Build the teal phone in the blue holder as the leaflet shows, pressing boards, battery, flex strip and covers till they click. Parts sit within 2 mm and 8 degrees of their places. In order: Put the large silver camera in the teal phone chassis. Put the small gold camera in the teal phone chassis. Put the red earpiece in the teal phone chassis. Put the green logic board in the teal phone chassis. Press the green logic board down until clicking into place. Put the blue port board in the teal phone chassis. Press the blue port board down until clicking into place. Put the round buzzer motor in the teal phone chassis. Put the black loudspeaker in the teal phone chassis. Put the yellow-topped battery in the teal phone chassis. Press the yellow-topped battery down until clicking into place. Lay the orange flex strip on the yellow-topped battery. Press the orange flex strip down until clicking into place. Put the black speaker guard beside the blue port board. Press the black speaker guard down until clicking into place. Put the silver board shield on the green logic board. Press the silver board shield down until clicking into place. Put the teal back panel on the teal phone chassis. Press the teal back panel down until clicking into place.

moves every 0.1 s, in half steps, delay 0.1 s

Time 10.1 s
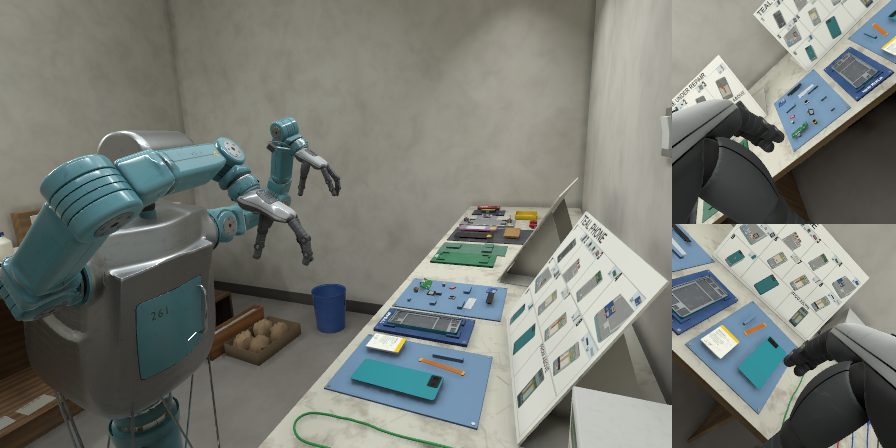C512 R469554440500600500592500461096t515488623i521606624m504606625e417513382 L483538550500600500408500539096t515512623i521394624m504394625e441550594

hold
R498494501e504504500 L498494501
R496478502e511510500 L496480502e494480502
R496462502499500498500e514508503 L496464502499500498500e489462505
R498450501e509498507 L496450502e485446506
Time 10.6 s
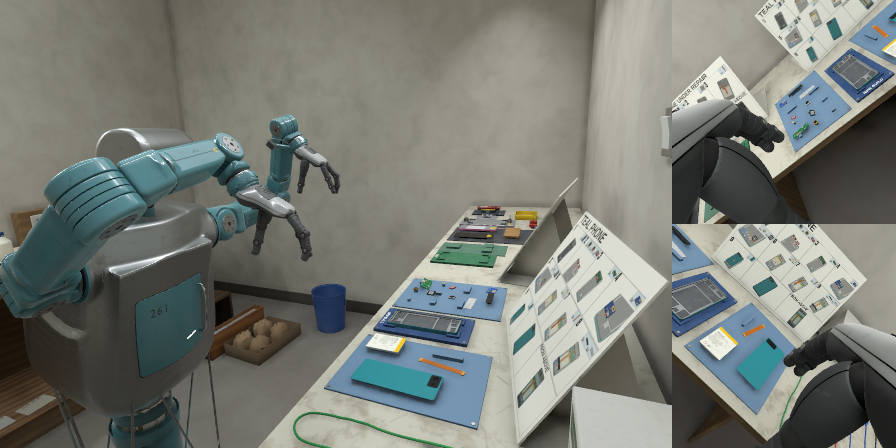C512 R468551440500600500592500461096t515488623i521606624m504606625e418514382 L482535550500600500408500539096t515512623i521394624m504394625e441548594

R498448501e506490508 L498448501e483440505
R500454500e504486509 L500452500e481442506
R502458499e502484510 L502456499e479444507
R502464499e501488508 L500462500e483452507
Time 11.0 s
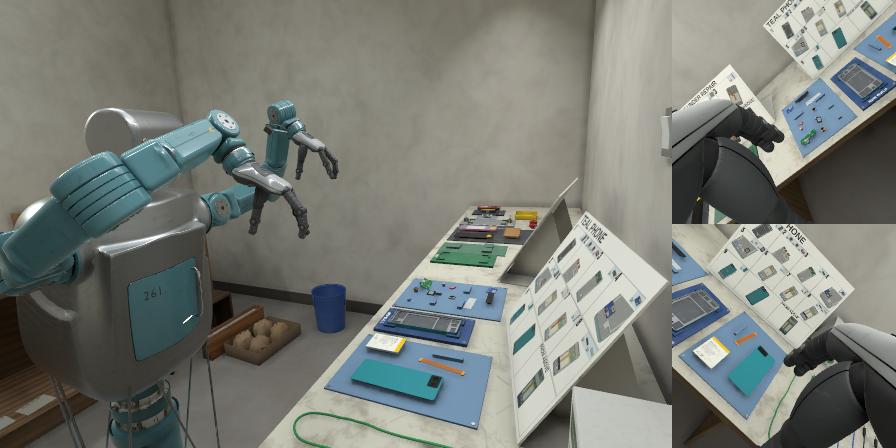C512 R468540440501600500592499461096t515488623i521606624m504606625e419512384 L482524551501600500408501539096t515512623i521394624m504394625e437536596

R502466499e502492510 L502466499e485454506
R504470498e504496509 L506472498501500502500e487456505
R504486498501500502500e508512510 L504484498e491472504
Re509520505 L504496498
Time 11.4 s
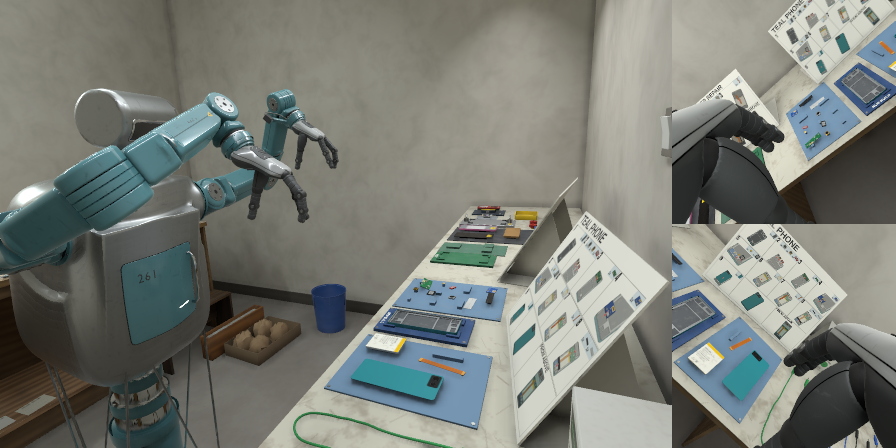C512 R468533440501600500592499461096t515488623i521606624m504606625e420510385 L482517550500600500408500539096t515512623i521394624m504394625e434525597

hold
hold
hold
hold
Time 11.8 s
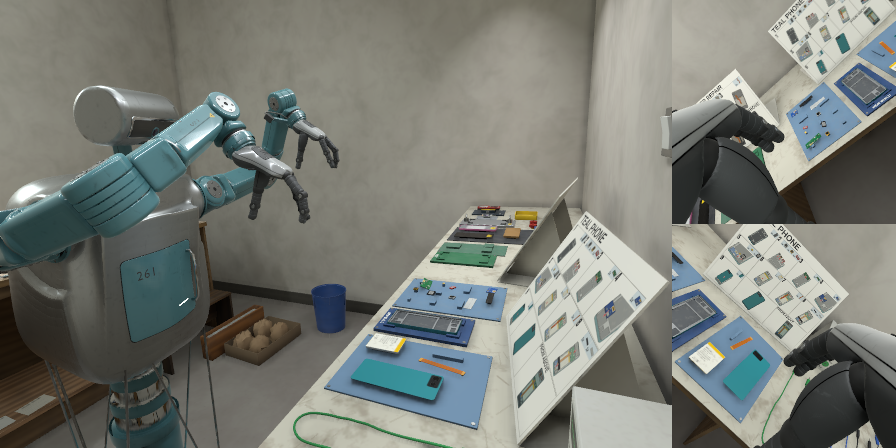C512 R469533440500600500592500461096t515488623i521606624m504606625e421513386 L483517550500600500408500539096t515512623i521394624m504394625e433524597

B502502500
L500500500 B506509499
B513518497
B519527495
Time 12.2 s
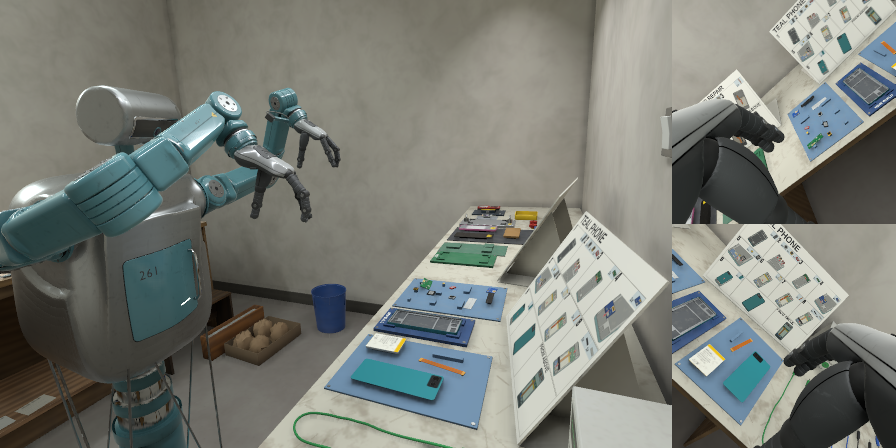C512 R471533441500600500592500461096t515488623i521606624m504606625e422513387 L485517551500600500408500539096t515512623i521394624m504394625e435524598

B525534494
B529540493
B533545493
B536549492
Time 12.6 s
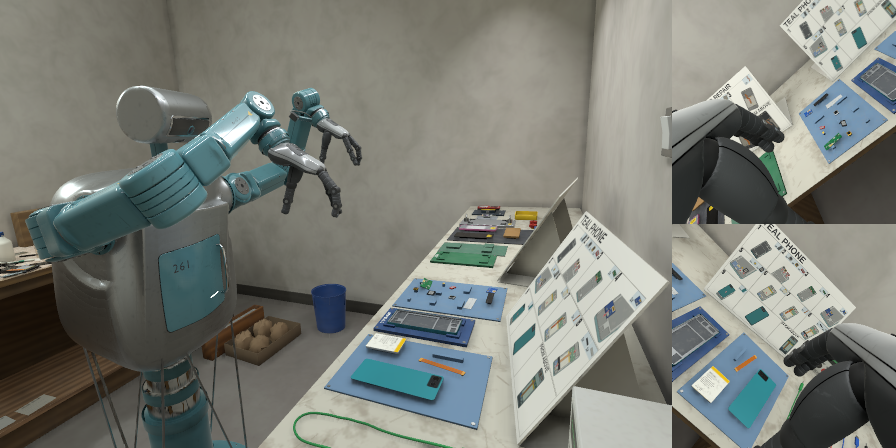C512 R487533449500600500591500459096t515488623i521606624m504606625e436513395 L503517559500600500409500541096t515512623i521394624m504394625e452524606

B538552491
B538553491
B538552492
B537550492
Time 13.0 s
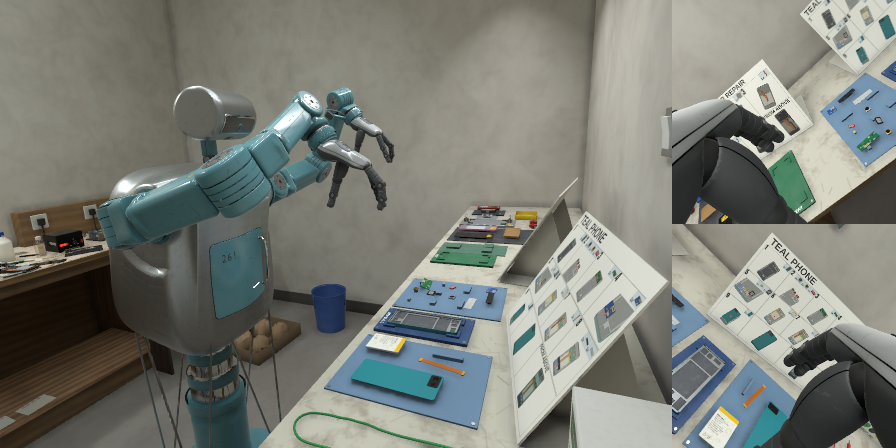C512 R511533460500600500590500457096t515488623i521606624m504606625e458513408 L530517570500600500410500543096t515512623i521394624m504394625e479524618

B534546492
B530541493
B526536494
B521529495
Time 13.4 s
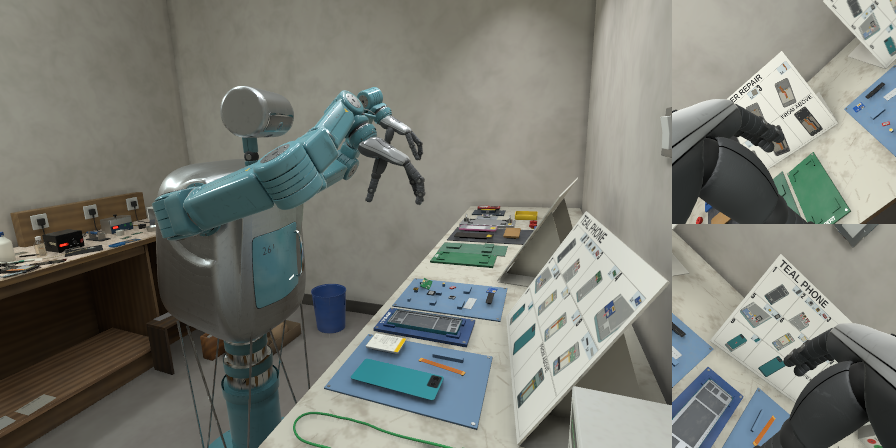C512 R532533469500600500589500455096t515488623i521606624m504606625e478513418 L554517579500600500411500545096t515512623i521394624m504394625e505524628

B515520496
B508512498
hold
hold
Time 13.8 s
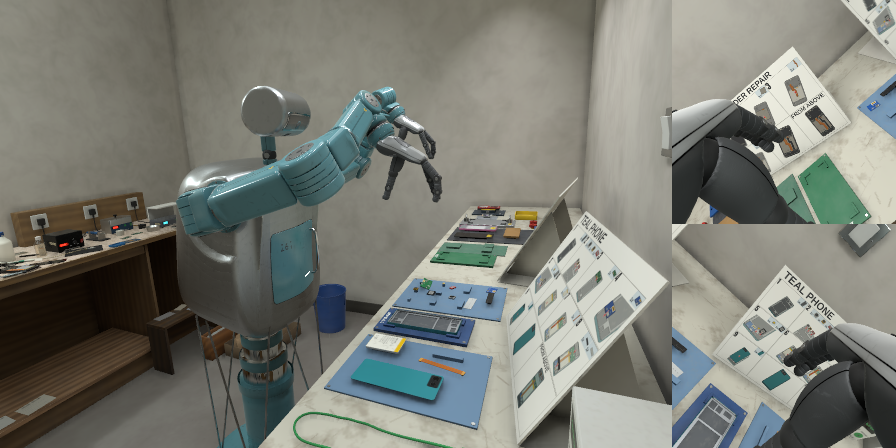C512 R540533473500600500589500454096t515488623i521606624m504606625e488513423 L563517582500600500411500546096t515512623i521394624m504394625e517524633

hold
hold
hold
hold
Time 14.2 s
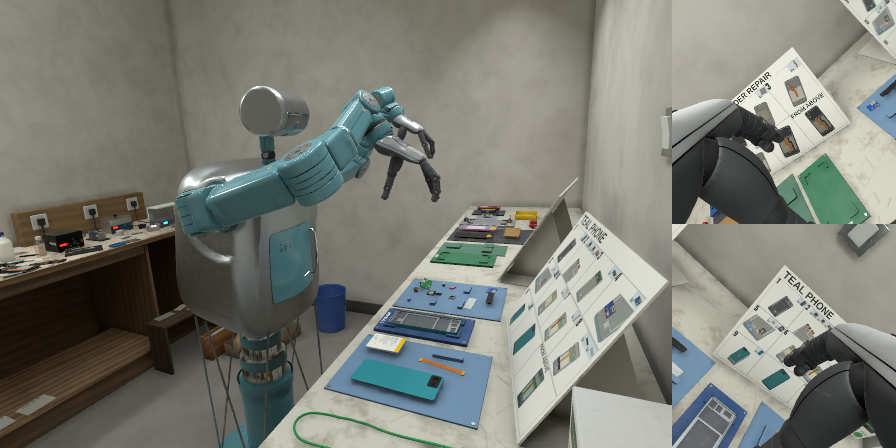C512 R539533473500600500589500454096t515488623i521606624m504606625e487513423 L562517582500600500411500546096t515512623i521394624m504394625e517524633

hold
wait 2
Li499500500m500510500
Li497500500m500534493
Li495500500m501555471
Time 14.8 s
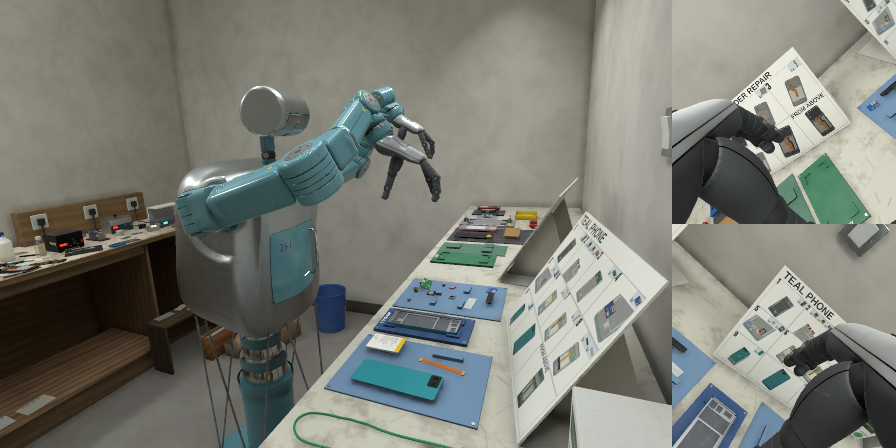C512 R540533473500600500589500454096t515488623i521606624m504606625e488513423 L562517582500600500411500546096t515512623i521394624m504399625e517524633

Li495500500m502550457
Lm502528461
hold
Lm500502492
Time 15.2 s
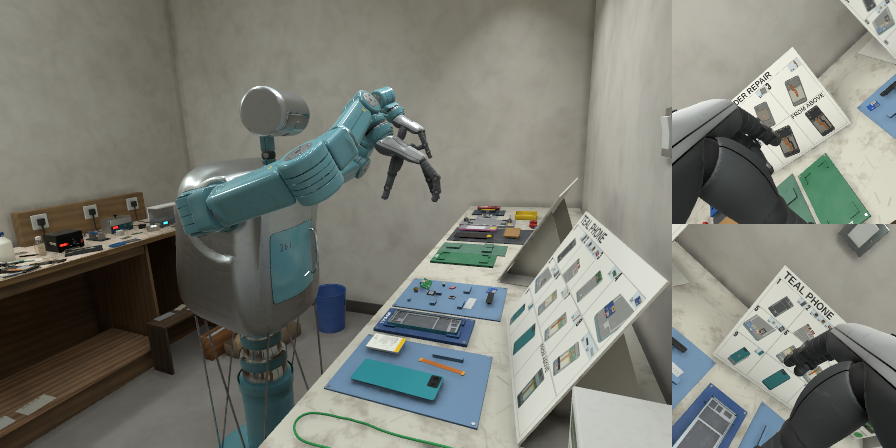C512 R540533473500600500589500454096t515488623i521606624m504606625e488513423 L562517582500600500411500546072t515512623i515395624m506455582e517524633

Lm500501494
R498502496500498500500t500503501i500497501m500497500 L501502497500502500500t500497501i500509502
R493508483500494500500t500505501i500495501m500495500e483496475 L502512484500514500500t500491502i500514502
R485518469500488500500m500495500e467494453 L504524468500526500500t500489501i500516497
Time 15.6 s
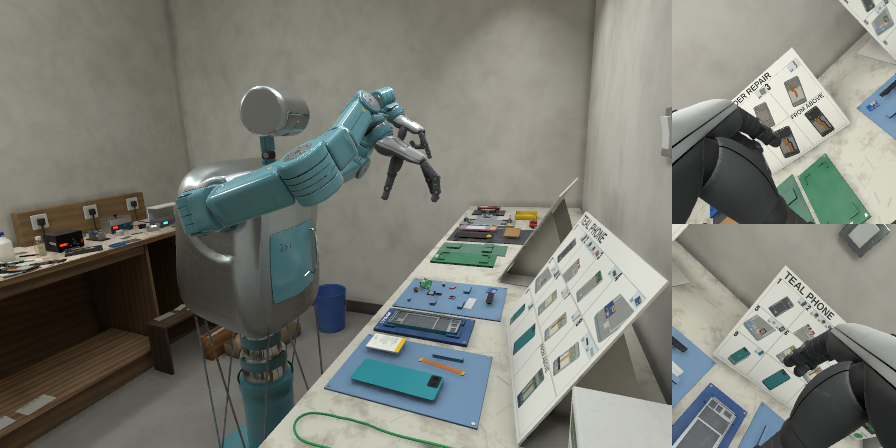C512 R539533472500600500589500455096t515489623i521604625m504605625e487513423 L562517581500600500412500548068t515511623i515399625m506457575e517524633

R477532451500480500500t500504501i500494500m500495500e446496427 L507542449500534500500t500488500i500512493
R471546436500474500500t500504500m500495500e429504415 L509558438500538500500t500491498i500511486
R469554431500472500500t500508501i500496501m500498500e425524414 L509566433500540500500t500491493i501511485
R467556432501472502500t501526501i500485502m500492500e426542423 L508566432500540500500t500488486i501510490
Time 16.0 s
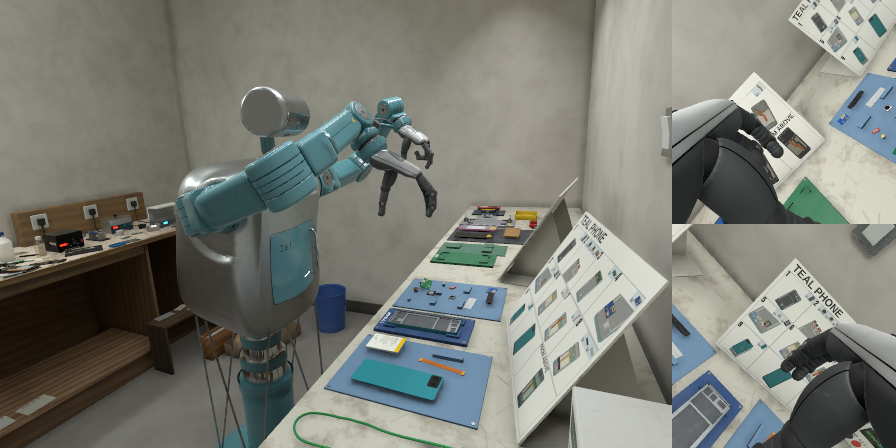C512 R534541461501600500595499470087t515495625i521597625m504598625e477512409 L564527570500600500427500569044t515497624i515418615m506457574e519527632

R467560432501472502500t500504501i500496501m500498500e428560433 L508570432498538501500t500489484i501510495
R467560432500472500500t500494499i500503499e422564439 L511572433498538501500t501490488i501509499
R467560432500472500500m500503500e417562448 L511578433497540499500t501489494i501505500
R469560431500472500500e412554457 L509582433499538498500t501490498i501505500
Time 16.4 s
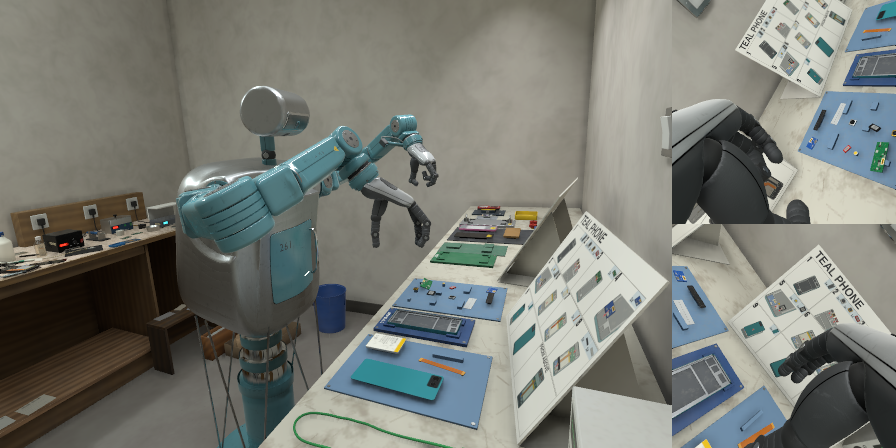C512 R527554446500600500600500490078t515501625i521593626m504596625e460524394 L566543556500600500450499587024t516483607i517431608m506457574e519525631

R469564431500472500500m500501500e407544465 L509584433500538500500t501491500i500502500
R469564431500472500500 L510584431500540500500t500496498i501508497m500500499
R467566432500474500500 L512582430497540499500t500504500i500502500m500499500
R470566434501474502500 L512580432497538499500t500499500
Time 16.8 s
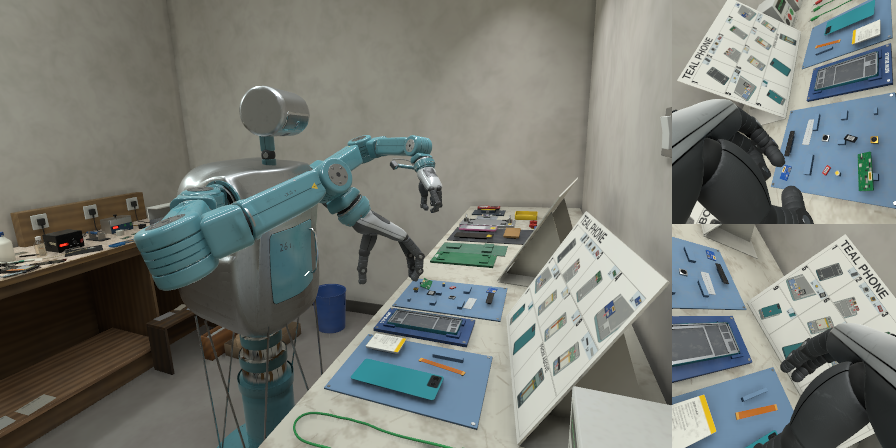C512 R520567432501600500599499511085t515497624i521597625m504597625e441534386 L567561541500600501477499597012t517473606i518436607m506457574e523511625

R476556447498478501500 L512576432497538499500m500500501
R483544464498484501500 L510574431499540498500
R491524480 L510574431500540500500t500497498i500505498
R498508494500498500500 L510574431498538501500t501487494i502513493m500500497
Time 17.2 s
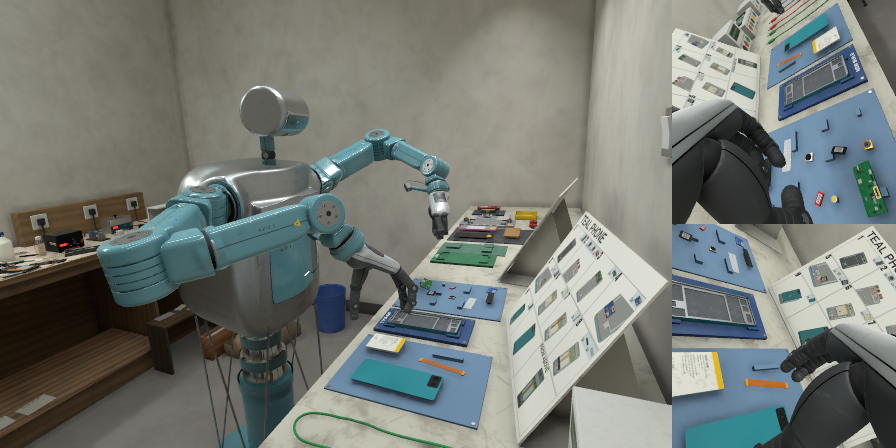C512 R515579421500600500597500525085t515497624i521597625m504597625e427538385 L570577527500600501506499600012t517472607i518435608m506457574e537507610

R500500500 L511574433497538499500t500499500i500499500m500499500
L511574433499540498500i499496502m500500501
L510576431499540498500m500500502
L507574434498538501500
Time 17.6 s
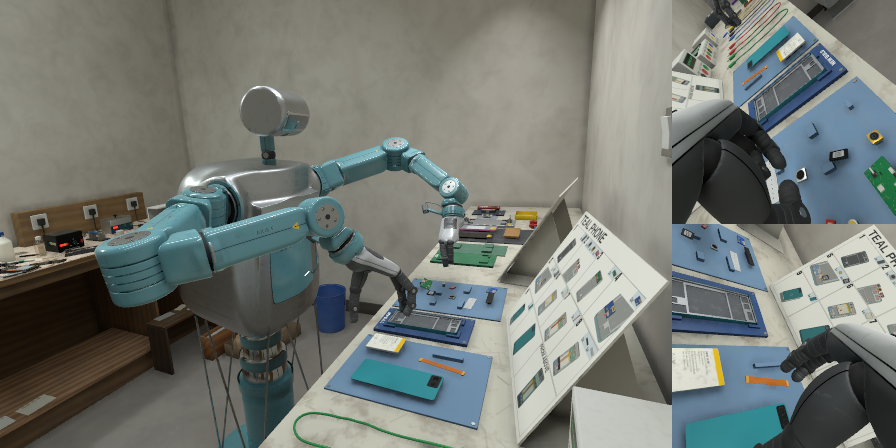C512 R515579421500600500597500526085t515497624i521597625m504597625e426539385 L572594512500600501535499594008t517469606i518437607m506457574e549515592

L504564448498534501500e523536410
L504548464499528498500e513510417
L503524481499516498500e504496448
Le501496482
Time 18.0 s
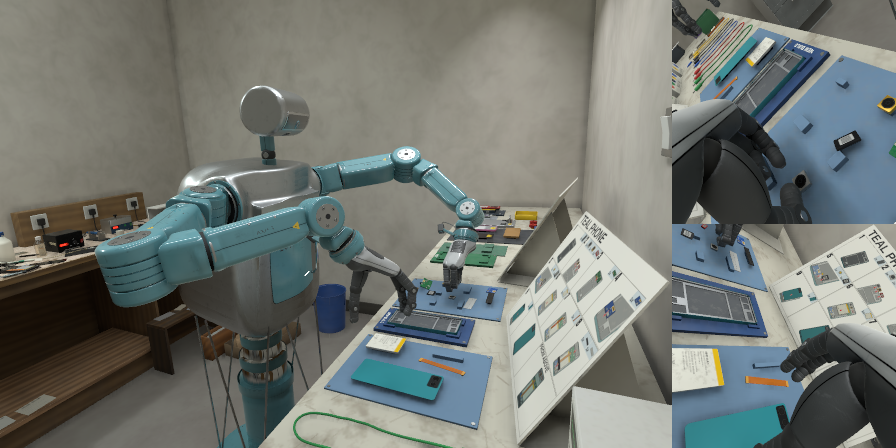C512 R515579421500600500597500526085t515497624i521597625m504597625e426539385 L573606501500600500556500583010t517471606i518436608m506457574e555523572

hold
hold
hold
L500496500
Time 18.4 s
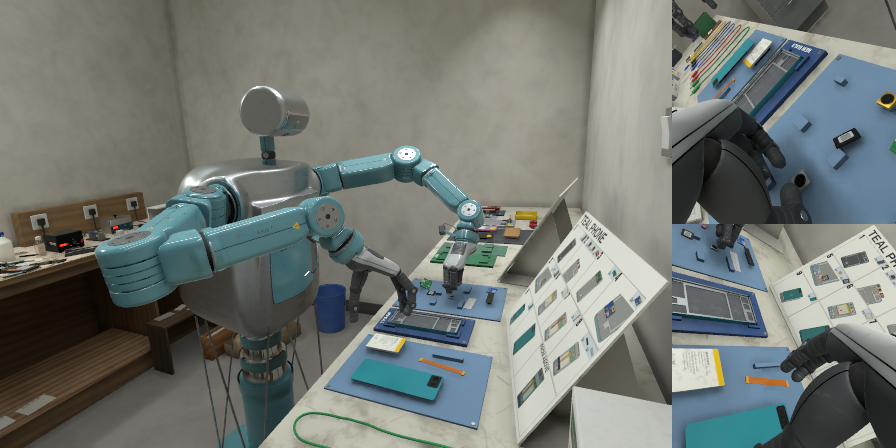C512 R515579421500600500597500526085t515497624i521597625m504597625e426539385 L573606501500600500556500583010t517471606i518436608m506457574e555523570

L500490500e500502506
L500486500e501504508
L499484503e499500513
L494474516500496500500e496490532
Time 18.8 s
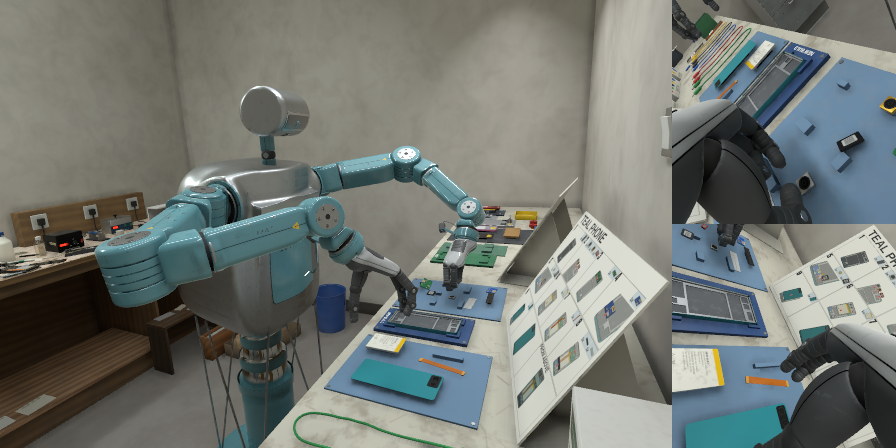C512 R515579421500600500597500526085t515497624i521597625m504597625e426539385 L573604501500600500556500583010t517471606i518436608m506457574e555523571

L485462532500490500500e490476554
L476452551500482500500e481462578
L467448566500476500500
L463448572500474500500
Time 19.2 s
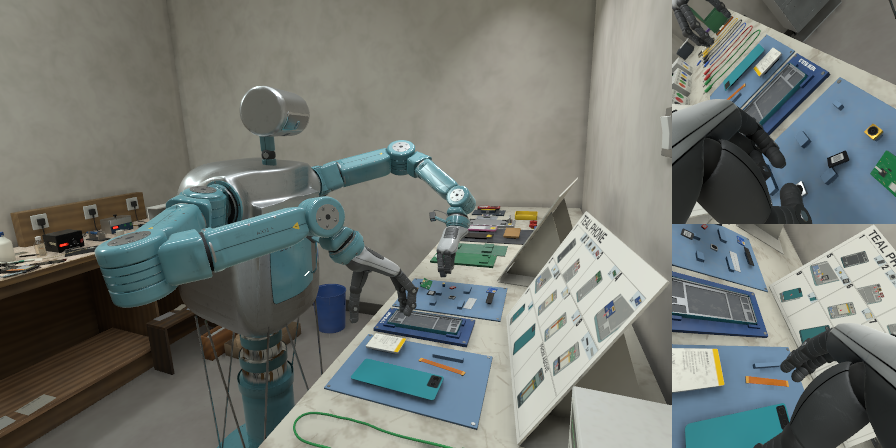C512 R515579421500600500597500526085t515497624i521597625m504597625e426539385 L569595510500600500548500588010t517471606i518436608m506457574e553518582

L463452572500474500500
L463458572501474502500
L464462569501476502500
L469474556503480501500
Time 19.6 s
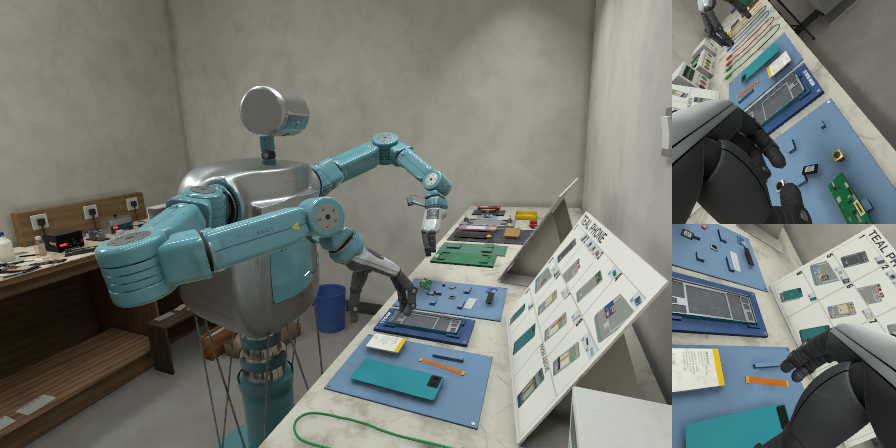C512 R515579421500600500597500526085t515497624i521597625m504597625e426539385 L561585525500600499530501596010t517471606i518436608m506457574e543511604

L478488540503486501500
L490498522
L499500507500498500500
L500500500
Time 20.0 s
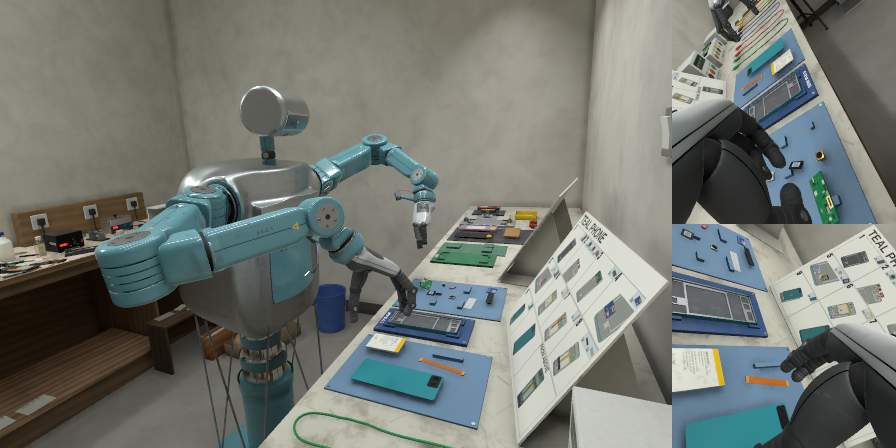C512 R515579421500600500597500526085t515497624i521597625m504597625e426539385 L557583533500600500521500598010t517471606i518436608m506457574e534511615

hold
hold
L503500503
L508498510500498500500
L513496521501496497500
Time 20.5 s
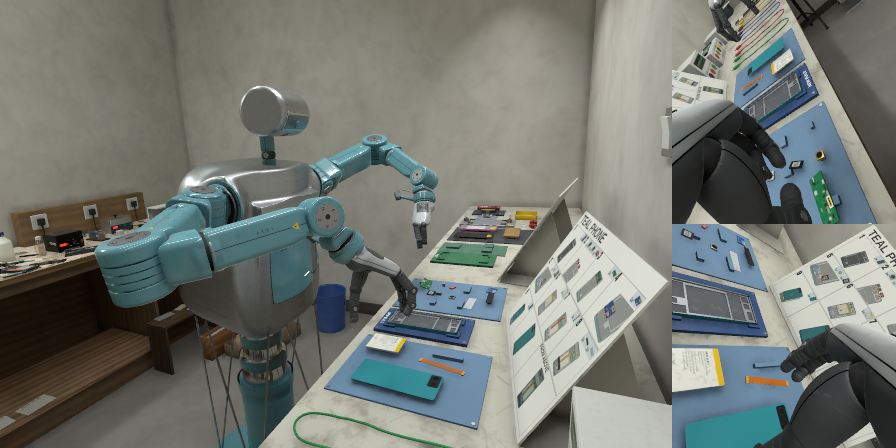C512 R515579421500600500597500526085t515497624i521597625m504597625e426539385 L557583533500600500521500598010t517471606i518436608m506457574e534511615

L517494530501492497500e483506520
L523492538499490498500e477510527
L526492546499490498500e473520533
L525496550498488496500e470530537
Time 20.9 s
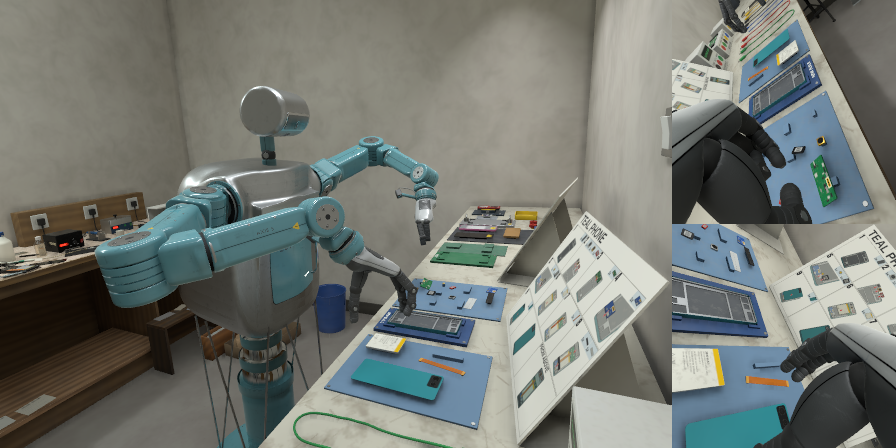C512 R515579421500600500597500526085t515497624i521597625m504597625e426539385 L561582539502600500516500599010t517471606i518436608m506457574e531513620

L523500553499488498500e470542537
L519504551498488501500e471552534
L515510546496490502500e470558528
L511516537494492502500
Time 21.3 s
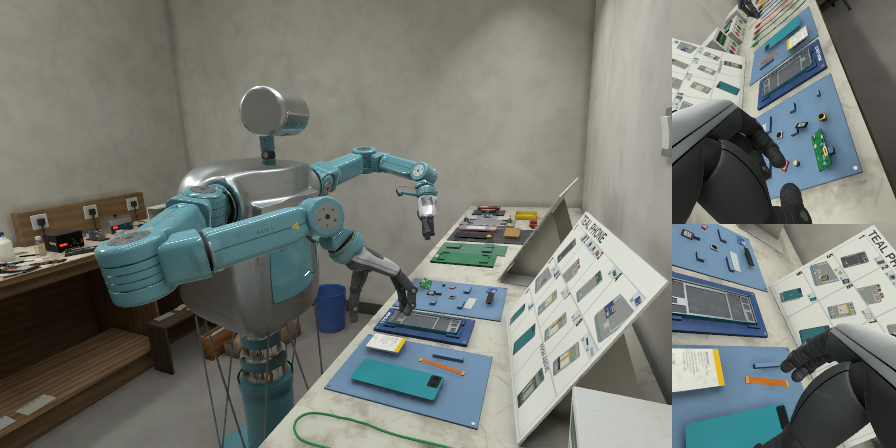C512 R515579421500600500597500526085t515497624i521597625m504597625e426539385 L566581550503600498507501600010t517471606i518436608m506457574e524522628

L507522521495496504500e484572513
L503526507494500507500e496570500
L501528491494504507500e504576490
L497526473494508507500e514582477
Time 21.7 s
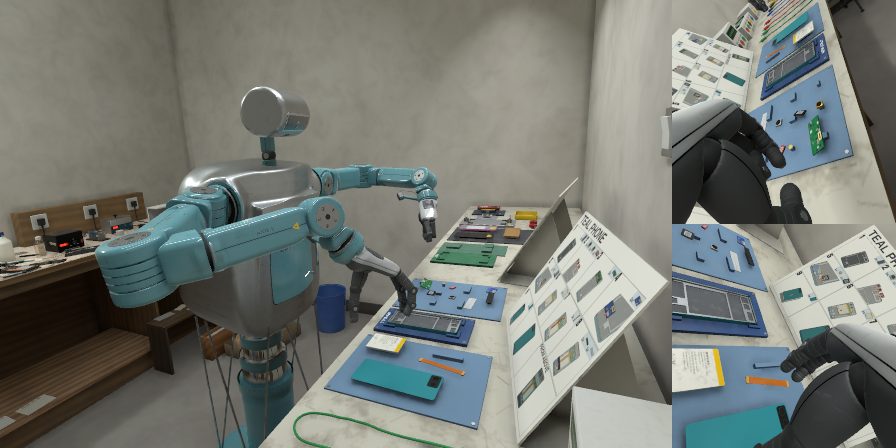C512 R515579421500600500597500526085t515497624i521597625m504597625e426539385 L568586555499600494504506600010t517471606i518436608m506457574e521538631

L496526458496512506500e524578464
L496520445498516505500e533570454
L494514435499520503500e539560444
L495506431500524500500e543548438
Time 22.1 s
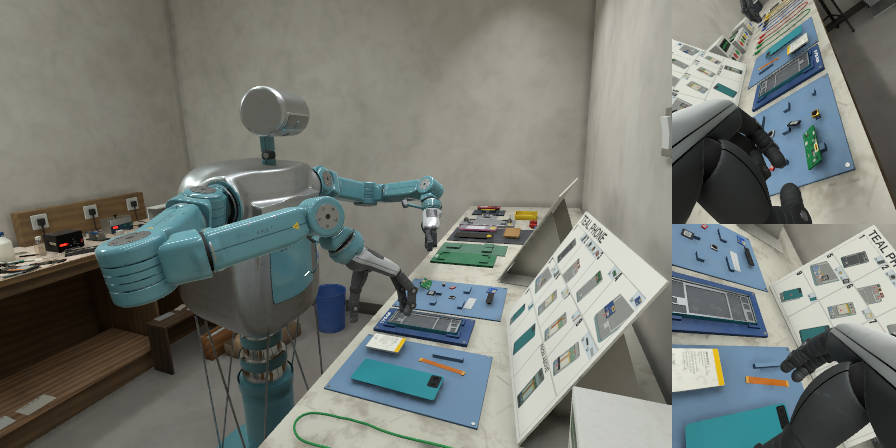C512 R515579421500600500597500526085t515497624i521597625m504597625e426539385 L567591546494599491512510599010t517471606i518436608m506457574e526555623

L494500429501524497500e544536434
L493494431503524497500e542524435
L493490436505522496500e541514437
L494488444506520493500e536506441
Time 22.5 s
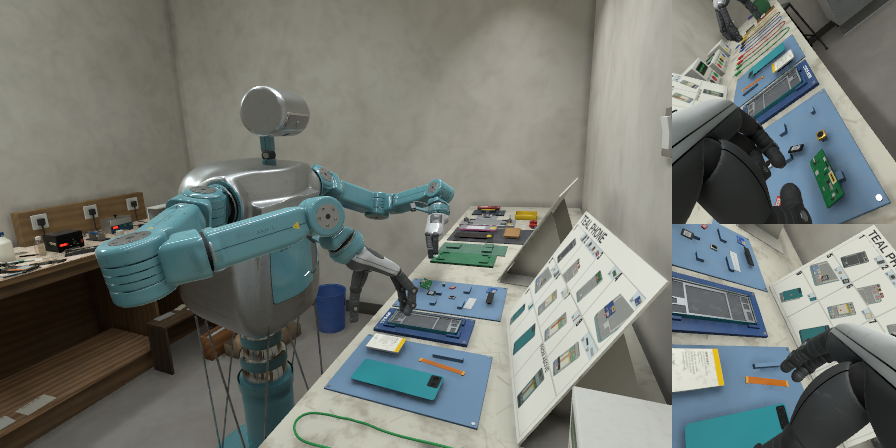C512 R515579421500600499597500526085t515497624i521597625m504597625e426539385 L565592531493600493529509595010t517471606i518436608m506457574e535563609

L494486450508518492500e530500448
L494486459506514493500
L496490469504510494500
L499492481502508495500
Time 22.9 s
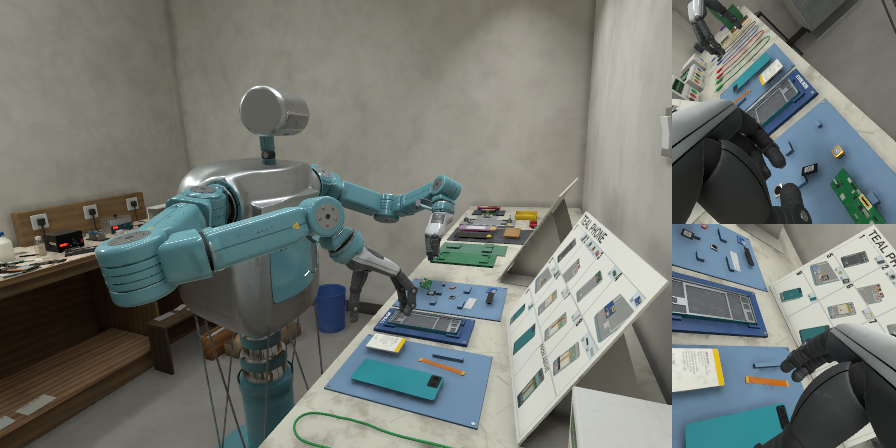C512 R515579421500600500597500526085t515497624i521597625m504597625e426539385 L564589521498600499542502591010t517471606i518436608m506457574e542564598

L500496489
hold
L500500500
hold
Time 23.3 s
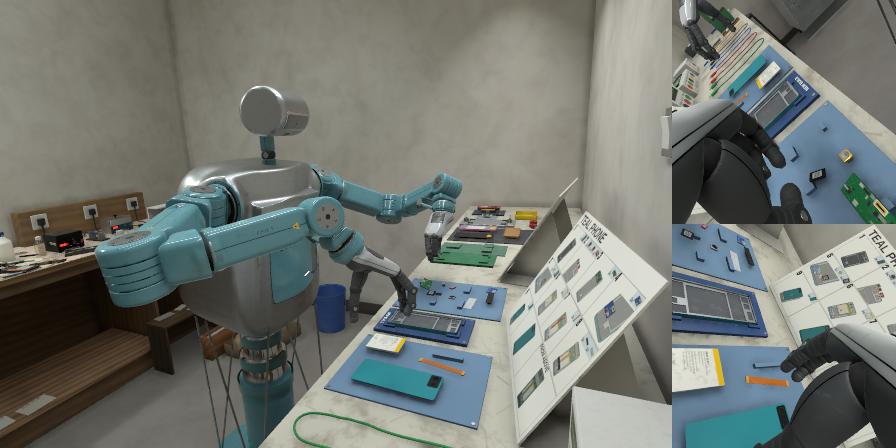C512 R515579421500600500597500526085t515497624i521597625m504597625e426539385 L564588518500600500545500589010t517471606i518436608m506457574e543564595

hold
L504504490500502500500
L512510477500506500500
L521526463500508500500
L528544453502510499500
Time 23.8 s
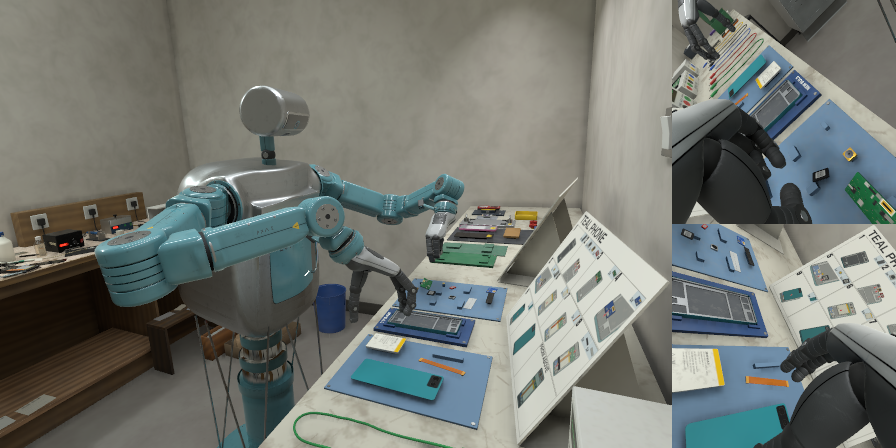C512 R515579421500600500597500526085t515497624i521597625m504597625e426539385 L565589516500600500547500588010t517471606i518436608m506457574e544564592

L529556451502510499500
L527560452500510500500
L524556459499508498500
L516548471499506498500
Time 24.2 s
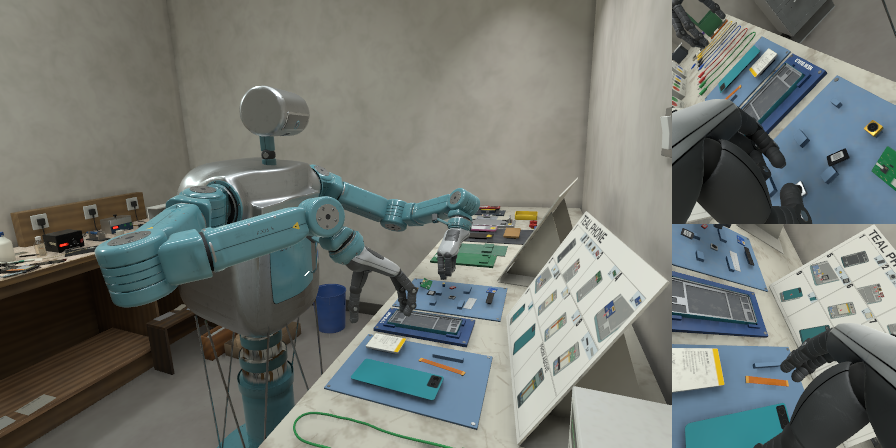C512 R515579421500600500597500526085t515497624i521597625m504597625e426539385 L571600506499600500554500584010t517471606i518436608m506457574e546567579

L509528485
hold
L500500500
L498500501500500500500
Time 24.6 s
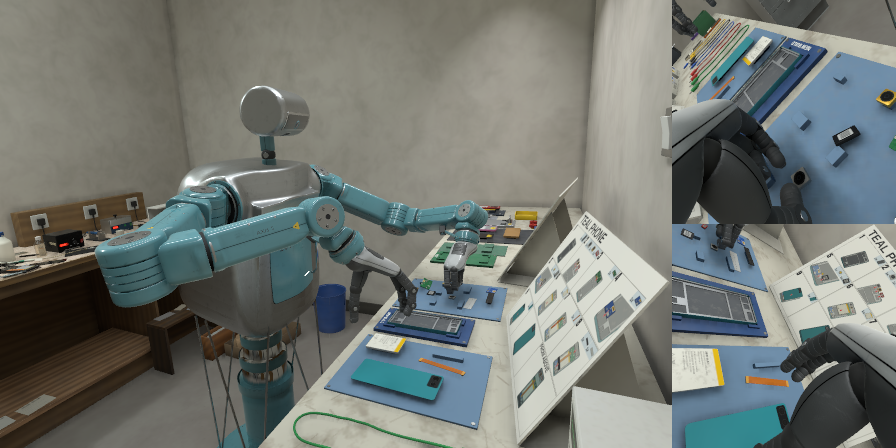C512 R515579421500600500597500526085t515497624i521597625m504597625e426539385 L573606502500600500556500583010t517471606i518436608m506457574e546568574

L500500500
hold
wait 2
L493504499500502500500
L488512498500504500500
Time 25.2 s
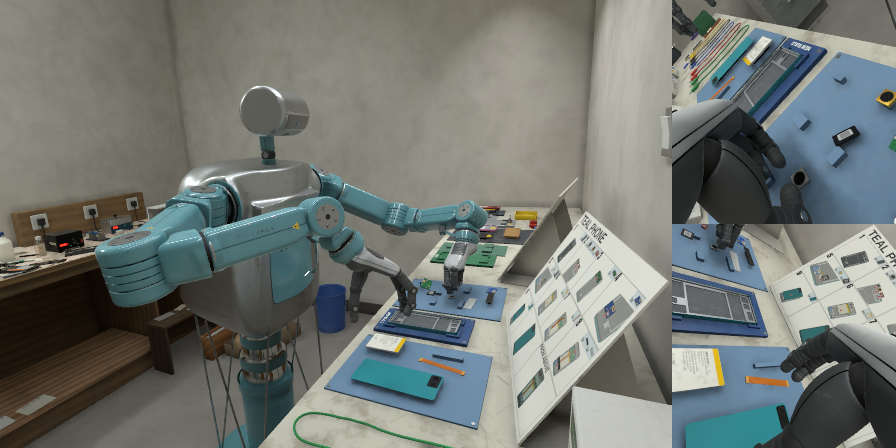C512 R515579421500600500597500526085t515497624i521597625m504597625e426539385 L573606502500600500556500583010t517471606i518436608m506457574e546568574

L490518498
L497518499
L500516500
L500512500
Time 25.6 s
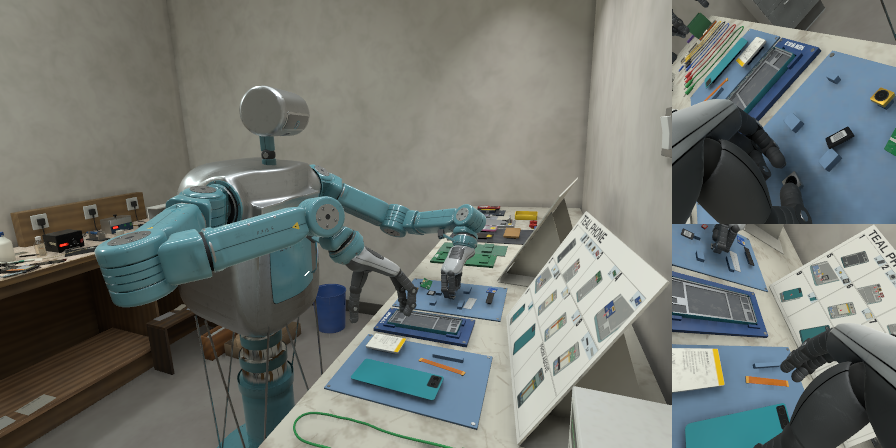C512 R515579421500600500597500526085t515497624i521597625m504597625e426539385 L571609501500600500558500582010t517471606i518436608m506457574e545570574

L500506500
hold
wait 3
Lt501495500i501505500
hold
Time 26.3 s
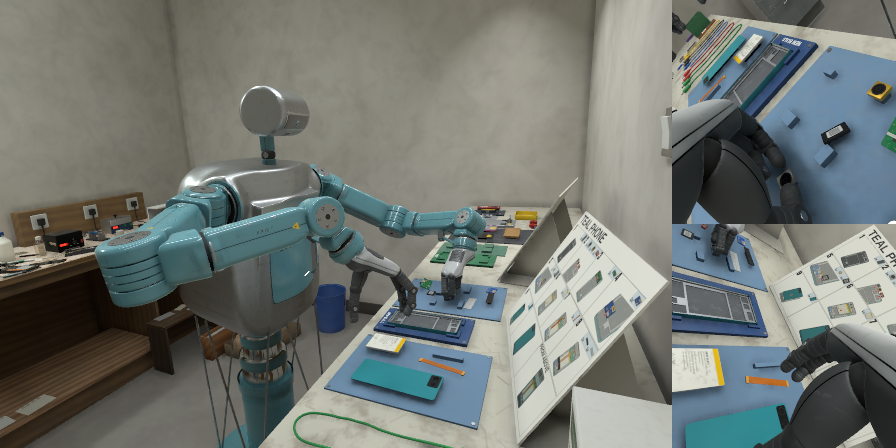C512 R515579421500600500597500526085t515497624i521597625m504597625e426539385 L572611501500600500557500582010t517471606i518436608m506457574e545571574

Lt500496500
Lt500498500i500505500
Lt500502500i500501500
Lt500500499i500502499m500500497
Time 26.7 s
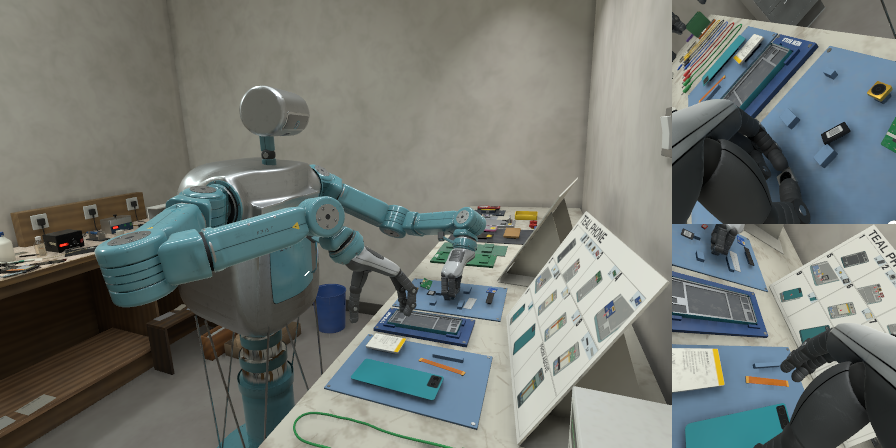C512 R515579421500600500597500526085t515497624i521597625m504597625e426539385 L572611501500600500557500582004t518467607i518440608m506457574e545571574

hold
Lt500497499i500503499m500500497
Lm500500497
Lm500500497
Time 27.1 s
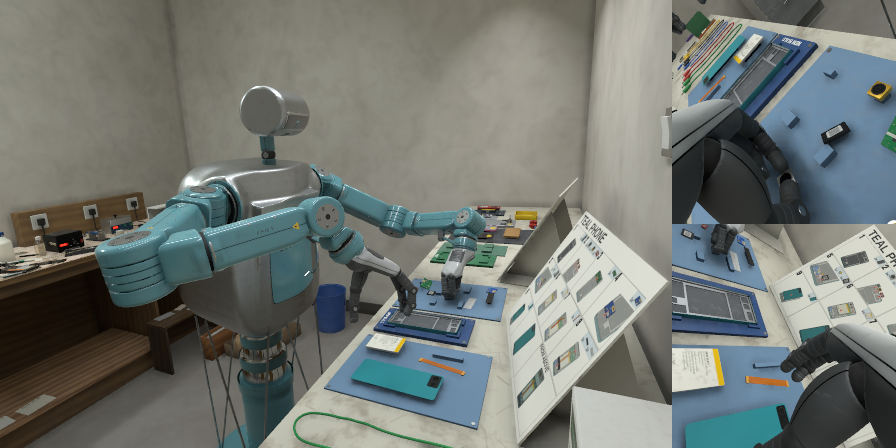C512 R515579421500600500597500526085t515497624i521597625m504597625e426539385 L572611501500600500557500582004t518468606i518441608m506457572e545571574

Lm500500497
hold
hold
L500494500
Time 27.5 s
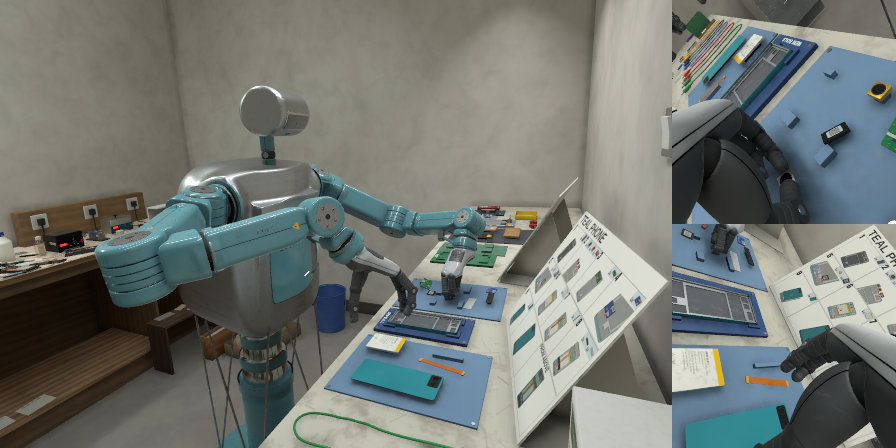C512 R515579421500600500597500526085t515497624i521597625m504597625e426539385 L572611501500600500557500582004t518468607i518441608m506457568e545571574

L500486500
L500480500
L499478498
L497480482502498499500
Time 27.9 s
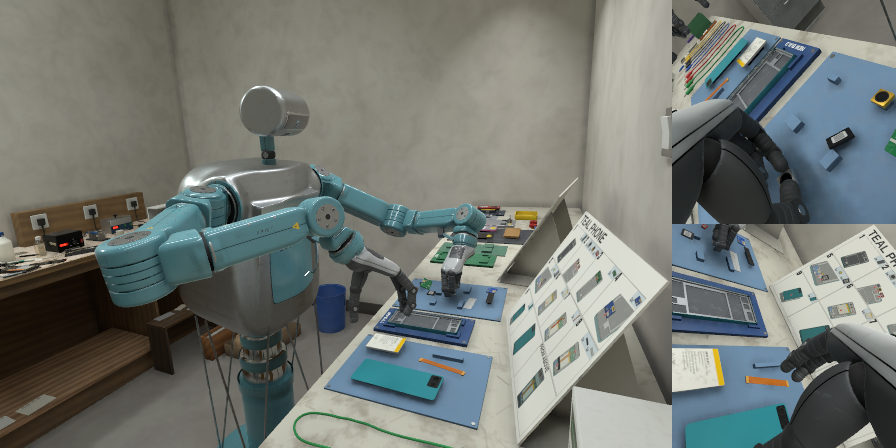C512 R515579421500600500597500526085t515497624i521597625m504597625e426539385 L571608501500600500558500582004t518468607i518441608m506457568e546570574

L492482460502496499500
L484488435505494496500
L480492417507492495500
L479494409507492495500
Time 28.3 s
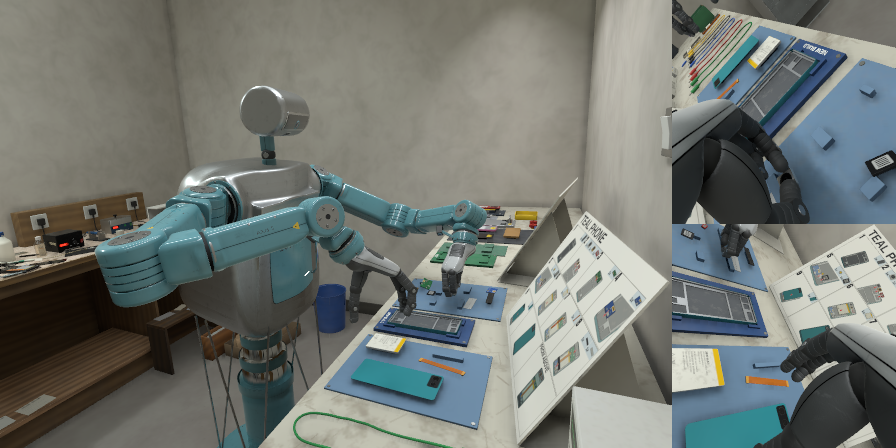C512 R515579421500600500597500526085t515497624i521597625m504597625e426539385 L569605491502600503555496584004t518468607i518441608m506457568e547568568

L478498407507492497500e500482424
L477504410507490497500
L479506413507490495500
L483510429505494496500
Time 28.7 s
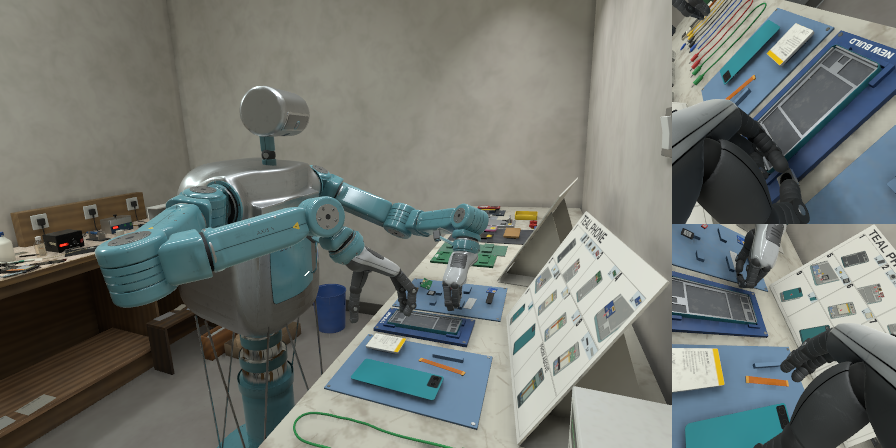C512 R515579421500600500597500526085t515497624i521597625m504597625e426539385 L564605472504600509549490587004t518468607i518441608m506457568e546565551

L487514449503496497500
L493510473
hold
hold
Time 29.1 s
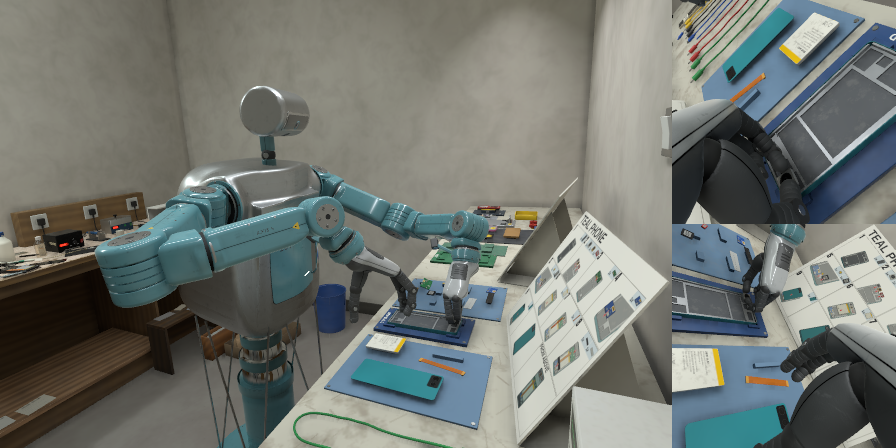C512 R515579421500600500597500526085t515497624i521597625m504597625e426539385 L562607462505599512546487588004t518468607i518441608m506457568e544563540

hold
hold
L501506502
L501510502501500502500
L500510500
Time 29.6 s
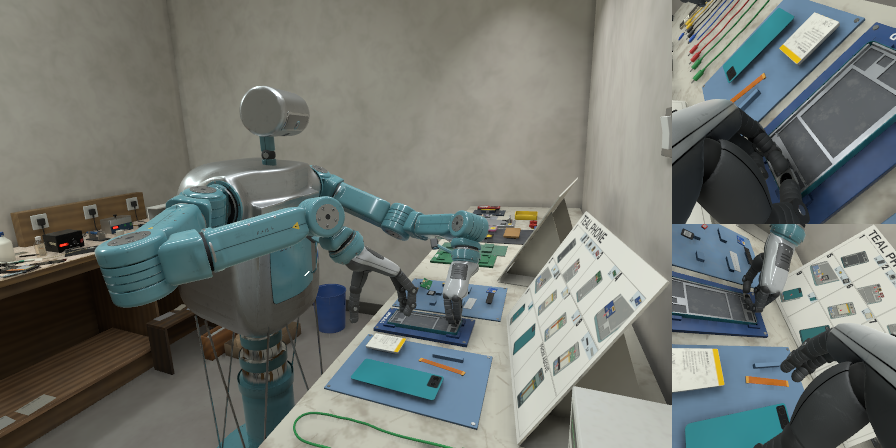C512 R515579421500600500597500526085t515497624i521597625m504597625e426539385 L562607463505599511546487588004t518468607i518441608m506457568e544564540

L500506500
hold
hold
hold
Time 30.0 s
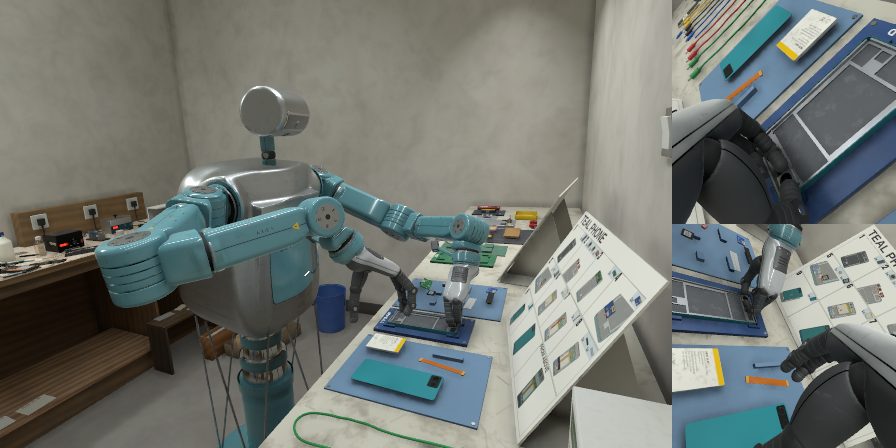C512 R515579421500600500597500526085t515497624i521597625m504597625e426539385 L562609463505599512546488588004t518468607i518441608m506457568e543564540

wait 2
Lt500499499i500502499
Lt500500499i500501500
Lt500501500i500499500
Lt500502500i500498500
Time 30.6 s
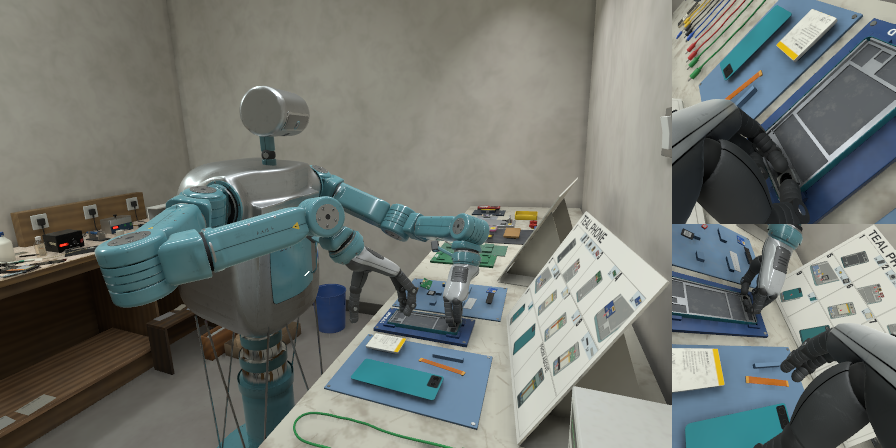C512 R515579421500600500597500526085t515497624i521597625m504597625e426539385 L562609463505599512546487588004t518468607i518441609m506457568e543564540

Lt500503501i500497500
Lt500501500i500496499m500500503
Lm500500504
Lm500500504
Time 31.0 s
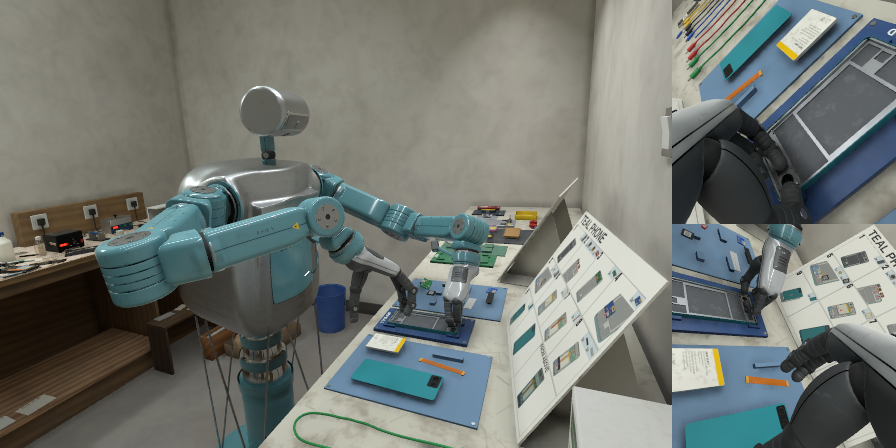C512 R515579421500600500597500526085t515497624i521597625m504597625e426539385 L562609463505599512546487588008t518470607i518438608m506457568e543564540

Lm500500503
Lm500500502
L499498498i500501500m500500502
L499494498
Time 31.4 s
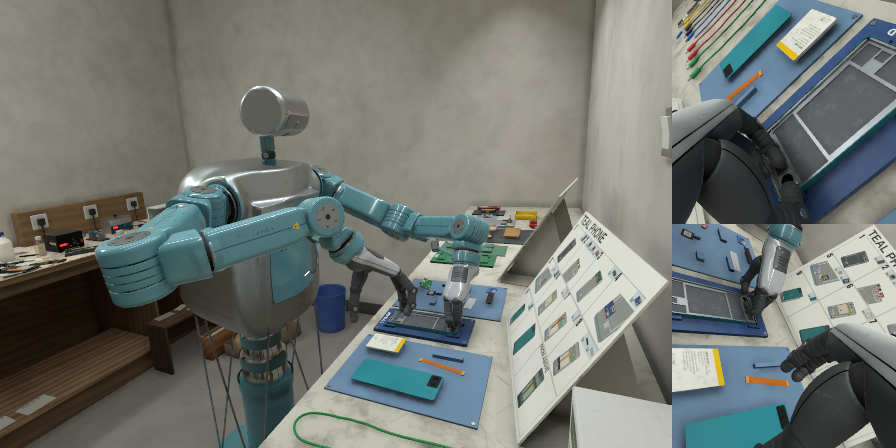C512 R515579421500600500597500526085t515497624i521597625m504597625e426539385 L562609463505599512546487588008t518469607i518436608m506457573e543564540

L500488500
L500480500
L500482500
L501490502
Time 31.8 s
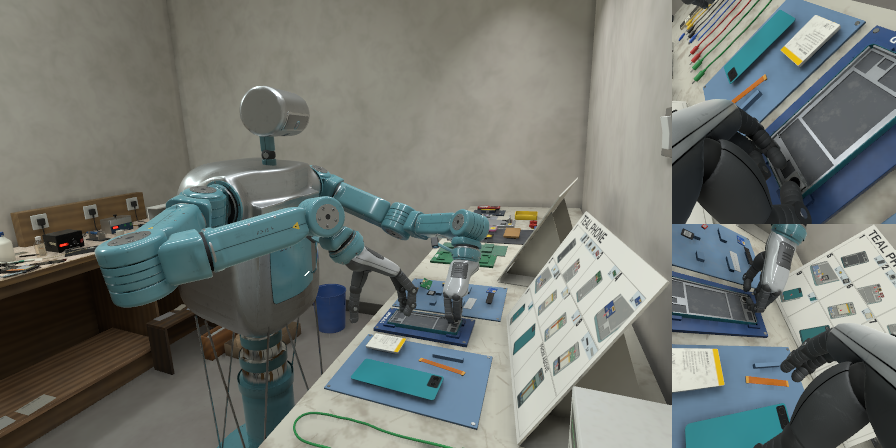C512 R515579421500600500597500526085t515497624i521597625m504597625e426539385 L562605463505599511546488588008t518469607i518437608m506457574e544563540

L501498502
hold
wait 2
L500498504498484501500
L498494512498468501500
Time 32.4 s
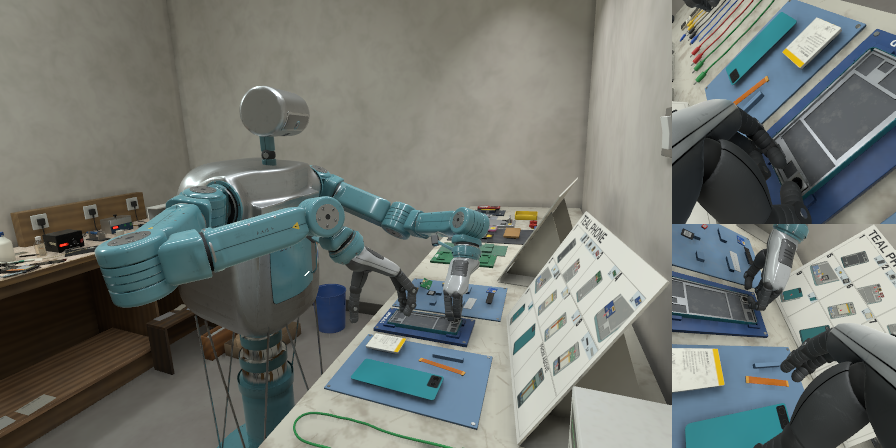C512 R515579421500600500597500526085t515497624i521597625m504597625e426539385 L562605463505599512546488588008t518469607i518437608m506457574e544563540

L496494521498462501500
L494494526496462500500
L492496534496462500500
L491496541496462502500
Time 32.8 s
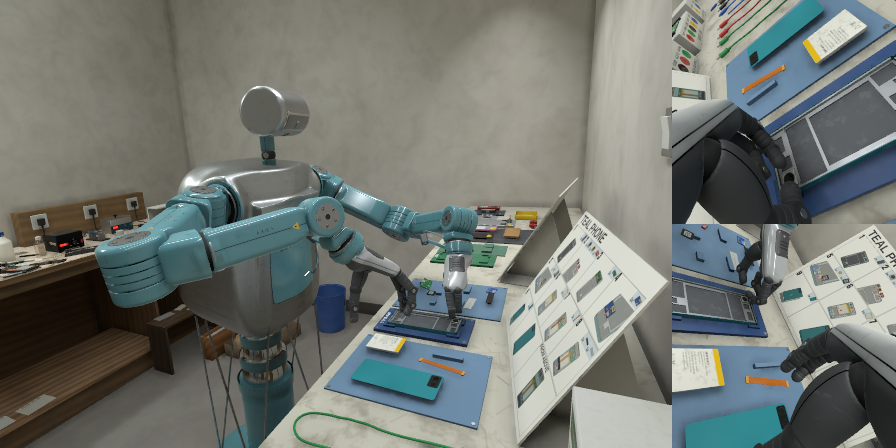C512 R515579421500600500597500526085t515497624i521597625m504597625e426539385 L561604467502599510522489597008t518469607i518437608m506457574e545567550

L491496550498462501500
L488496555498462501500
L485498563498462501500
L484500570497462499500
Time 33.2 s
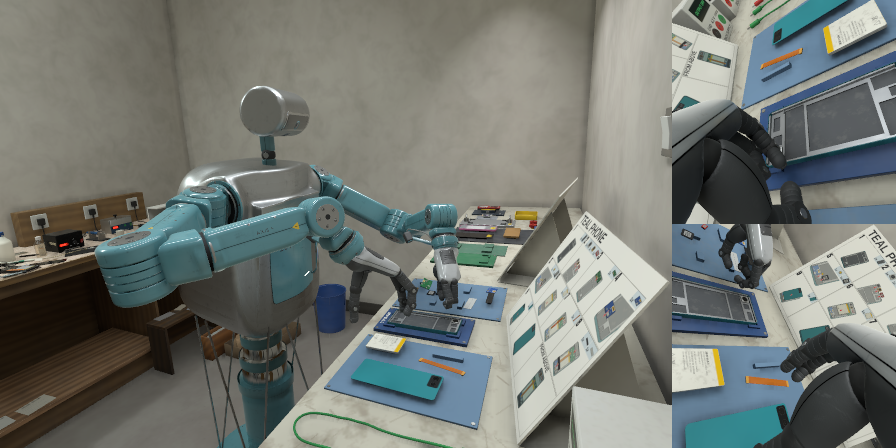C512 R515579421500600500597500526085t515497624i521597625m504597625e426539385 L559603477499600508494492599008t518469607i518437608m506457574e544572564

L482500577497464499500
L481500579497464499500e482506586
L481502578498462501500
L483504572498462501500
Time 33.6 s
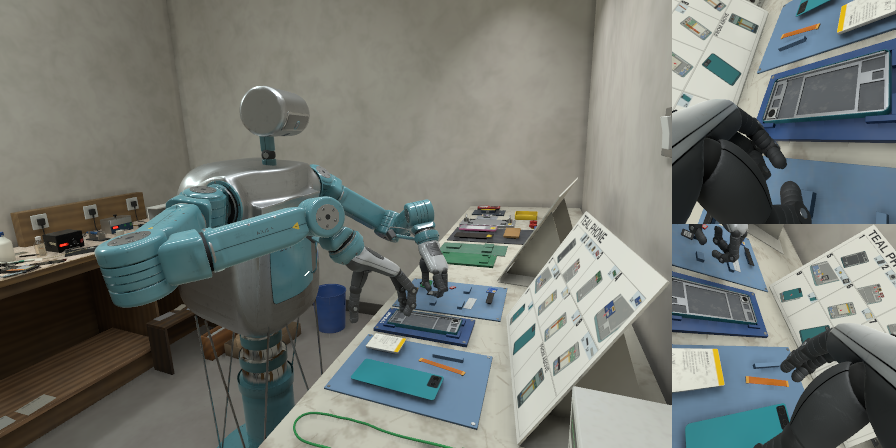C512 R515579421500600500597500526085t515497624i521597625m504597625e426539385 L556603493498600505467495594008t518469607i518437608m506457574e541575581

L486504565497462499500
L487504557499462498500
L489506550499462498500
L490506543499462498500
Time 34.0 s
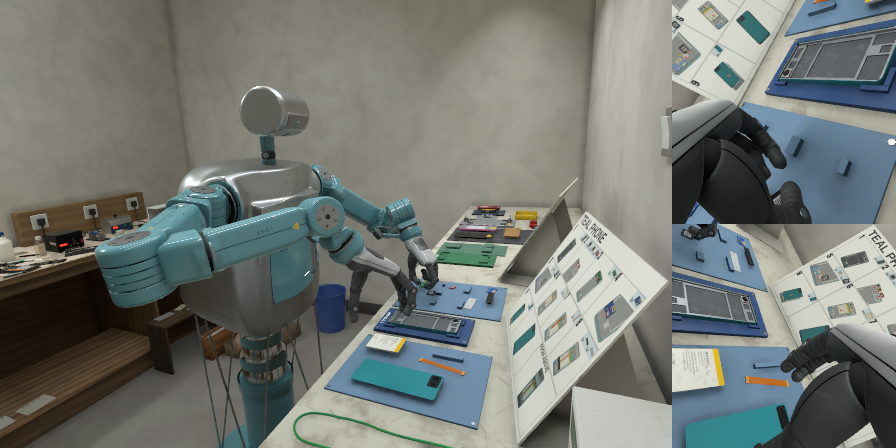C512 R515579421500600500597500526085t515497624i521597625m504597625e426539385 L552603507498600503441497581008t518469607i518437608m506457574e535576595

L491506536499462498500
L493506529499464498500
L494508522499464498500
L496508517499464498500
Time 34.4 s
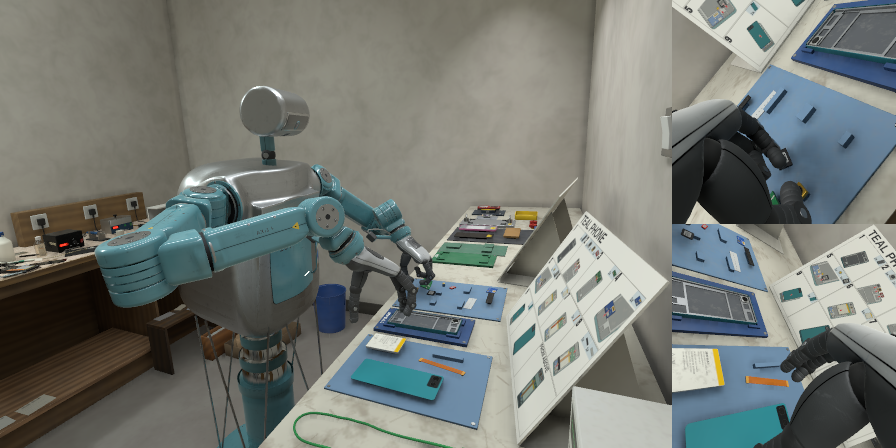C512 R515579421500600500597500526085t515497624i521597625m504597625e426539385 L550605515499600501421499562008t518469607i518437608m506457574e531578600

L498506510499478498500
hold
hold
L499500498500500500500
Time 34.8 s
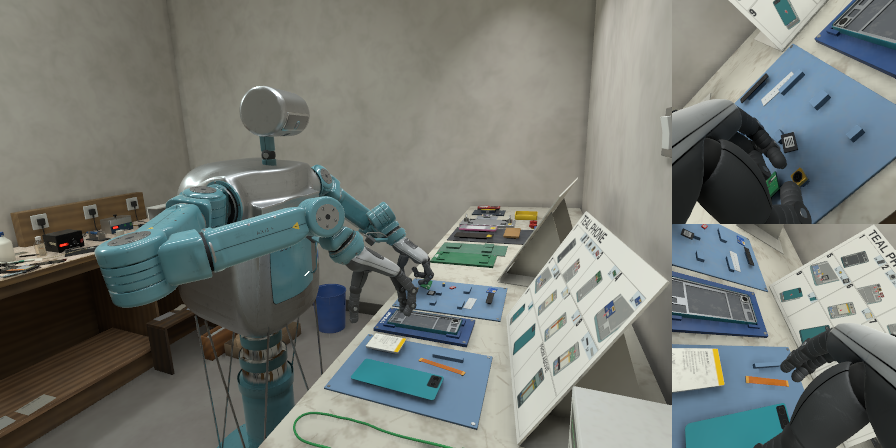C512 R515579421500600500597500526085t515497624i521597625m504597625e426539385 L550606518500600500412500548008t518469607i518437608m506457574e529580599

hold
hold
hold
L502504495500494500500
L502508488500490500500
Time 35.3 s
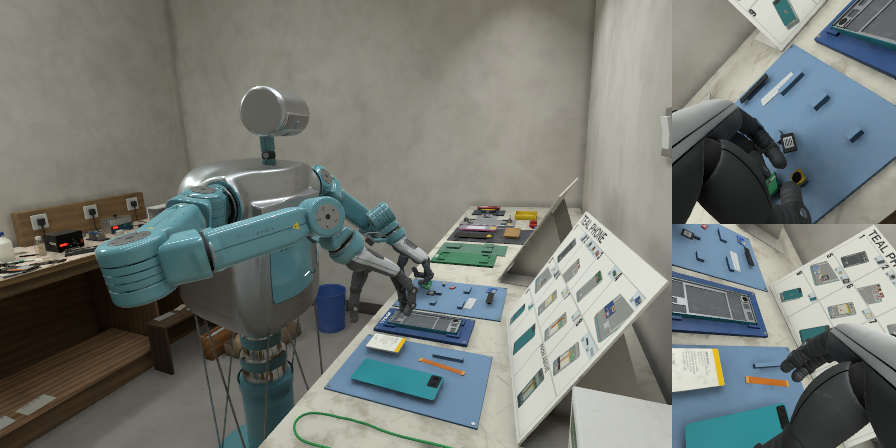C512 R515579421500600500597500526085t515497624i521597625m504597625e426539385 L550606517500600500412500547008t518469607i518437608m506457574e529580599

L501512491502492499500
L501514497
L501512502
L500508500
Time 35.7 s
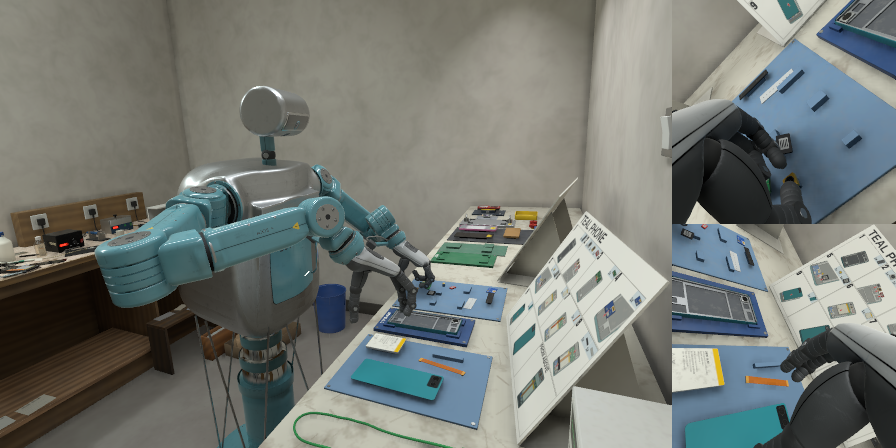C512 R515579421500600500597500526085t515497624i521597625m504597625e426539385 L550608516500600500410500543008t518469607i518437608m506457574e529583596

hold
L500502500
hold
hold
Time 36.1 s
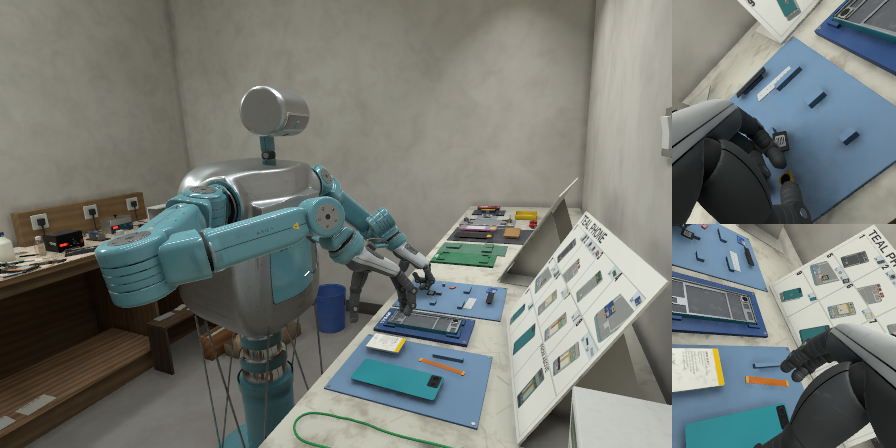C512 R515579421500600500597500526085t515497624i521597625m504597625e426539385 L550609516500600500410500543008t518469607i518437608m506457574e529583596

hold
Lt500495500i500505500
hold
Li500505500
Li501505500
Lt500503500i500501500
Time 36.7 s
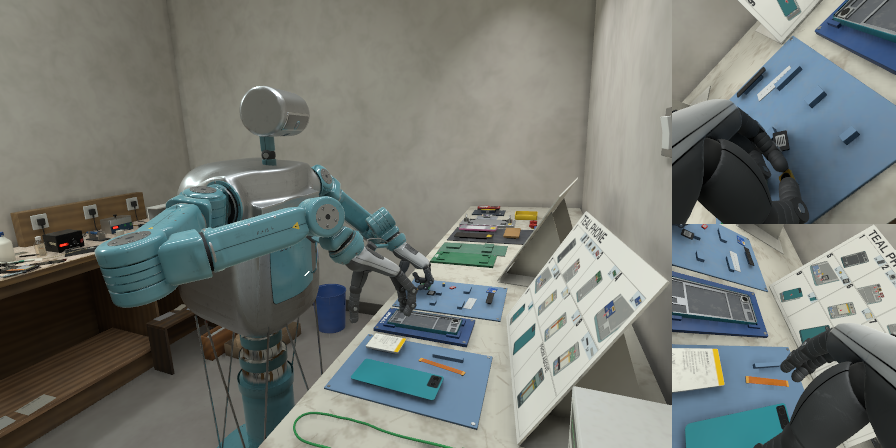C512 R515579421500600500597500526085t515497624i521597625m504597625e426539385 L550609516500600500410500543002t518465607i518441608m506457574e528583597

Lt500500498i500502498m500500498
Lm500500497
Lt500497499i500503499m500500497
Lm500500497
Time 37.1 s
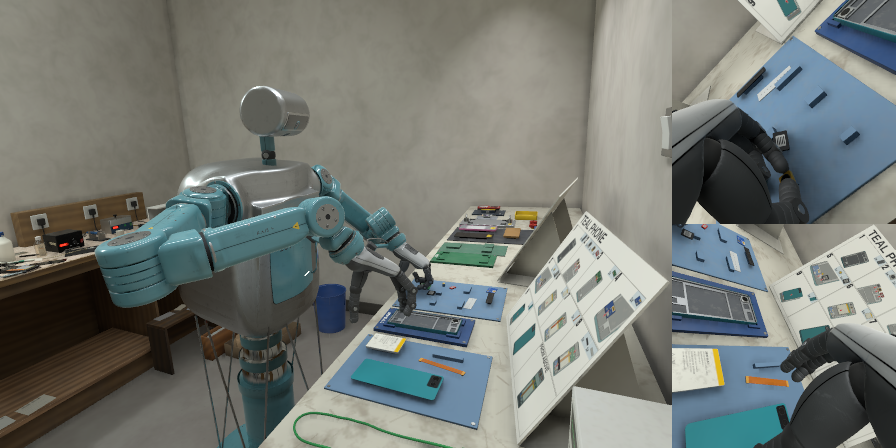C512 R515579421500600500597500526085t515497624i521597625m504597625e426539385 L550609516500600500410500543002t517467606i518443607m506457572e528583597

Lt500498499m500500497
Lm500500497
Lm500499498
hold
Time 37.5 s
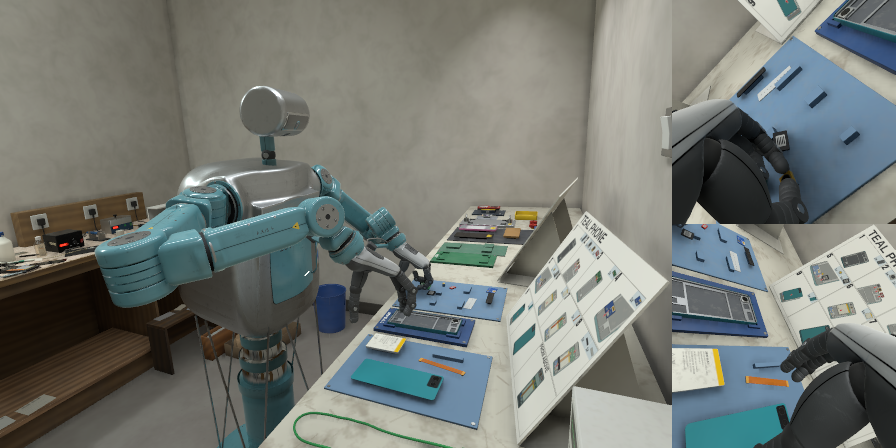C512 R515579421500600500597500526085t515497624i521597625m504597625e426539385 L550609516500600500410500543002t517467606i518443608m506457569e529583597

hold
L500492500
L500484496
L503482477499500498500
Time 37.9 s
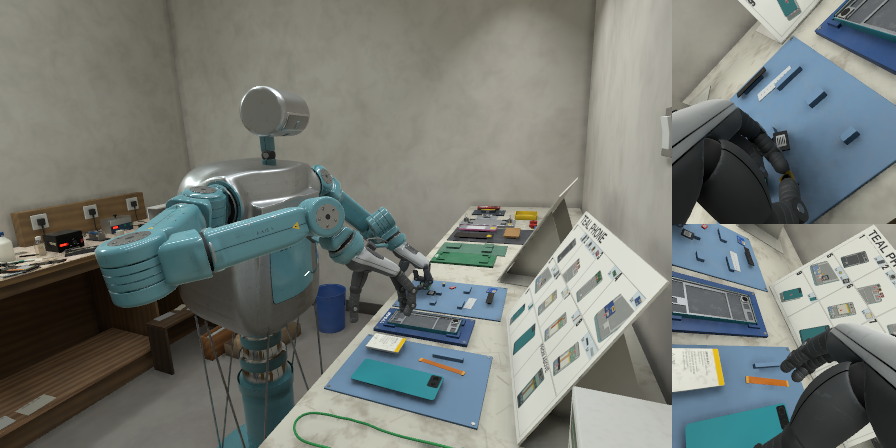C512 R515579421500600500597500526085t515497624i521597625m504597625e426539385 L550608516500600500410500543002t517466606i518443608m506456568e529583596

L508484453498500496500
L515488427498502494500
L519490405497502493500e522510408
L520494394494502492500e520504403
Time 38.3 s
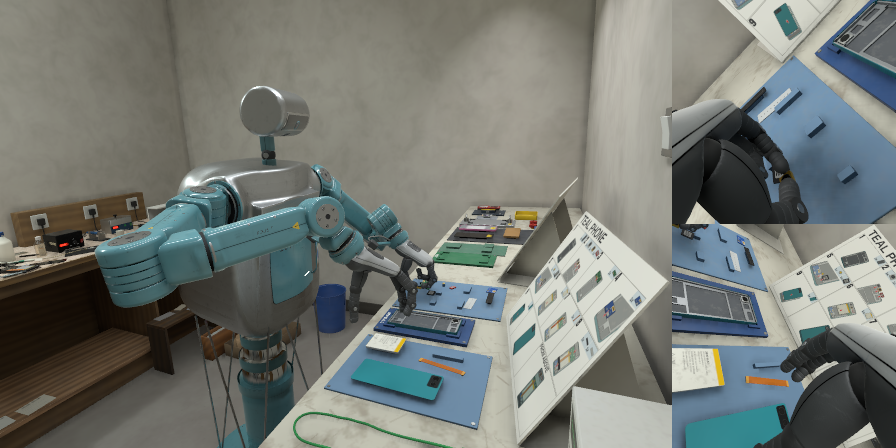C512 R515579421500600500597500526085t515497624i521597625m504597625e426539385 L552605507502600499410503543002t517466606i518443608m506456568e532585586

L520496392494502492500
L518498395496502491500
L518502395496502491500
L520506394493502490500
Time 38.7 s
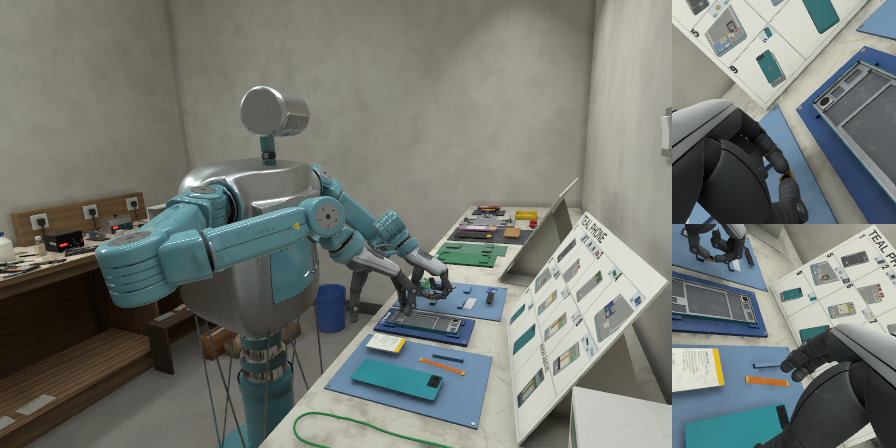C512 R515579421500600499597500526085t515497624i521597625m504597625e426539385 L556604484508600497411509544002t517466606i518443608m506456568e535585564

L520508398493502490500
L515510418495502493500
L509514440496502495500
L506510469
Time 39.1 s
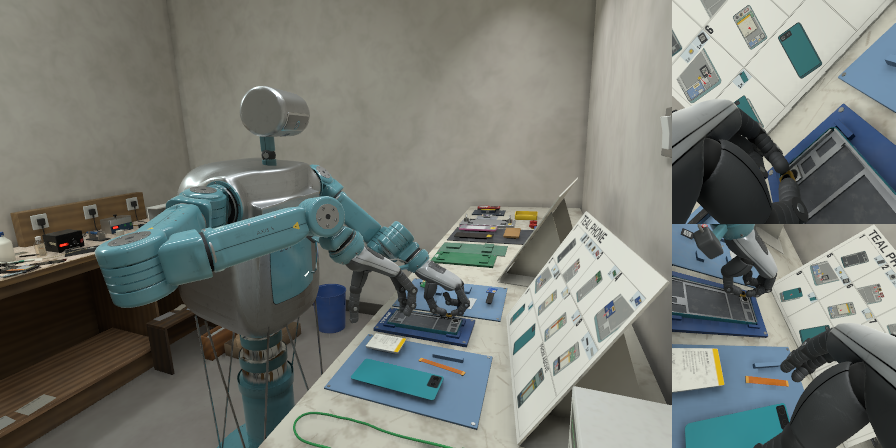C512 R515579421500600500597500526085t515497624i521597625m504597625e426539385 L560606462514599494412515545002t517466606i518443608m506456568e533583547

L502504490
hold
hold
hold
L501504502506500498500
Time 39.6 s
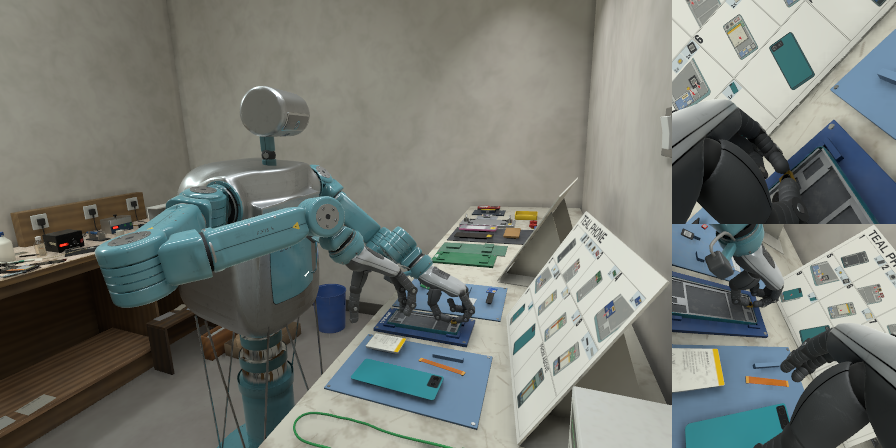C512 R515579421500600500597500526085t515497624i521597625m504597625e426539385 L561607458516598492413517545002t517466606i518443608m506456568e532583544

L499506503508500494500
L498506501e503494497
L498506501
hold
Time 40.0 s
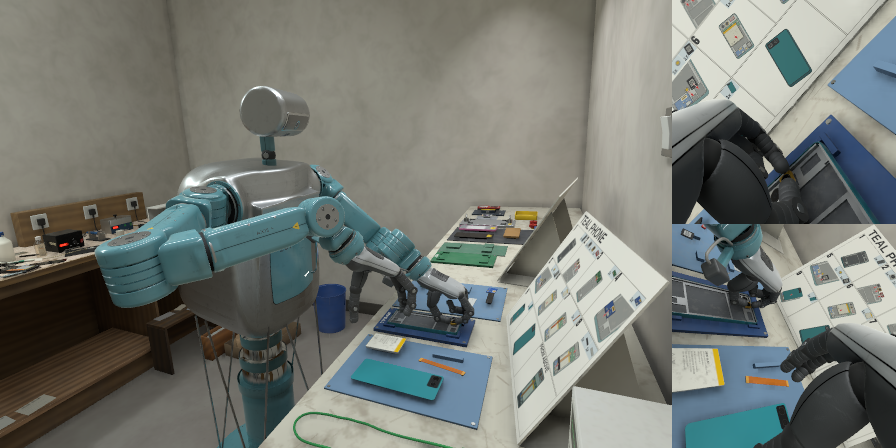C512 R515579421500600500597500526085t515497624i521597625m504597625e426539385 L561608459518598496413518546002t517466606i518443608m506456568e532582544

L500502500
hold
hold
hold
Lt500499500i500502499
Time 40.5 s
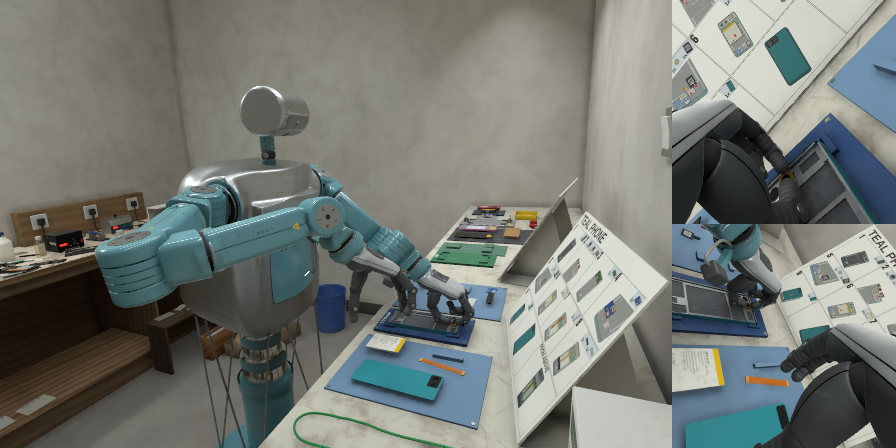C512 R515579421500600500597500526085t515497624i521597625m504597625e426539385 L561608459518598496413518546002t517466606i518443608m506456568e532582544

Lt501500500i500501500
Lt500501500i500499500
Lt500502500i500498500
Lt500503500i500497500
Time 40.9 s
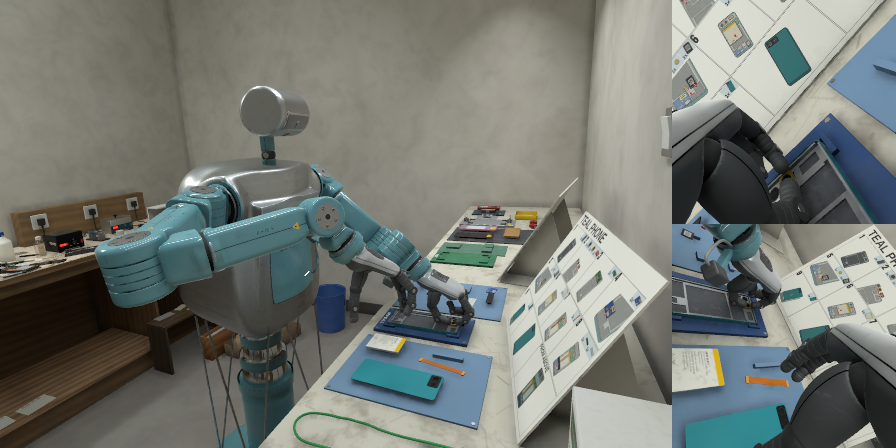C512 R515579421500600500597500526085t515497624i521597625m504597625e426539385 L561608459518598496413518546003t518467606i518442608m506456568e532582544

Lt500501500i500496500m500500502
Lm500501504
Lt500499500m500501505
Lm500500504
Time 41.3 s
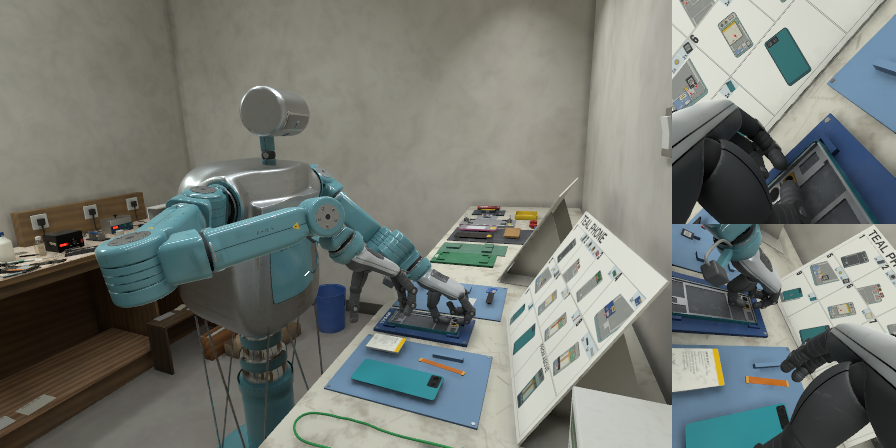C512 R515579421500600500597500526085t515497624i521597625m504597625e426539385 L561608459518598496413518546006t518469606i518438608m506457570e532582544

Lm500500503
L500498500
L500494500
L500488500
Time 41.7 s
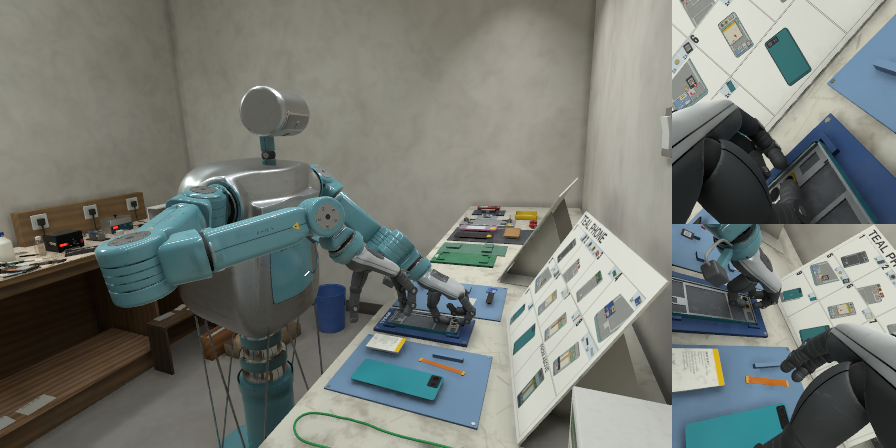C512 R515579421500600500597500526085t515497624i521597625m504597625e426539385 L561608459518598496413518546006t518468607i518438608m506457574e532582544

L500482500
L500482500
L500490500
hold
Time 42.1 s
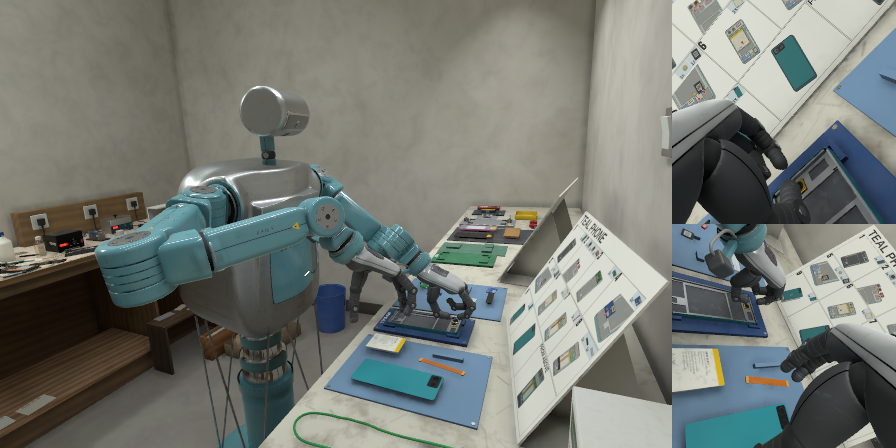C512 R515579421500600500597500526085t515497624i521597625m504597625e426539385 L561605459518598496413518546006t518468607i518438608m506457574e533581543

L500500500
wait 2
L502496504501514502500t500505500i499495499
L503494507502530504500
L505494513502538504500
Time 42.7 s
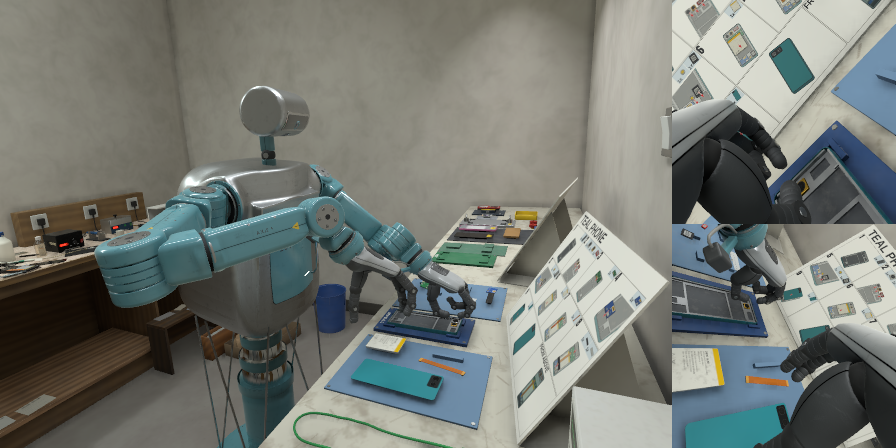C512 R515579421500600500597500526085t515497624i521597625m504597625e426539385 L561604459517598495416517552009t518470606i518436608m506457574e534581544

L505496517502538504500
L507496521502536504500
L508496525501536502500e524484553
L511498530501538502500
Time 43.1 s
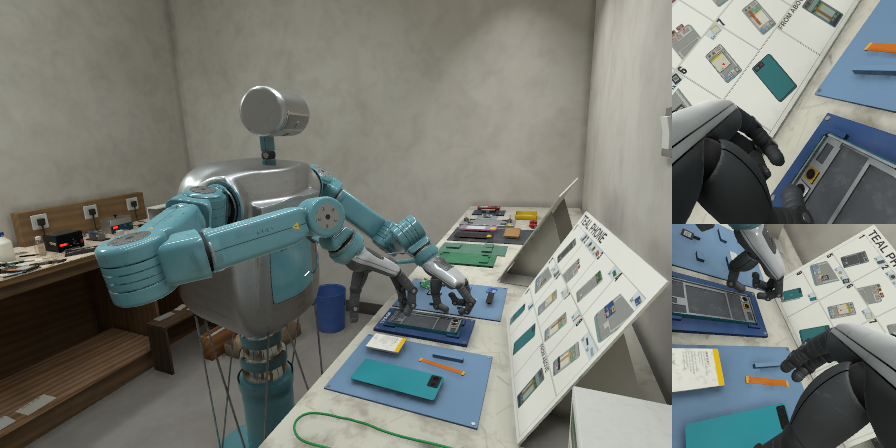C512 R515579421500600500597500526085t515497624i521597625m504597625e426539385 L562603463513599493433514573013t518473606i517433607m506457574e538580554

L512498534502538504500
L512498538502536504500
L513498542503536503500
L516498548503536503500
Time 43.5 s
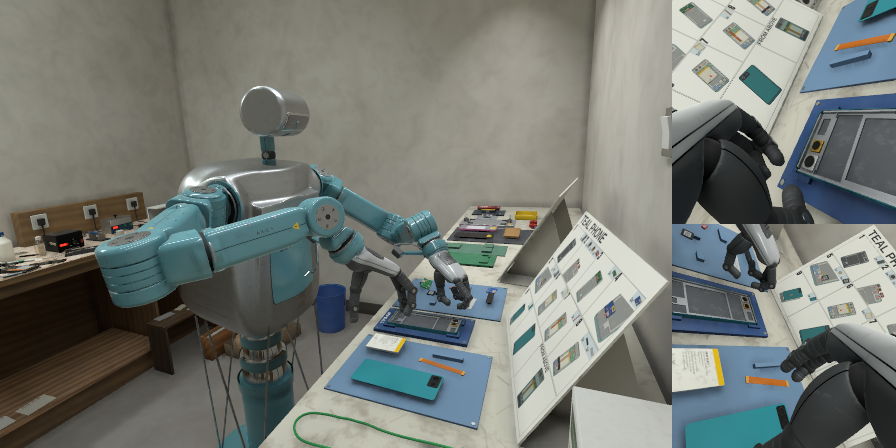C512 R515579421500600500597500526085t515497624i521597625m504597625e426539385 L564603471509599491456512589013t518473606i517433607m506457574e542576566

L517498549503536503500
L516498554502536504500
L519500559503538503500
L521502565503538503500
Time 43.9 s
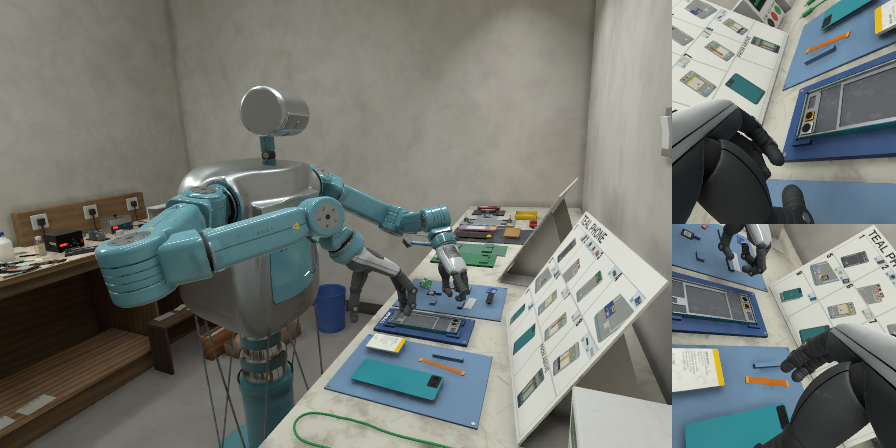C512 R515579421500600500597500526085t515497624i521597625m504597625e426539385 L568602482505599491481510598013t518473606i517433607m506457574e545571577

L519502566503536501500
L518502564503536501500
L519504559504538500500
L517504556504538500500
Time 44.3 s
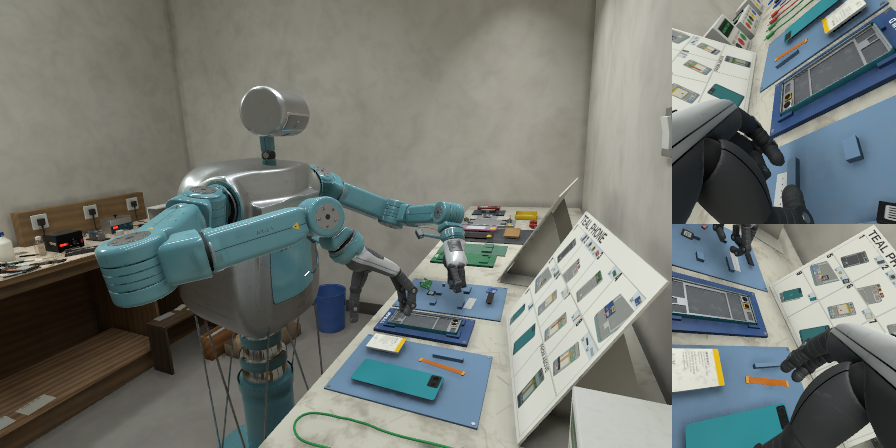C512 R515579421500600500597500526085t515497624i521597625m504597625e426539385 L572603496502600492508508599013t518473606i517433607m506457574e545566586

L515504552504538500500
L516504548504538500500
L513504542504536500500
L512504538504536500500
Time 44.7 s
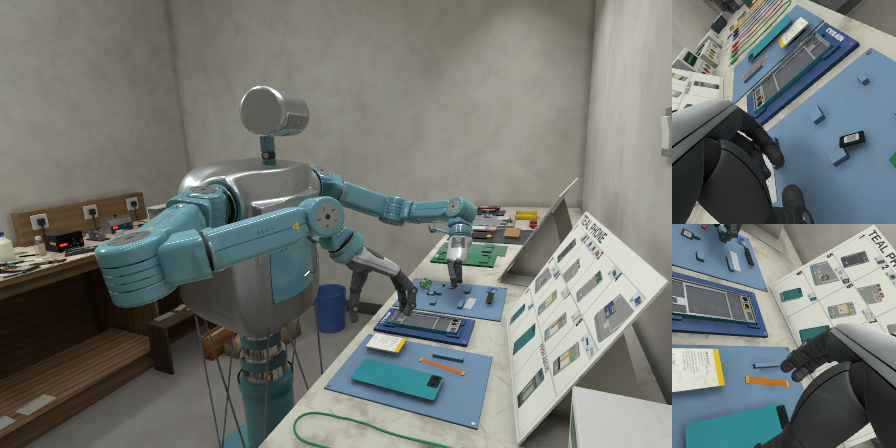C512 R515579421500600500597500526085t515497624i521597625m504597625e426539385 L575604507500600494536505593013t518473606i517433607m506457574e546564588

L510504535504538498500
L508506529504538498500
L506506526504536498500
L507504521504536498500
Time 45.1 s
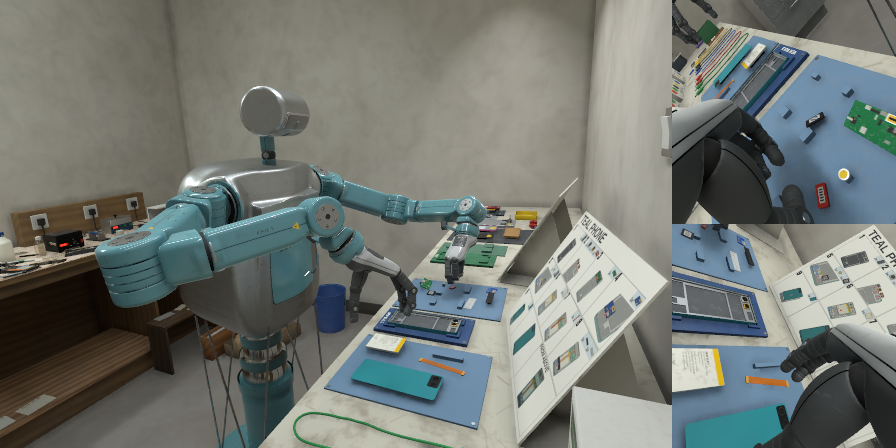C512 R515579421500600500597500526085t515497624i521597625m504597625e426539385 L578605514499600497560503580013t518473606i517433607m506457574e547562585

L505506517504536498500
L505506513504536498500
L501506508504534498500
L502504504504522498500
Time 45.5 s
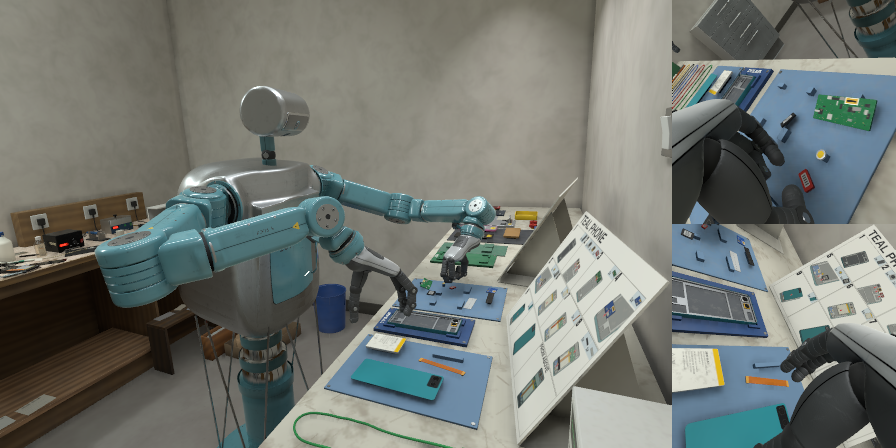C512 R515579421500600500597500526085t515497624i521597625m504597625e426539385 L579606518500600499579501561013t518473606i517433607m506457574e549561579

L501502502502508499500
hold
hold
hold
L492506501
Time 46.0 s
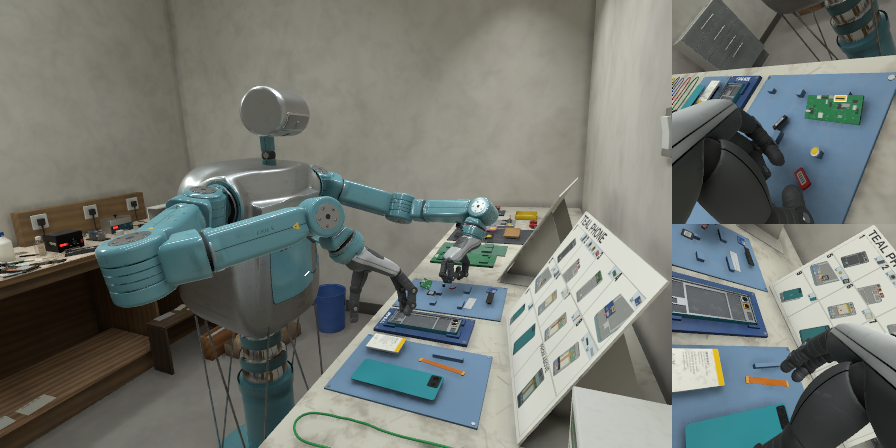C512 R515579421500600500597500526085t515497624i521597625m504597625e426539385 L579606518500600500583500556013t518473606i517433607m506457574e550560576

L486514502
L490520502
L496524502500502500500
L500522500
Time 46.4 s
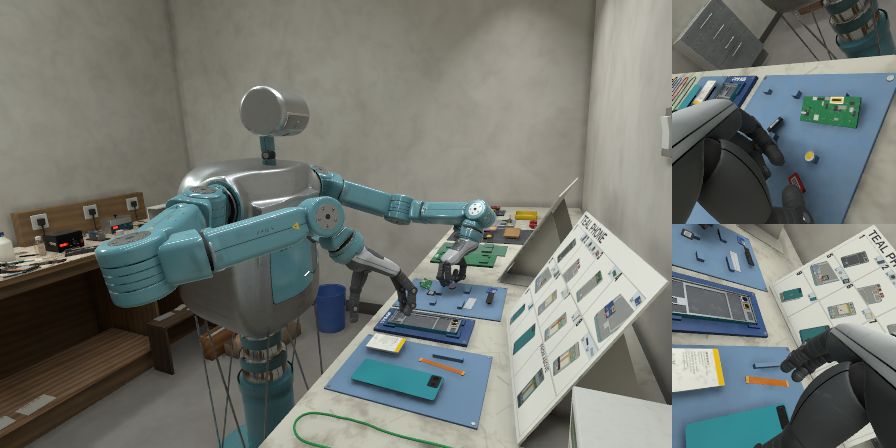C512 R515579421500600500597500526085t515497624i521597625m504597625e426539385 L577609518500600500583500556013t518473606i517433607m506457574e549562577

L500514500500500500500
L500506500
Lt499500500
Li500500501
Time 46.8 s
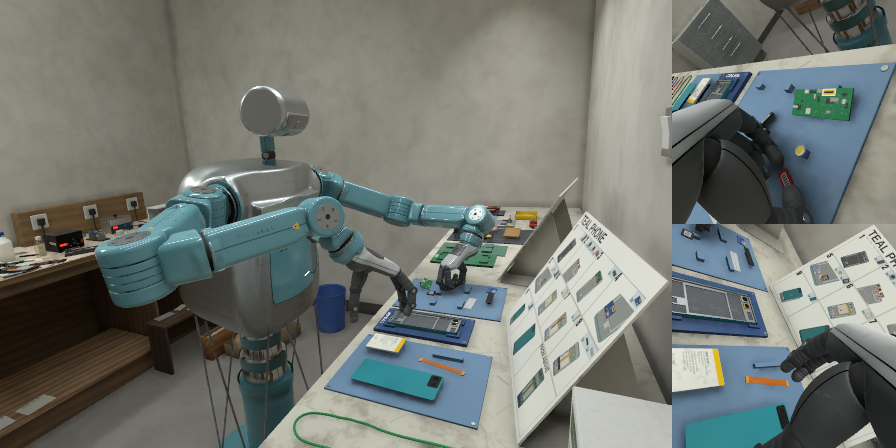C512 R515579421500600500597500526085t515497624i521597625m504597625e426539385 L577612518500600500583500555013t517473606i518433607m506457574e549563577

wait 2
Lt500495500i500504501
hold
Li500505500
L503502501i501505500
Lt500499500i500505500
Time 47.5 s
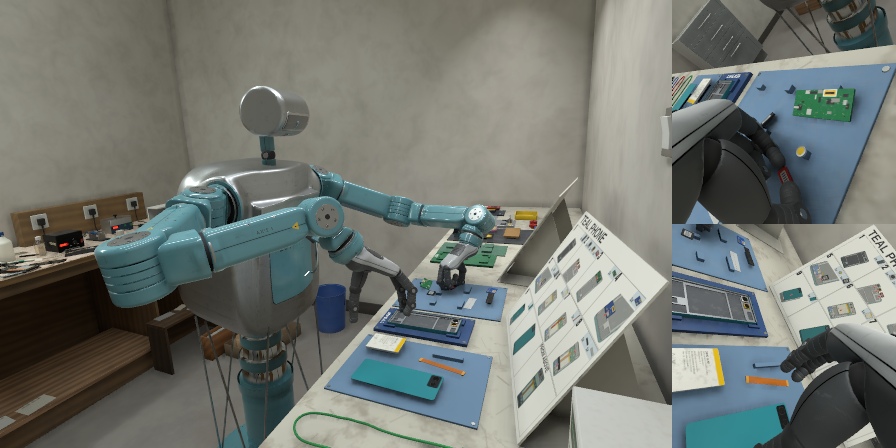C512 R515579421500600500597500526085t515497624i521597625m504597625e426539385 L577612518500600500583500555007t517469606i518436608m506457574e549563577

Lt500502499i500501499
Lt500500499i500502499m500500497
L501502502i500501499
Lt501497499i501503499m500500497
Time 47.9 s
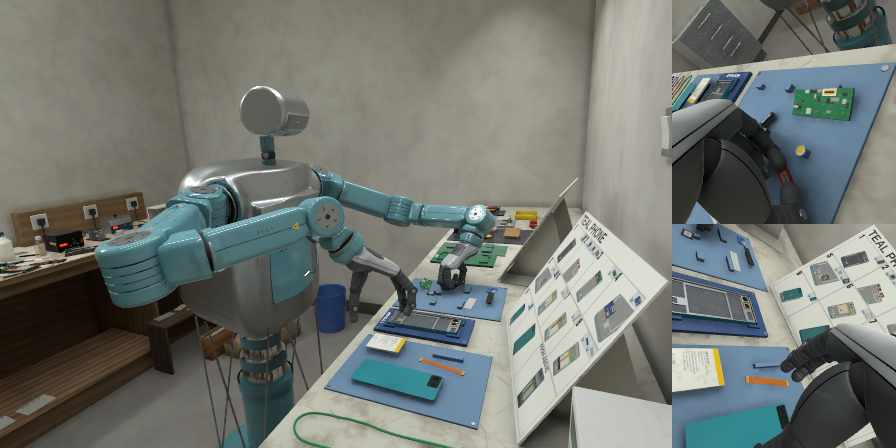C512 R515579421500600500597500526085t515497624i521597625m504597625e426539385 L577612518500600500583500555007t517470606i518438607m506457574e549563577

Lm500500497
L500502500m500500497
Li500503499m500500497
Lm500500497
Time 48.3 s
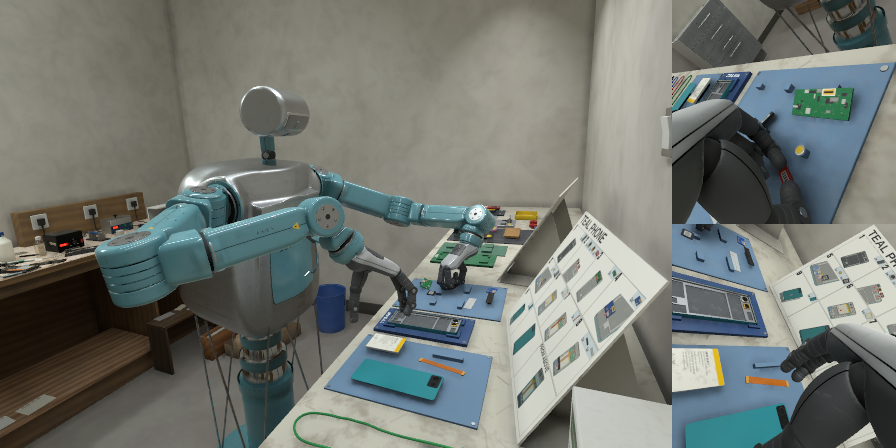C512 R515579421500600500597500526085t515497624i521597625m504597625e426539385 L577612518500600500583500555007t518469606i518438607m506457569e549563577

Lm500499498
hold
hold
L500494500
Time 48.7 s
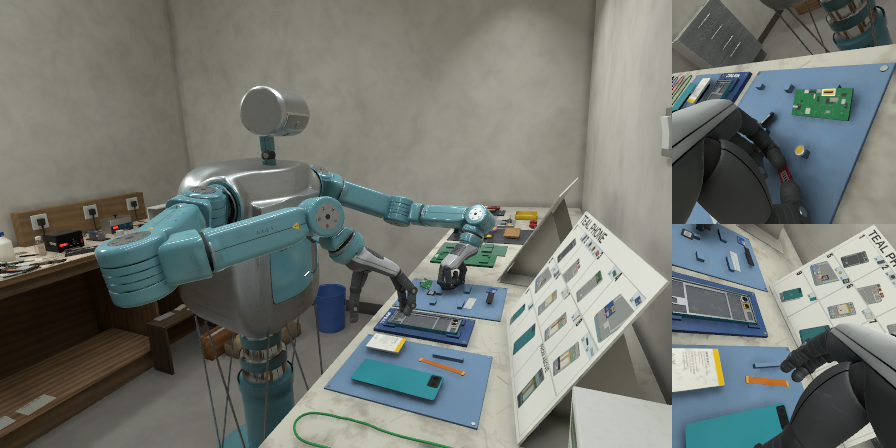C512 R515579421500600500597500526085t515497624i521597625m504597625e426539385 L577612518500600500583500555007t518469606i518438608m506456567e549563577

L499488498
L499482498
L498478496
L494480481498496501500
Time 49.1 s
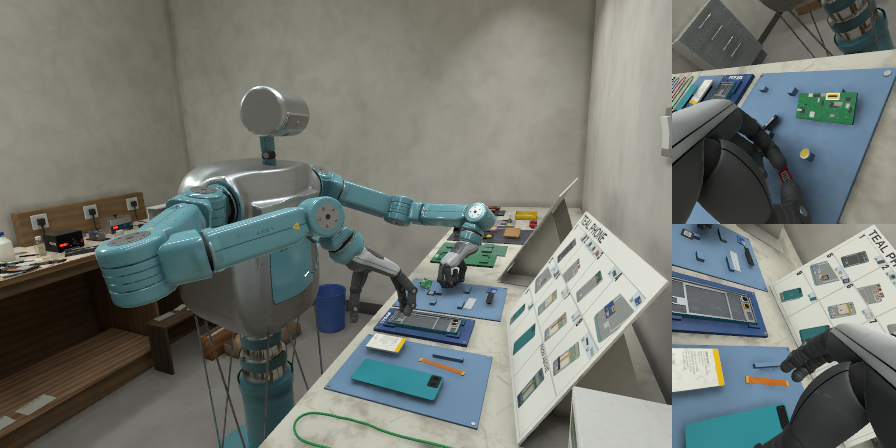C512 R515579421500600500597500526085t515497624i521597625m504597625e426539385 L577610518500600500583500555007t518469606i518438608m506456566e549562577

L488484457498490501500
L480488428499484503500
L475492409499480503500
L471494401499478503500
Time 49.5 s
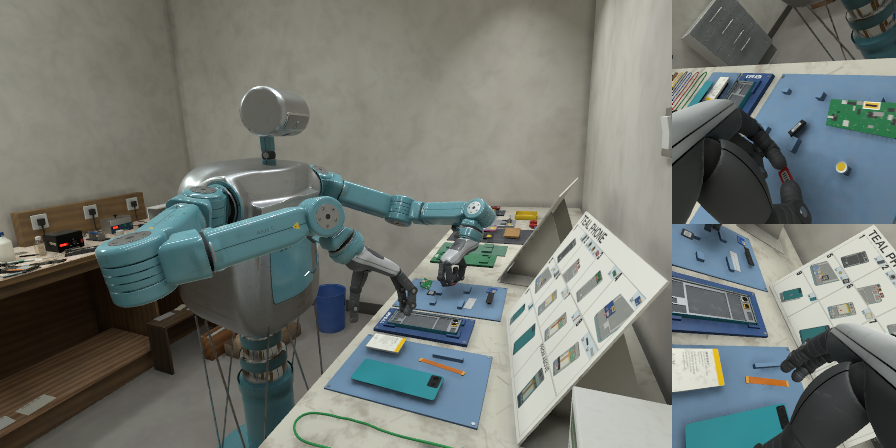C512 R515579421500600500597500526085t515497624i521597625m504597625e426539385 L574606509499600499579501561007t518469606i518438608m506456566e550562573

L471496400496476502500
L473498399496476502500
L473500399496478502500e495502446
L473500399496478502500
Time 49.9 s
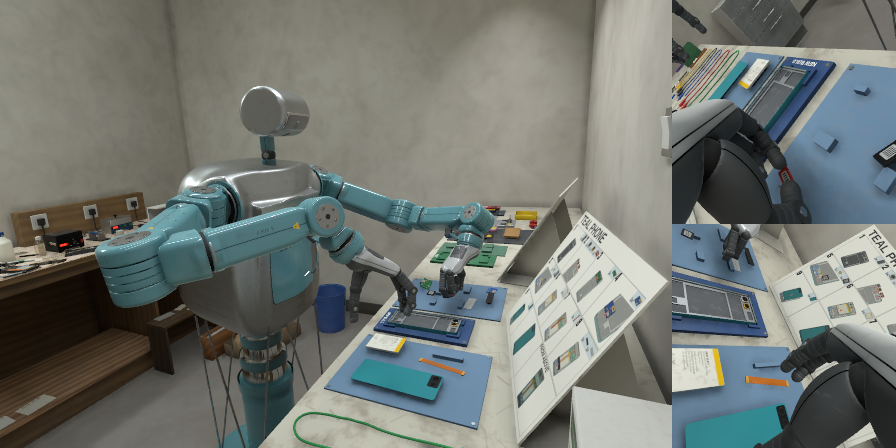C512 R515579421500600500597500526085t515497624i521597625m504597625e426539385 L568605488498600498568503574007t518469606i518438608m506456567e549564562

L471502401496478502500
L471506401496478502500
L472508403496478502500
L477510421498482501500
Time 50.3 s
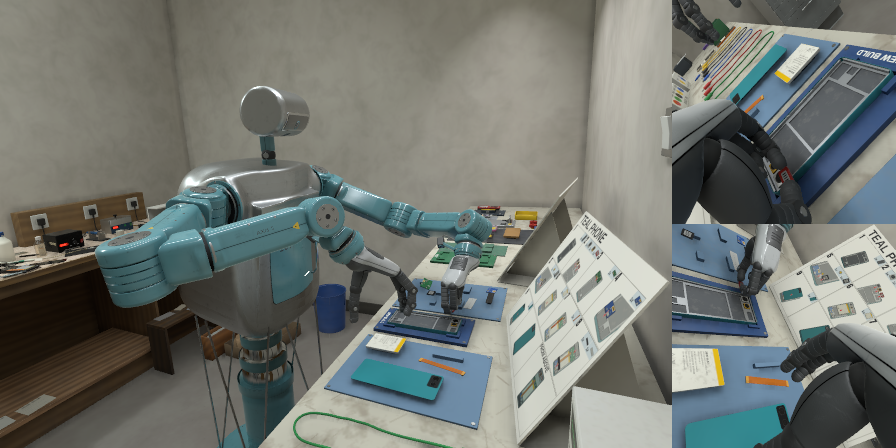C512 R515579421500600500597500526085t515497624i521597625m504597625e426539385 L562606466497600495555506584007t518469606i518438608m506456567e546564549

L485512443498486501500
L492508471
hold
L501500502499500498500
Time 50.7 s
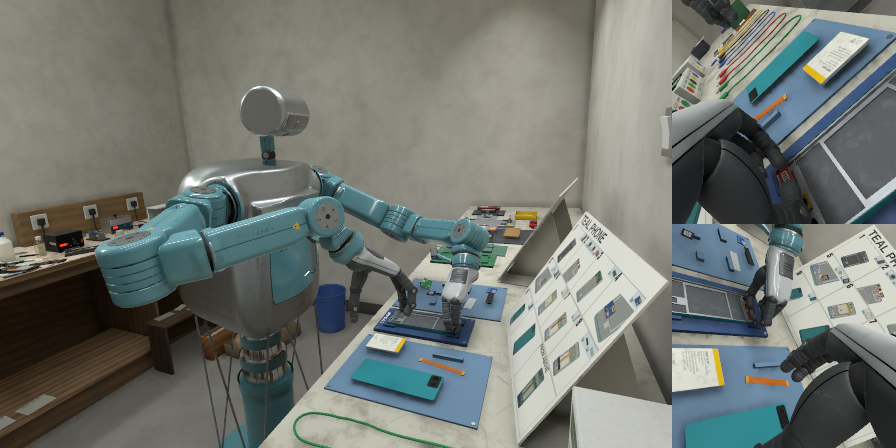C512 R515579421500600500597500526085t515497624i521597625m504597625e426539385 L558608453496600494546507589007t518469606i518438608m506456567e543565539

L501500502
hold
hold
L502504499504502509500
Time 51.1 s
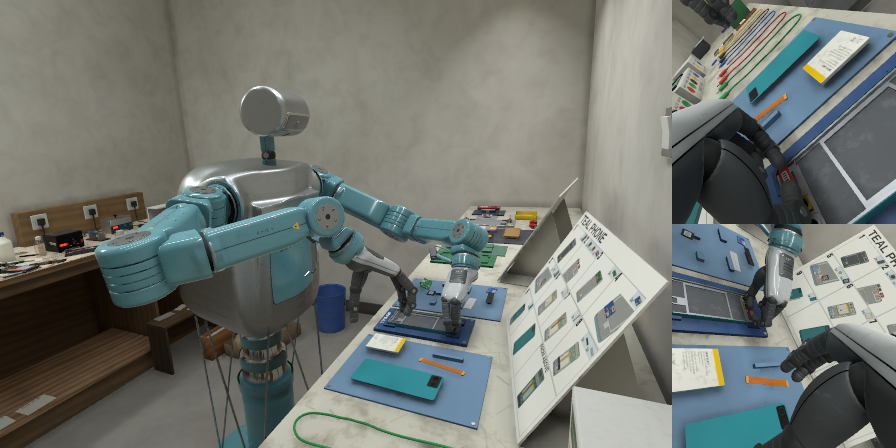C512 R515579421500600500597500526085t515497624i521597625m504597625e426539385 L558608453497600494546507589007t518469606i518438608m506456567e543565540

L504506498510504518500
L501504497508504514500
L500504500
hold
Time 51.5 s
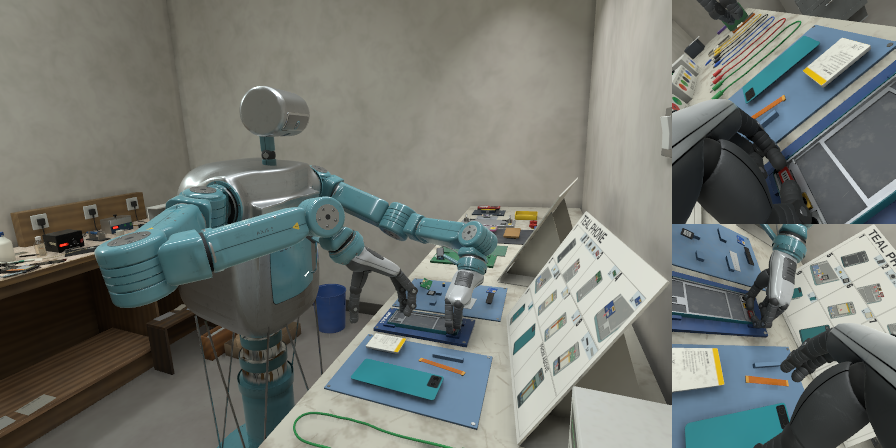C512 R515579421500600500597500526085t515497624i521597625m504597625e426539385 L558609453488599499547507588007t518469606i518438608m506456567e542562534

hold
Lt499498499
hold
hold
L502500499502500504500
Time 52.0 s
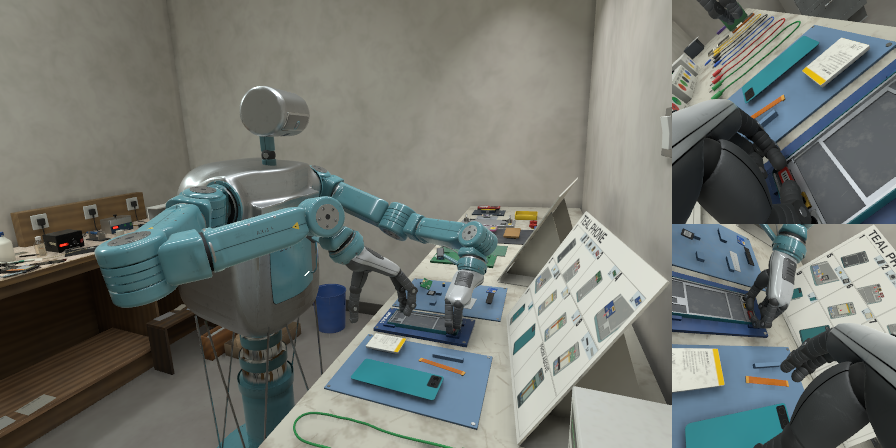C512 R515579421500600500597500526085t515497624i521597625m504597625e426539385 L558609453488599499547507588007t518469606i518438608m506456567e542562534

L502498499503500507500
hold
L500502500
hold
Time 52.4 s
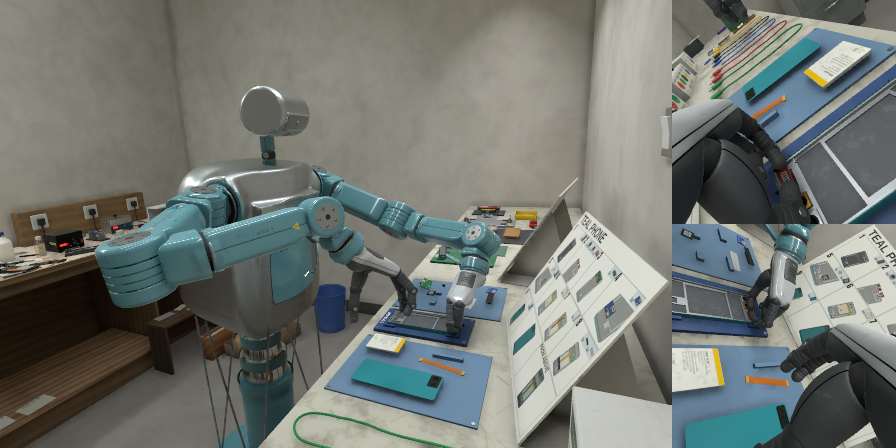C512 R515579421500600500597500526085t515497624i521597625m504597625e426539385 L558608453485599500547507588007t517469606i518438608m506456567e541560532

hold
hold
hold
hold
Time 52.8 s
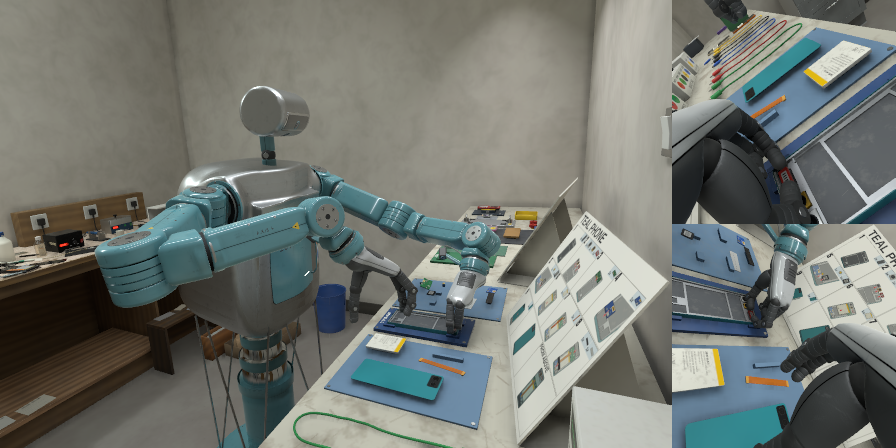C512 R515579421500600500597500526085t515497624i521597625m504597625e426539385 L558609453485599500547507588007t517469606i518438608m506456567e541560532

L498500501502498504500
L498498501502498506500
hold
L502502499
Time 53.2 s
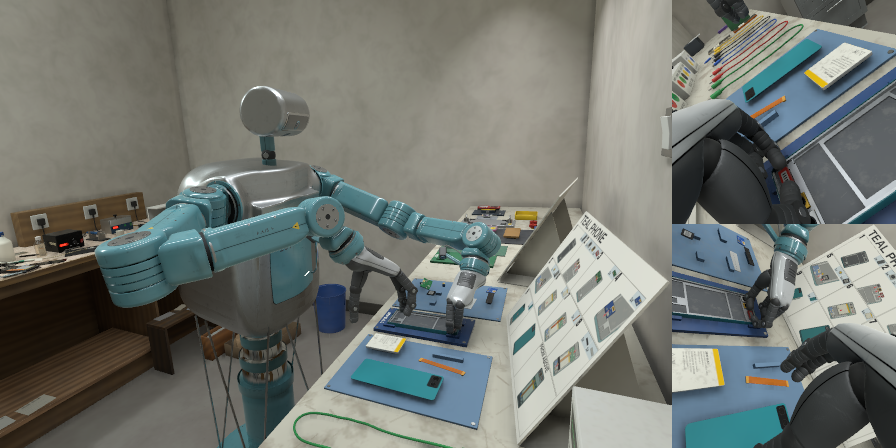C512 R515579421500600500597500526085t515497624i521597625m504597625e426539385 L558609453483599501546507588007t517469606i518438608m506456567e541560531

L502502499
hold
hold
hold
hold
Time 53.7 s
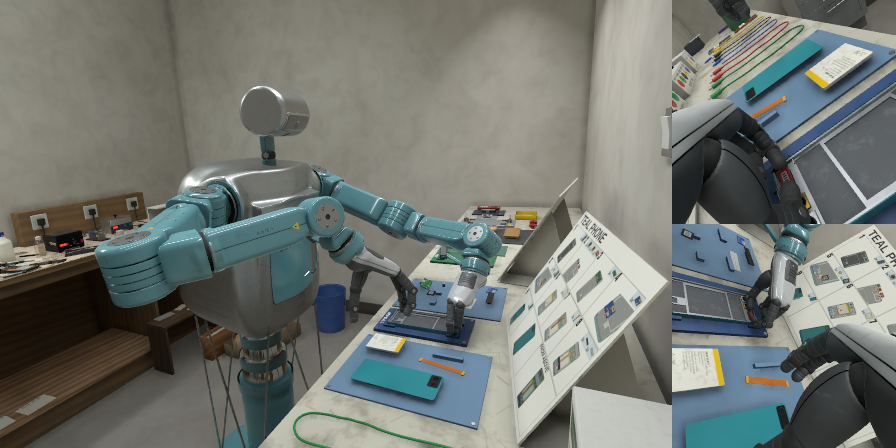C512 R515579421500600500597500526085t515497624i521597625m504597625e426539385 L558609453483599501546507589007t517469606i518438608m506456567e541560531

Lt500499499i501502499
Lt500500499i500501500
Lt500501500i500499500
Lt500502500i499498500
Lt500502501i500497500
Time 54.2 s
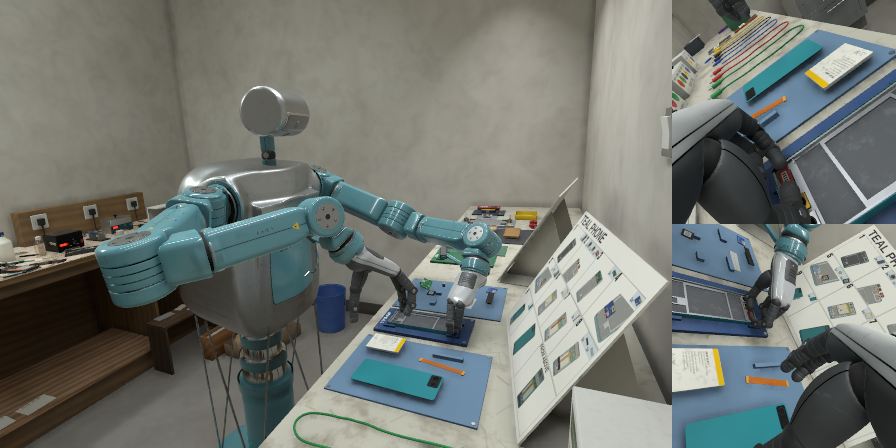C512 R515579421500600500597500526085t515497624i521597625m504597625e426539385 L558609453483599501546507589008t517469606i518438608m506456567e541560531

Lt500502500
Li500499500
hold
L500500500
L500496500t500501501
L500488500
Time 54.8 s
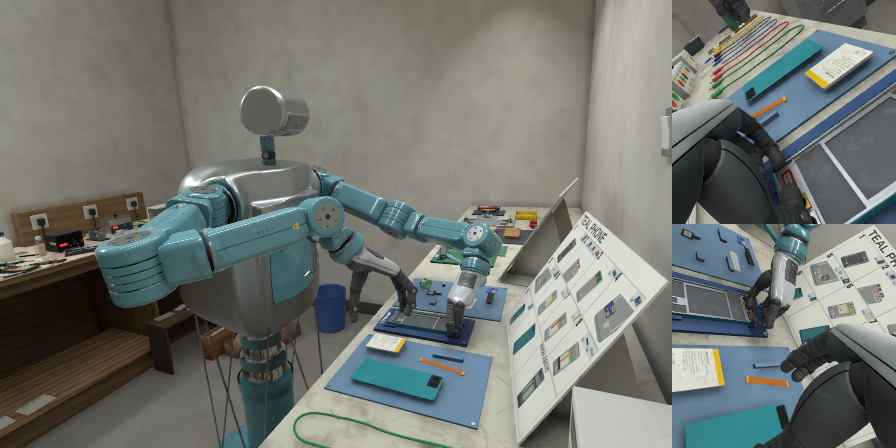C512 R515579421500600500597500526085t515497624i521597625m504597625e426539385 L558609453483599501546507589011t517471606i518435608m506456567e541560531

L500480500m500500503
L500480500m500501505
Lt500499500m500500505
Lm500500504
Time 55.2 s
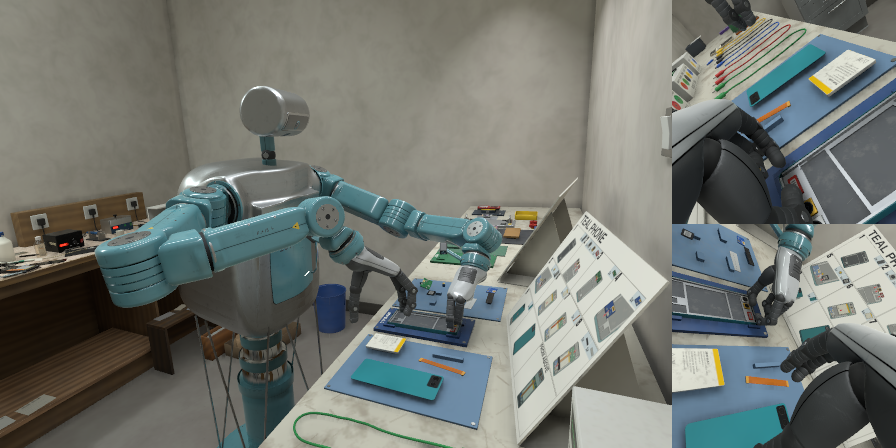C512 R515579421500600500597500526085t515497624i521597625m504597625e426539385 L558605453483599501546507589011t517472607i518435608m506456569e541559531

Lm500500503
hold
hold
L501488508499484498500t499506500i499494500
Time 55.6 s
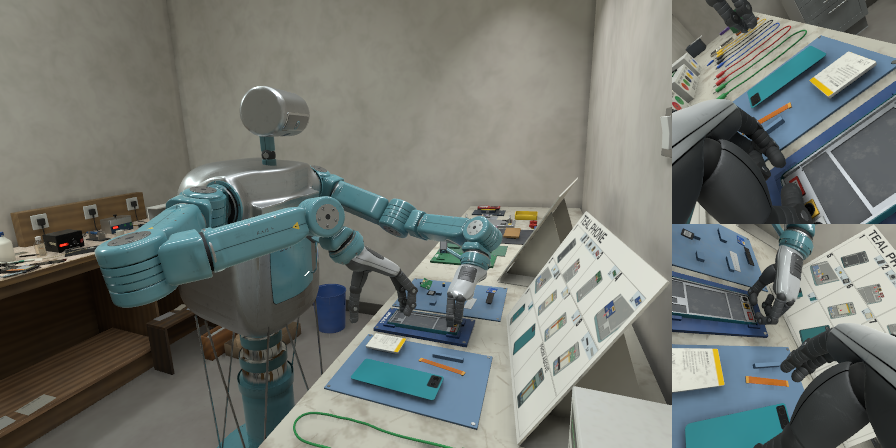C512 R515579421500600500597500526085t515497624i521597625m504597625e426539385 L558605453483599501546507589010t518471607i518435608m506457574e541559531

L501474519499468498500t499511501i499489500e526524576
R501500502 L502470532498462496500t498514504i498484504
L501474539498464496500t497516511i498483513
L503480549498464496500t499516515i499485516
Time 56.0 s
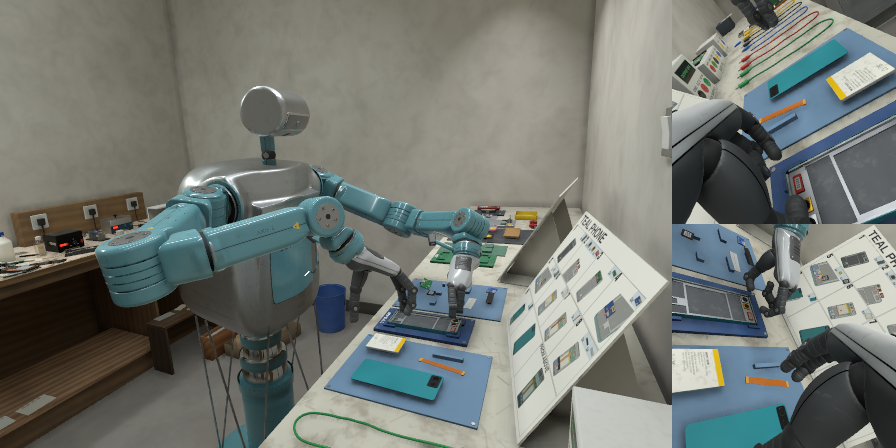C512 R515579421500600500597500526085t515497624i521597625m504597625e426539385 L559600458486599497526507596028t516483609i516422610m506457574e546563544

L503488558499462498500t500519513i500484512
L503494568499462498500t503519506i500487505
L504494576498464496500t501515501i500487500
L505496585498464496500t499509499i500491498
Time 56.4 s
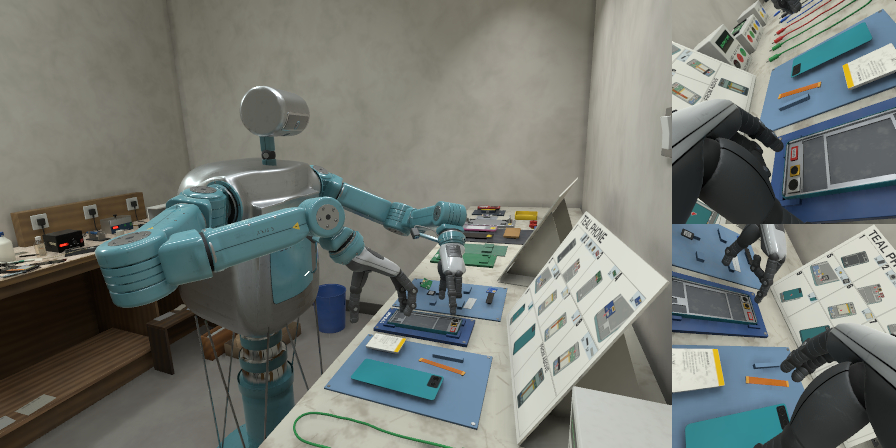C512 R515579421500600500597500526085t515497624i521597625m504597625e426539385 L560598471490599492498507600062t517505624i515401625m506457574e548567563

L506498591499464498500
L507498593501464497500
L505498595501462497500t500501500
L505500595501462497500
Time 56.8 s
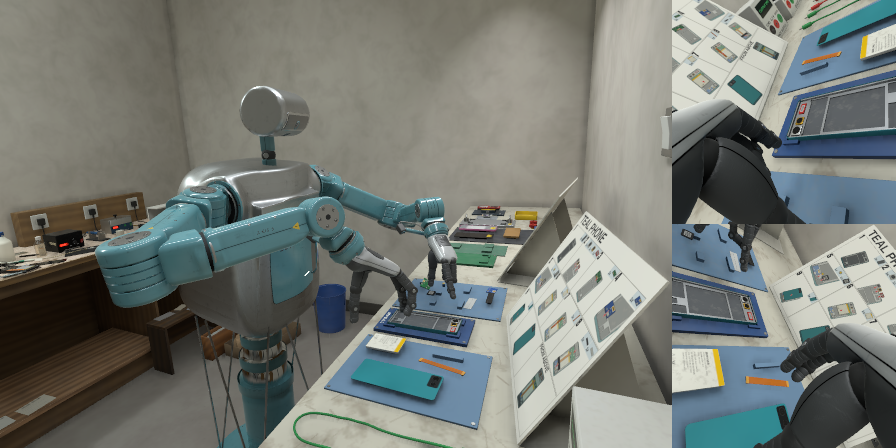C512 R515579421500600500597500526085t515497624i521597625m504597625e426539385 L561597490495599490471508595069t515512623i515398625m506457574e545568585

L507502593501464497500i500496499
L506504586503464497500
L505504578503462497500
L505504569504462498500
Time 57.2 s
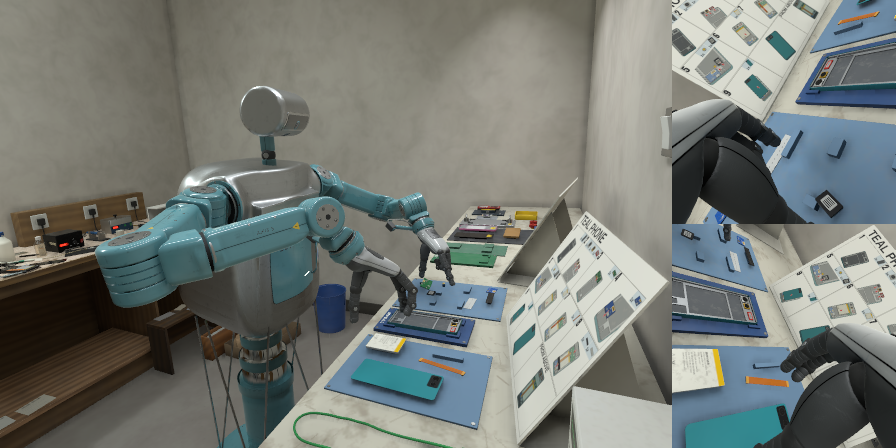C512 R515579421500600500597500526085t515497624i521597625m504597625e426539385 L563597510501599490446509584071t515512623i515395624m506457574e538564604

L504504561504464498500
L504506550503464497500
L502506540503462497500e490490517
L502506532503462497500
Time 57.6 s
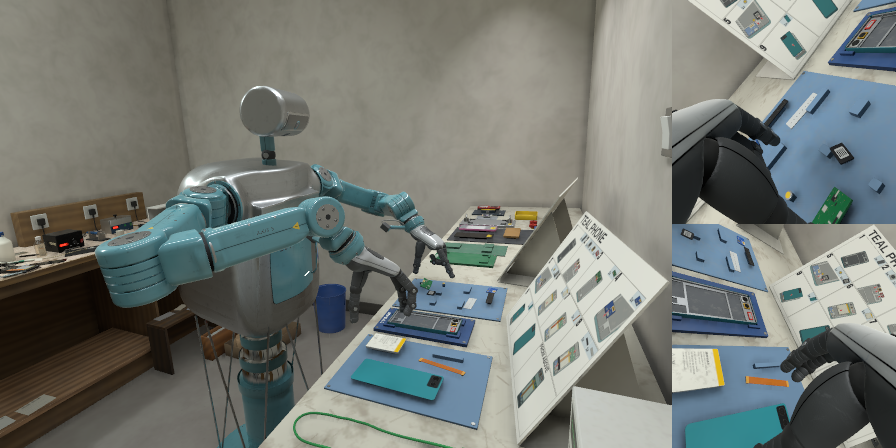C512 R515579421500600500597500526085t515497624i521597625m504597625e426539385 L564598522505600493425509566072t515512623i515394624m506457574e533560614

L502506521504466498500
L500506511502478499500
hold
hold
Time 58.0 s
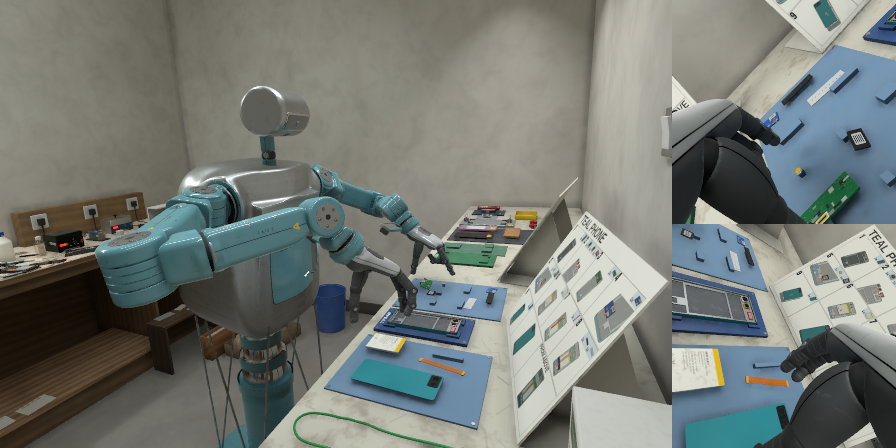C512 R515579421500600500597500526085t515497624i521597625m504597625e426539385 L564599526508600495414509549072t515512623i515394624m506457574e532561614

hold
hold
L511508489
L520514481
L518520481
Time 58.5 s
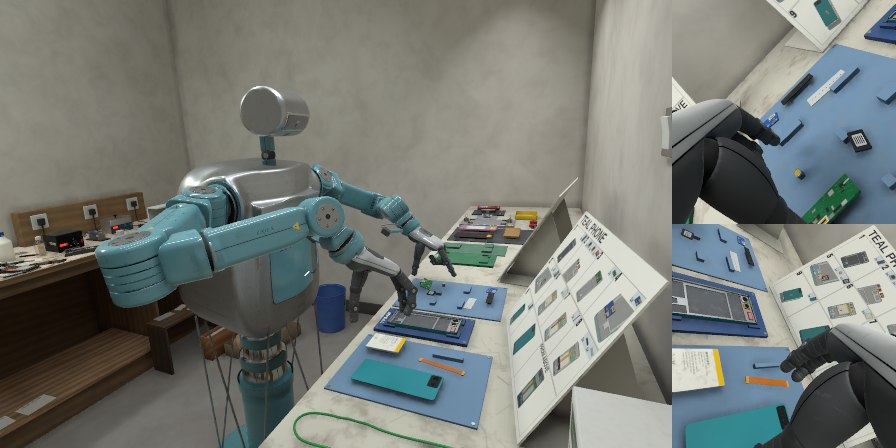C512 R515579421500600500597500526085t515497624i521597625m504597625e426539385 L566601525508600495414509550072t515512623i515394624m506457574e532562613

L511520489
L505518496
L502514499
hold
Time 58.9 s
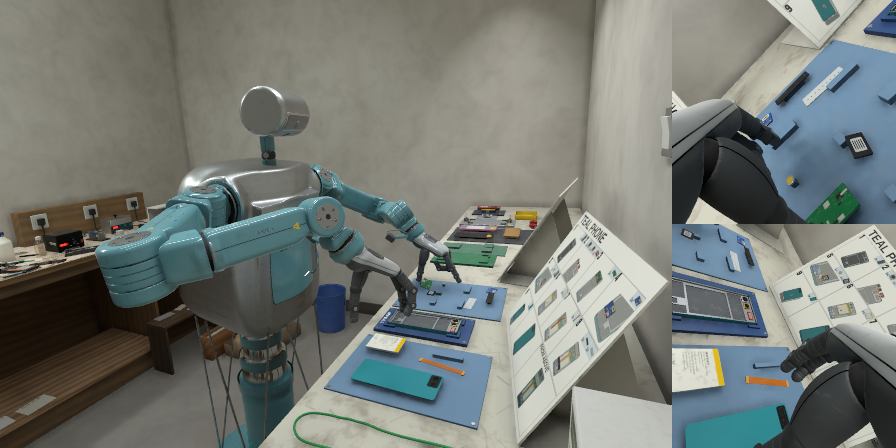C512 R515579421500600500597500526085t515497624i521597625m504597625e426539385 L568604523508600495414509550072t515512623i515394624m506457574e533566610

hold
L504502498
L507502497
L509502496
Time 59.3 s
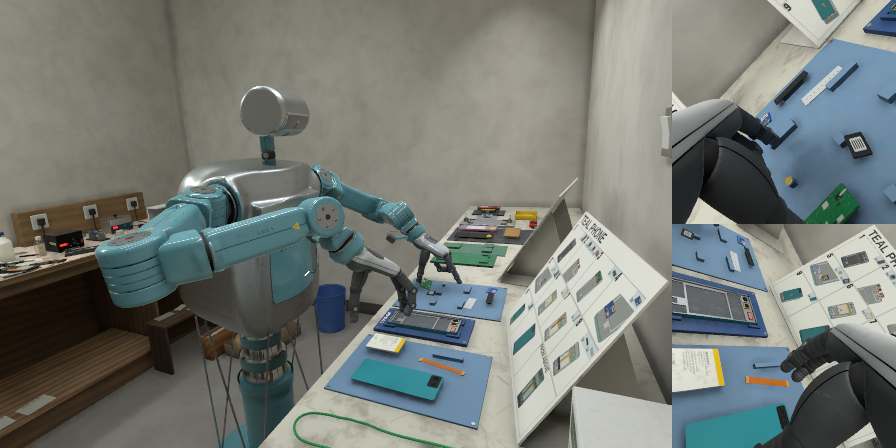C512 R515579421500600500597500526085t515497624i521597625m504597625e426539385 L568605523508600496414509550073t515514623i515394624m506457574e533566610

L511502495
L511502495t500496501
L511502495t500495502
L512500497t500494502
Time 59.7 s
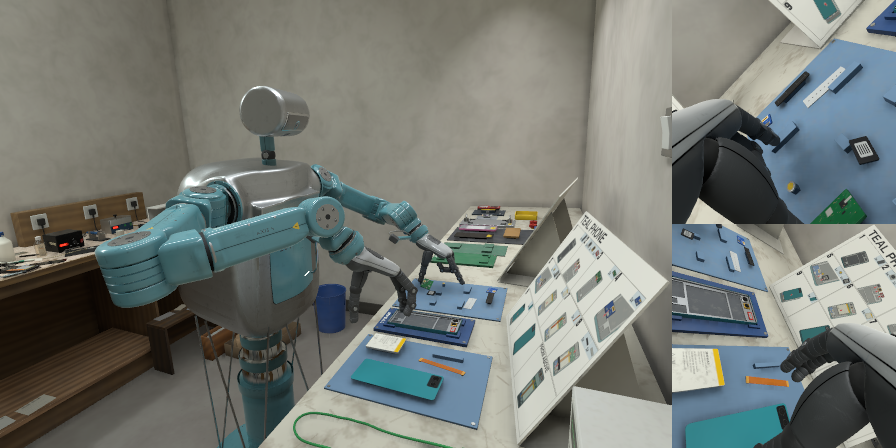C512 R515579421500600500597500526085t515497624i521597625m504597625e426539385 L570605522507600496414509550076t515516622i515394624m506457574e533567609

L513500495t500493502
L514502487t500493502
L516504482
L512508488
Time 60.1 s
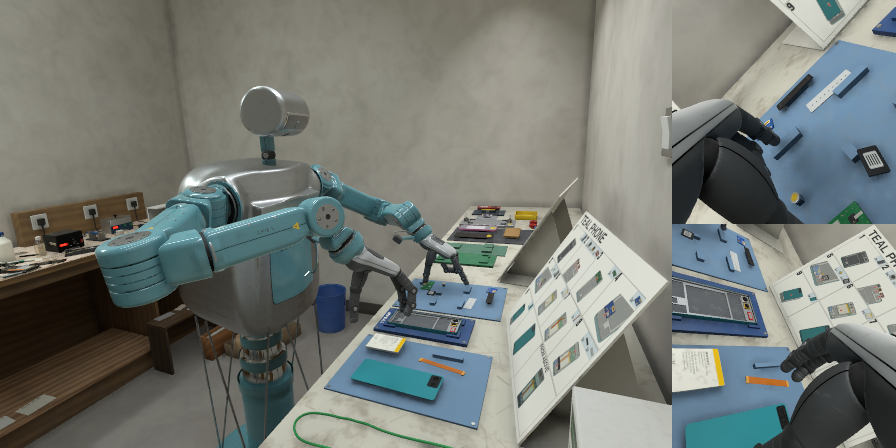C512 R515579421500600500597500526085t515497624i521597625m504597625e426539385 L573605520507600496414509550071t515511623i515394624m506457574e535567607

L505510496t500501500
L500508500t500503499
hold
L504506494t500503499
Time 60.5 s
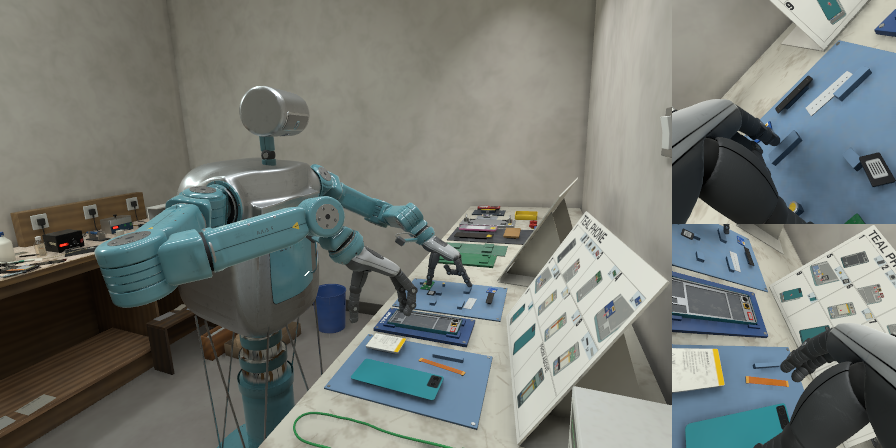C512 R515579421500600500597500526085t515497624i521597625m504597625e426539385 L574606519508600495414509550070t515511623i515394624m506457574e535569605

L506506489
Lt501501500
L501502497t502498501
L500496500t503497501
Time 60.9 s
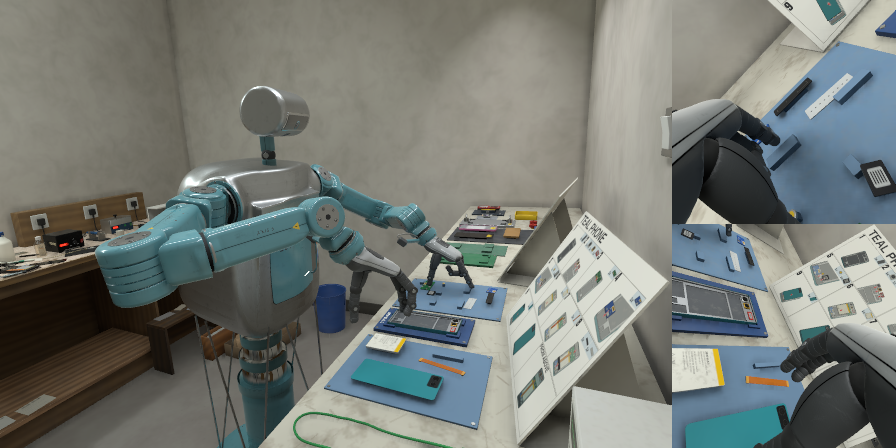C512 R515579421500600500597500526085t515497624i521597625m504597625e426539385 L575606517508600496414509550075t514515622i515394624m506457574e536569603

L500490500
L500490500t502497501
Lt500499500
Lt499500500
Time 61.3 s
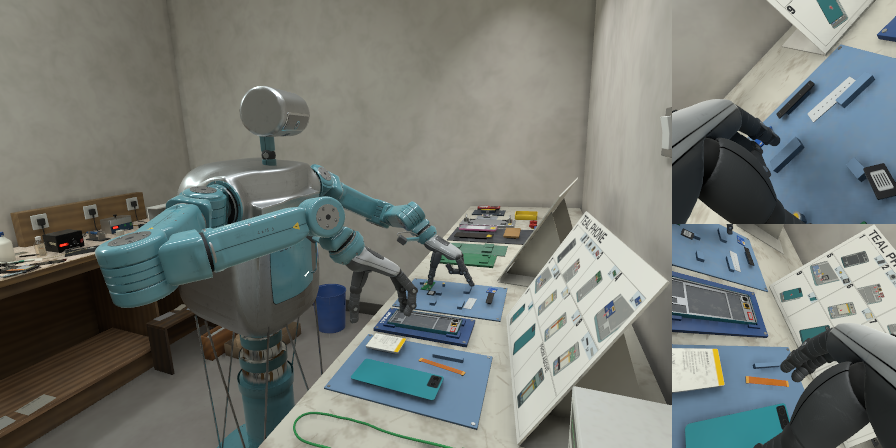C512 R515579421500600500597500526085t515497624i521597625m504597625e426539385 L575605517508600496414509550071t516512623i515394624m506457574e536569603

L500500500
Lt499492501i500502501
L500492500t500486502i500508502
L498484501t500485500i500511502
L496484502501500502500t500487494i500512501
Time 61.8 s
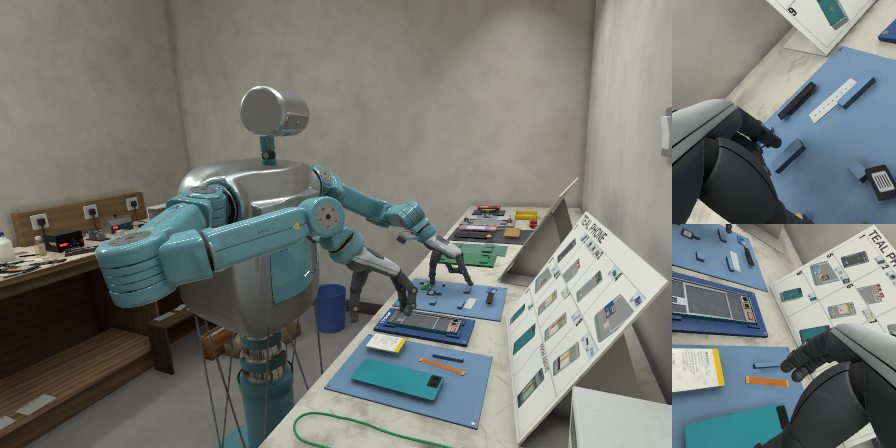C512 R515579421500600500597500526085t515497624i521597625m504597625e426539385 L575604517508600495414509550059t515502624i515401626m506457574e536569603

L492488506t500489488i500506499
L486490508501500502500t501489484
L481492512503500503500t501491487i500505491
L476496515504500505500t501489492i500510484
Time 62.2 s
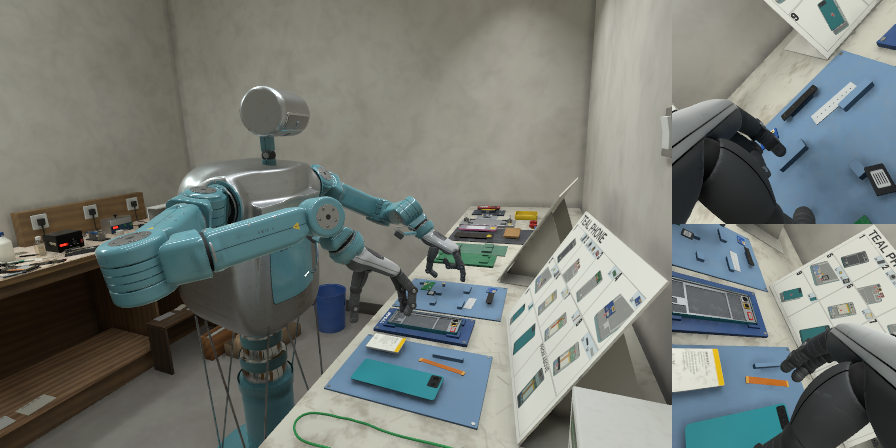C512 R515579421500600500597500526085t515497624i521597625m504597625e426539385 L573601519507600496414508550038t516487611i515411626m506457574e536567604

L472500516502500506500t500497497i501510483
L471506519502500506500t500496499i501509489
L471514519502500506500t500501500i500499501
L474518515502500506500t500497499i500500502m500500499
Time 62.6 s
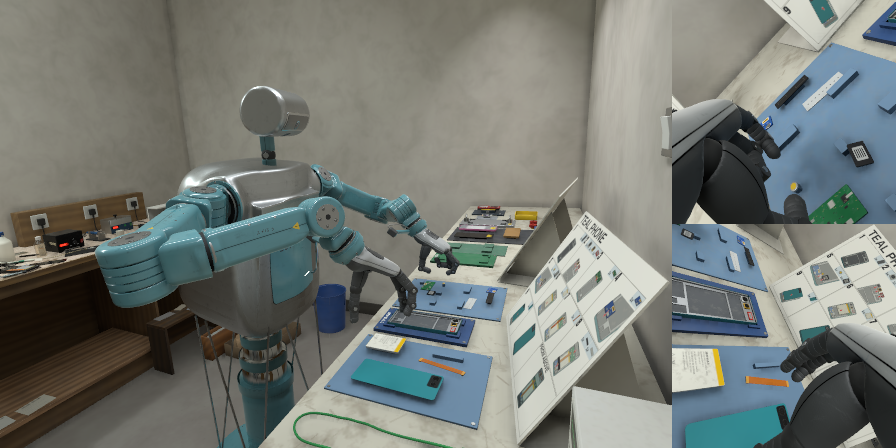C512 R515579421500600500597500526085t515497624i521597625m504597625e426539385 L567601523503600498413504550025t517480606i516424608m506457574e535566607

L479518513t500501500i500502499m500500501
L484520509503500503500t500497500i501505496
L490518507t500502500i500498500m500500501
L494512502501500502500t500496499i500501498m500500498
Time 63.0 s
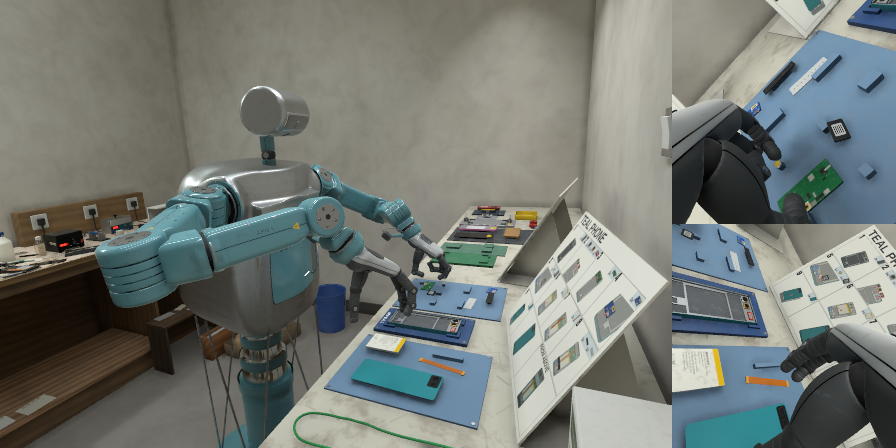C512 R515579421500600500597500526085t515497624i521597625m504597625e426539385 L562606525501600500413501550023t517479606i516426608m506457574e533566610

Lt500498500i500504499m499500500
Lt500501500i501505498m500500499
L500500500t500501500m500500497
Lt500502500m500500501
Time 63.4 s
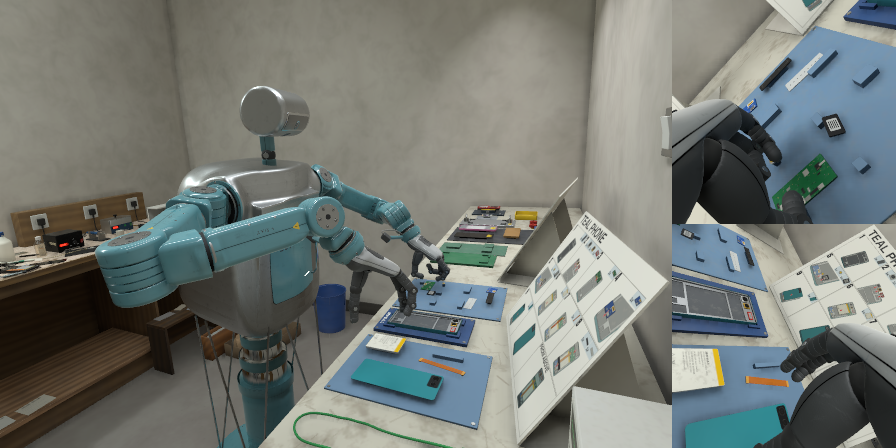C512 R515579421500600500597500526085t515497624i521597625m504597625e426539385 L562607525500600500413500550021t517478606i517428607m506457573e532566610

Lt500498500i500502500m500500501
Li500501501
Li500501500
hold
L496498502500498500500
L494498502500496500500
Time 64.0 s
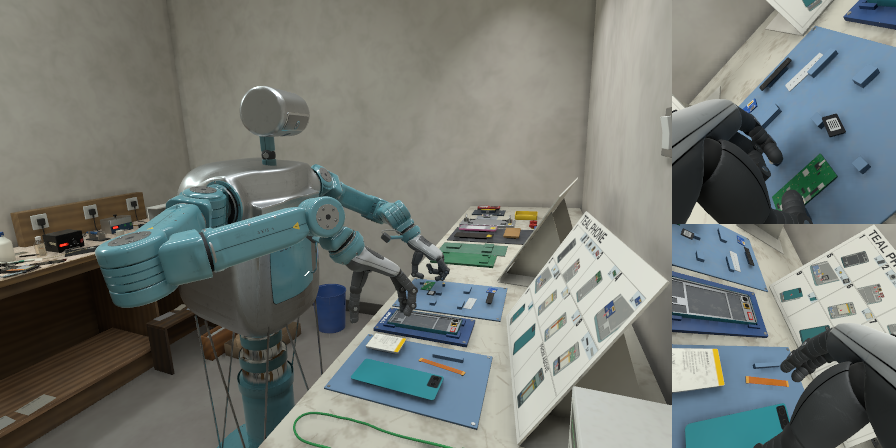C512 R515579421500600500597500526085t515497624i521597625m504597625e426539385 L562606525500600500413500550019t516477606i517430607m506457574e532566610

L492500501500494500500
L492502501
L494502502500498500500i500500501
L498500501
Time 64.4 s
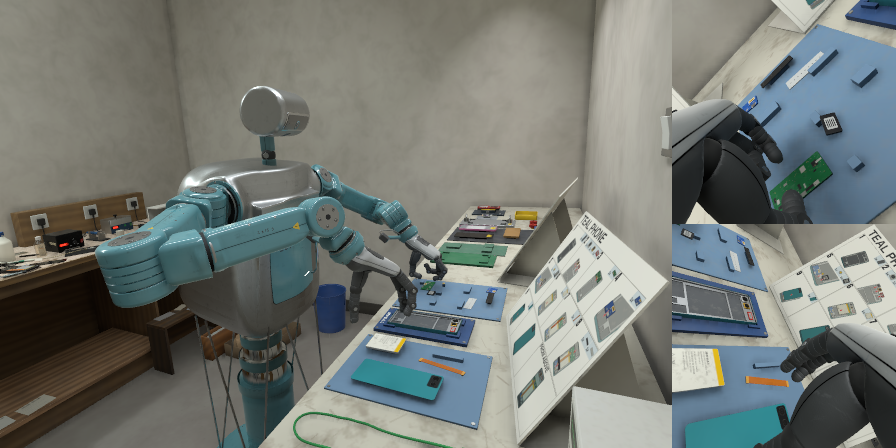C512 R515579421500600500597500526085t515497624i521597625m504597625e426539385 L560606526500600500412500547019t516477606i517430607m506457574e532567610

hold
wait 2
L502508495
L504514490e504506490
L503520492e501506493
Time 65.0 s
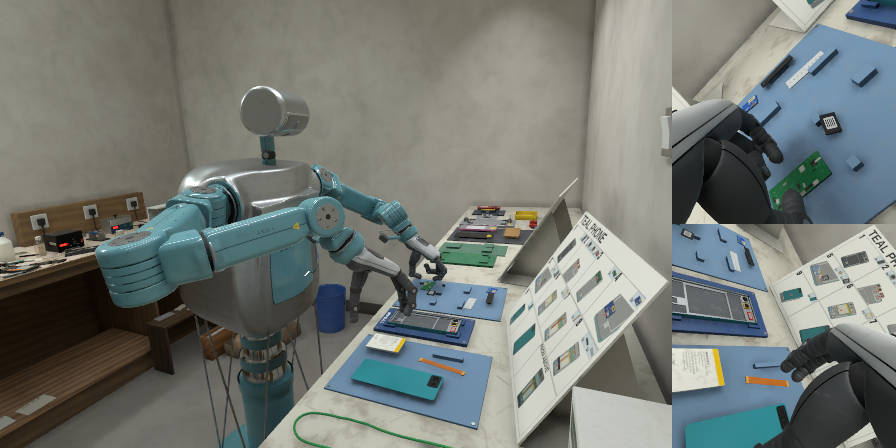C512 R515579421500600500597500526085t515497624i521597625m504597625e426539385 L560607525500600500412500547018t516476606i517430608m506457574e532567610

L501522497e497506499
L500520500
L500512500
L500506500
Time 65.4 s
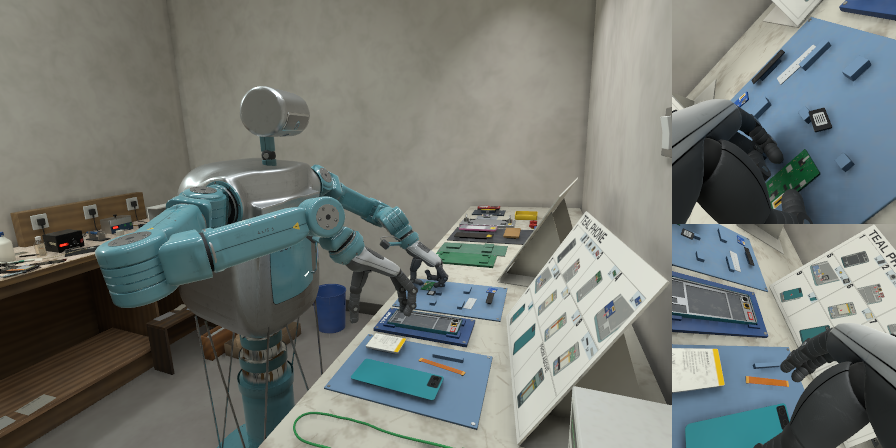C512 R515579421500600500597500526085t515497624i521597625m504597625e426539385 L561611524500600500412500547018t516476606i517430608m506457574e532569609

hold
hold
Li499499500
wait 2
Lt501496501i500504501
hold
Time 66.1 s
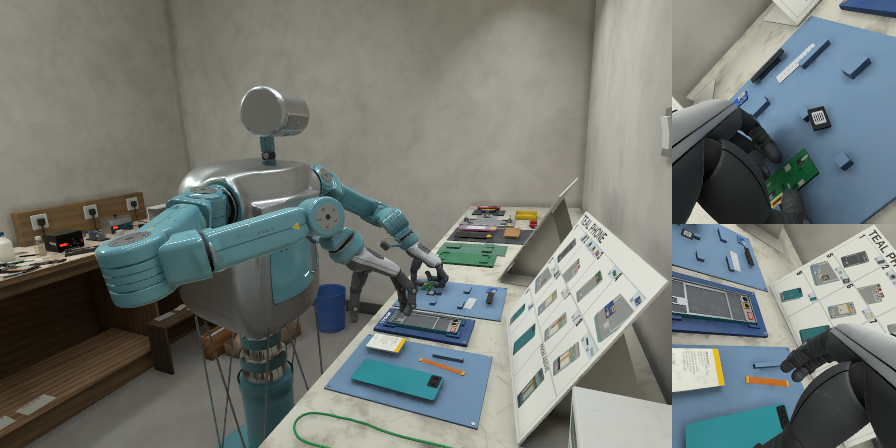C512 R515579421500600500597500526085t515497624i521597625m504597625e426539385 L561612524500600500412500547018t516476606i517430607m506457574e532569609

Lt501496500
L498502501t501497500i501505500
hold
Lt500502500i500501500
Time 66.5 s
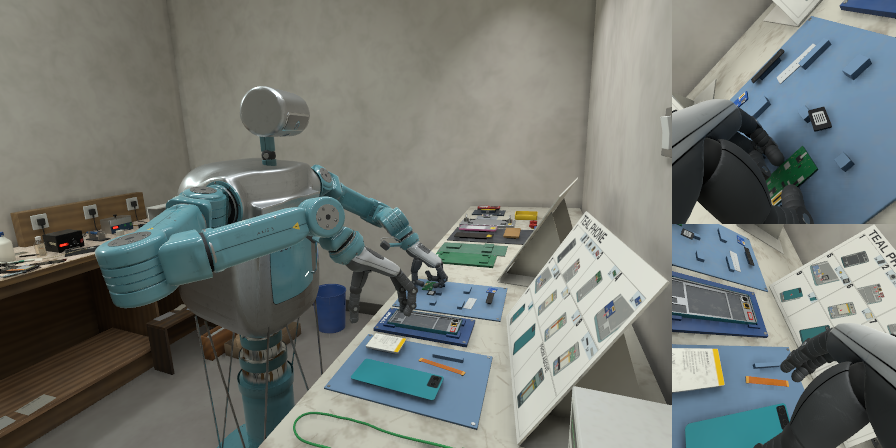C512 R515579421500600500597500526085t515497624i521597625m504597625e426539385 L561612524500600500412500547013t518473607i518434608m506457574e532569609

L498502501t499500499i500502499m500500499
Lm500500497
Lt500498499i500503499
Lm500500497
Lm500500497
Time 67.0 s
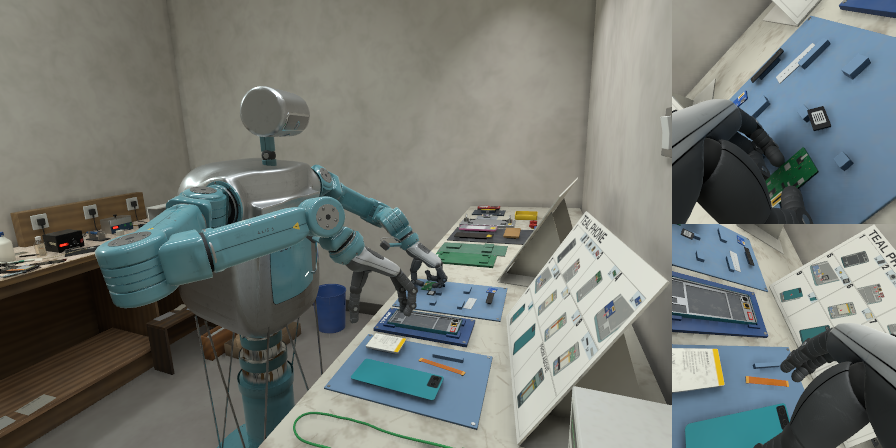C512 R515579421500600500597500526085t515497624i521597625m504597625e426539385 L561612524500600500412500547013t517473606i517434607m506456571e532569609

Lt500498499m500500497
Lm500500497
hold
hold
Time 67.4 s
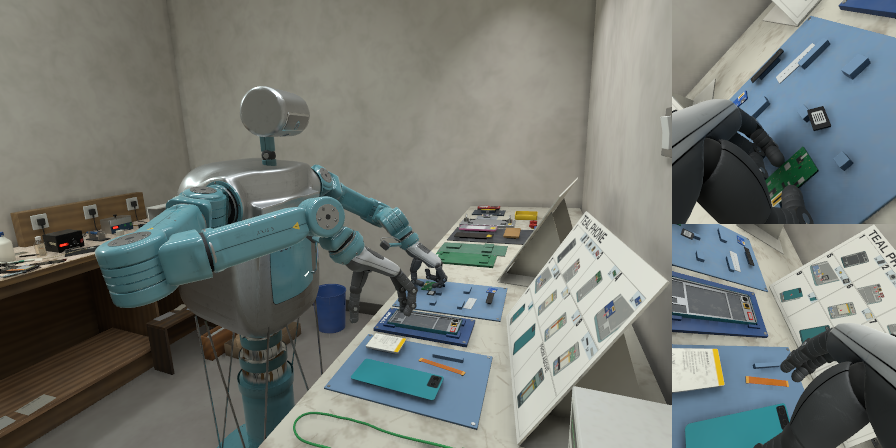C512 R515579421500600500597500526085t515497624i521597625m504597625e426539385 L561612524500600500412500547013t517473607i517434607m506456567e532569609

L500494500
L500488500
L500482500
L501478497
L500480478
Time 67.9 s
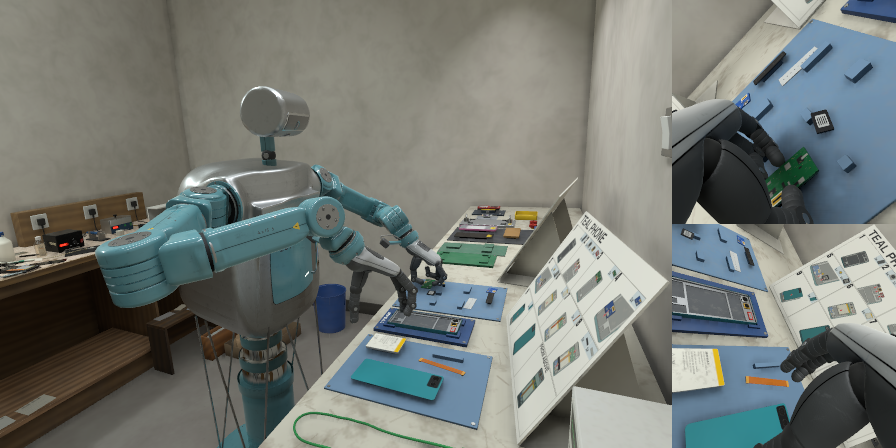C512 R515579421500600500597500526085t515497624i521597625m504597625e426539385 L561609524500600500412500547013t517473607i517434608m506456567e532568609

L497484456499500498500
L492488430
L490490409498500496500
L490494400498500496500
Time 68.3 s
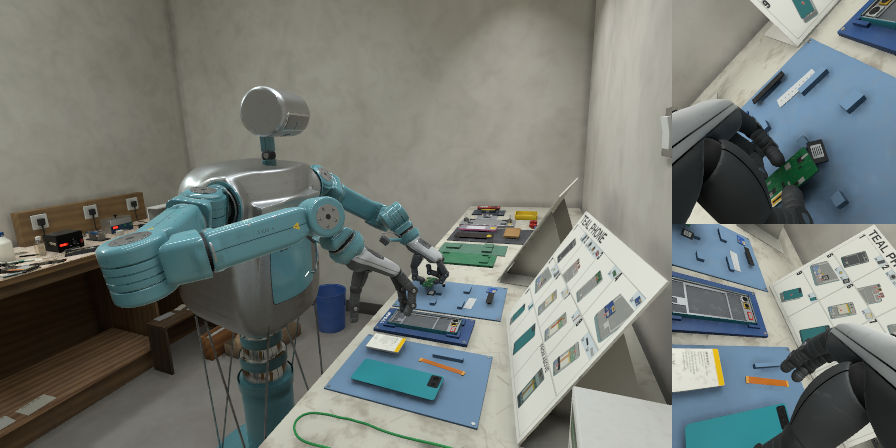C512 R515579421500600500597500526085t515497624i521597625m504597625e426539385 L560606516501600500412501547013t517473607i517434608m506456567e536573600

L490496398498500496500
L489498401498500496500e513516397
L489500401497500497500e508508401
L490500400497500497500
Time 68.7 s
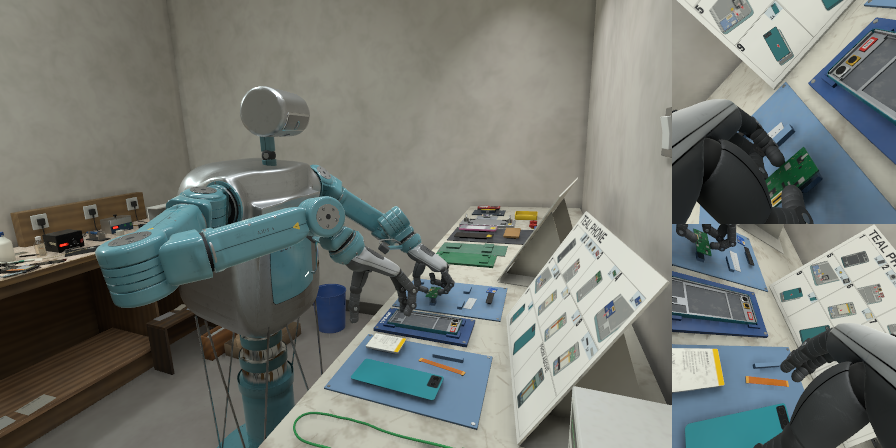C512 R515579421500600499597500526085t515497624i521597625m504597625e426539385 L558605494503600499412503547013t517473607i517434608m506456567e540579576

L490502400
L489504401498502496500
L489508403
L491510421497500497500
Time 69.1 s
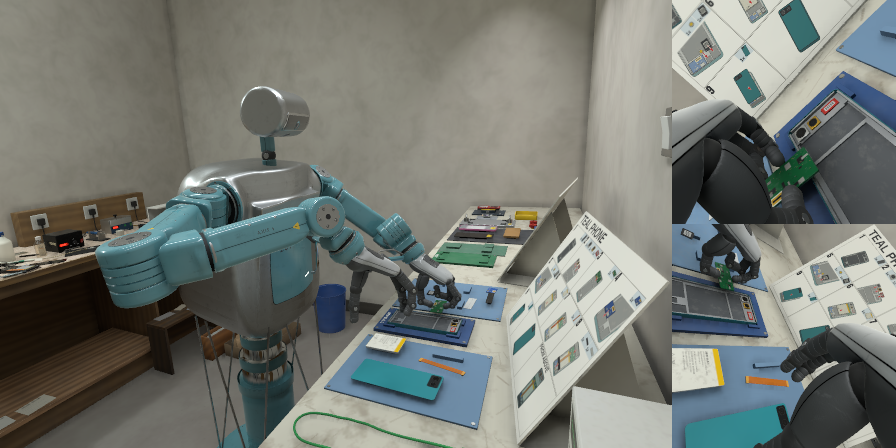C512 R515579421500600499597500526085t515497624i521597625m504597625e426539385 L555605472505600498412505547013t517473607i517434608m506456567e539580555

L494512444497500497500
L496508471
hold
hold
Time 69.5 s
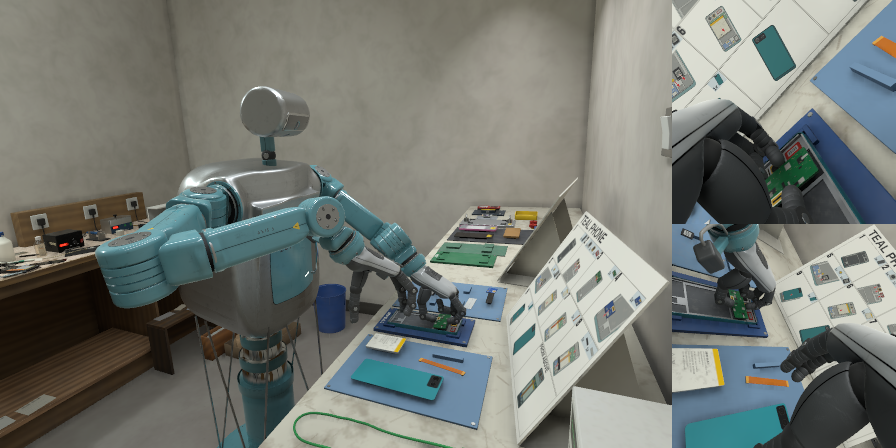C512 R515579421500600500597500526085t515497624i521597625m504597625e426539385 L554608459506600497412507547013t517473607i517434608m506456567e535579544

hold
hold
hold
L501504502496500495500e504500509
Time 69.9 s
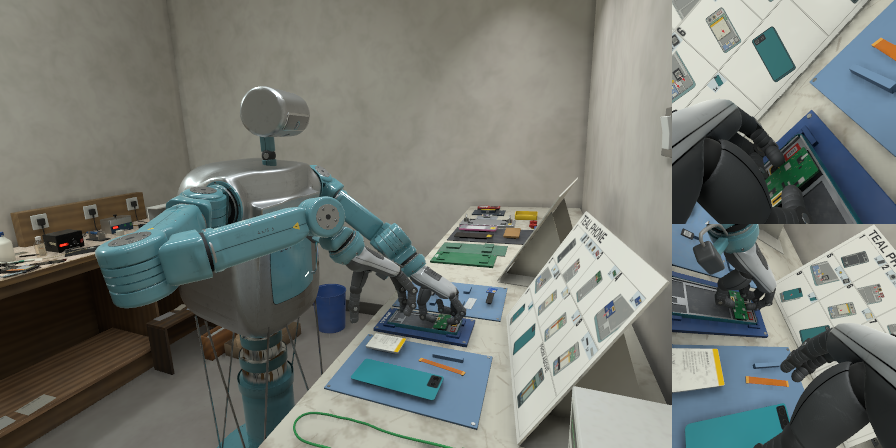C512 R515579421500600500597500526085t515497624i521597625m504597625e426539385 L554607459507600496412508547013t517473607i517434608m506456567e535579544

L499506503492500492500
L498506501
L498506501
hold
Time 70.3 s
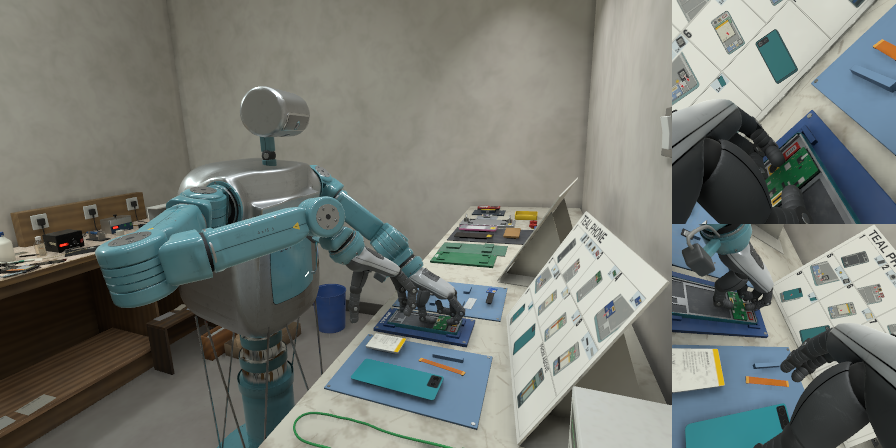C512 R515579421500600500597500526085t515497624i521597625m504597625e426539385 L554608459510599493412512547013t517473607i517434608m506456567e536580546

hold
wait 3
Lt500499499i500502499
Lt500501500i500501500
Li500499500
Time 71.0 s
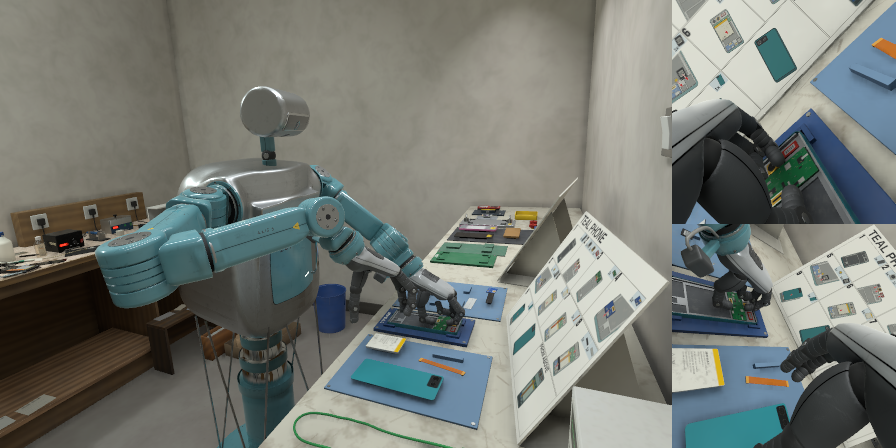C512 R515579421500600500597500526085t515497624i521597625m504597625e426539385 L554609460510599493412512547013t517473606i517434608m506456567e535580546

Lt500502500i500498500
Lt500502500i500497500
Lm500500504
Lm500500505
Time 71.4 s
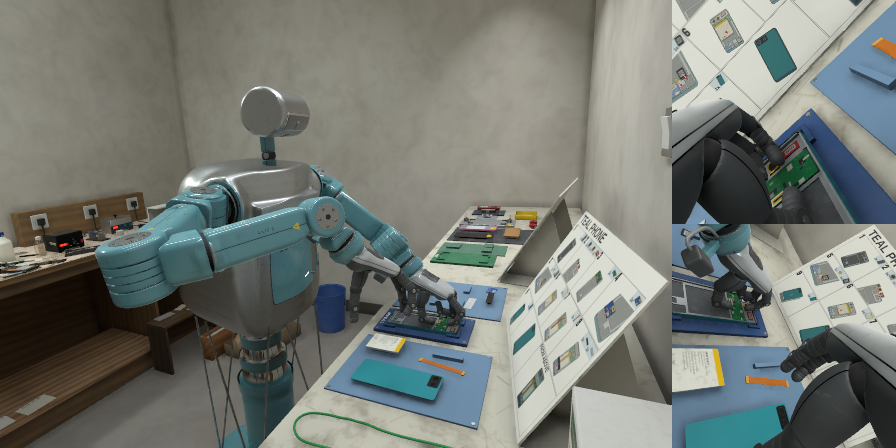C512 R515579421500600500597500526085t515497624i521597625m504597625e426539385 L554609460510599493412512547015t517475606i517432608m506456567e535580546

Lm500500506
L500498500
L500494500
L500488500m500500501
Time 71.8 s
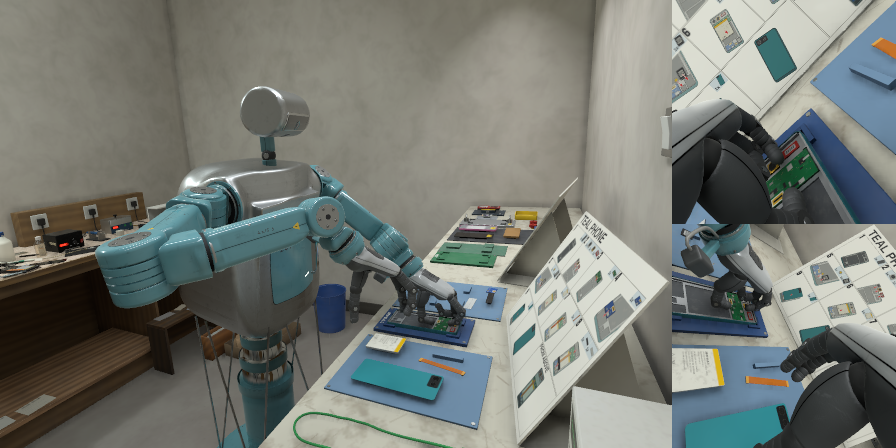C512 R515579421500600500597500526085t515497624i521597625m504597625e426539385 L554609460510599493412512547017t517475606i517431608m506457573e535580546

L500480500m500500501
L500482500
L500490500
hold
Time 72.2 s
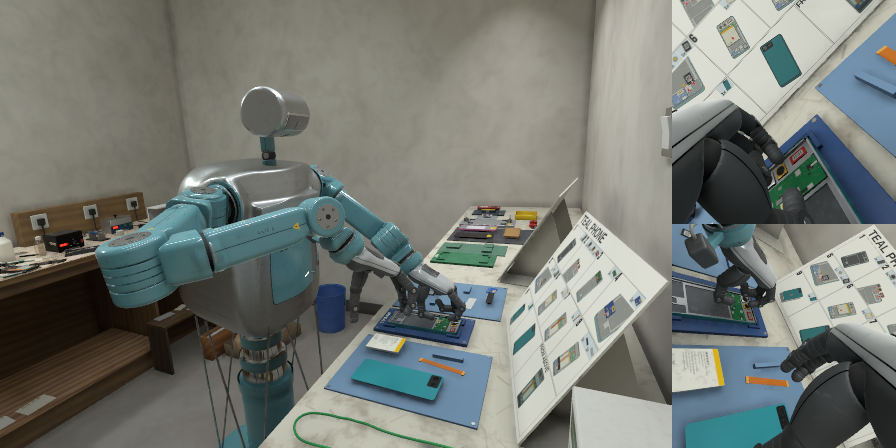C512 R515579421500600500597500526085t515497624i521597625m504597625e426539385 L554606460510599493412512547017t517475606i517431608m506457574e536579545

hold
hold
hold
L511478495t499505500i499495500
L524460490t498511503i498489502
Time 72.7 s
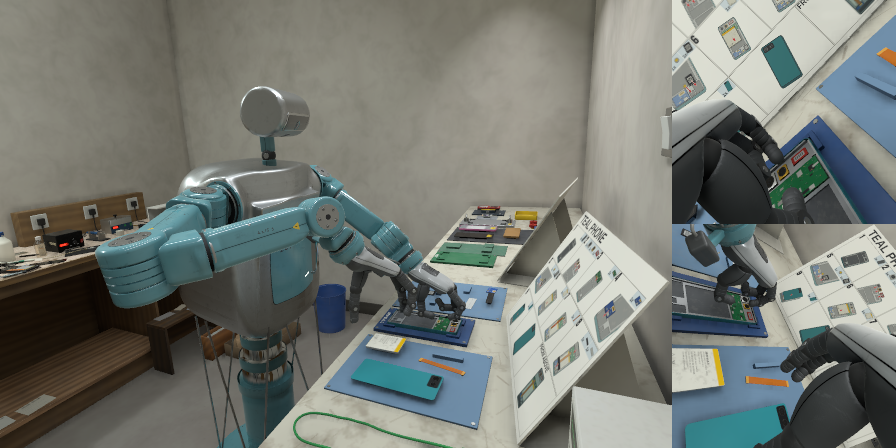C512 R515579421500600500597500526085t515497624i521597625m504597625e426539385 L554605460510599493412512547017t517475606i517431608m506457574e536579545

L537468484502500499500t497515510i498484510
L546486481503500501500t499515515i499486517
L541504483503500501500t501513514i499487514
L529512488t501508508i500493507
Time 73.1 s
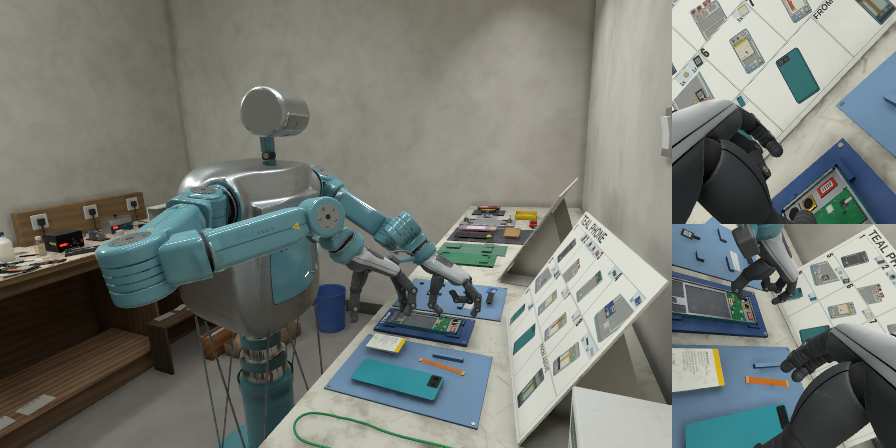C512 R515579421500600500597500526085t515497624i521597625m504597625e426539385 L562599456509599494412511547043t515492619i515412622m506457574e538574542

L515514494t501504503
L506514498t499502501
L500514500
L500514500
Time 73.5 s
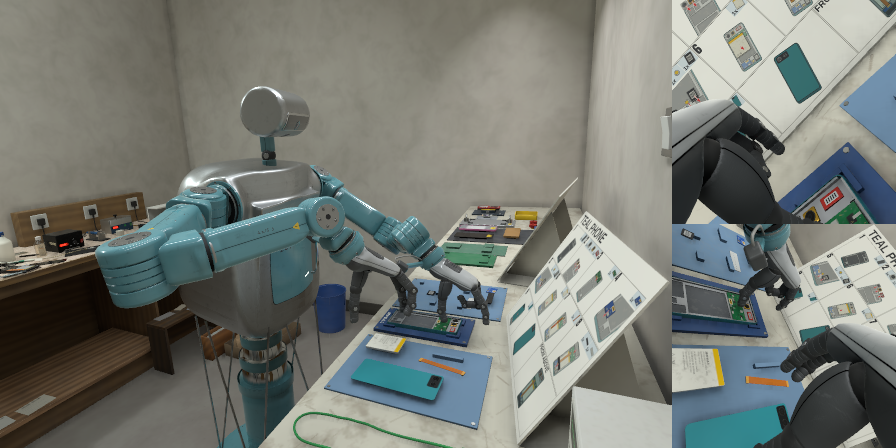C512 R515579421500600500597500526085t515497624i521597625m504597625e426539385 L565602455510599495412511547051t516498624i515407626m506457574e538574541

L500514500
L498516501
L498522501t500499500e500502504
L498526501
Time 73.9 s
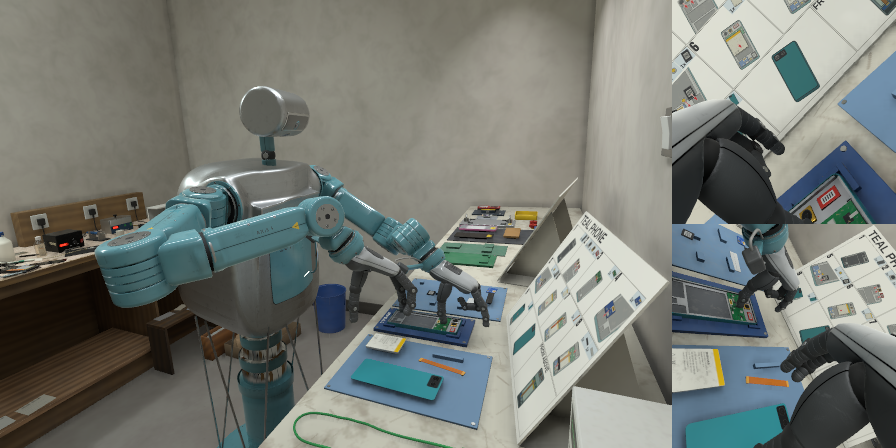C512 R515579421500600500597500526085t515497624i521597625m504597625e426539385 L565603455509599494412511547052t514499624i515407626m506457574e538575541

L501526502
hold
Lt502499501
L499524503
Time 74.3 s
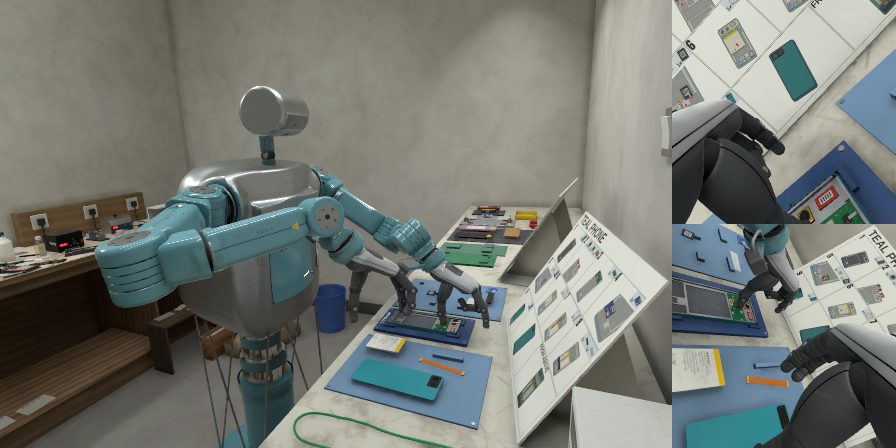C512 R515579421500600500597500526085t515497624i521597625m504597625e426539385 L565604454508600495412510547052t514499624i515407626m506457574e538574541

Lt502497500i500502500
L499518503t501493494i500507492
L499510503t501488486i500511486
L501502502t502486484i501511483
L503492503t501489488i501510489
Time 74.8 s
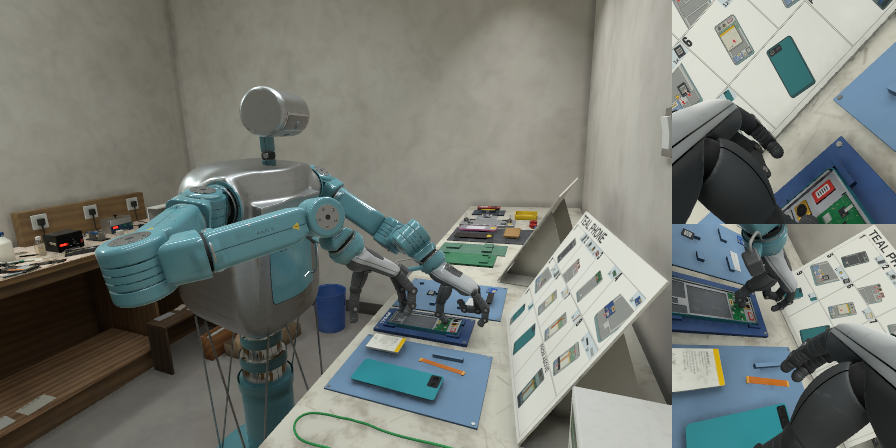C512 R515579421500600500597500526085t515497624i521597625m504597625e426539385 L565605455508600496412509547038t515490616i515418616m506457574e538574541

L512490519499500498500t502488494i502510495
L524494537500502500500t501490498i501510499
L541500561502504504500t500498499i500502499
L552502578502506504500t500499499i500501499m500500497
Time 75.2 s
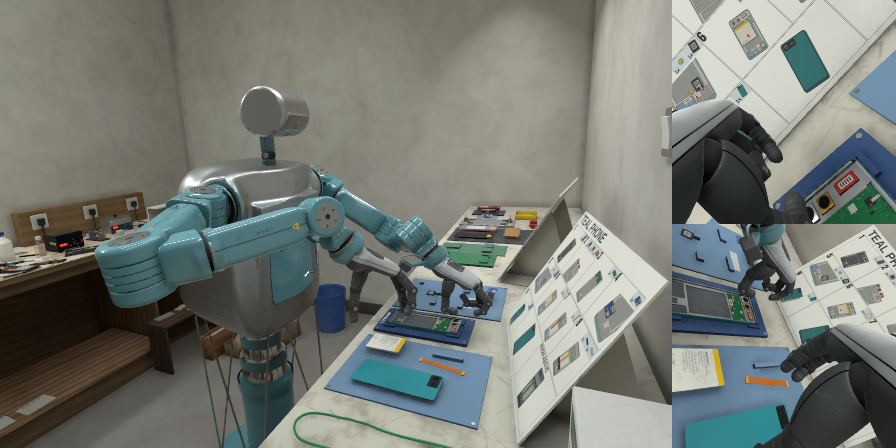C512 R515579421500600500597500526085t515497624i521597625m504597625e426539385 L569603460509600495413510548019t517477607i517430608m506457574e539574545

L557500584503506503500i500502500m500499500e524492583
L556500587504506505500t500499500m500500501
L558500586502506506500t500501500i500500501
L558502586502506506500t500497499i500502499m500500499
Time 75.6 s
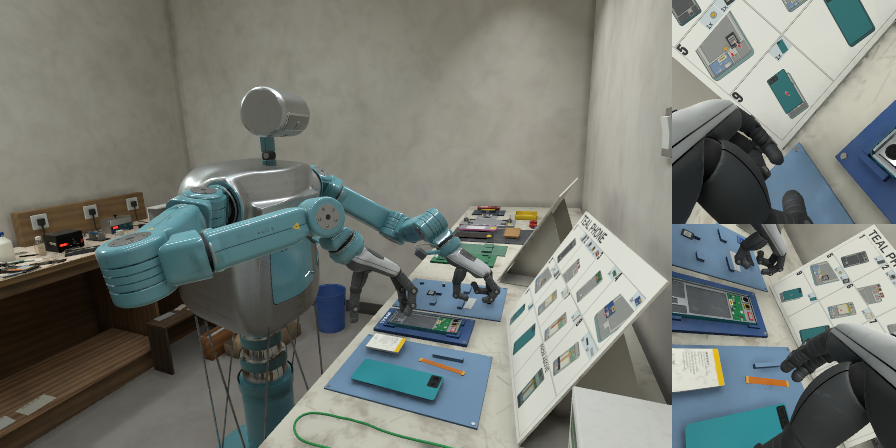C512 R515579421500600500597500526085t515497624i521597625m504597625e426539385 L581603479505600497415506552018t517477606i517432608m506456574e544573562

L558504586502506504500t500498500i500501500m499500500
L555504585503506503500t500499500i500502499m500500499
L555506585503506503500t500498500i500503499m500500498
L555508583502506506500t501499500i500499500m500500501e500476556
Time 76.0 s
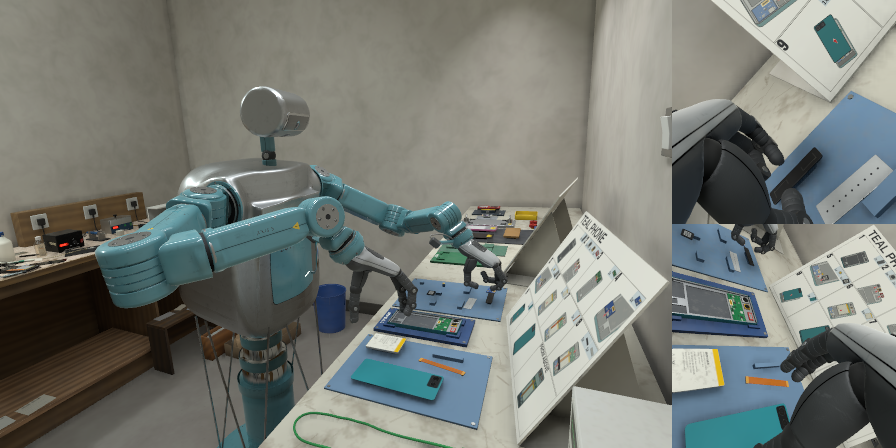C512 R515579421500600500597500526085t515497624i521597625m504597625e426539385 L593604497503600499417503556016t517475606i517433607m506457573e545570577

L546512568502504504500e499480544
L534512549501502502500i500498501m500500502
L517510525
hold
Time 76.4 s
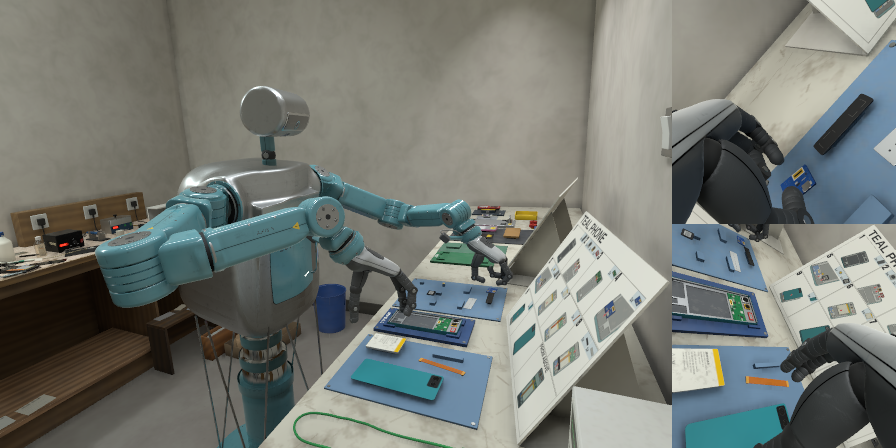C512 R515579421500600500597500526085t515497624i521597625m504597625e426539385 L602606510500600499419500558015t517474606i517432608m506457574e545567587

hold
hold
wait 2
L502506495
L502514490502500499500
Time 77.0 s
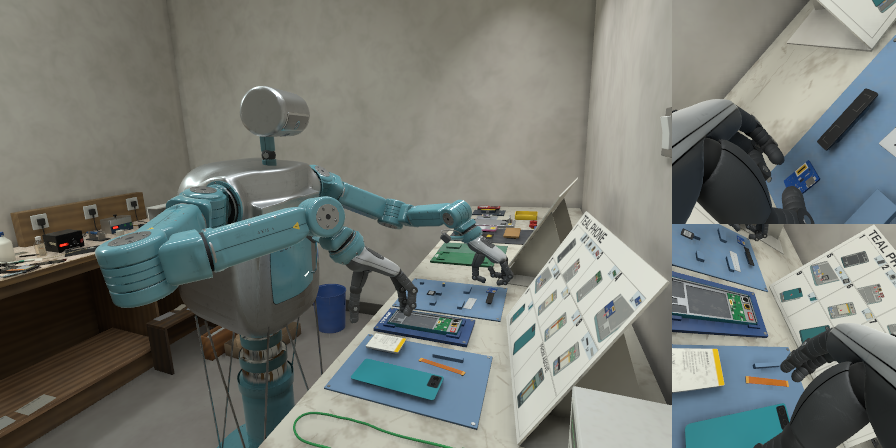C512 R515579421500600500597500526085t515497624i521597625m504597625e426539385 L602607510500600499419501558015t518474606i517431608m506457574e545567587

L501520493
L501522497
L500520500
L500514500
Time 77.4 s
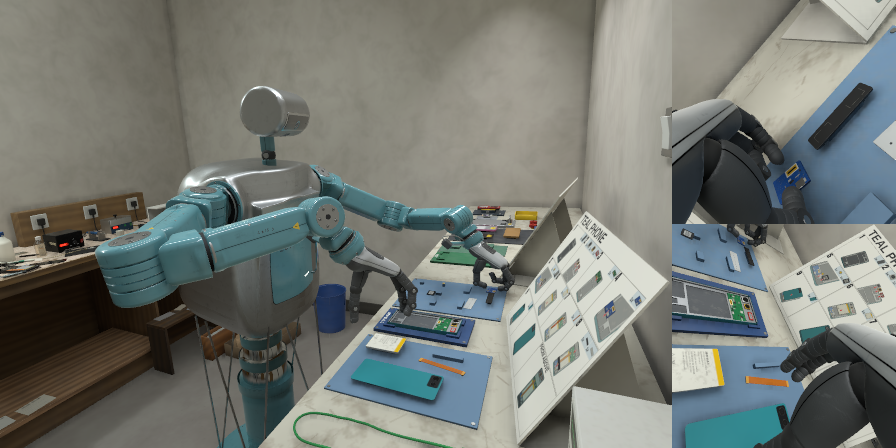C512 R515579421500600500597500526085t515497624i521597625m504597625e426539385 L602611509500600500419500558015t518474606i517431608m506457574e544568585

hold
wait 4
Lt500495500i500505500
hold
hold
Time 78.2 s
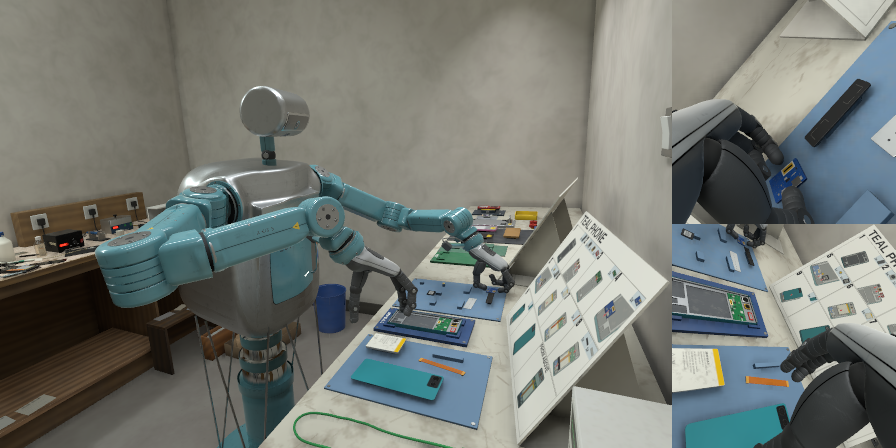C512 R515579421500600500597500526085t515497624i521597625m504597625e426539385 L602612509501600500419501558014t518474606i517432608m506457574e544569585

Li501505500
Lt500499500
Lt500502499i500501499m500500499
Lt500500499i500502499m500500497
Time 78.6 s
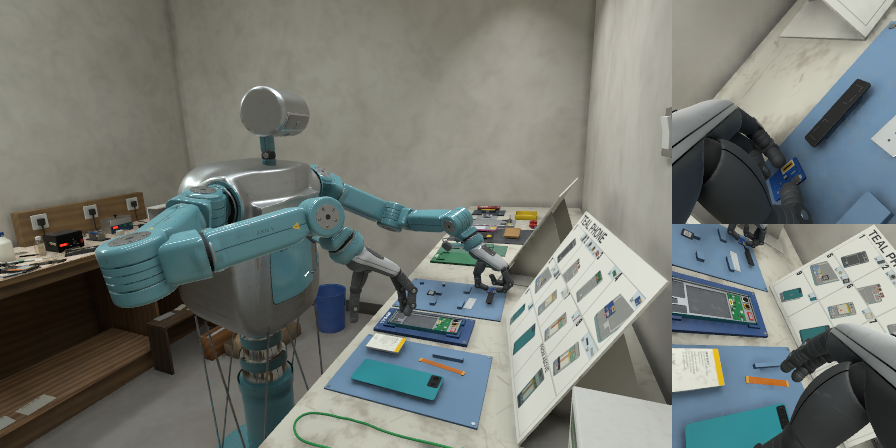C512 R515579421500600500597500526085t515497624i521597625m504597625e426539385 L602612509501600500419501558009t518470607i518436608m506457574e544569585

Li500501499
L500502500t500497500i500503500m500500497
Lm500500497
Lm500500497
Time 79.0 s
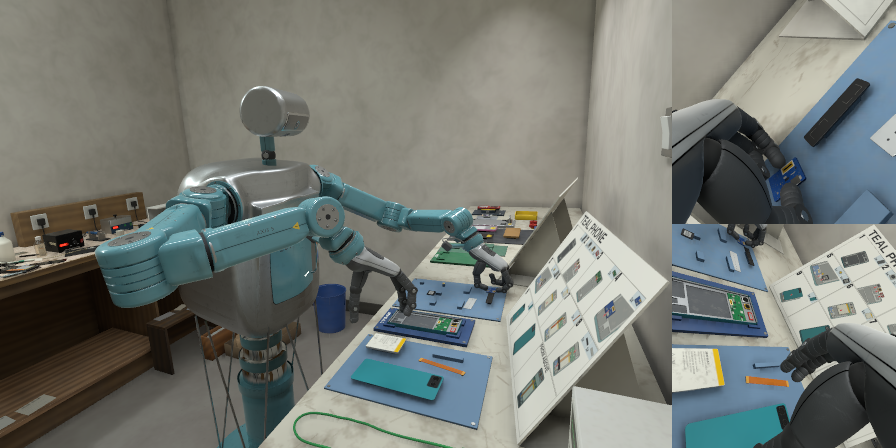C512 R515579421500600500597500526085t515497624i521597625m504597625e426539385 L602612509501600500419500558009t517471606i518437607m506456571e544569585

L500504500m500500497
Lm500500497
hold
hold
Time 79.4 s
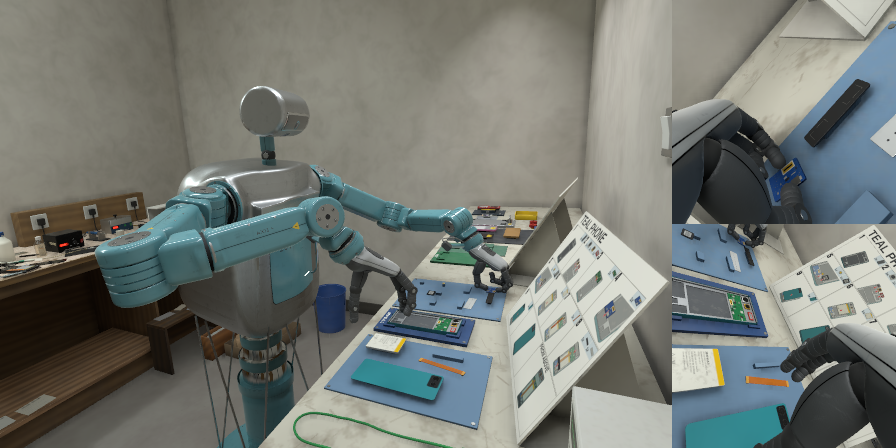C512 R515579421500600500597500526085t515497624i521597625m504597625e426539385 L602612509501600500419501558009t517471607i518437608m506456567e544569585

L500496500
L500490500
L502482499
L497478499
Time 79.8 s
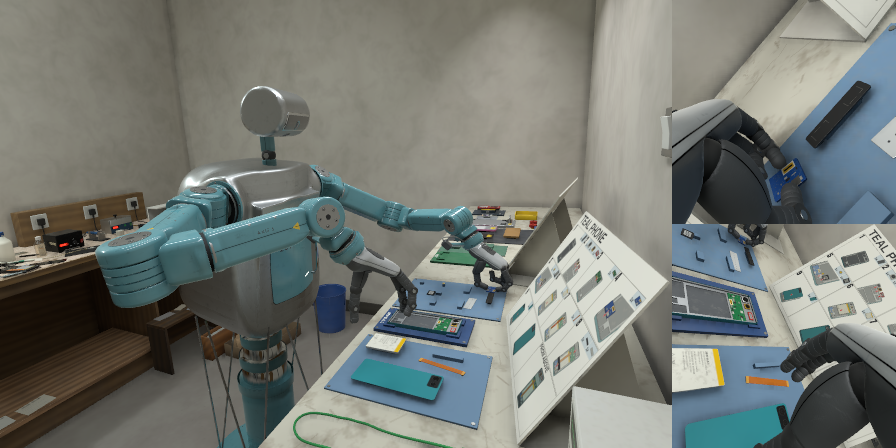C512 R515579421500600500597500526085t515497624i521597625m504597625e426539385 L602610509500600500419500558009t517471607i518437608m506456566e544568585

L481480491
L461484480501498502500
L437488468502496504500
L418492459502494506500
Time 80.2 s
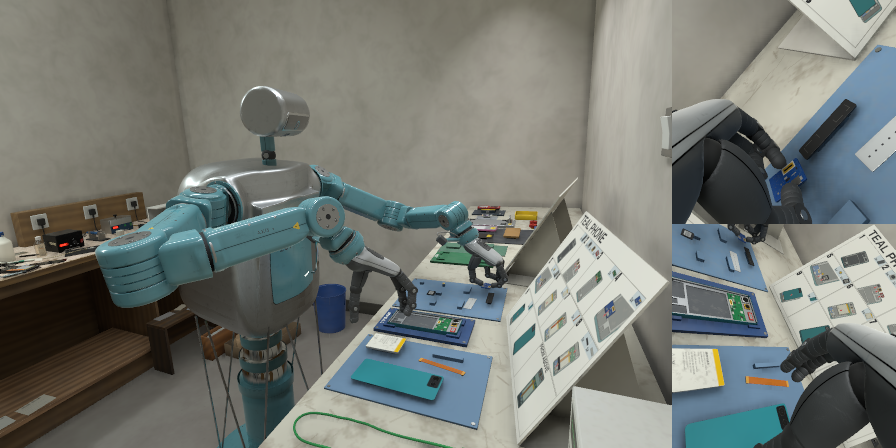C512 R515579421500600500597500526085t515497624i521597625m504597625e426539385 L596606506500600501418500557009t517471607i518437608m506456566e545568585

L410494456504492505500
L410496456503492503500
L410498456503492503500
L409500454502494506500
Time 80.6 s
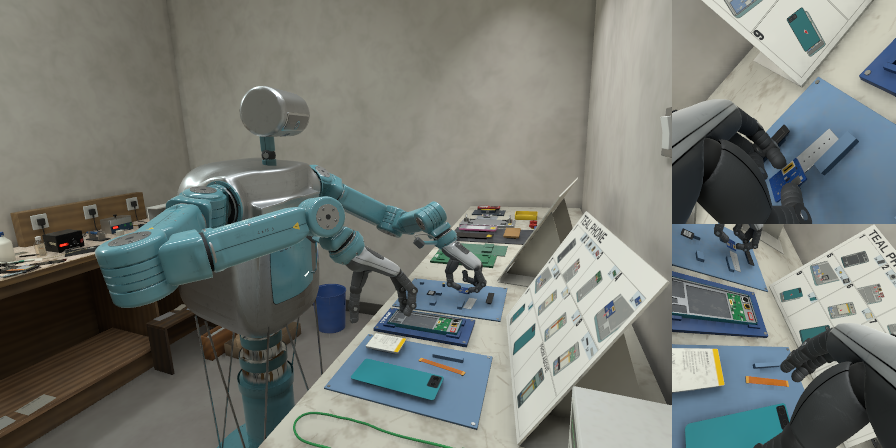C512 R515579421500600500597500526085t515497624i521597625m504597625e426539385 L577605497497600502415496553009t517471607i518437608m506456566e544572580

L409500454502494506500e496516450
L410502456504494505500
L410502456504492505500
L410504456502492506500
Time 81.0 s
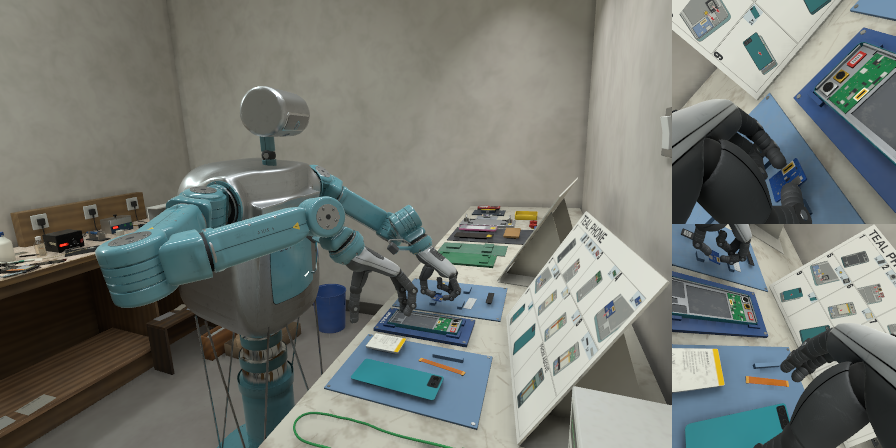C512 R515579421500600500597500526085t515497624i521597625m504597625e426539385 L557605487494600504413492548009t517471607i518437608m506456566e542576569

L410506456502494504500
L412508457502494504500
L428510463502496504500
L448510474503496503500
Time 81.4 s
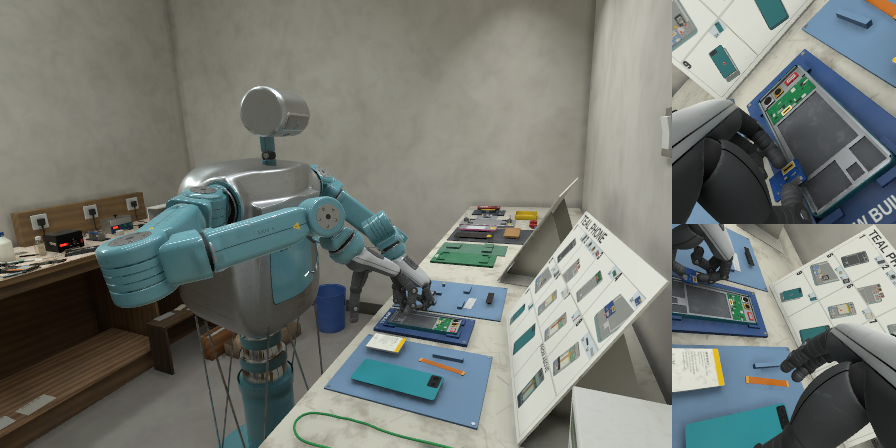C512 R515579421500600500597500526085t515497624i521597625m504597625e426539385 L538607478491599505411489543009t517471607i518437608m506456566e537581555

L473508487
hold
hold
hold
hold
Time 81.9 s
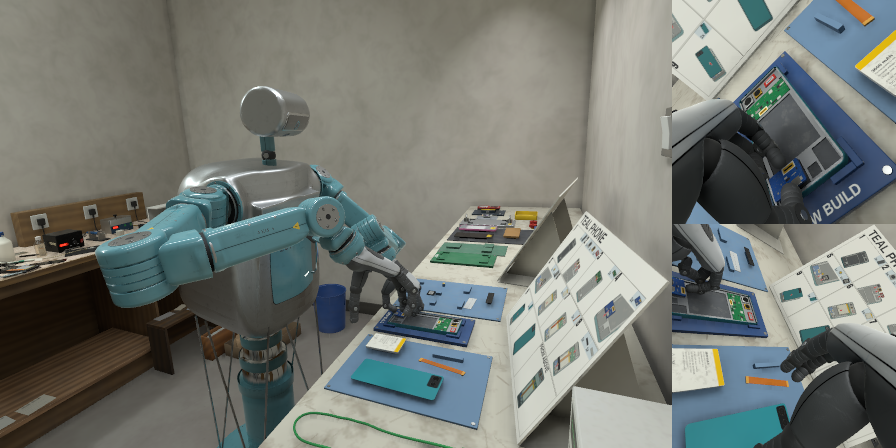C512 R515579421500600500597500526085t515497624i521597625m504597625e426539385 L533608476490599506410488542009t517471607i518437608m506456566e534583549

L500502500498500501500
L500504500496498502500
L500506500
L500506500
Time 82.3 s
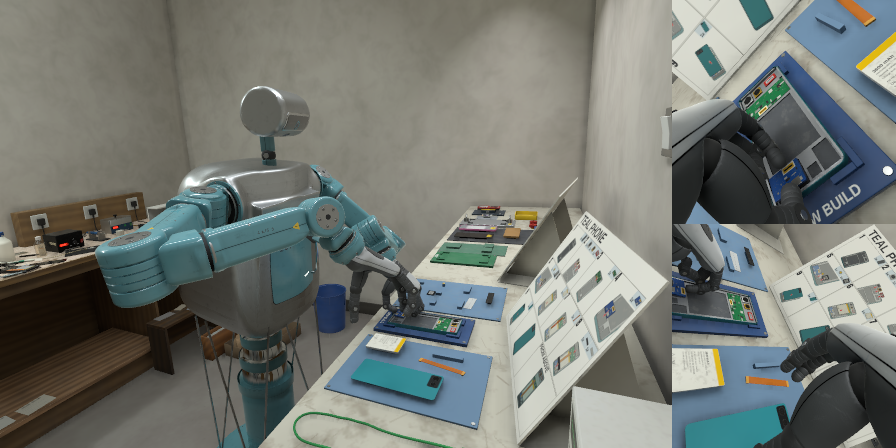C512 R515579421500600500597500526085t515497624i521597625m504597625e426539385 L533609476489599505410488541009t517471607i518437608m506456566e534583550

hold
hold
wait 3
Lt500499499i500502499
Lt500499500i500501500
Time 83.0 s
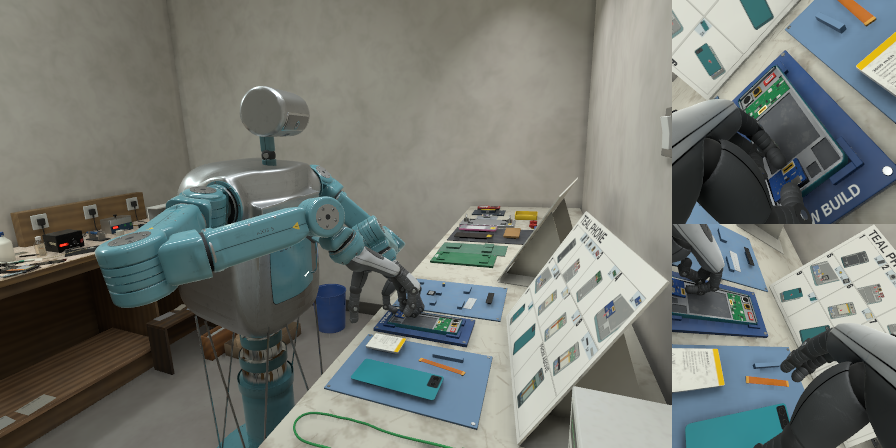C512 R515579421500600500597500526085t515497624i521597625m504597625e426539385 L533609476489599504410488541009t517471607i518437608m506456566e534584550

Lt500501500i500499500
Lt500502500i500498500
Lt500503500i500497500
hold
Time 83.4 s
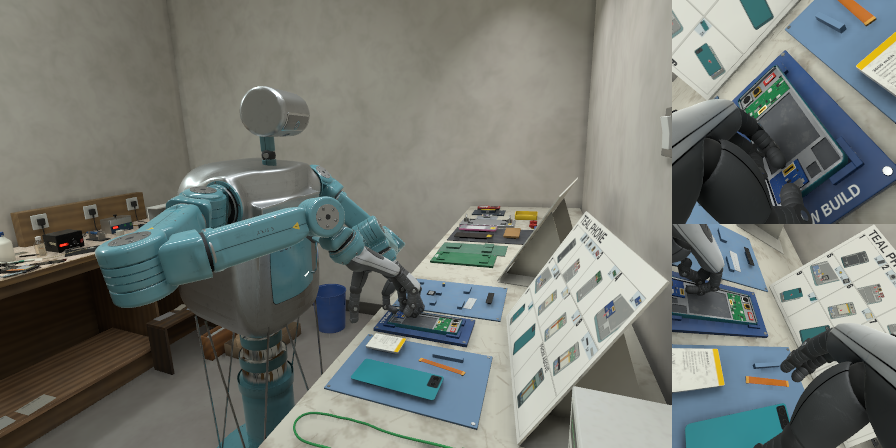C512 R515579421500600500597500526085t515497624i521597625m504597625e426539385 L533609476489599504410488541010t517471606i518436608m506456566e534584550

Lt499503501
Li499498501
hold
Lt500502501i500499500
L500500500
L500496500
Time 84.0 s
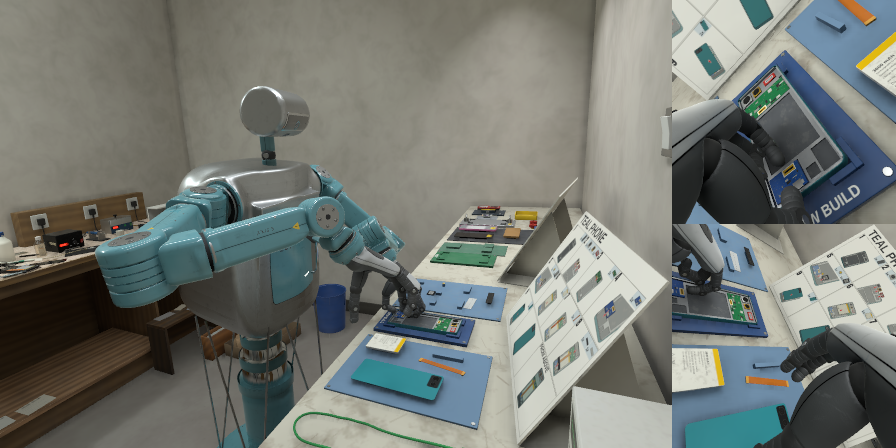C512 R515579421500600500597500526085t515497624i521597625m504597625e426539385 L533609476489599504410488541014t517474606i517433609m506456566e534584550

L498490501e510488498
L498480501t500499500m500500501e516480497
L500480500m500500504e514482496
L500490500m500500506
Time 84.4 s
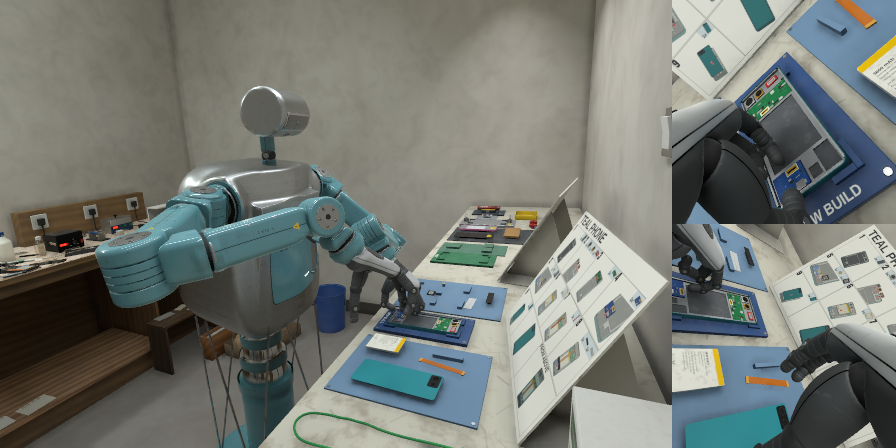C512 R515579421500600500597500526085t515497624i521597625m504597625e426539385 L533607476489599504410488541015t517475607i517433608m506456567e536581550

Lt500499500m500500506
hold
Lm500500502
hold
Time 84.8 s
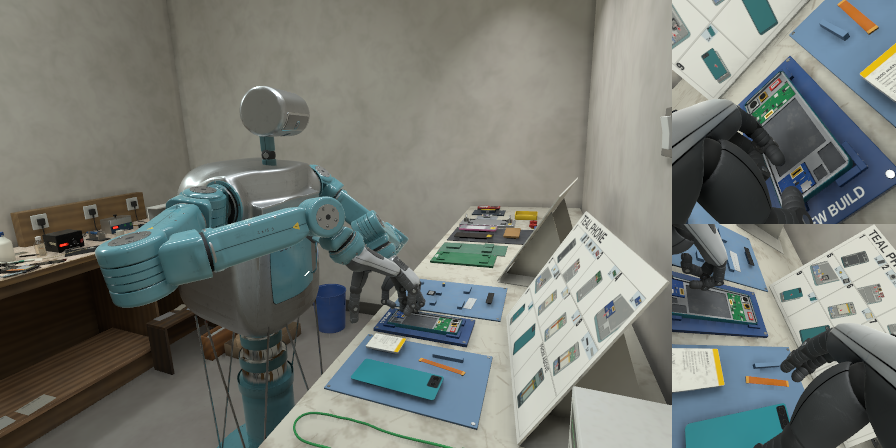C512 R515579421500600500597500526085t515497624i521597625m504597625e426539385 L533605476489599505410488541014t517473607i517433608m506457574e536580550

hold
L511484495498500494500t500505499i499495499
L522470491495500487500t498511501i498489499
L533472486491500480500t497515507i498485507
L540484481490500476500t498516514i498483516
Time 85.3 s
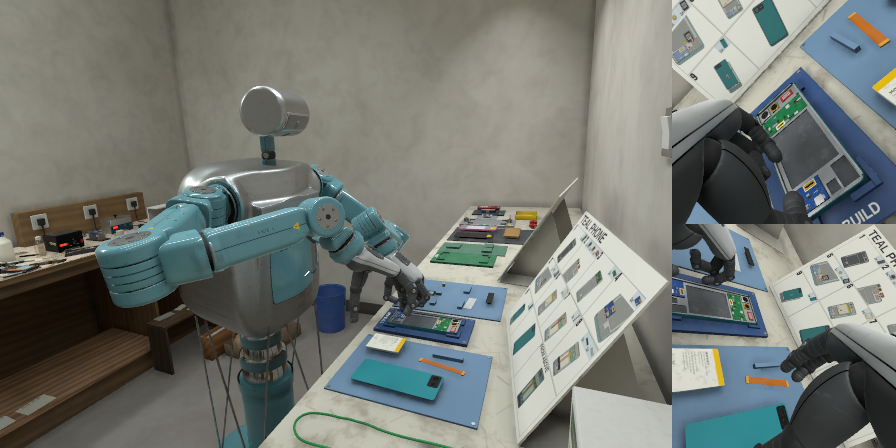C512 R515579421500600500597500526085t515497624i521597625m504597625e426539385 L536601474495600502409495542024t516480607i516426608m506457574e537579549

L537498484491500480500t500515516i500488516
L528506488493500483500t502510510
L515512494t502506505i501496503
L506514498t500502501i500497501
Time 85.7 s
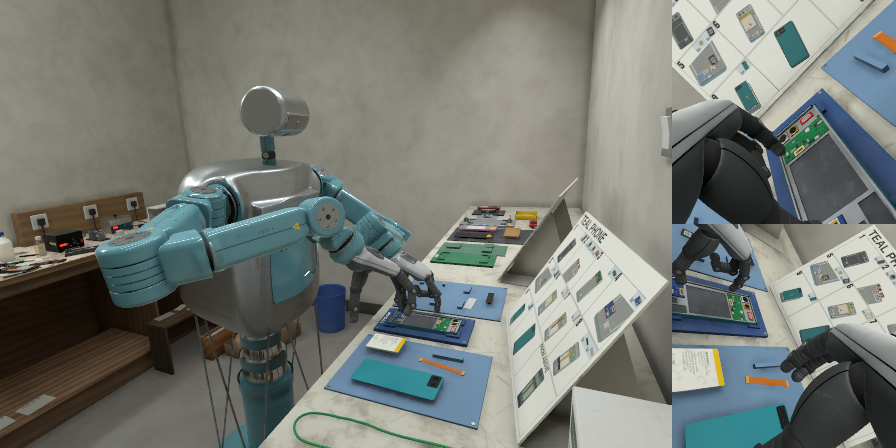C512 R515579421500600500597500526085t515497624i521597625m504597625e426539385 L544601471509599496410510542049t516497624i516410625m506457574e539577550

L500514500
L498514501
L498514501
L500520500
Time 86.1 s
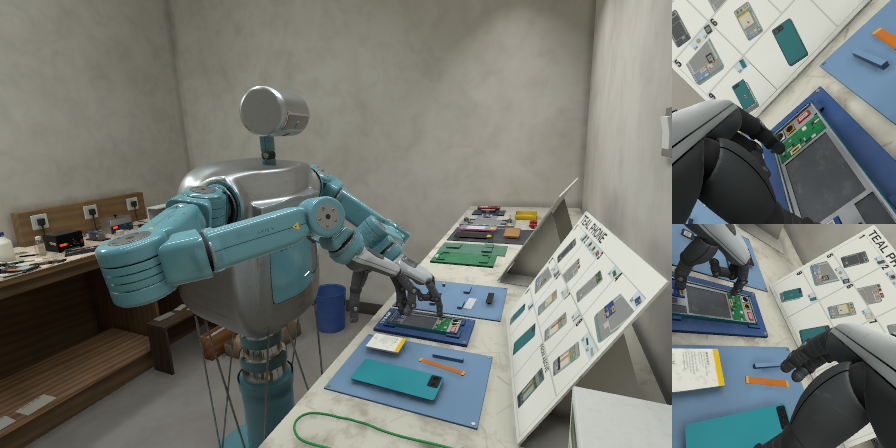C512 R515579421500600500597500526085t515497624i521597625m504597625e426539385 L544603471509599496410510541051t515498624i515407626m506457574e538578551

L501524502t500501500
L499528503
hold
hold
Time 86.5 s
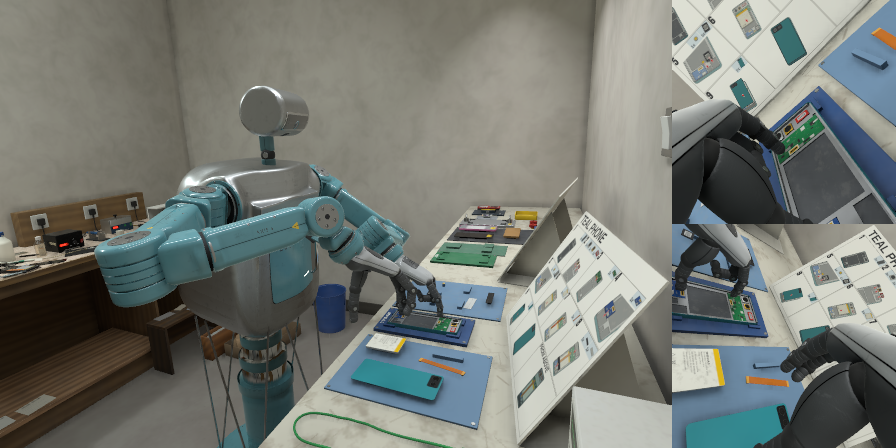C512 R515579421500600500597500526085t515497624i521597625m504597625e426539385 L544604471508600495409509541052t515499624i515407626m506457574e538578551

L499520503500500496500t501496497i500505496
L499512503t501490491i500510488
L499504503t501486484i500512483
L504496505t501488486i501510486
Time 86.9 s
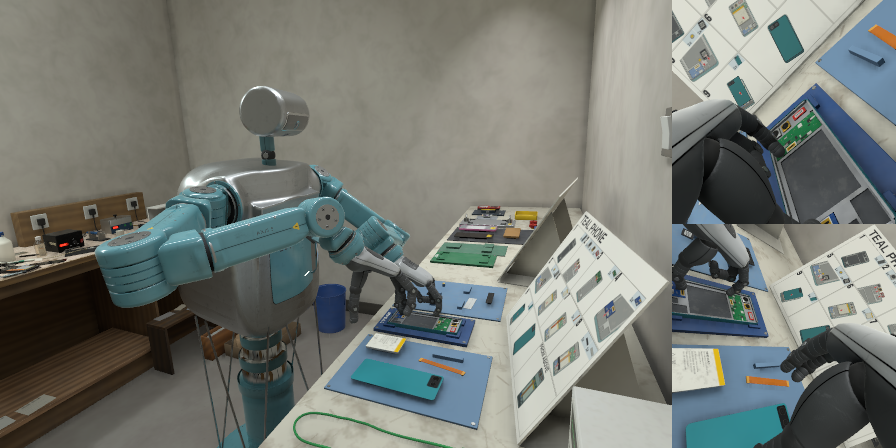C512 R515579421500600500597500526085t515497624i521597625m504597625e426539385 L544605471507600496409508542041t515492619i515416618m506457574e538579551

L510492518499498498500t501489491i501510493
L517494536500496500500t501489496i501511498e514492533
L529498559501492502500t501490498i501511499
L540500574502488504500t501490499i501511500
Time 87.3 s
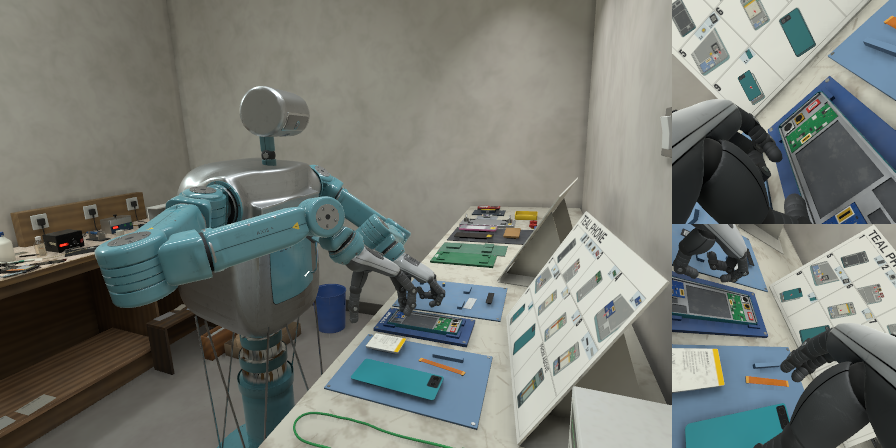C512 R515579421500600500597500526085t515497624i521597625m504597625e426539385 L546604476508600496409509540020t517478607i517430608m506457574e539578555

L543502582502488504500i501505500
L543500582502488504500i501504500
L543500582502488506500i500501500e506484580
L543502582502488506500t499504499i500504499m500500499e504478581
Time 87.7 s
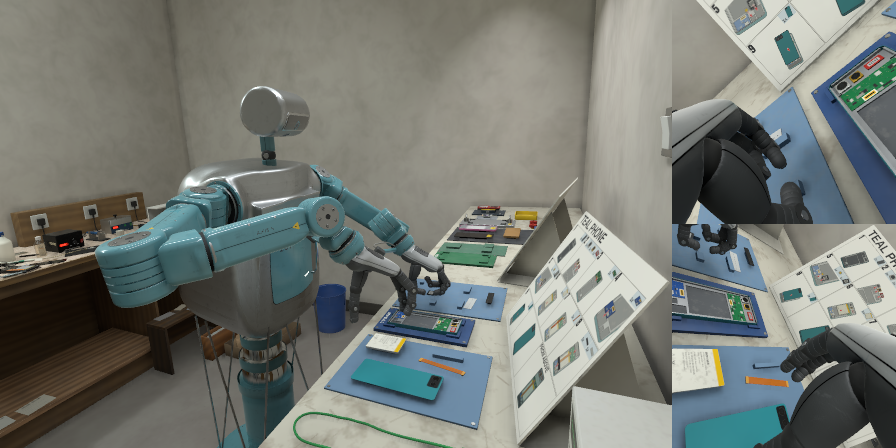C512 R515579421500600500597500526085t515497624i521597625m504597625e426539385 L556604494506600497405506531008t518470606i518437608m506457574e541577571

L544502584502488504500t500502500i500501500m500500501
L542504584502488504500t500499500m500500501
L541506582502488506500i500501499m500500499
L542508578502490504500t500499500i499500500m500499500
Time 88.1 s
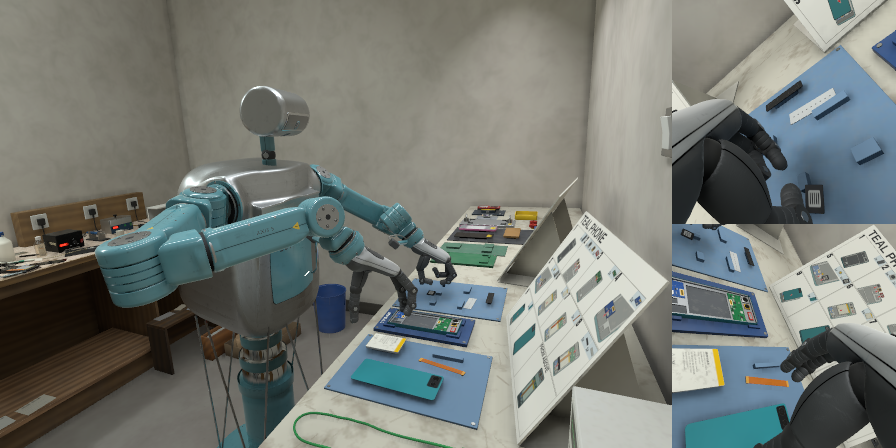C512 R515579421500600500597500526085t515497624i521597625m504597625e426539385 L565604512502600499403503523008t517471606i518438608m506457574e541573588

L534512566502492504500t500499500i500501500
L525512548501492502500t500498499i500502499m500500499
L515508524t500499500i500501500m500500501
Lt500499500i500499500
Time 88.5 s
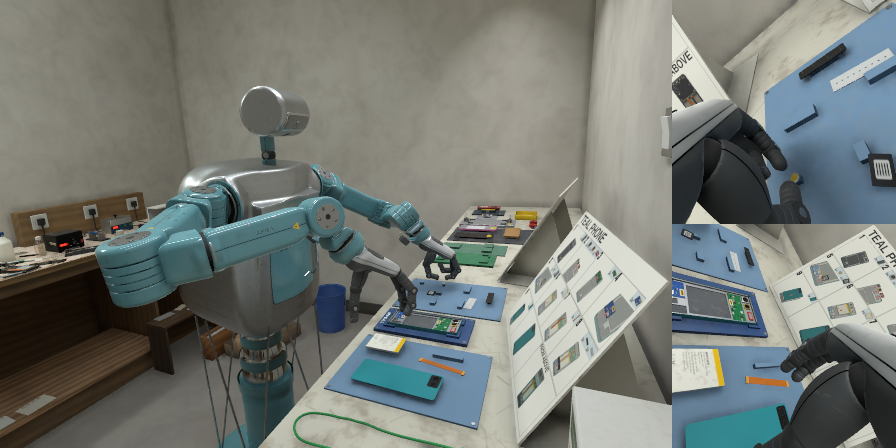C512 R515579421500600500597500526085t515497624i521597625m504597625e426539385 L571606524500600500401500517005t517468606i518440607m506456573e538569601

L500500500
hold
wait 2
L504506494
L508510492501500502500
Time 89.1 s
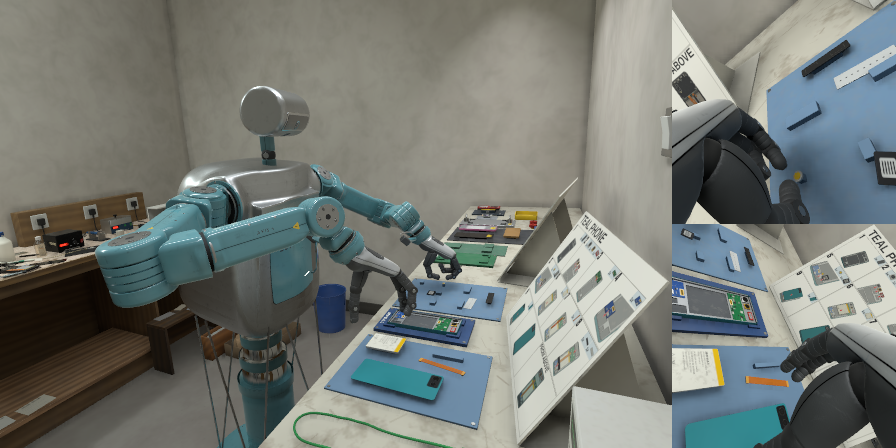C512 R515579421500600500597500526085t515497624i521597625m504597625e426539385 L572607525500600500401500517006t517468606i518438608m506456574e537568602

L506512493
L501512497
L498512501
L501508502
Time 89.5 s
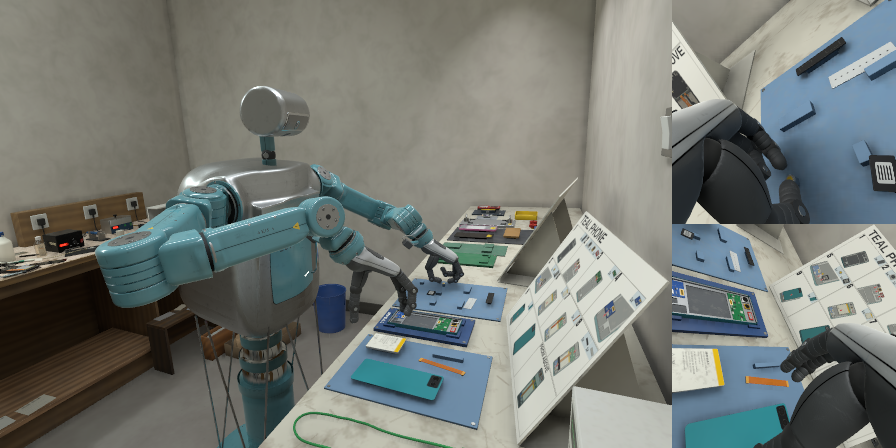C512 R515579421500600500597500526085t515497624i521597625m504597625e426539385 L572609523499600500401499517006t517468606i518438608m506456574e537569600

L500504500
L500502500
hold
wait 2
Lt500495500i500505500
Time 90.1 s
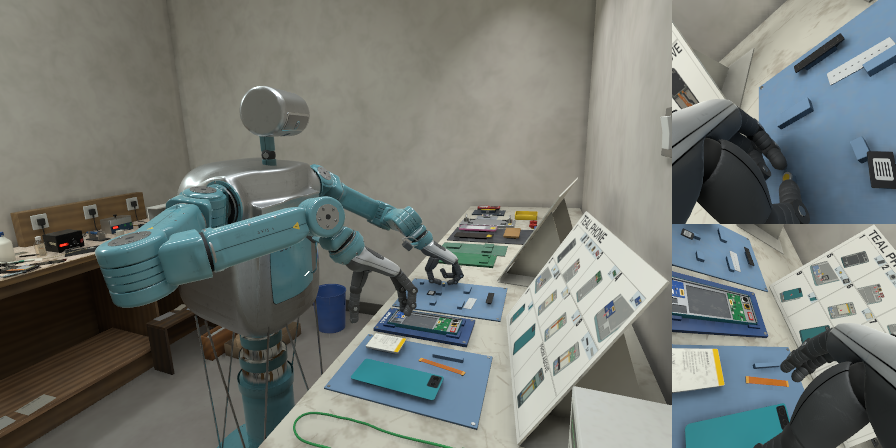C512 R515579421500600500597500526085t515497624i521597625m504597625e426539385 L572610524500600500401500517006t517468606i518438608m506456574e537570600

hold
hold
Li500505500
Lt500503500i500501500
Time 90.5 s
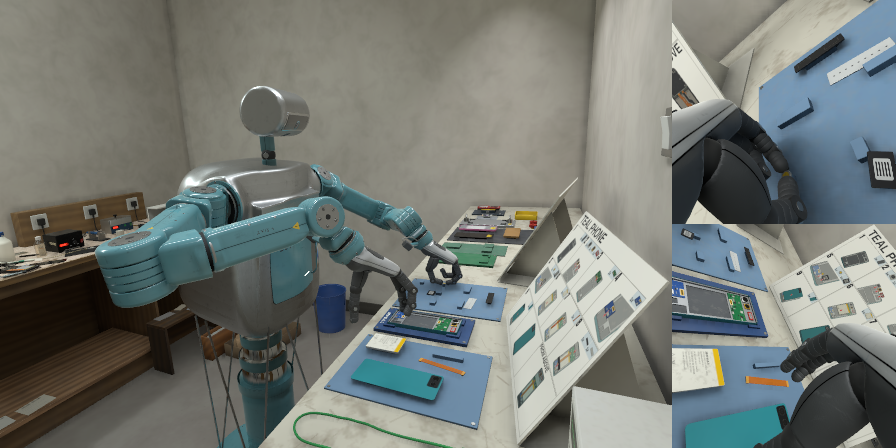C512 R515579421500600500597500526085t515497624i521597625m504597625e426539385 L572610524500600500401500517000t517464606i518442608m506456574e537570600

Lt500501499i500502499m500500498
Lt501500499m500500497
Lt501498499i501503499m500500497
Lm500500497
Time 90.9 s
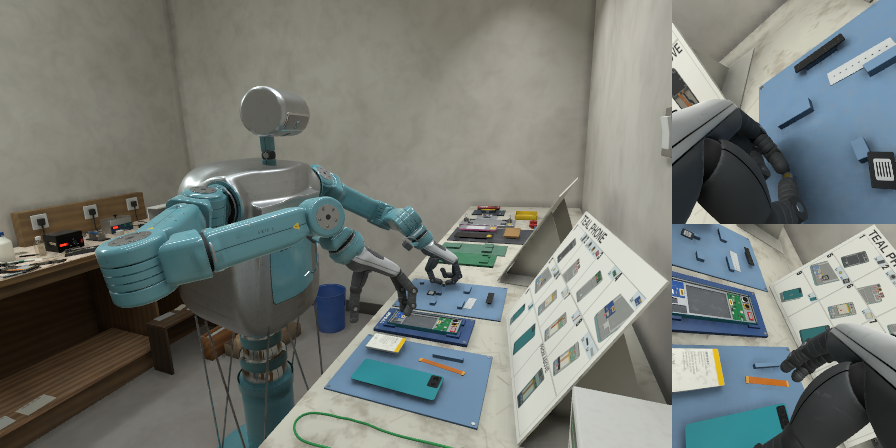C512 R515579421500600500597500526085t515497624i521597625m504597625e426539385 L572610524500600500401500517000t518465606i519444607m506456572e537570600

Lm500500497
Lt500498499m500500497
Li500502499m500500497
hold
hold
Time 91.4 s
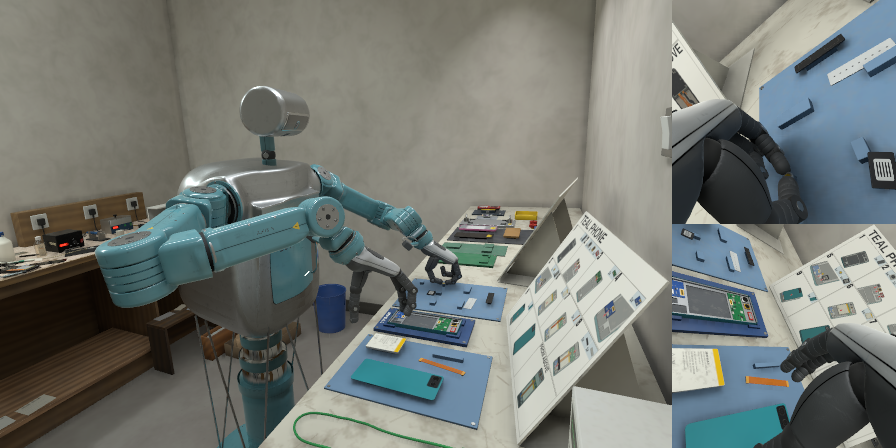C512 R515579421500600500597500526085t515497624i521597625m504597625e426539385 L572610524500600500401500517000t518465606i519445608m506456568e537570600

L500492500e505490502
L498482496
L487480484
L470484465501500502500
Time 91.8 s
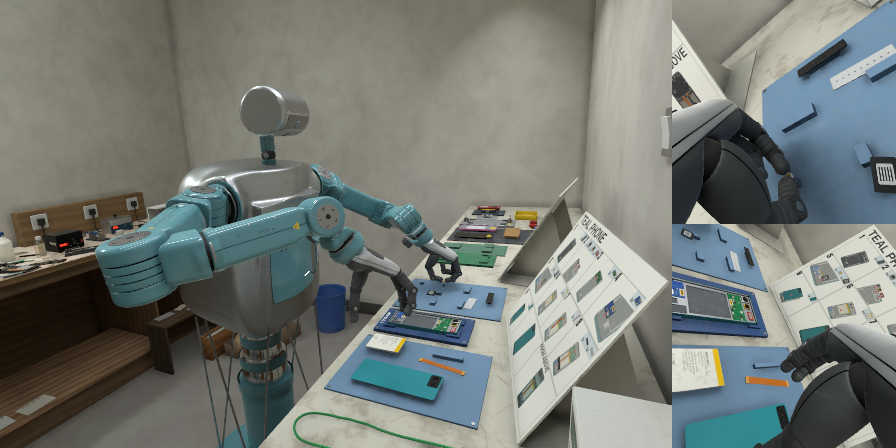C512 R515579421500600500597500526085t515497624i521597625m504597625e426539385 L572608523500600500401500517000t518465606i519445607m506456567e538568600

L454488443502500504500
L440492425500500506500
L435494419500500506500
L434496419502500506500e507524404
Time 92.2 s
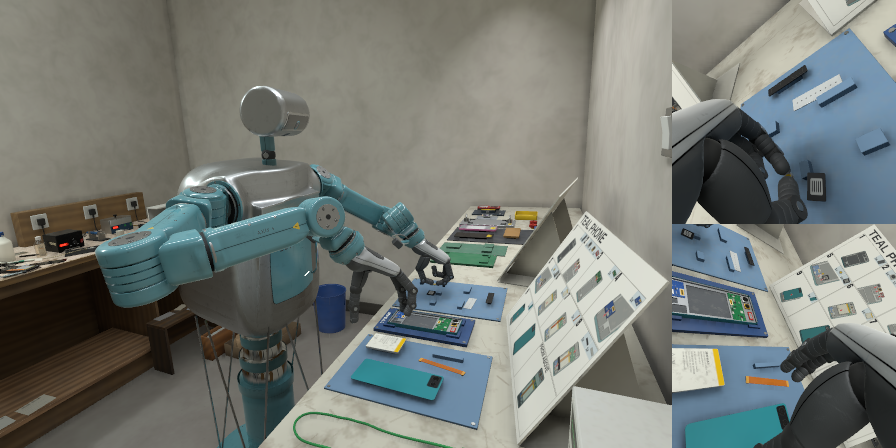C512 R515579421500600500597500526085t515497624i521597625m504597625e426539385 L561605510496600500401496517000t518465606i519445607m506456567e540573588

L434498419502500506500e502520402
L435500419500500504500e496518402
L435502419500500504500e496506404
L435504419500500506500e504482407
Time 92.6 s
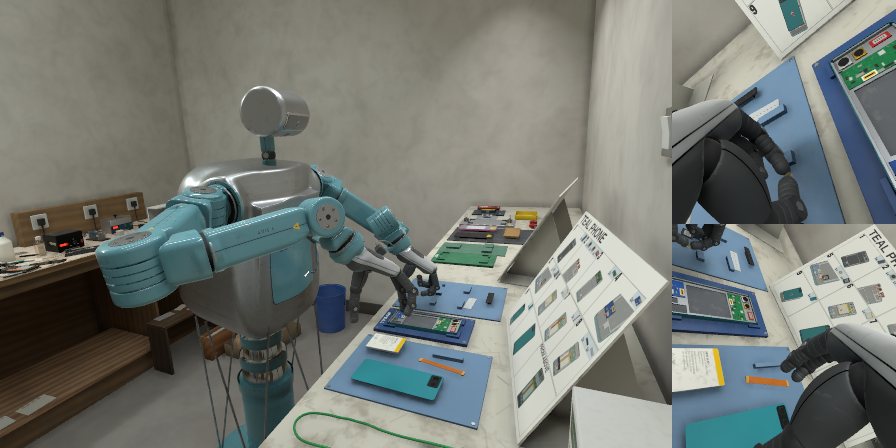C512 R515579421500600500597500526085t515497624i521597625m504597625e426539385 L547605493493600501402493517000t518465606i519445607m506456567e541578567

L434504419500500506500e503470410
L437506422500500506500e494474414
L447510436e490480430
L463512453499500503500e493482453
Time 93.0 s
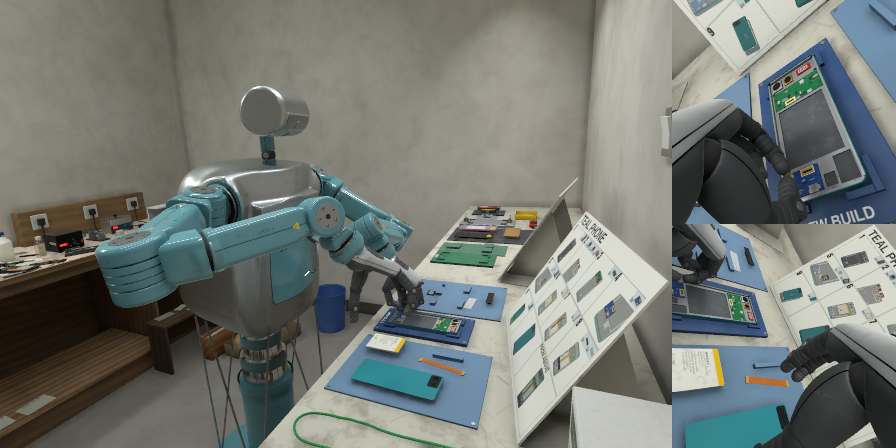C512 R515579421500600500597500526085t515497624i521597625m504597625e426539385 L533606476489599502402489516000t518465606i519445607m506456567e540574547

L481508475e499488477
hold
hold
hold
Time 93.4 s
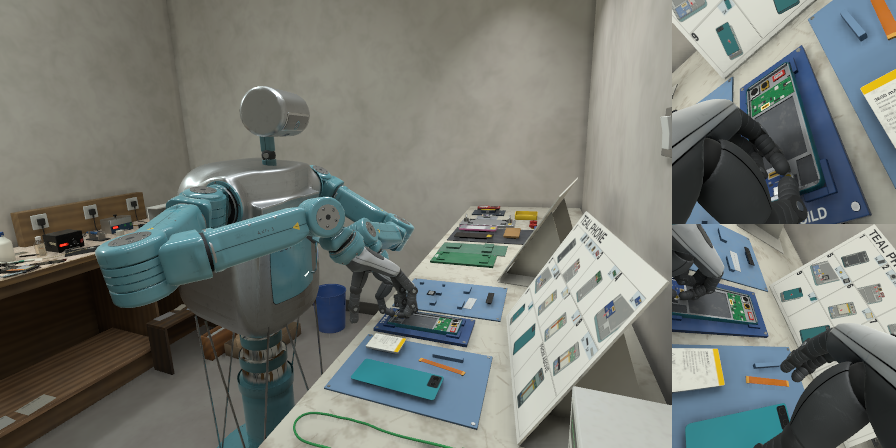C512 R515579421500600500597500526085t515497624i521597625m504597625e426539385 L529608471488599502402488516000t518465606i519445607m506456567e539571540

hold
L501502502
L501506502501502502500e506492504
Le510486502
L500504500500500500500
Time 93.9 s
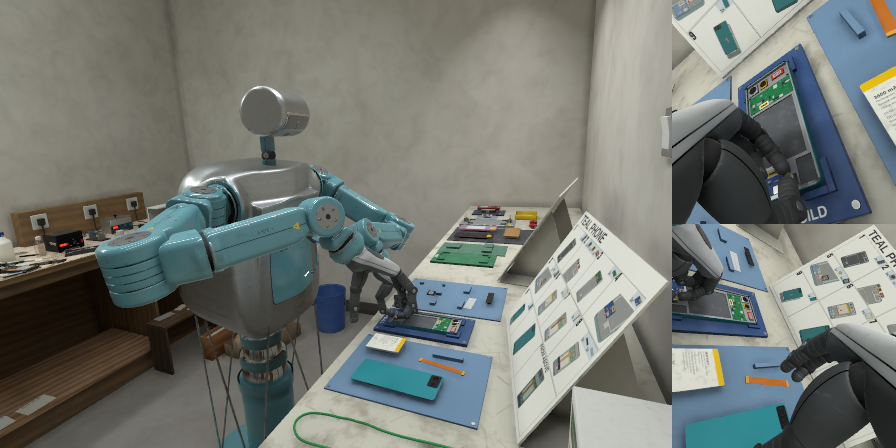C512 R515579421500600500597500526085t515497624i521597625m504597625e426539385 L529608471487599502402487517000t518465606i519445607m506456567e540571540

Le504494500
L500502500
hold
hold
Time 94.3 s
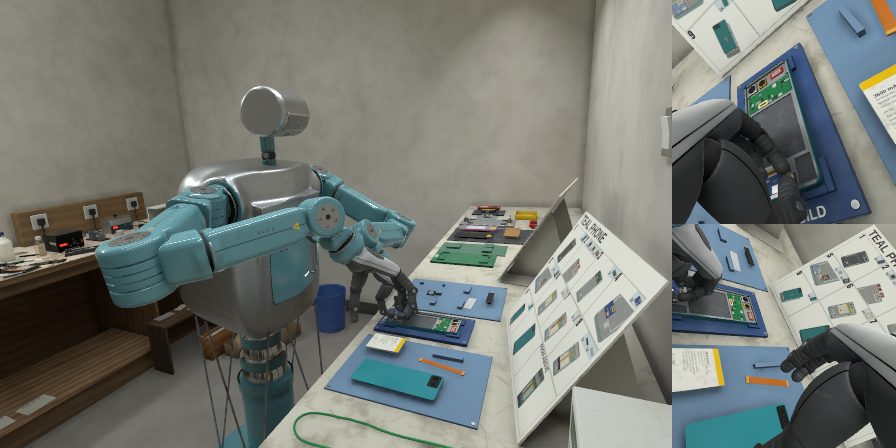C512 R515579421500600500597500526085t515497624i521597625m504597625e426539385 L529609472487599502402487517000t518465606i519445607m506456567e541569540

hold
Lt500499500i500501500
Lt500500499i500501500
Lt500501500i500499500
Lt500502500i500498500
Lt500503500i500497499
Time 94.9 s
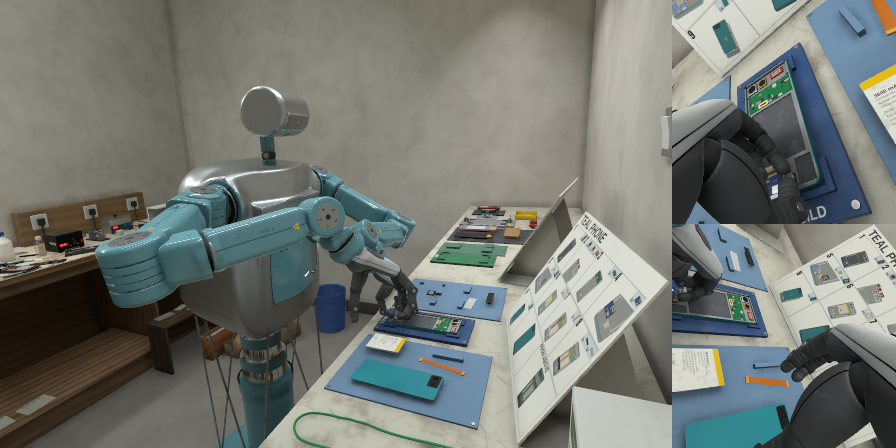C512 R515579421500600500597500526085t515497624i521597625m504597625e426539385 L529609472487599502402487517000t518466605i519445608m506456567e541569541

Li499495500m500500501
hold
Lt500499501m500500504
Lm500501503
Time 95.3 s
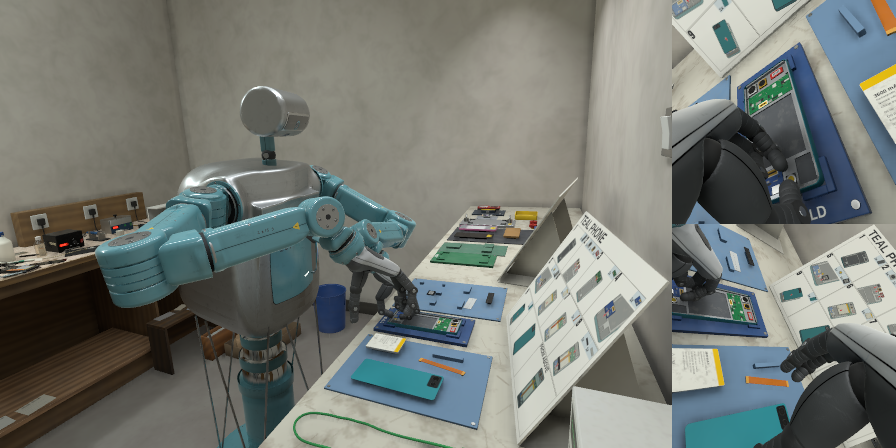C512 R515579421500600500597500526085t515497624i521597625m504597625e426539385 L529609472487599502402487517005t518468605i518440607m506456568e541569541

Lm500500502
L500498500m500500501
L500496500e506490500
L500488500m500500502e510480498
L500480500m500500502e511476495
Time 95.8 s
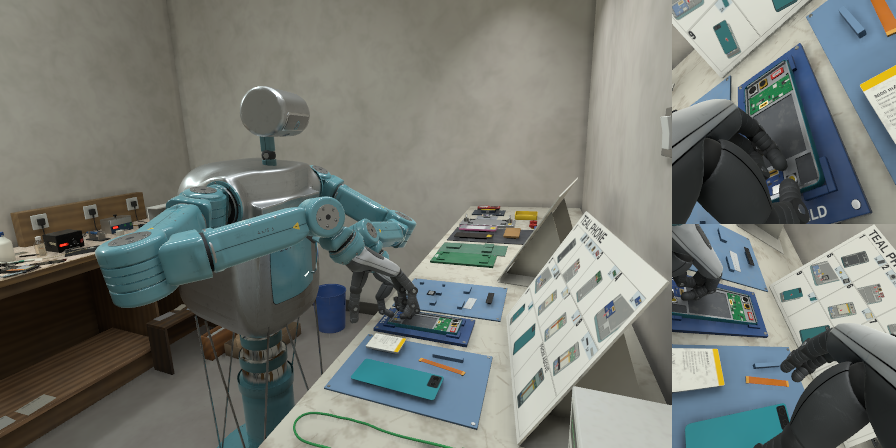C512 R515579421500600500597500526085t515497624i521597625m504597625e426539385 L529608472487599502402487517004t518467606i518439608m506457571e542568540

L500482500m500500502e507480497
L500492500m500500502
hold
hold
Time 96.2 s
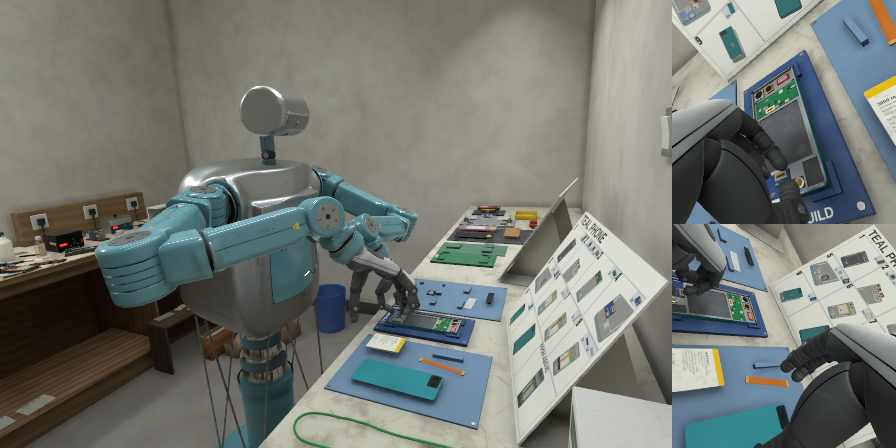C512 R515579421500600500597500526085t515497624i521597625m504597625e426539385 L529605472488599502402487517004t518467606i518439608m507457573e543564540

L500500500
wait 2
L508494510506512498500t499506501i499494500e514478507
L517488519511526495500t499508501i499492500e529454516
L527488532512532493500e537438530
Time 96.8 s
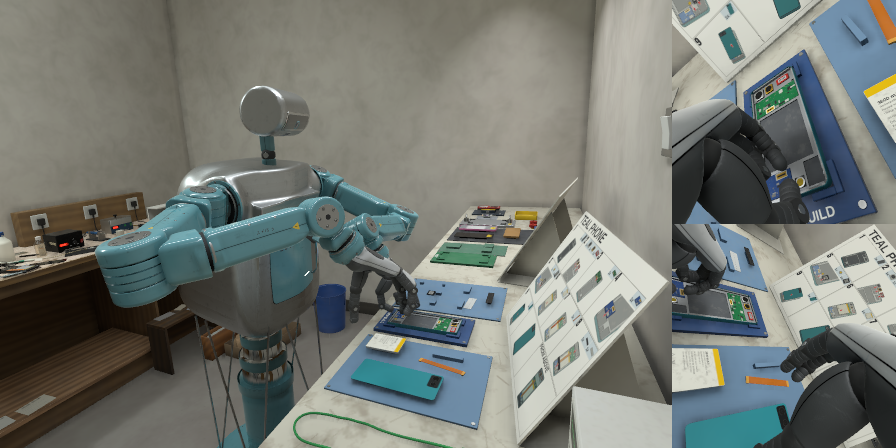C512 R515579421500600500597500526085t515497624i521597625m504597625e426539385 L530605472488599504403488520005t518468607i518438608m507457574e544563540

L534492544513534490500t500504499e535444546
L544496558513534490500e529458564
L549498564513534490500
L552500567512536488500
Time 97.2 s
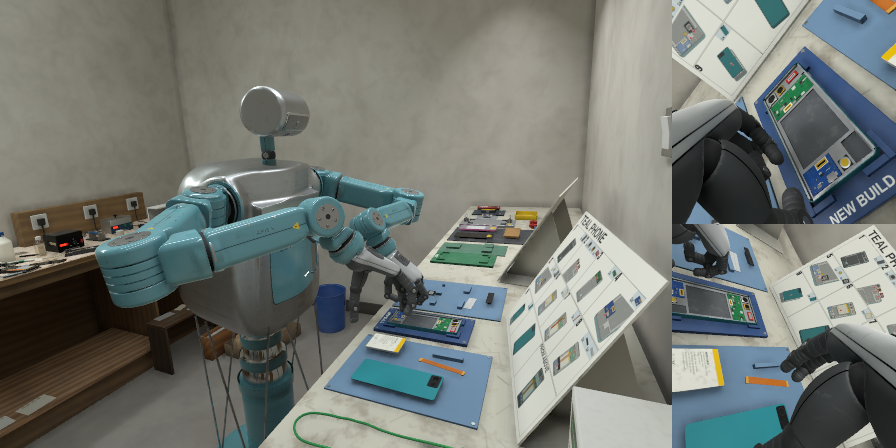C512 R515579421500600500597500526085t515497624i521597625m504597625e426539385 L537603482497599515410491542016t517475606i517431608m507457574e551551550

L552502567512536488500
L553504569512534486500
L548506569510534487500
L543508562509534485500
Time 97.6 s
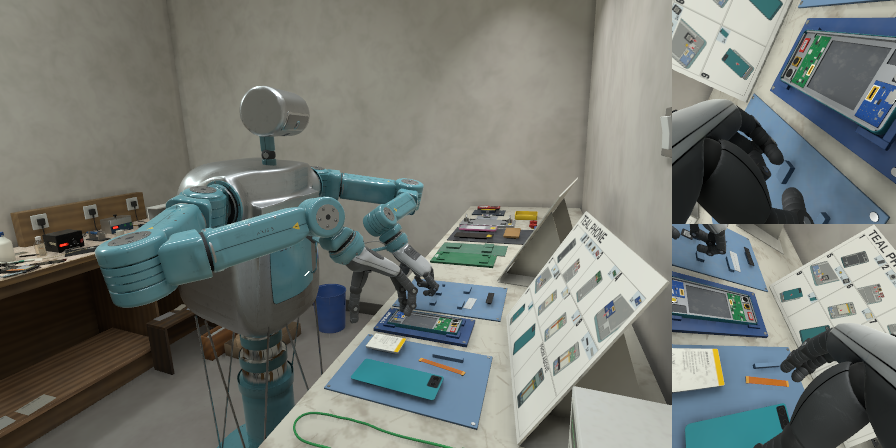C512 R515579421500600500597500526085t515497624i521597625m504597625e426539385 L549603497512597523423494564016t517475606i517431608m507457574e554547569

L537510552507534486500
L527512539507532486500
L519514529505526487500
L511510515503516492500
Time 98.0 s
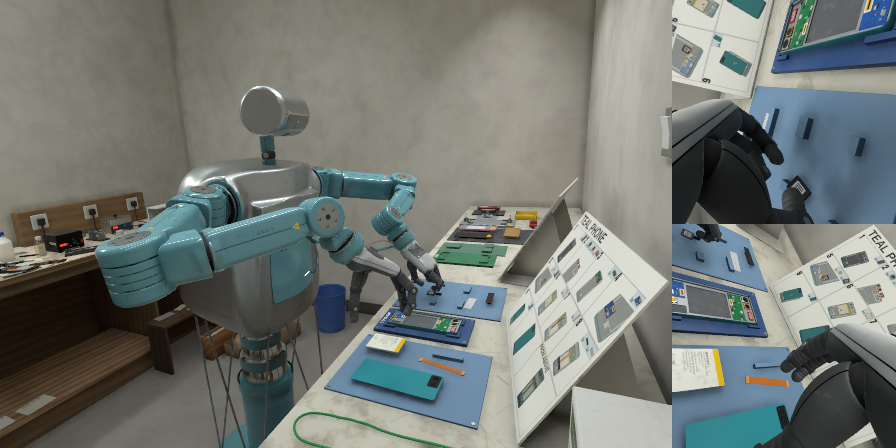C512 R515579421500600500597500526085t515497624i521597625m504597625e426539385 L558605508528593523441497581016t517475606i517431608m507457574e553544585

hold
hold
hold
hold
L500484500497514503500t499506500i499494500
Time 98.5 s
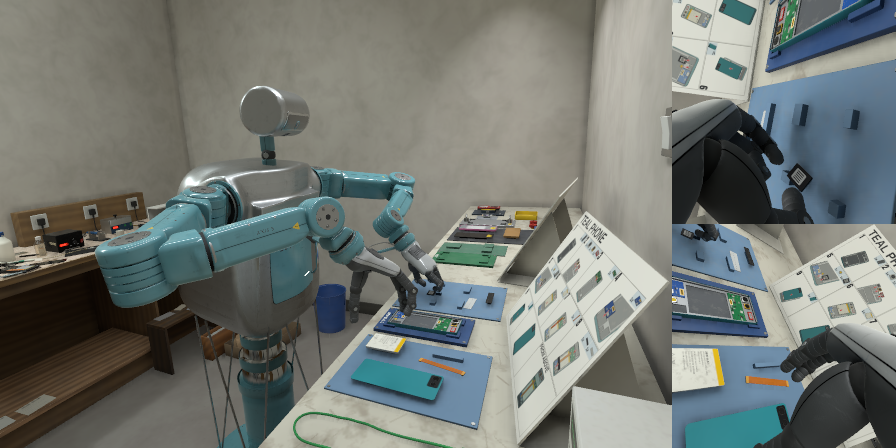C512 R515579421500600500597500526085t515497624i521597625m504597625e426539385 L559606510533592522447498585016t517475606i517431608m507457574e552544589

L497470499494530507500t498511503i498489502
L497472499493536509500t498515511i498484511
L497482497493536509500t499515515i499486517
L498490494493534509500t502517514i500484514
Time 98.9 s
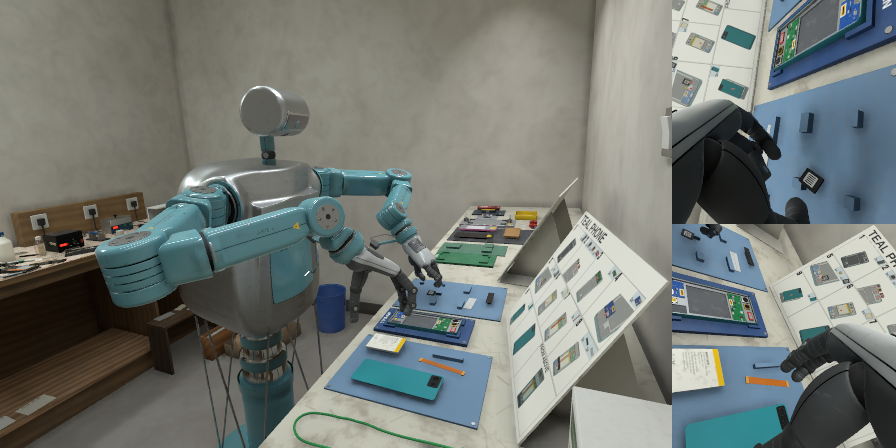C512 R515579421500600500597500526085t515497624i521597625m504597625e426539385 L559602510532594514463499593031t516485610i515421612m507457574e550541596

L497494493494534511500t503519508i501483506
L497496493496534510500t501516503i501485500
L496496491496536510500t498509500
L493498488497536512500t498505499i500496499
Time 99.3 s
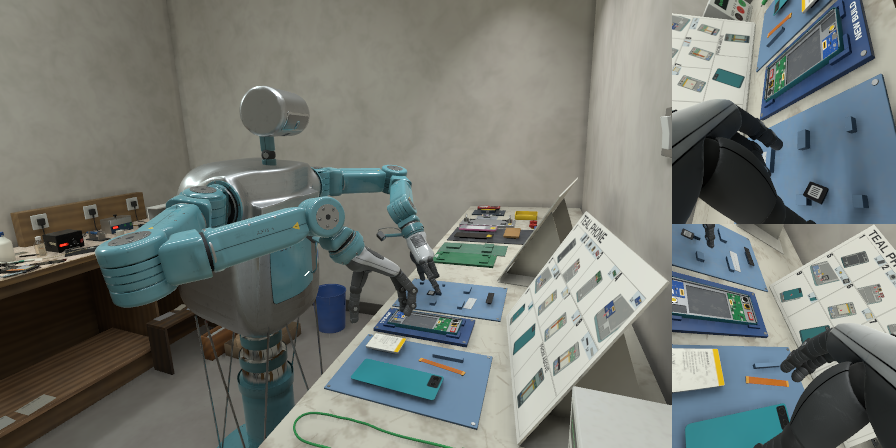C512 R515579421500600500597500526085t515497624i521597625m504597625e426539385 L558600508527596502488501599065t518507624i515398625m507457574e547538601

L494498485497536512500e506478489
L494498485498536512500
L494498485498536512500
L494500485498536512500
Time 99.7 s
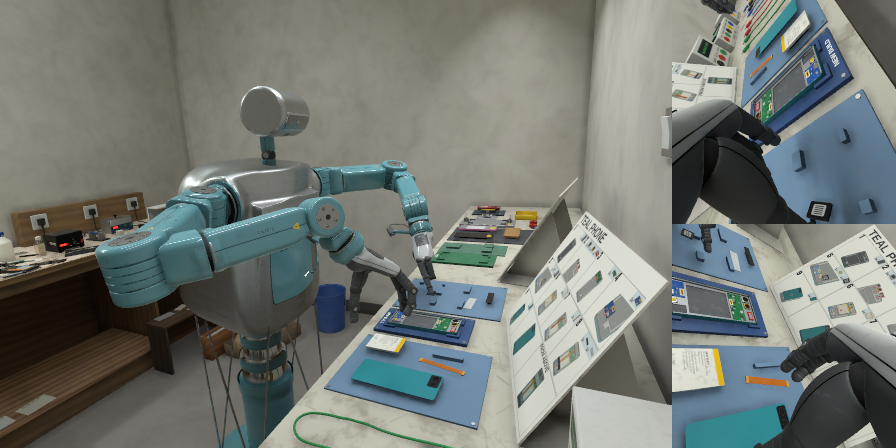C512 R515579421500600500597500526085t515497624i521597625m504597625e426539385 L556600504518598494514503599071t516512623i516395624m507457574e548534600

L495502487500536511500
L495502489502536510500
L496502491503536512500
L496502491503536512500
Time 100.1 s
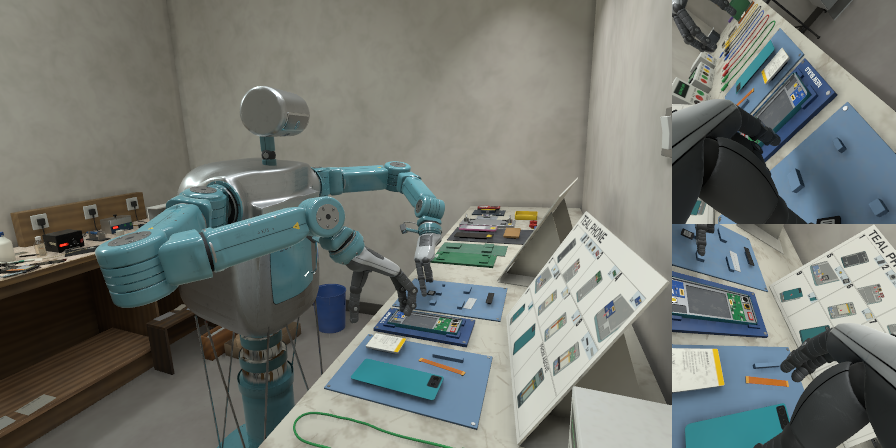C512 R515579421500600500597500526085t515497624i521597625m504597625e426539385 L555600502508599491539505592071t516512623i515395624m507457574e550535595

L497502493502536510500
L498502494502538510500
L498504496504534509500
L501514497503522507500
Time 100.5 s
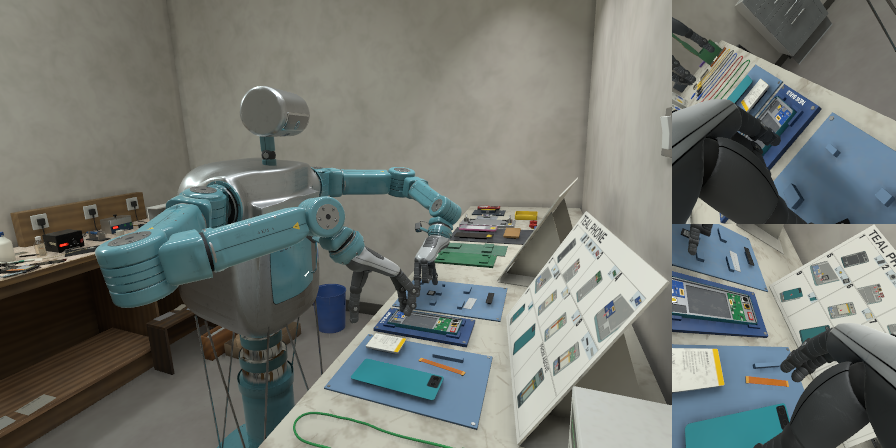C512 R515579421500600500597500526085t515497624i521597625m504597625e426539385 L554600500497600492562508578071t516512623i515395624m507457574e553540587

L500522500
L500520500e500502496
L500514500
hold
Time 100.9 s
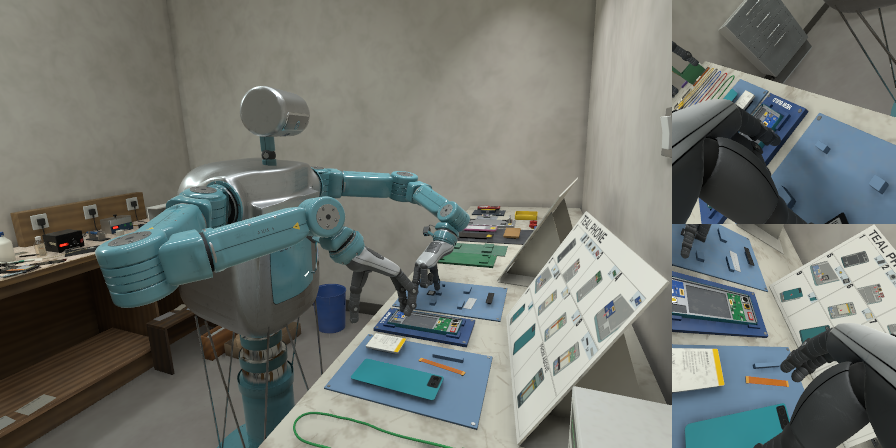C512 R515579421500600500597500526085t515497624i521597625m504597625e426539385 L554604500493600493569509572071t516512623i515395624m507457574e554542583

hold
L497502499
L494502496
L491502495t500499500
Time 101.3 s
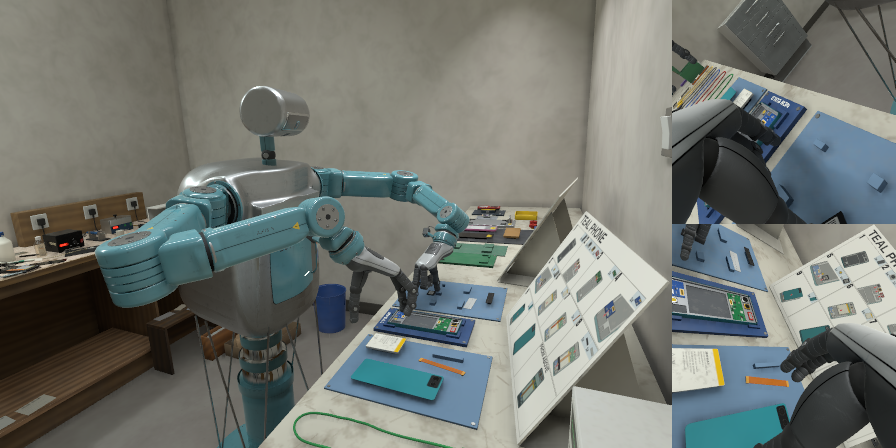C512 R515579421500600500597500526085t515497624i521597625m504597625e426539385 L554605500494600494569509572072t515513623i515395624m507457574e554542582

L491502495
L491502495t500497501
L491500495
L491500495t500496501
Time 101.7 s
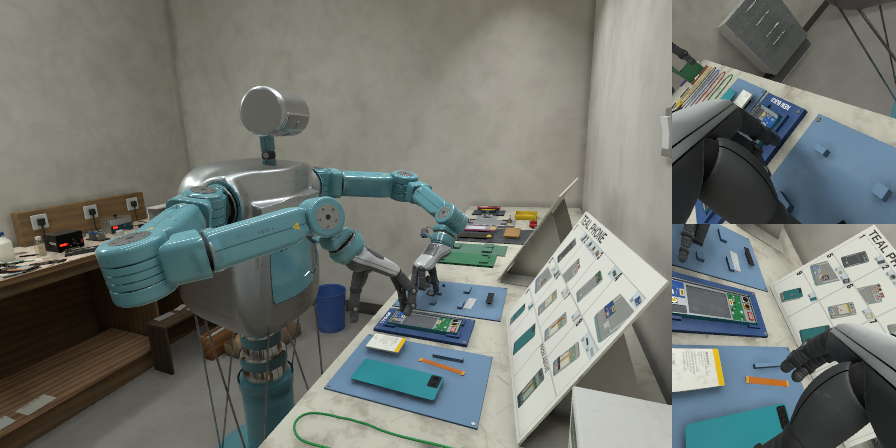C512 R515579421500600500597500526085t515497624i521597625m504597625e426539385 L552605499494600494569509572074t515515622i515395624m507457574e554542582

L491500495
L488502497t500497501
L483502501
L488508503
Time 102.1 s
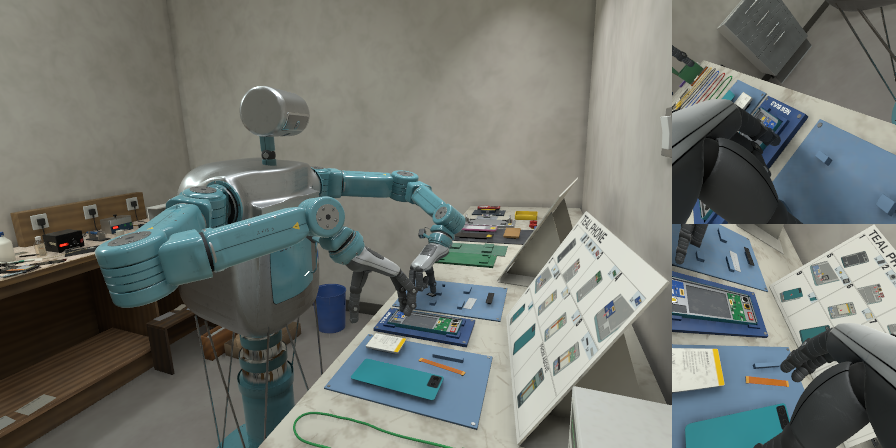C512 R515579421500600500597500526085t515497624i521597625m504597625e426539385 L550605498494600494569509572071t515512623i515395624m507457574e554542582

L496512502t501500500
Lt501502500
hold
L495504504500500500500
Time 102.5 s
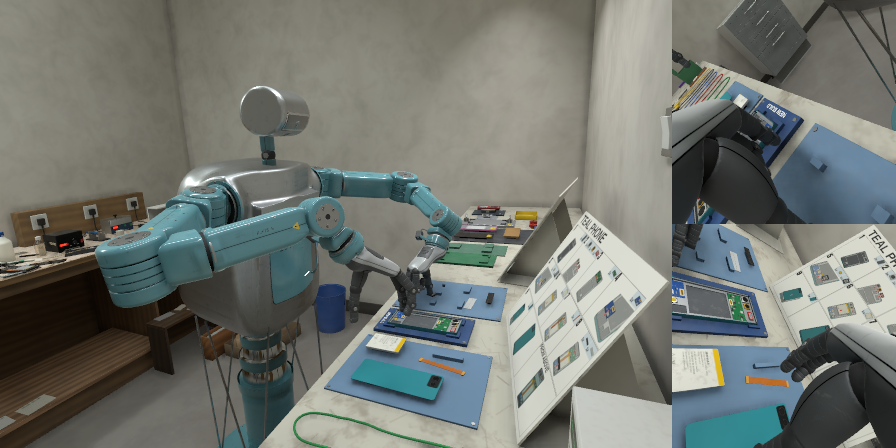C512 R515579421500600500597500526085t515497624i521597625m504597625e426539385 L548606498494600494569509572071t515511623i515395624m507457574e554543582

L490504507
hold
L497502503
L499494503
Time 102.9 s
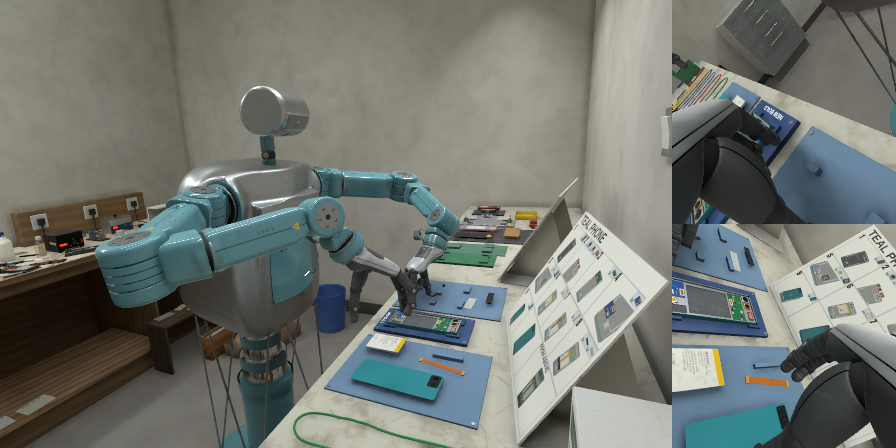C512 R515579421500600500597500526085t515497624i521597625m504597625e426539385 L547606499494600494569508572072t514513623i515395624m507457574e553542583

L498488501
L500490500
hold
hold
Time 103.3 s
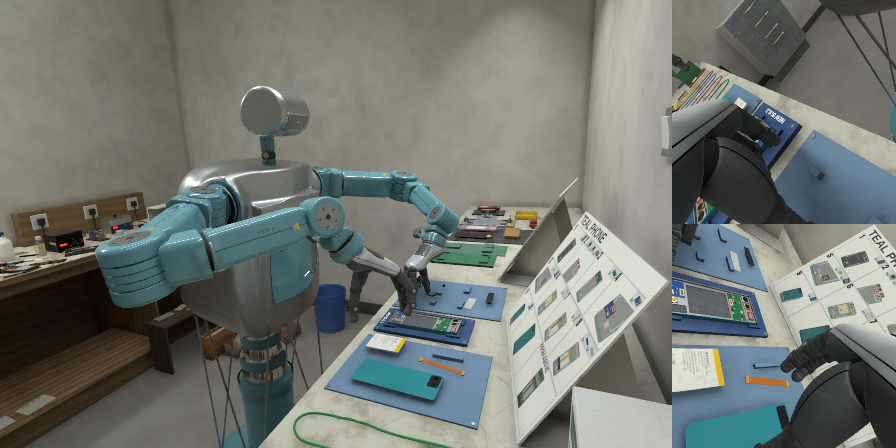C512 R515579421500600500597500526085t515497624i521597625m504597625e426539385 L547605499494600494569509572072t515513623i515395624m507457574e553542584

hold
L500492500t500492502i500505502
L500484500t500487502i500511502
L501484502t500486501i500512501
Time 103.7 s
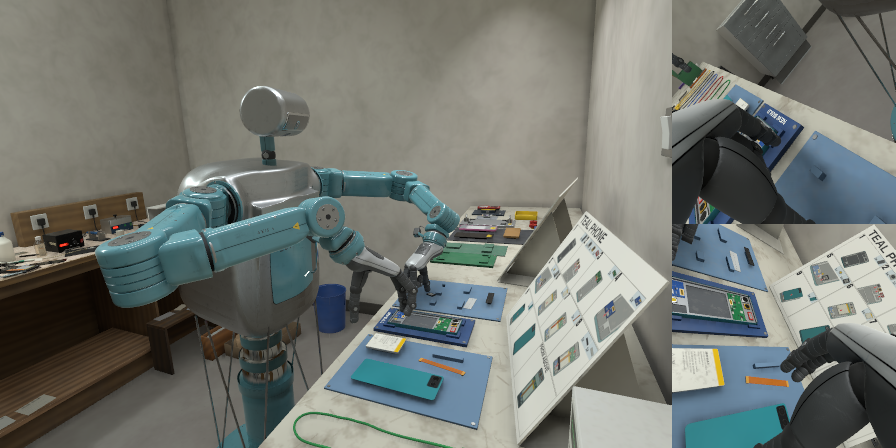C512 R515579421500600500597500526085t515497624i521597625m504597625e426539385 L547603499494600494569509572067t515509624i516397625m507457574e553542584

L504488505t500490500i500511498
L507492506502500499500i500510492
L510494509i500512485
L514498512503500497500t499500497i500511484e500488504
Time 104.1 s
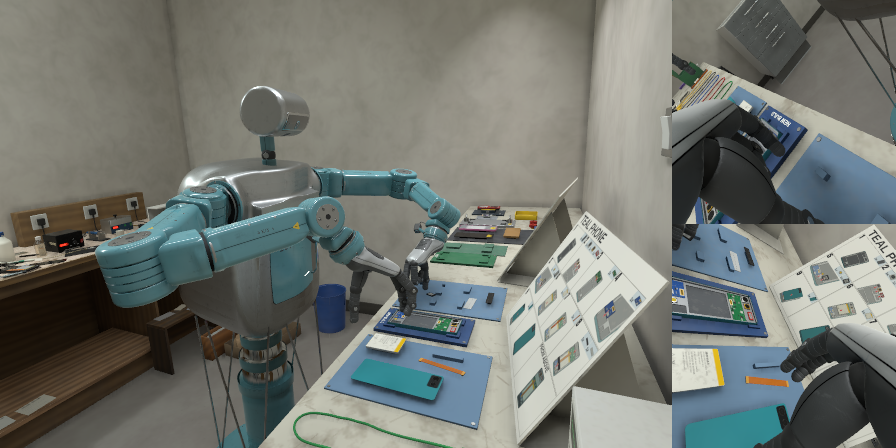C512 R515579421500600500597500526085t515497624i521597625m504597625e426539385 L548601500494600494569508572045t516496626i516414621m507457574e553540585

L517500515t500496493i501510489
L518504516503500497500t500490486i501510496
L519510518503500497500t500489484i501510500
L520514517503500497500t501490487i501505500
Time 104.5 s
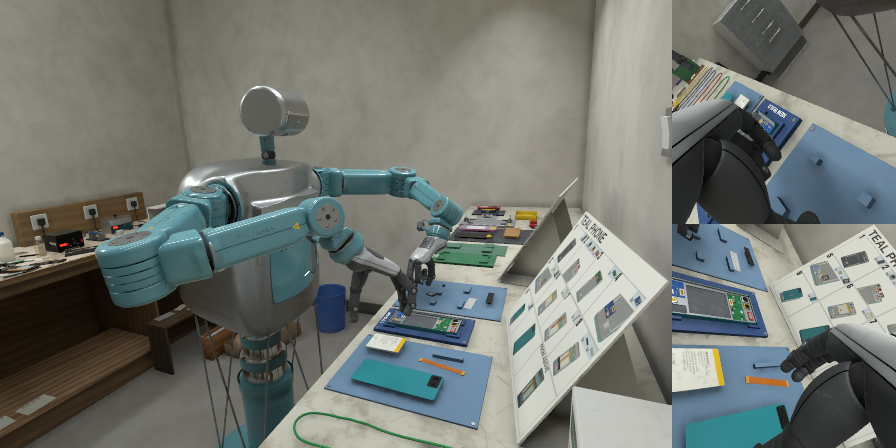C512 R515579421500600500597500526085t515497624i521597625m504597625e426539385 L551601503497600496569505572031t516488616i517428608m507457574e553539586

L520514517504500498500t501491494i501505500
L520512517504500498500t501491498i500504500
L517512515503500497500t501492500i500501500
L514510512503500497500t500500499i500502499m500500499
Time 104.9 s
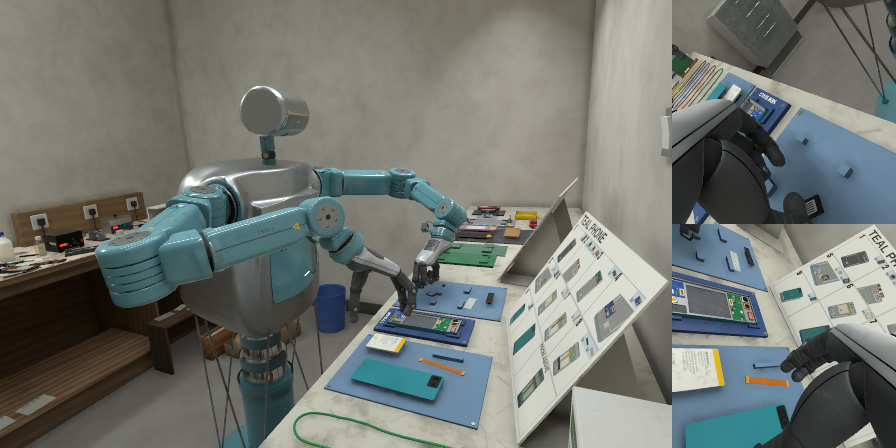C512 R515579421500600500597500526085t515497624i521597625m504597625e426539385 L556604507498600498569502572017t517477607i517434608m507457574e553540587

L511506511t500501500i500501500m500499500
L508506508502500499500t500498500
L506508504m500500501
L503506503t501495500
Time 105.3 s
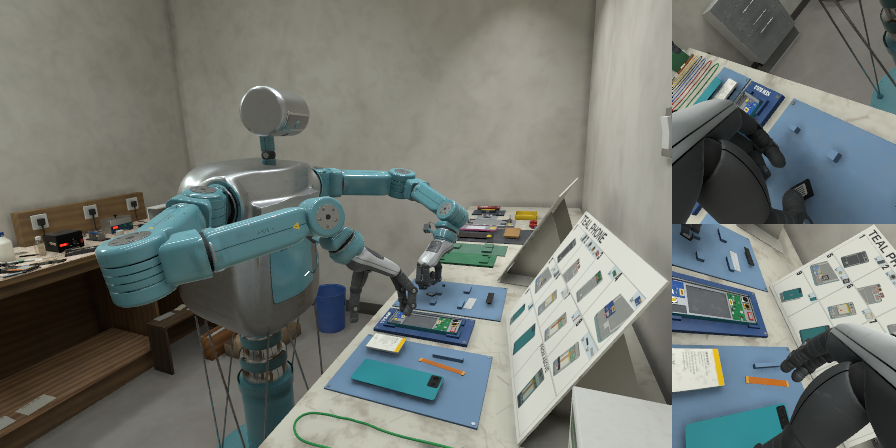C512 R515579421500600500597500526085t515497624i521597625m504597625e426539385 L558606509499600500569501572015t517475607i517435608m507456574e552540588

Lt500499499i500501499
Lt500498499i500503499m500500498
Lt500501500i500501500m499500500
Lt500498499i500502499m500500499
Lt501499500i500499500m500500501
hold
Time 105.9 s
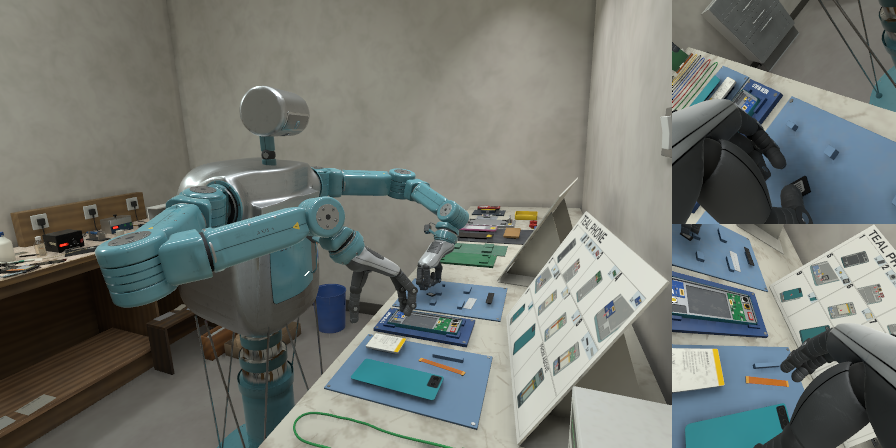C512 R515579421500600500597500526085t515497624i521597625m504597625e426539385 L558606509499600500569500572010t517472606i518437607m506457573e552541588

hold
L500502500499510498500
L500504500499522498500
L500506500502526499500e508500473
L500508500502526499500
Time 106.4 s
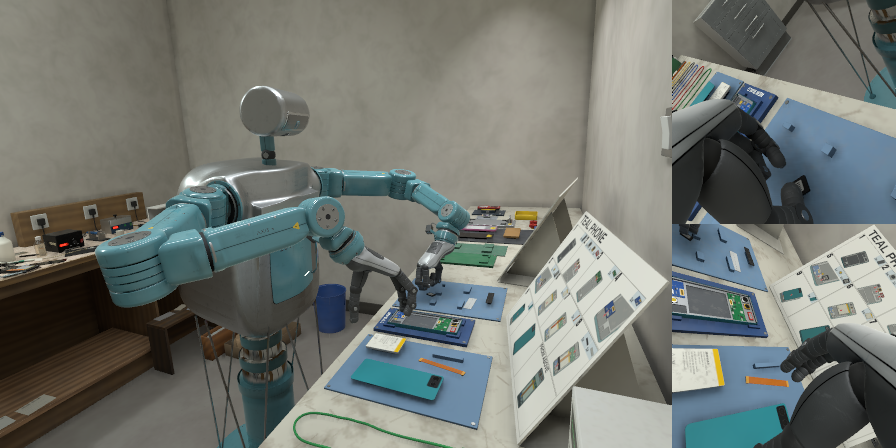C512 R515579421500600500597500526085t515497624i521597625m504597625e426539385 L558607509500600500575500566010t518471606i518436607m506457574e553541586

L500516500500516500500
L500524500
L500522500
L500514500
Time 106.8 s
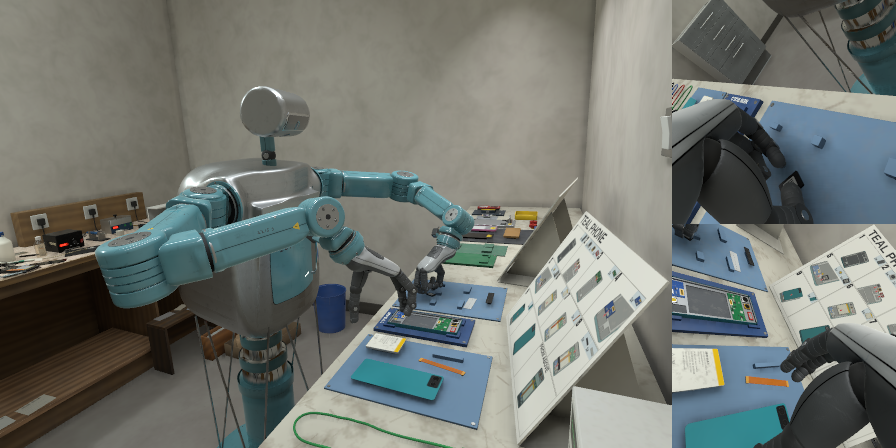C512 R515579421500600500597500526085t515497624i521597625m504597625e426539385 L558610509500600500582500557010t518471606i518436607m506457574e554543582

hold
L500502500
Li500499501
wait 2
Lt500495501i500504501
hold
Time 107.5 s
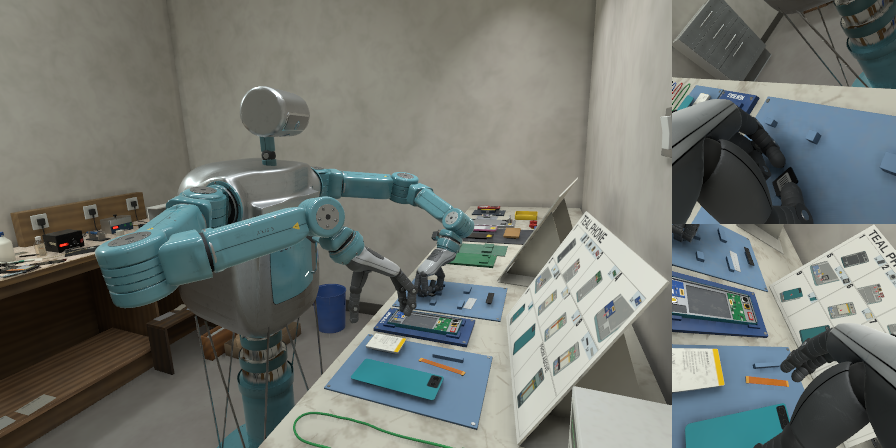C512 R515579421500600500597500526085t515497624i521597625m504597625e426539385 L558612509500600500582500557010t518471606i518436607m506457574e554543582

Li500505500
Li501505500
Lt500498499i501505500
Lt499502499i500501499
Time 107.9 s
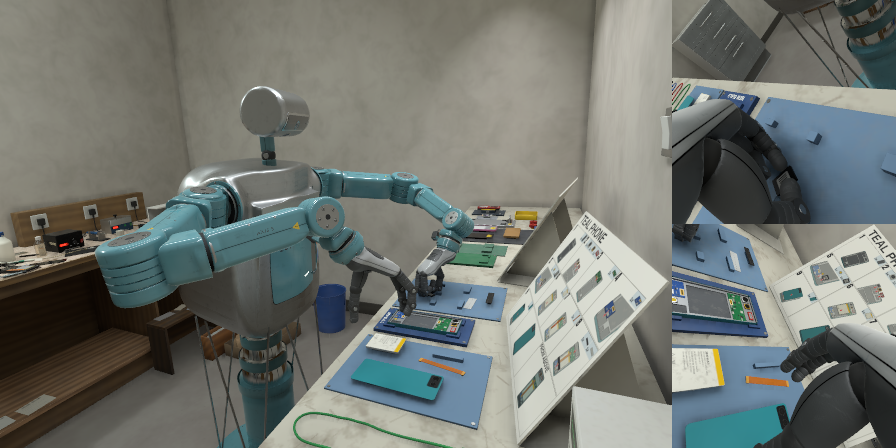C512 R515579421500600500597500526085t515497624i521597625m504597625e426539385 L558612509500600500582500557004t518467607i518440608m506457574e554543582

L501502502t500500498i500502498m500500497
Lt500499498
Lt500497499i500503500m500500497
L500502500m500500497
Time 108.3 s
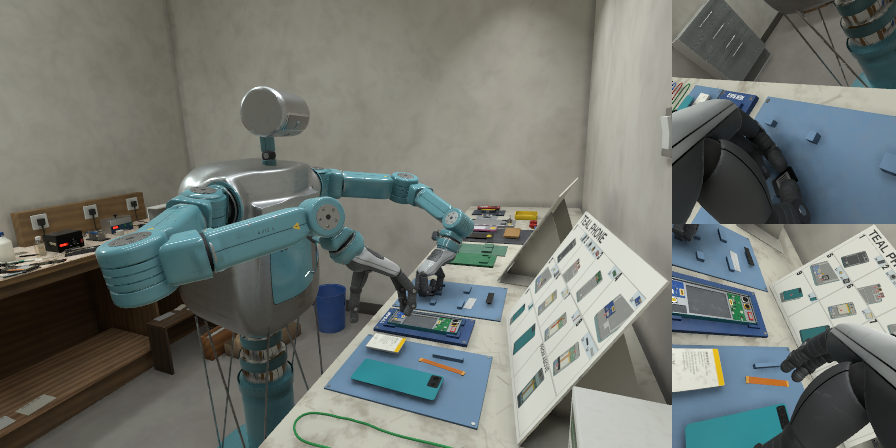C512 R515579421500600500597500526085t515497624i521597625m504597625e426539385 L558612509500600500582500557004t518468606i518441607m506457572e554543582

Lm500500497
Lm500500497
Lm500500497
hold
hold
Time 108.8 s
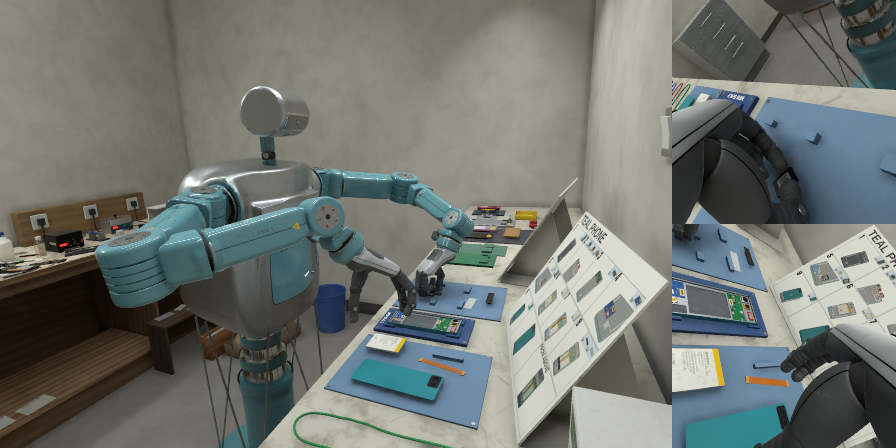C512 R515579421500600500597500526085t515497624i521597625m504597625e426539385 L558612509500600500582500557004t518468607i518441608m507457567e554543582

L500494500
L500488500
L500482500
L498480496
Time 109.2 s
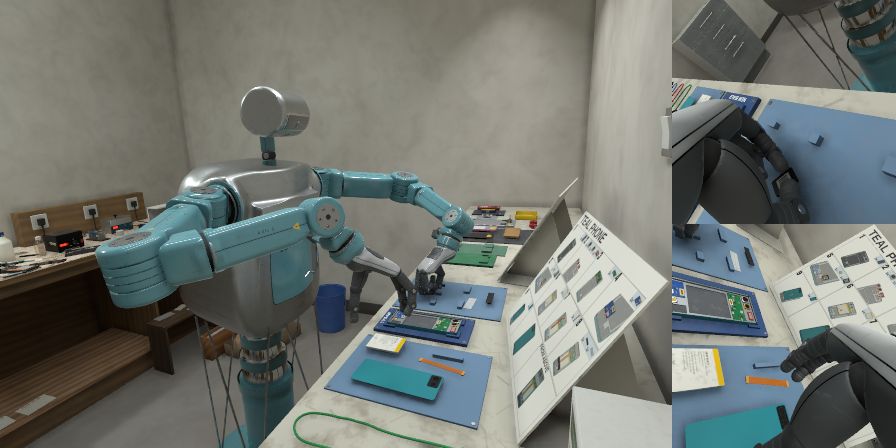C512 R515579421500600500597500526085t515497624i521597625m504597625e426539385 L558610509500600500582500557004t518467607i518441609m507457566e554543582

L489480483499496503500
L476482464497488503500
L461486445495482504500
L449490430494478507500e505498476
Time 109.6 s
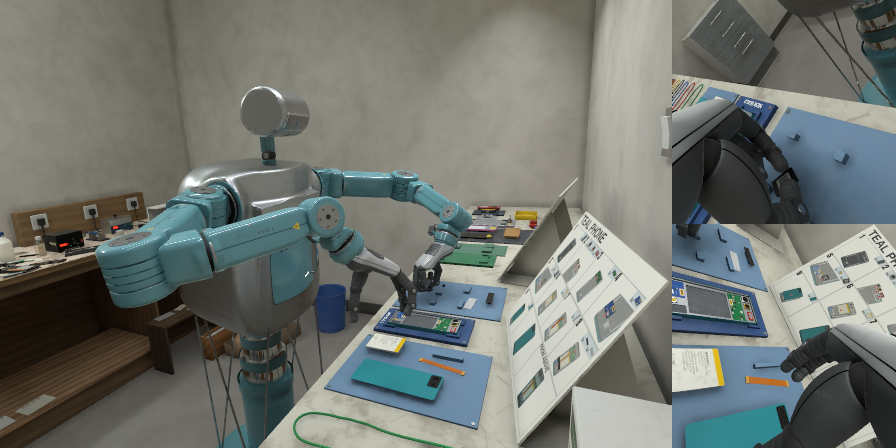C512 R515579421500600500597500526085t515497624i521597625m504597625e426539385 L555606504499600499579502562003t518467606i518441609m507457566e554542582

L443496422494474507500e505498470
L443498422494474507500e504500468
L443500422492474506500e504500464
L443502422492474506500i501503497m500499500
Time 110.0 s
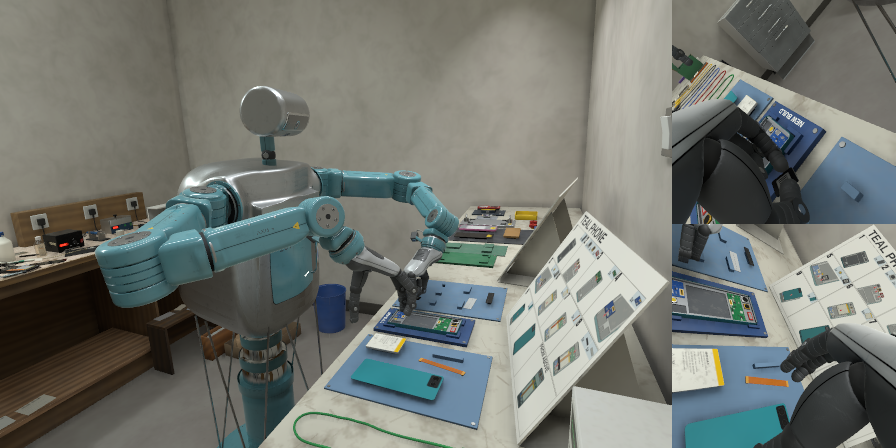C512 R515579421500600500597500526085t515497624i521597625m504597625e426539385 L542605487494600494566508575003t518467606i518441609m507457566e555542575

L443504422492474506500
L445506426491474504500
L455510439493480503500
L469512457494486502500e500492463
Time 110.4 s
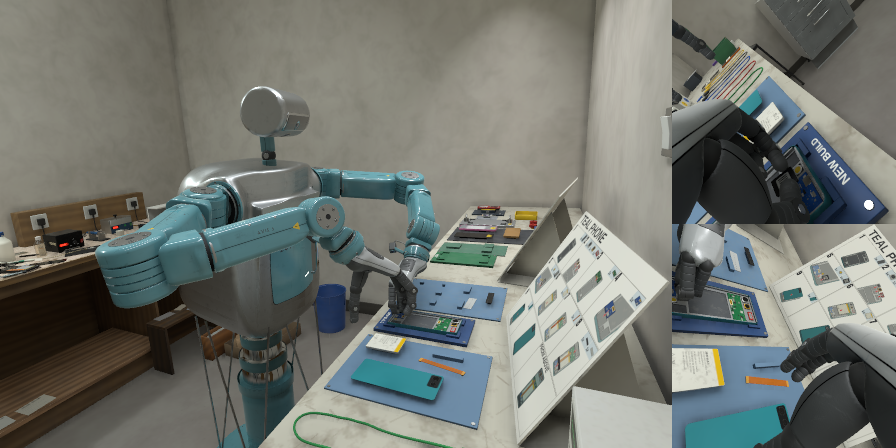C512 R515579421500600500597500526085t515497624i521597625m504597625e426539385 L530606471493599487550515585004t518467607i518441607m507456566e555541566

L484510478496492502500e500494478
hold
L500500500
hold
L500500500
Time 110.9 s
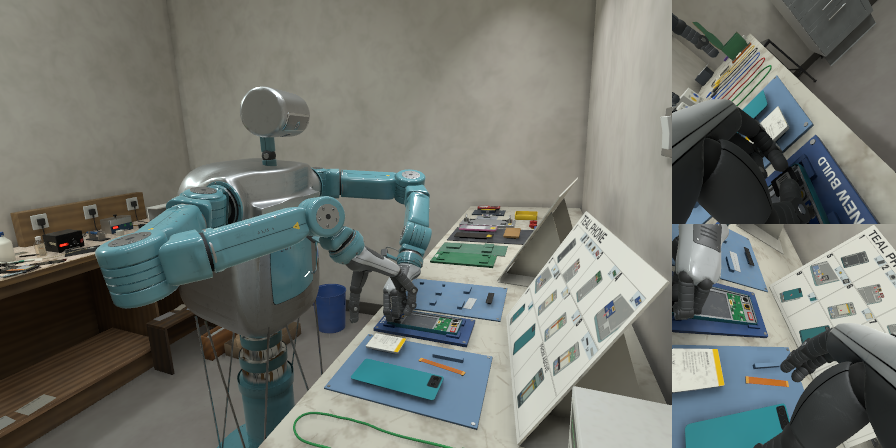C512 R515579421500600500597500526085t515497624i521597625m504597625e426539385 L527608467493599485546517587004t518467607i518441607m507456566e555540560

hold
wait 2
L500502500502500506500
L501504502504500509500
L501506502
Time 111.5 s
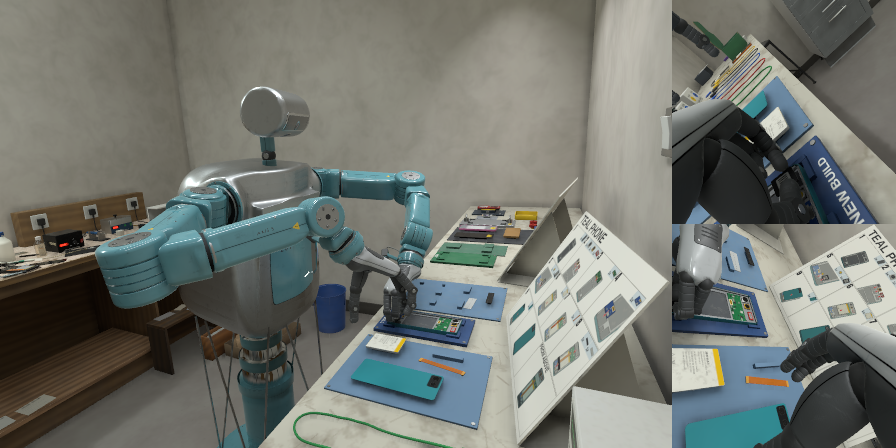C512 R515579421500600500597500526085t515497624i521597625m504597625e426539385 L527608467490599486545517587004t518467607i518441607m507456566e555541560

L500506500501500502500
L500504500
hold
hold
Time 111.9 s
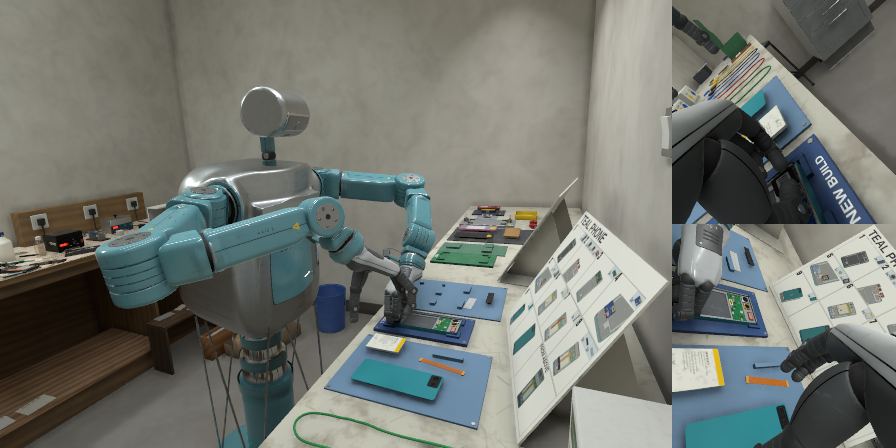C512 R515579421500600500597500526085t515497624i521597625m504597625e426539385 L527609467488598487545517588004t518467606i518441607m507456566e555543560

hold
hold
hold
Lt500499500i500502500
Lt500501500i500501500
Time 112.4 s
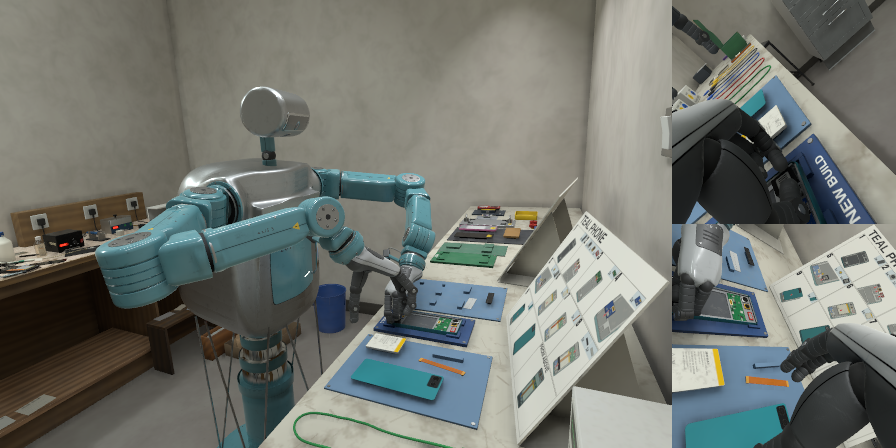C512 R515579421500600500597500526085t515497624i521597625m504597625e426539385 L527609467488598487545517588004t518467606i518441607m507456566e555543560

Li500499500
Lt500502500i500498500
Lt500502500
Li500498500
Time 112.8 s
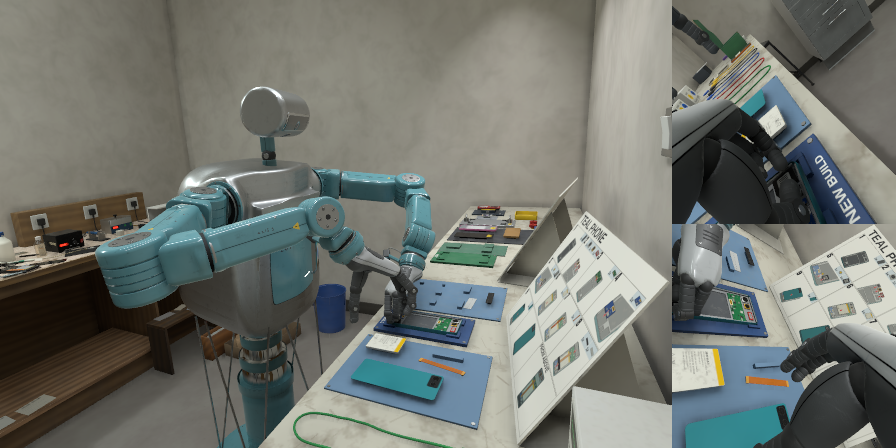C512 R515579421500600500597500526085t515497624i521597625m504597625e426539385 L527609467488598487545517588005t518468606i518440608m507456566e555543560

Lt500502501
hold
L500498500t500502501
L500496500
L500488500
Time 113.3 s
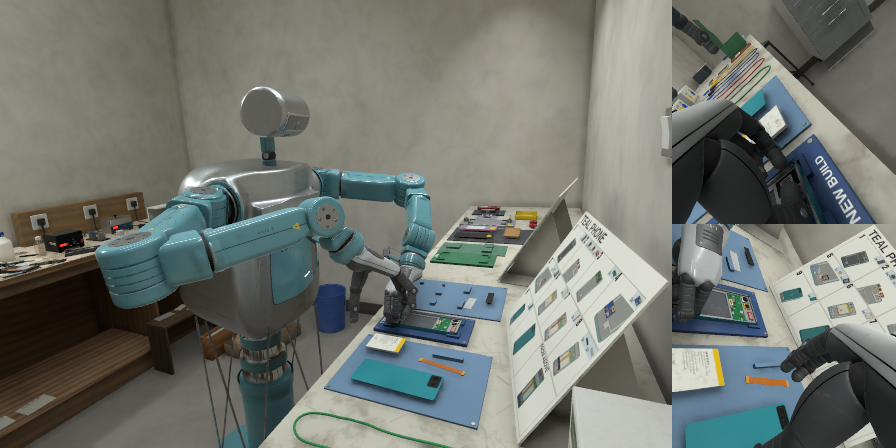C512 R515579421500600500597500526085t515497624i521597625m504597625e426539385 L527608467488598487545517588008t518470607i518438608m507456566e555543560

L500480500t500499500i500499500m500500503
L500480500m500501505
Lm500500505
Lm500500504
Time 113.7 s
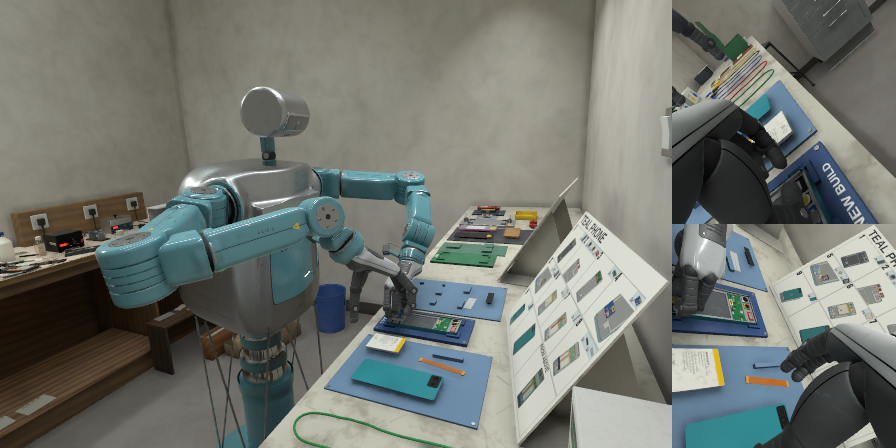C512 R515579421500600500597500526085t515497624i521597625m504597625e426539385 L527605467488598487545517588008t518470607i518437608m507456570e555541561

Lm500500503
hold
hold
R501502508500512500500 L508496503502484499500t499501500i499498500
R504504516500522500500 L515490509504468498500e503438503
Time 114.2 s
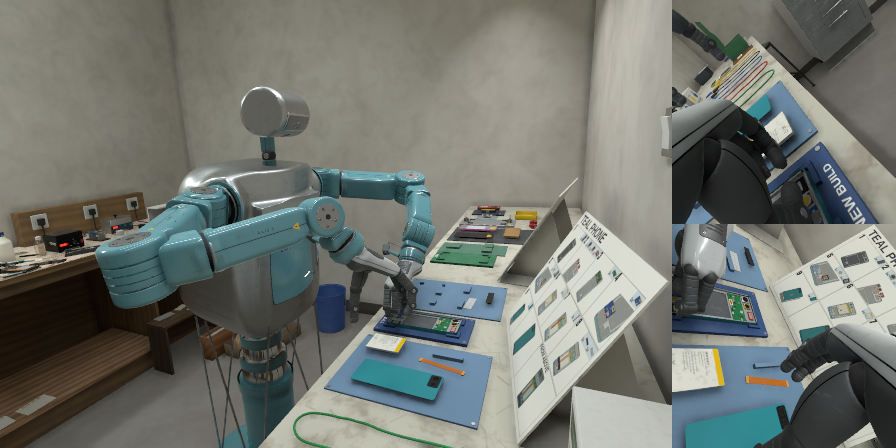C512 R515579421500600500597500526085t515497624i521597625m504597625e426539385 L527605467488598487545517588008t518469607i518437608m507456574e555541561

R506514524500528500500 L524486516503462497500t500501500
R506524530500532500500 L531486522504462498500
R508538540500536500500 L540486529504462500500
R509546548500538500500 L547484534504462498500
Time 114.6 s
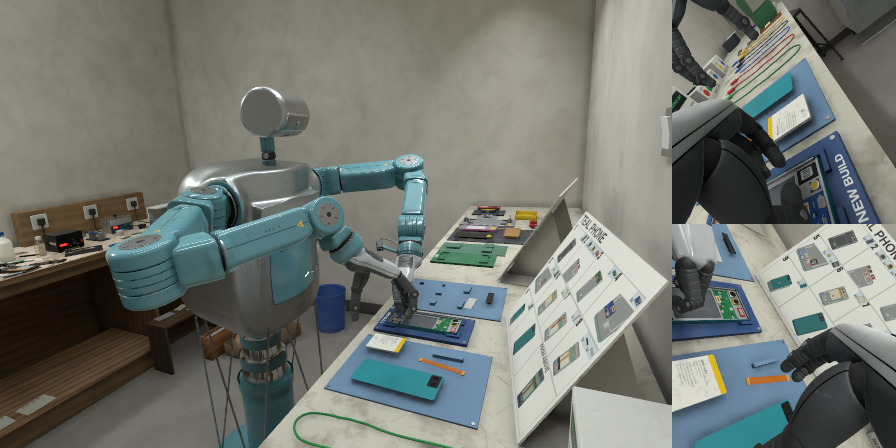C512 R516582426500600500600500506085t515497624i521597625m504597625e431541385 L532603470493599487522514597010t518470607i517435608m507456574e555528563

R510552550500538500500 L558482539504460498500
R511554547500538500500 L566482544504460498500
R510550544500538500500 L572482548506462500500
R507544536500534500500 L575482549504462500500
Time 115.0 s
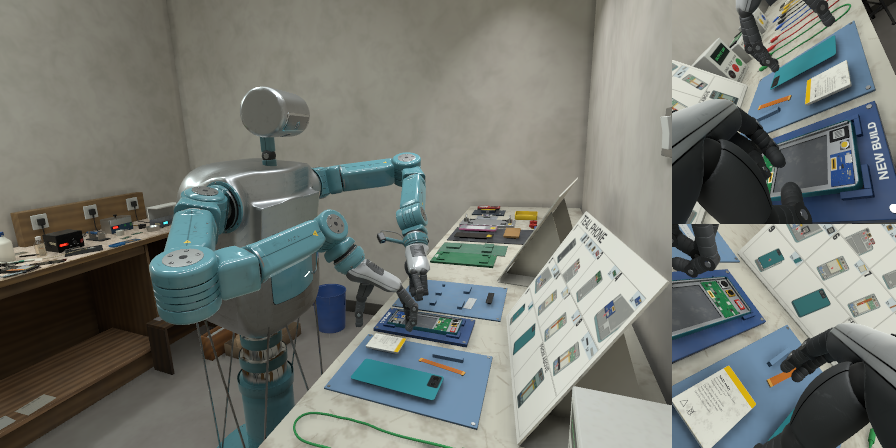C512 R518593436500600500598500478085t515497624i521597625m504597625e443549389 L545599478498599488493512599010t518470607i517435608m507456574e555528575

R505538526499530498500 L577482550504462500500e490488548
R503532518499526498500 L577482550504462500500e489486541
R502518510500516500500 L577482550504462500500
R502508504 L576486551506462500500
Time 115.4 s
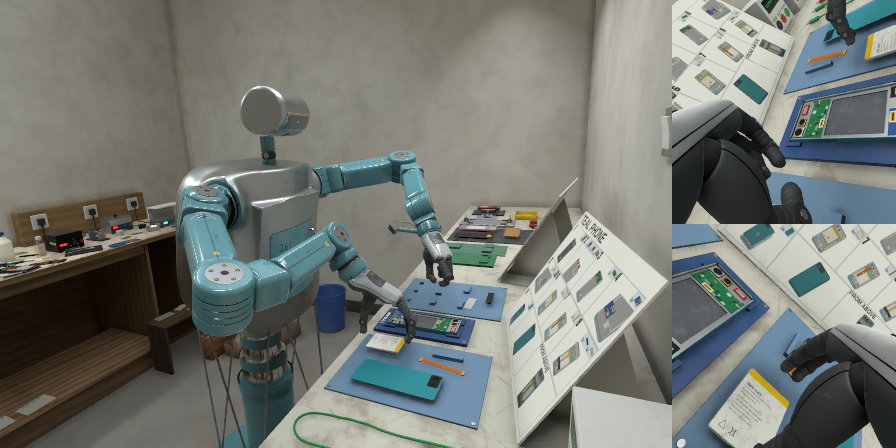C512 R520601442501600500590499456085t515497624i521597625m504597625e453556394 L561595489500600491466508594010t518470607i517435608m507456574e553526585

L573486550506462500500
L569488545504462500500
L562492539503462501500
L553494534504462500500e498494505
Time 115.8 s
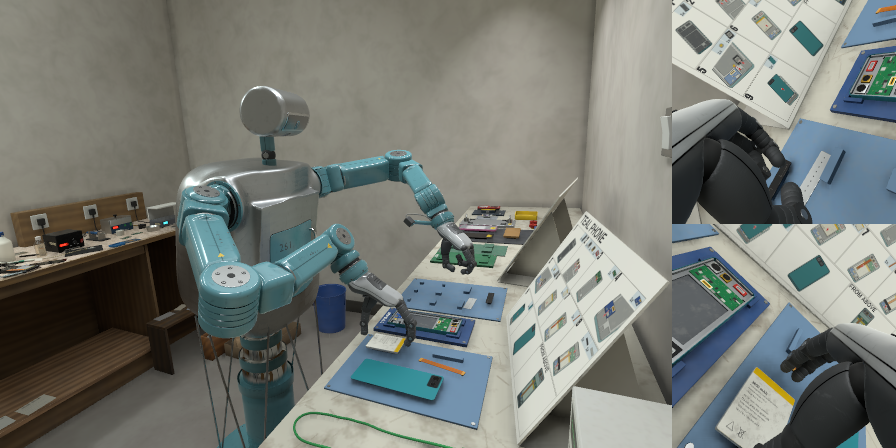C512 R520602443500600500589500454085t515497624i521597625m504597625e454557395 L577592500501600495441505580010t518470607i517435608m507456574e551525591

L545496529505462502500e500488496
L536498524503462503500
L527502517503462503500
R500500500 L520504511503464503500
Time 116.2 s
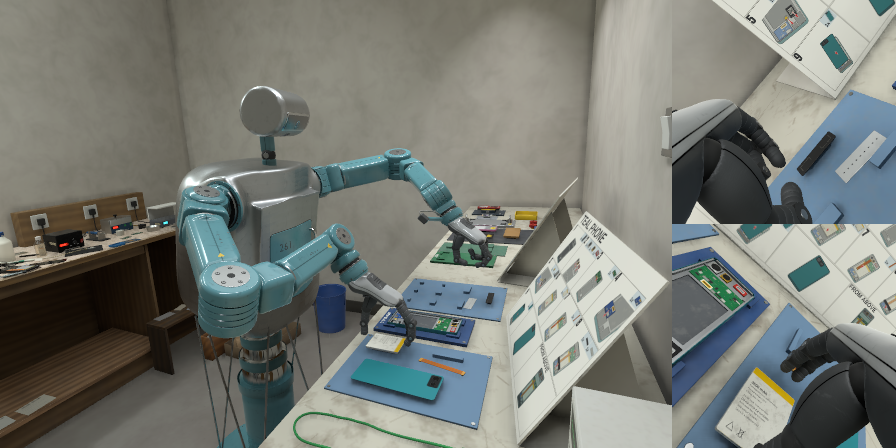C512 R520602443500600500589500454085t515497624i521597625m504597625e454557395 L587591506501600498420502560010t518470607i517435608m507456574e551524591

L510502504503478501500
hold
hold
hold
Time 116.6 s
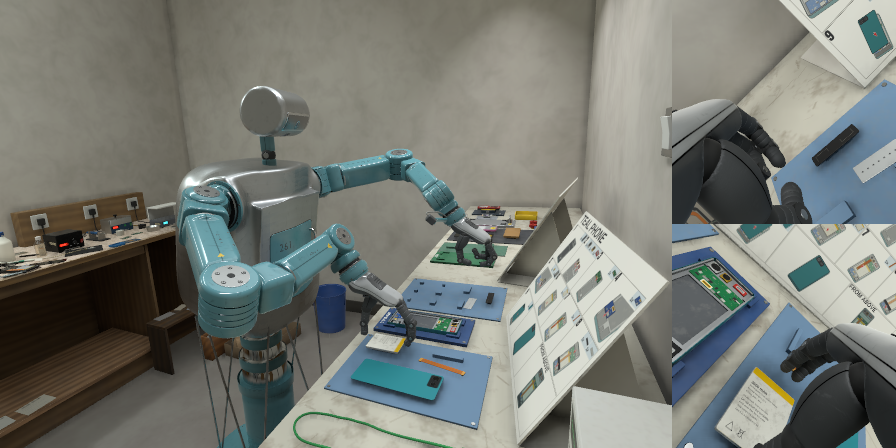C512 R520602443500600500589500454085t515497624i521597625m504597625e454557395 L590592508500600500411500546010t518470607i517435608m507456574e552524589

hold
R500506500
R499512503
R499516503
R501516502
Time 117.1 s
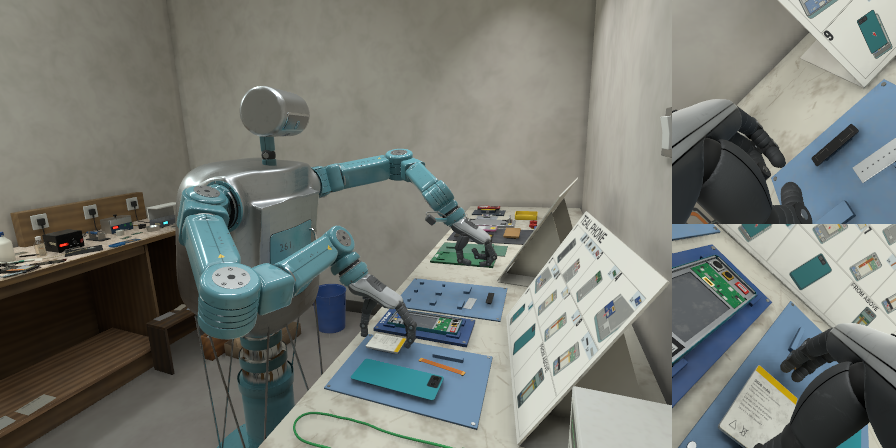C512 R520603443500600500589500454085t515497624i521597625m504597625e454558395 L590592508500600500411500546010t518470607i517435608m507456574e552524589

R500516500e500500500
R500512500
hold
hold
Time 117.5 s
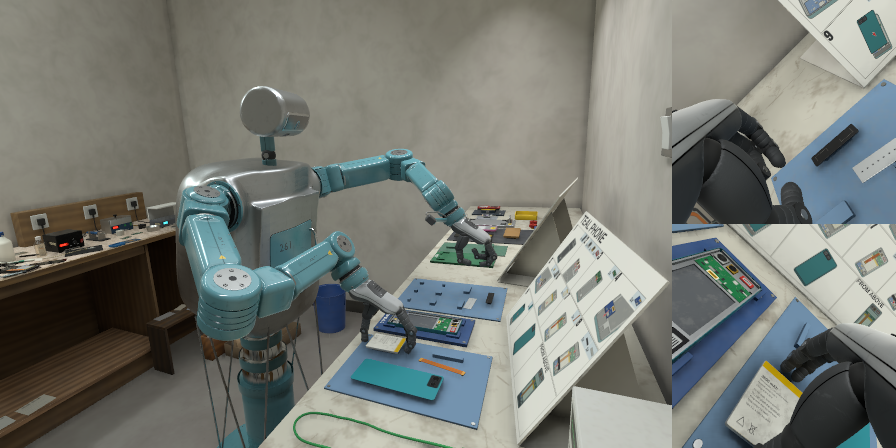C512 R520606443500600500589500454085t515497624i521597625m504597625e454558395 L590592508500600500411500546010t518470607i517435608m507456574e552524589

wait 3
Rt500505500i500495500m500495500
hold
Ri500495500m500495500
Rt500504500i500495500m500495500
Rt500504500i500495500m500495500
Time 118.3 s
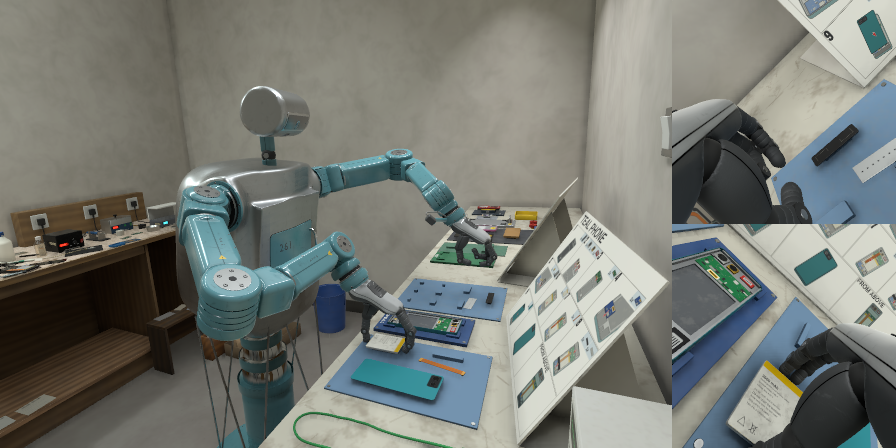C512 R520606443500600500589500454076t515501625i521592625m504592625e454559395 L590592508500600500411500546010t518470607i517435608m507456574e552524589

Rt500504500i500495500m500495500
Rt500499500i500499500m500495500
Rt500502500i500499500m500499500
Rt500507500i500497500
Rt500512500i500494500m500499499
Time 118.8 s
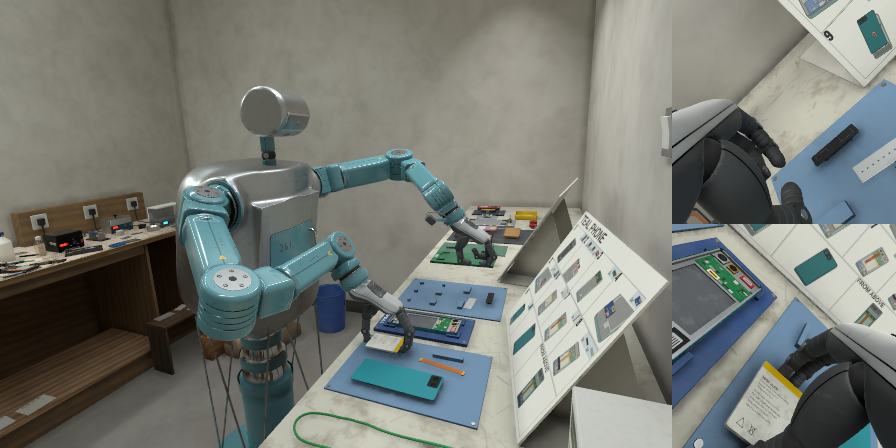C512 R520606443500600500589500454070t516502624i521588625m504587625e454559395 L590592508500600500411500546010t518470607i517435608m507456574e552524589

Rt500512500i500493500m500497499
Ri500492500m500495500
Rt500511500
hold
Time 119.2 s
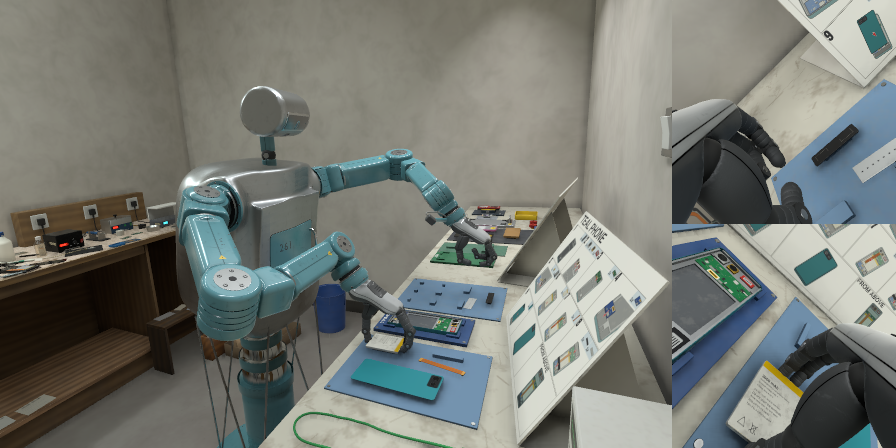C512 R520606443500600500589500454068t515505624i521587625m504588625e454559395 L590592508500600500411500546010t518470607i517435608m507456574e552524589

hold
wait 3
R500494500
R500488500
R500484500
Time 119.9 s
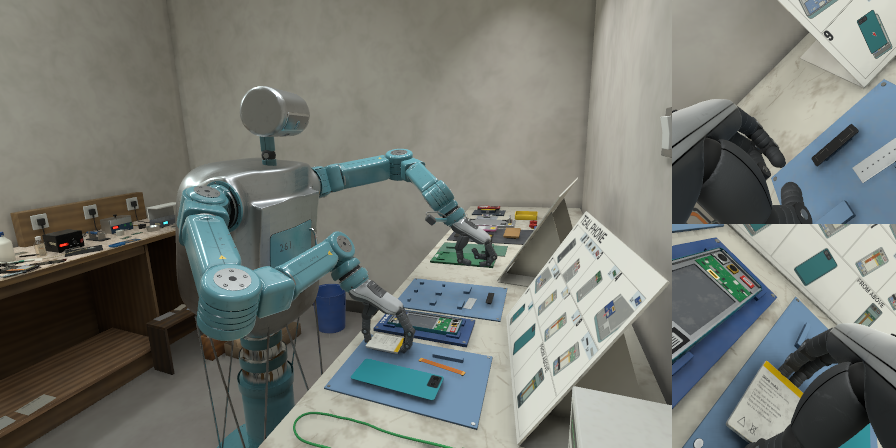C512 R520606443500600500589500454068t515505624i521587625m504588625e454558395 L590592508500600500411500546010t518470607i517435608m507456574e552524589

R501482502
R515482515
R531482532
R550488551
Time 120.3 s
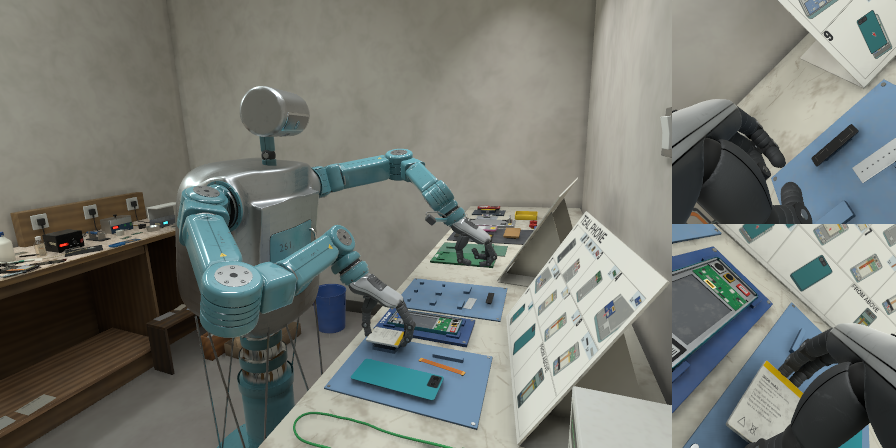C512 R521602444500600500589500454068t515505624i521587625m504588626e456557396 L590592508500600500411500546010t518470607i517435608m507456574e552524589

R564494564e581504553
R571500570500502500500e583502563
R568504569e572504567
R555512557e553508558
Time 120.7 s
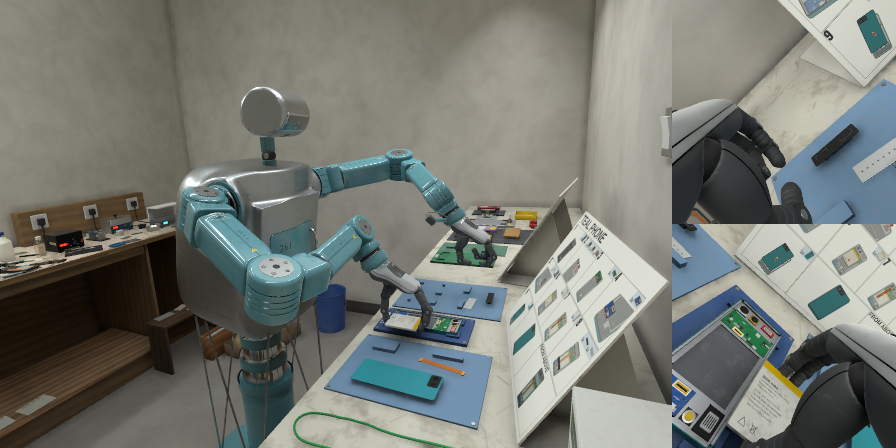C512 R534601457500600500589500453068t515505624i521587625m504588626e472558407 L590592508500600500411500546010t518470607i517435608m507456574e552524589

R539516540t501512500e533508542
R521512519
R507504506 L500500500
hold
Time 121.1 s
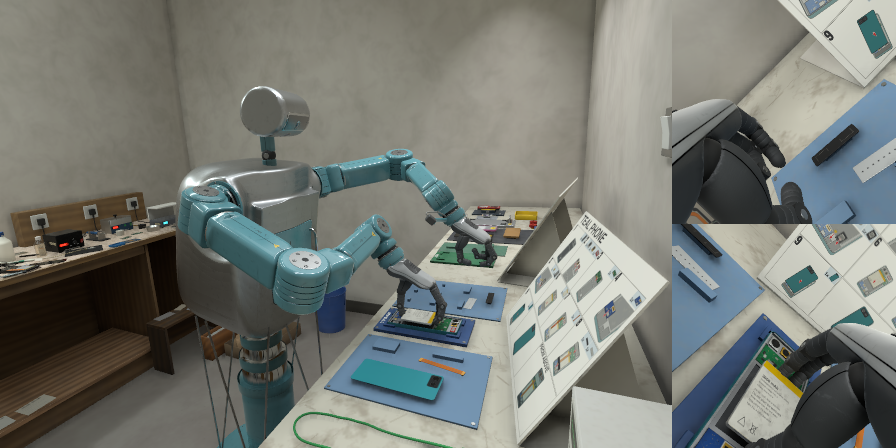C512 R543603466499600500588500453068t515505624i521587625m504588626e480559416 L590592508500600500411500546010t518470607i517435608m507456574e552524589

hold
hold
R501500502501500502500
R501502502499500503500
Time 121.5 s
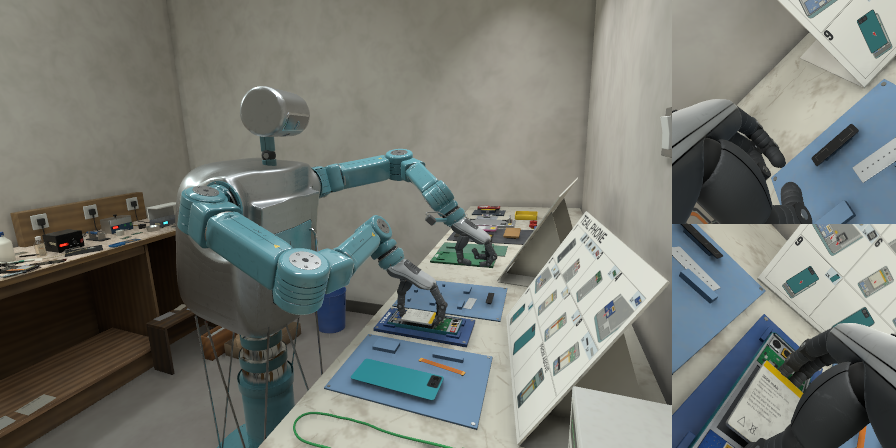C512 R542604466500600500588500453068t515505624i521587625m504588626e480560416 L590592508500600500411500546010t518470607i517435608m507456574e552524589

R501504502
R500506500
hold
hold
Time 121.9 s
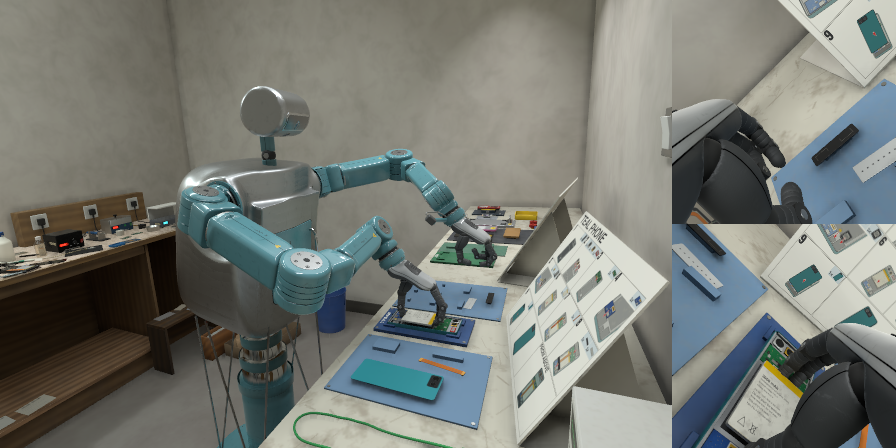C512 R543604466499600499588501453068t515505624i521587625m504588625e481560417 L590592508500600500411500546010t518470607i517435608m507456574e552524589

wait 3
Rt501506500i500496500m500498500
Rt500499500i500499500m500499500
Ri500501500m500501500
Rt500499500i500502500m500502500
Rt500499500i500503500m500503500
Rt500498500i500503500m500504500
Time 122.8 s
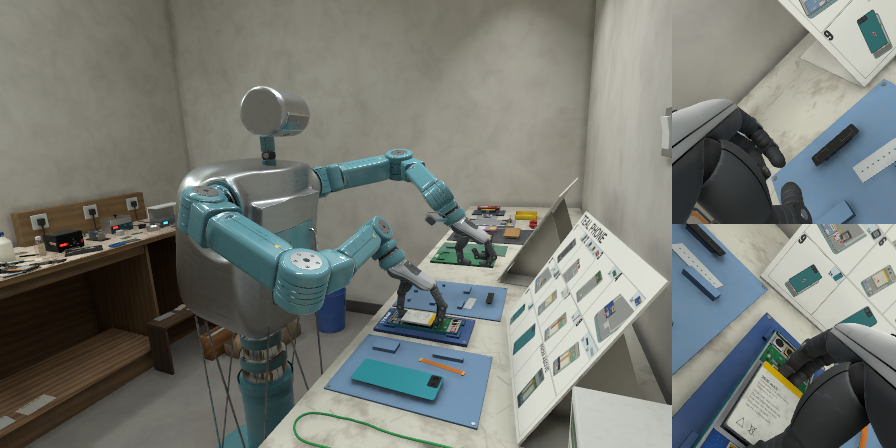C512 R543604466499600499588501453071t516503624i521588625m504588625e480560417 L590592508500600500411500546010t518470607i517435608m507456574e552524589

Rm500504500
Rt500499500m500504500
hold
hold
R500498500
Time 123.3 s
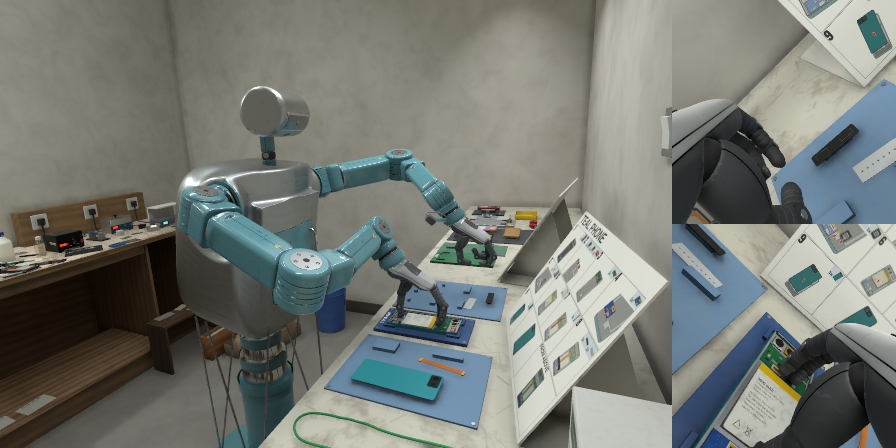C512 R543604466499600499588501453076t516501624i521591625m504592625e480560417 L590592508500600500411500546010t518470607i517435608m507456574e552524589

R500494500
R500486500i500501500
R500476500m500499500
R501476502
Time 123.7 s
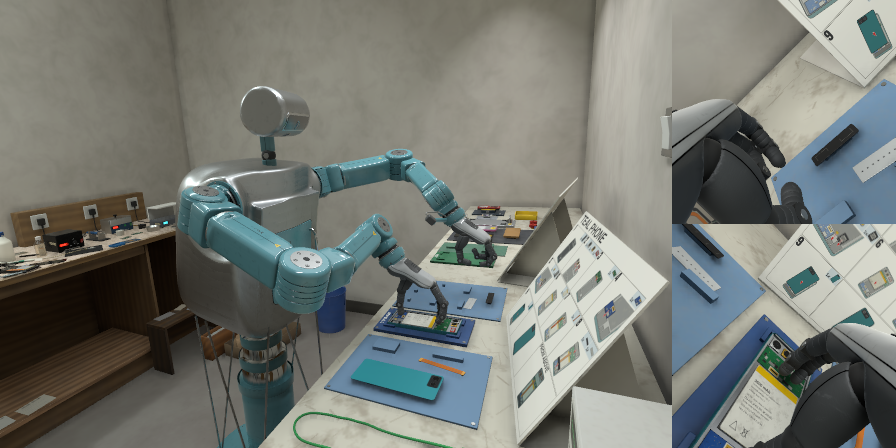C512 R542602466499600499588501453077t516501624i521592625m504593625e481559417 L590592508500600500411500546010t518470607i517435608m507456574e552524589

R501486502
hold
hold
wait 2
R518496490498500494500
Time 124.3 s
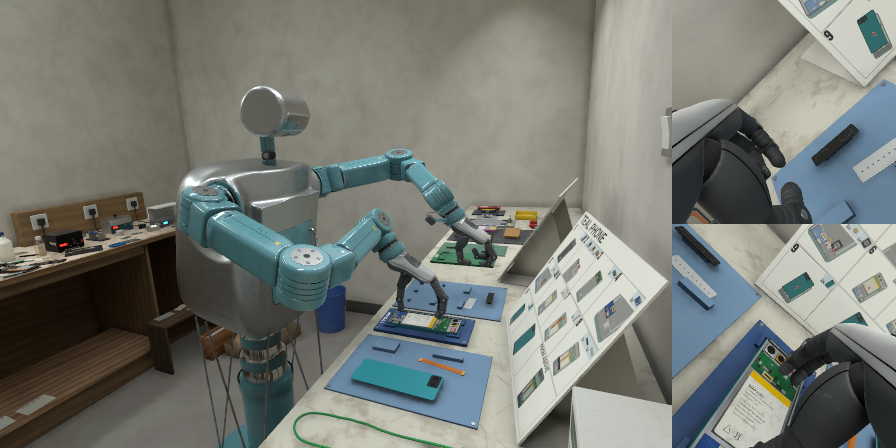C512 R543600466499600499588501453076t516501624i521592625m504592625e481558417 L590592508500600500411500546010t518470607i517435608m507456574e552524589

R535494481495500489500
R544504475494500485500
R540514477494498485500
R524518485e497502497
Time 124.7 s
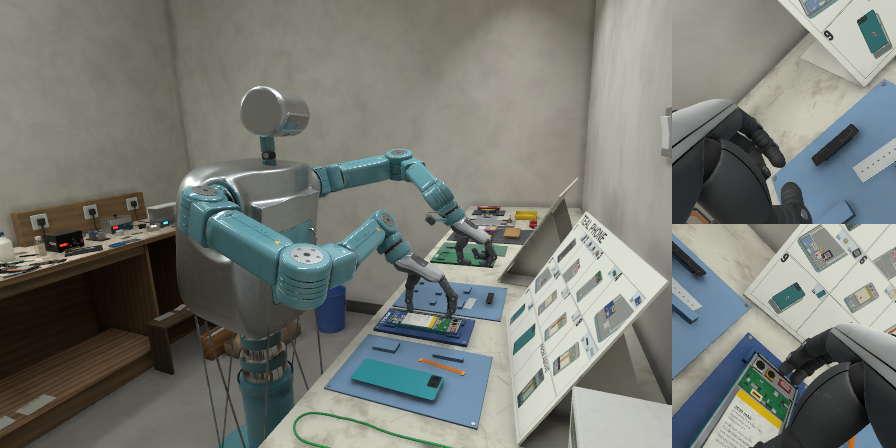C512 R549599463505600496588494453076t516501624i521592625m504592625e481558417 L590592508500600500411500546010t518470607i517435608m507456574e552524589

R508516494e499500498
R502514499
R500514500
R498514501t500501500
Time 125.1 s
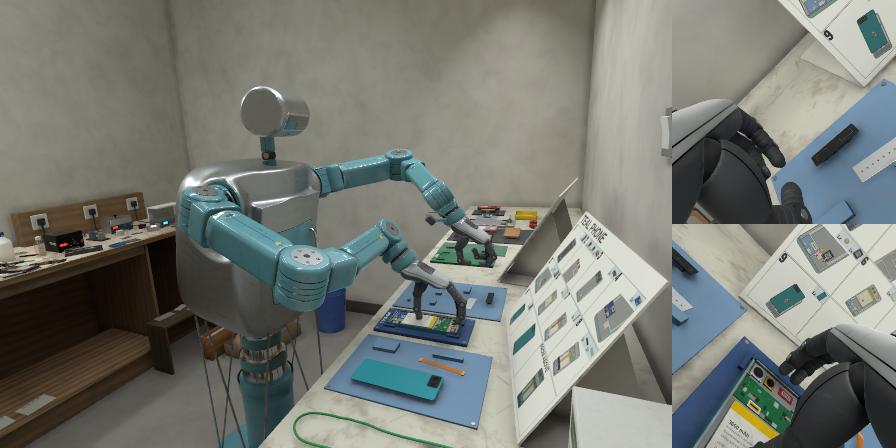C512 R552603461509599495588490454077t515501624i521592625m504592625e481558416 L590592508500600500411500546010t518470607i517435608m507456574e552524589

R498518501
R498524501
R497528499
R497528499t501502501
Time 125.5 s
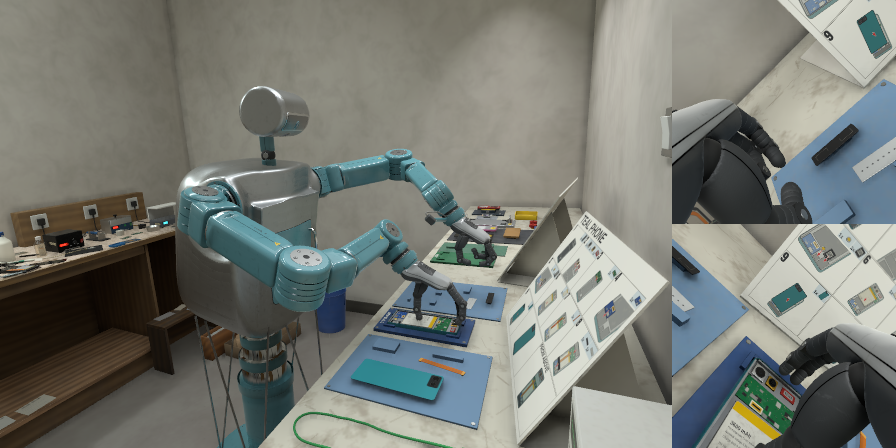C512 R553603461509600496588491454077t515501624i521592625m504592625e481559417 L589592508500600500411500546010t518470607i517435608m507456574e552524589

hold
hold
hold
R496510500
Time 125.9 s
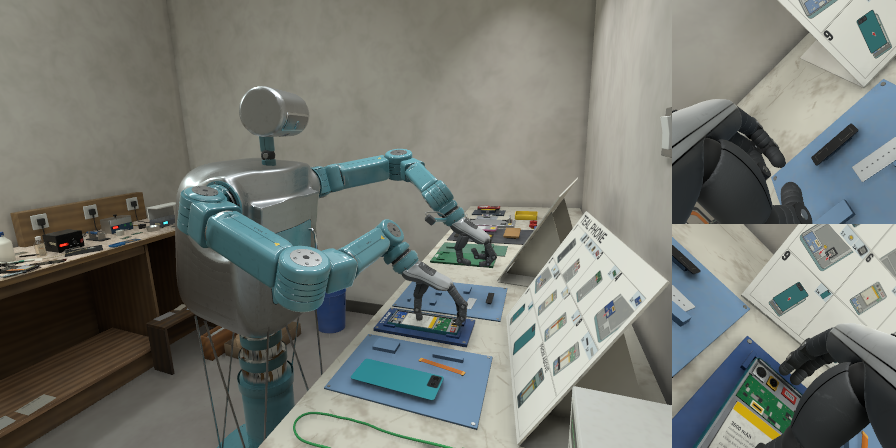C512 R553603461508600497589492454077t514501624i521592625m504592625e481559417 L589592508500600500411500546010t518470607i517435608m507456574e552524589

R497494499
R499478498
R500466500
R498476501t500499500
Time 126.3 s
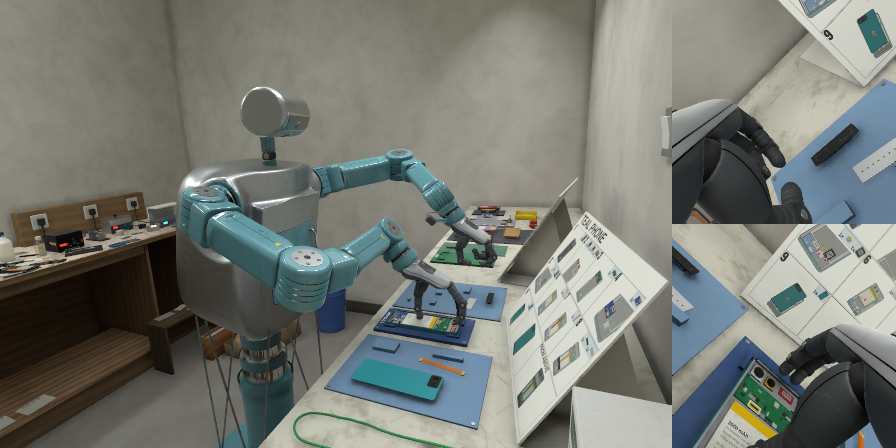C512 R552601461508600496588491454075t515503625i521592625m504592625e481558416 L590592508500600500411500546010t518470607i517435608m507456574e552524589

hold
hold
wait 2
R500500500t500498500i499502500m500494499
Rt500494500i497507500m500474491
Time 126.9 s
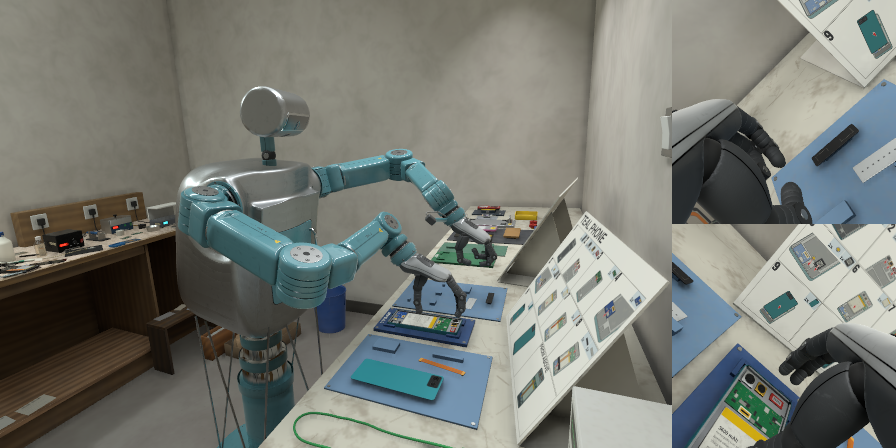C512 R552598461509599495588490454075t515502625i521592625m504592625e481557416 L590592508500600500411500546010t518470607i517435608m507456574e552524589

Rt500489499i495511499m501459473
Rt500488498i495511498m501461458
Ri498507498m499477460
Ri496505498m500490479
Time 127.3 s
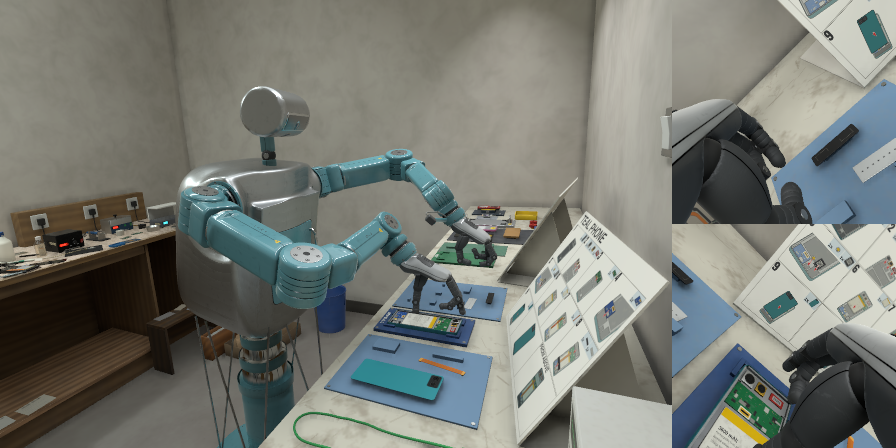C512 R552598461509599495588490454070t515492624i520601625m506553600e481557416 L590592508500600500411500546010t518470607i517435608m507456574e552524589

Rm501498493
Rm501499496
Rt500507502i499492502
R500498496502486499500t500513502i499485502
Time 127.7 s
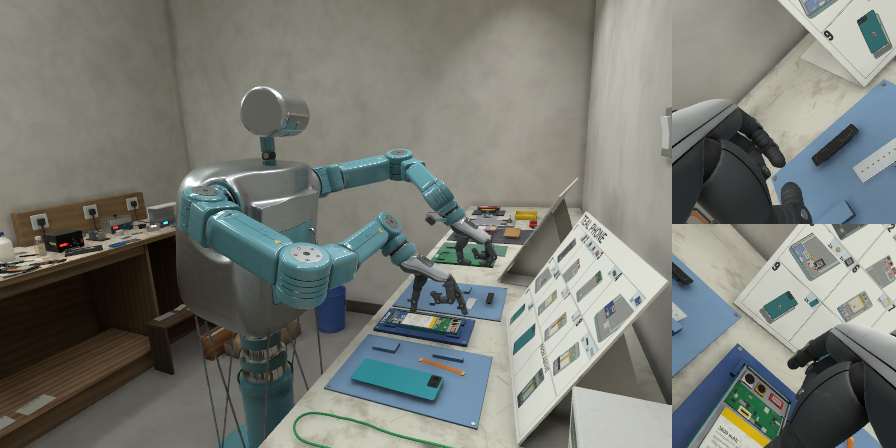C512 R552598461509599495588490454072t515488623i516606623m506544578e481557416 L590592508500600500411500546010t518470607i517435608m507456574e552524589

R501494487503472501500t500515500i499483496e480482467
R500494478501464502500t500512497i500487493m500500499e472480460
R500496474502462504500t500509492i500489486
R500500465502464504500t500511485i501489486
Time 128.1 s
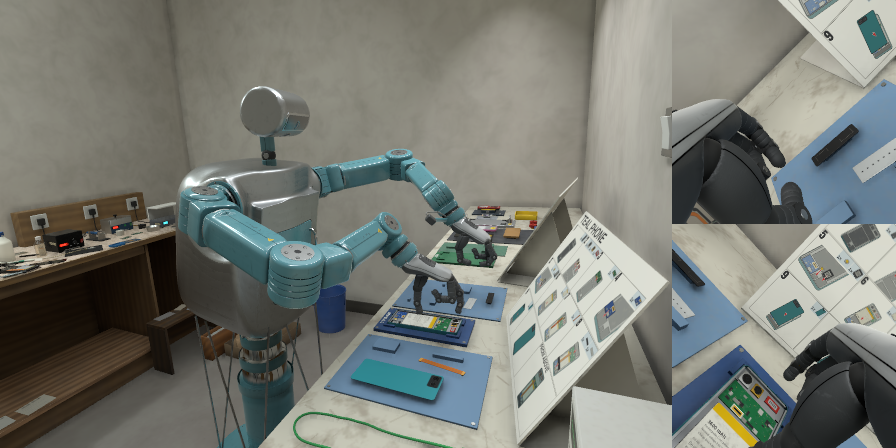C512 R552597459509600497595491470047t515503624i515587621m506543575e478554410 L590592508500600500411500546010t518470607i517435608m507456574e552524589

R501498456501464502500t501510485i502490490
R501500450501464502500t501511489i502490496
R500502444502464504500t501512495i501491499
R501510436500464504500i501489500
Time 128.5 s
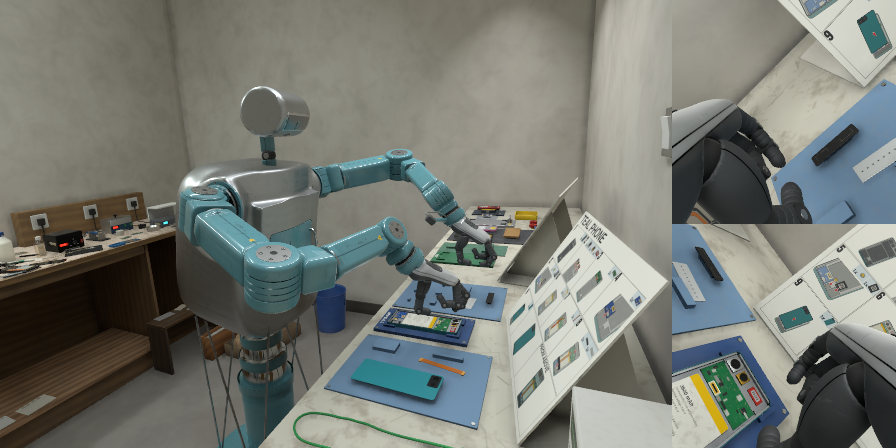C512 R552597450507600500600493496028t516516608i517574608m506544574e469552402 L590592508500600500411500546010t518470607i517435608m507456574e552524589

R500516428499462503500t501510500i500495500
R499520426499462503500i501495500
R499518426499464503500t501505500
R502518432499464503500t500496499
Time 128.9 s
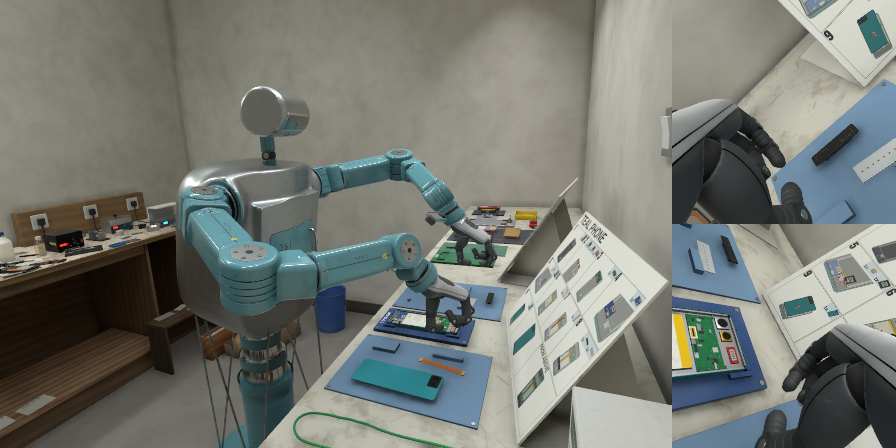C512 R552600435504600501597495524011t517528607i517565608m506543574e462549396 L590592508500600500411500546010t518470607i517435608m507456574e552524589

R502516438499462503500t500498499i501496499m500500498
R499514446499462503500t500501500i499500500m500500501
R500510454499462503500i499500500m500500501
R500508463498462501500t500501500m500500501
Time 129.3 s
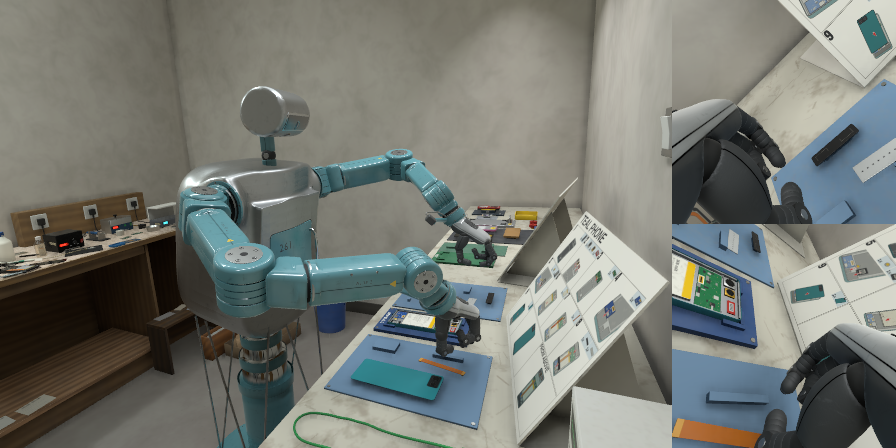C512 R552604422502600502587497549010t517528606i518561607m506543573e461550396 L590592508500600500411500546010t518470607i517435608m507456574e552524589

R500508470496462502500t500502500
R500510478496462502500
R502510484496464502500
R501506491498478501500
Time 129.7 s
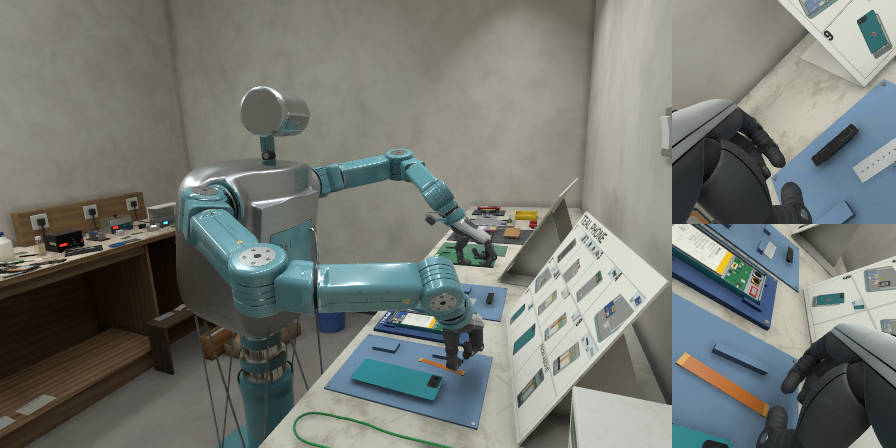C512 R552605415501600501570499571007t517530607i518562608m506543574e467552400 L590592508500600500411500546010t518470607i517435608m507456574e552524589

hold
hold
hold
hold
R500506506
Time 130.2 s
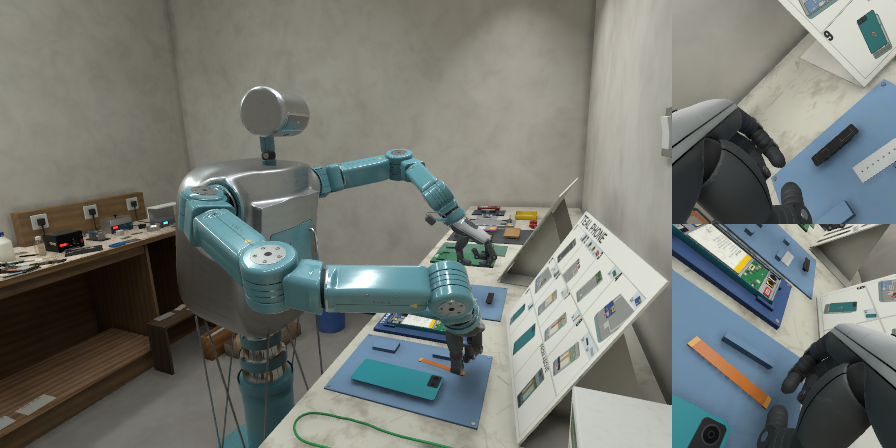C512 R552606414500600500563500577007t517531607i518562608m506543574e470552402 L590592508500600500411500546010t518470607i517435608m507456574e552524589

R501514513500498500500e503500503
R500522511
R502522504
R501520502
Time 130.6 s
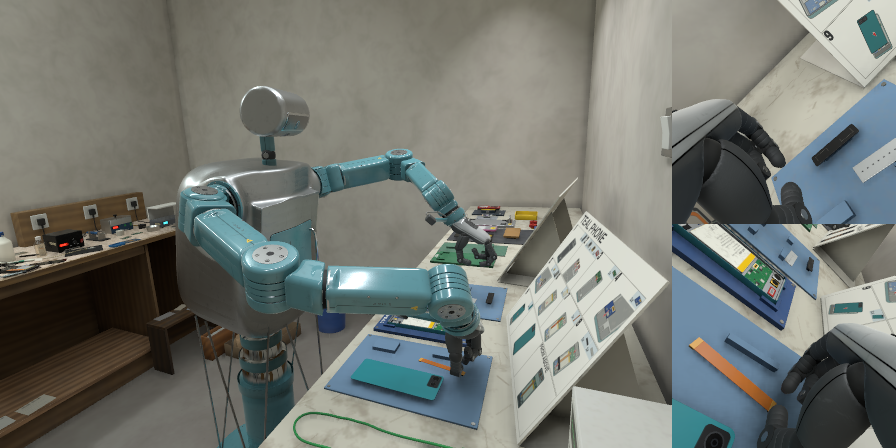C512 R552609415500600500563500578007t517531607i518562608m506543574e470552403 L590592508500600500411500546010t518470607i517435608m507456574e552524589

R500512500
R499506498
hold
hold
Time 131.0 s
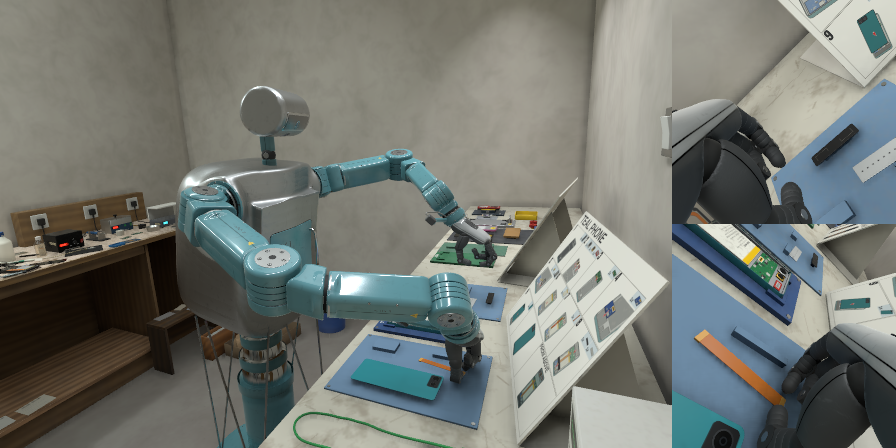C512 R552612416500600500563500578007t517531607i518562608m506543574e470554404 L590592508500600500411500546010t518470607i517435608m507456574e552524589

hold
Ri500501500
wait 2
Rt500505500i500495500
R500502500
hold
R500504500i500495500
Rt500497500i500499500
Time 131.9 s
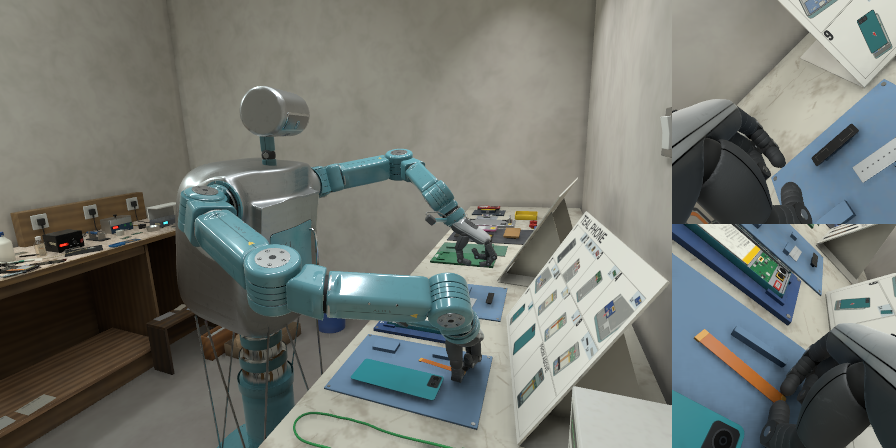C512 R552612416500600500563500578001t518536607i518559608m506543574e470554404 L590592508500600500411500546010t518470607i517435608m507456574e552524589

Rt500499499i500498499m500500499
Rt500500498m500500497
Rt500502499i500497499
Rm500500497
Rm500500497
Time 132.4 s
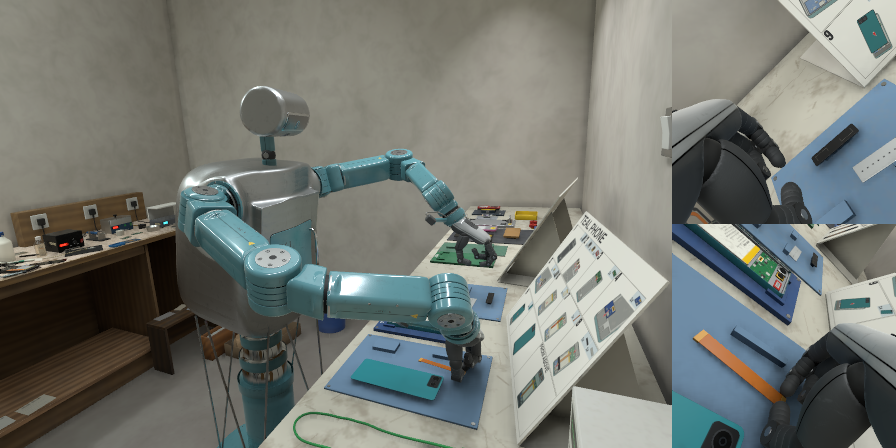C512 R553612416500600500563500578001t517534606i518558607m506543572e471554404 L590592508500600500411500546010t518470607i517435608m507456574e552524589

Rm500500497
Rm500500497
hold
Rm500501498
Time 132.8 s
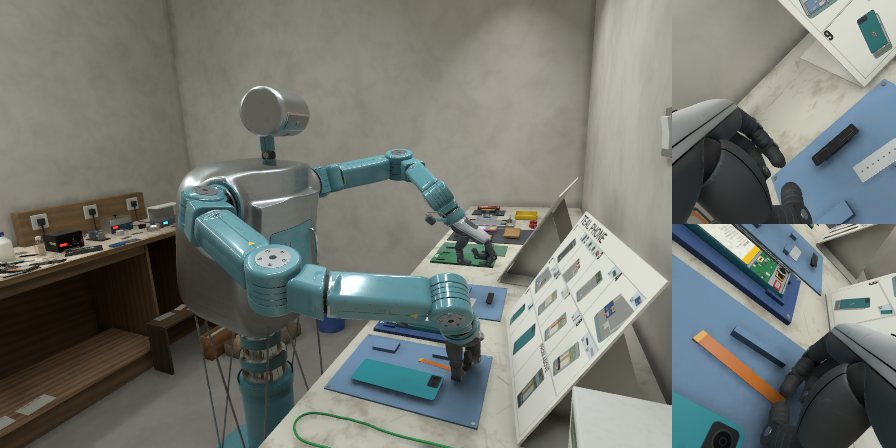C512 R553612416500600500563500578001t517534606i518557607m506543568e471554404 L590592508500600500411500546010t518470607i517435608m507456574e552524589

hold
R500498500
R500492500
R500484500
R500478500
R501478513
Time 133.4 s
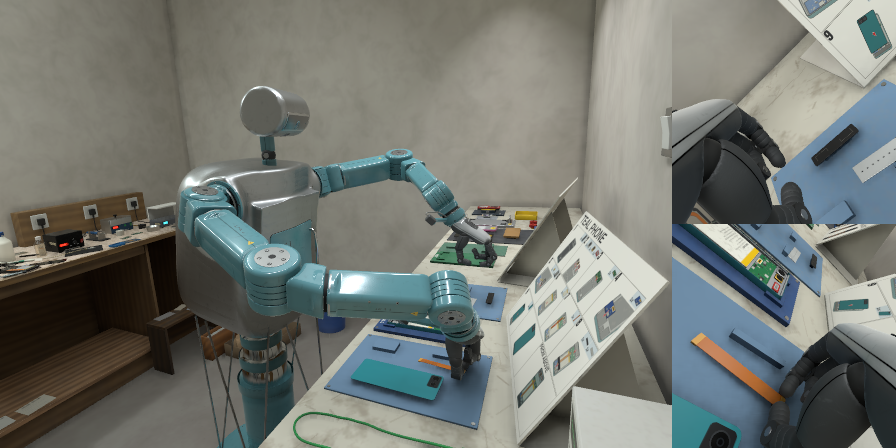C512 R552610416500600500563500578002t517534606i518557608m506544566e470553403 L590592508500600500411500546010t518470607i517435608m507456574e552524589

R500480535500496500500
R500484563500492500500
R501488591501490502500
R502494608501488502500
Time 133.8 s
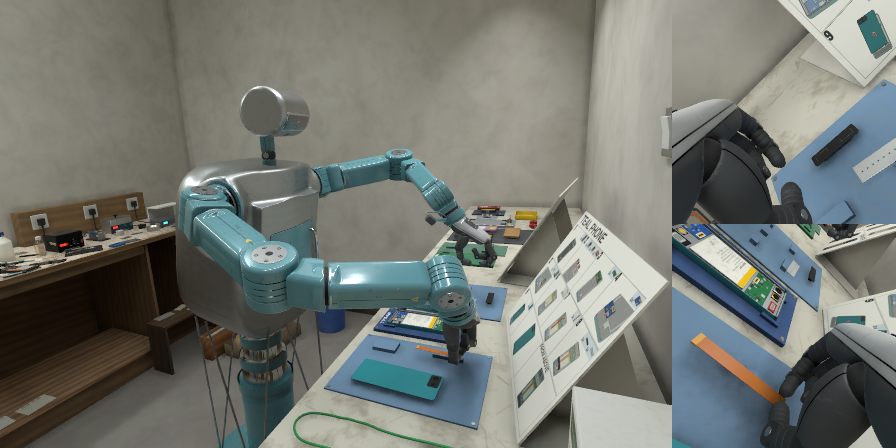C512 R552606423500600500560500580002t517534606i518557608m506544566e470552403 L590592508500600500411500546010t518470607i517435608m507456574e552524589

R502498612500488500500e520498517
R502500612500488500500e526496521
R501504610500488500500
R501510600501490502500
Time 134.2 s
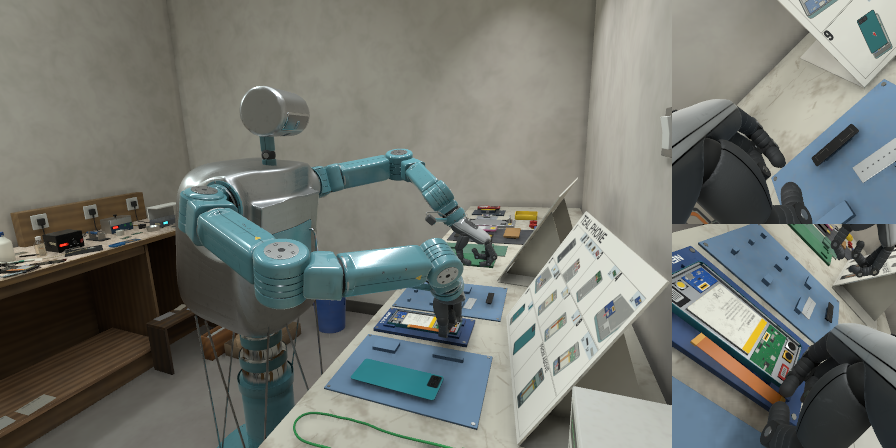C512 R553605446500600500553501585002t517534606i518557608m506544566e474552407 L590592508500600500411500546010t518470607i517435608m507456574e552524589

R500514576501492502500
R499512548500494500500
R500506520
hold
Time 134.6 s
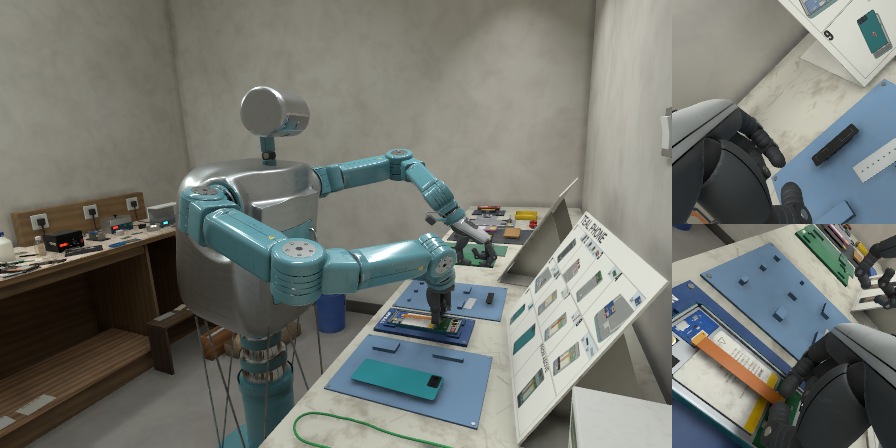C512 R553607463499600499548501588002t517534606i518557608m506544566e480554412 L590592508500600500411500546010t518470607i517435608m507456574e552524589

R500500500502500499500
hold
hold
hold
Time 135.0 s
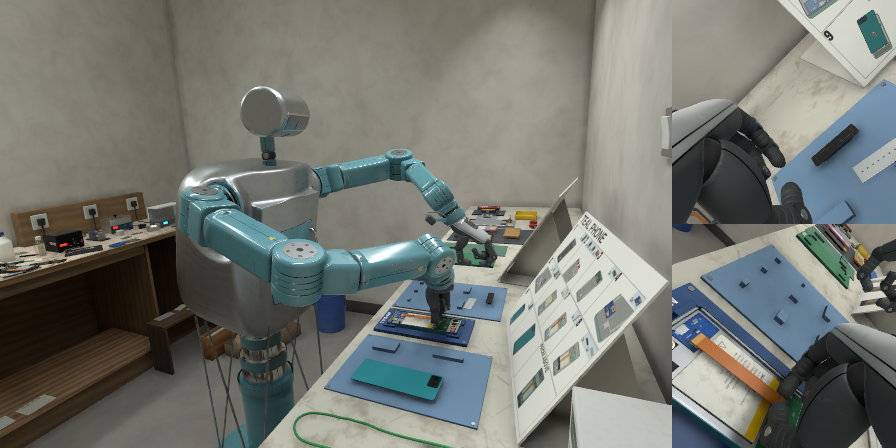C512 R553608464499600500548500588002t517534606i518557608m506544566e480554413 L590592508500600500411500546010t518470607i517435608m507456574e552524589

R503504501502500504500
R503506503505502507500
R503508503
R502506499501500502500
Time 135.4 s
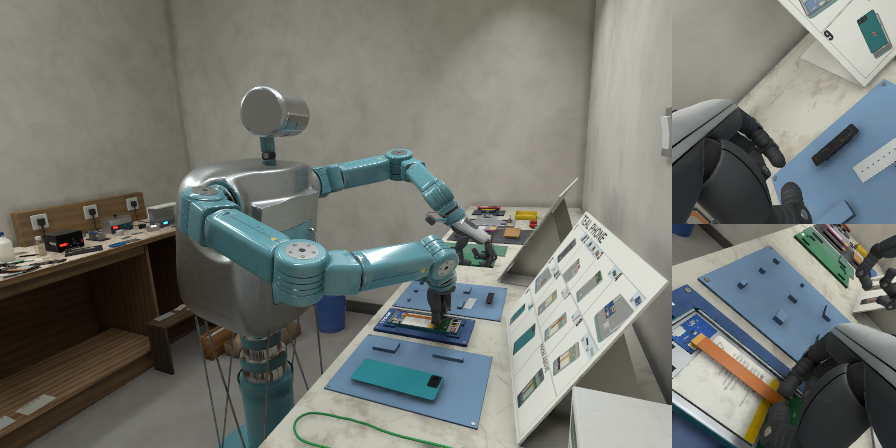C512 R553608464496600502548500588002t517534606i518557608m506544566e480555414 L590592508500600500411500546010t518470607i517435608m507456574e552524589

R499504498
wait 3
R500502500
hold
hold
Ri500499499
Rt500501500i500501500
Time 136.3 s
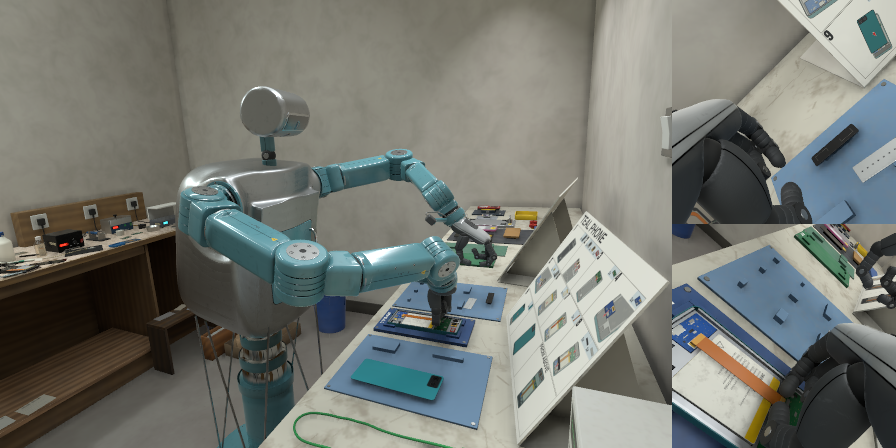C512 R553609464496600502548500588002t517534606i518557608m506544566e481555414 L590592508500600500411500546010t518470607i517435608m507456574e552524589

Rt500499500
Rt500498500i500502500
hold
hold
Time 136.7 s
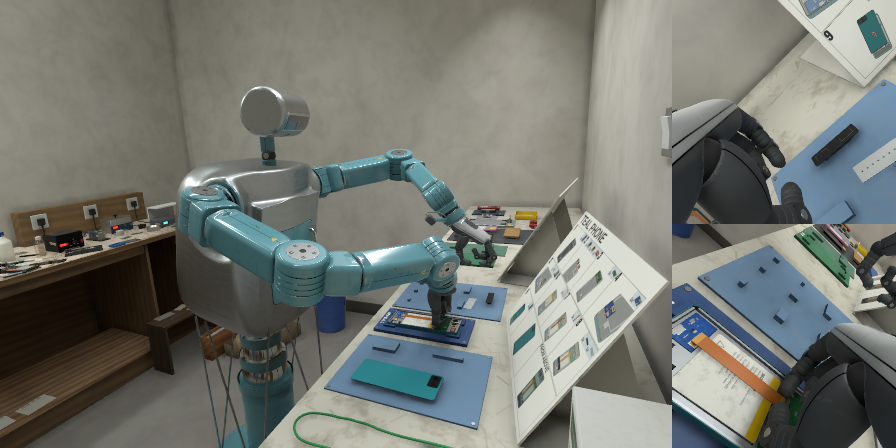C512 R553609464496600502548500588003t517533606i519558607m506544566e481555414 L590592508500600500411500546010t518470607i517435608m507456574e552524589

Ri499502501
hold
R500500500
R500496500
R500488500
R500480500i500501500m500500502
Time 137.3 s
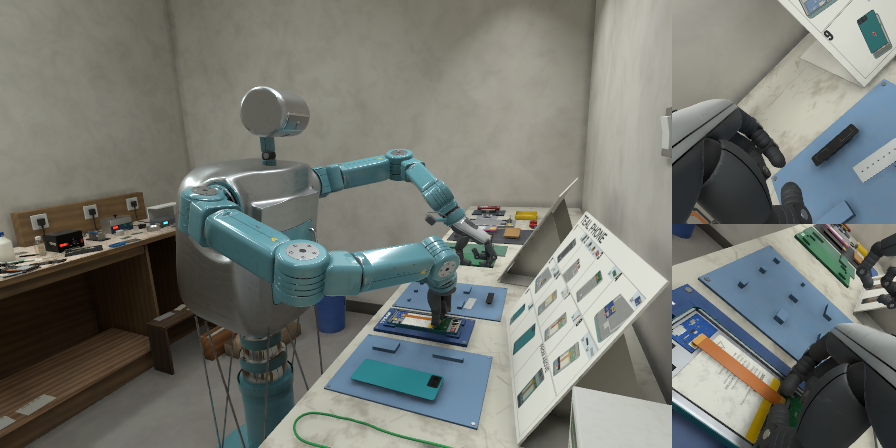C512 R553608464496600502548500588005t517533606i518560608m506544566e481555414 L590592508500600500411500546010t518470607i517435608m507456574e552524589

R500480500m500499505
Rm500500505
Rm500500502
Rm500500502
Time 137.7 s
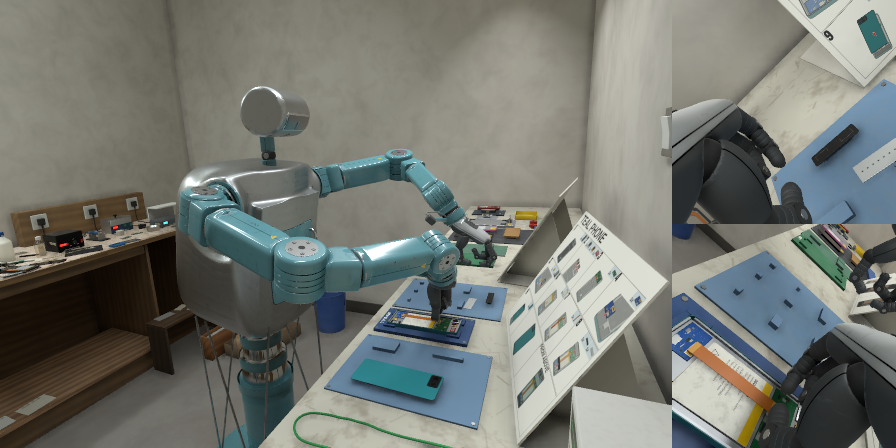C512 R553605464496600502548500588005t517533606i518561608m506544571e481553414 L590592508500600500411500546010t518470607i517435608m507456574e552524589

Rm500500502
Rm500500503
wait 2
R498490510501500497500t500494500i499506500
R495478519503500497500t499489501i498511500
R492468532505500496500t497485501i498516500e497484493
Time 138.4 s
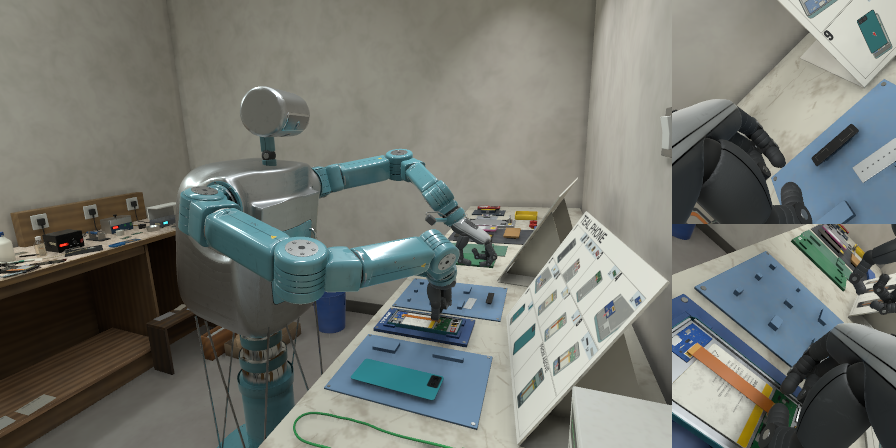C512 R553605465497600502548500588007t517532606i518562608m506544574e480553413 L590592508500600500411500546010t518470607i517435608m507456574e552524589

R487466542506500493500t497484507i498517507
R485480547505500491500t498484513i499518515
R488496544506500493500t500484516i499515516
R491508536507500495500t503490511
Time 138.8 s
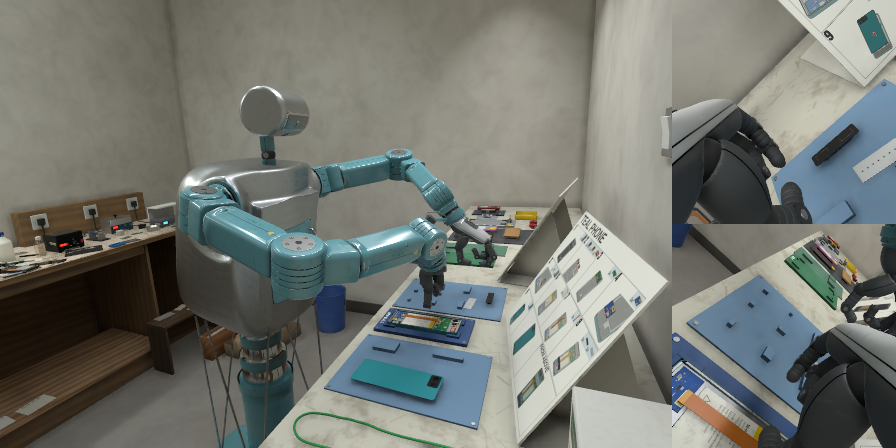C512 R551599473502600506548494588036t515513613i515583616m506544574e480551412 L590592508500600500411500546010t518470607i517435608m507456574e552524589

R492512527505500496500t502494505
R495516513t500498501
R499514503t500498500
R500514500t499499500
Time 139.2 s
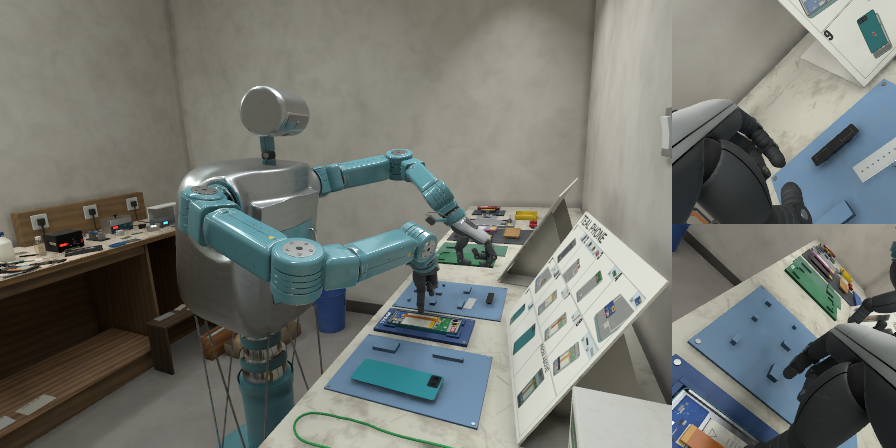C512 R549601479505600509548490587051t516502625i515592626m506544574e479554412 L590592508500600500411500546010t518470607i517435608m507456574e552524589

R500514500
R500514500
R500516500
R499522498t499501500
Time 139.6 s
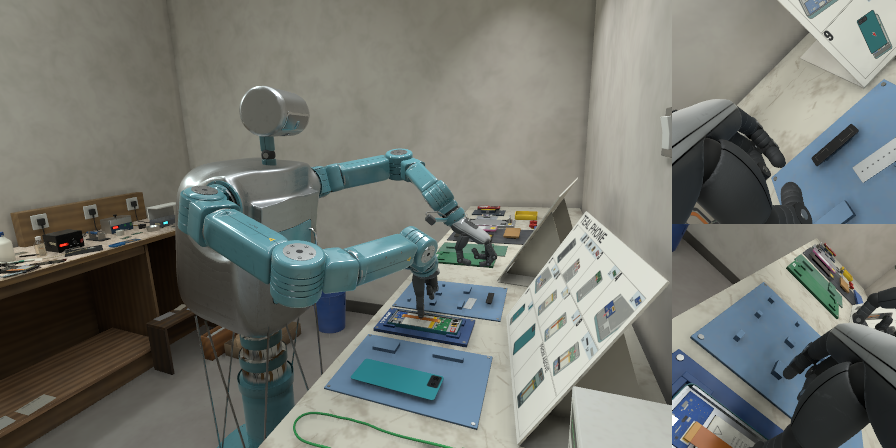C512 R550603479505600509548490587052t516501624i515592626m506544574e479555413 L590592508500600500411500546010t518470607i517435608m507456574e552524589

R499524498
R498526496502500499500
hold
Rt498503501
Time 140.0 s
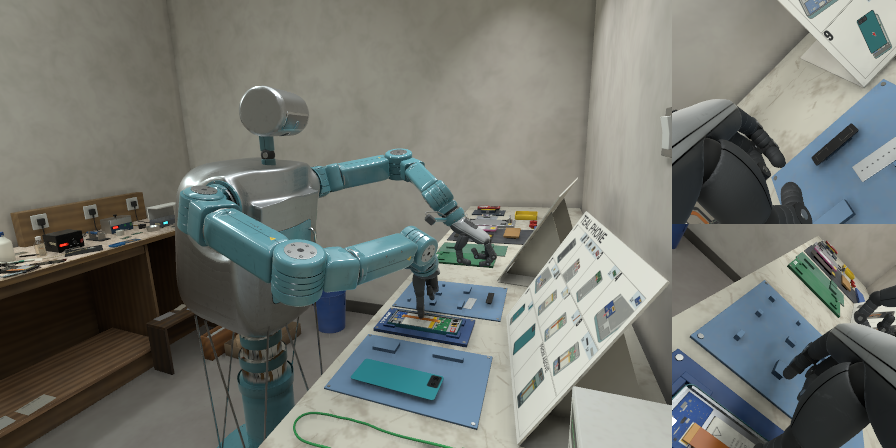C512 R550603480504600508548491587054t516499624i515592626m506544574e480555414 L589592508500600500411500546010t518470607i517435608m507456574e552524589

hold
R497522497t498503501 L503502497i500501500
R497516497 L507508486
R498506496t498504500 L512518471
R499492498 L516538454
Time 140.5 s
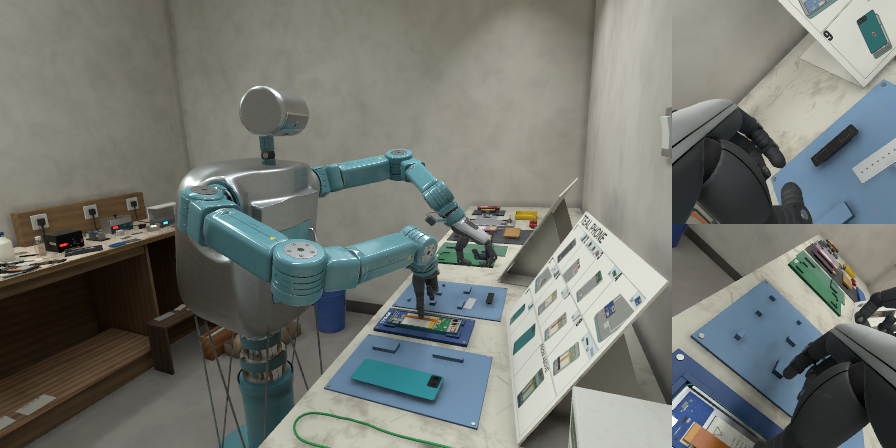C512 R550603479504600507548492587052t515501625i515592626m506544574e480554413 L590592507500600500411500546010t518471607i518436608m507456574e552524588

R498480496 L518556445
R492474482t499499500 L516560450
R484478461500500500500t501498500e478482468 L510552463
R472480438498500501500 L505530481
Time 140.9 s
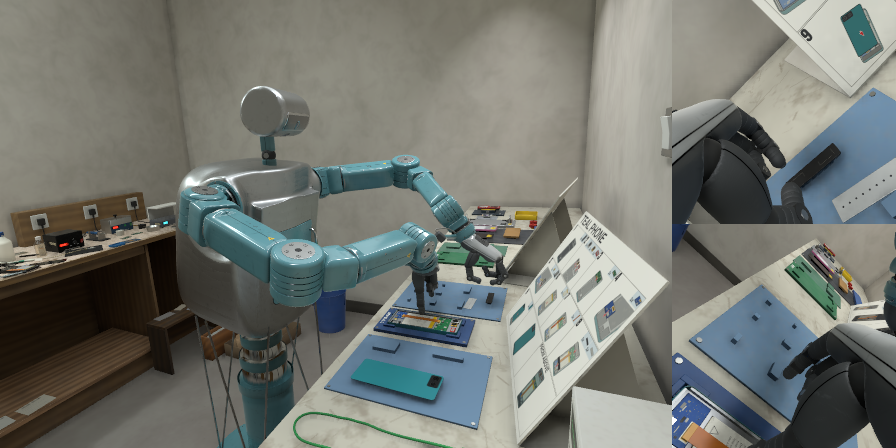C512 R549600478505600509548490587049t514504625i515592626m506544574e478554411 L593603497499600500411499546010t518471607i518436608m507456574e555530576

R466480419496500502500 L502510495499500498500
R461482412496500502500
R460486410496500502500t500499500
R462486410497500503500
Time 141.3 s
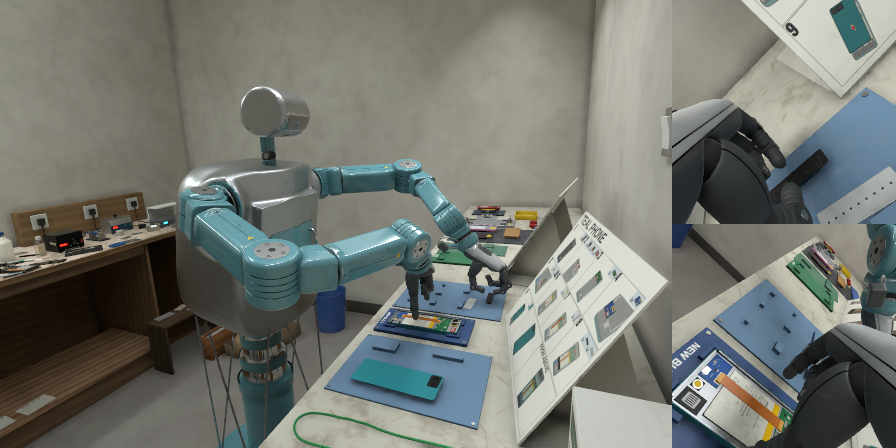C512 R542596462504600506548492587051t515502625i515592626m506544574e469550401 L594606494500600500411500546010t518471607i518436608m507456574e556533573

R462488410497500503500e446482464
R461490412497500503500
R461490412497500503500
R463490412495500504500
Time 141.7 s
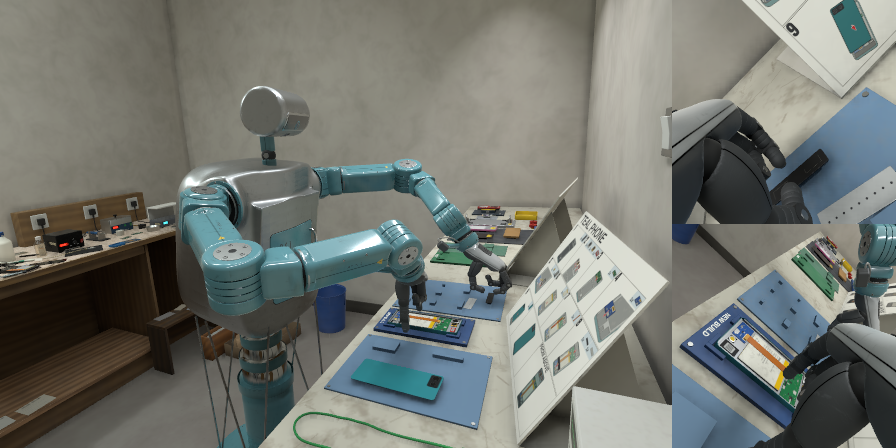C512 R533593442503600504548495587052t515501625i515592626m506544574e456548393 L594606494500600500411500546010t518471607i518436608m507456574e556533573

R462492410
R460494410496500502500
R462496414496500502500e457486486
R470502430
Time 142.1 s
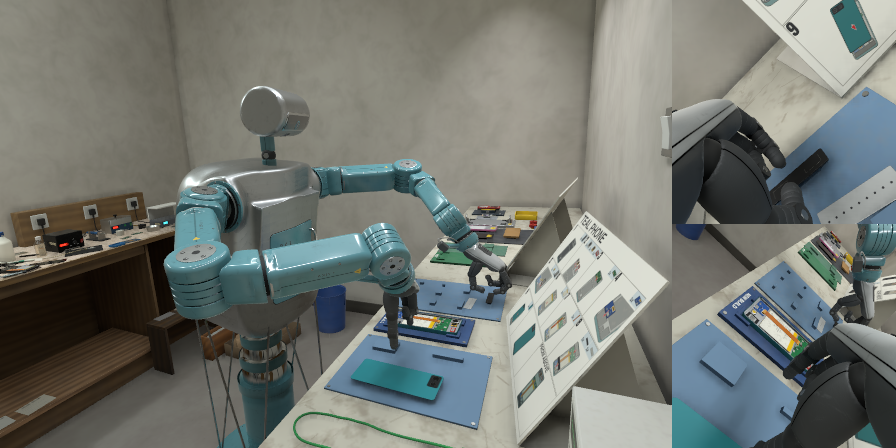C512 R525591423501600502548498587052t515501625i515592626m506544574e445546389 L594606494500600500411500546010t518471607i518436608m507456574e556533573

R479506450497500503500
R489506474
hold
hold
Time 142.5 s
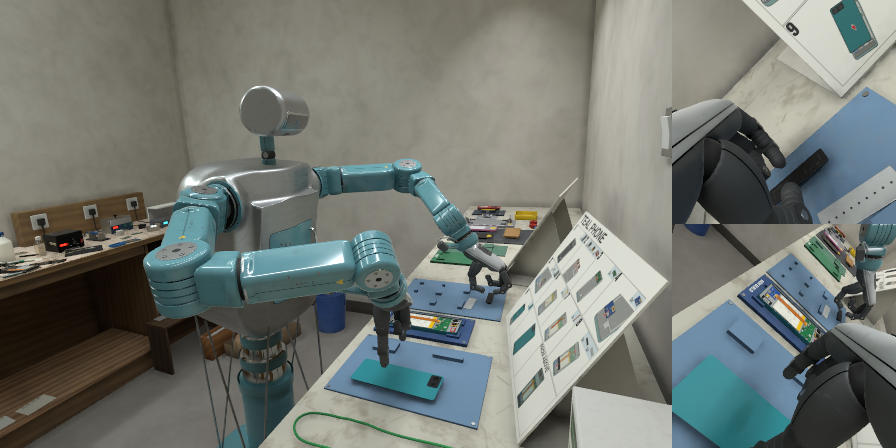C512 R520592412500600500548500588052t515501625i515592626m506544574e440545387 L594606494500600500411500546010t518471607i518436608m507456574e555533573

hold
hold
L504506494
R500500500 L504510490
L502512490
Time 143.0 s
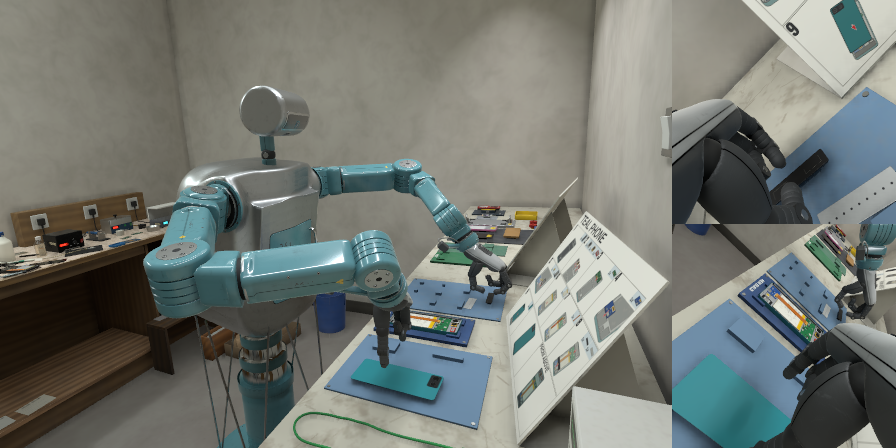C512 R520592412500600500549500587052t515501625i515592626m506544574e441545387 L595607494500600500411500546010t518471607i518436608m507456574e555533572

L500514496
L500512500
L500508500
L500506500
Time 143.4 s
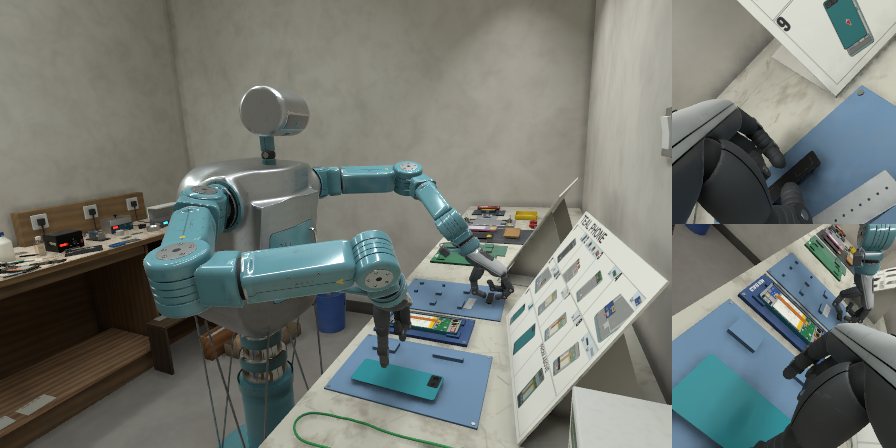C512 R520592412500600500549500587052t515501625i515592626m506544574e441545387 L595609493500600500411500546010t518471607i518436608m507456574e556535571

hold
hold
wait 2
Lt500495500i501505500
hold
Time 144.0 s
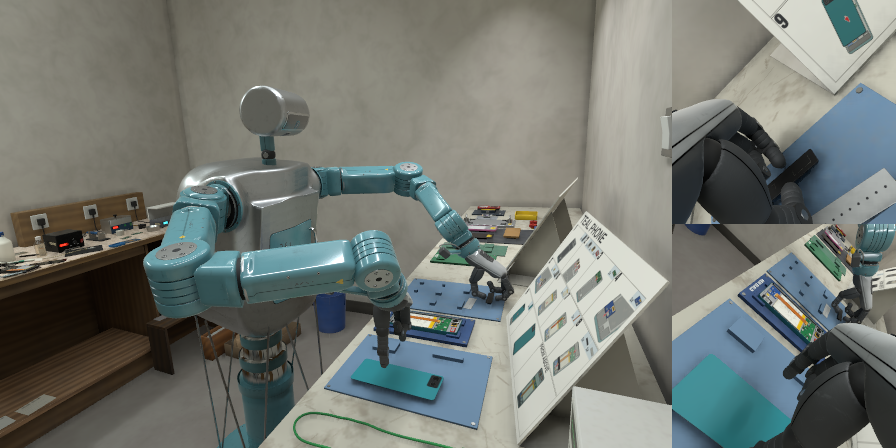C512 R520592412500600500549500587052t515501625i515592626m506544574e441545387 L595610493500600500411500546009t518471607i518436608m507456574e556535571

Li501505500
Li500505500
Lt500501499i500501499
L500500500t500500498i500502498m500500498
Lt500499498i500503498m500500497
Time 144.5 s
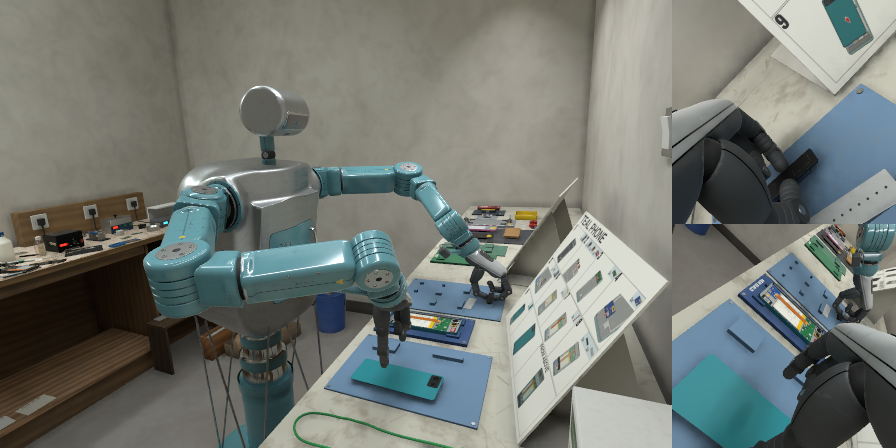C512 R520592412500600500549500587052t515501625i515592626m506544574e441545387 L595610493500600500411500546004t518468607i518441608m507456574e556535571

Lt500497499m500500497
Li500502500m500500497
Lm500500497
Lt500498499m500500497
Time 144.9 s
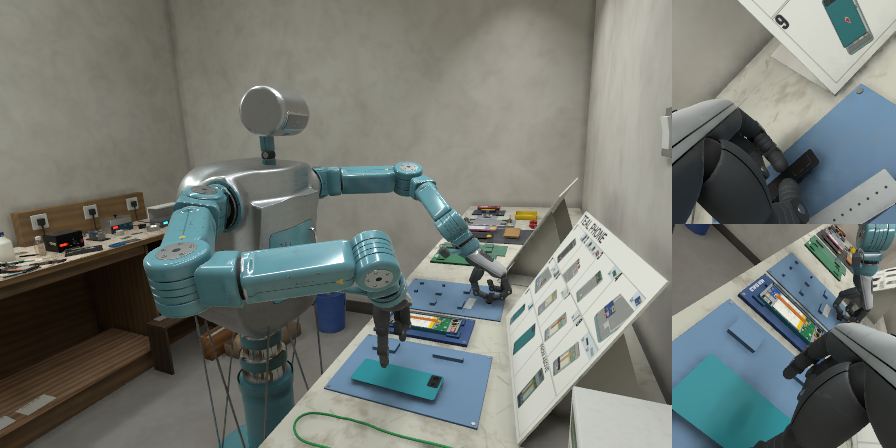C512 R520592412500600500549500587052t515501625i515592626m506544574e441545387 L595610493500600500411500546003t518467606i518442608m507456570e556535571

hold
hold
L500492500
L497482499e501480497
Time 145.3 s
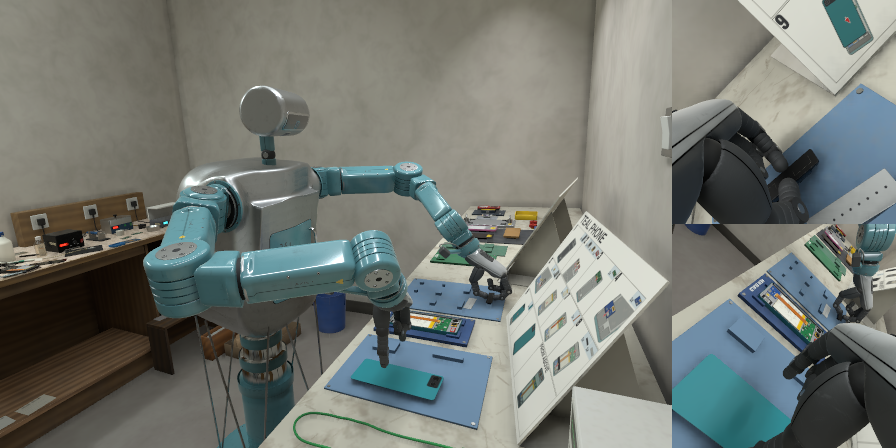C512 R520592412500600500549500587052t515501625i515592626m506544574e441545387 L595610493500600500411500546003t518466606i518442608m507456568e556535571

L482478493e501480497
L463482483503500501500
L439486474
L418490465501500502500
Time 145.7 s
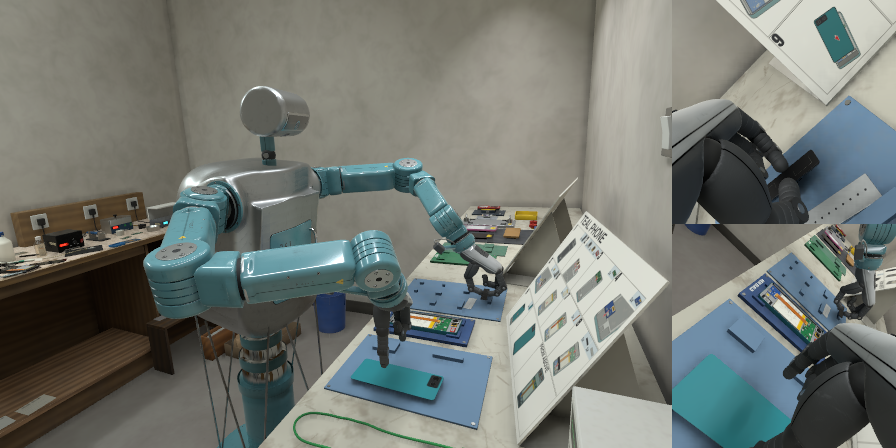C512 R520592412500600500549500587052t515501625i515592626m506544574e441545387 L589606491500600501411499546003t518466606i518442608m507456567e556532570

L408494463502500504500
L409496465502500504500e499494461
L411498464502500504500e498494453
L410500462502500504500e497500451
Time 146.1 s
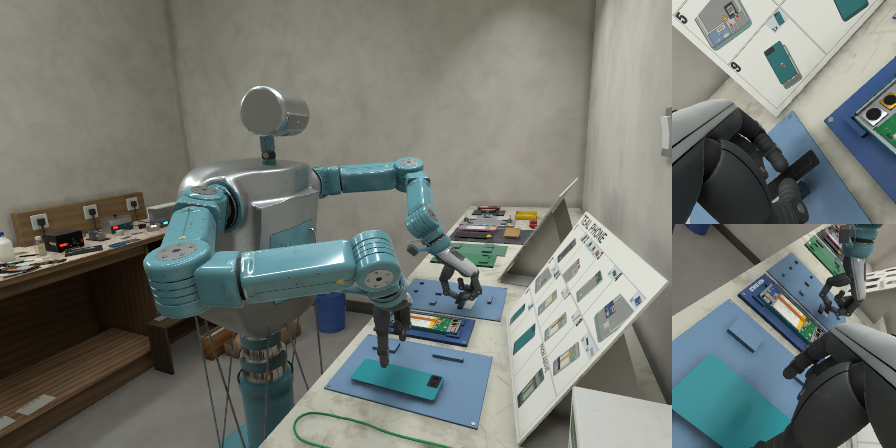C512 R520591412500600500549500587052t515501625i515592626m506544574e441545387 L570604483498600501411497546003t518466606i518442608m507456567e556531564

L410502462502500504500e495506446
L411504464502500504500e491506443
L409504465502500504500e488508440
L411506464502500504500e485510439
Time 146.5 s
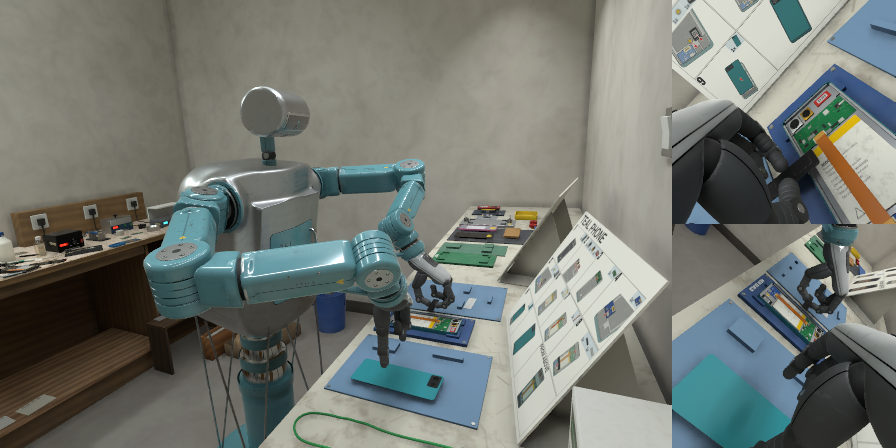C512 R520591412500600500549500587052t515501625i515592626m506544574e441545387 L550605475495600502411495546003t518466606i518442608m507456567e554531553

L428512469502500504500e485512448
L450514480
L474508489
hold
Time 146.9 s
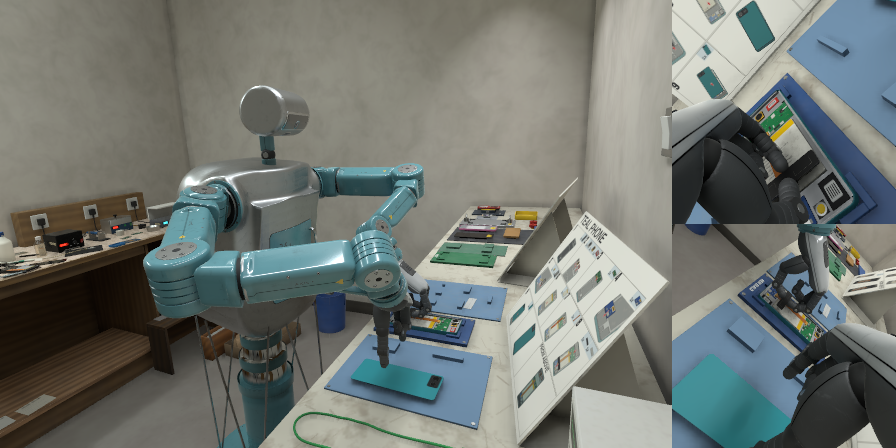C512 R520592412500600500549500587052t515501625i515592626m506544574e441545387 L536607470494600503411493546003t518466606i518442608m507456567e551534541

hold
hold
hold
L488500507499500503500
L476502515497500503500
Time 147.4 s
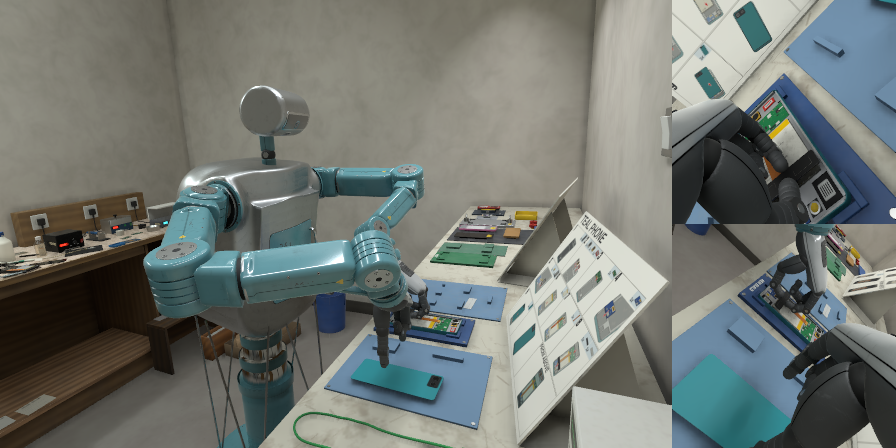C512 R520592412500600500549500587052t515501625i515592626m506544574e441545387 L536607470493600503411493546003t518466606i518442608m507456567e551534541

L470504517
L474504515496498502500
L482504508
L494506502
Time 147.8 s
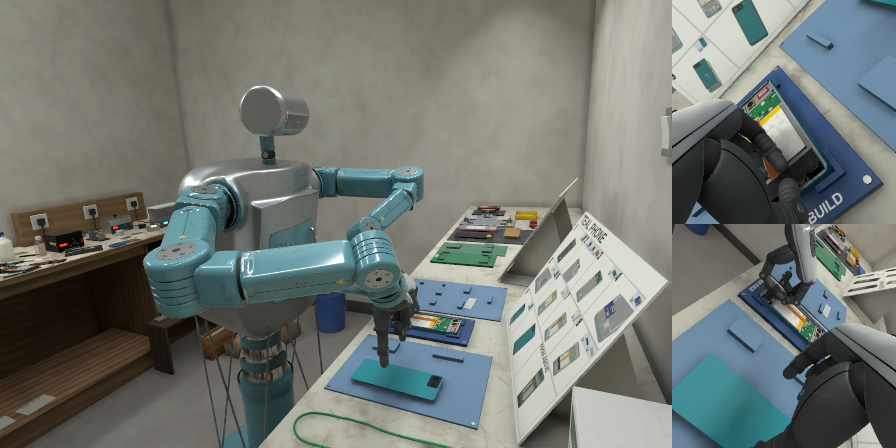C512 R520592412500600500549500587052t515501625i515592626m506544574e441545387 L530608473492600500411492545003t518466606i518442608m507456567e551536542

hold
L500502500
hold
hold
hold
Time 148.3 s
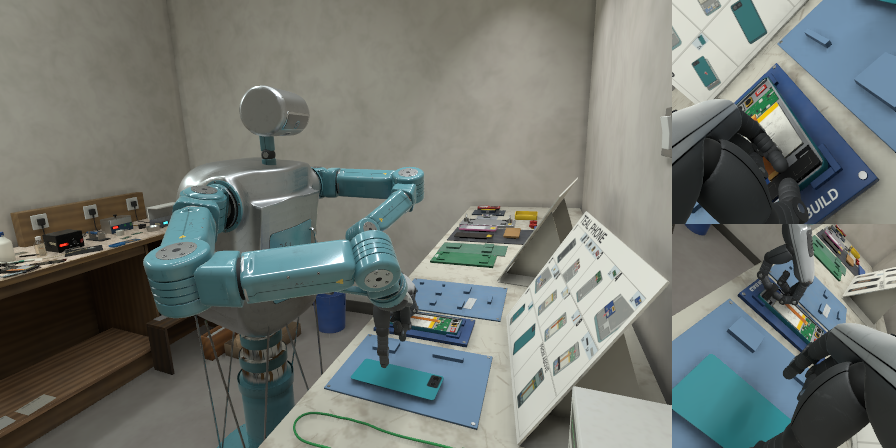C512 R520592412500600500549500587052t515501625i515592626m506544574e441545387 L530609473491600500411492545003t518466606i518442608m507456567e551537542

Lt500499500
Lt500501500i500501500
Li500499500
Lt500502500i500498500
Lt500503500i500497500
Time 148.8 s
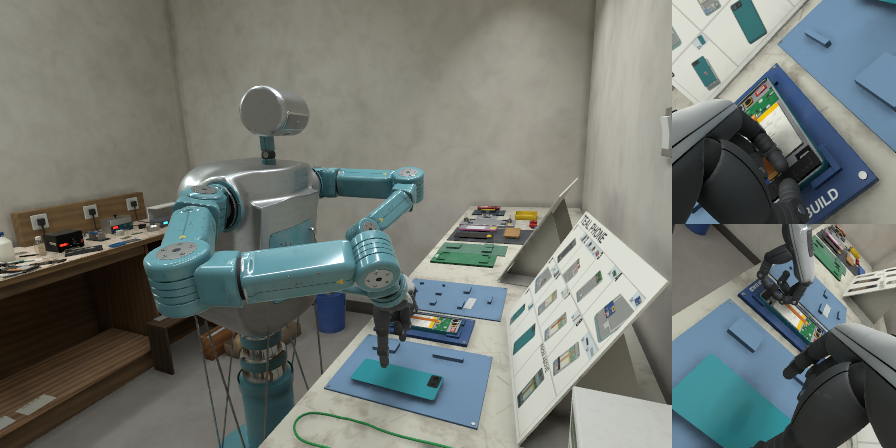C512 R520592412500600500549500587052t515501625i515592626m506544574e441545387 L530609473491600500411492545003t518467606i518442608m507456567e551537542

hold
hold
hold
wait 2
L500498500
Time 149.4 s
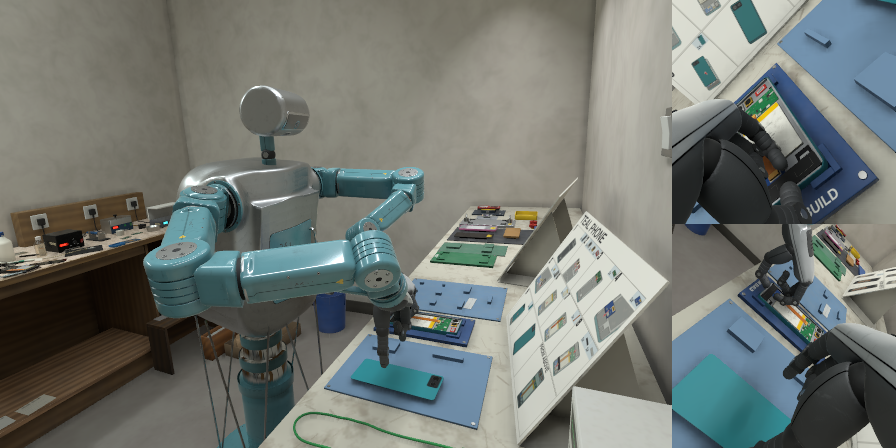C512 R520592412500600500549500587052t515501625i515592626m506544574e441545387 L530609473491600500411492545008t518470606i518439608m507456567e551537542

L500494500
L500486500t500499500i499499500m500500502
L500480500m500500504e502482499
L500482500i500499500m500500505
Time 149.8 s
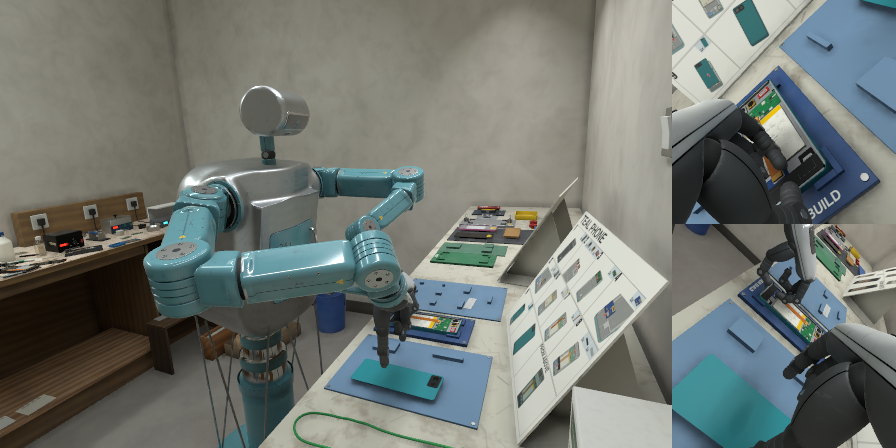C512 R520592412500600500549500587052t515501625i515592626m506544574e441545387 L530607473492600500411492545007t518470606i518438608m507456568e551536542

Lm500500504
hold
Lm500500502
hold
L500500500
hold
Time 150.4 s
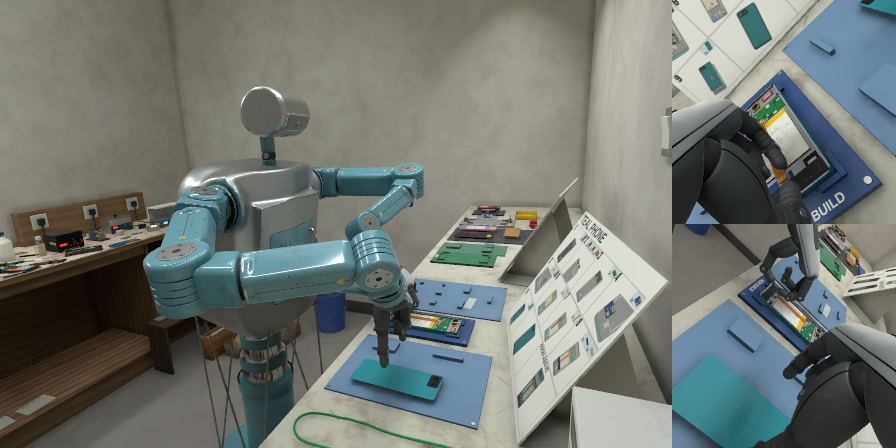C512 R520592412500600500549500587052t515501625i515592626m506544574e441545387 L530605473491600500411492545007t518469606i518438608m507457574e551534542

hold
L507490497499500498500t499505501i499494500
L515480494500500494500t499511501i498489500
L522474491497500488500t498515502i498484501
L527474487496500484500t498517509i498483509
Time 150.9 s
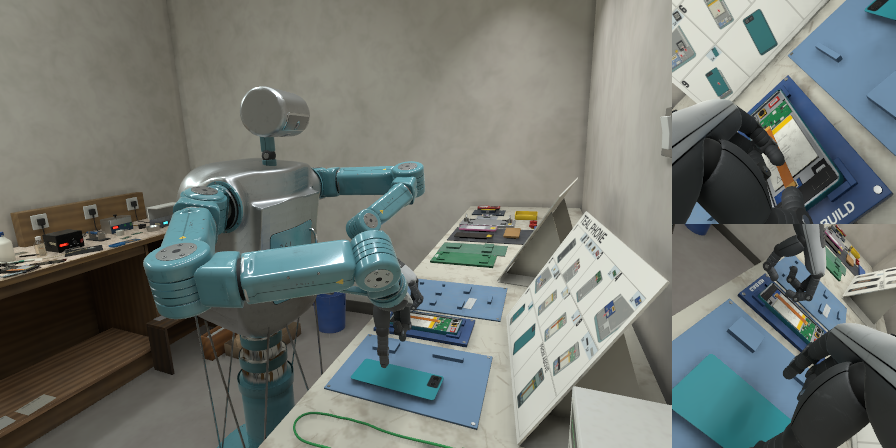C512 R520592412500600500549500587052t515501625i515592626m506544574e441545387 L532602472495600500411495545018t517476607i517430608m507457574e552532542

L531484485496500484500t498515514i499482517
L531494485496500484500t500514514i500489514
L523504488496500486500t503510509i500495507
L516508491498500490500t501505504i500498502
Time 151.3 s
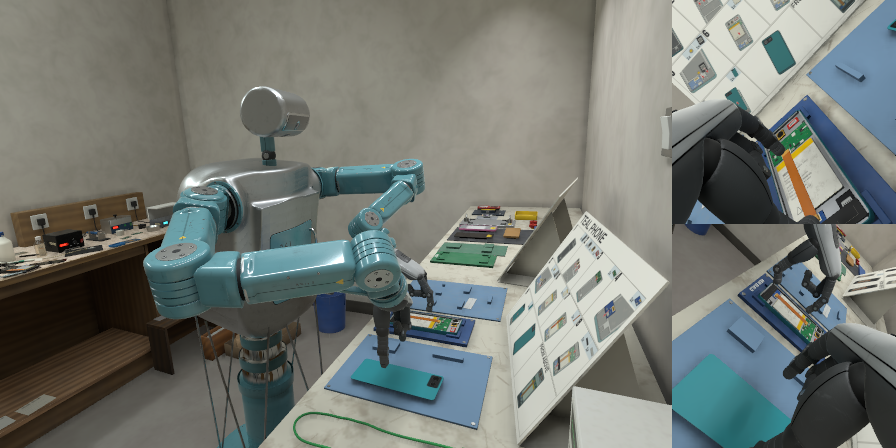C512 R520592412500600500549500587052t515501625i515592626m506544574e441545387 L539599469506600497411507545047t515495622i515410625m507457574e551531541

L509512496t501502502
L504514498e498502496
L500516500t499500500
L500516500
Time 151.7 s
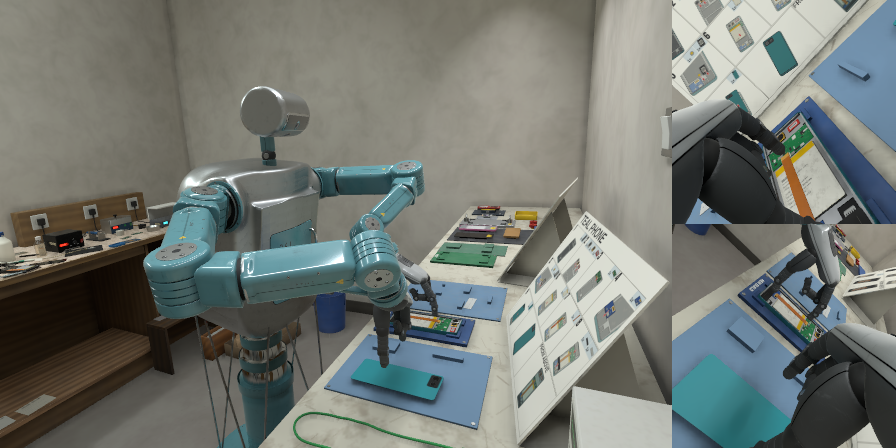C512 R520591412500600500549500587052t515501625i515592626m506544574e441545387 L540602468509600496411510545052t517499625i515408626m507457574e551532540

L500518500
L498520501t499500500
L499520503
Lt500499500
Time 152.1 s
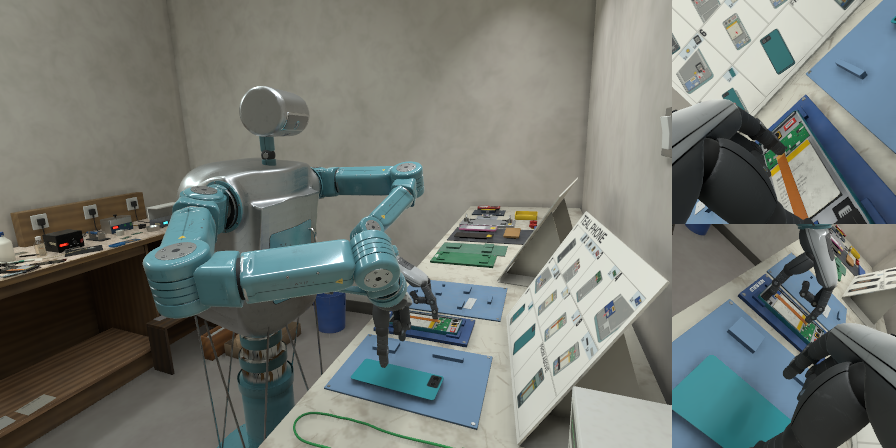C512 R520591412500600500549500587052t515501625i515592626m506544574e441545387 L540603467508600496411509545052t515500624i515408626m507457574e551533540

hold
hold
L499512503t500496499i500503498
L499506503t500491493i500509489
L499500503t501486485i500511485
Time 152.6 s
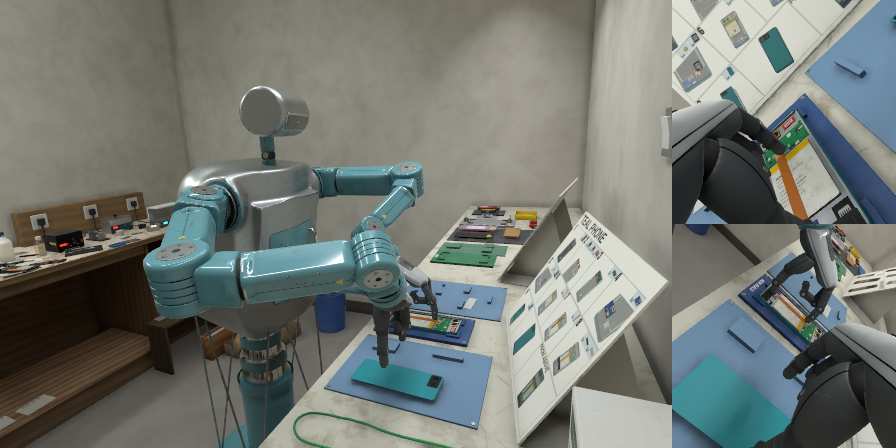C512 R520592412500600500549500587052t515501625i515592626m506544574e441545387 L540603468507600496411508545052t515499624i515409626m507457574e551533540

L503494503t501487484i501510484
L517492510499502498500t501490488i501510491
L535496522500504500500t501489495i502510496
L557500537501508502500t500492498i501507499e517484562
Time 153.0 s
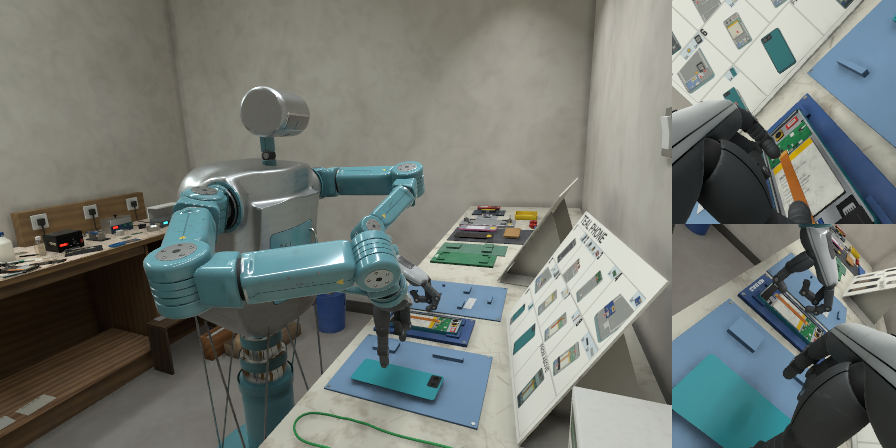C512 R520591412500600500549500587052t515501625i515592626m506544574e441545387 L541603469508600496411509545029t516484608i516423608m507457574e551532541

L571502546502510504500t500496500i501505500e519480577
L577502550502512506500i500504500e516484584
L578502552502512506500e510490580
L580500551502510506500t500499500e504490576
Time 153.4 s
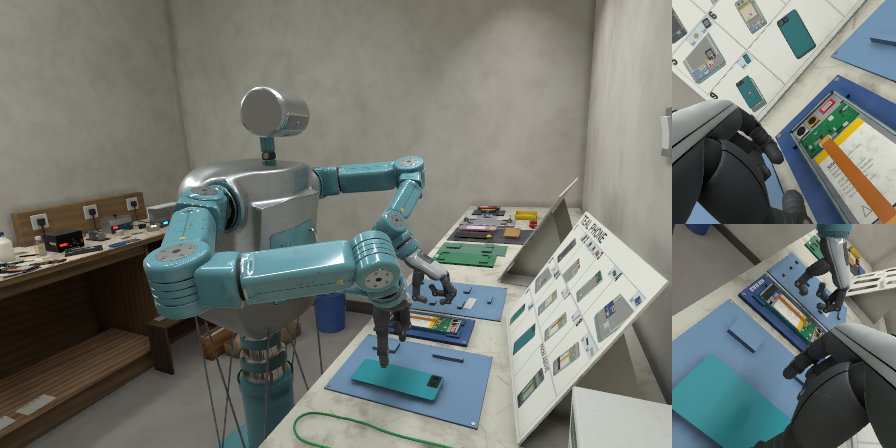C512 R520592412499600500549500587052t515501625i515592626m506544574e441545387 L555603478506600497415506552018t517477607i517431608m507457574e555529556

L578504552504510505500t501496499e501492569
L580508551503510503500t500499499i500502499m500500499e499494564
L577510550502510504500t500499500i500500501m499500500e497496549
L563512541502508504500i500501500
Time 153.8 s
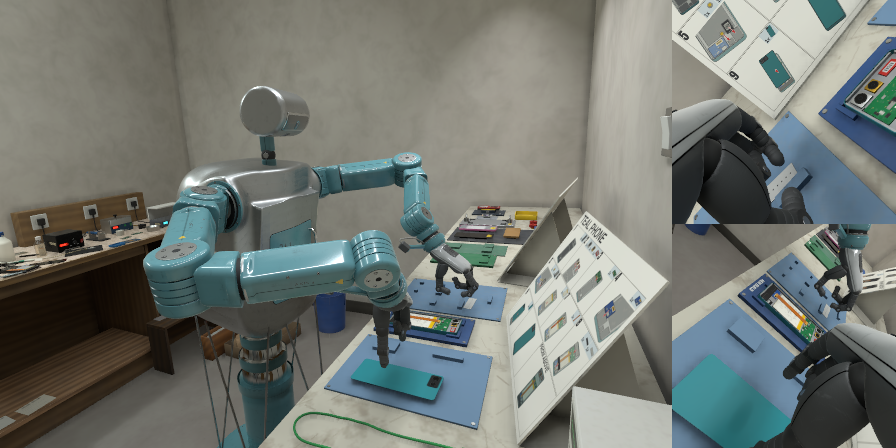C512 R520592412500600500549500587052t515501625i515592626m506544574e441545387 L572604489502600499419502558014t517474606i517433607m507457574e555528571

L545512529501506502500t500498500i500502500m500500498
L523510514i500499500m500500501
Li500499500m500500501
hold
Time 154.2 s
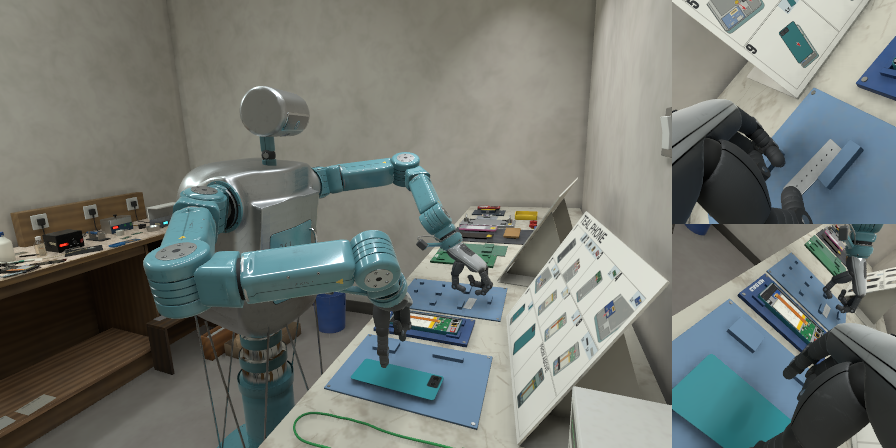C512 R520592412500600500549500587052t515501625i515592626m506544574e441545387 L583606495500600500422500562013t517473606i517435608m506457573e555528577

hold
hold
L498508490
L496514484
L497520488
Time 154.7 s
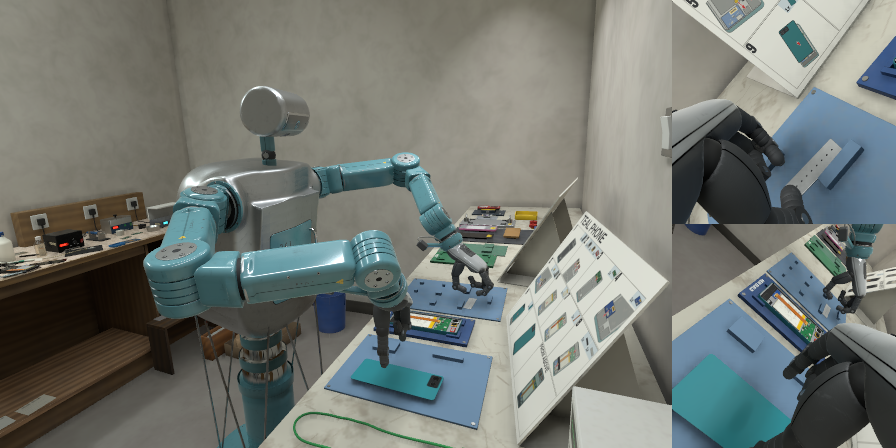C512 R520591412500600500549500587052t515501625i515592626m506544574e441545387 L583607495500600500422501562013t517472606i517433608m506457574e555528576

L500522496
L500518500
L500512500
L500506500
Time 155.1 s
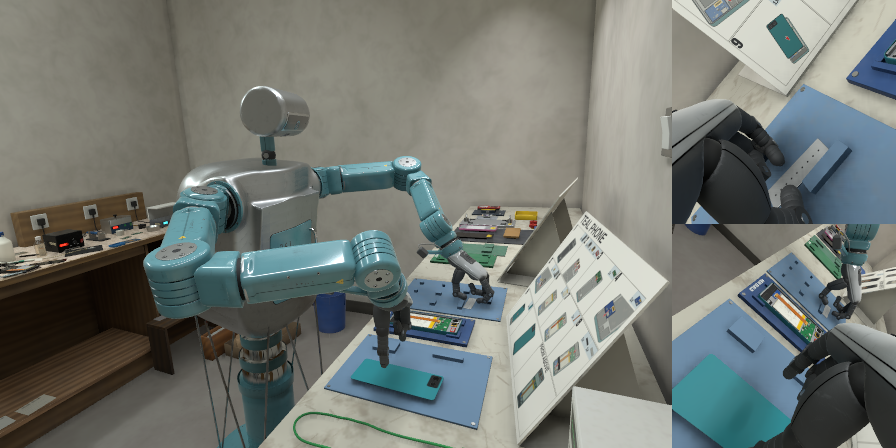C512 R520592412500600500549500587052t515501625i515592626m506544574e441545387 L582611493500600500422500562013t517472606i517433608m506457574e555531574

hold
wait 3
Lt501496500i500504500
hold
Lt501496500i501505500
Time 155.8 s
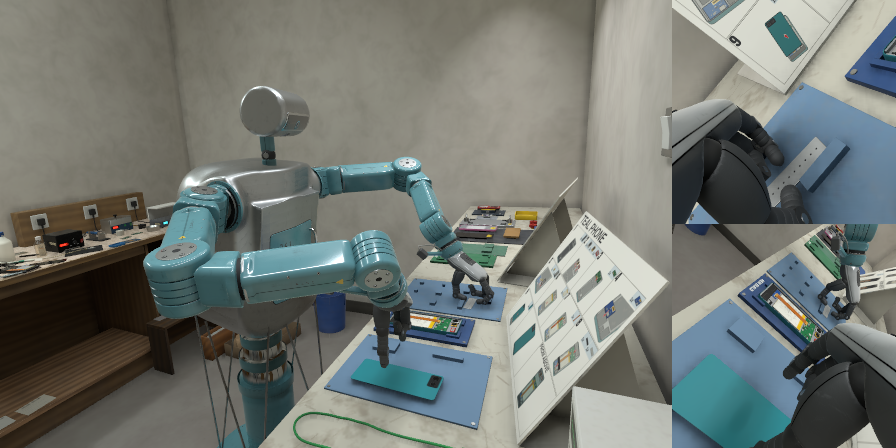C512 R520592412500600500549500587052t515501625i515592626m506544574e441545387 L582612493500600499422501562012t517472606i517434607m506457574e555531574

Li500504500
Lt500498500i500504500
Lt500502500i500501500
Lt500500499i500502499m500500498
Lm500500497
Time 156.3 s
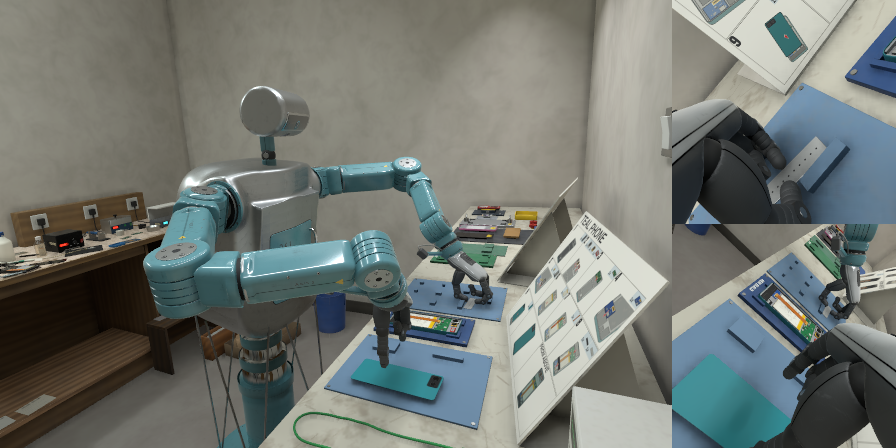C512 R520592412500600500549500587052t515501625i515592626m506544574e441545387 L582612493500600499422501562007t518469606i518438608m506457574e555531574

L500502500t500498499i500503499m500500497
Lm500500497
Lm500500497
Lm500500497
Lm500500497
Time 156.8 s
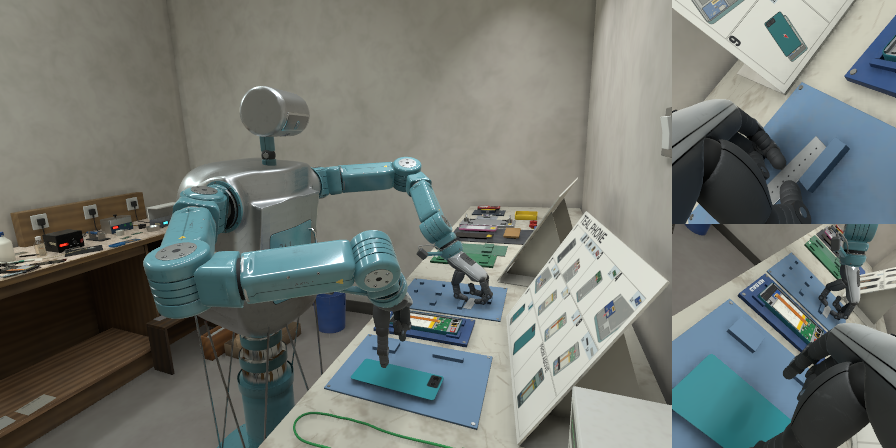C512 R520592412500600500549500587052t515501625i515592626m506544574e441545387 L582612493500600500422501562007t518469606i518438607m506457570e555532574

hold
hold
L500494500
L500488500
L502480499
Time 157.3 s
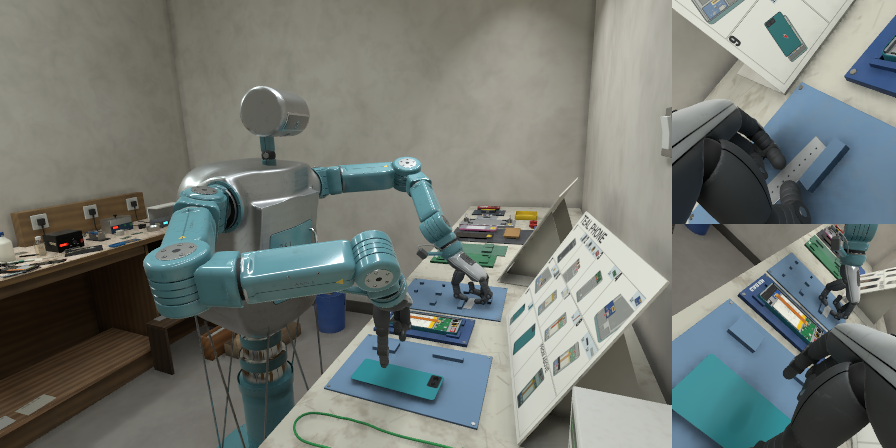C512 R520592412500600500549500587052t515501625i515592626m506544574e441545387 L582611493500600500422500562007t518469606i518438608m506457567e555531574

L498476496
L487478484
L474482470501498502500
L459486448501496502500e502492449
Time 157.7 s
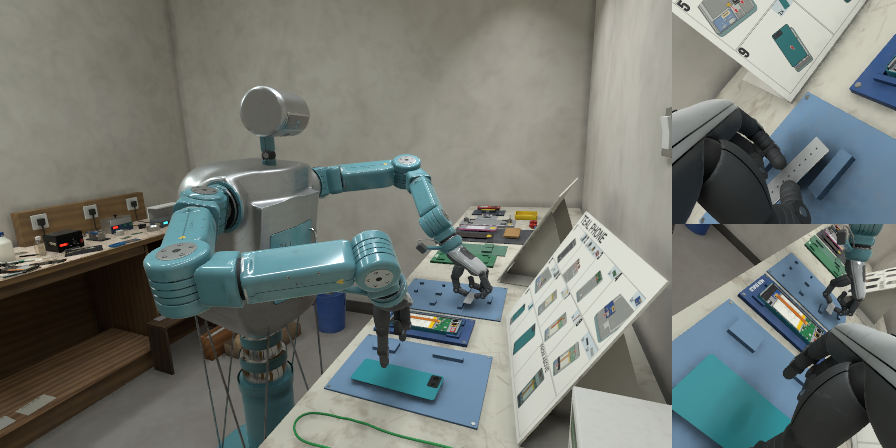C512 R520591412500600500549500587052t515501625i515592626m506544574e441545387 L581607492500600500421501562007t518469606i518438608m506457567e555529574

L448490433500494500500e501494430
L441494427500494500500
L439498428500494500500
L441502427500492500500
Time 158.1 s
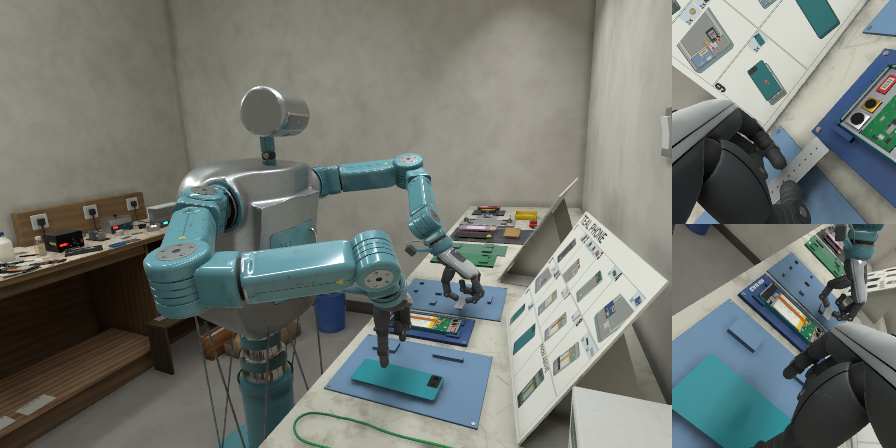C512 R520592412500600500549500587052t515501625i515592626m506544574e441545387 L570605479500600500419500559007t518469606i518438608m506457567e555528562

L443508431500494500500e485510417
L452510442500496500500
L466512460500496500500
L483510479
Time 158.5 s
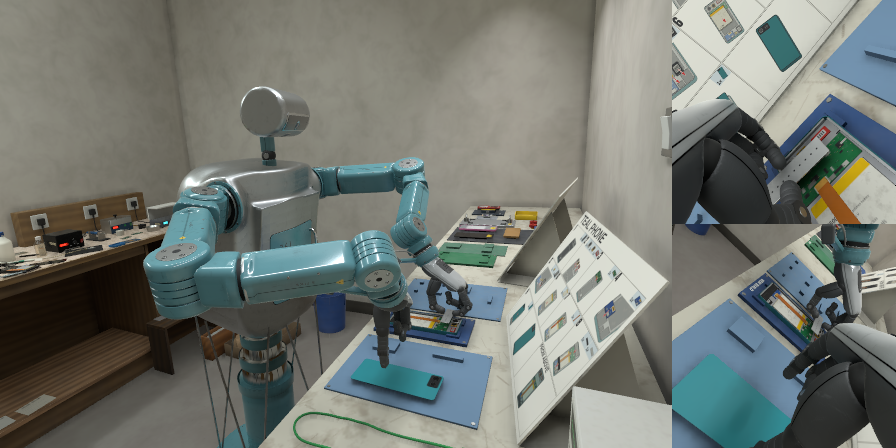C512 R520592412499600500549500587052t515501625i515592626m506544574e441545387 L559606464500600500417500555007t518469606i518438608m506457567e553531545

hold
hold
hold
hold
L500502500497500499500
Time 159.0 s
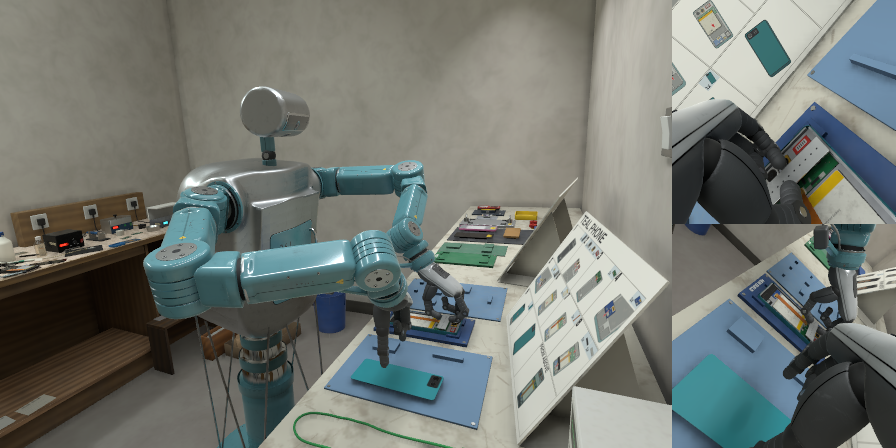C512 R520592412500600500549500587052t515501625i515592626m506544574e441545387 L556607462500600500416500554007t518469606i518438608m506457567e552532542

L501506502
L501508502
L501506502
L500504500
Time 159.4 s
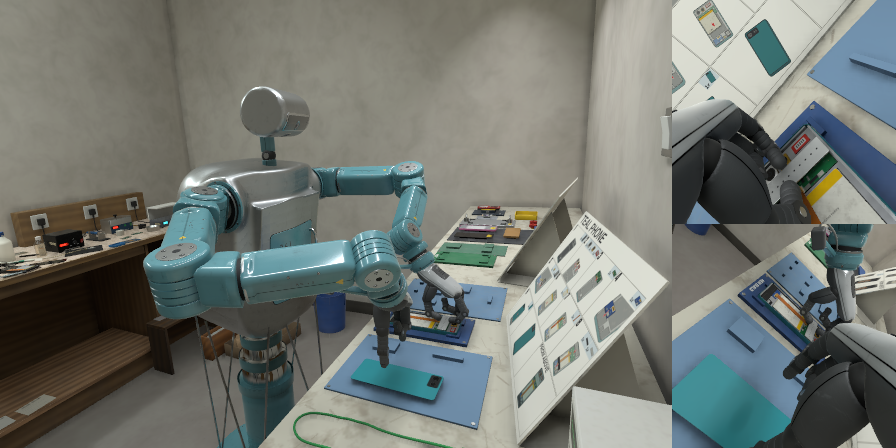C512 R520592412500600500549500587052t515501625i515592626m506544574e441545387 L556608462500600499416501554007t518469606i518438608m506457567e552533543

hold
hold
hold
hold
Lt500499500i500502500
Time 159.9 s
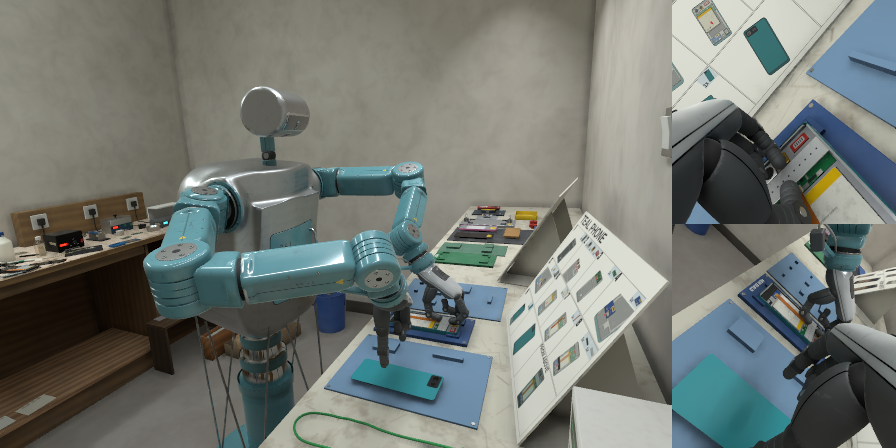C512 R520592412500600500549500587052t515501625i515592626m506544574e441545387 L556609462500600499416501554007t518469606i518438608m506457567e552533543

Lt500501500i500501500
Li500499500
Lt500502500i500498500
Li500497500
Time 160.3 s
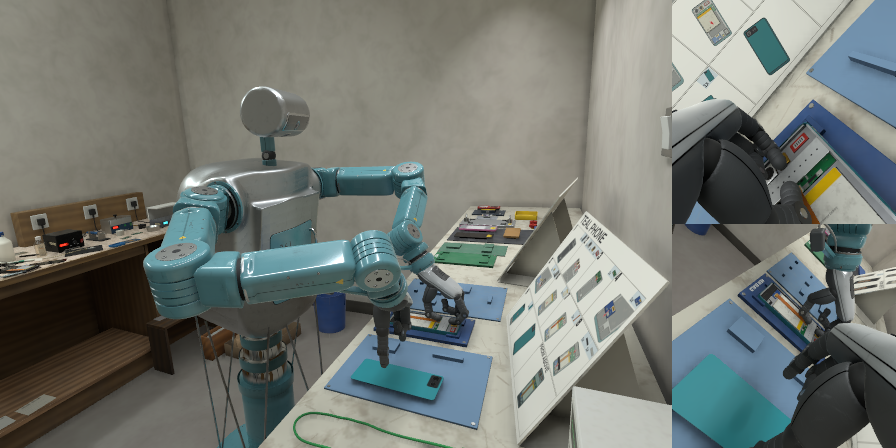C512 R520592412500600500549500587052t515501625i515592626m506544574e441545387 L556609462500600499416501554008t518470606i518438608m506457567e552533543

Lm500500503
hold
hold
L500498500
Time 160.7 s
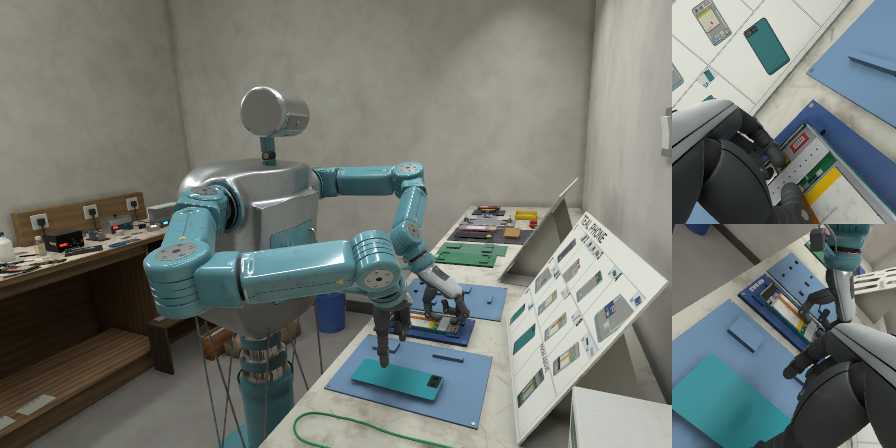C512 R520592412500600500549500587052t515501625i515592626m506544574e441545387 L556609462500600499416501554010t518471606i518435608m506457570e552533543

L500494500
L500488500m500500501
L500480500m500500503
L500480500m500500503
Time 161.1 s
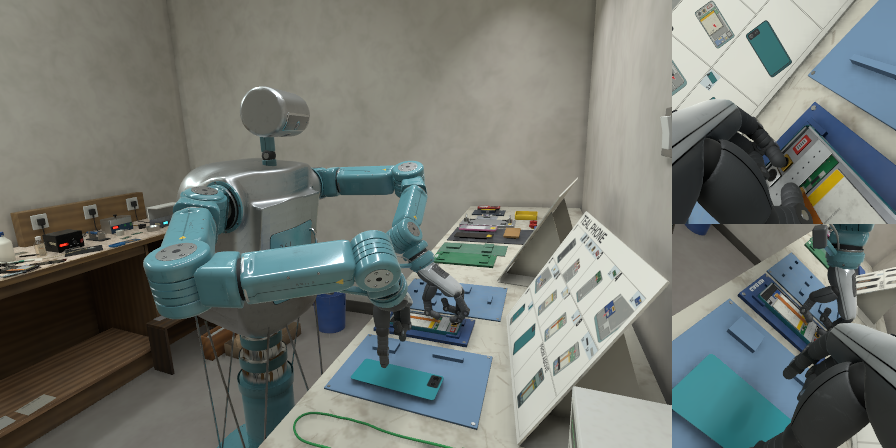C512 R520592412500600500549500587052t515501625i515592626m506544574e441545387 L556607462500600499416501554010t518471606i518435608m506457570e552532543

Lm500500503
hold
hold
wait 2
L507486495t499506501i499495500
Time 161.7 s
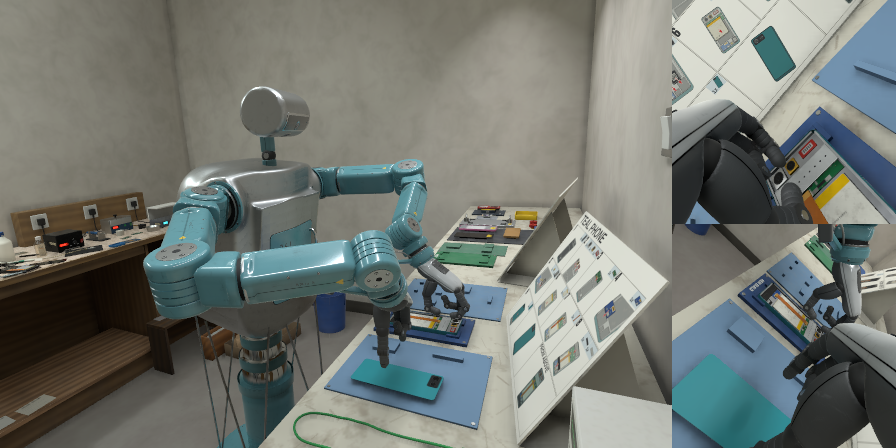C512 R520592412500600500549500587052t515501625i515592626m506544574e441545387 L556605462500600499416501554010t518471606i518435608m506457574e552531543

L512474488498500496500t498511501i498489499
L518470481498498494500t498515504i498485504e495482487
L525474477497500493500t497516511i498483513e494484485
L528486473496500491500t499515515i499486517
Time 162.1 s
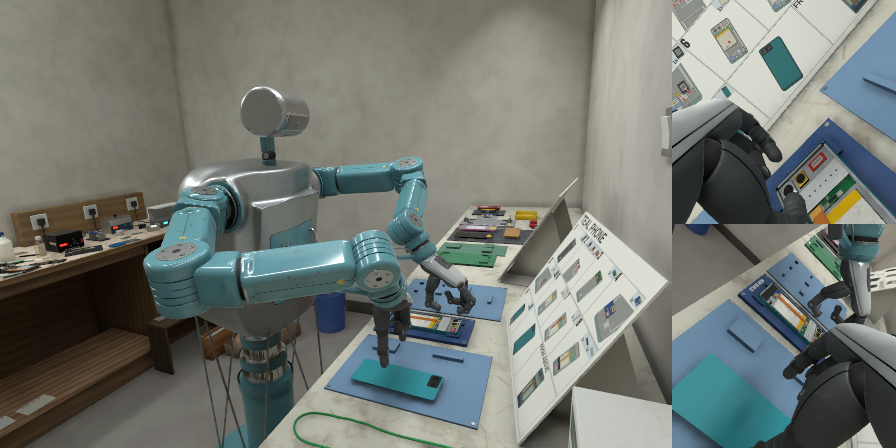C512 R520591412500600500549500587052t515501625i515592626m506544574e441545387 L559601460502600498416503554025t516481608i516425608m506457574e551529542

L526500474496500491500t502512513
L522510480t501507507i500494505
L514512487497500497500t501503502
L508512492497500497500t500502500
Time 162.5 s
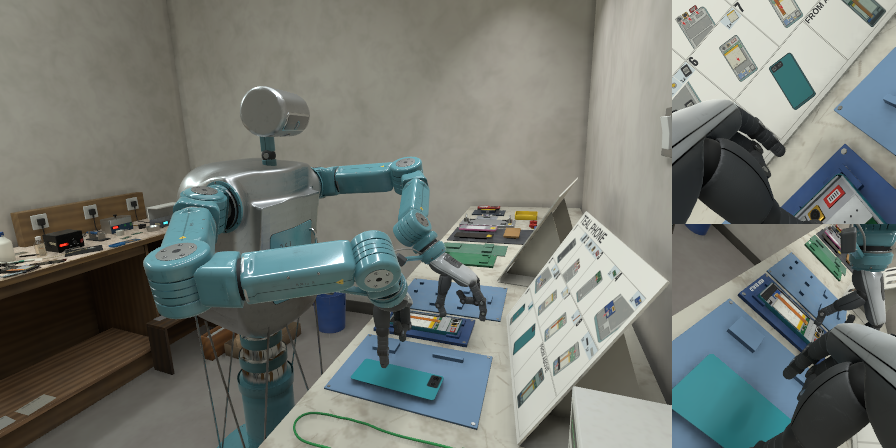C512 R520592412500600500549500587052t515501625i515592626m506544574e441545387 L564600454507600496416508554049t516497624i515410625m506457574e550529539

L503514497t499501500
L500514500
L500514500
L500512500
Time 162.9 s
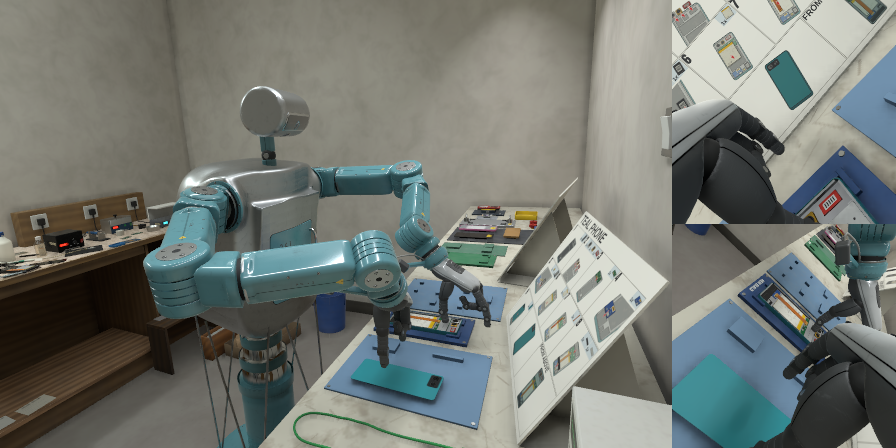C512 R520592412500600500549500587052t515501625i515592626m506544574e441545387 L565602453509599495416510554052t515499624i515407625m506457574e550532538

L500514500
L499520503
L499522503
L499522503
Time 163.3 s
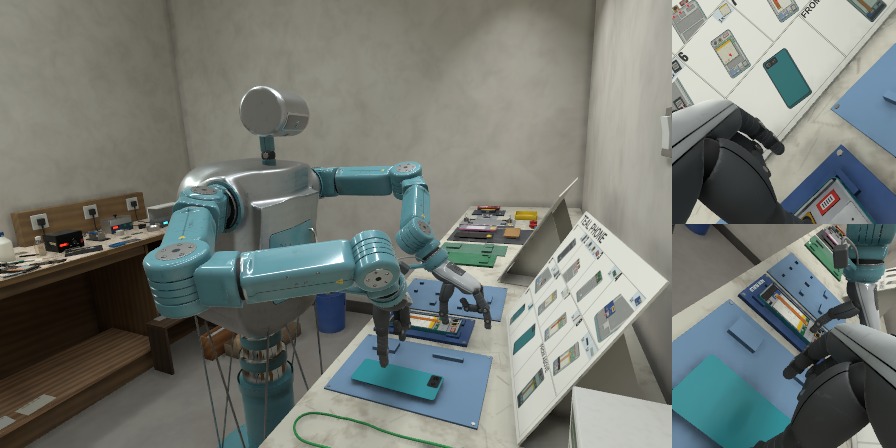C512 R520591412500600500549500587052t515501625i515592626m506544574e441545387 L566603453508600494416510554053t515500624i515407625m506457574e550533538

hold
L499522503t501498501
hold
hold
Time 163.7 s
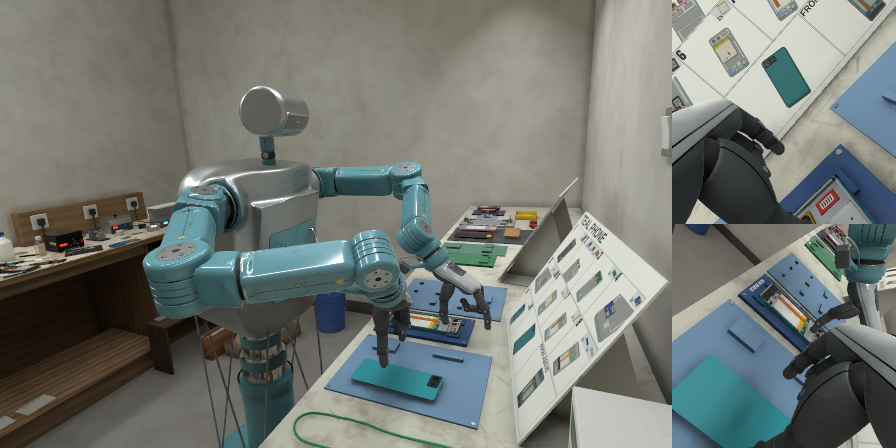C512 R519592412500600500549500587052t515501625i515592626m506544574e441545387 L565603453507600495416509554052t514499624i515407625m506457574e550533538

Rt500498500i501502500m500500505 L499522503
Rt500494500i503507500m499504523
Rt500490499i505511499m498527544
Rt500489498i505511498m497552544 Lt502498500
Rm497553528
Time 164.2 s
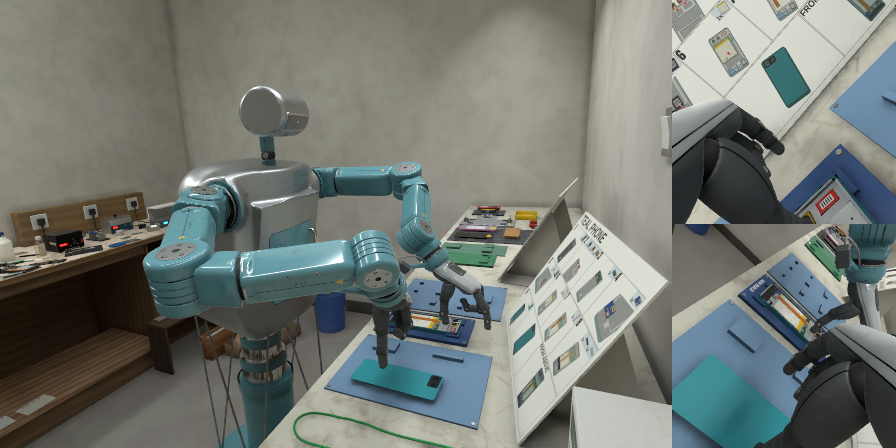C512 R519591412500600500549500587063t515496625i518599626m505548598e441545387 L565603453507600495416508554052t514499625i515407625m506457574e550533538

Rm501539508
Rm501519500
hold
R502504499t500507502i500494502m500497500
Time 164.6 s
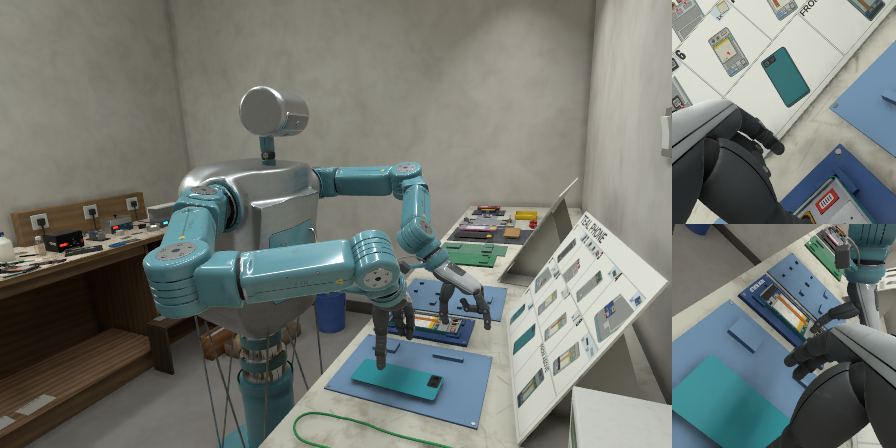C512 R519591412500600500549500587096t515489623i521605624m504603625e441545387 L565603453507600495416508554052t515499624i515407625m506457574e550533538

R503518501i500492501 L499514503
R503536503502500499500t500507501i500493501m500495500 L499504503
R503546503t501502500i500498500m501500500 L500492500t502499501e499488498
R502546504501500497500t501505501i500498501m500498500 L501480502
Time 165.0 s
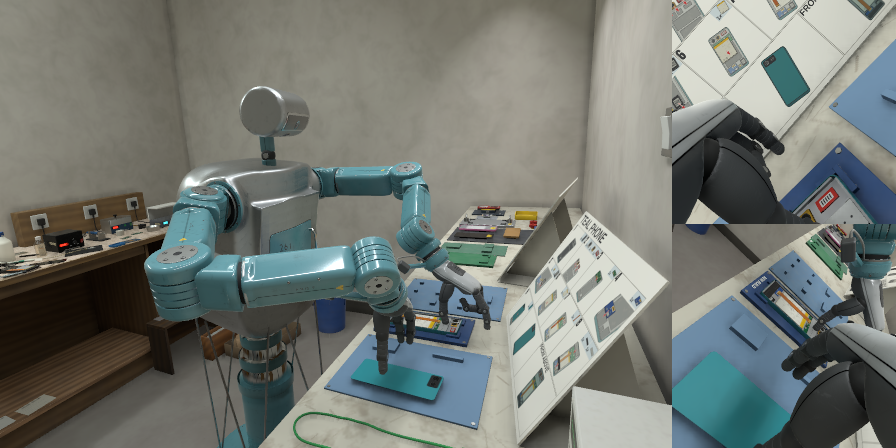C512 R520595412500600500549500587089t515495625i521598625m504601625e441547388 L565603453507600495416508554051t515498624i515407625m506457574e550533538

R502530504t501500500i500499500 L499468518499506498500t500501500
R501512502t500502500i500498500m500499500 L499466539500512500500
Rt500504500i500497500m500499500 L499466564501518502500t499501499
Rt499499500i500501500m500498500 L498464583503524503500e520462598
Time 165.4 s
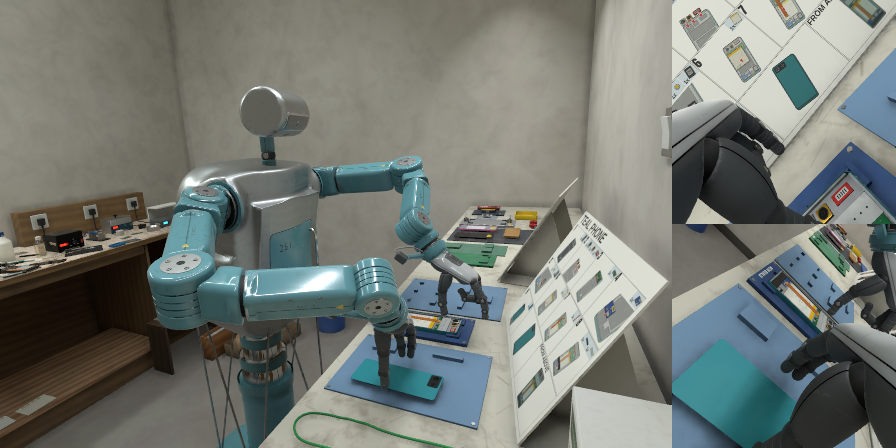C512 R520602413501600501549499587086t516497625i521596625m504599625e441549388 L565598457508600495419510557051t516498625i515407625m506457574e552528543

L498462594504528505500e513460607
L497462595504530505500e504464613
L497464595504530505500e495468611
L497468595504528505500
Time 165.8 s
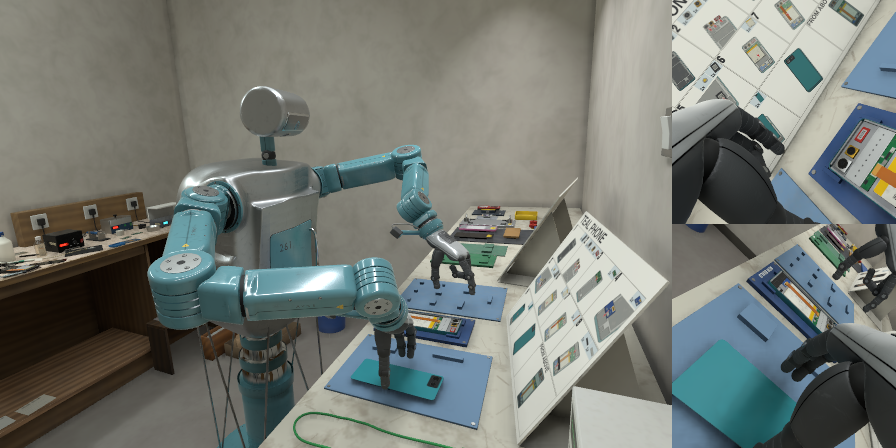C512 R520602413501600501549499587086t515496625i521597625m504598625e440549388 L565590476505600495431507572052t516499624i515407625m506457574e555520566

L497468595504528505500
L497470597506530504500
L498472594505530502500
L498476592505528502500
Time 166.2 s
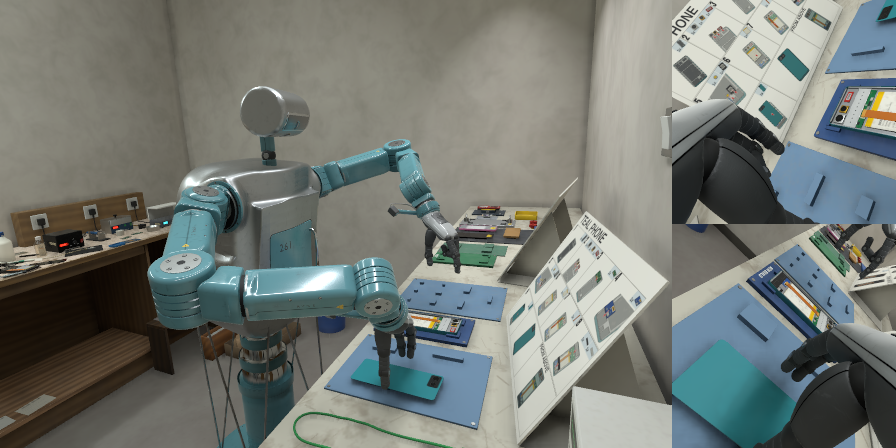C512 R520602413501600501549499587086t515496625i521597625m504597625e440549388 L564583497502600498448503585052t516499624i515407625m506457574e550516590

L498484577503524503500e463502572
L499494555503518503500e473506550
L500498530e486504523
Le496502506
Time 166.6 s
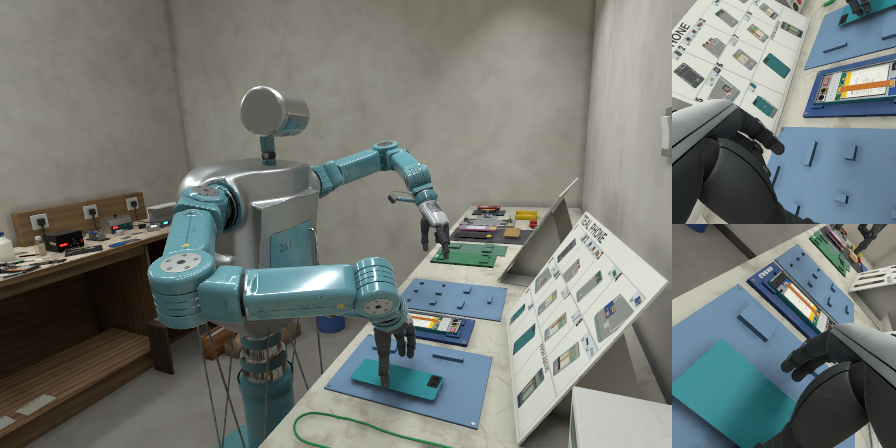C512 R520602413501600501549499587086t515496625i521597625m504597625e440549388 L563579513501600499464501593052t516499624i515407625m506457574e543517606

hold
hold
hold
R501506502
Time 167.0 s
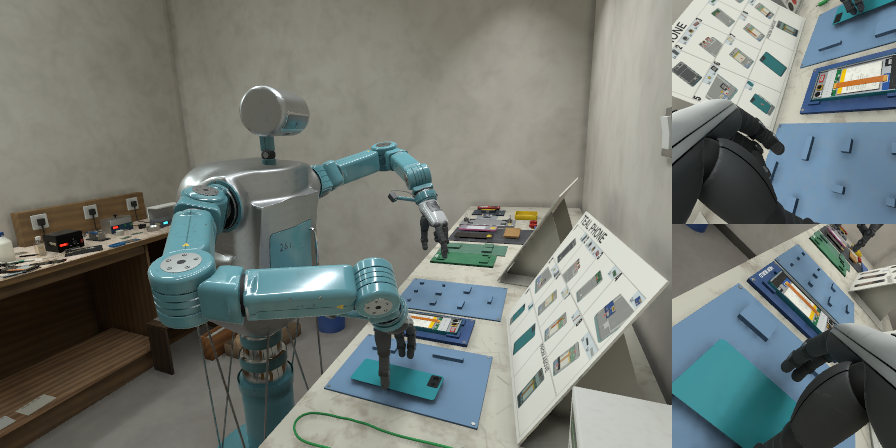C512 R520602413501600501549499587086t515496625i521597625m504597625e441549388 L563579515500600500464500593052t516499624i515407625m506457574e542517607

R501514502
R500520500
R502522499
R502518499
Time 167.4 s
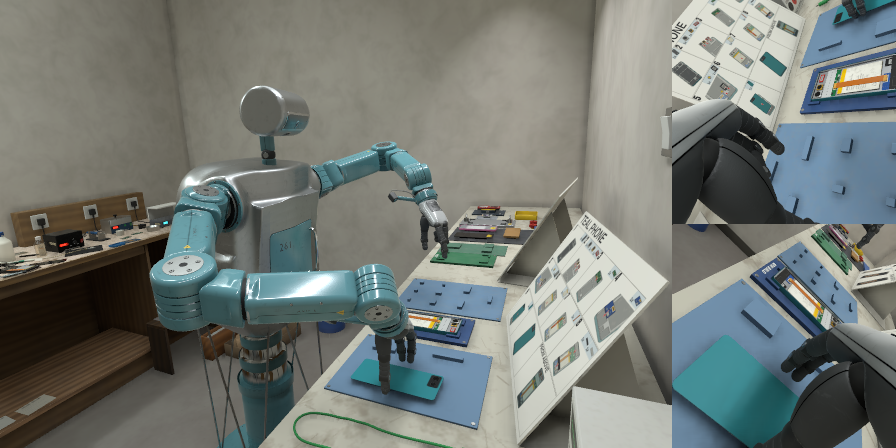C512 R520605413501600501549499587086t515496625i521597625m504597625e441550389 L563579515500600500464500593052t516499624i515407625m506457574e542517607

R500512500
R500506500
hold
hold
hold
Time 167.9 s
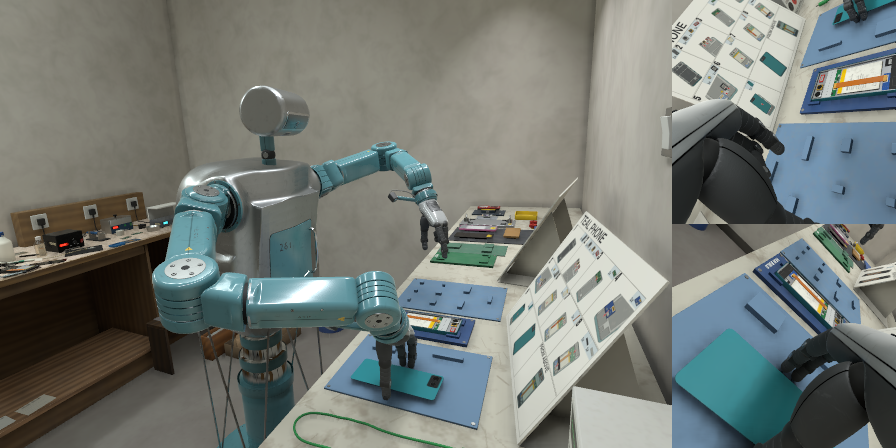C512 R521607413501600501549499587086t515496625i521597625m504597625e441551389 L563579515500600500464500593052t516499624i515407625m506457574e542517607

hold
Rt500504500i500495500m500494500
Rt500510500i500490500m500490500
Rt500502500i500499500m500499500
Rt500503500i500499500m500499500
Rt500503500i500499500m500499500
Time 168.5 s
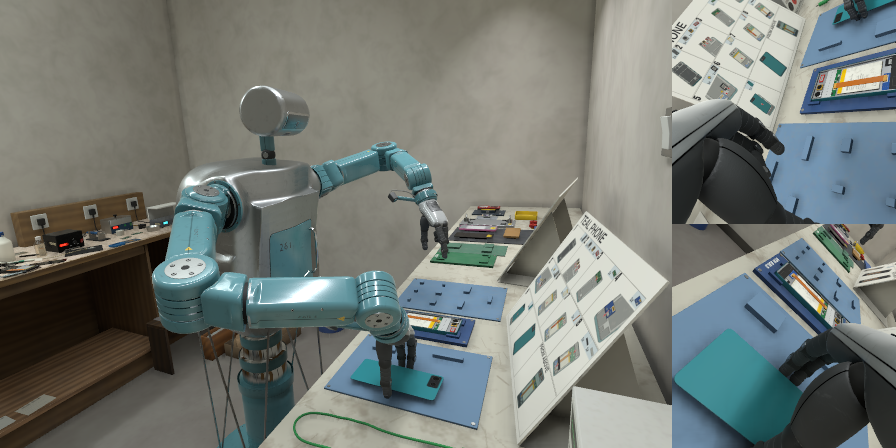C512 R521607413501600501549499587076t515501625i521592626m504592625e441551389 L563579515500600500464500593052t516499624i515407625m506457574e542517607

Rm500497500
Rm500498500
Rt500503500m500499500
Ri500499500m500499500
Rt500503500
Rm500498500
Rt500503500i500498500
hold
Rt500504500
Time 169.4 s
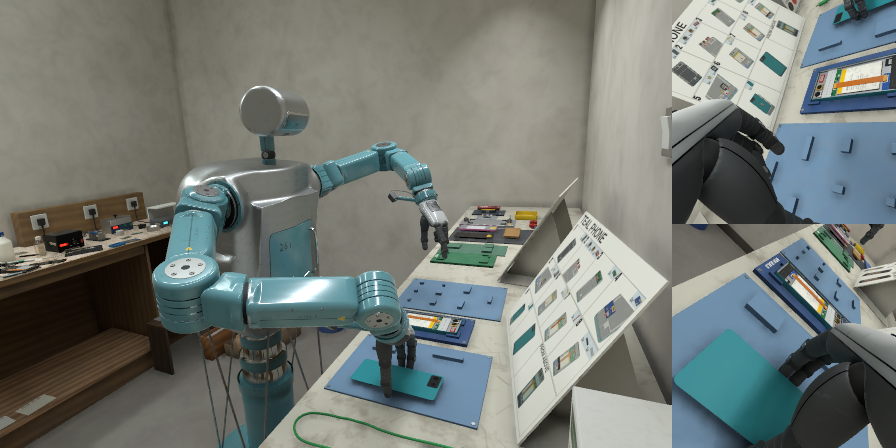C512 R521607413501600501549499587071t515503624i521589625m504590625e441551389 L563579515500600500464500593052t516499624i515407625m506457574e542517607

Rm500498500
R500498500
R500492500i500498500
R500484500
R500478500
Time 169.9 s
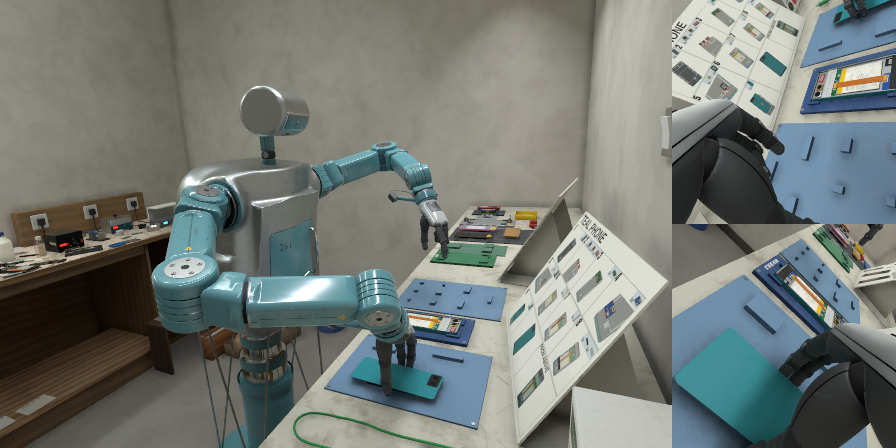C512 R521606413501600501549499587070t515504624i521589625m504589625e441551389 L563579515500600500464500593052t516499624i515407625m506457574e542517607

R505478511
R515482531
R526486556
R538490580e544498512
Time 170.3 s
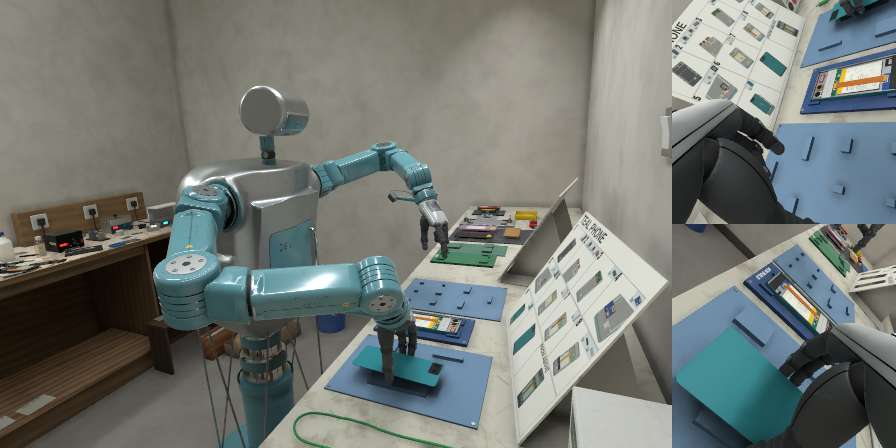C512 R523602417501600501549499587070t515504624i521588625m504589625e442550389 L563579515500600500464500593052t516499624i515407625m506457574e542517607

R543494592e555498516
R546496598500498500500e561502522
R546498598e564506529
R546500598e565506536
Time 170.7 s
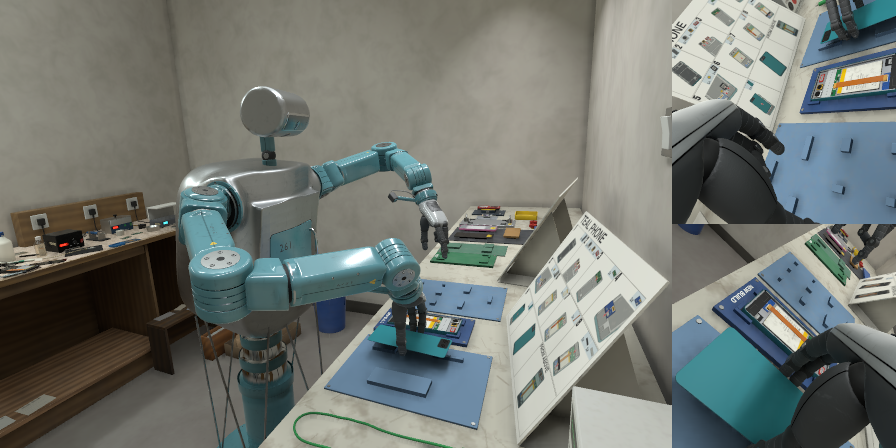C512 R532601437500600501548499588070t515504624i521588625m504589625e453550392 L563579515500600500464500593052t516499624i515407625m506457574e542518607

R545502596e565506540
R545506596500498500500e566506544
R541510587e560506544
R531512567
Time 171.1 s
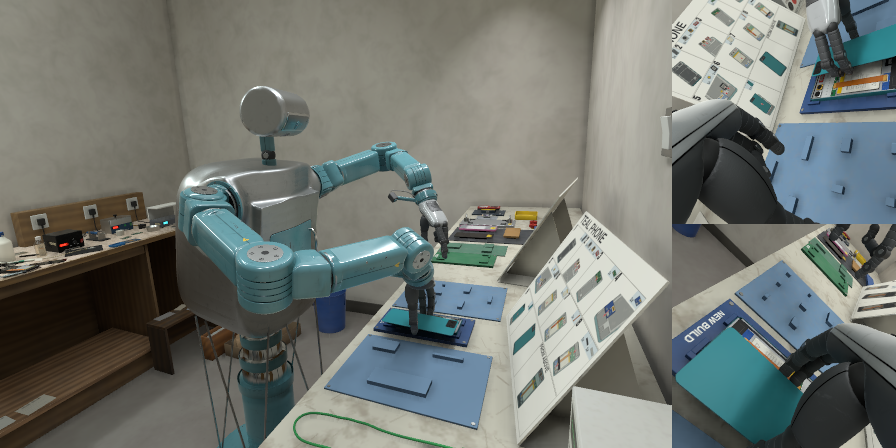C512 R542601458500600501547499588070t515504624i521589625m504589625e468551401 L563579515500600500464500593052t516499624i515407625m506457574e542518607

R517510541
R507506517501500497500
hold
hold
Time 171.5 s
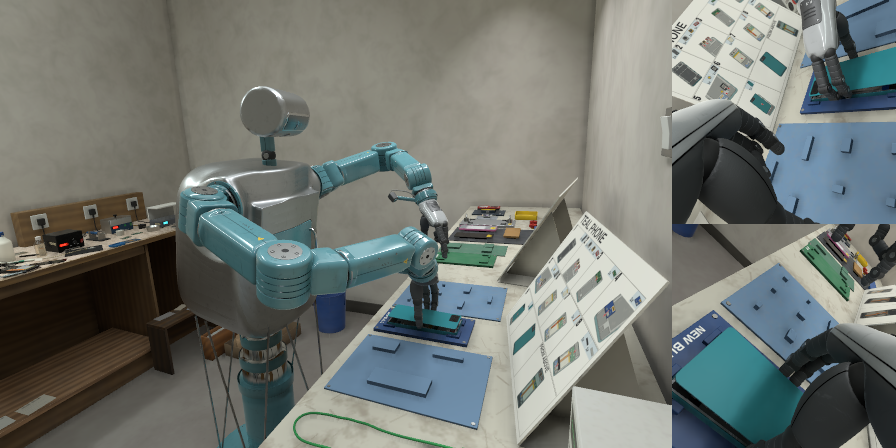C512 R545603465501600501547499588070t515504624i521589625m504589625e474552407 L563579515500600500464500593052t516499624i515407625m506457574e542518607

hold
R500500500
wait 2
R500502500497498499500
R500504500
R501504502497498499500
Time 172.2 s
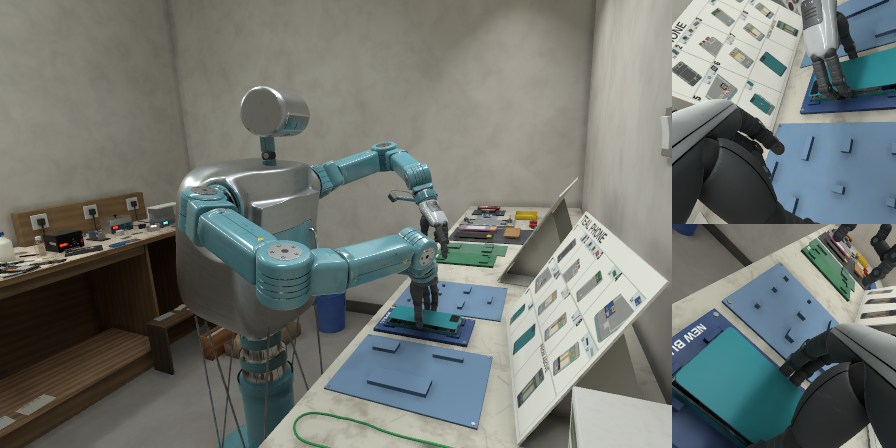C512 R545603465502600500546499589070t515504624i521589625m504589625e474553407 L563579515500600500464500593052t516499624i515407625m506457574e542518607

R500506500
R500504500
hold
hold
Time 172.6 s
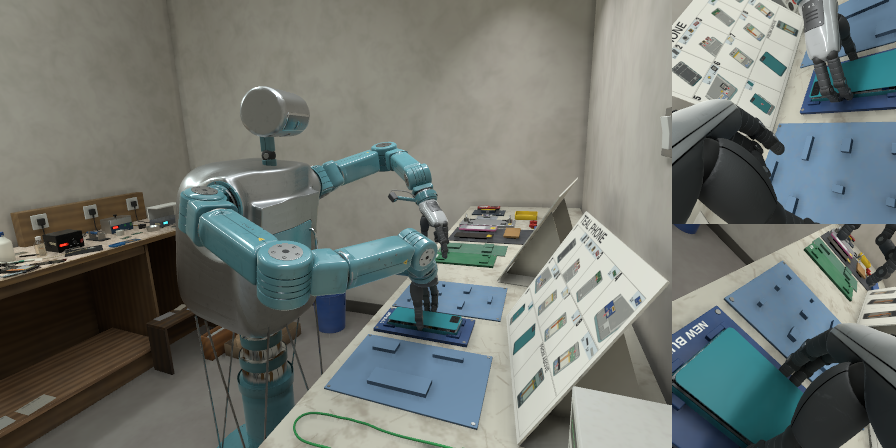C512 R545604465502600499546500589070t515504624i521589625m504589625e474553407 L563579515500600500464500593052t516499624i515407625m506457574e542518607

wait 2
R500502500t500502500i500499500m500499500
Rt500501500i500499500m500499500
R500504500t500499500i500501500m500501500
R500506500t500498500i500502500m500502500
Rt500497500i500503500m500503500
R499500498t500497500i500503500m500503500
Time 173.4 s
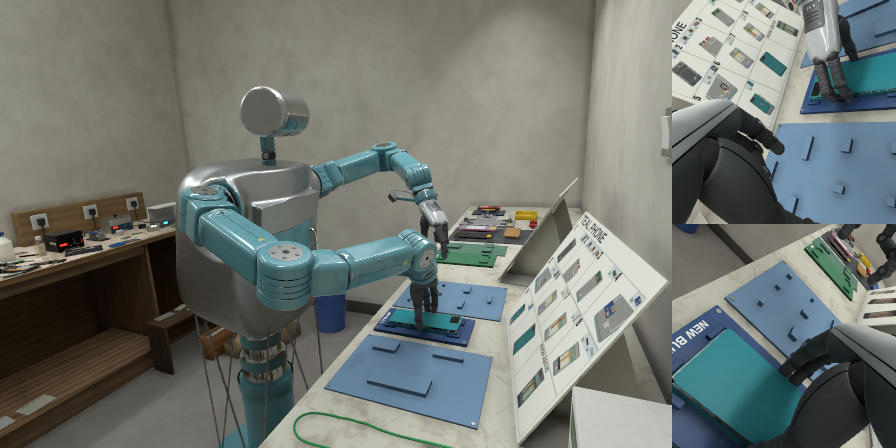C512 R545605465502600499546500589073t515502624i521590625m504590625e474553407 L563579515500600500464500593052t516499624i515407625m506457574e542518607

R500494500
R500484500
R500476500
R500470500t501501500
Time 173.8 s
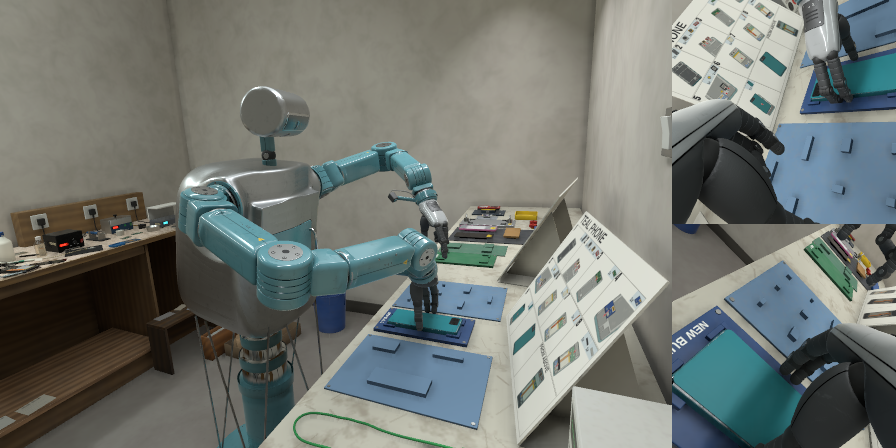C512 R545604465502600499546500589078t515500624i521593625m504593625e475553407 L563579515500600500464500593052t516499624i515407625m506457574e542518607

R500480500
hold
hold
hold
hold
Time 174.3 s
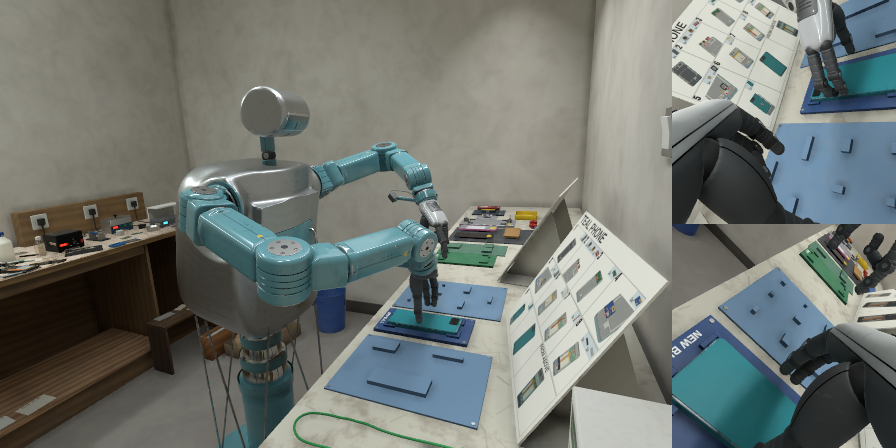C512 R545600465502600499546500589078t515500624i521593625m504593625e475551406 L563579515500600500464500593052t516499624i515407625m506457574e542518607

R510494519506500498500
R520490537512500497500
R525500544514500496500
R522514543514500496500
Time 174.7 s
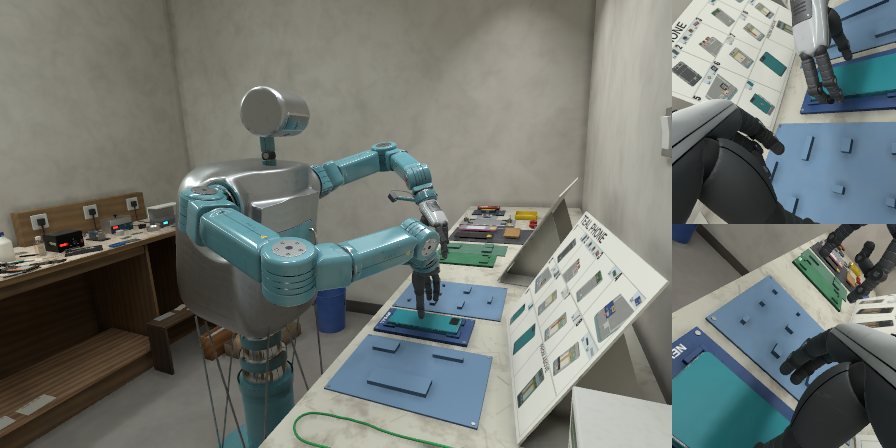C512 R548598470503600504546495589078t515501624i521593625m504593625e476552408 L563579515500600500464500593052t516499624i515407625m506457574e542518607

R513518527
R506516508
R500516500
R500516500
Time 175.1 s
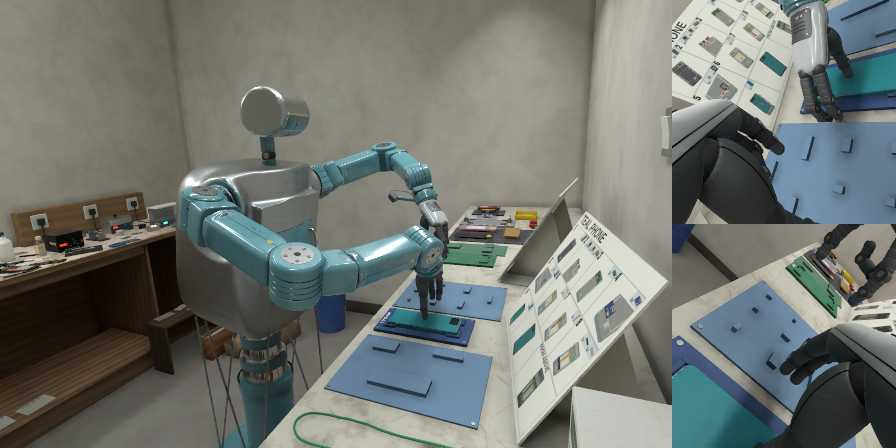C512 R551602475504599509546490588078t515501624i521593625m504593625e479556412 L563579515500600500464500593052t516499624i515407625m506457574e542518607

R500520500e498502501
R499526498
R498532496
R497538497t499502501
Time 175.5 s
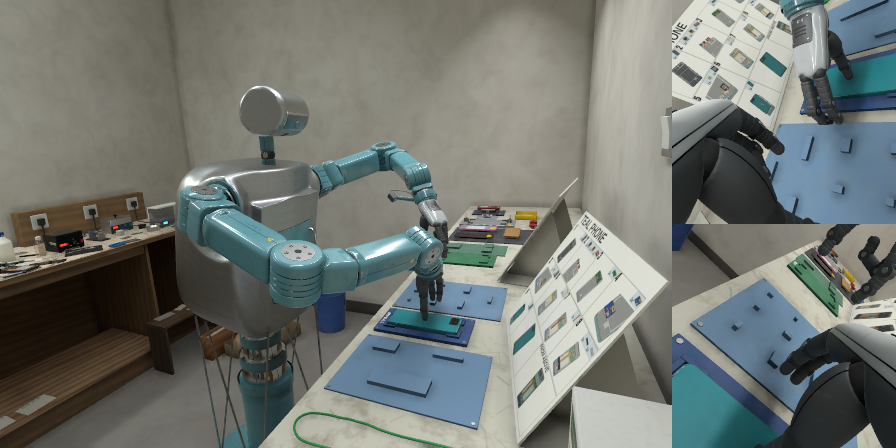C512 R551602476505600508546491588079t516499624i521593625m504593625e479555413 L563579515500600500464500593052t516499624i515407625m506457574e542517607

R497540497
R496538495t499503501
Rt499504501
Rt499504501
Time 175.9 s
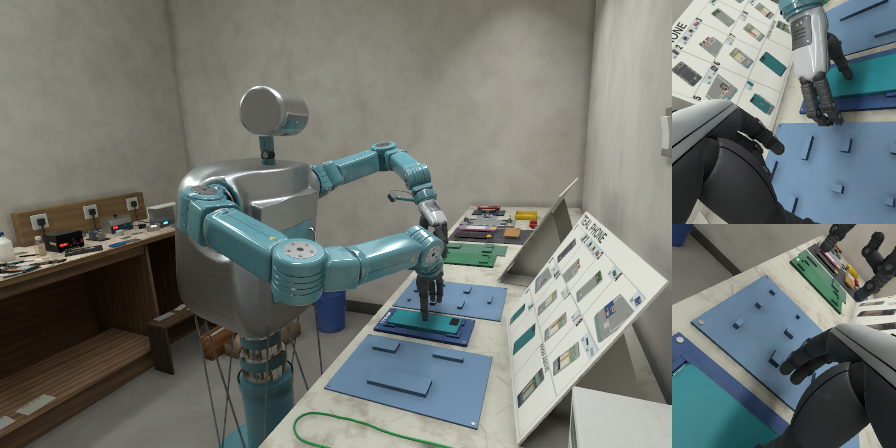C512 R551603476504600506546493588080t515498624i521593625m504593625e480554413 L563579515500600500464500593052t516499624i515407625m506457574e542518607

R496534495t499502501i500503500m500503500
R496522495t499495500i500509500m500509500
R495510493t499489498i500510500m500513500
R498494494t500487497i500509499
R495478493507500497500t500486496
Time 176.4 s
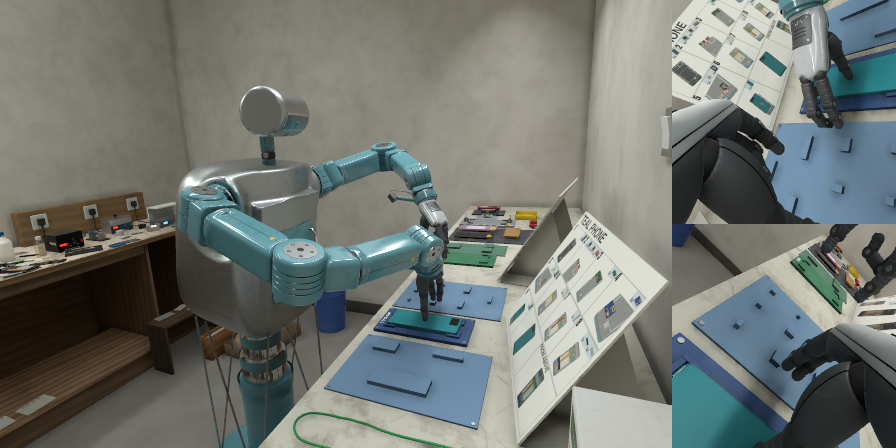C512 R551603476503600506546493589089t515498625i521602625m504601625e480554413 L563579515500600500464500593052t516499624i515407625m506457574e542518607

R486464488t500493498
R477462477500500500500t500499501
R463460464496500502500t500502502
R452458453494500502500
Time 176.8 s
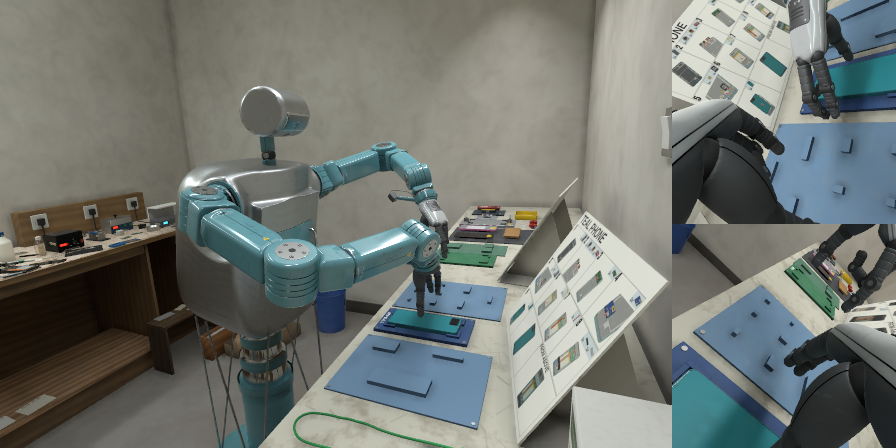C512 R548597473504600508546491588096t515485622i521606624m504606625e477553409 L563579515500600500464500593052t516499624i515407625m506457574e542518607

R447460446495500504500e456468453
R447462446495500504500
R447466446493500505500
R450472449493500505500
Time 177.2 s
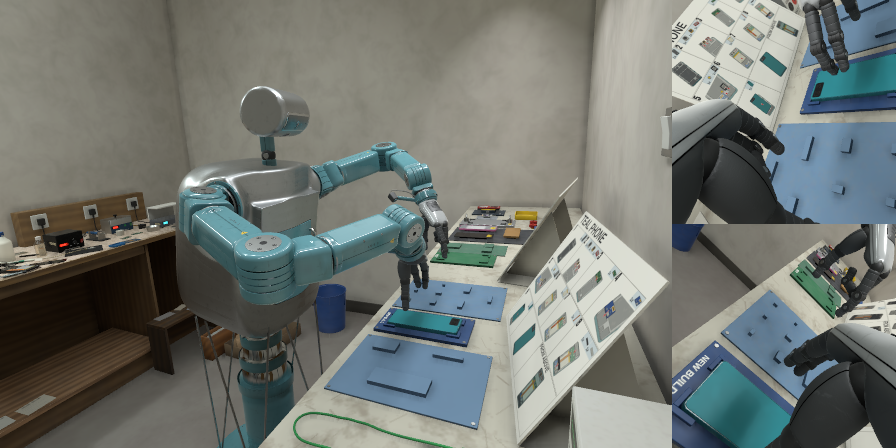C512 R537588462502600504546495588096t515488623i521606624m504606625e467547399 L563579515500600500464500593052t516499624i515407625m506457574e542518607

R459484459495500504500
R470494469
R484498483498498501500
hold
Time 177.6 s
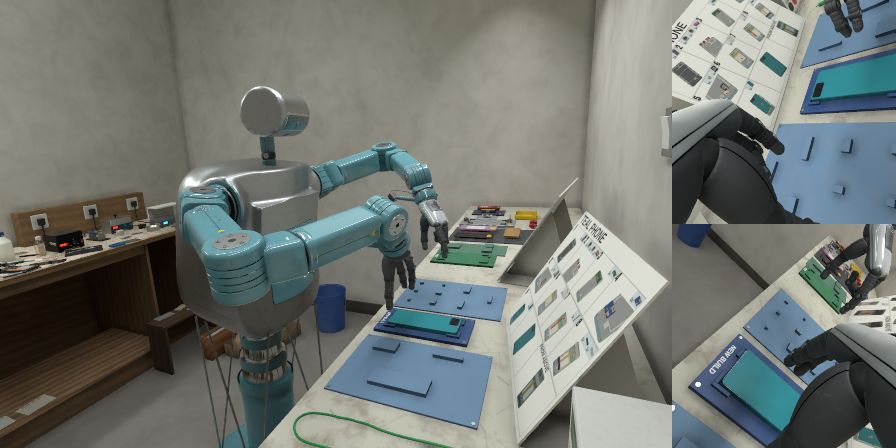C512 R528584453500600501547499589096t515488623i521606624m504606625e458544393 L563579515500600500464500593052t516499624i515407625m506457574e542518607

hold
hold
hold
hold
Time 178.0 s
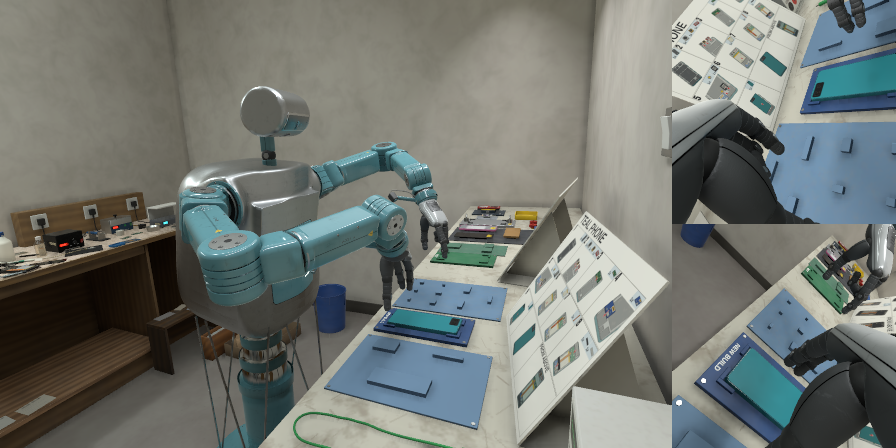C512 R527584452500600500546500589096t515488623i521606624m504606625e458544393 L563579515500600500464500593052t516499624i515407625m506457574e542518607

hold
hold
hold
hold
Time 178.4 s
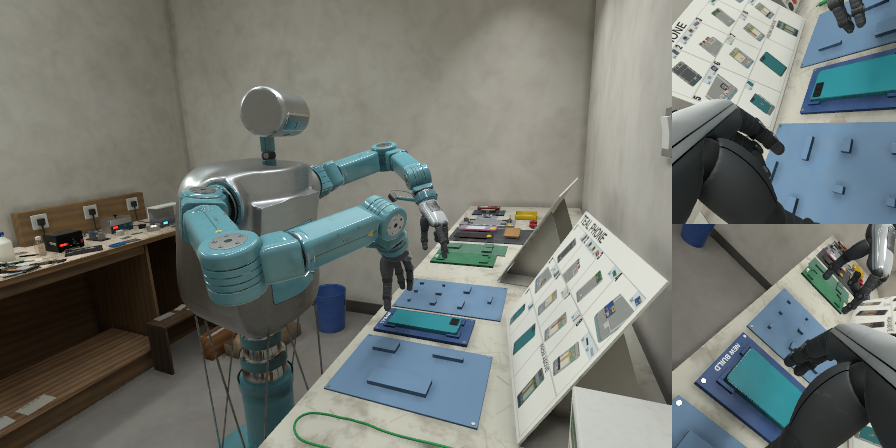C512 R527584452500600500546500589096t515488623i521606624m504606625e458544393 L563579515500600500464500593052t516499624i515407625m506457574e542518607

hold
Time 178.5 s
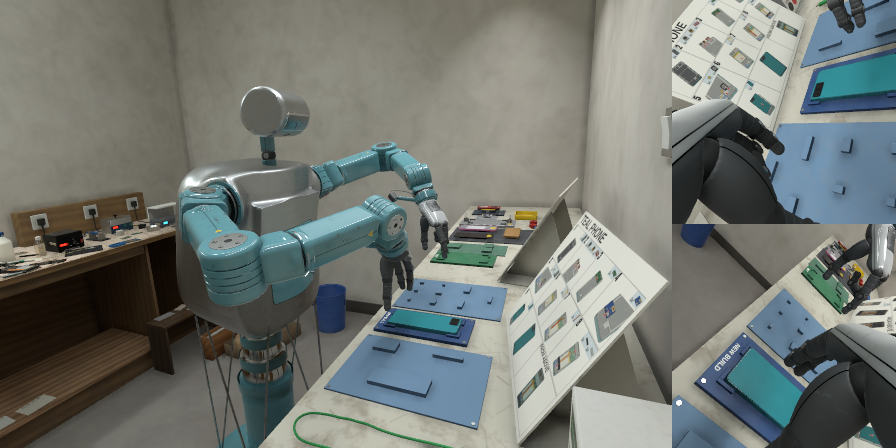C512 R527584452500600500546500589096t515488623i521606624m504606625e458544393 L563579515500600500464500593052t516499624i515407625m506457574e542518607

hold
hold
hold
hold
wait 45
done
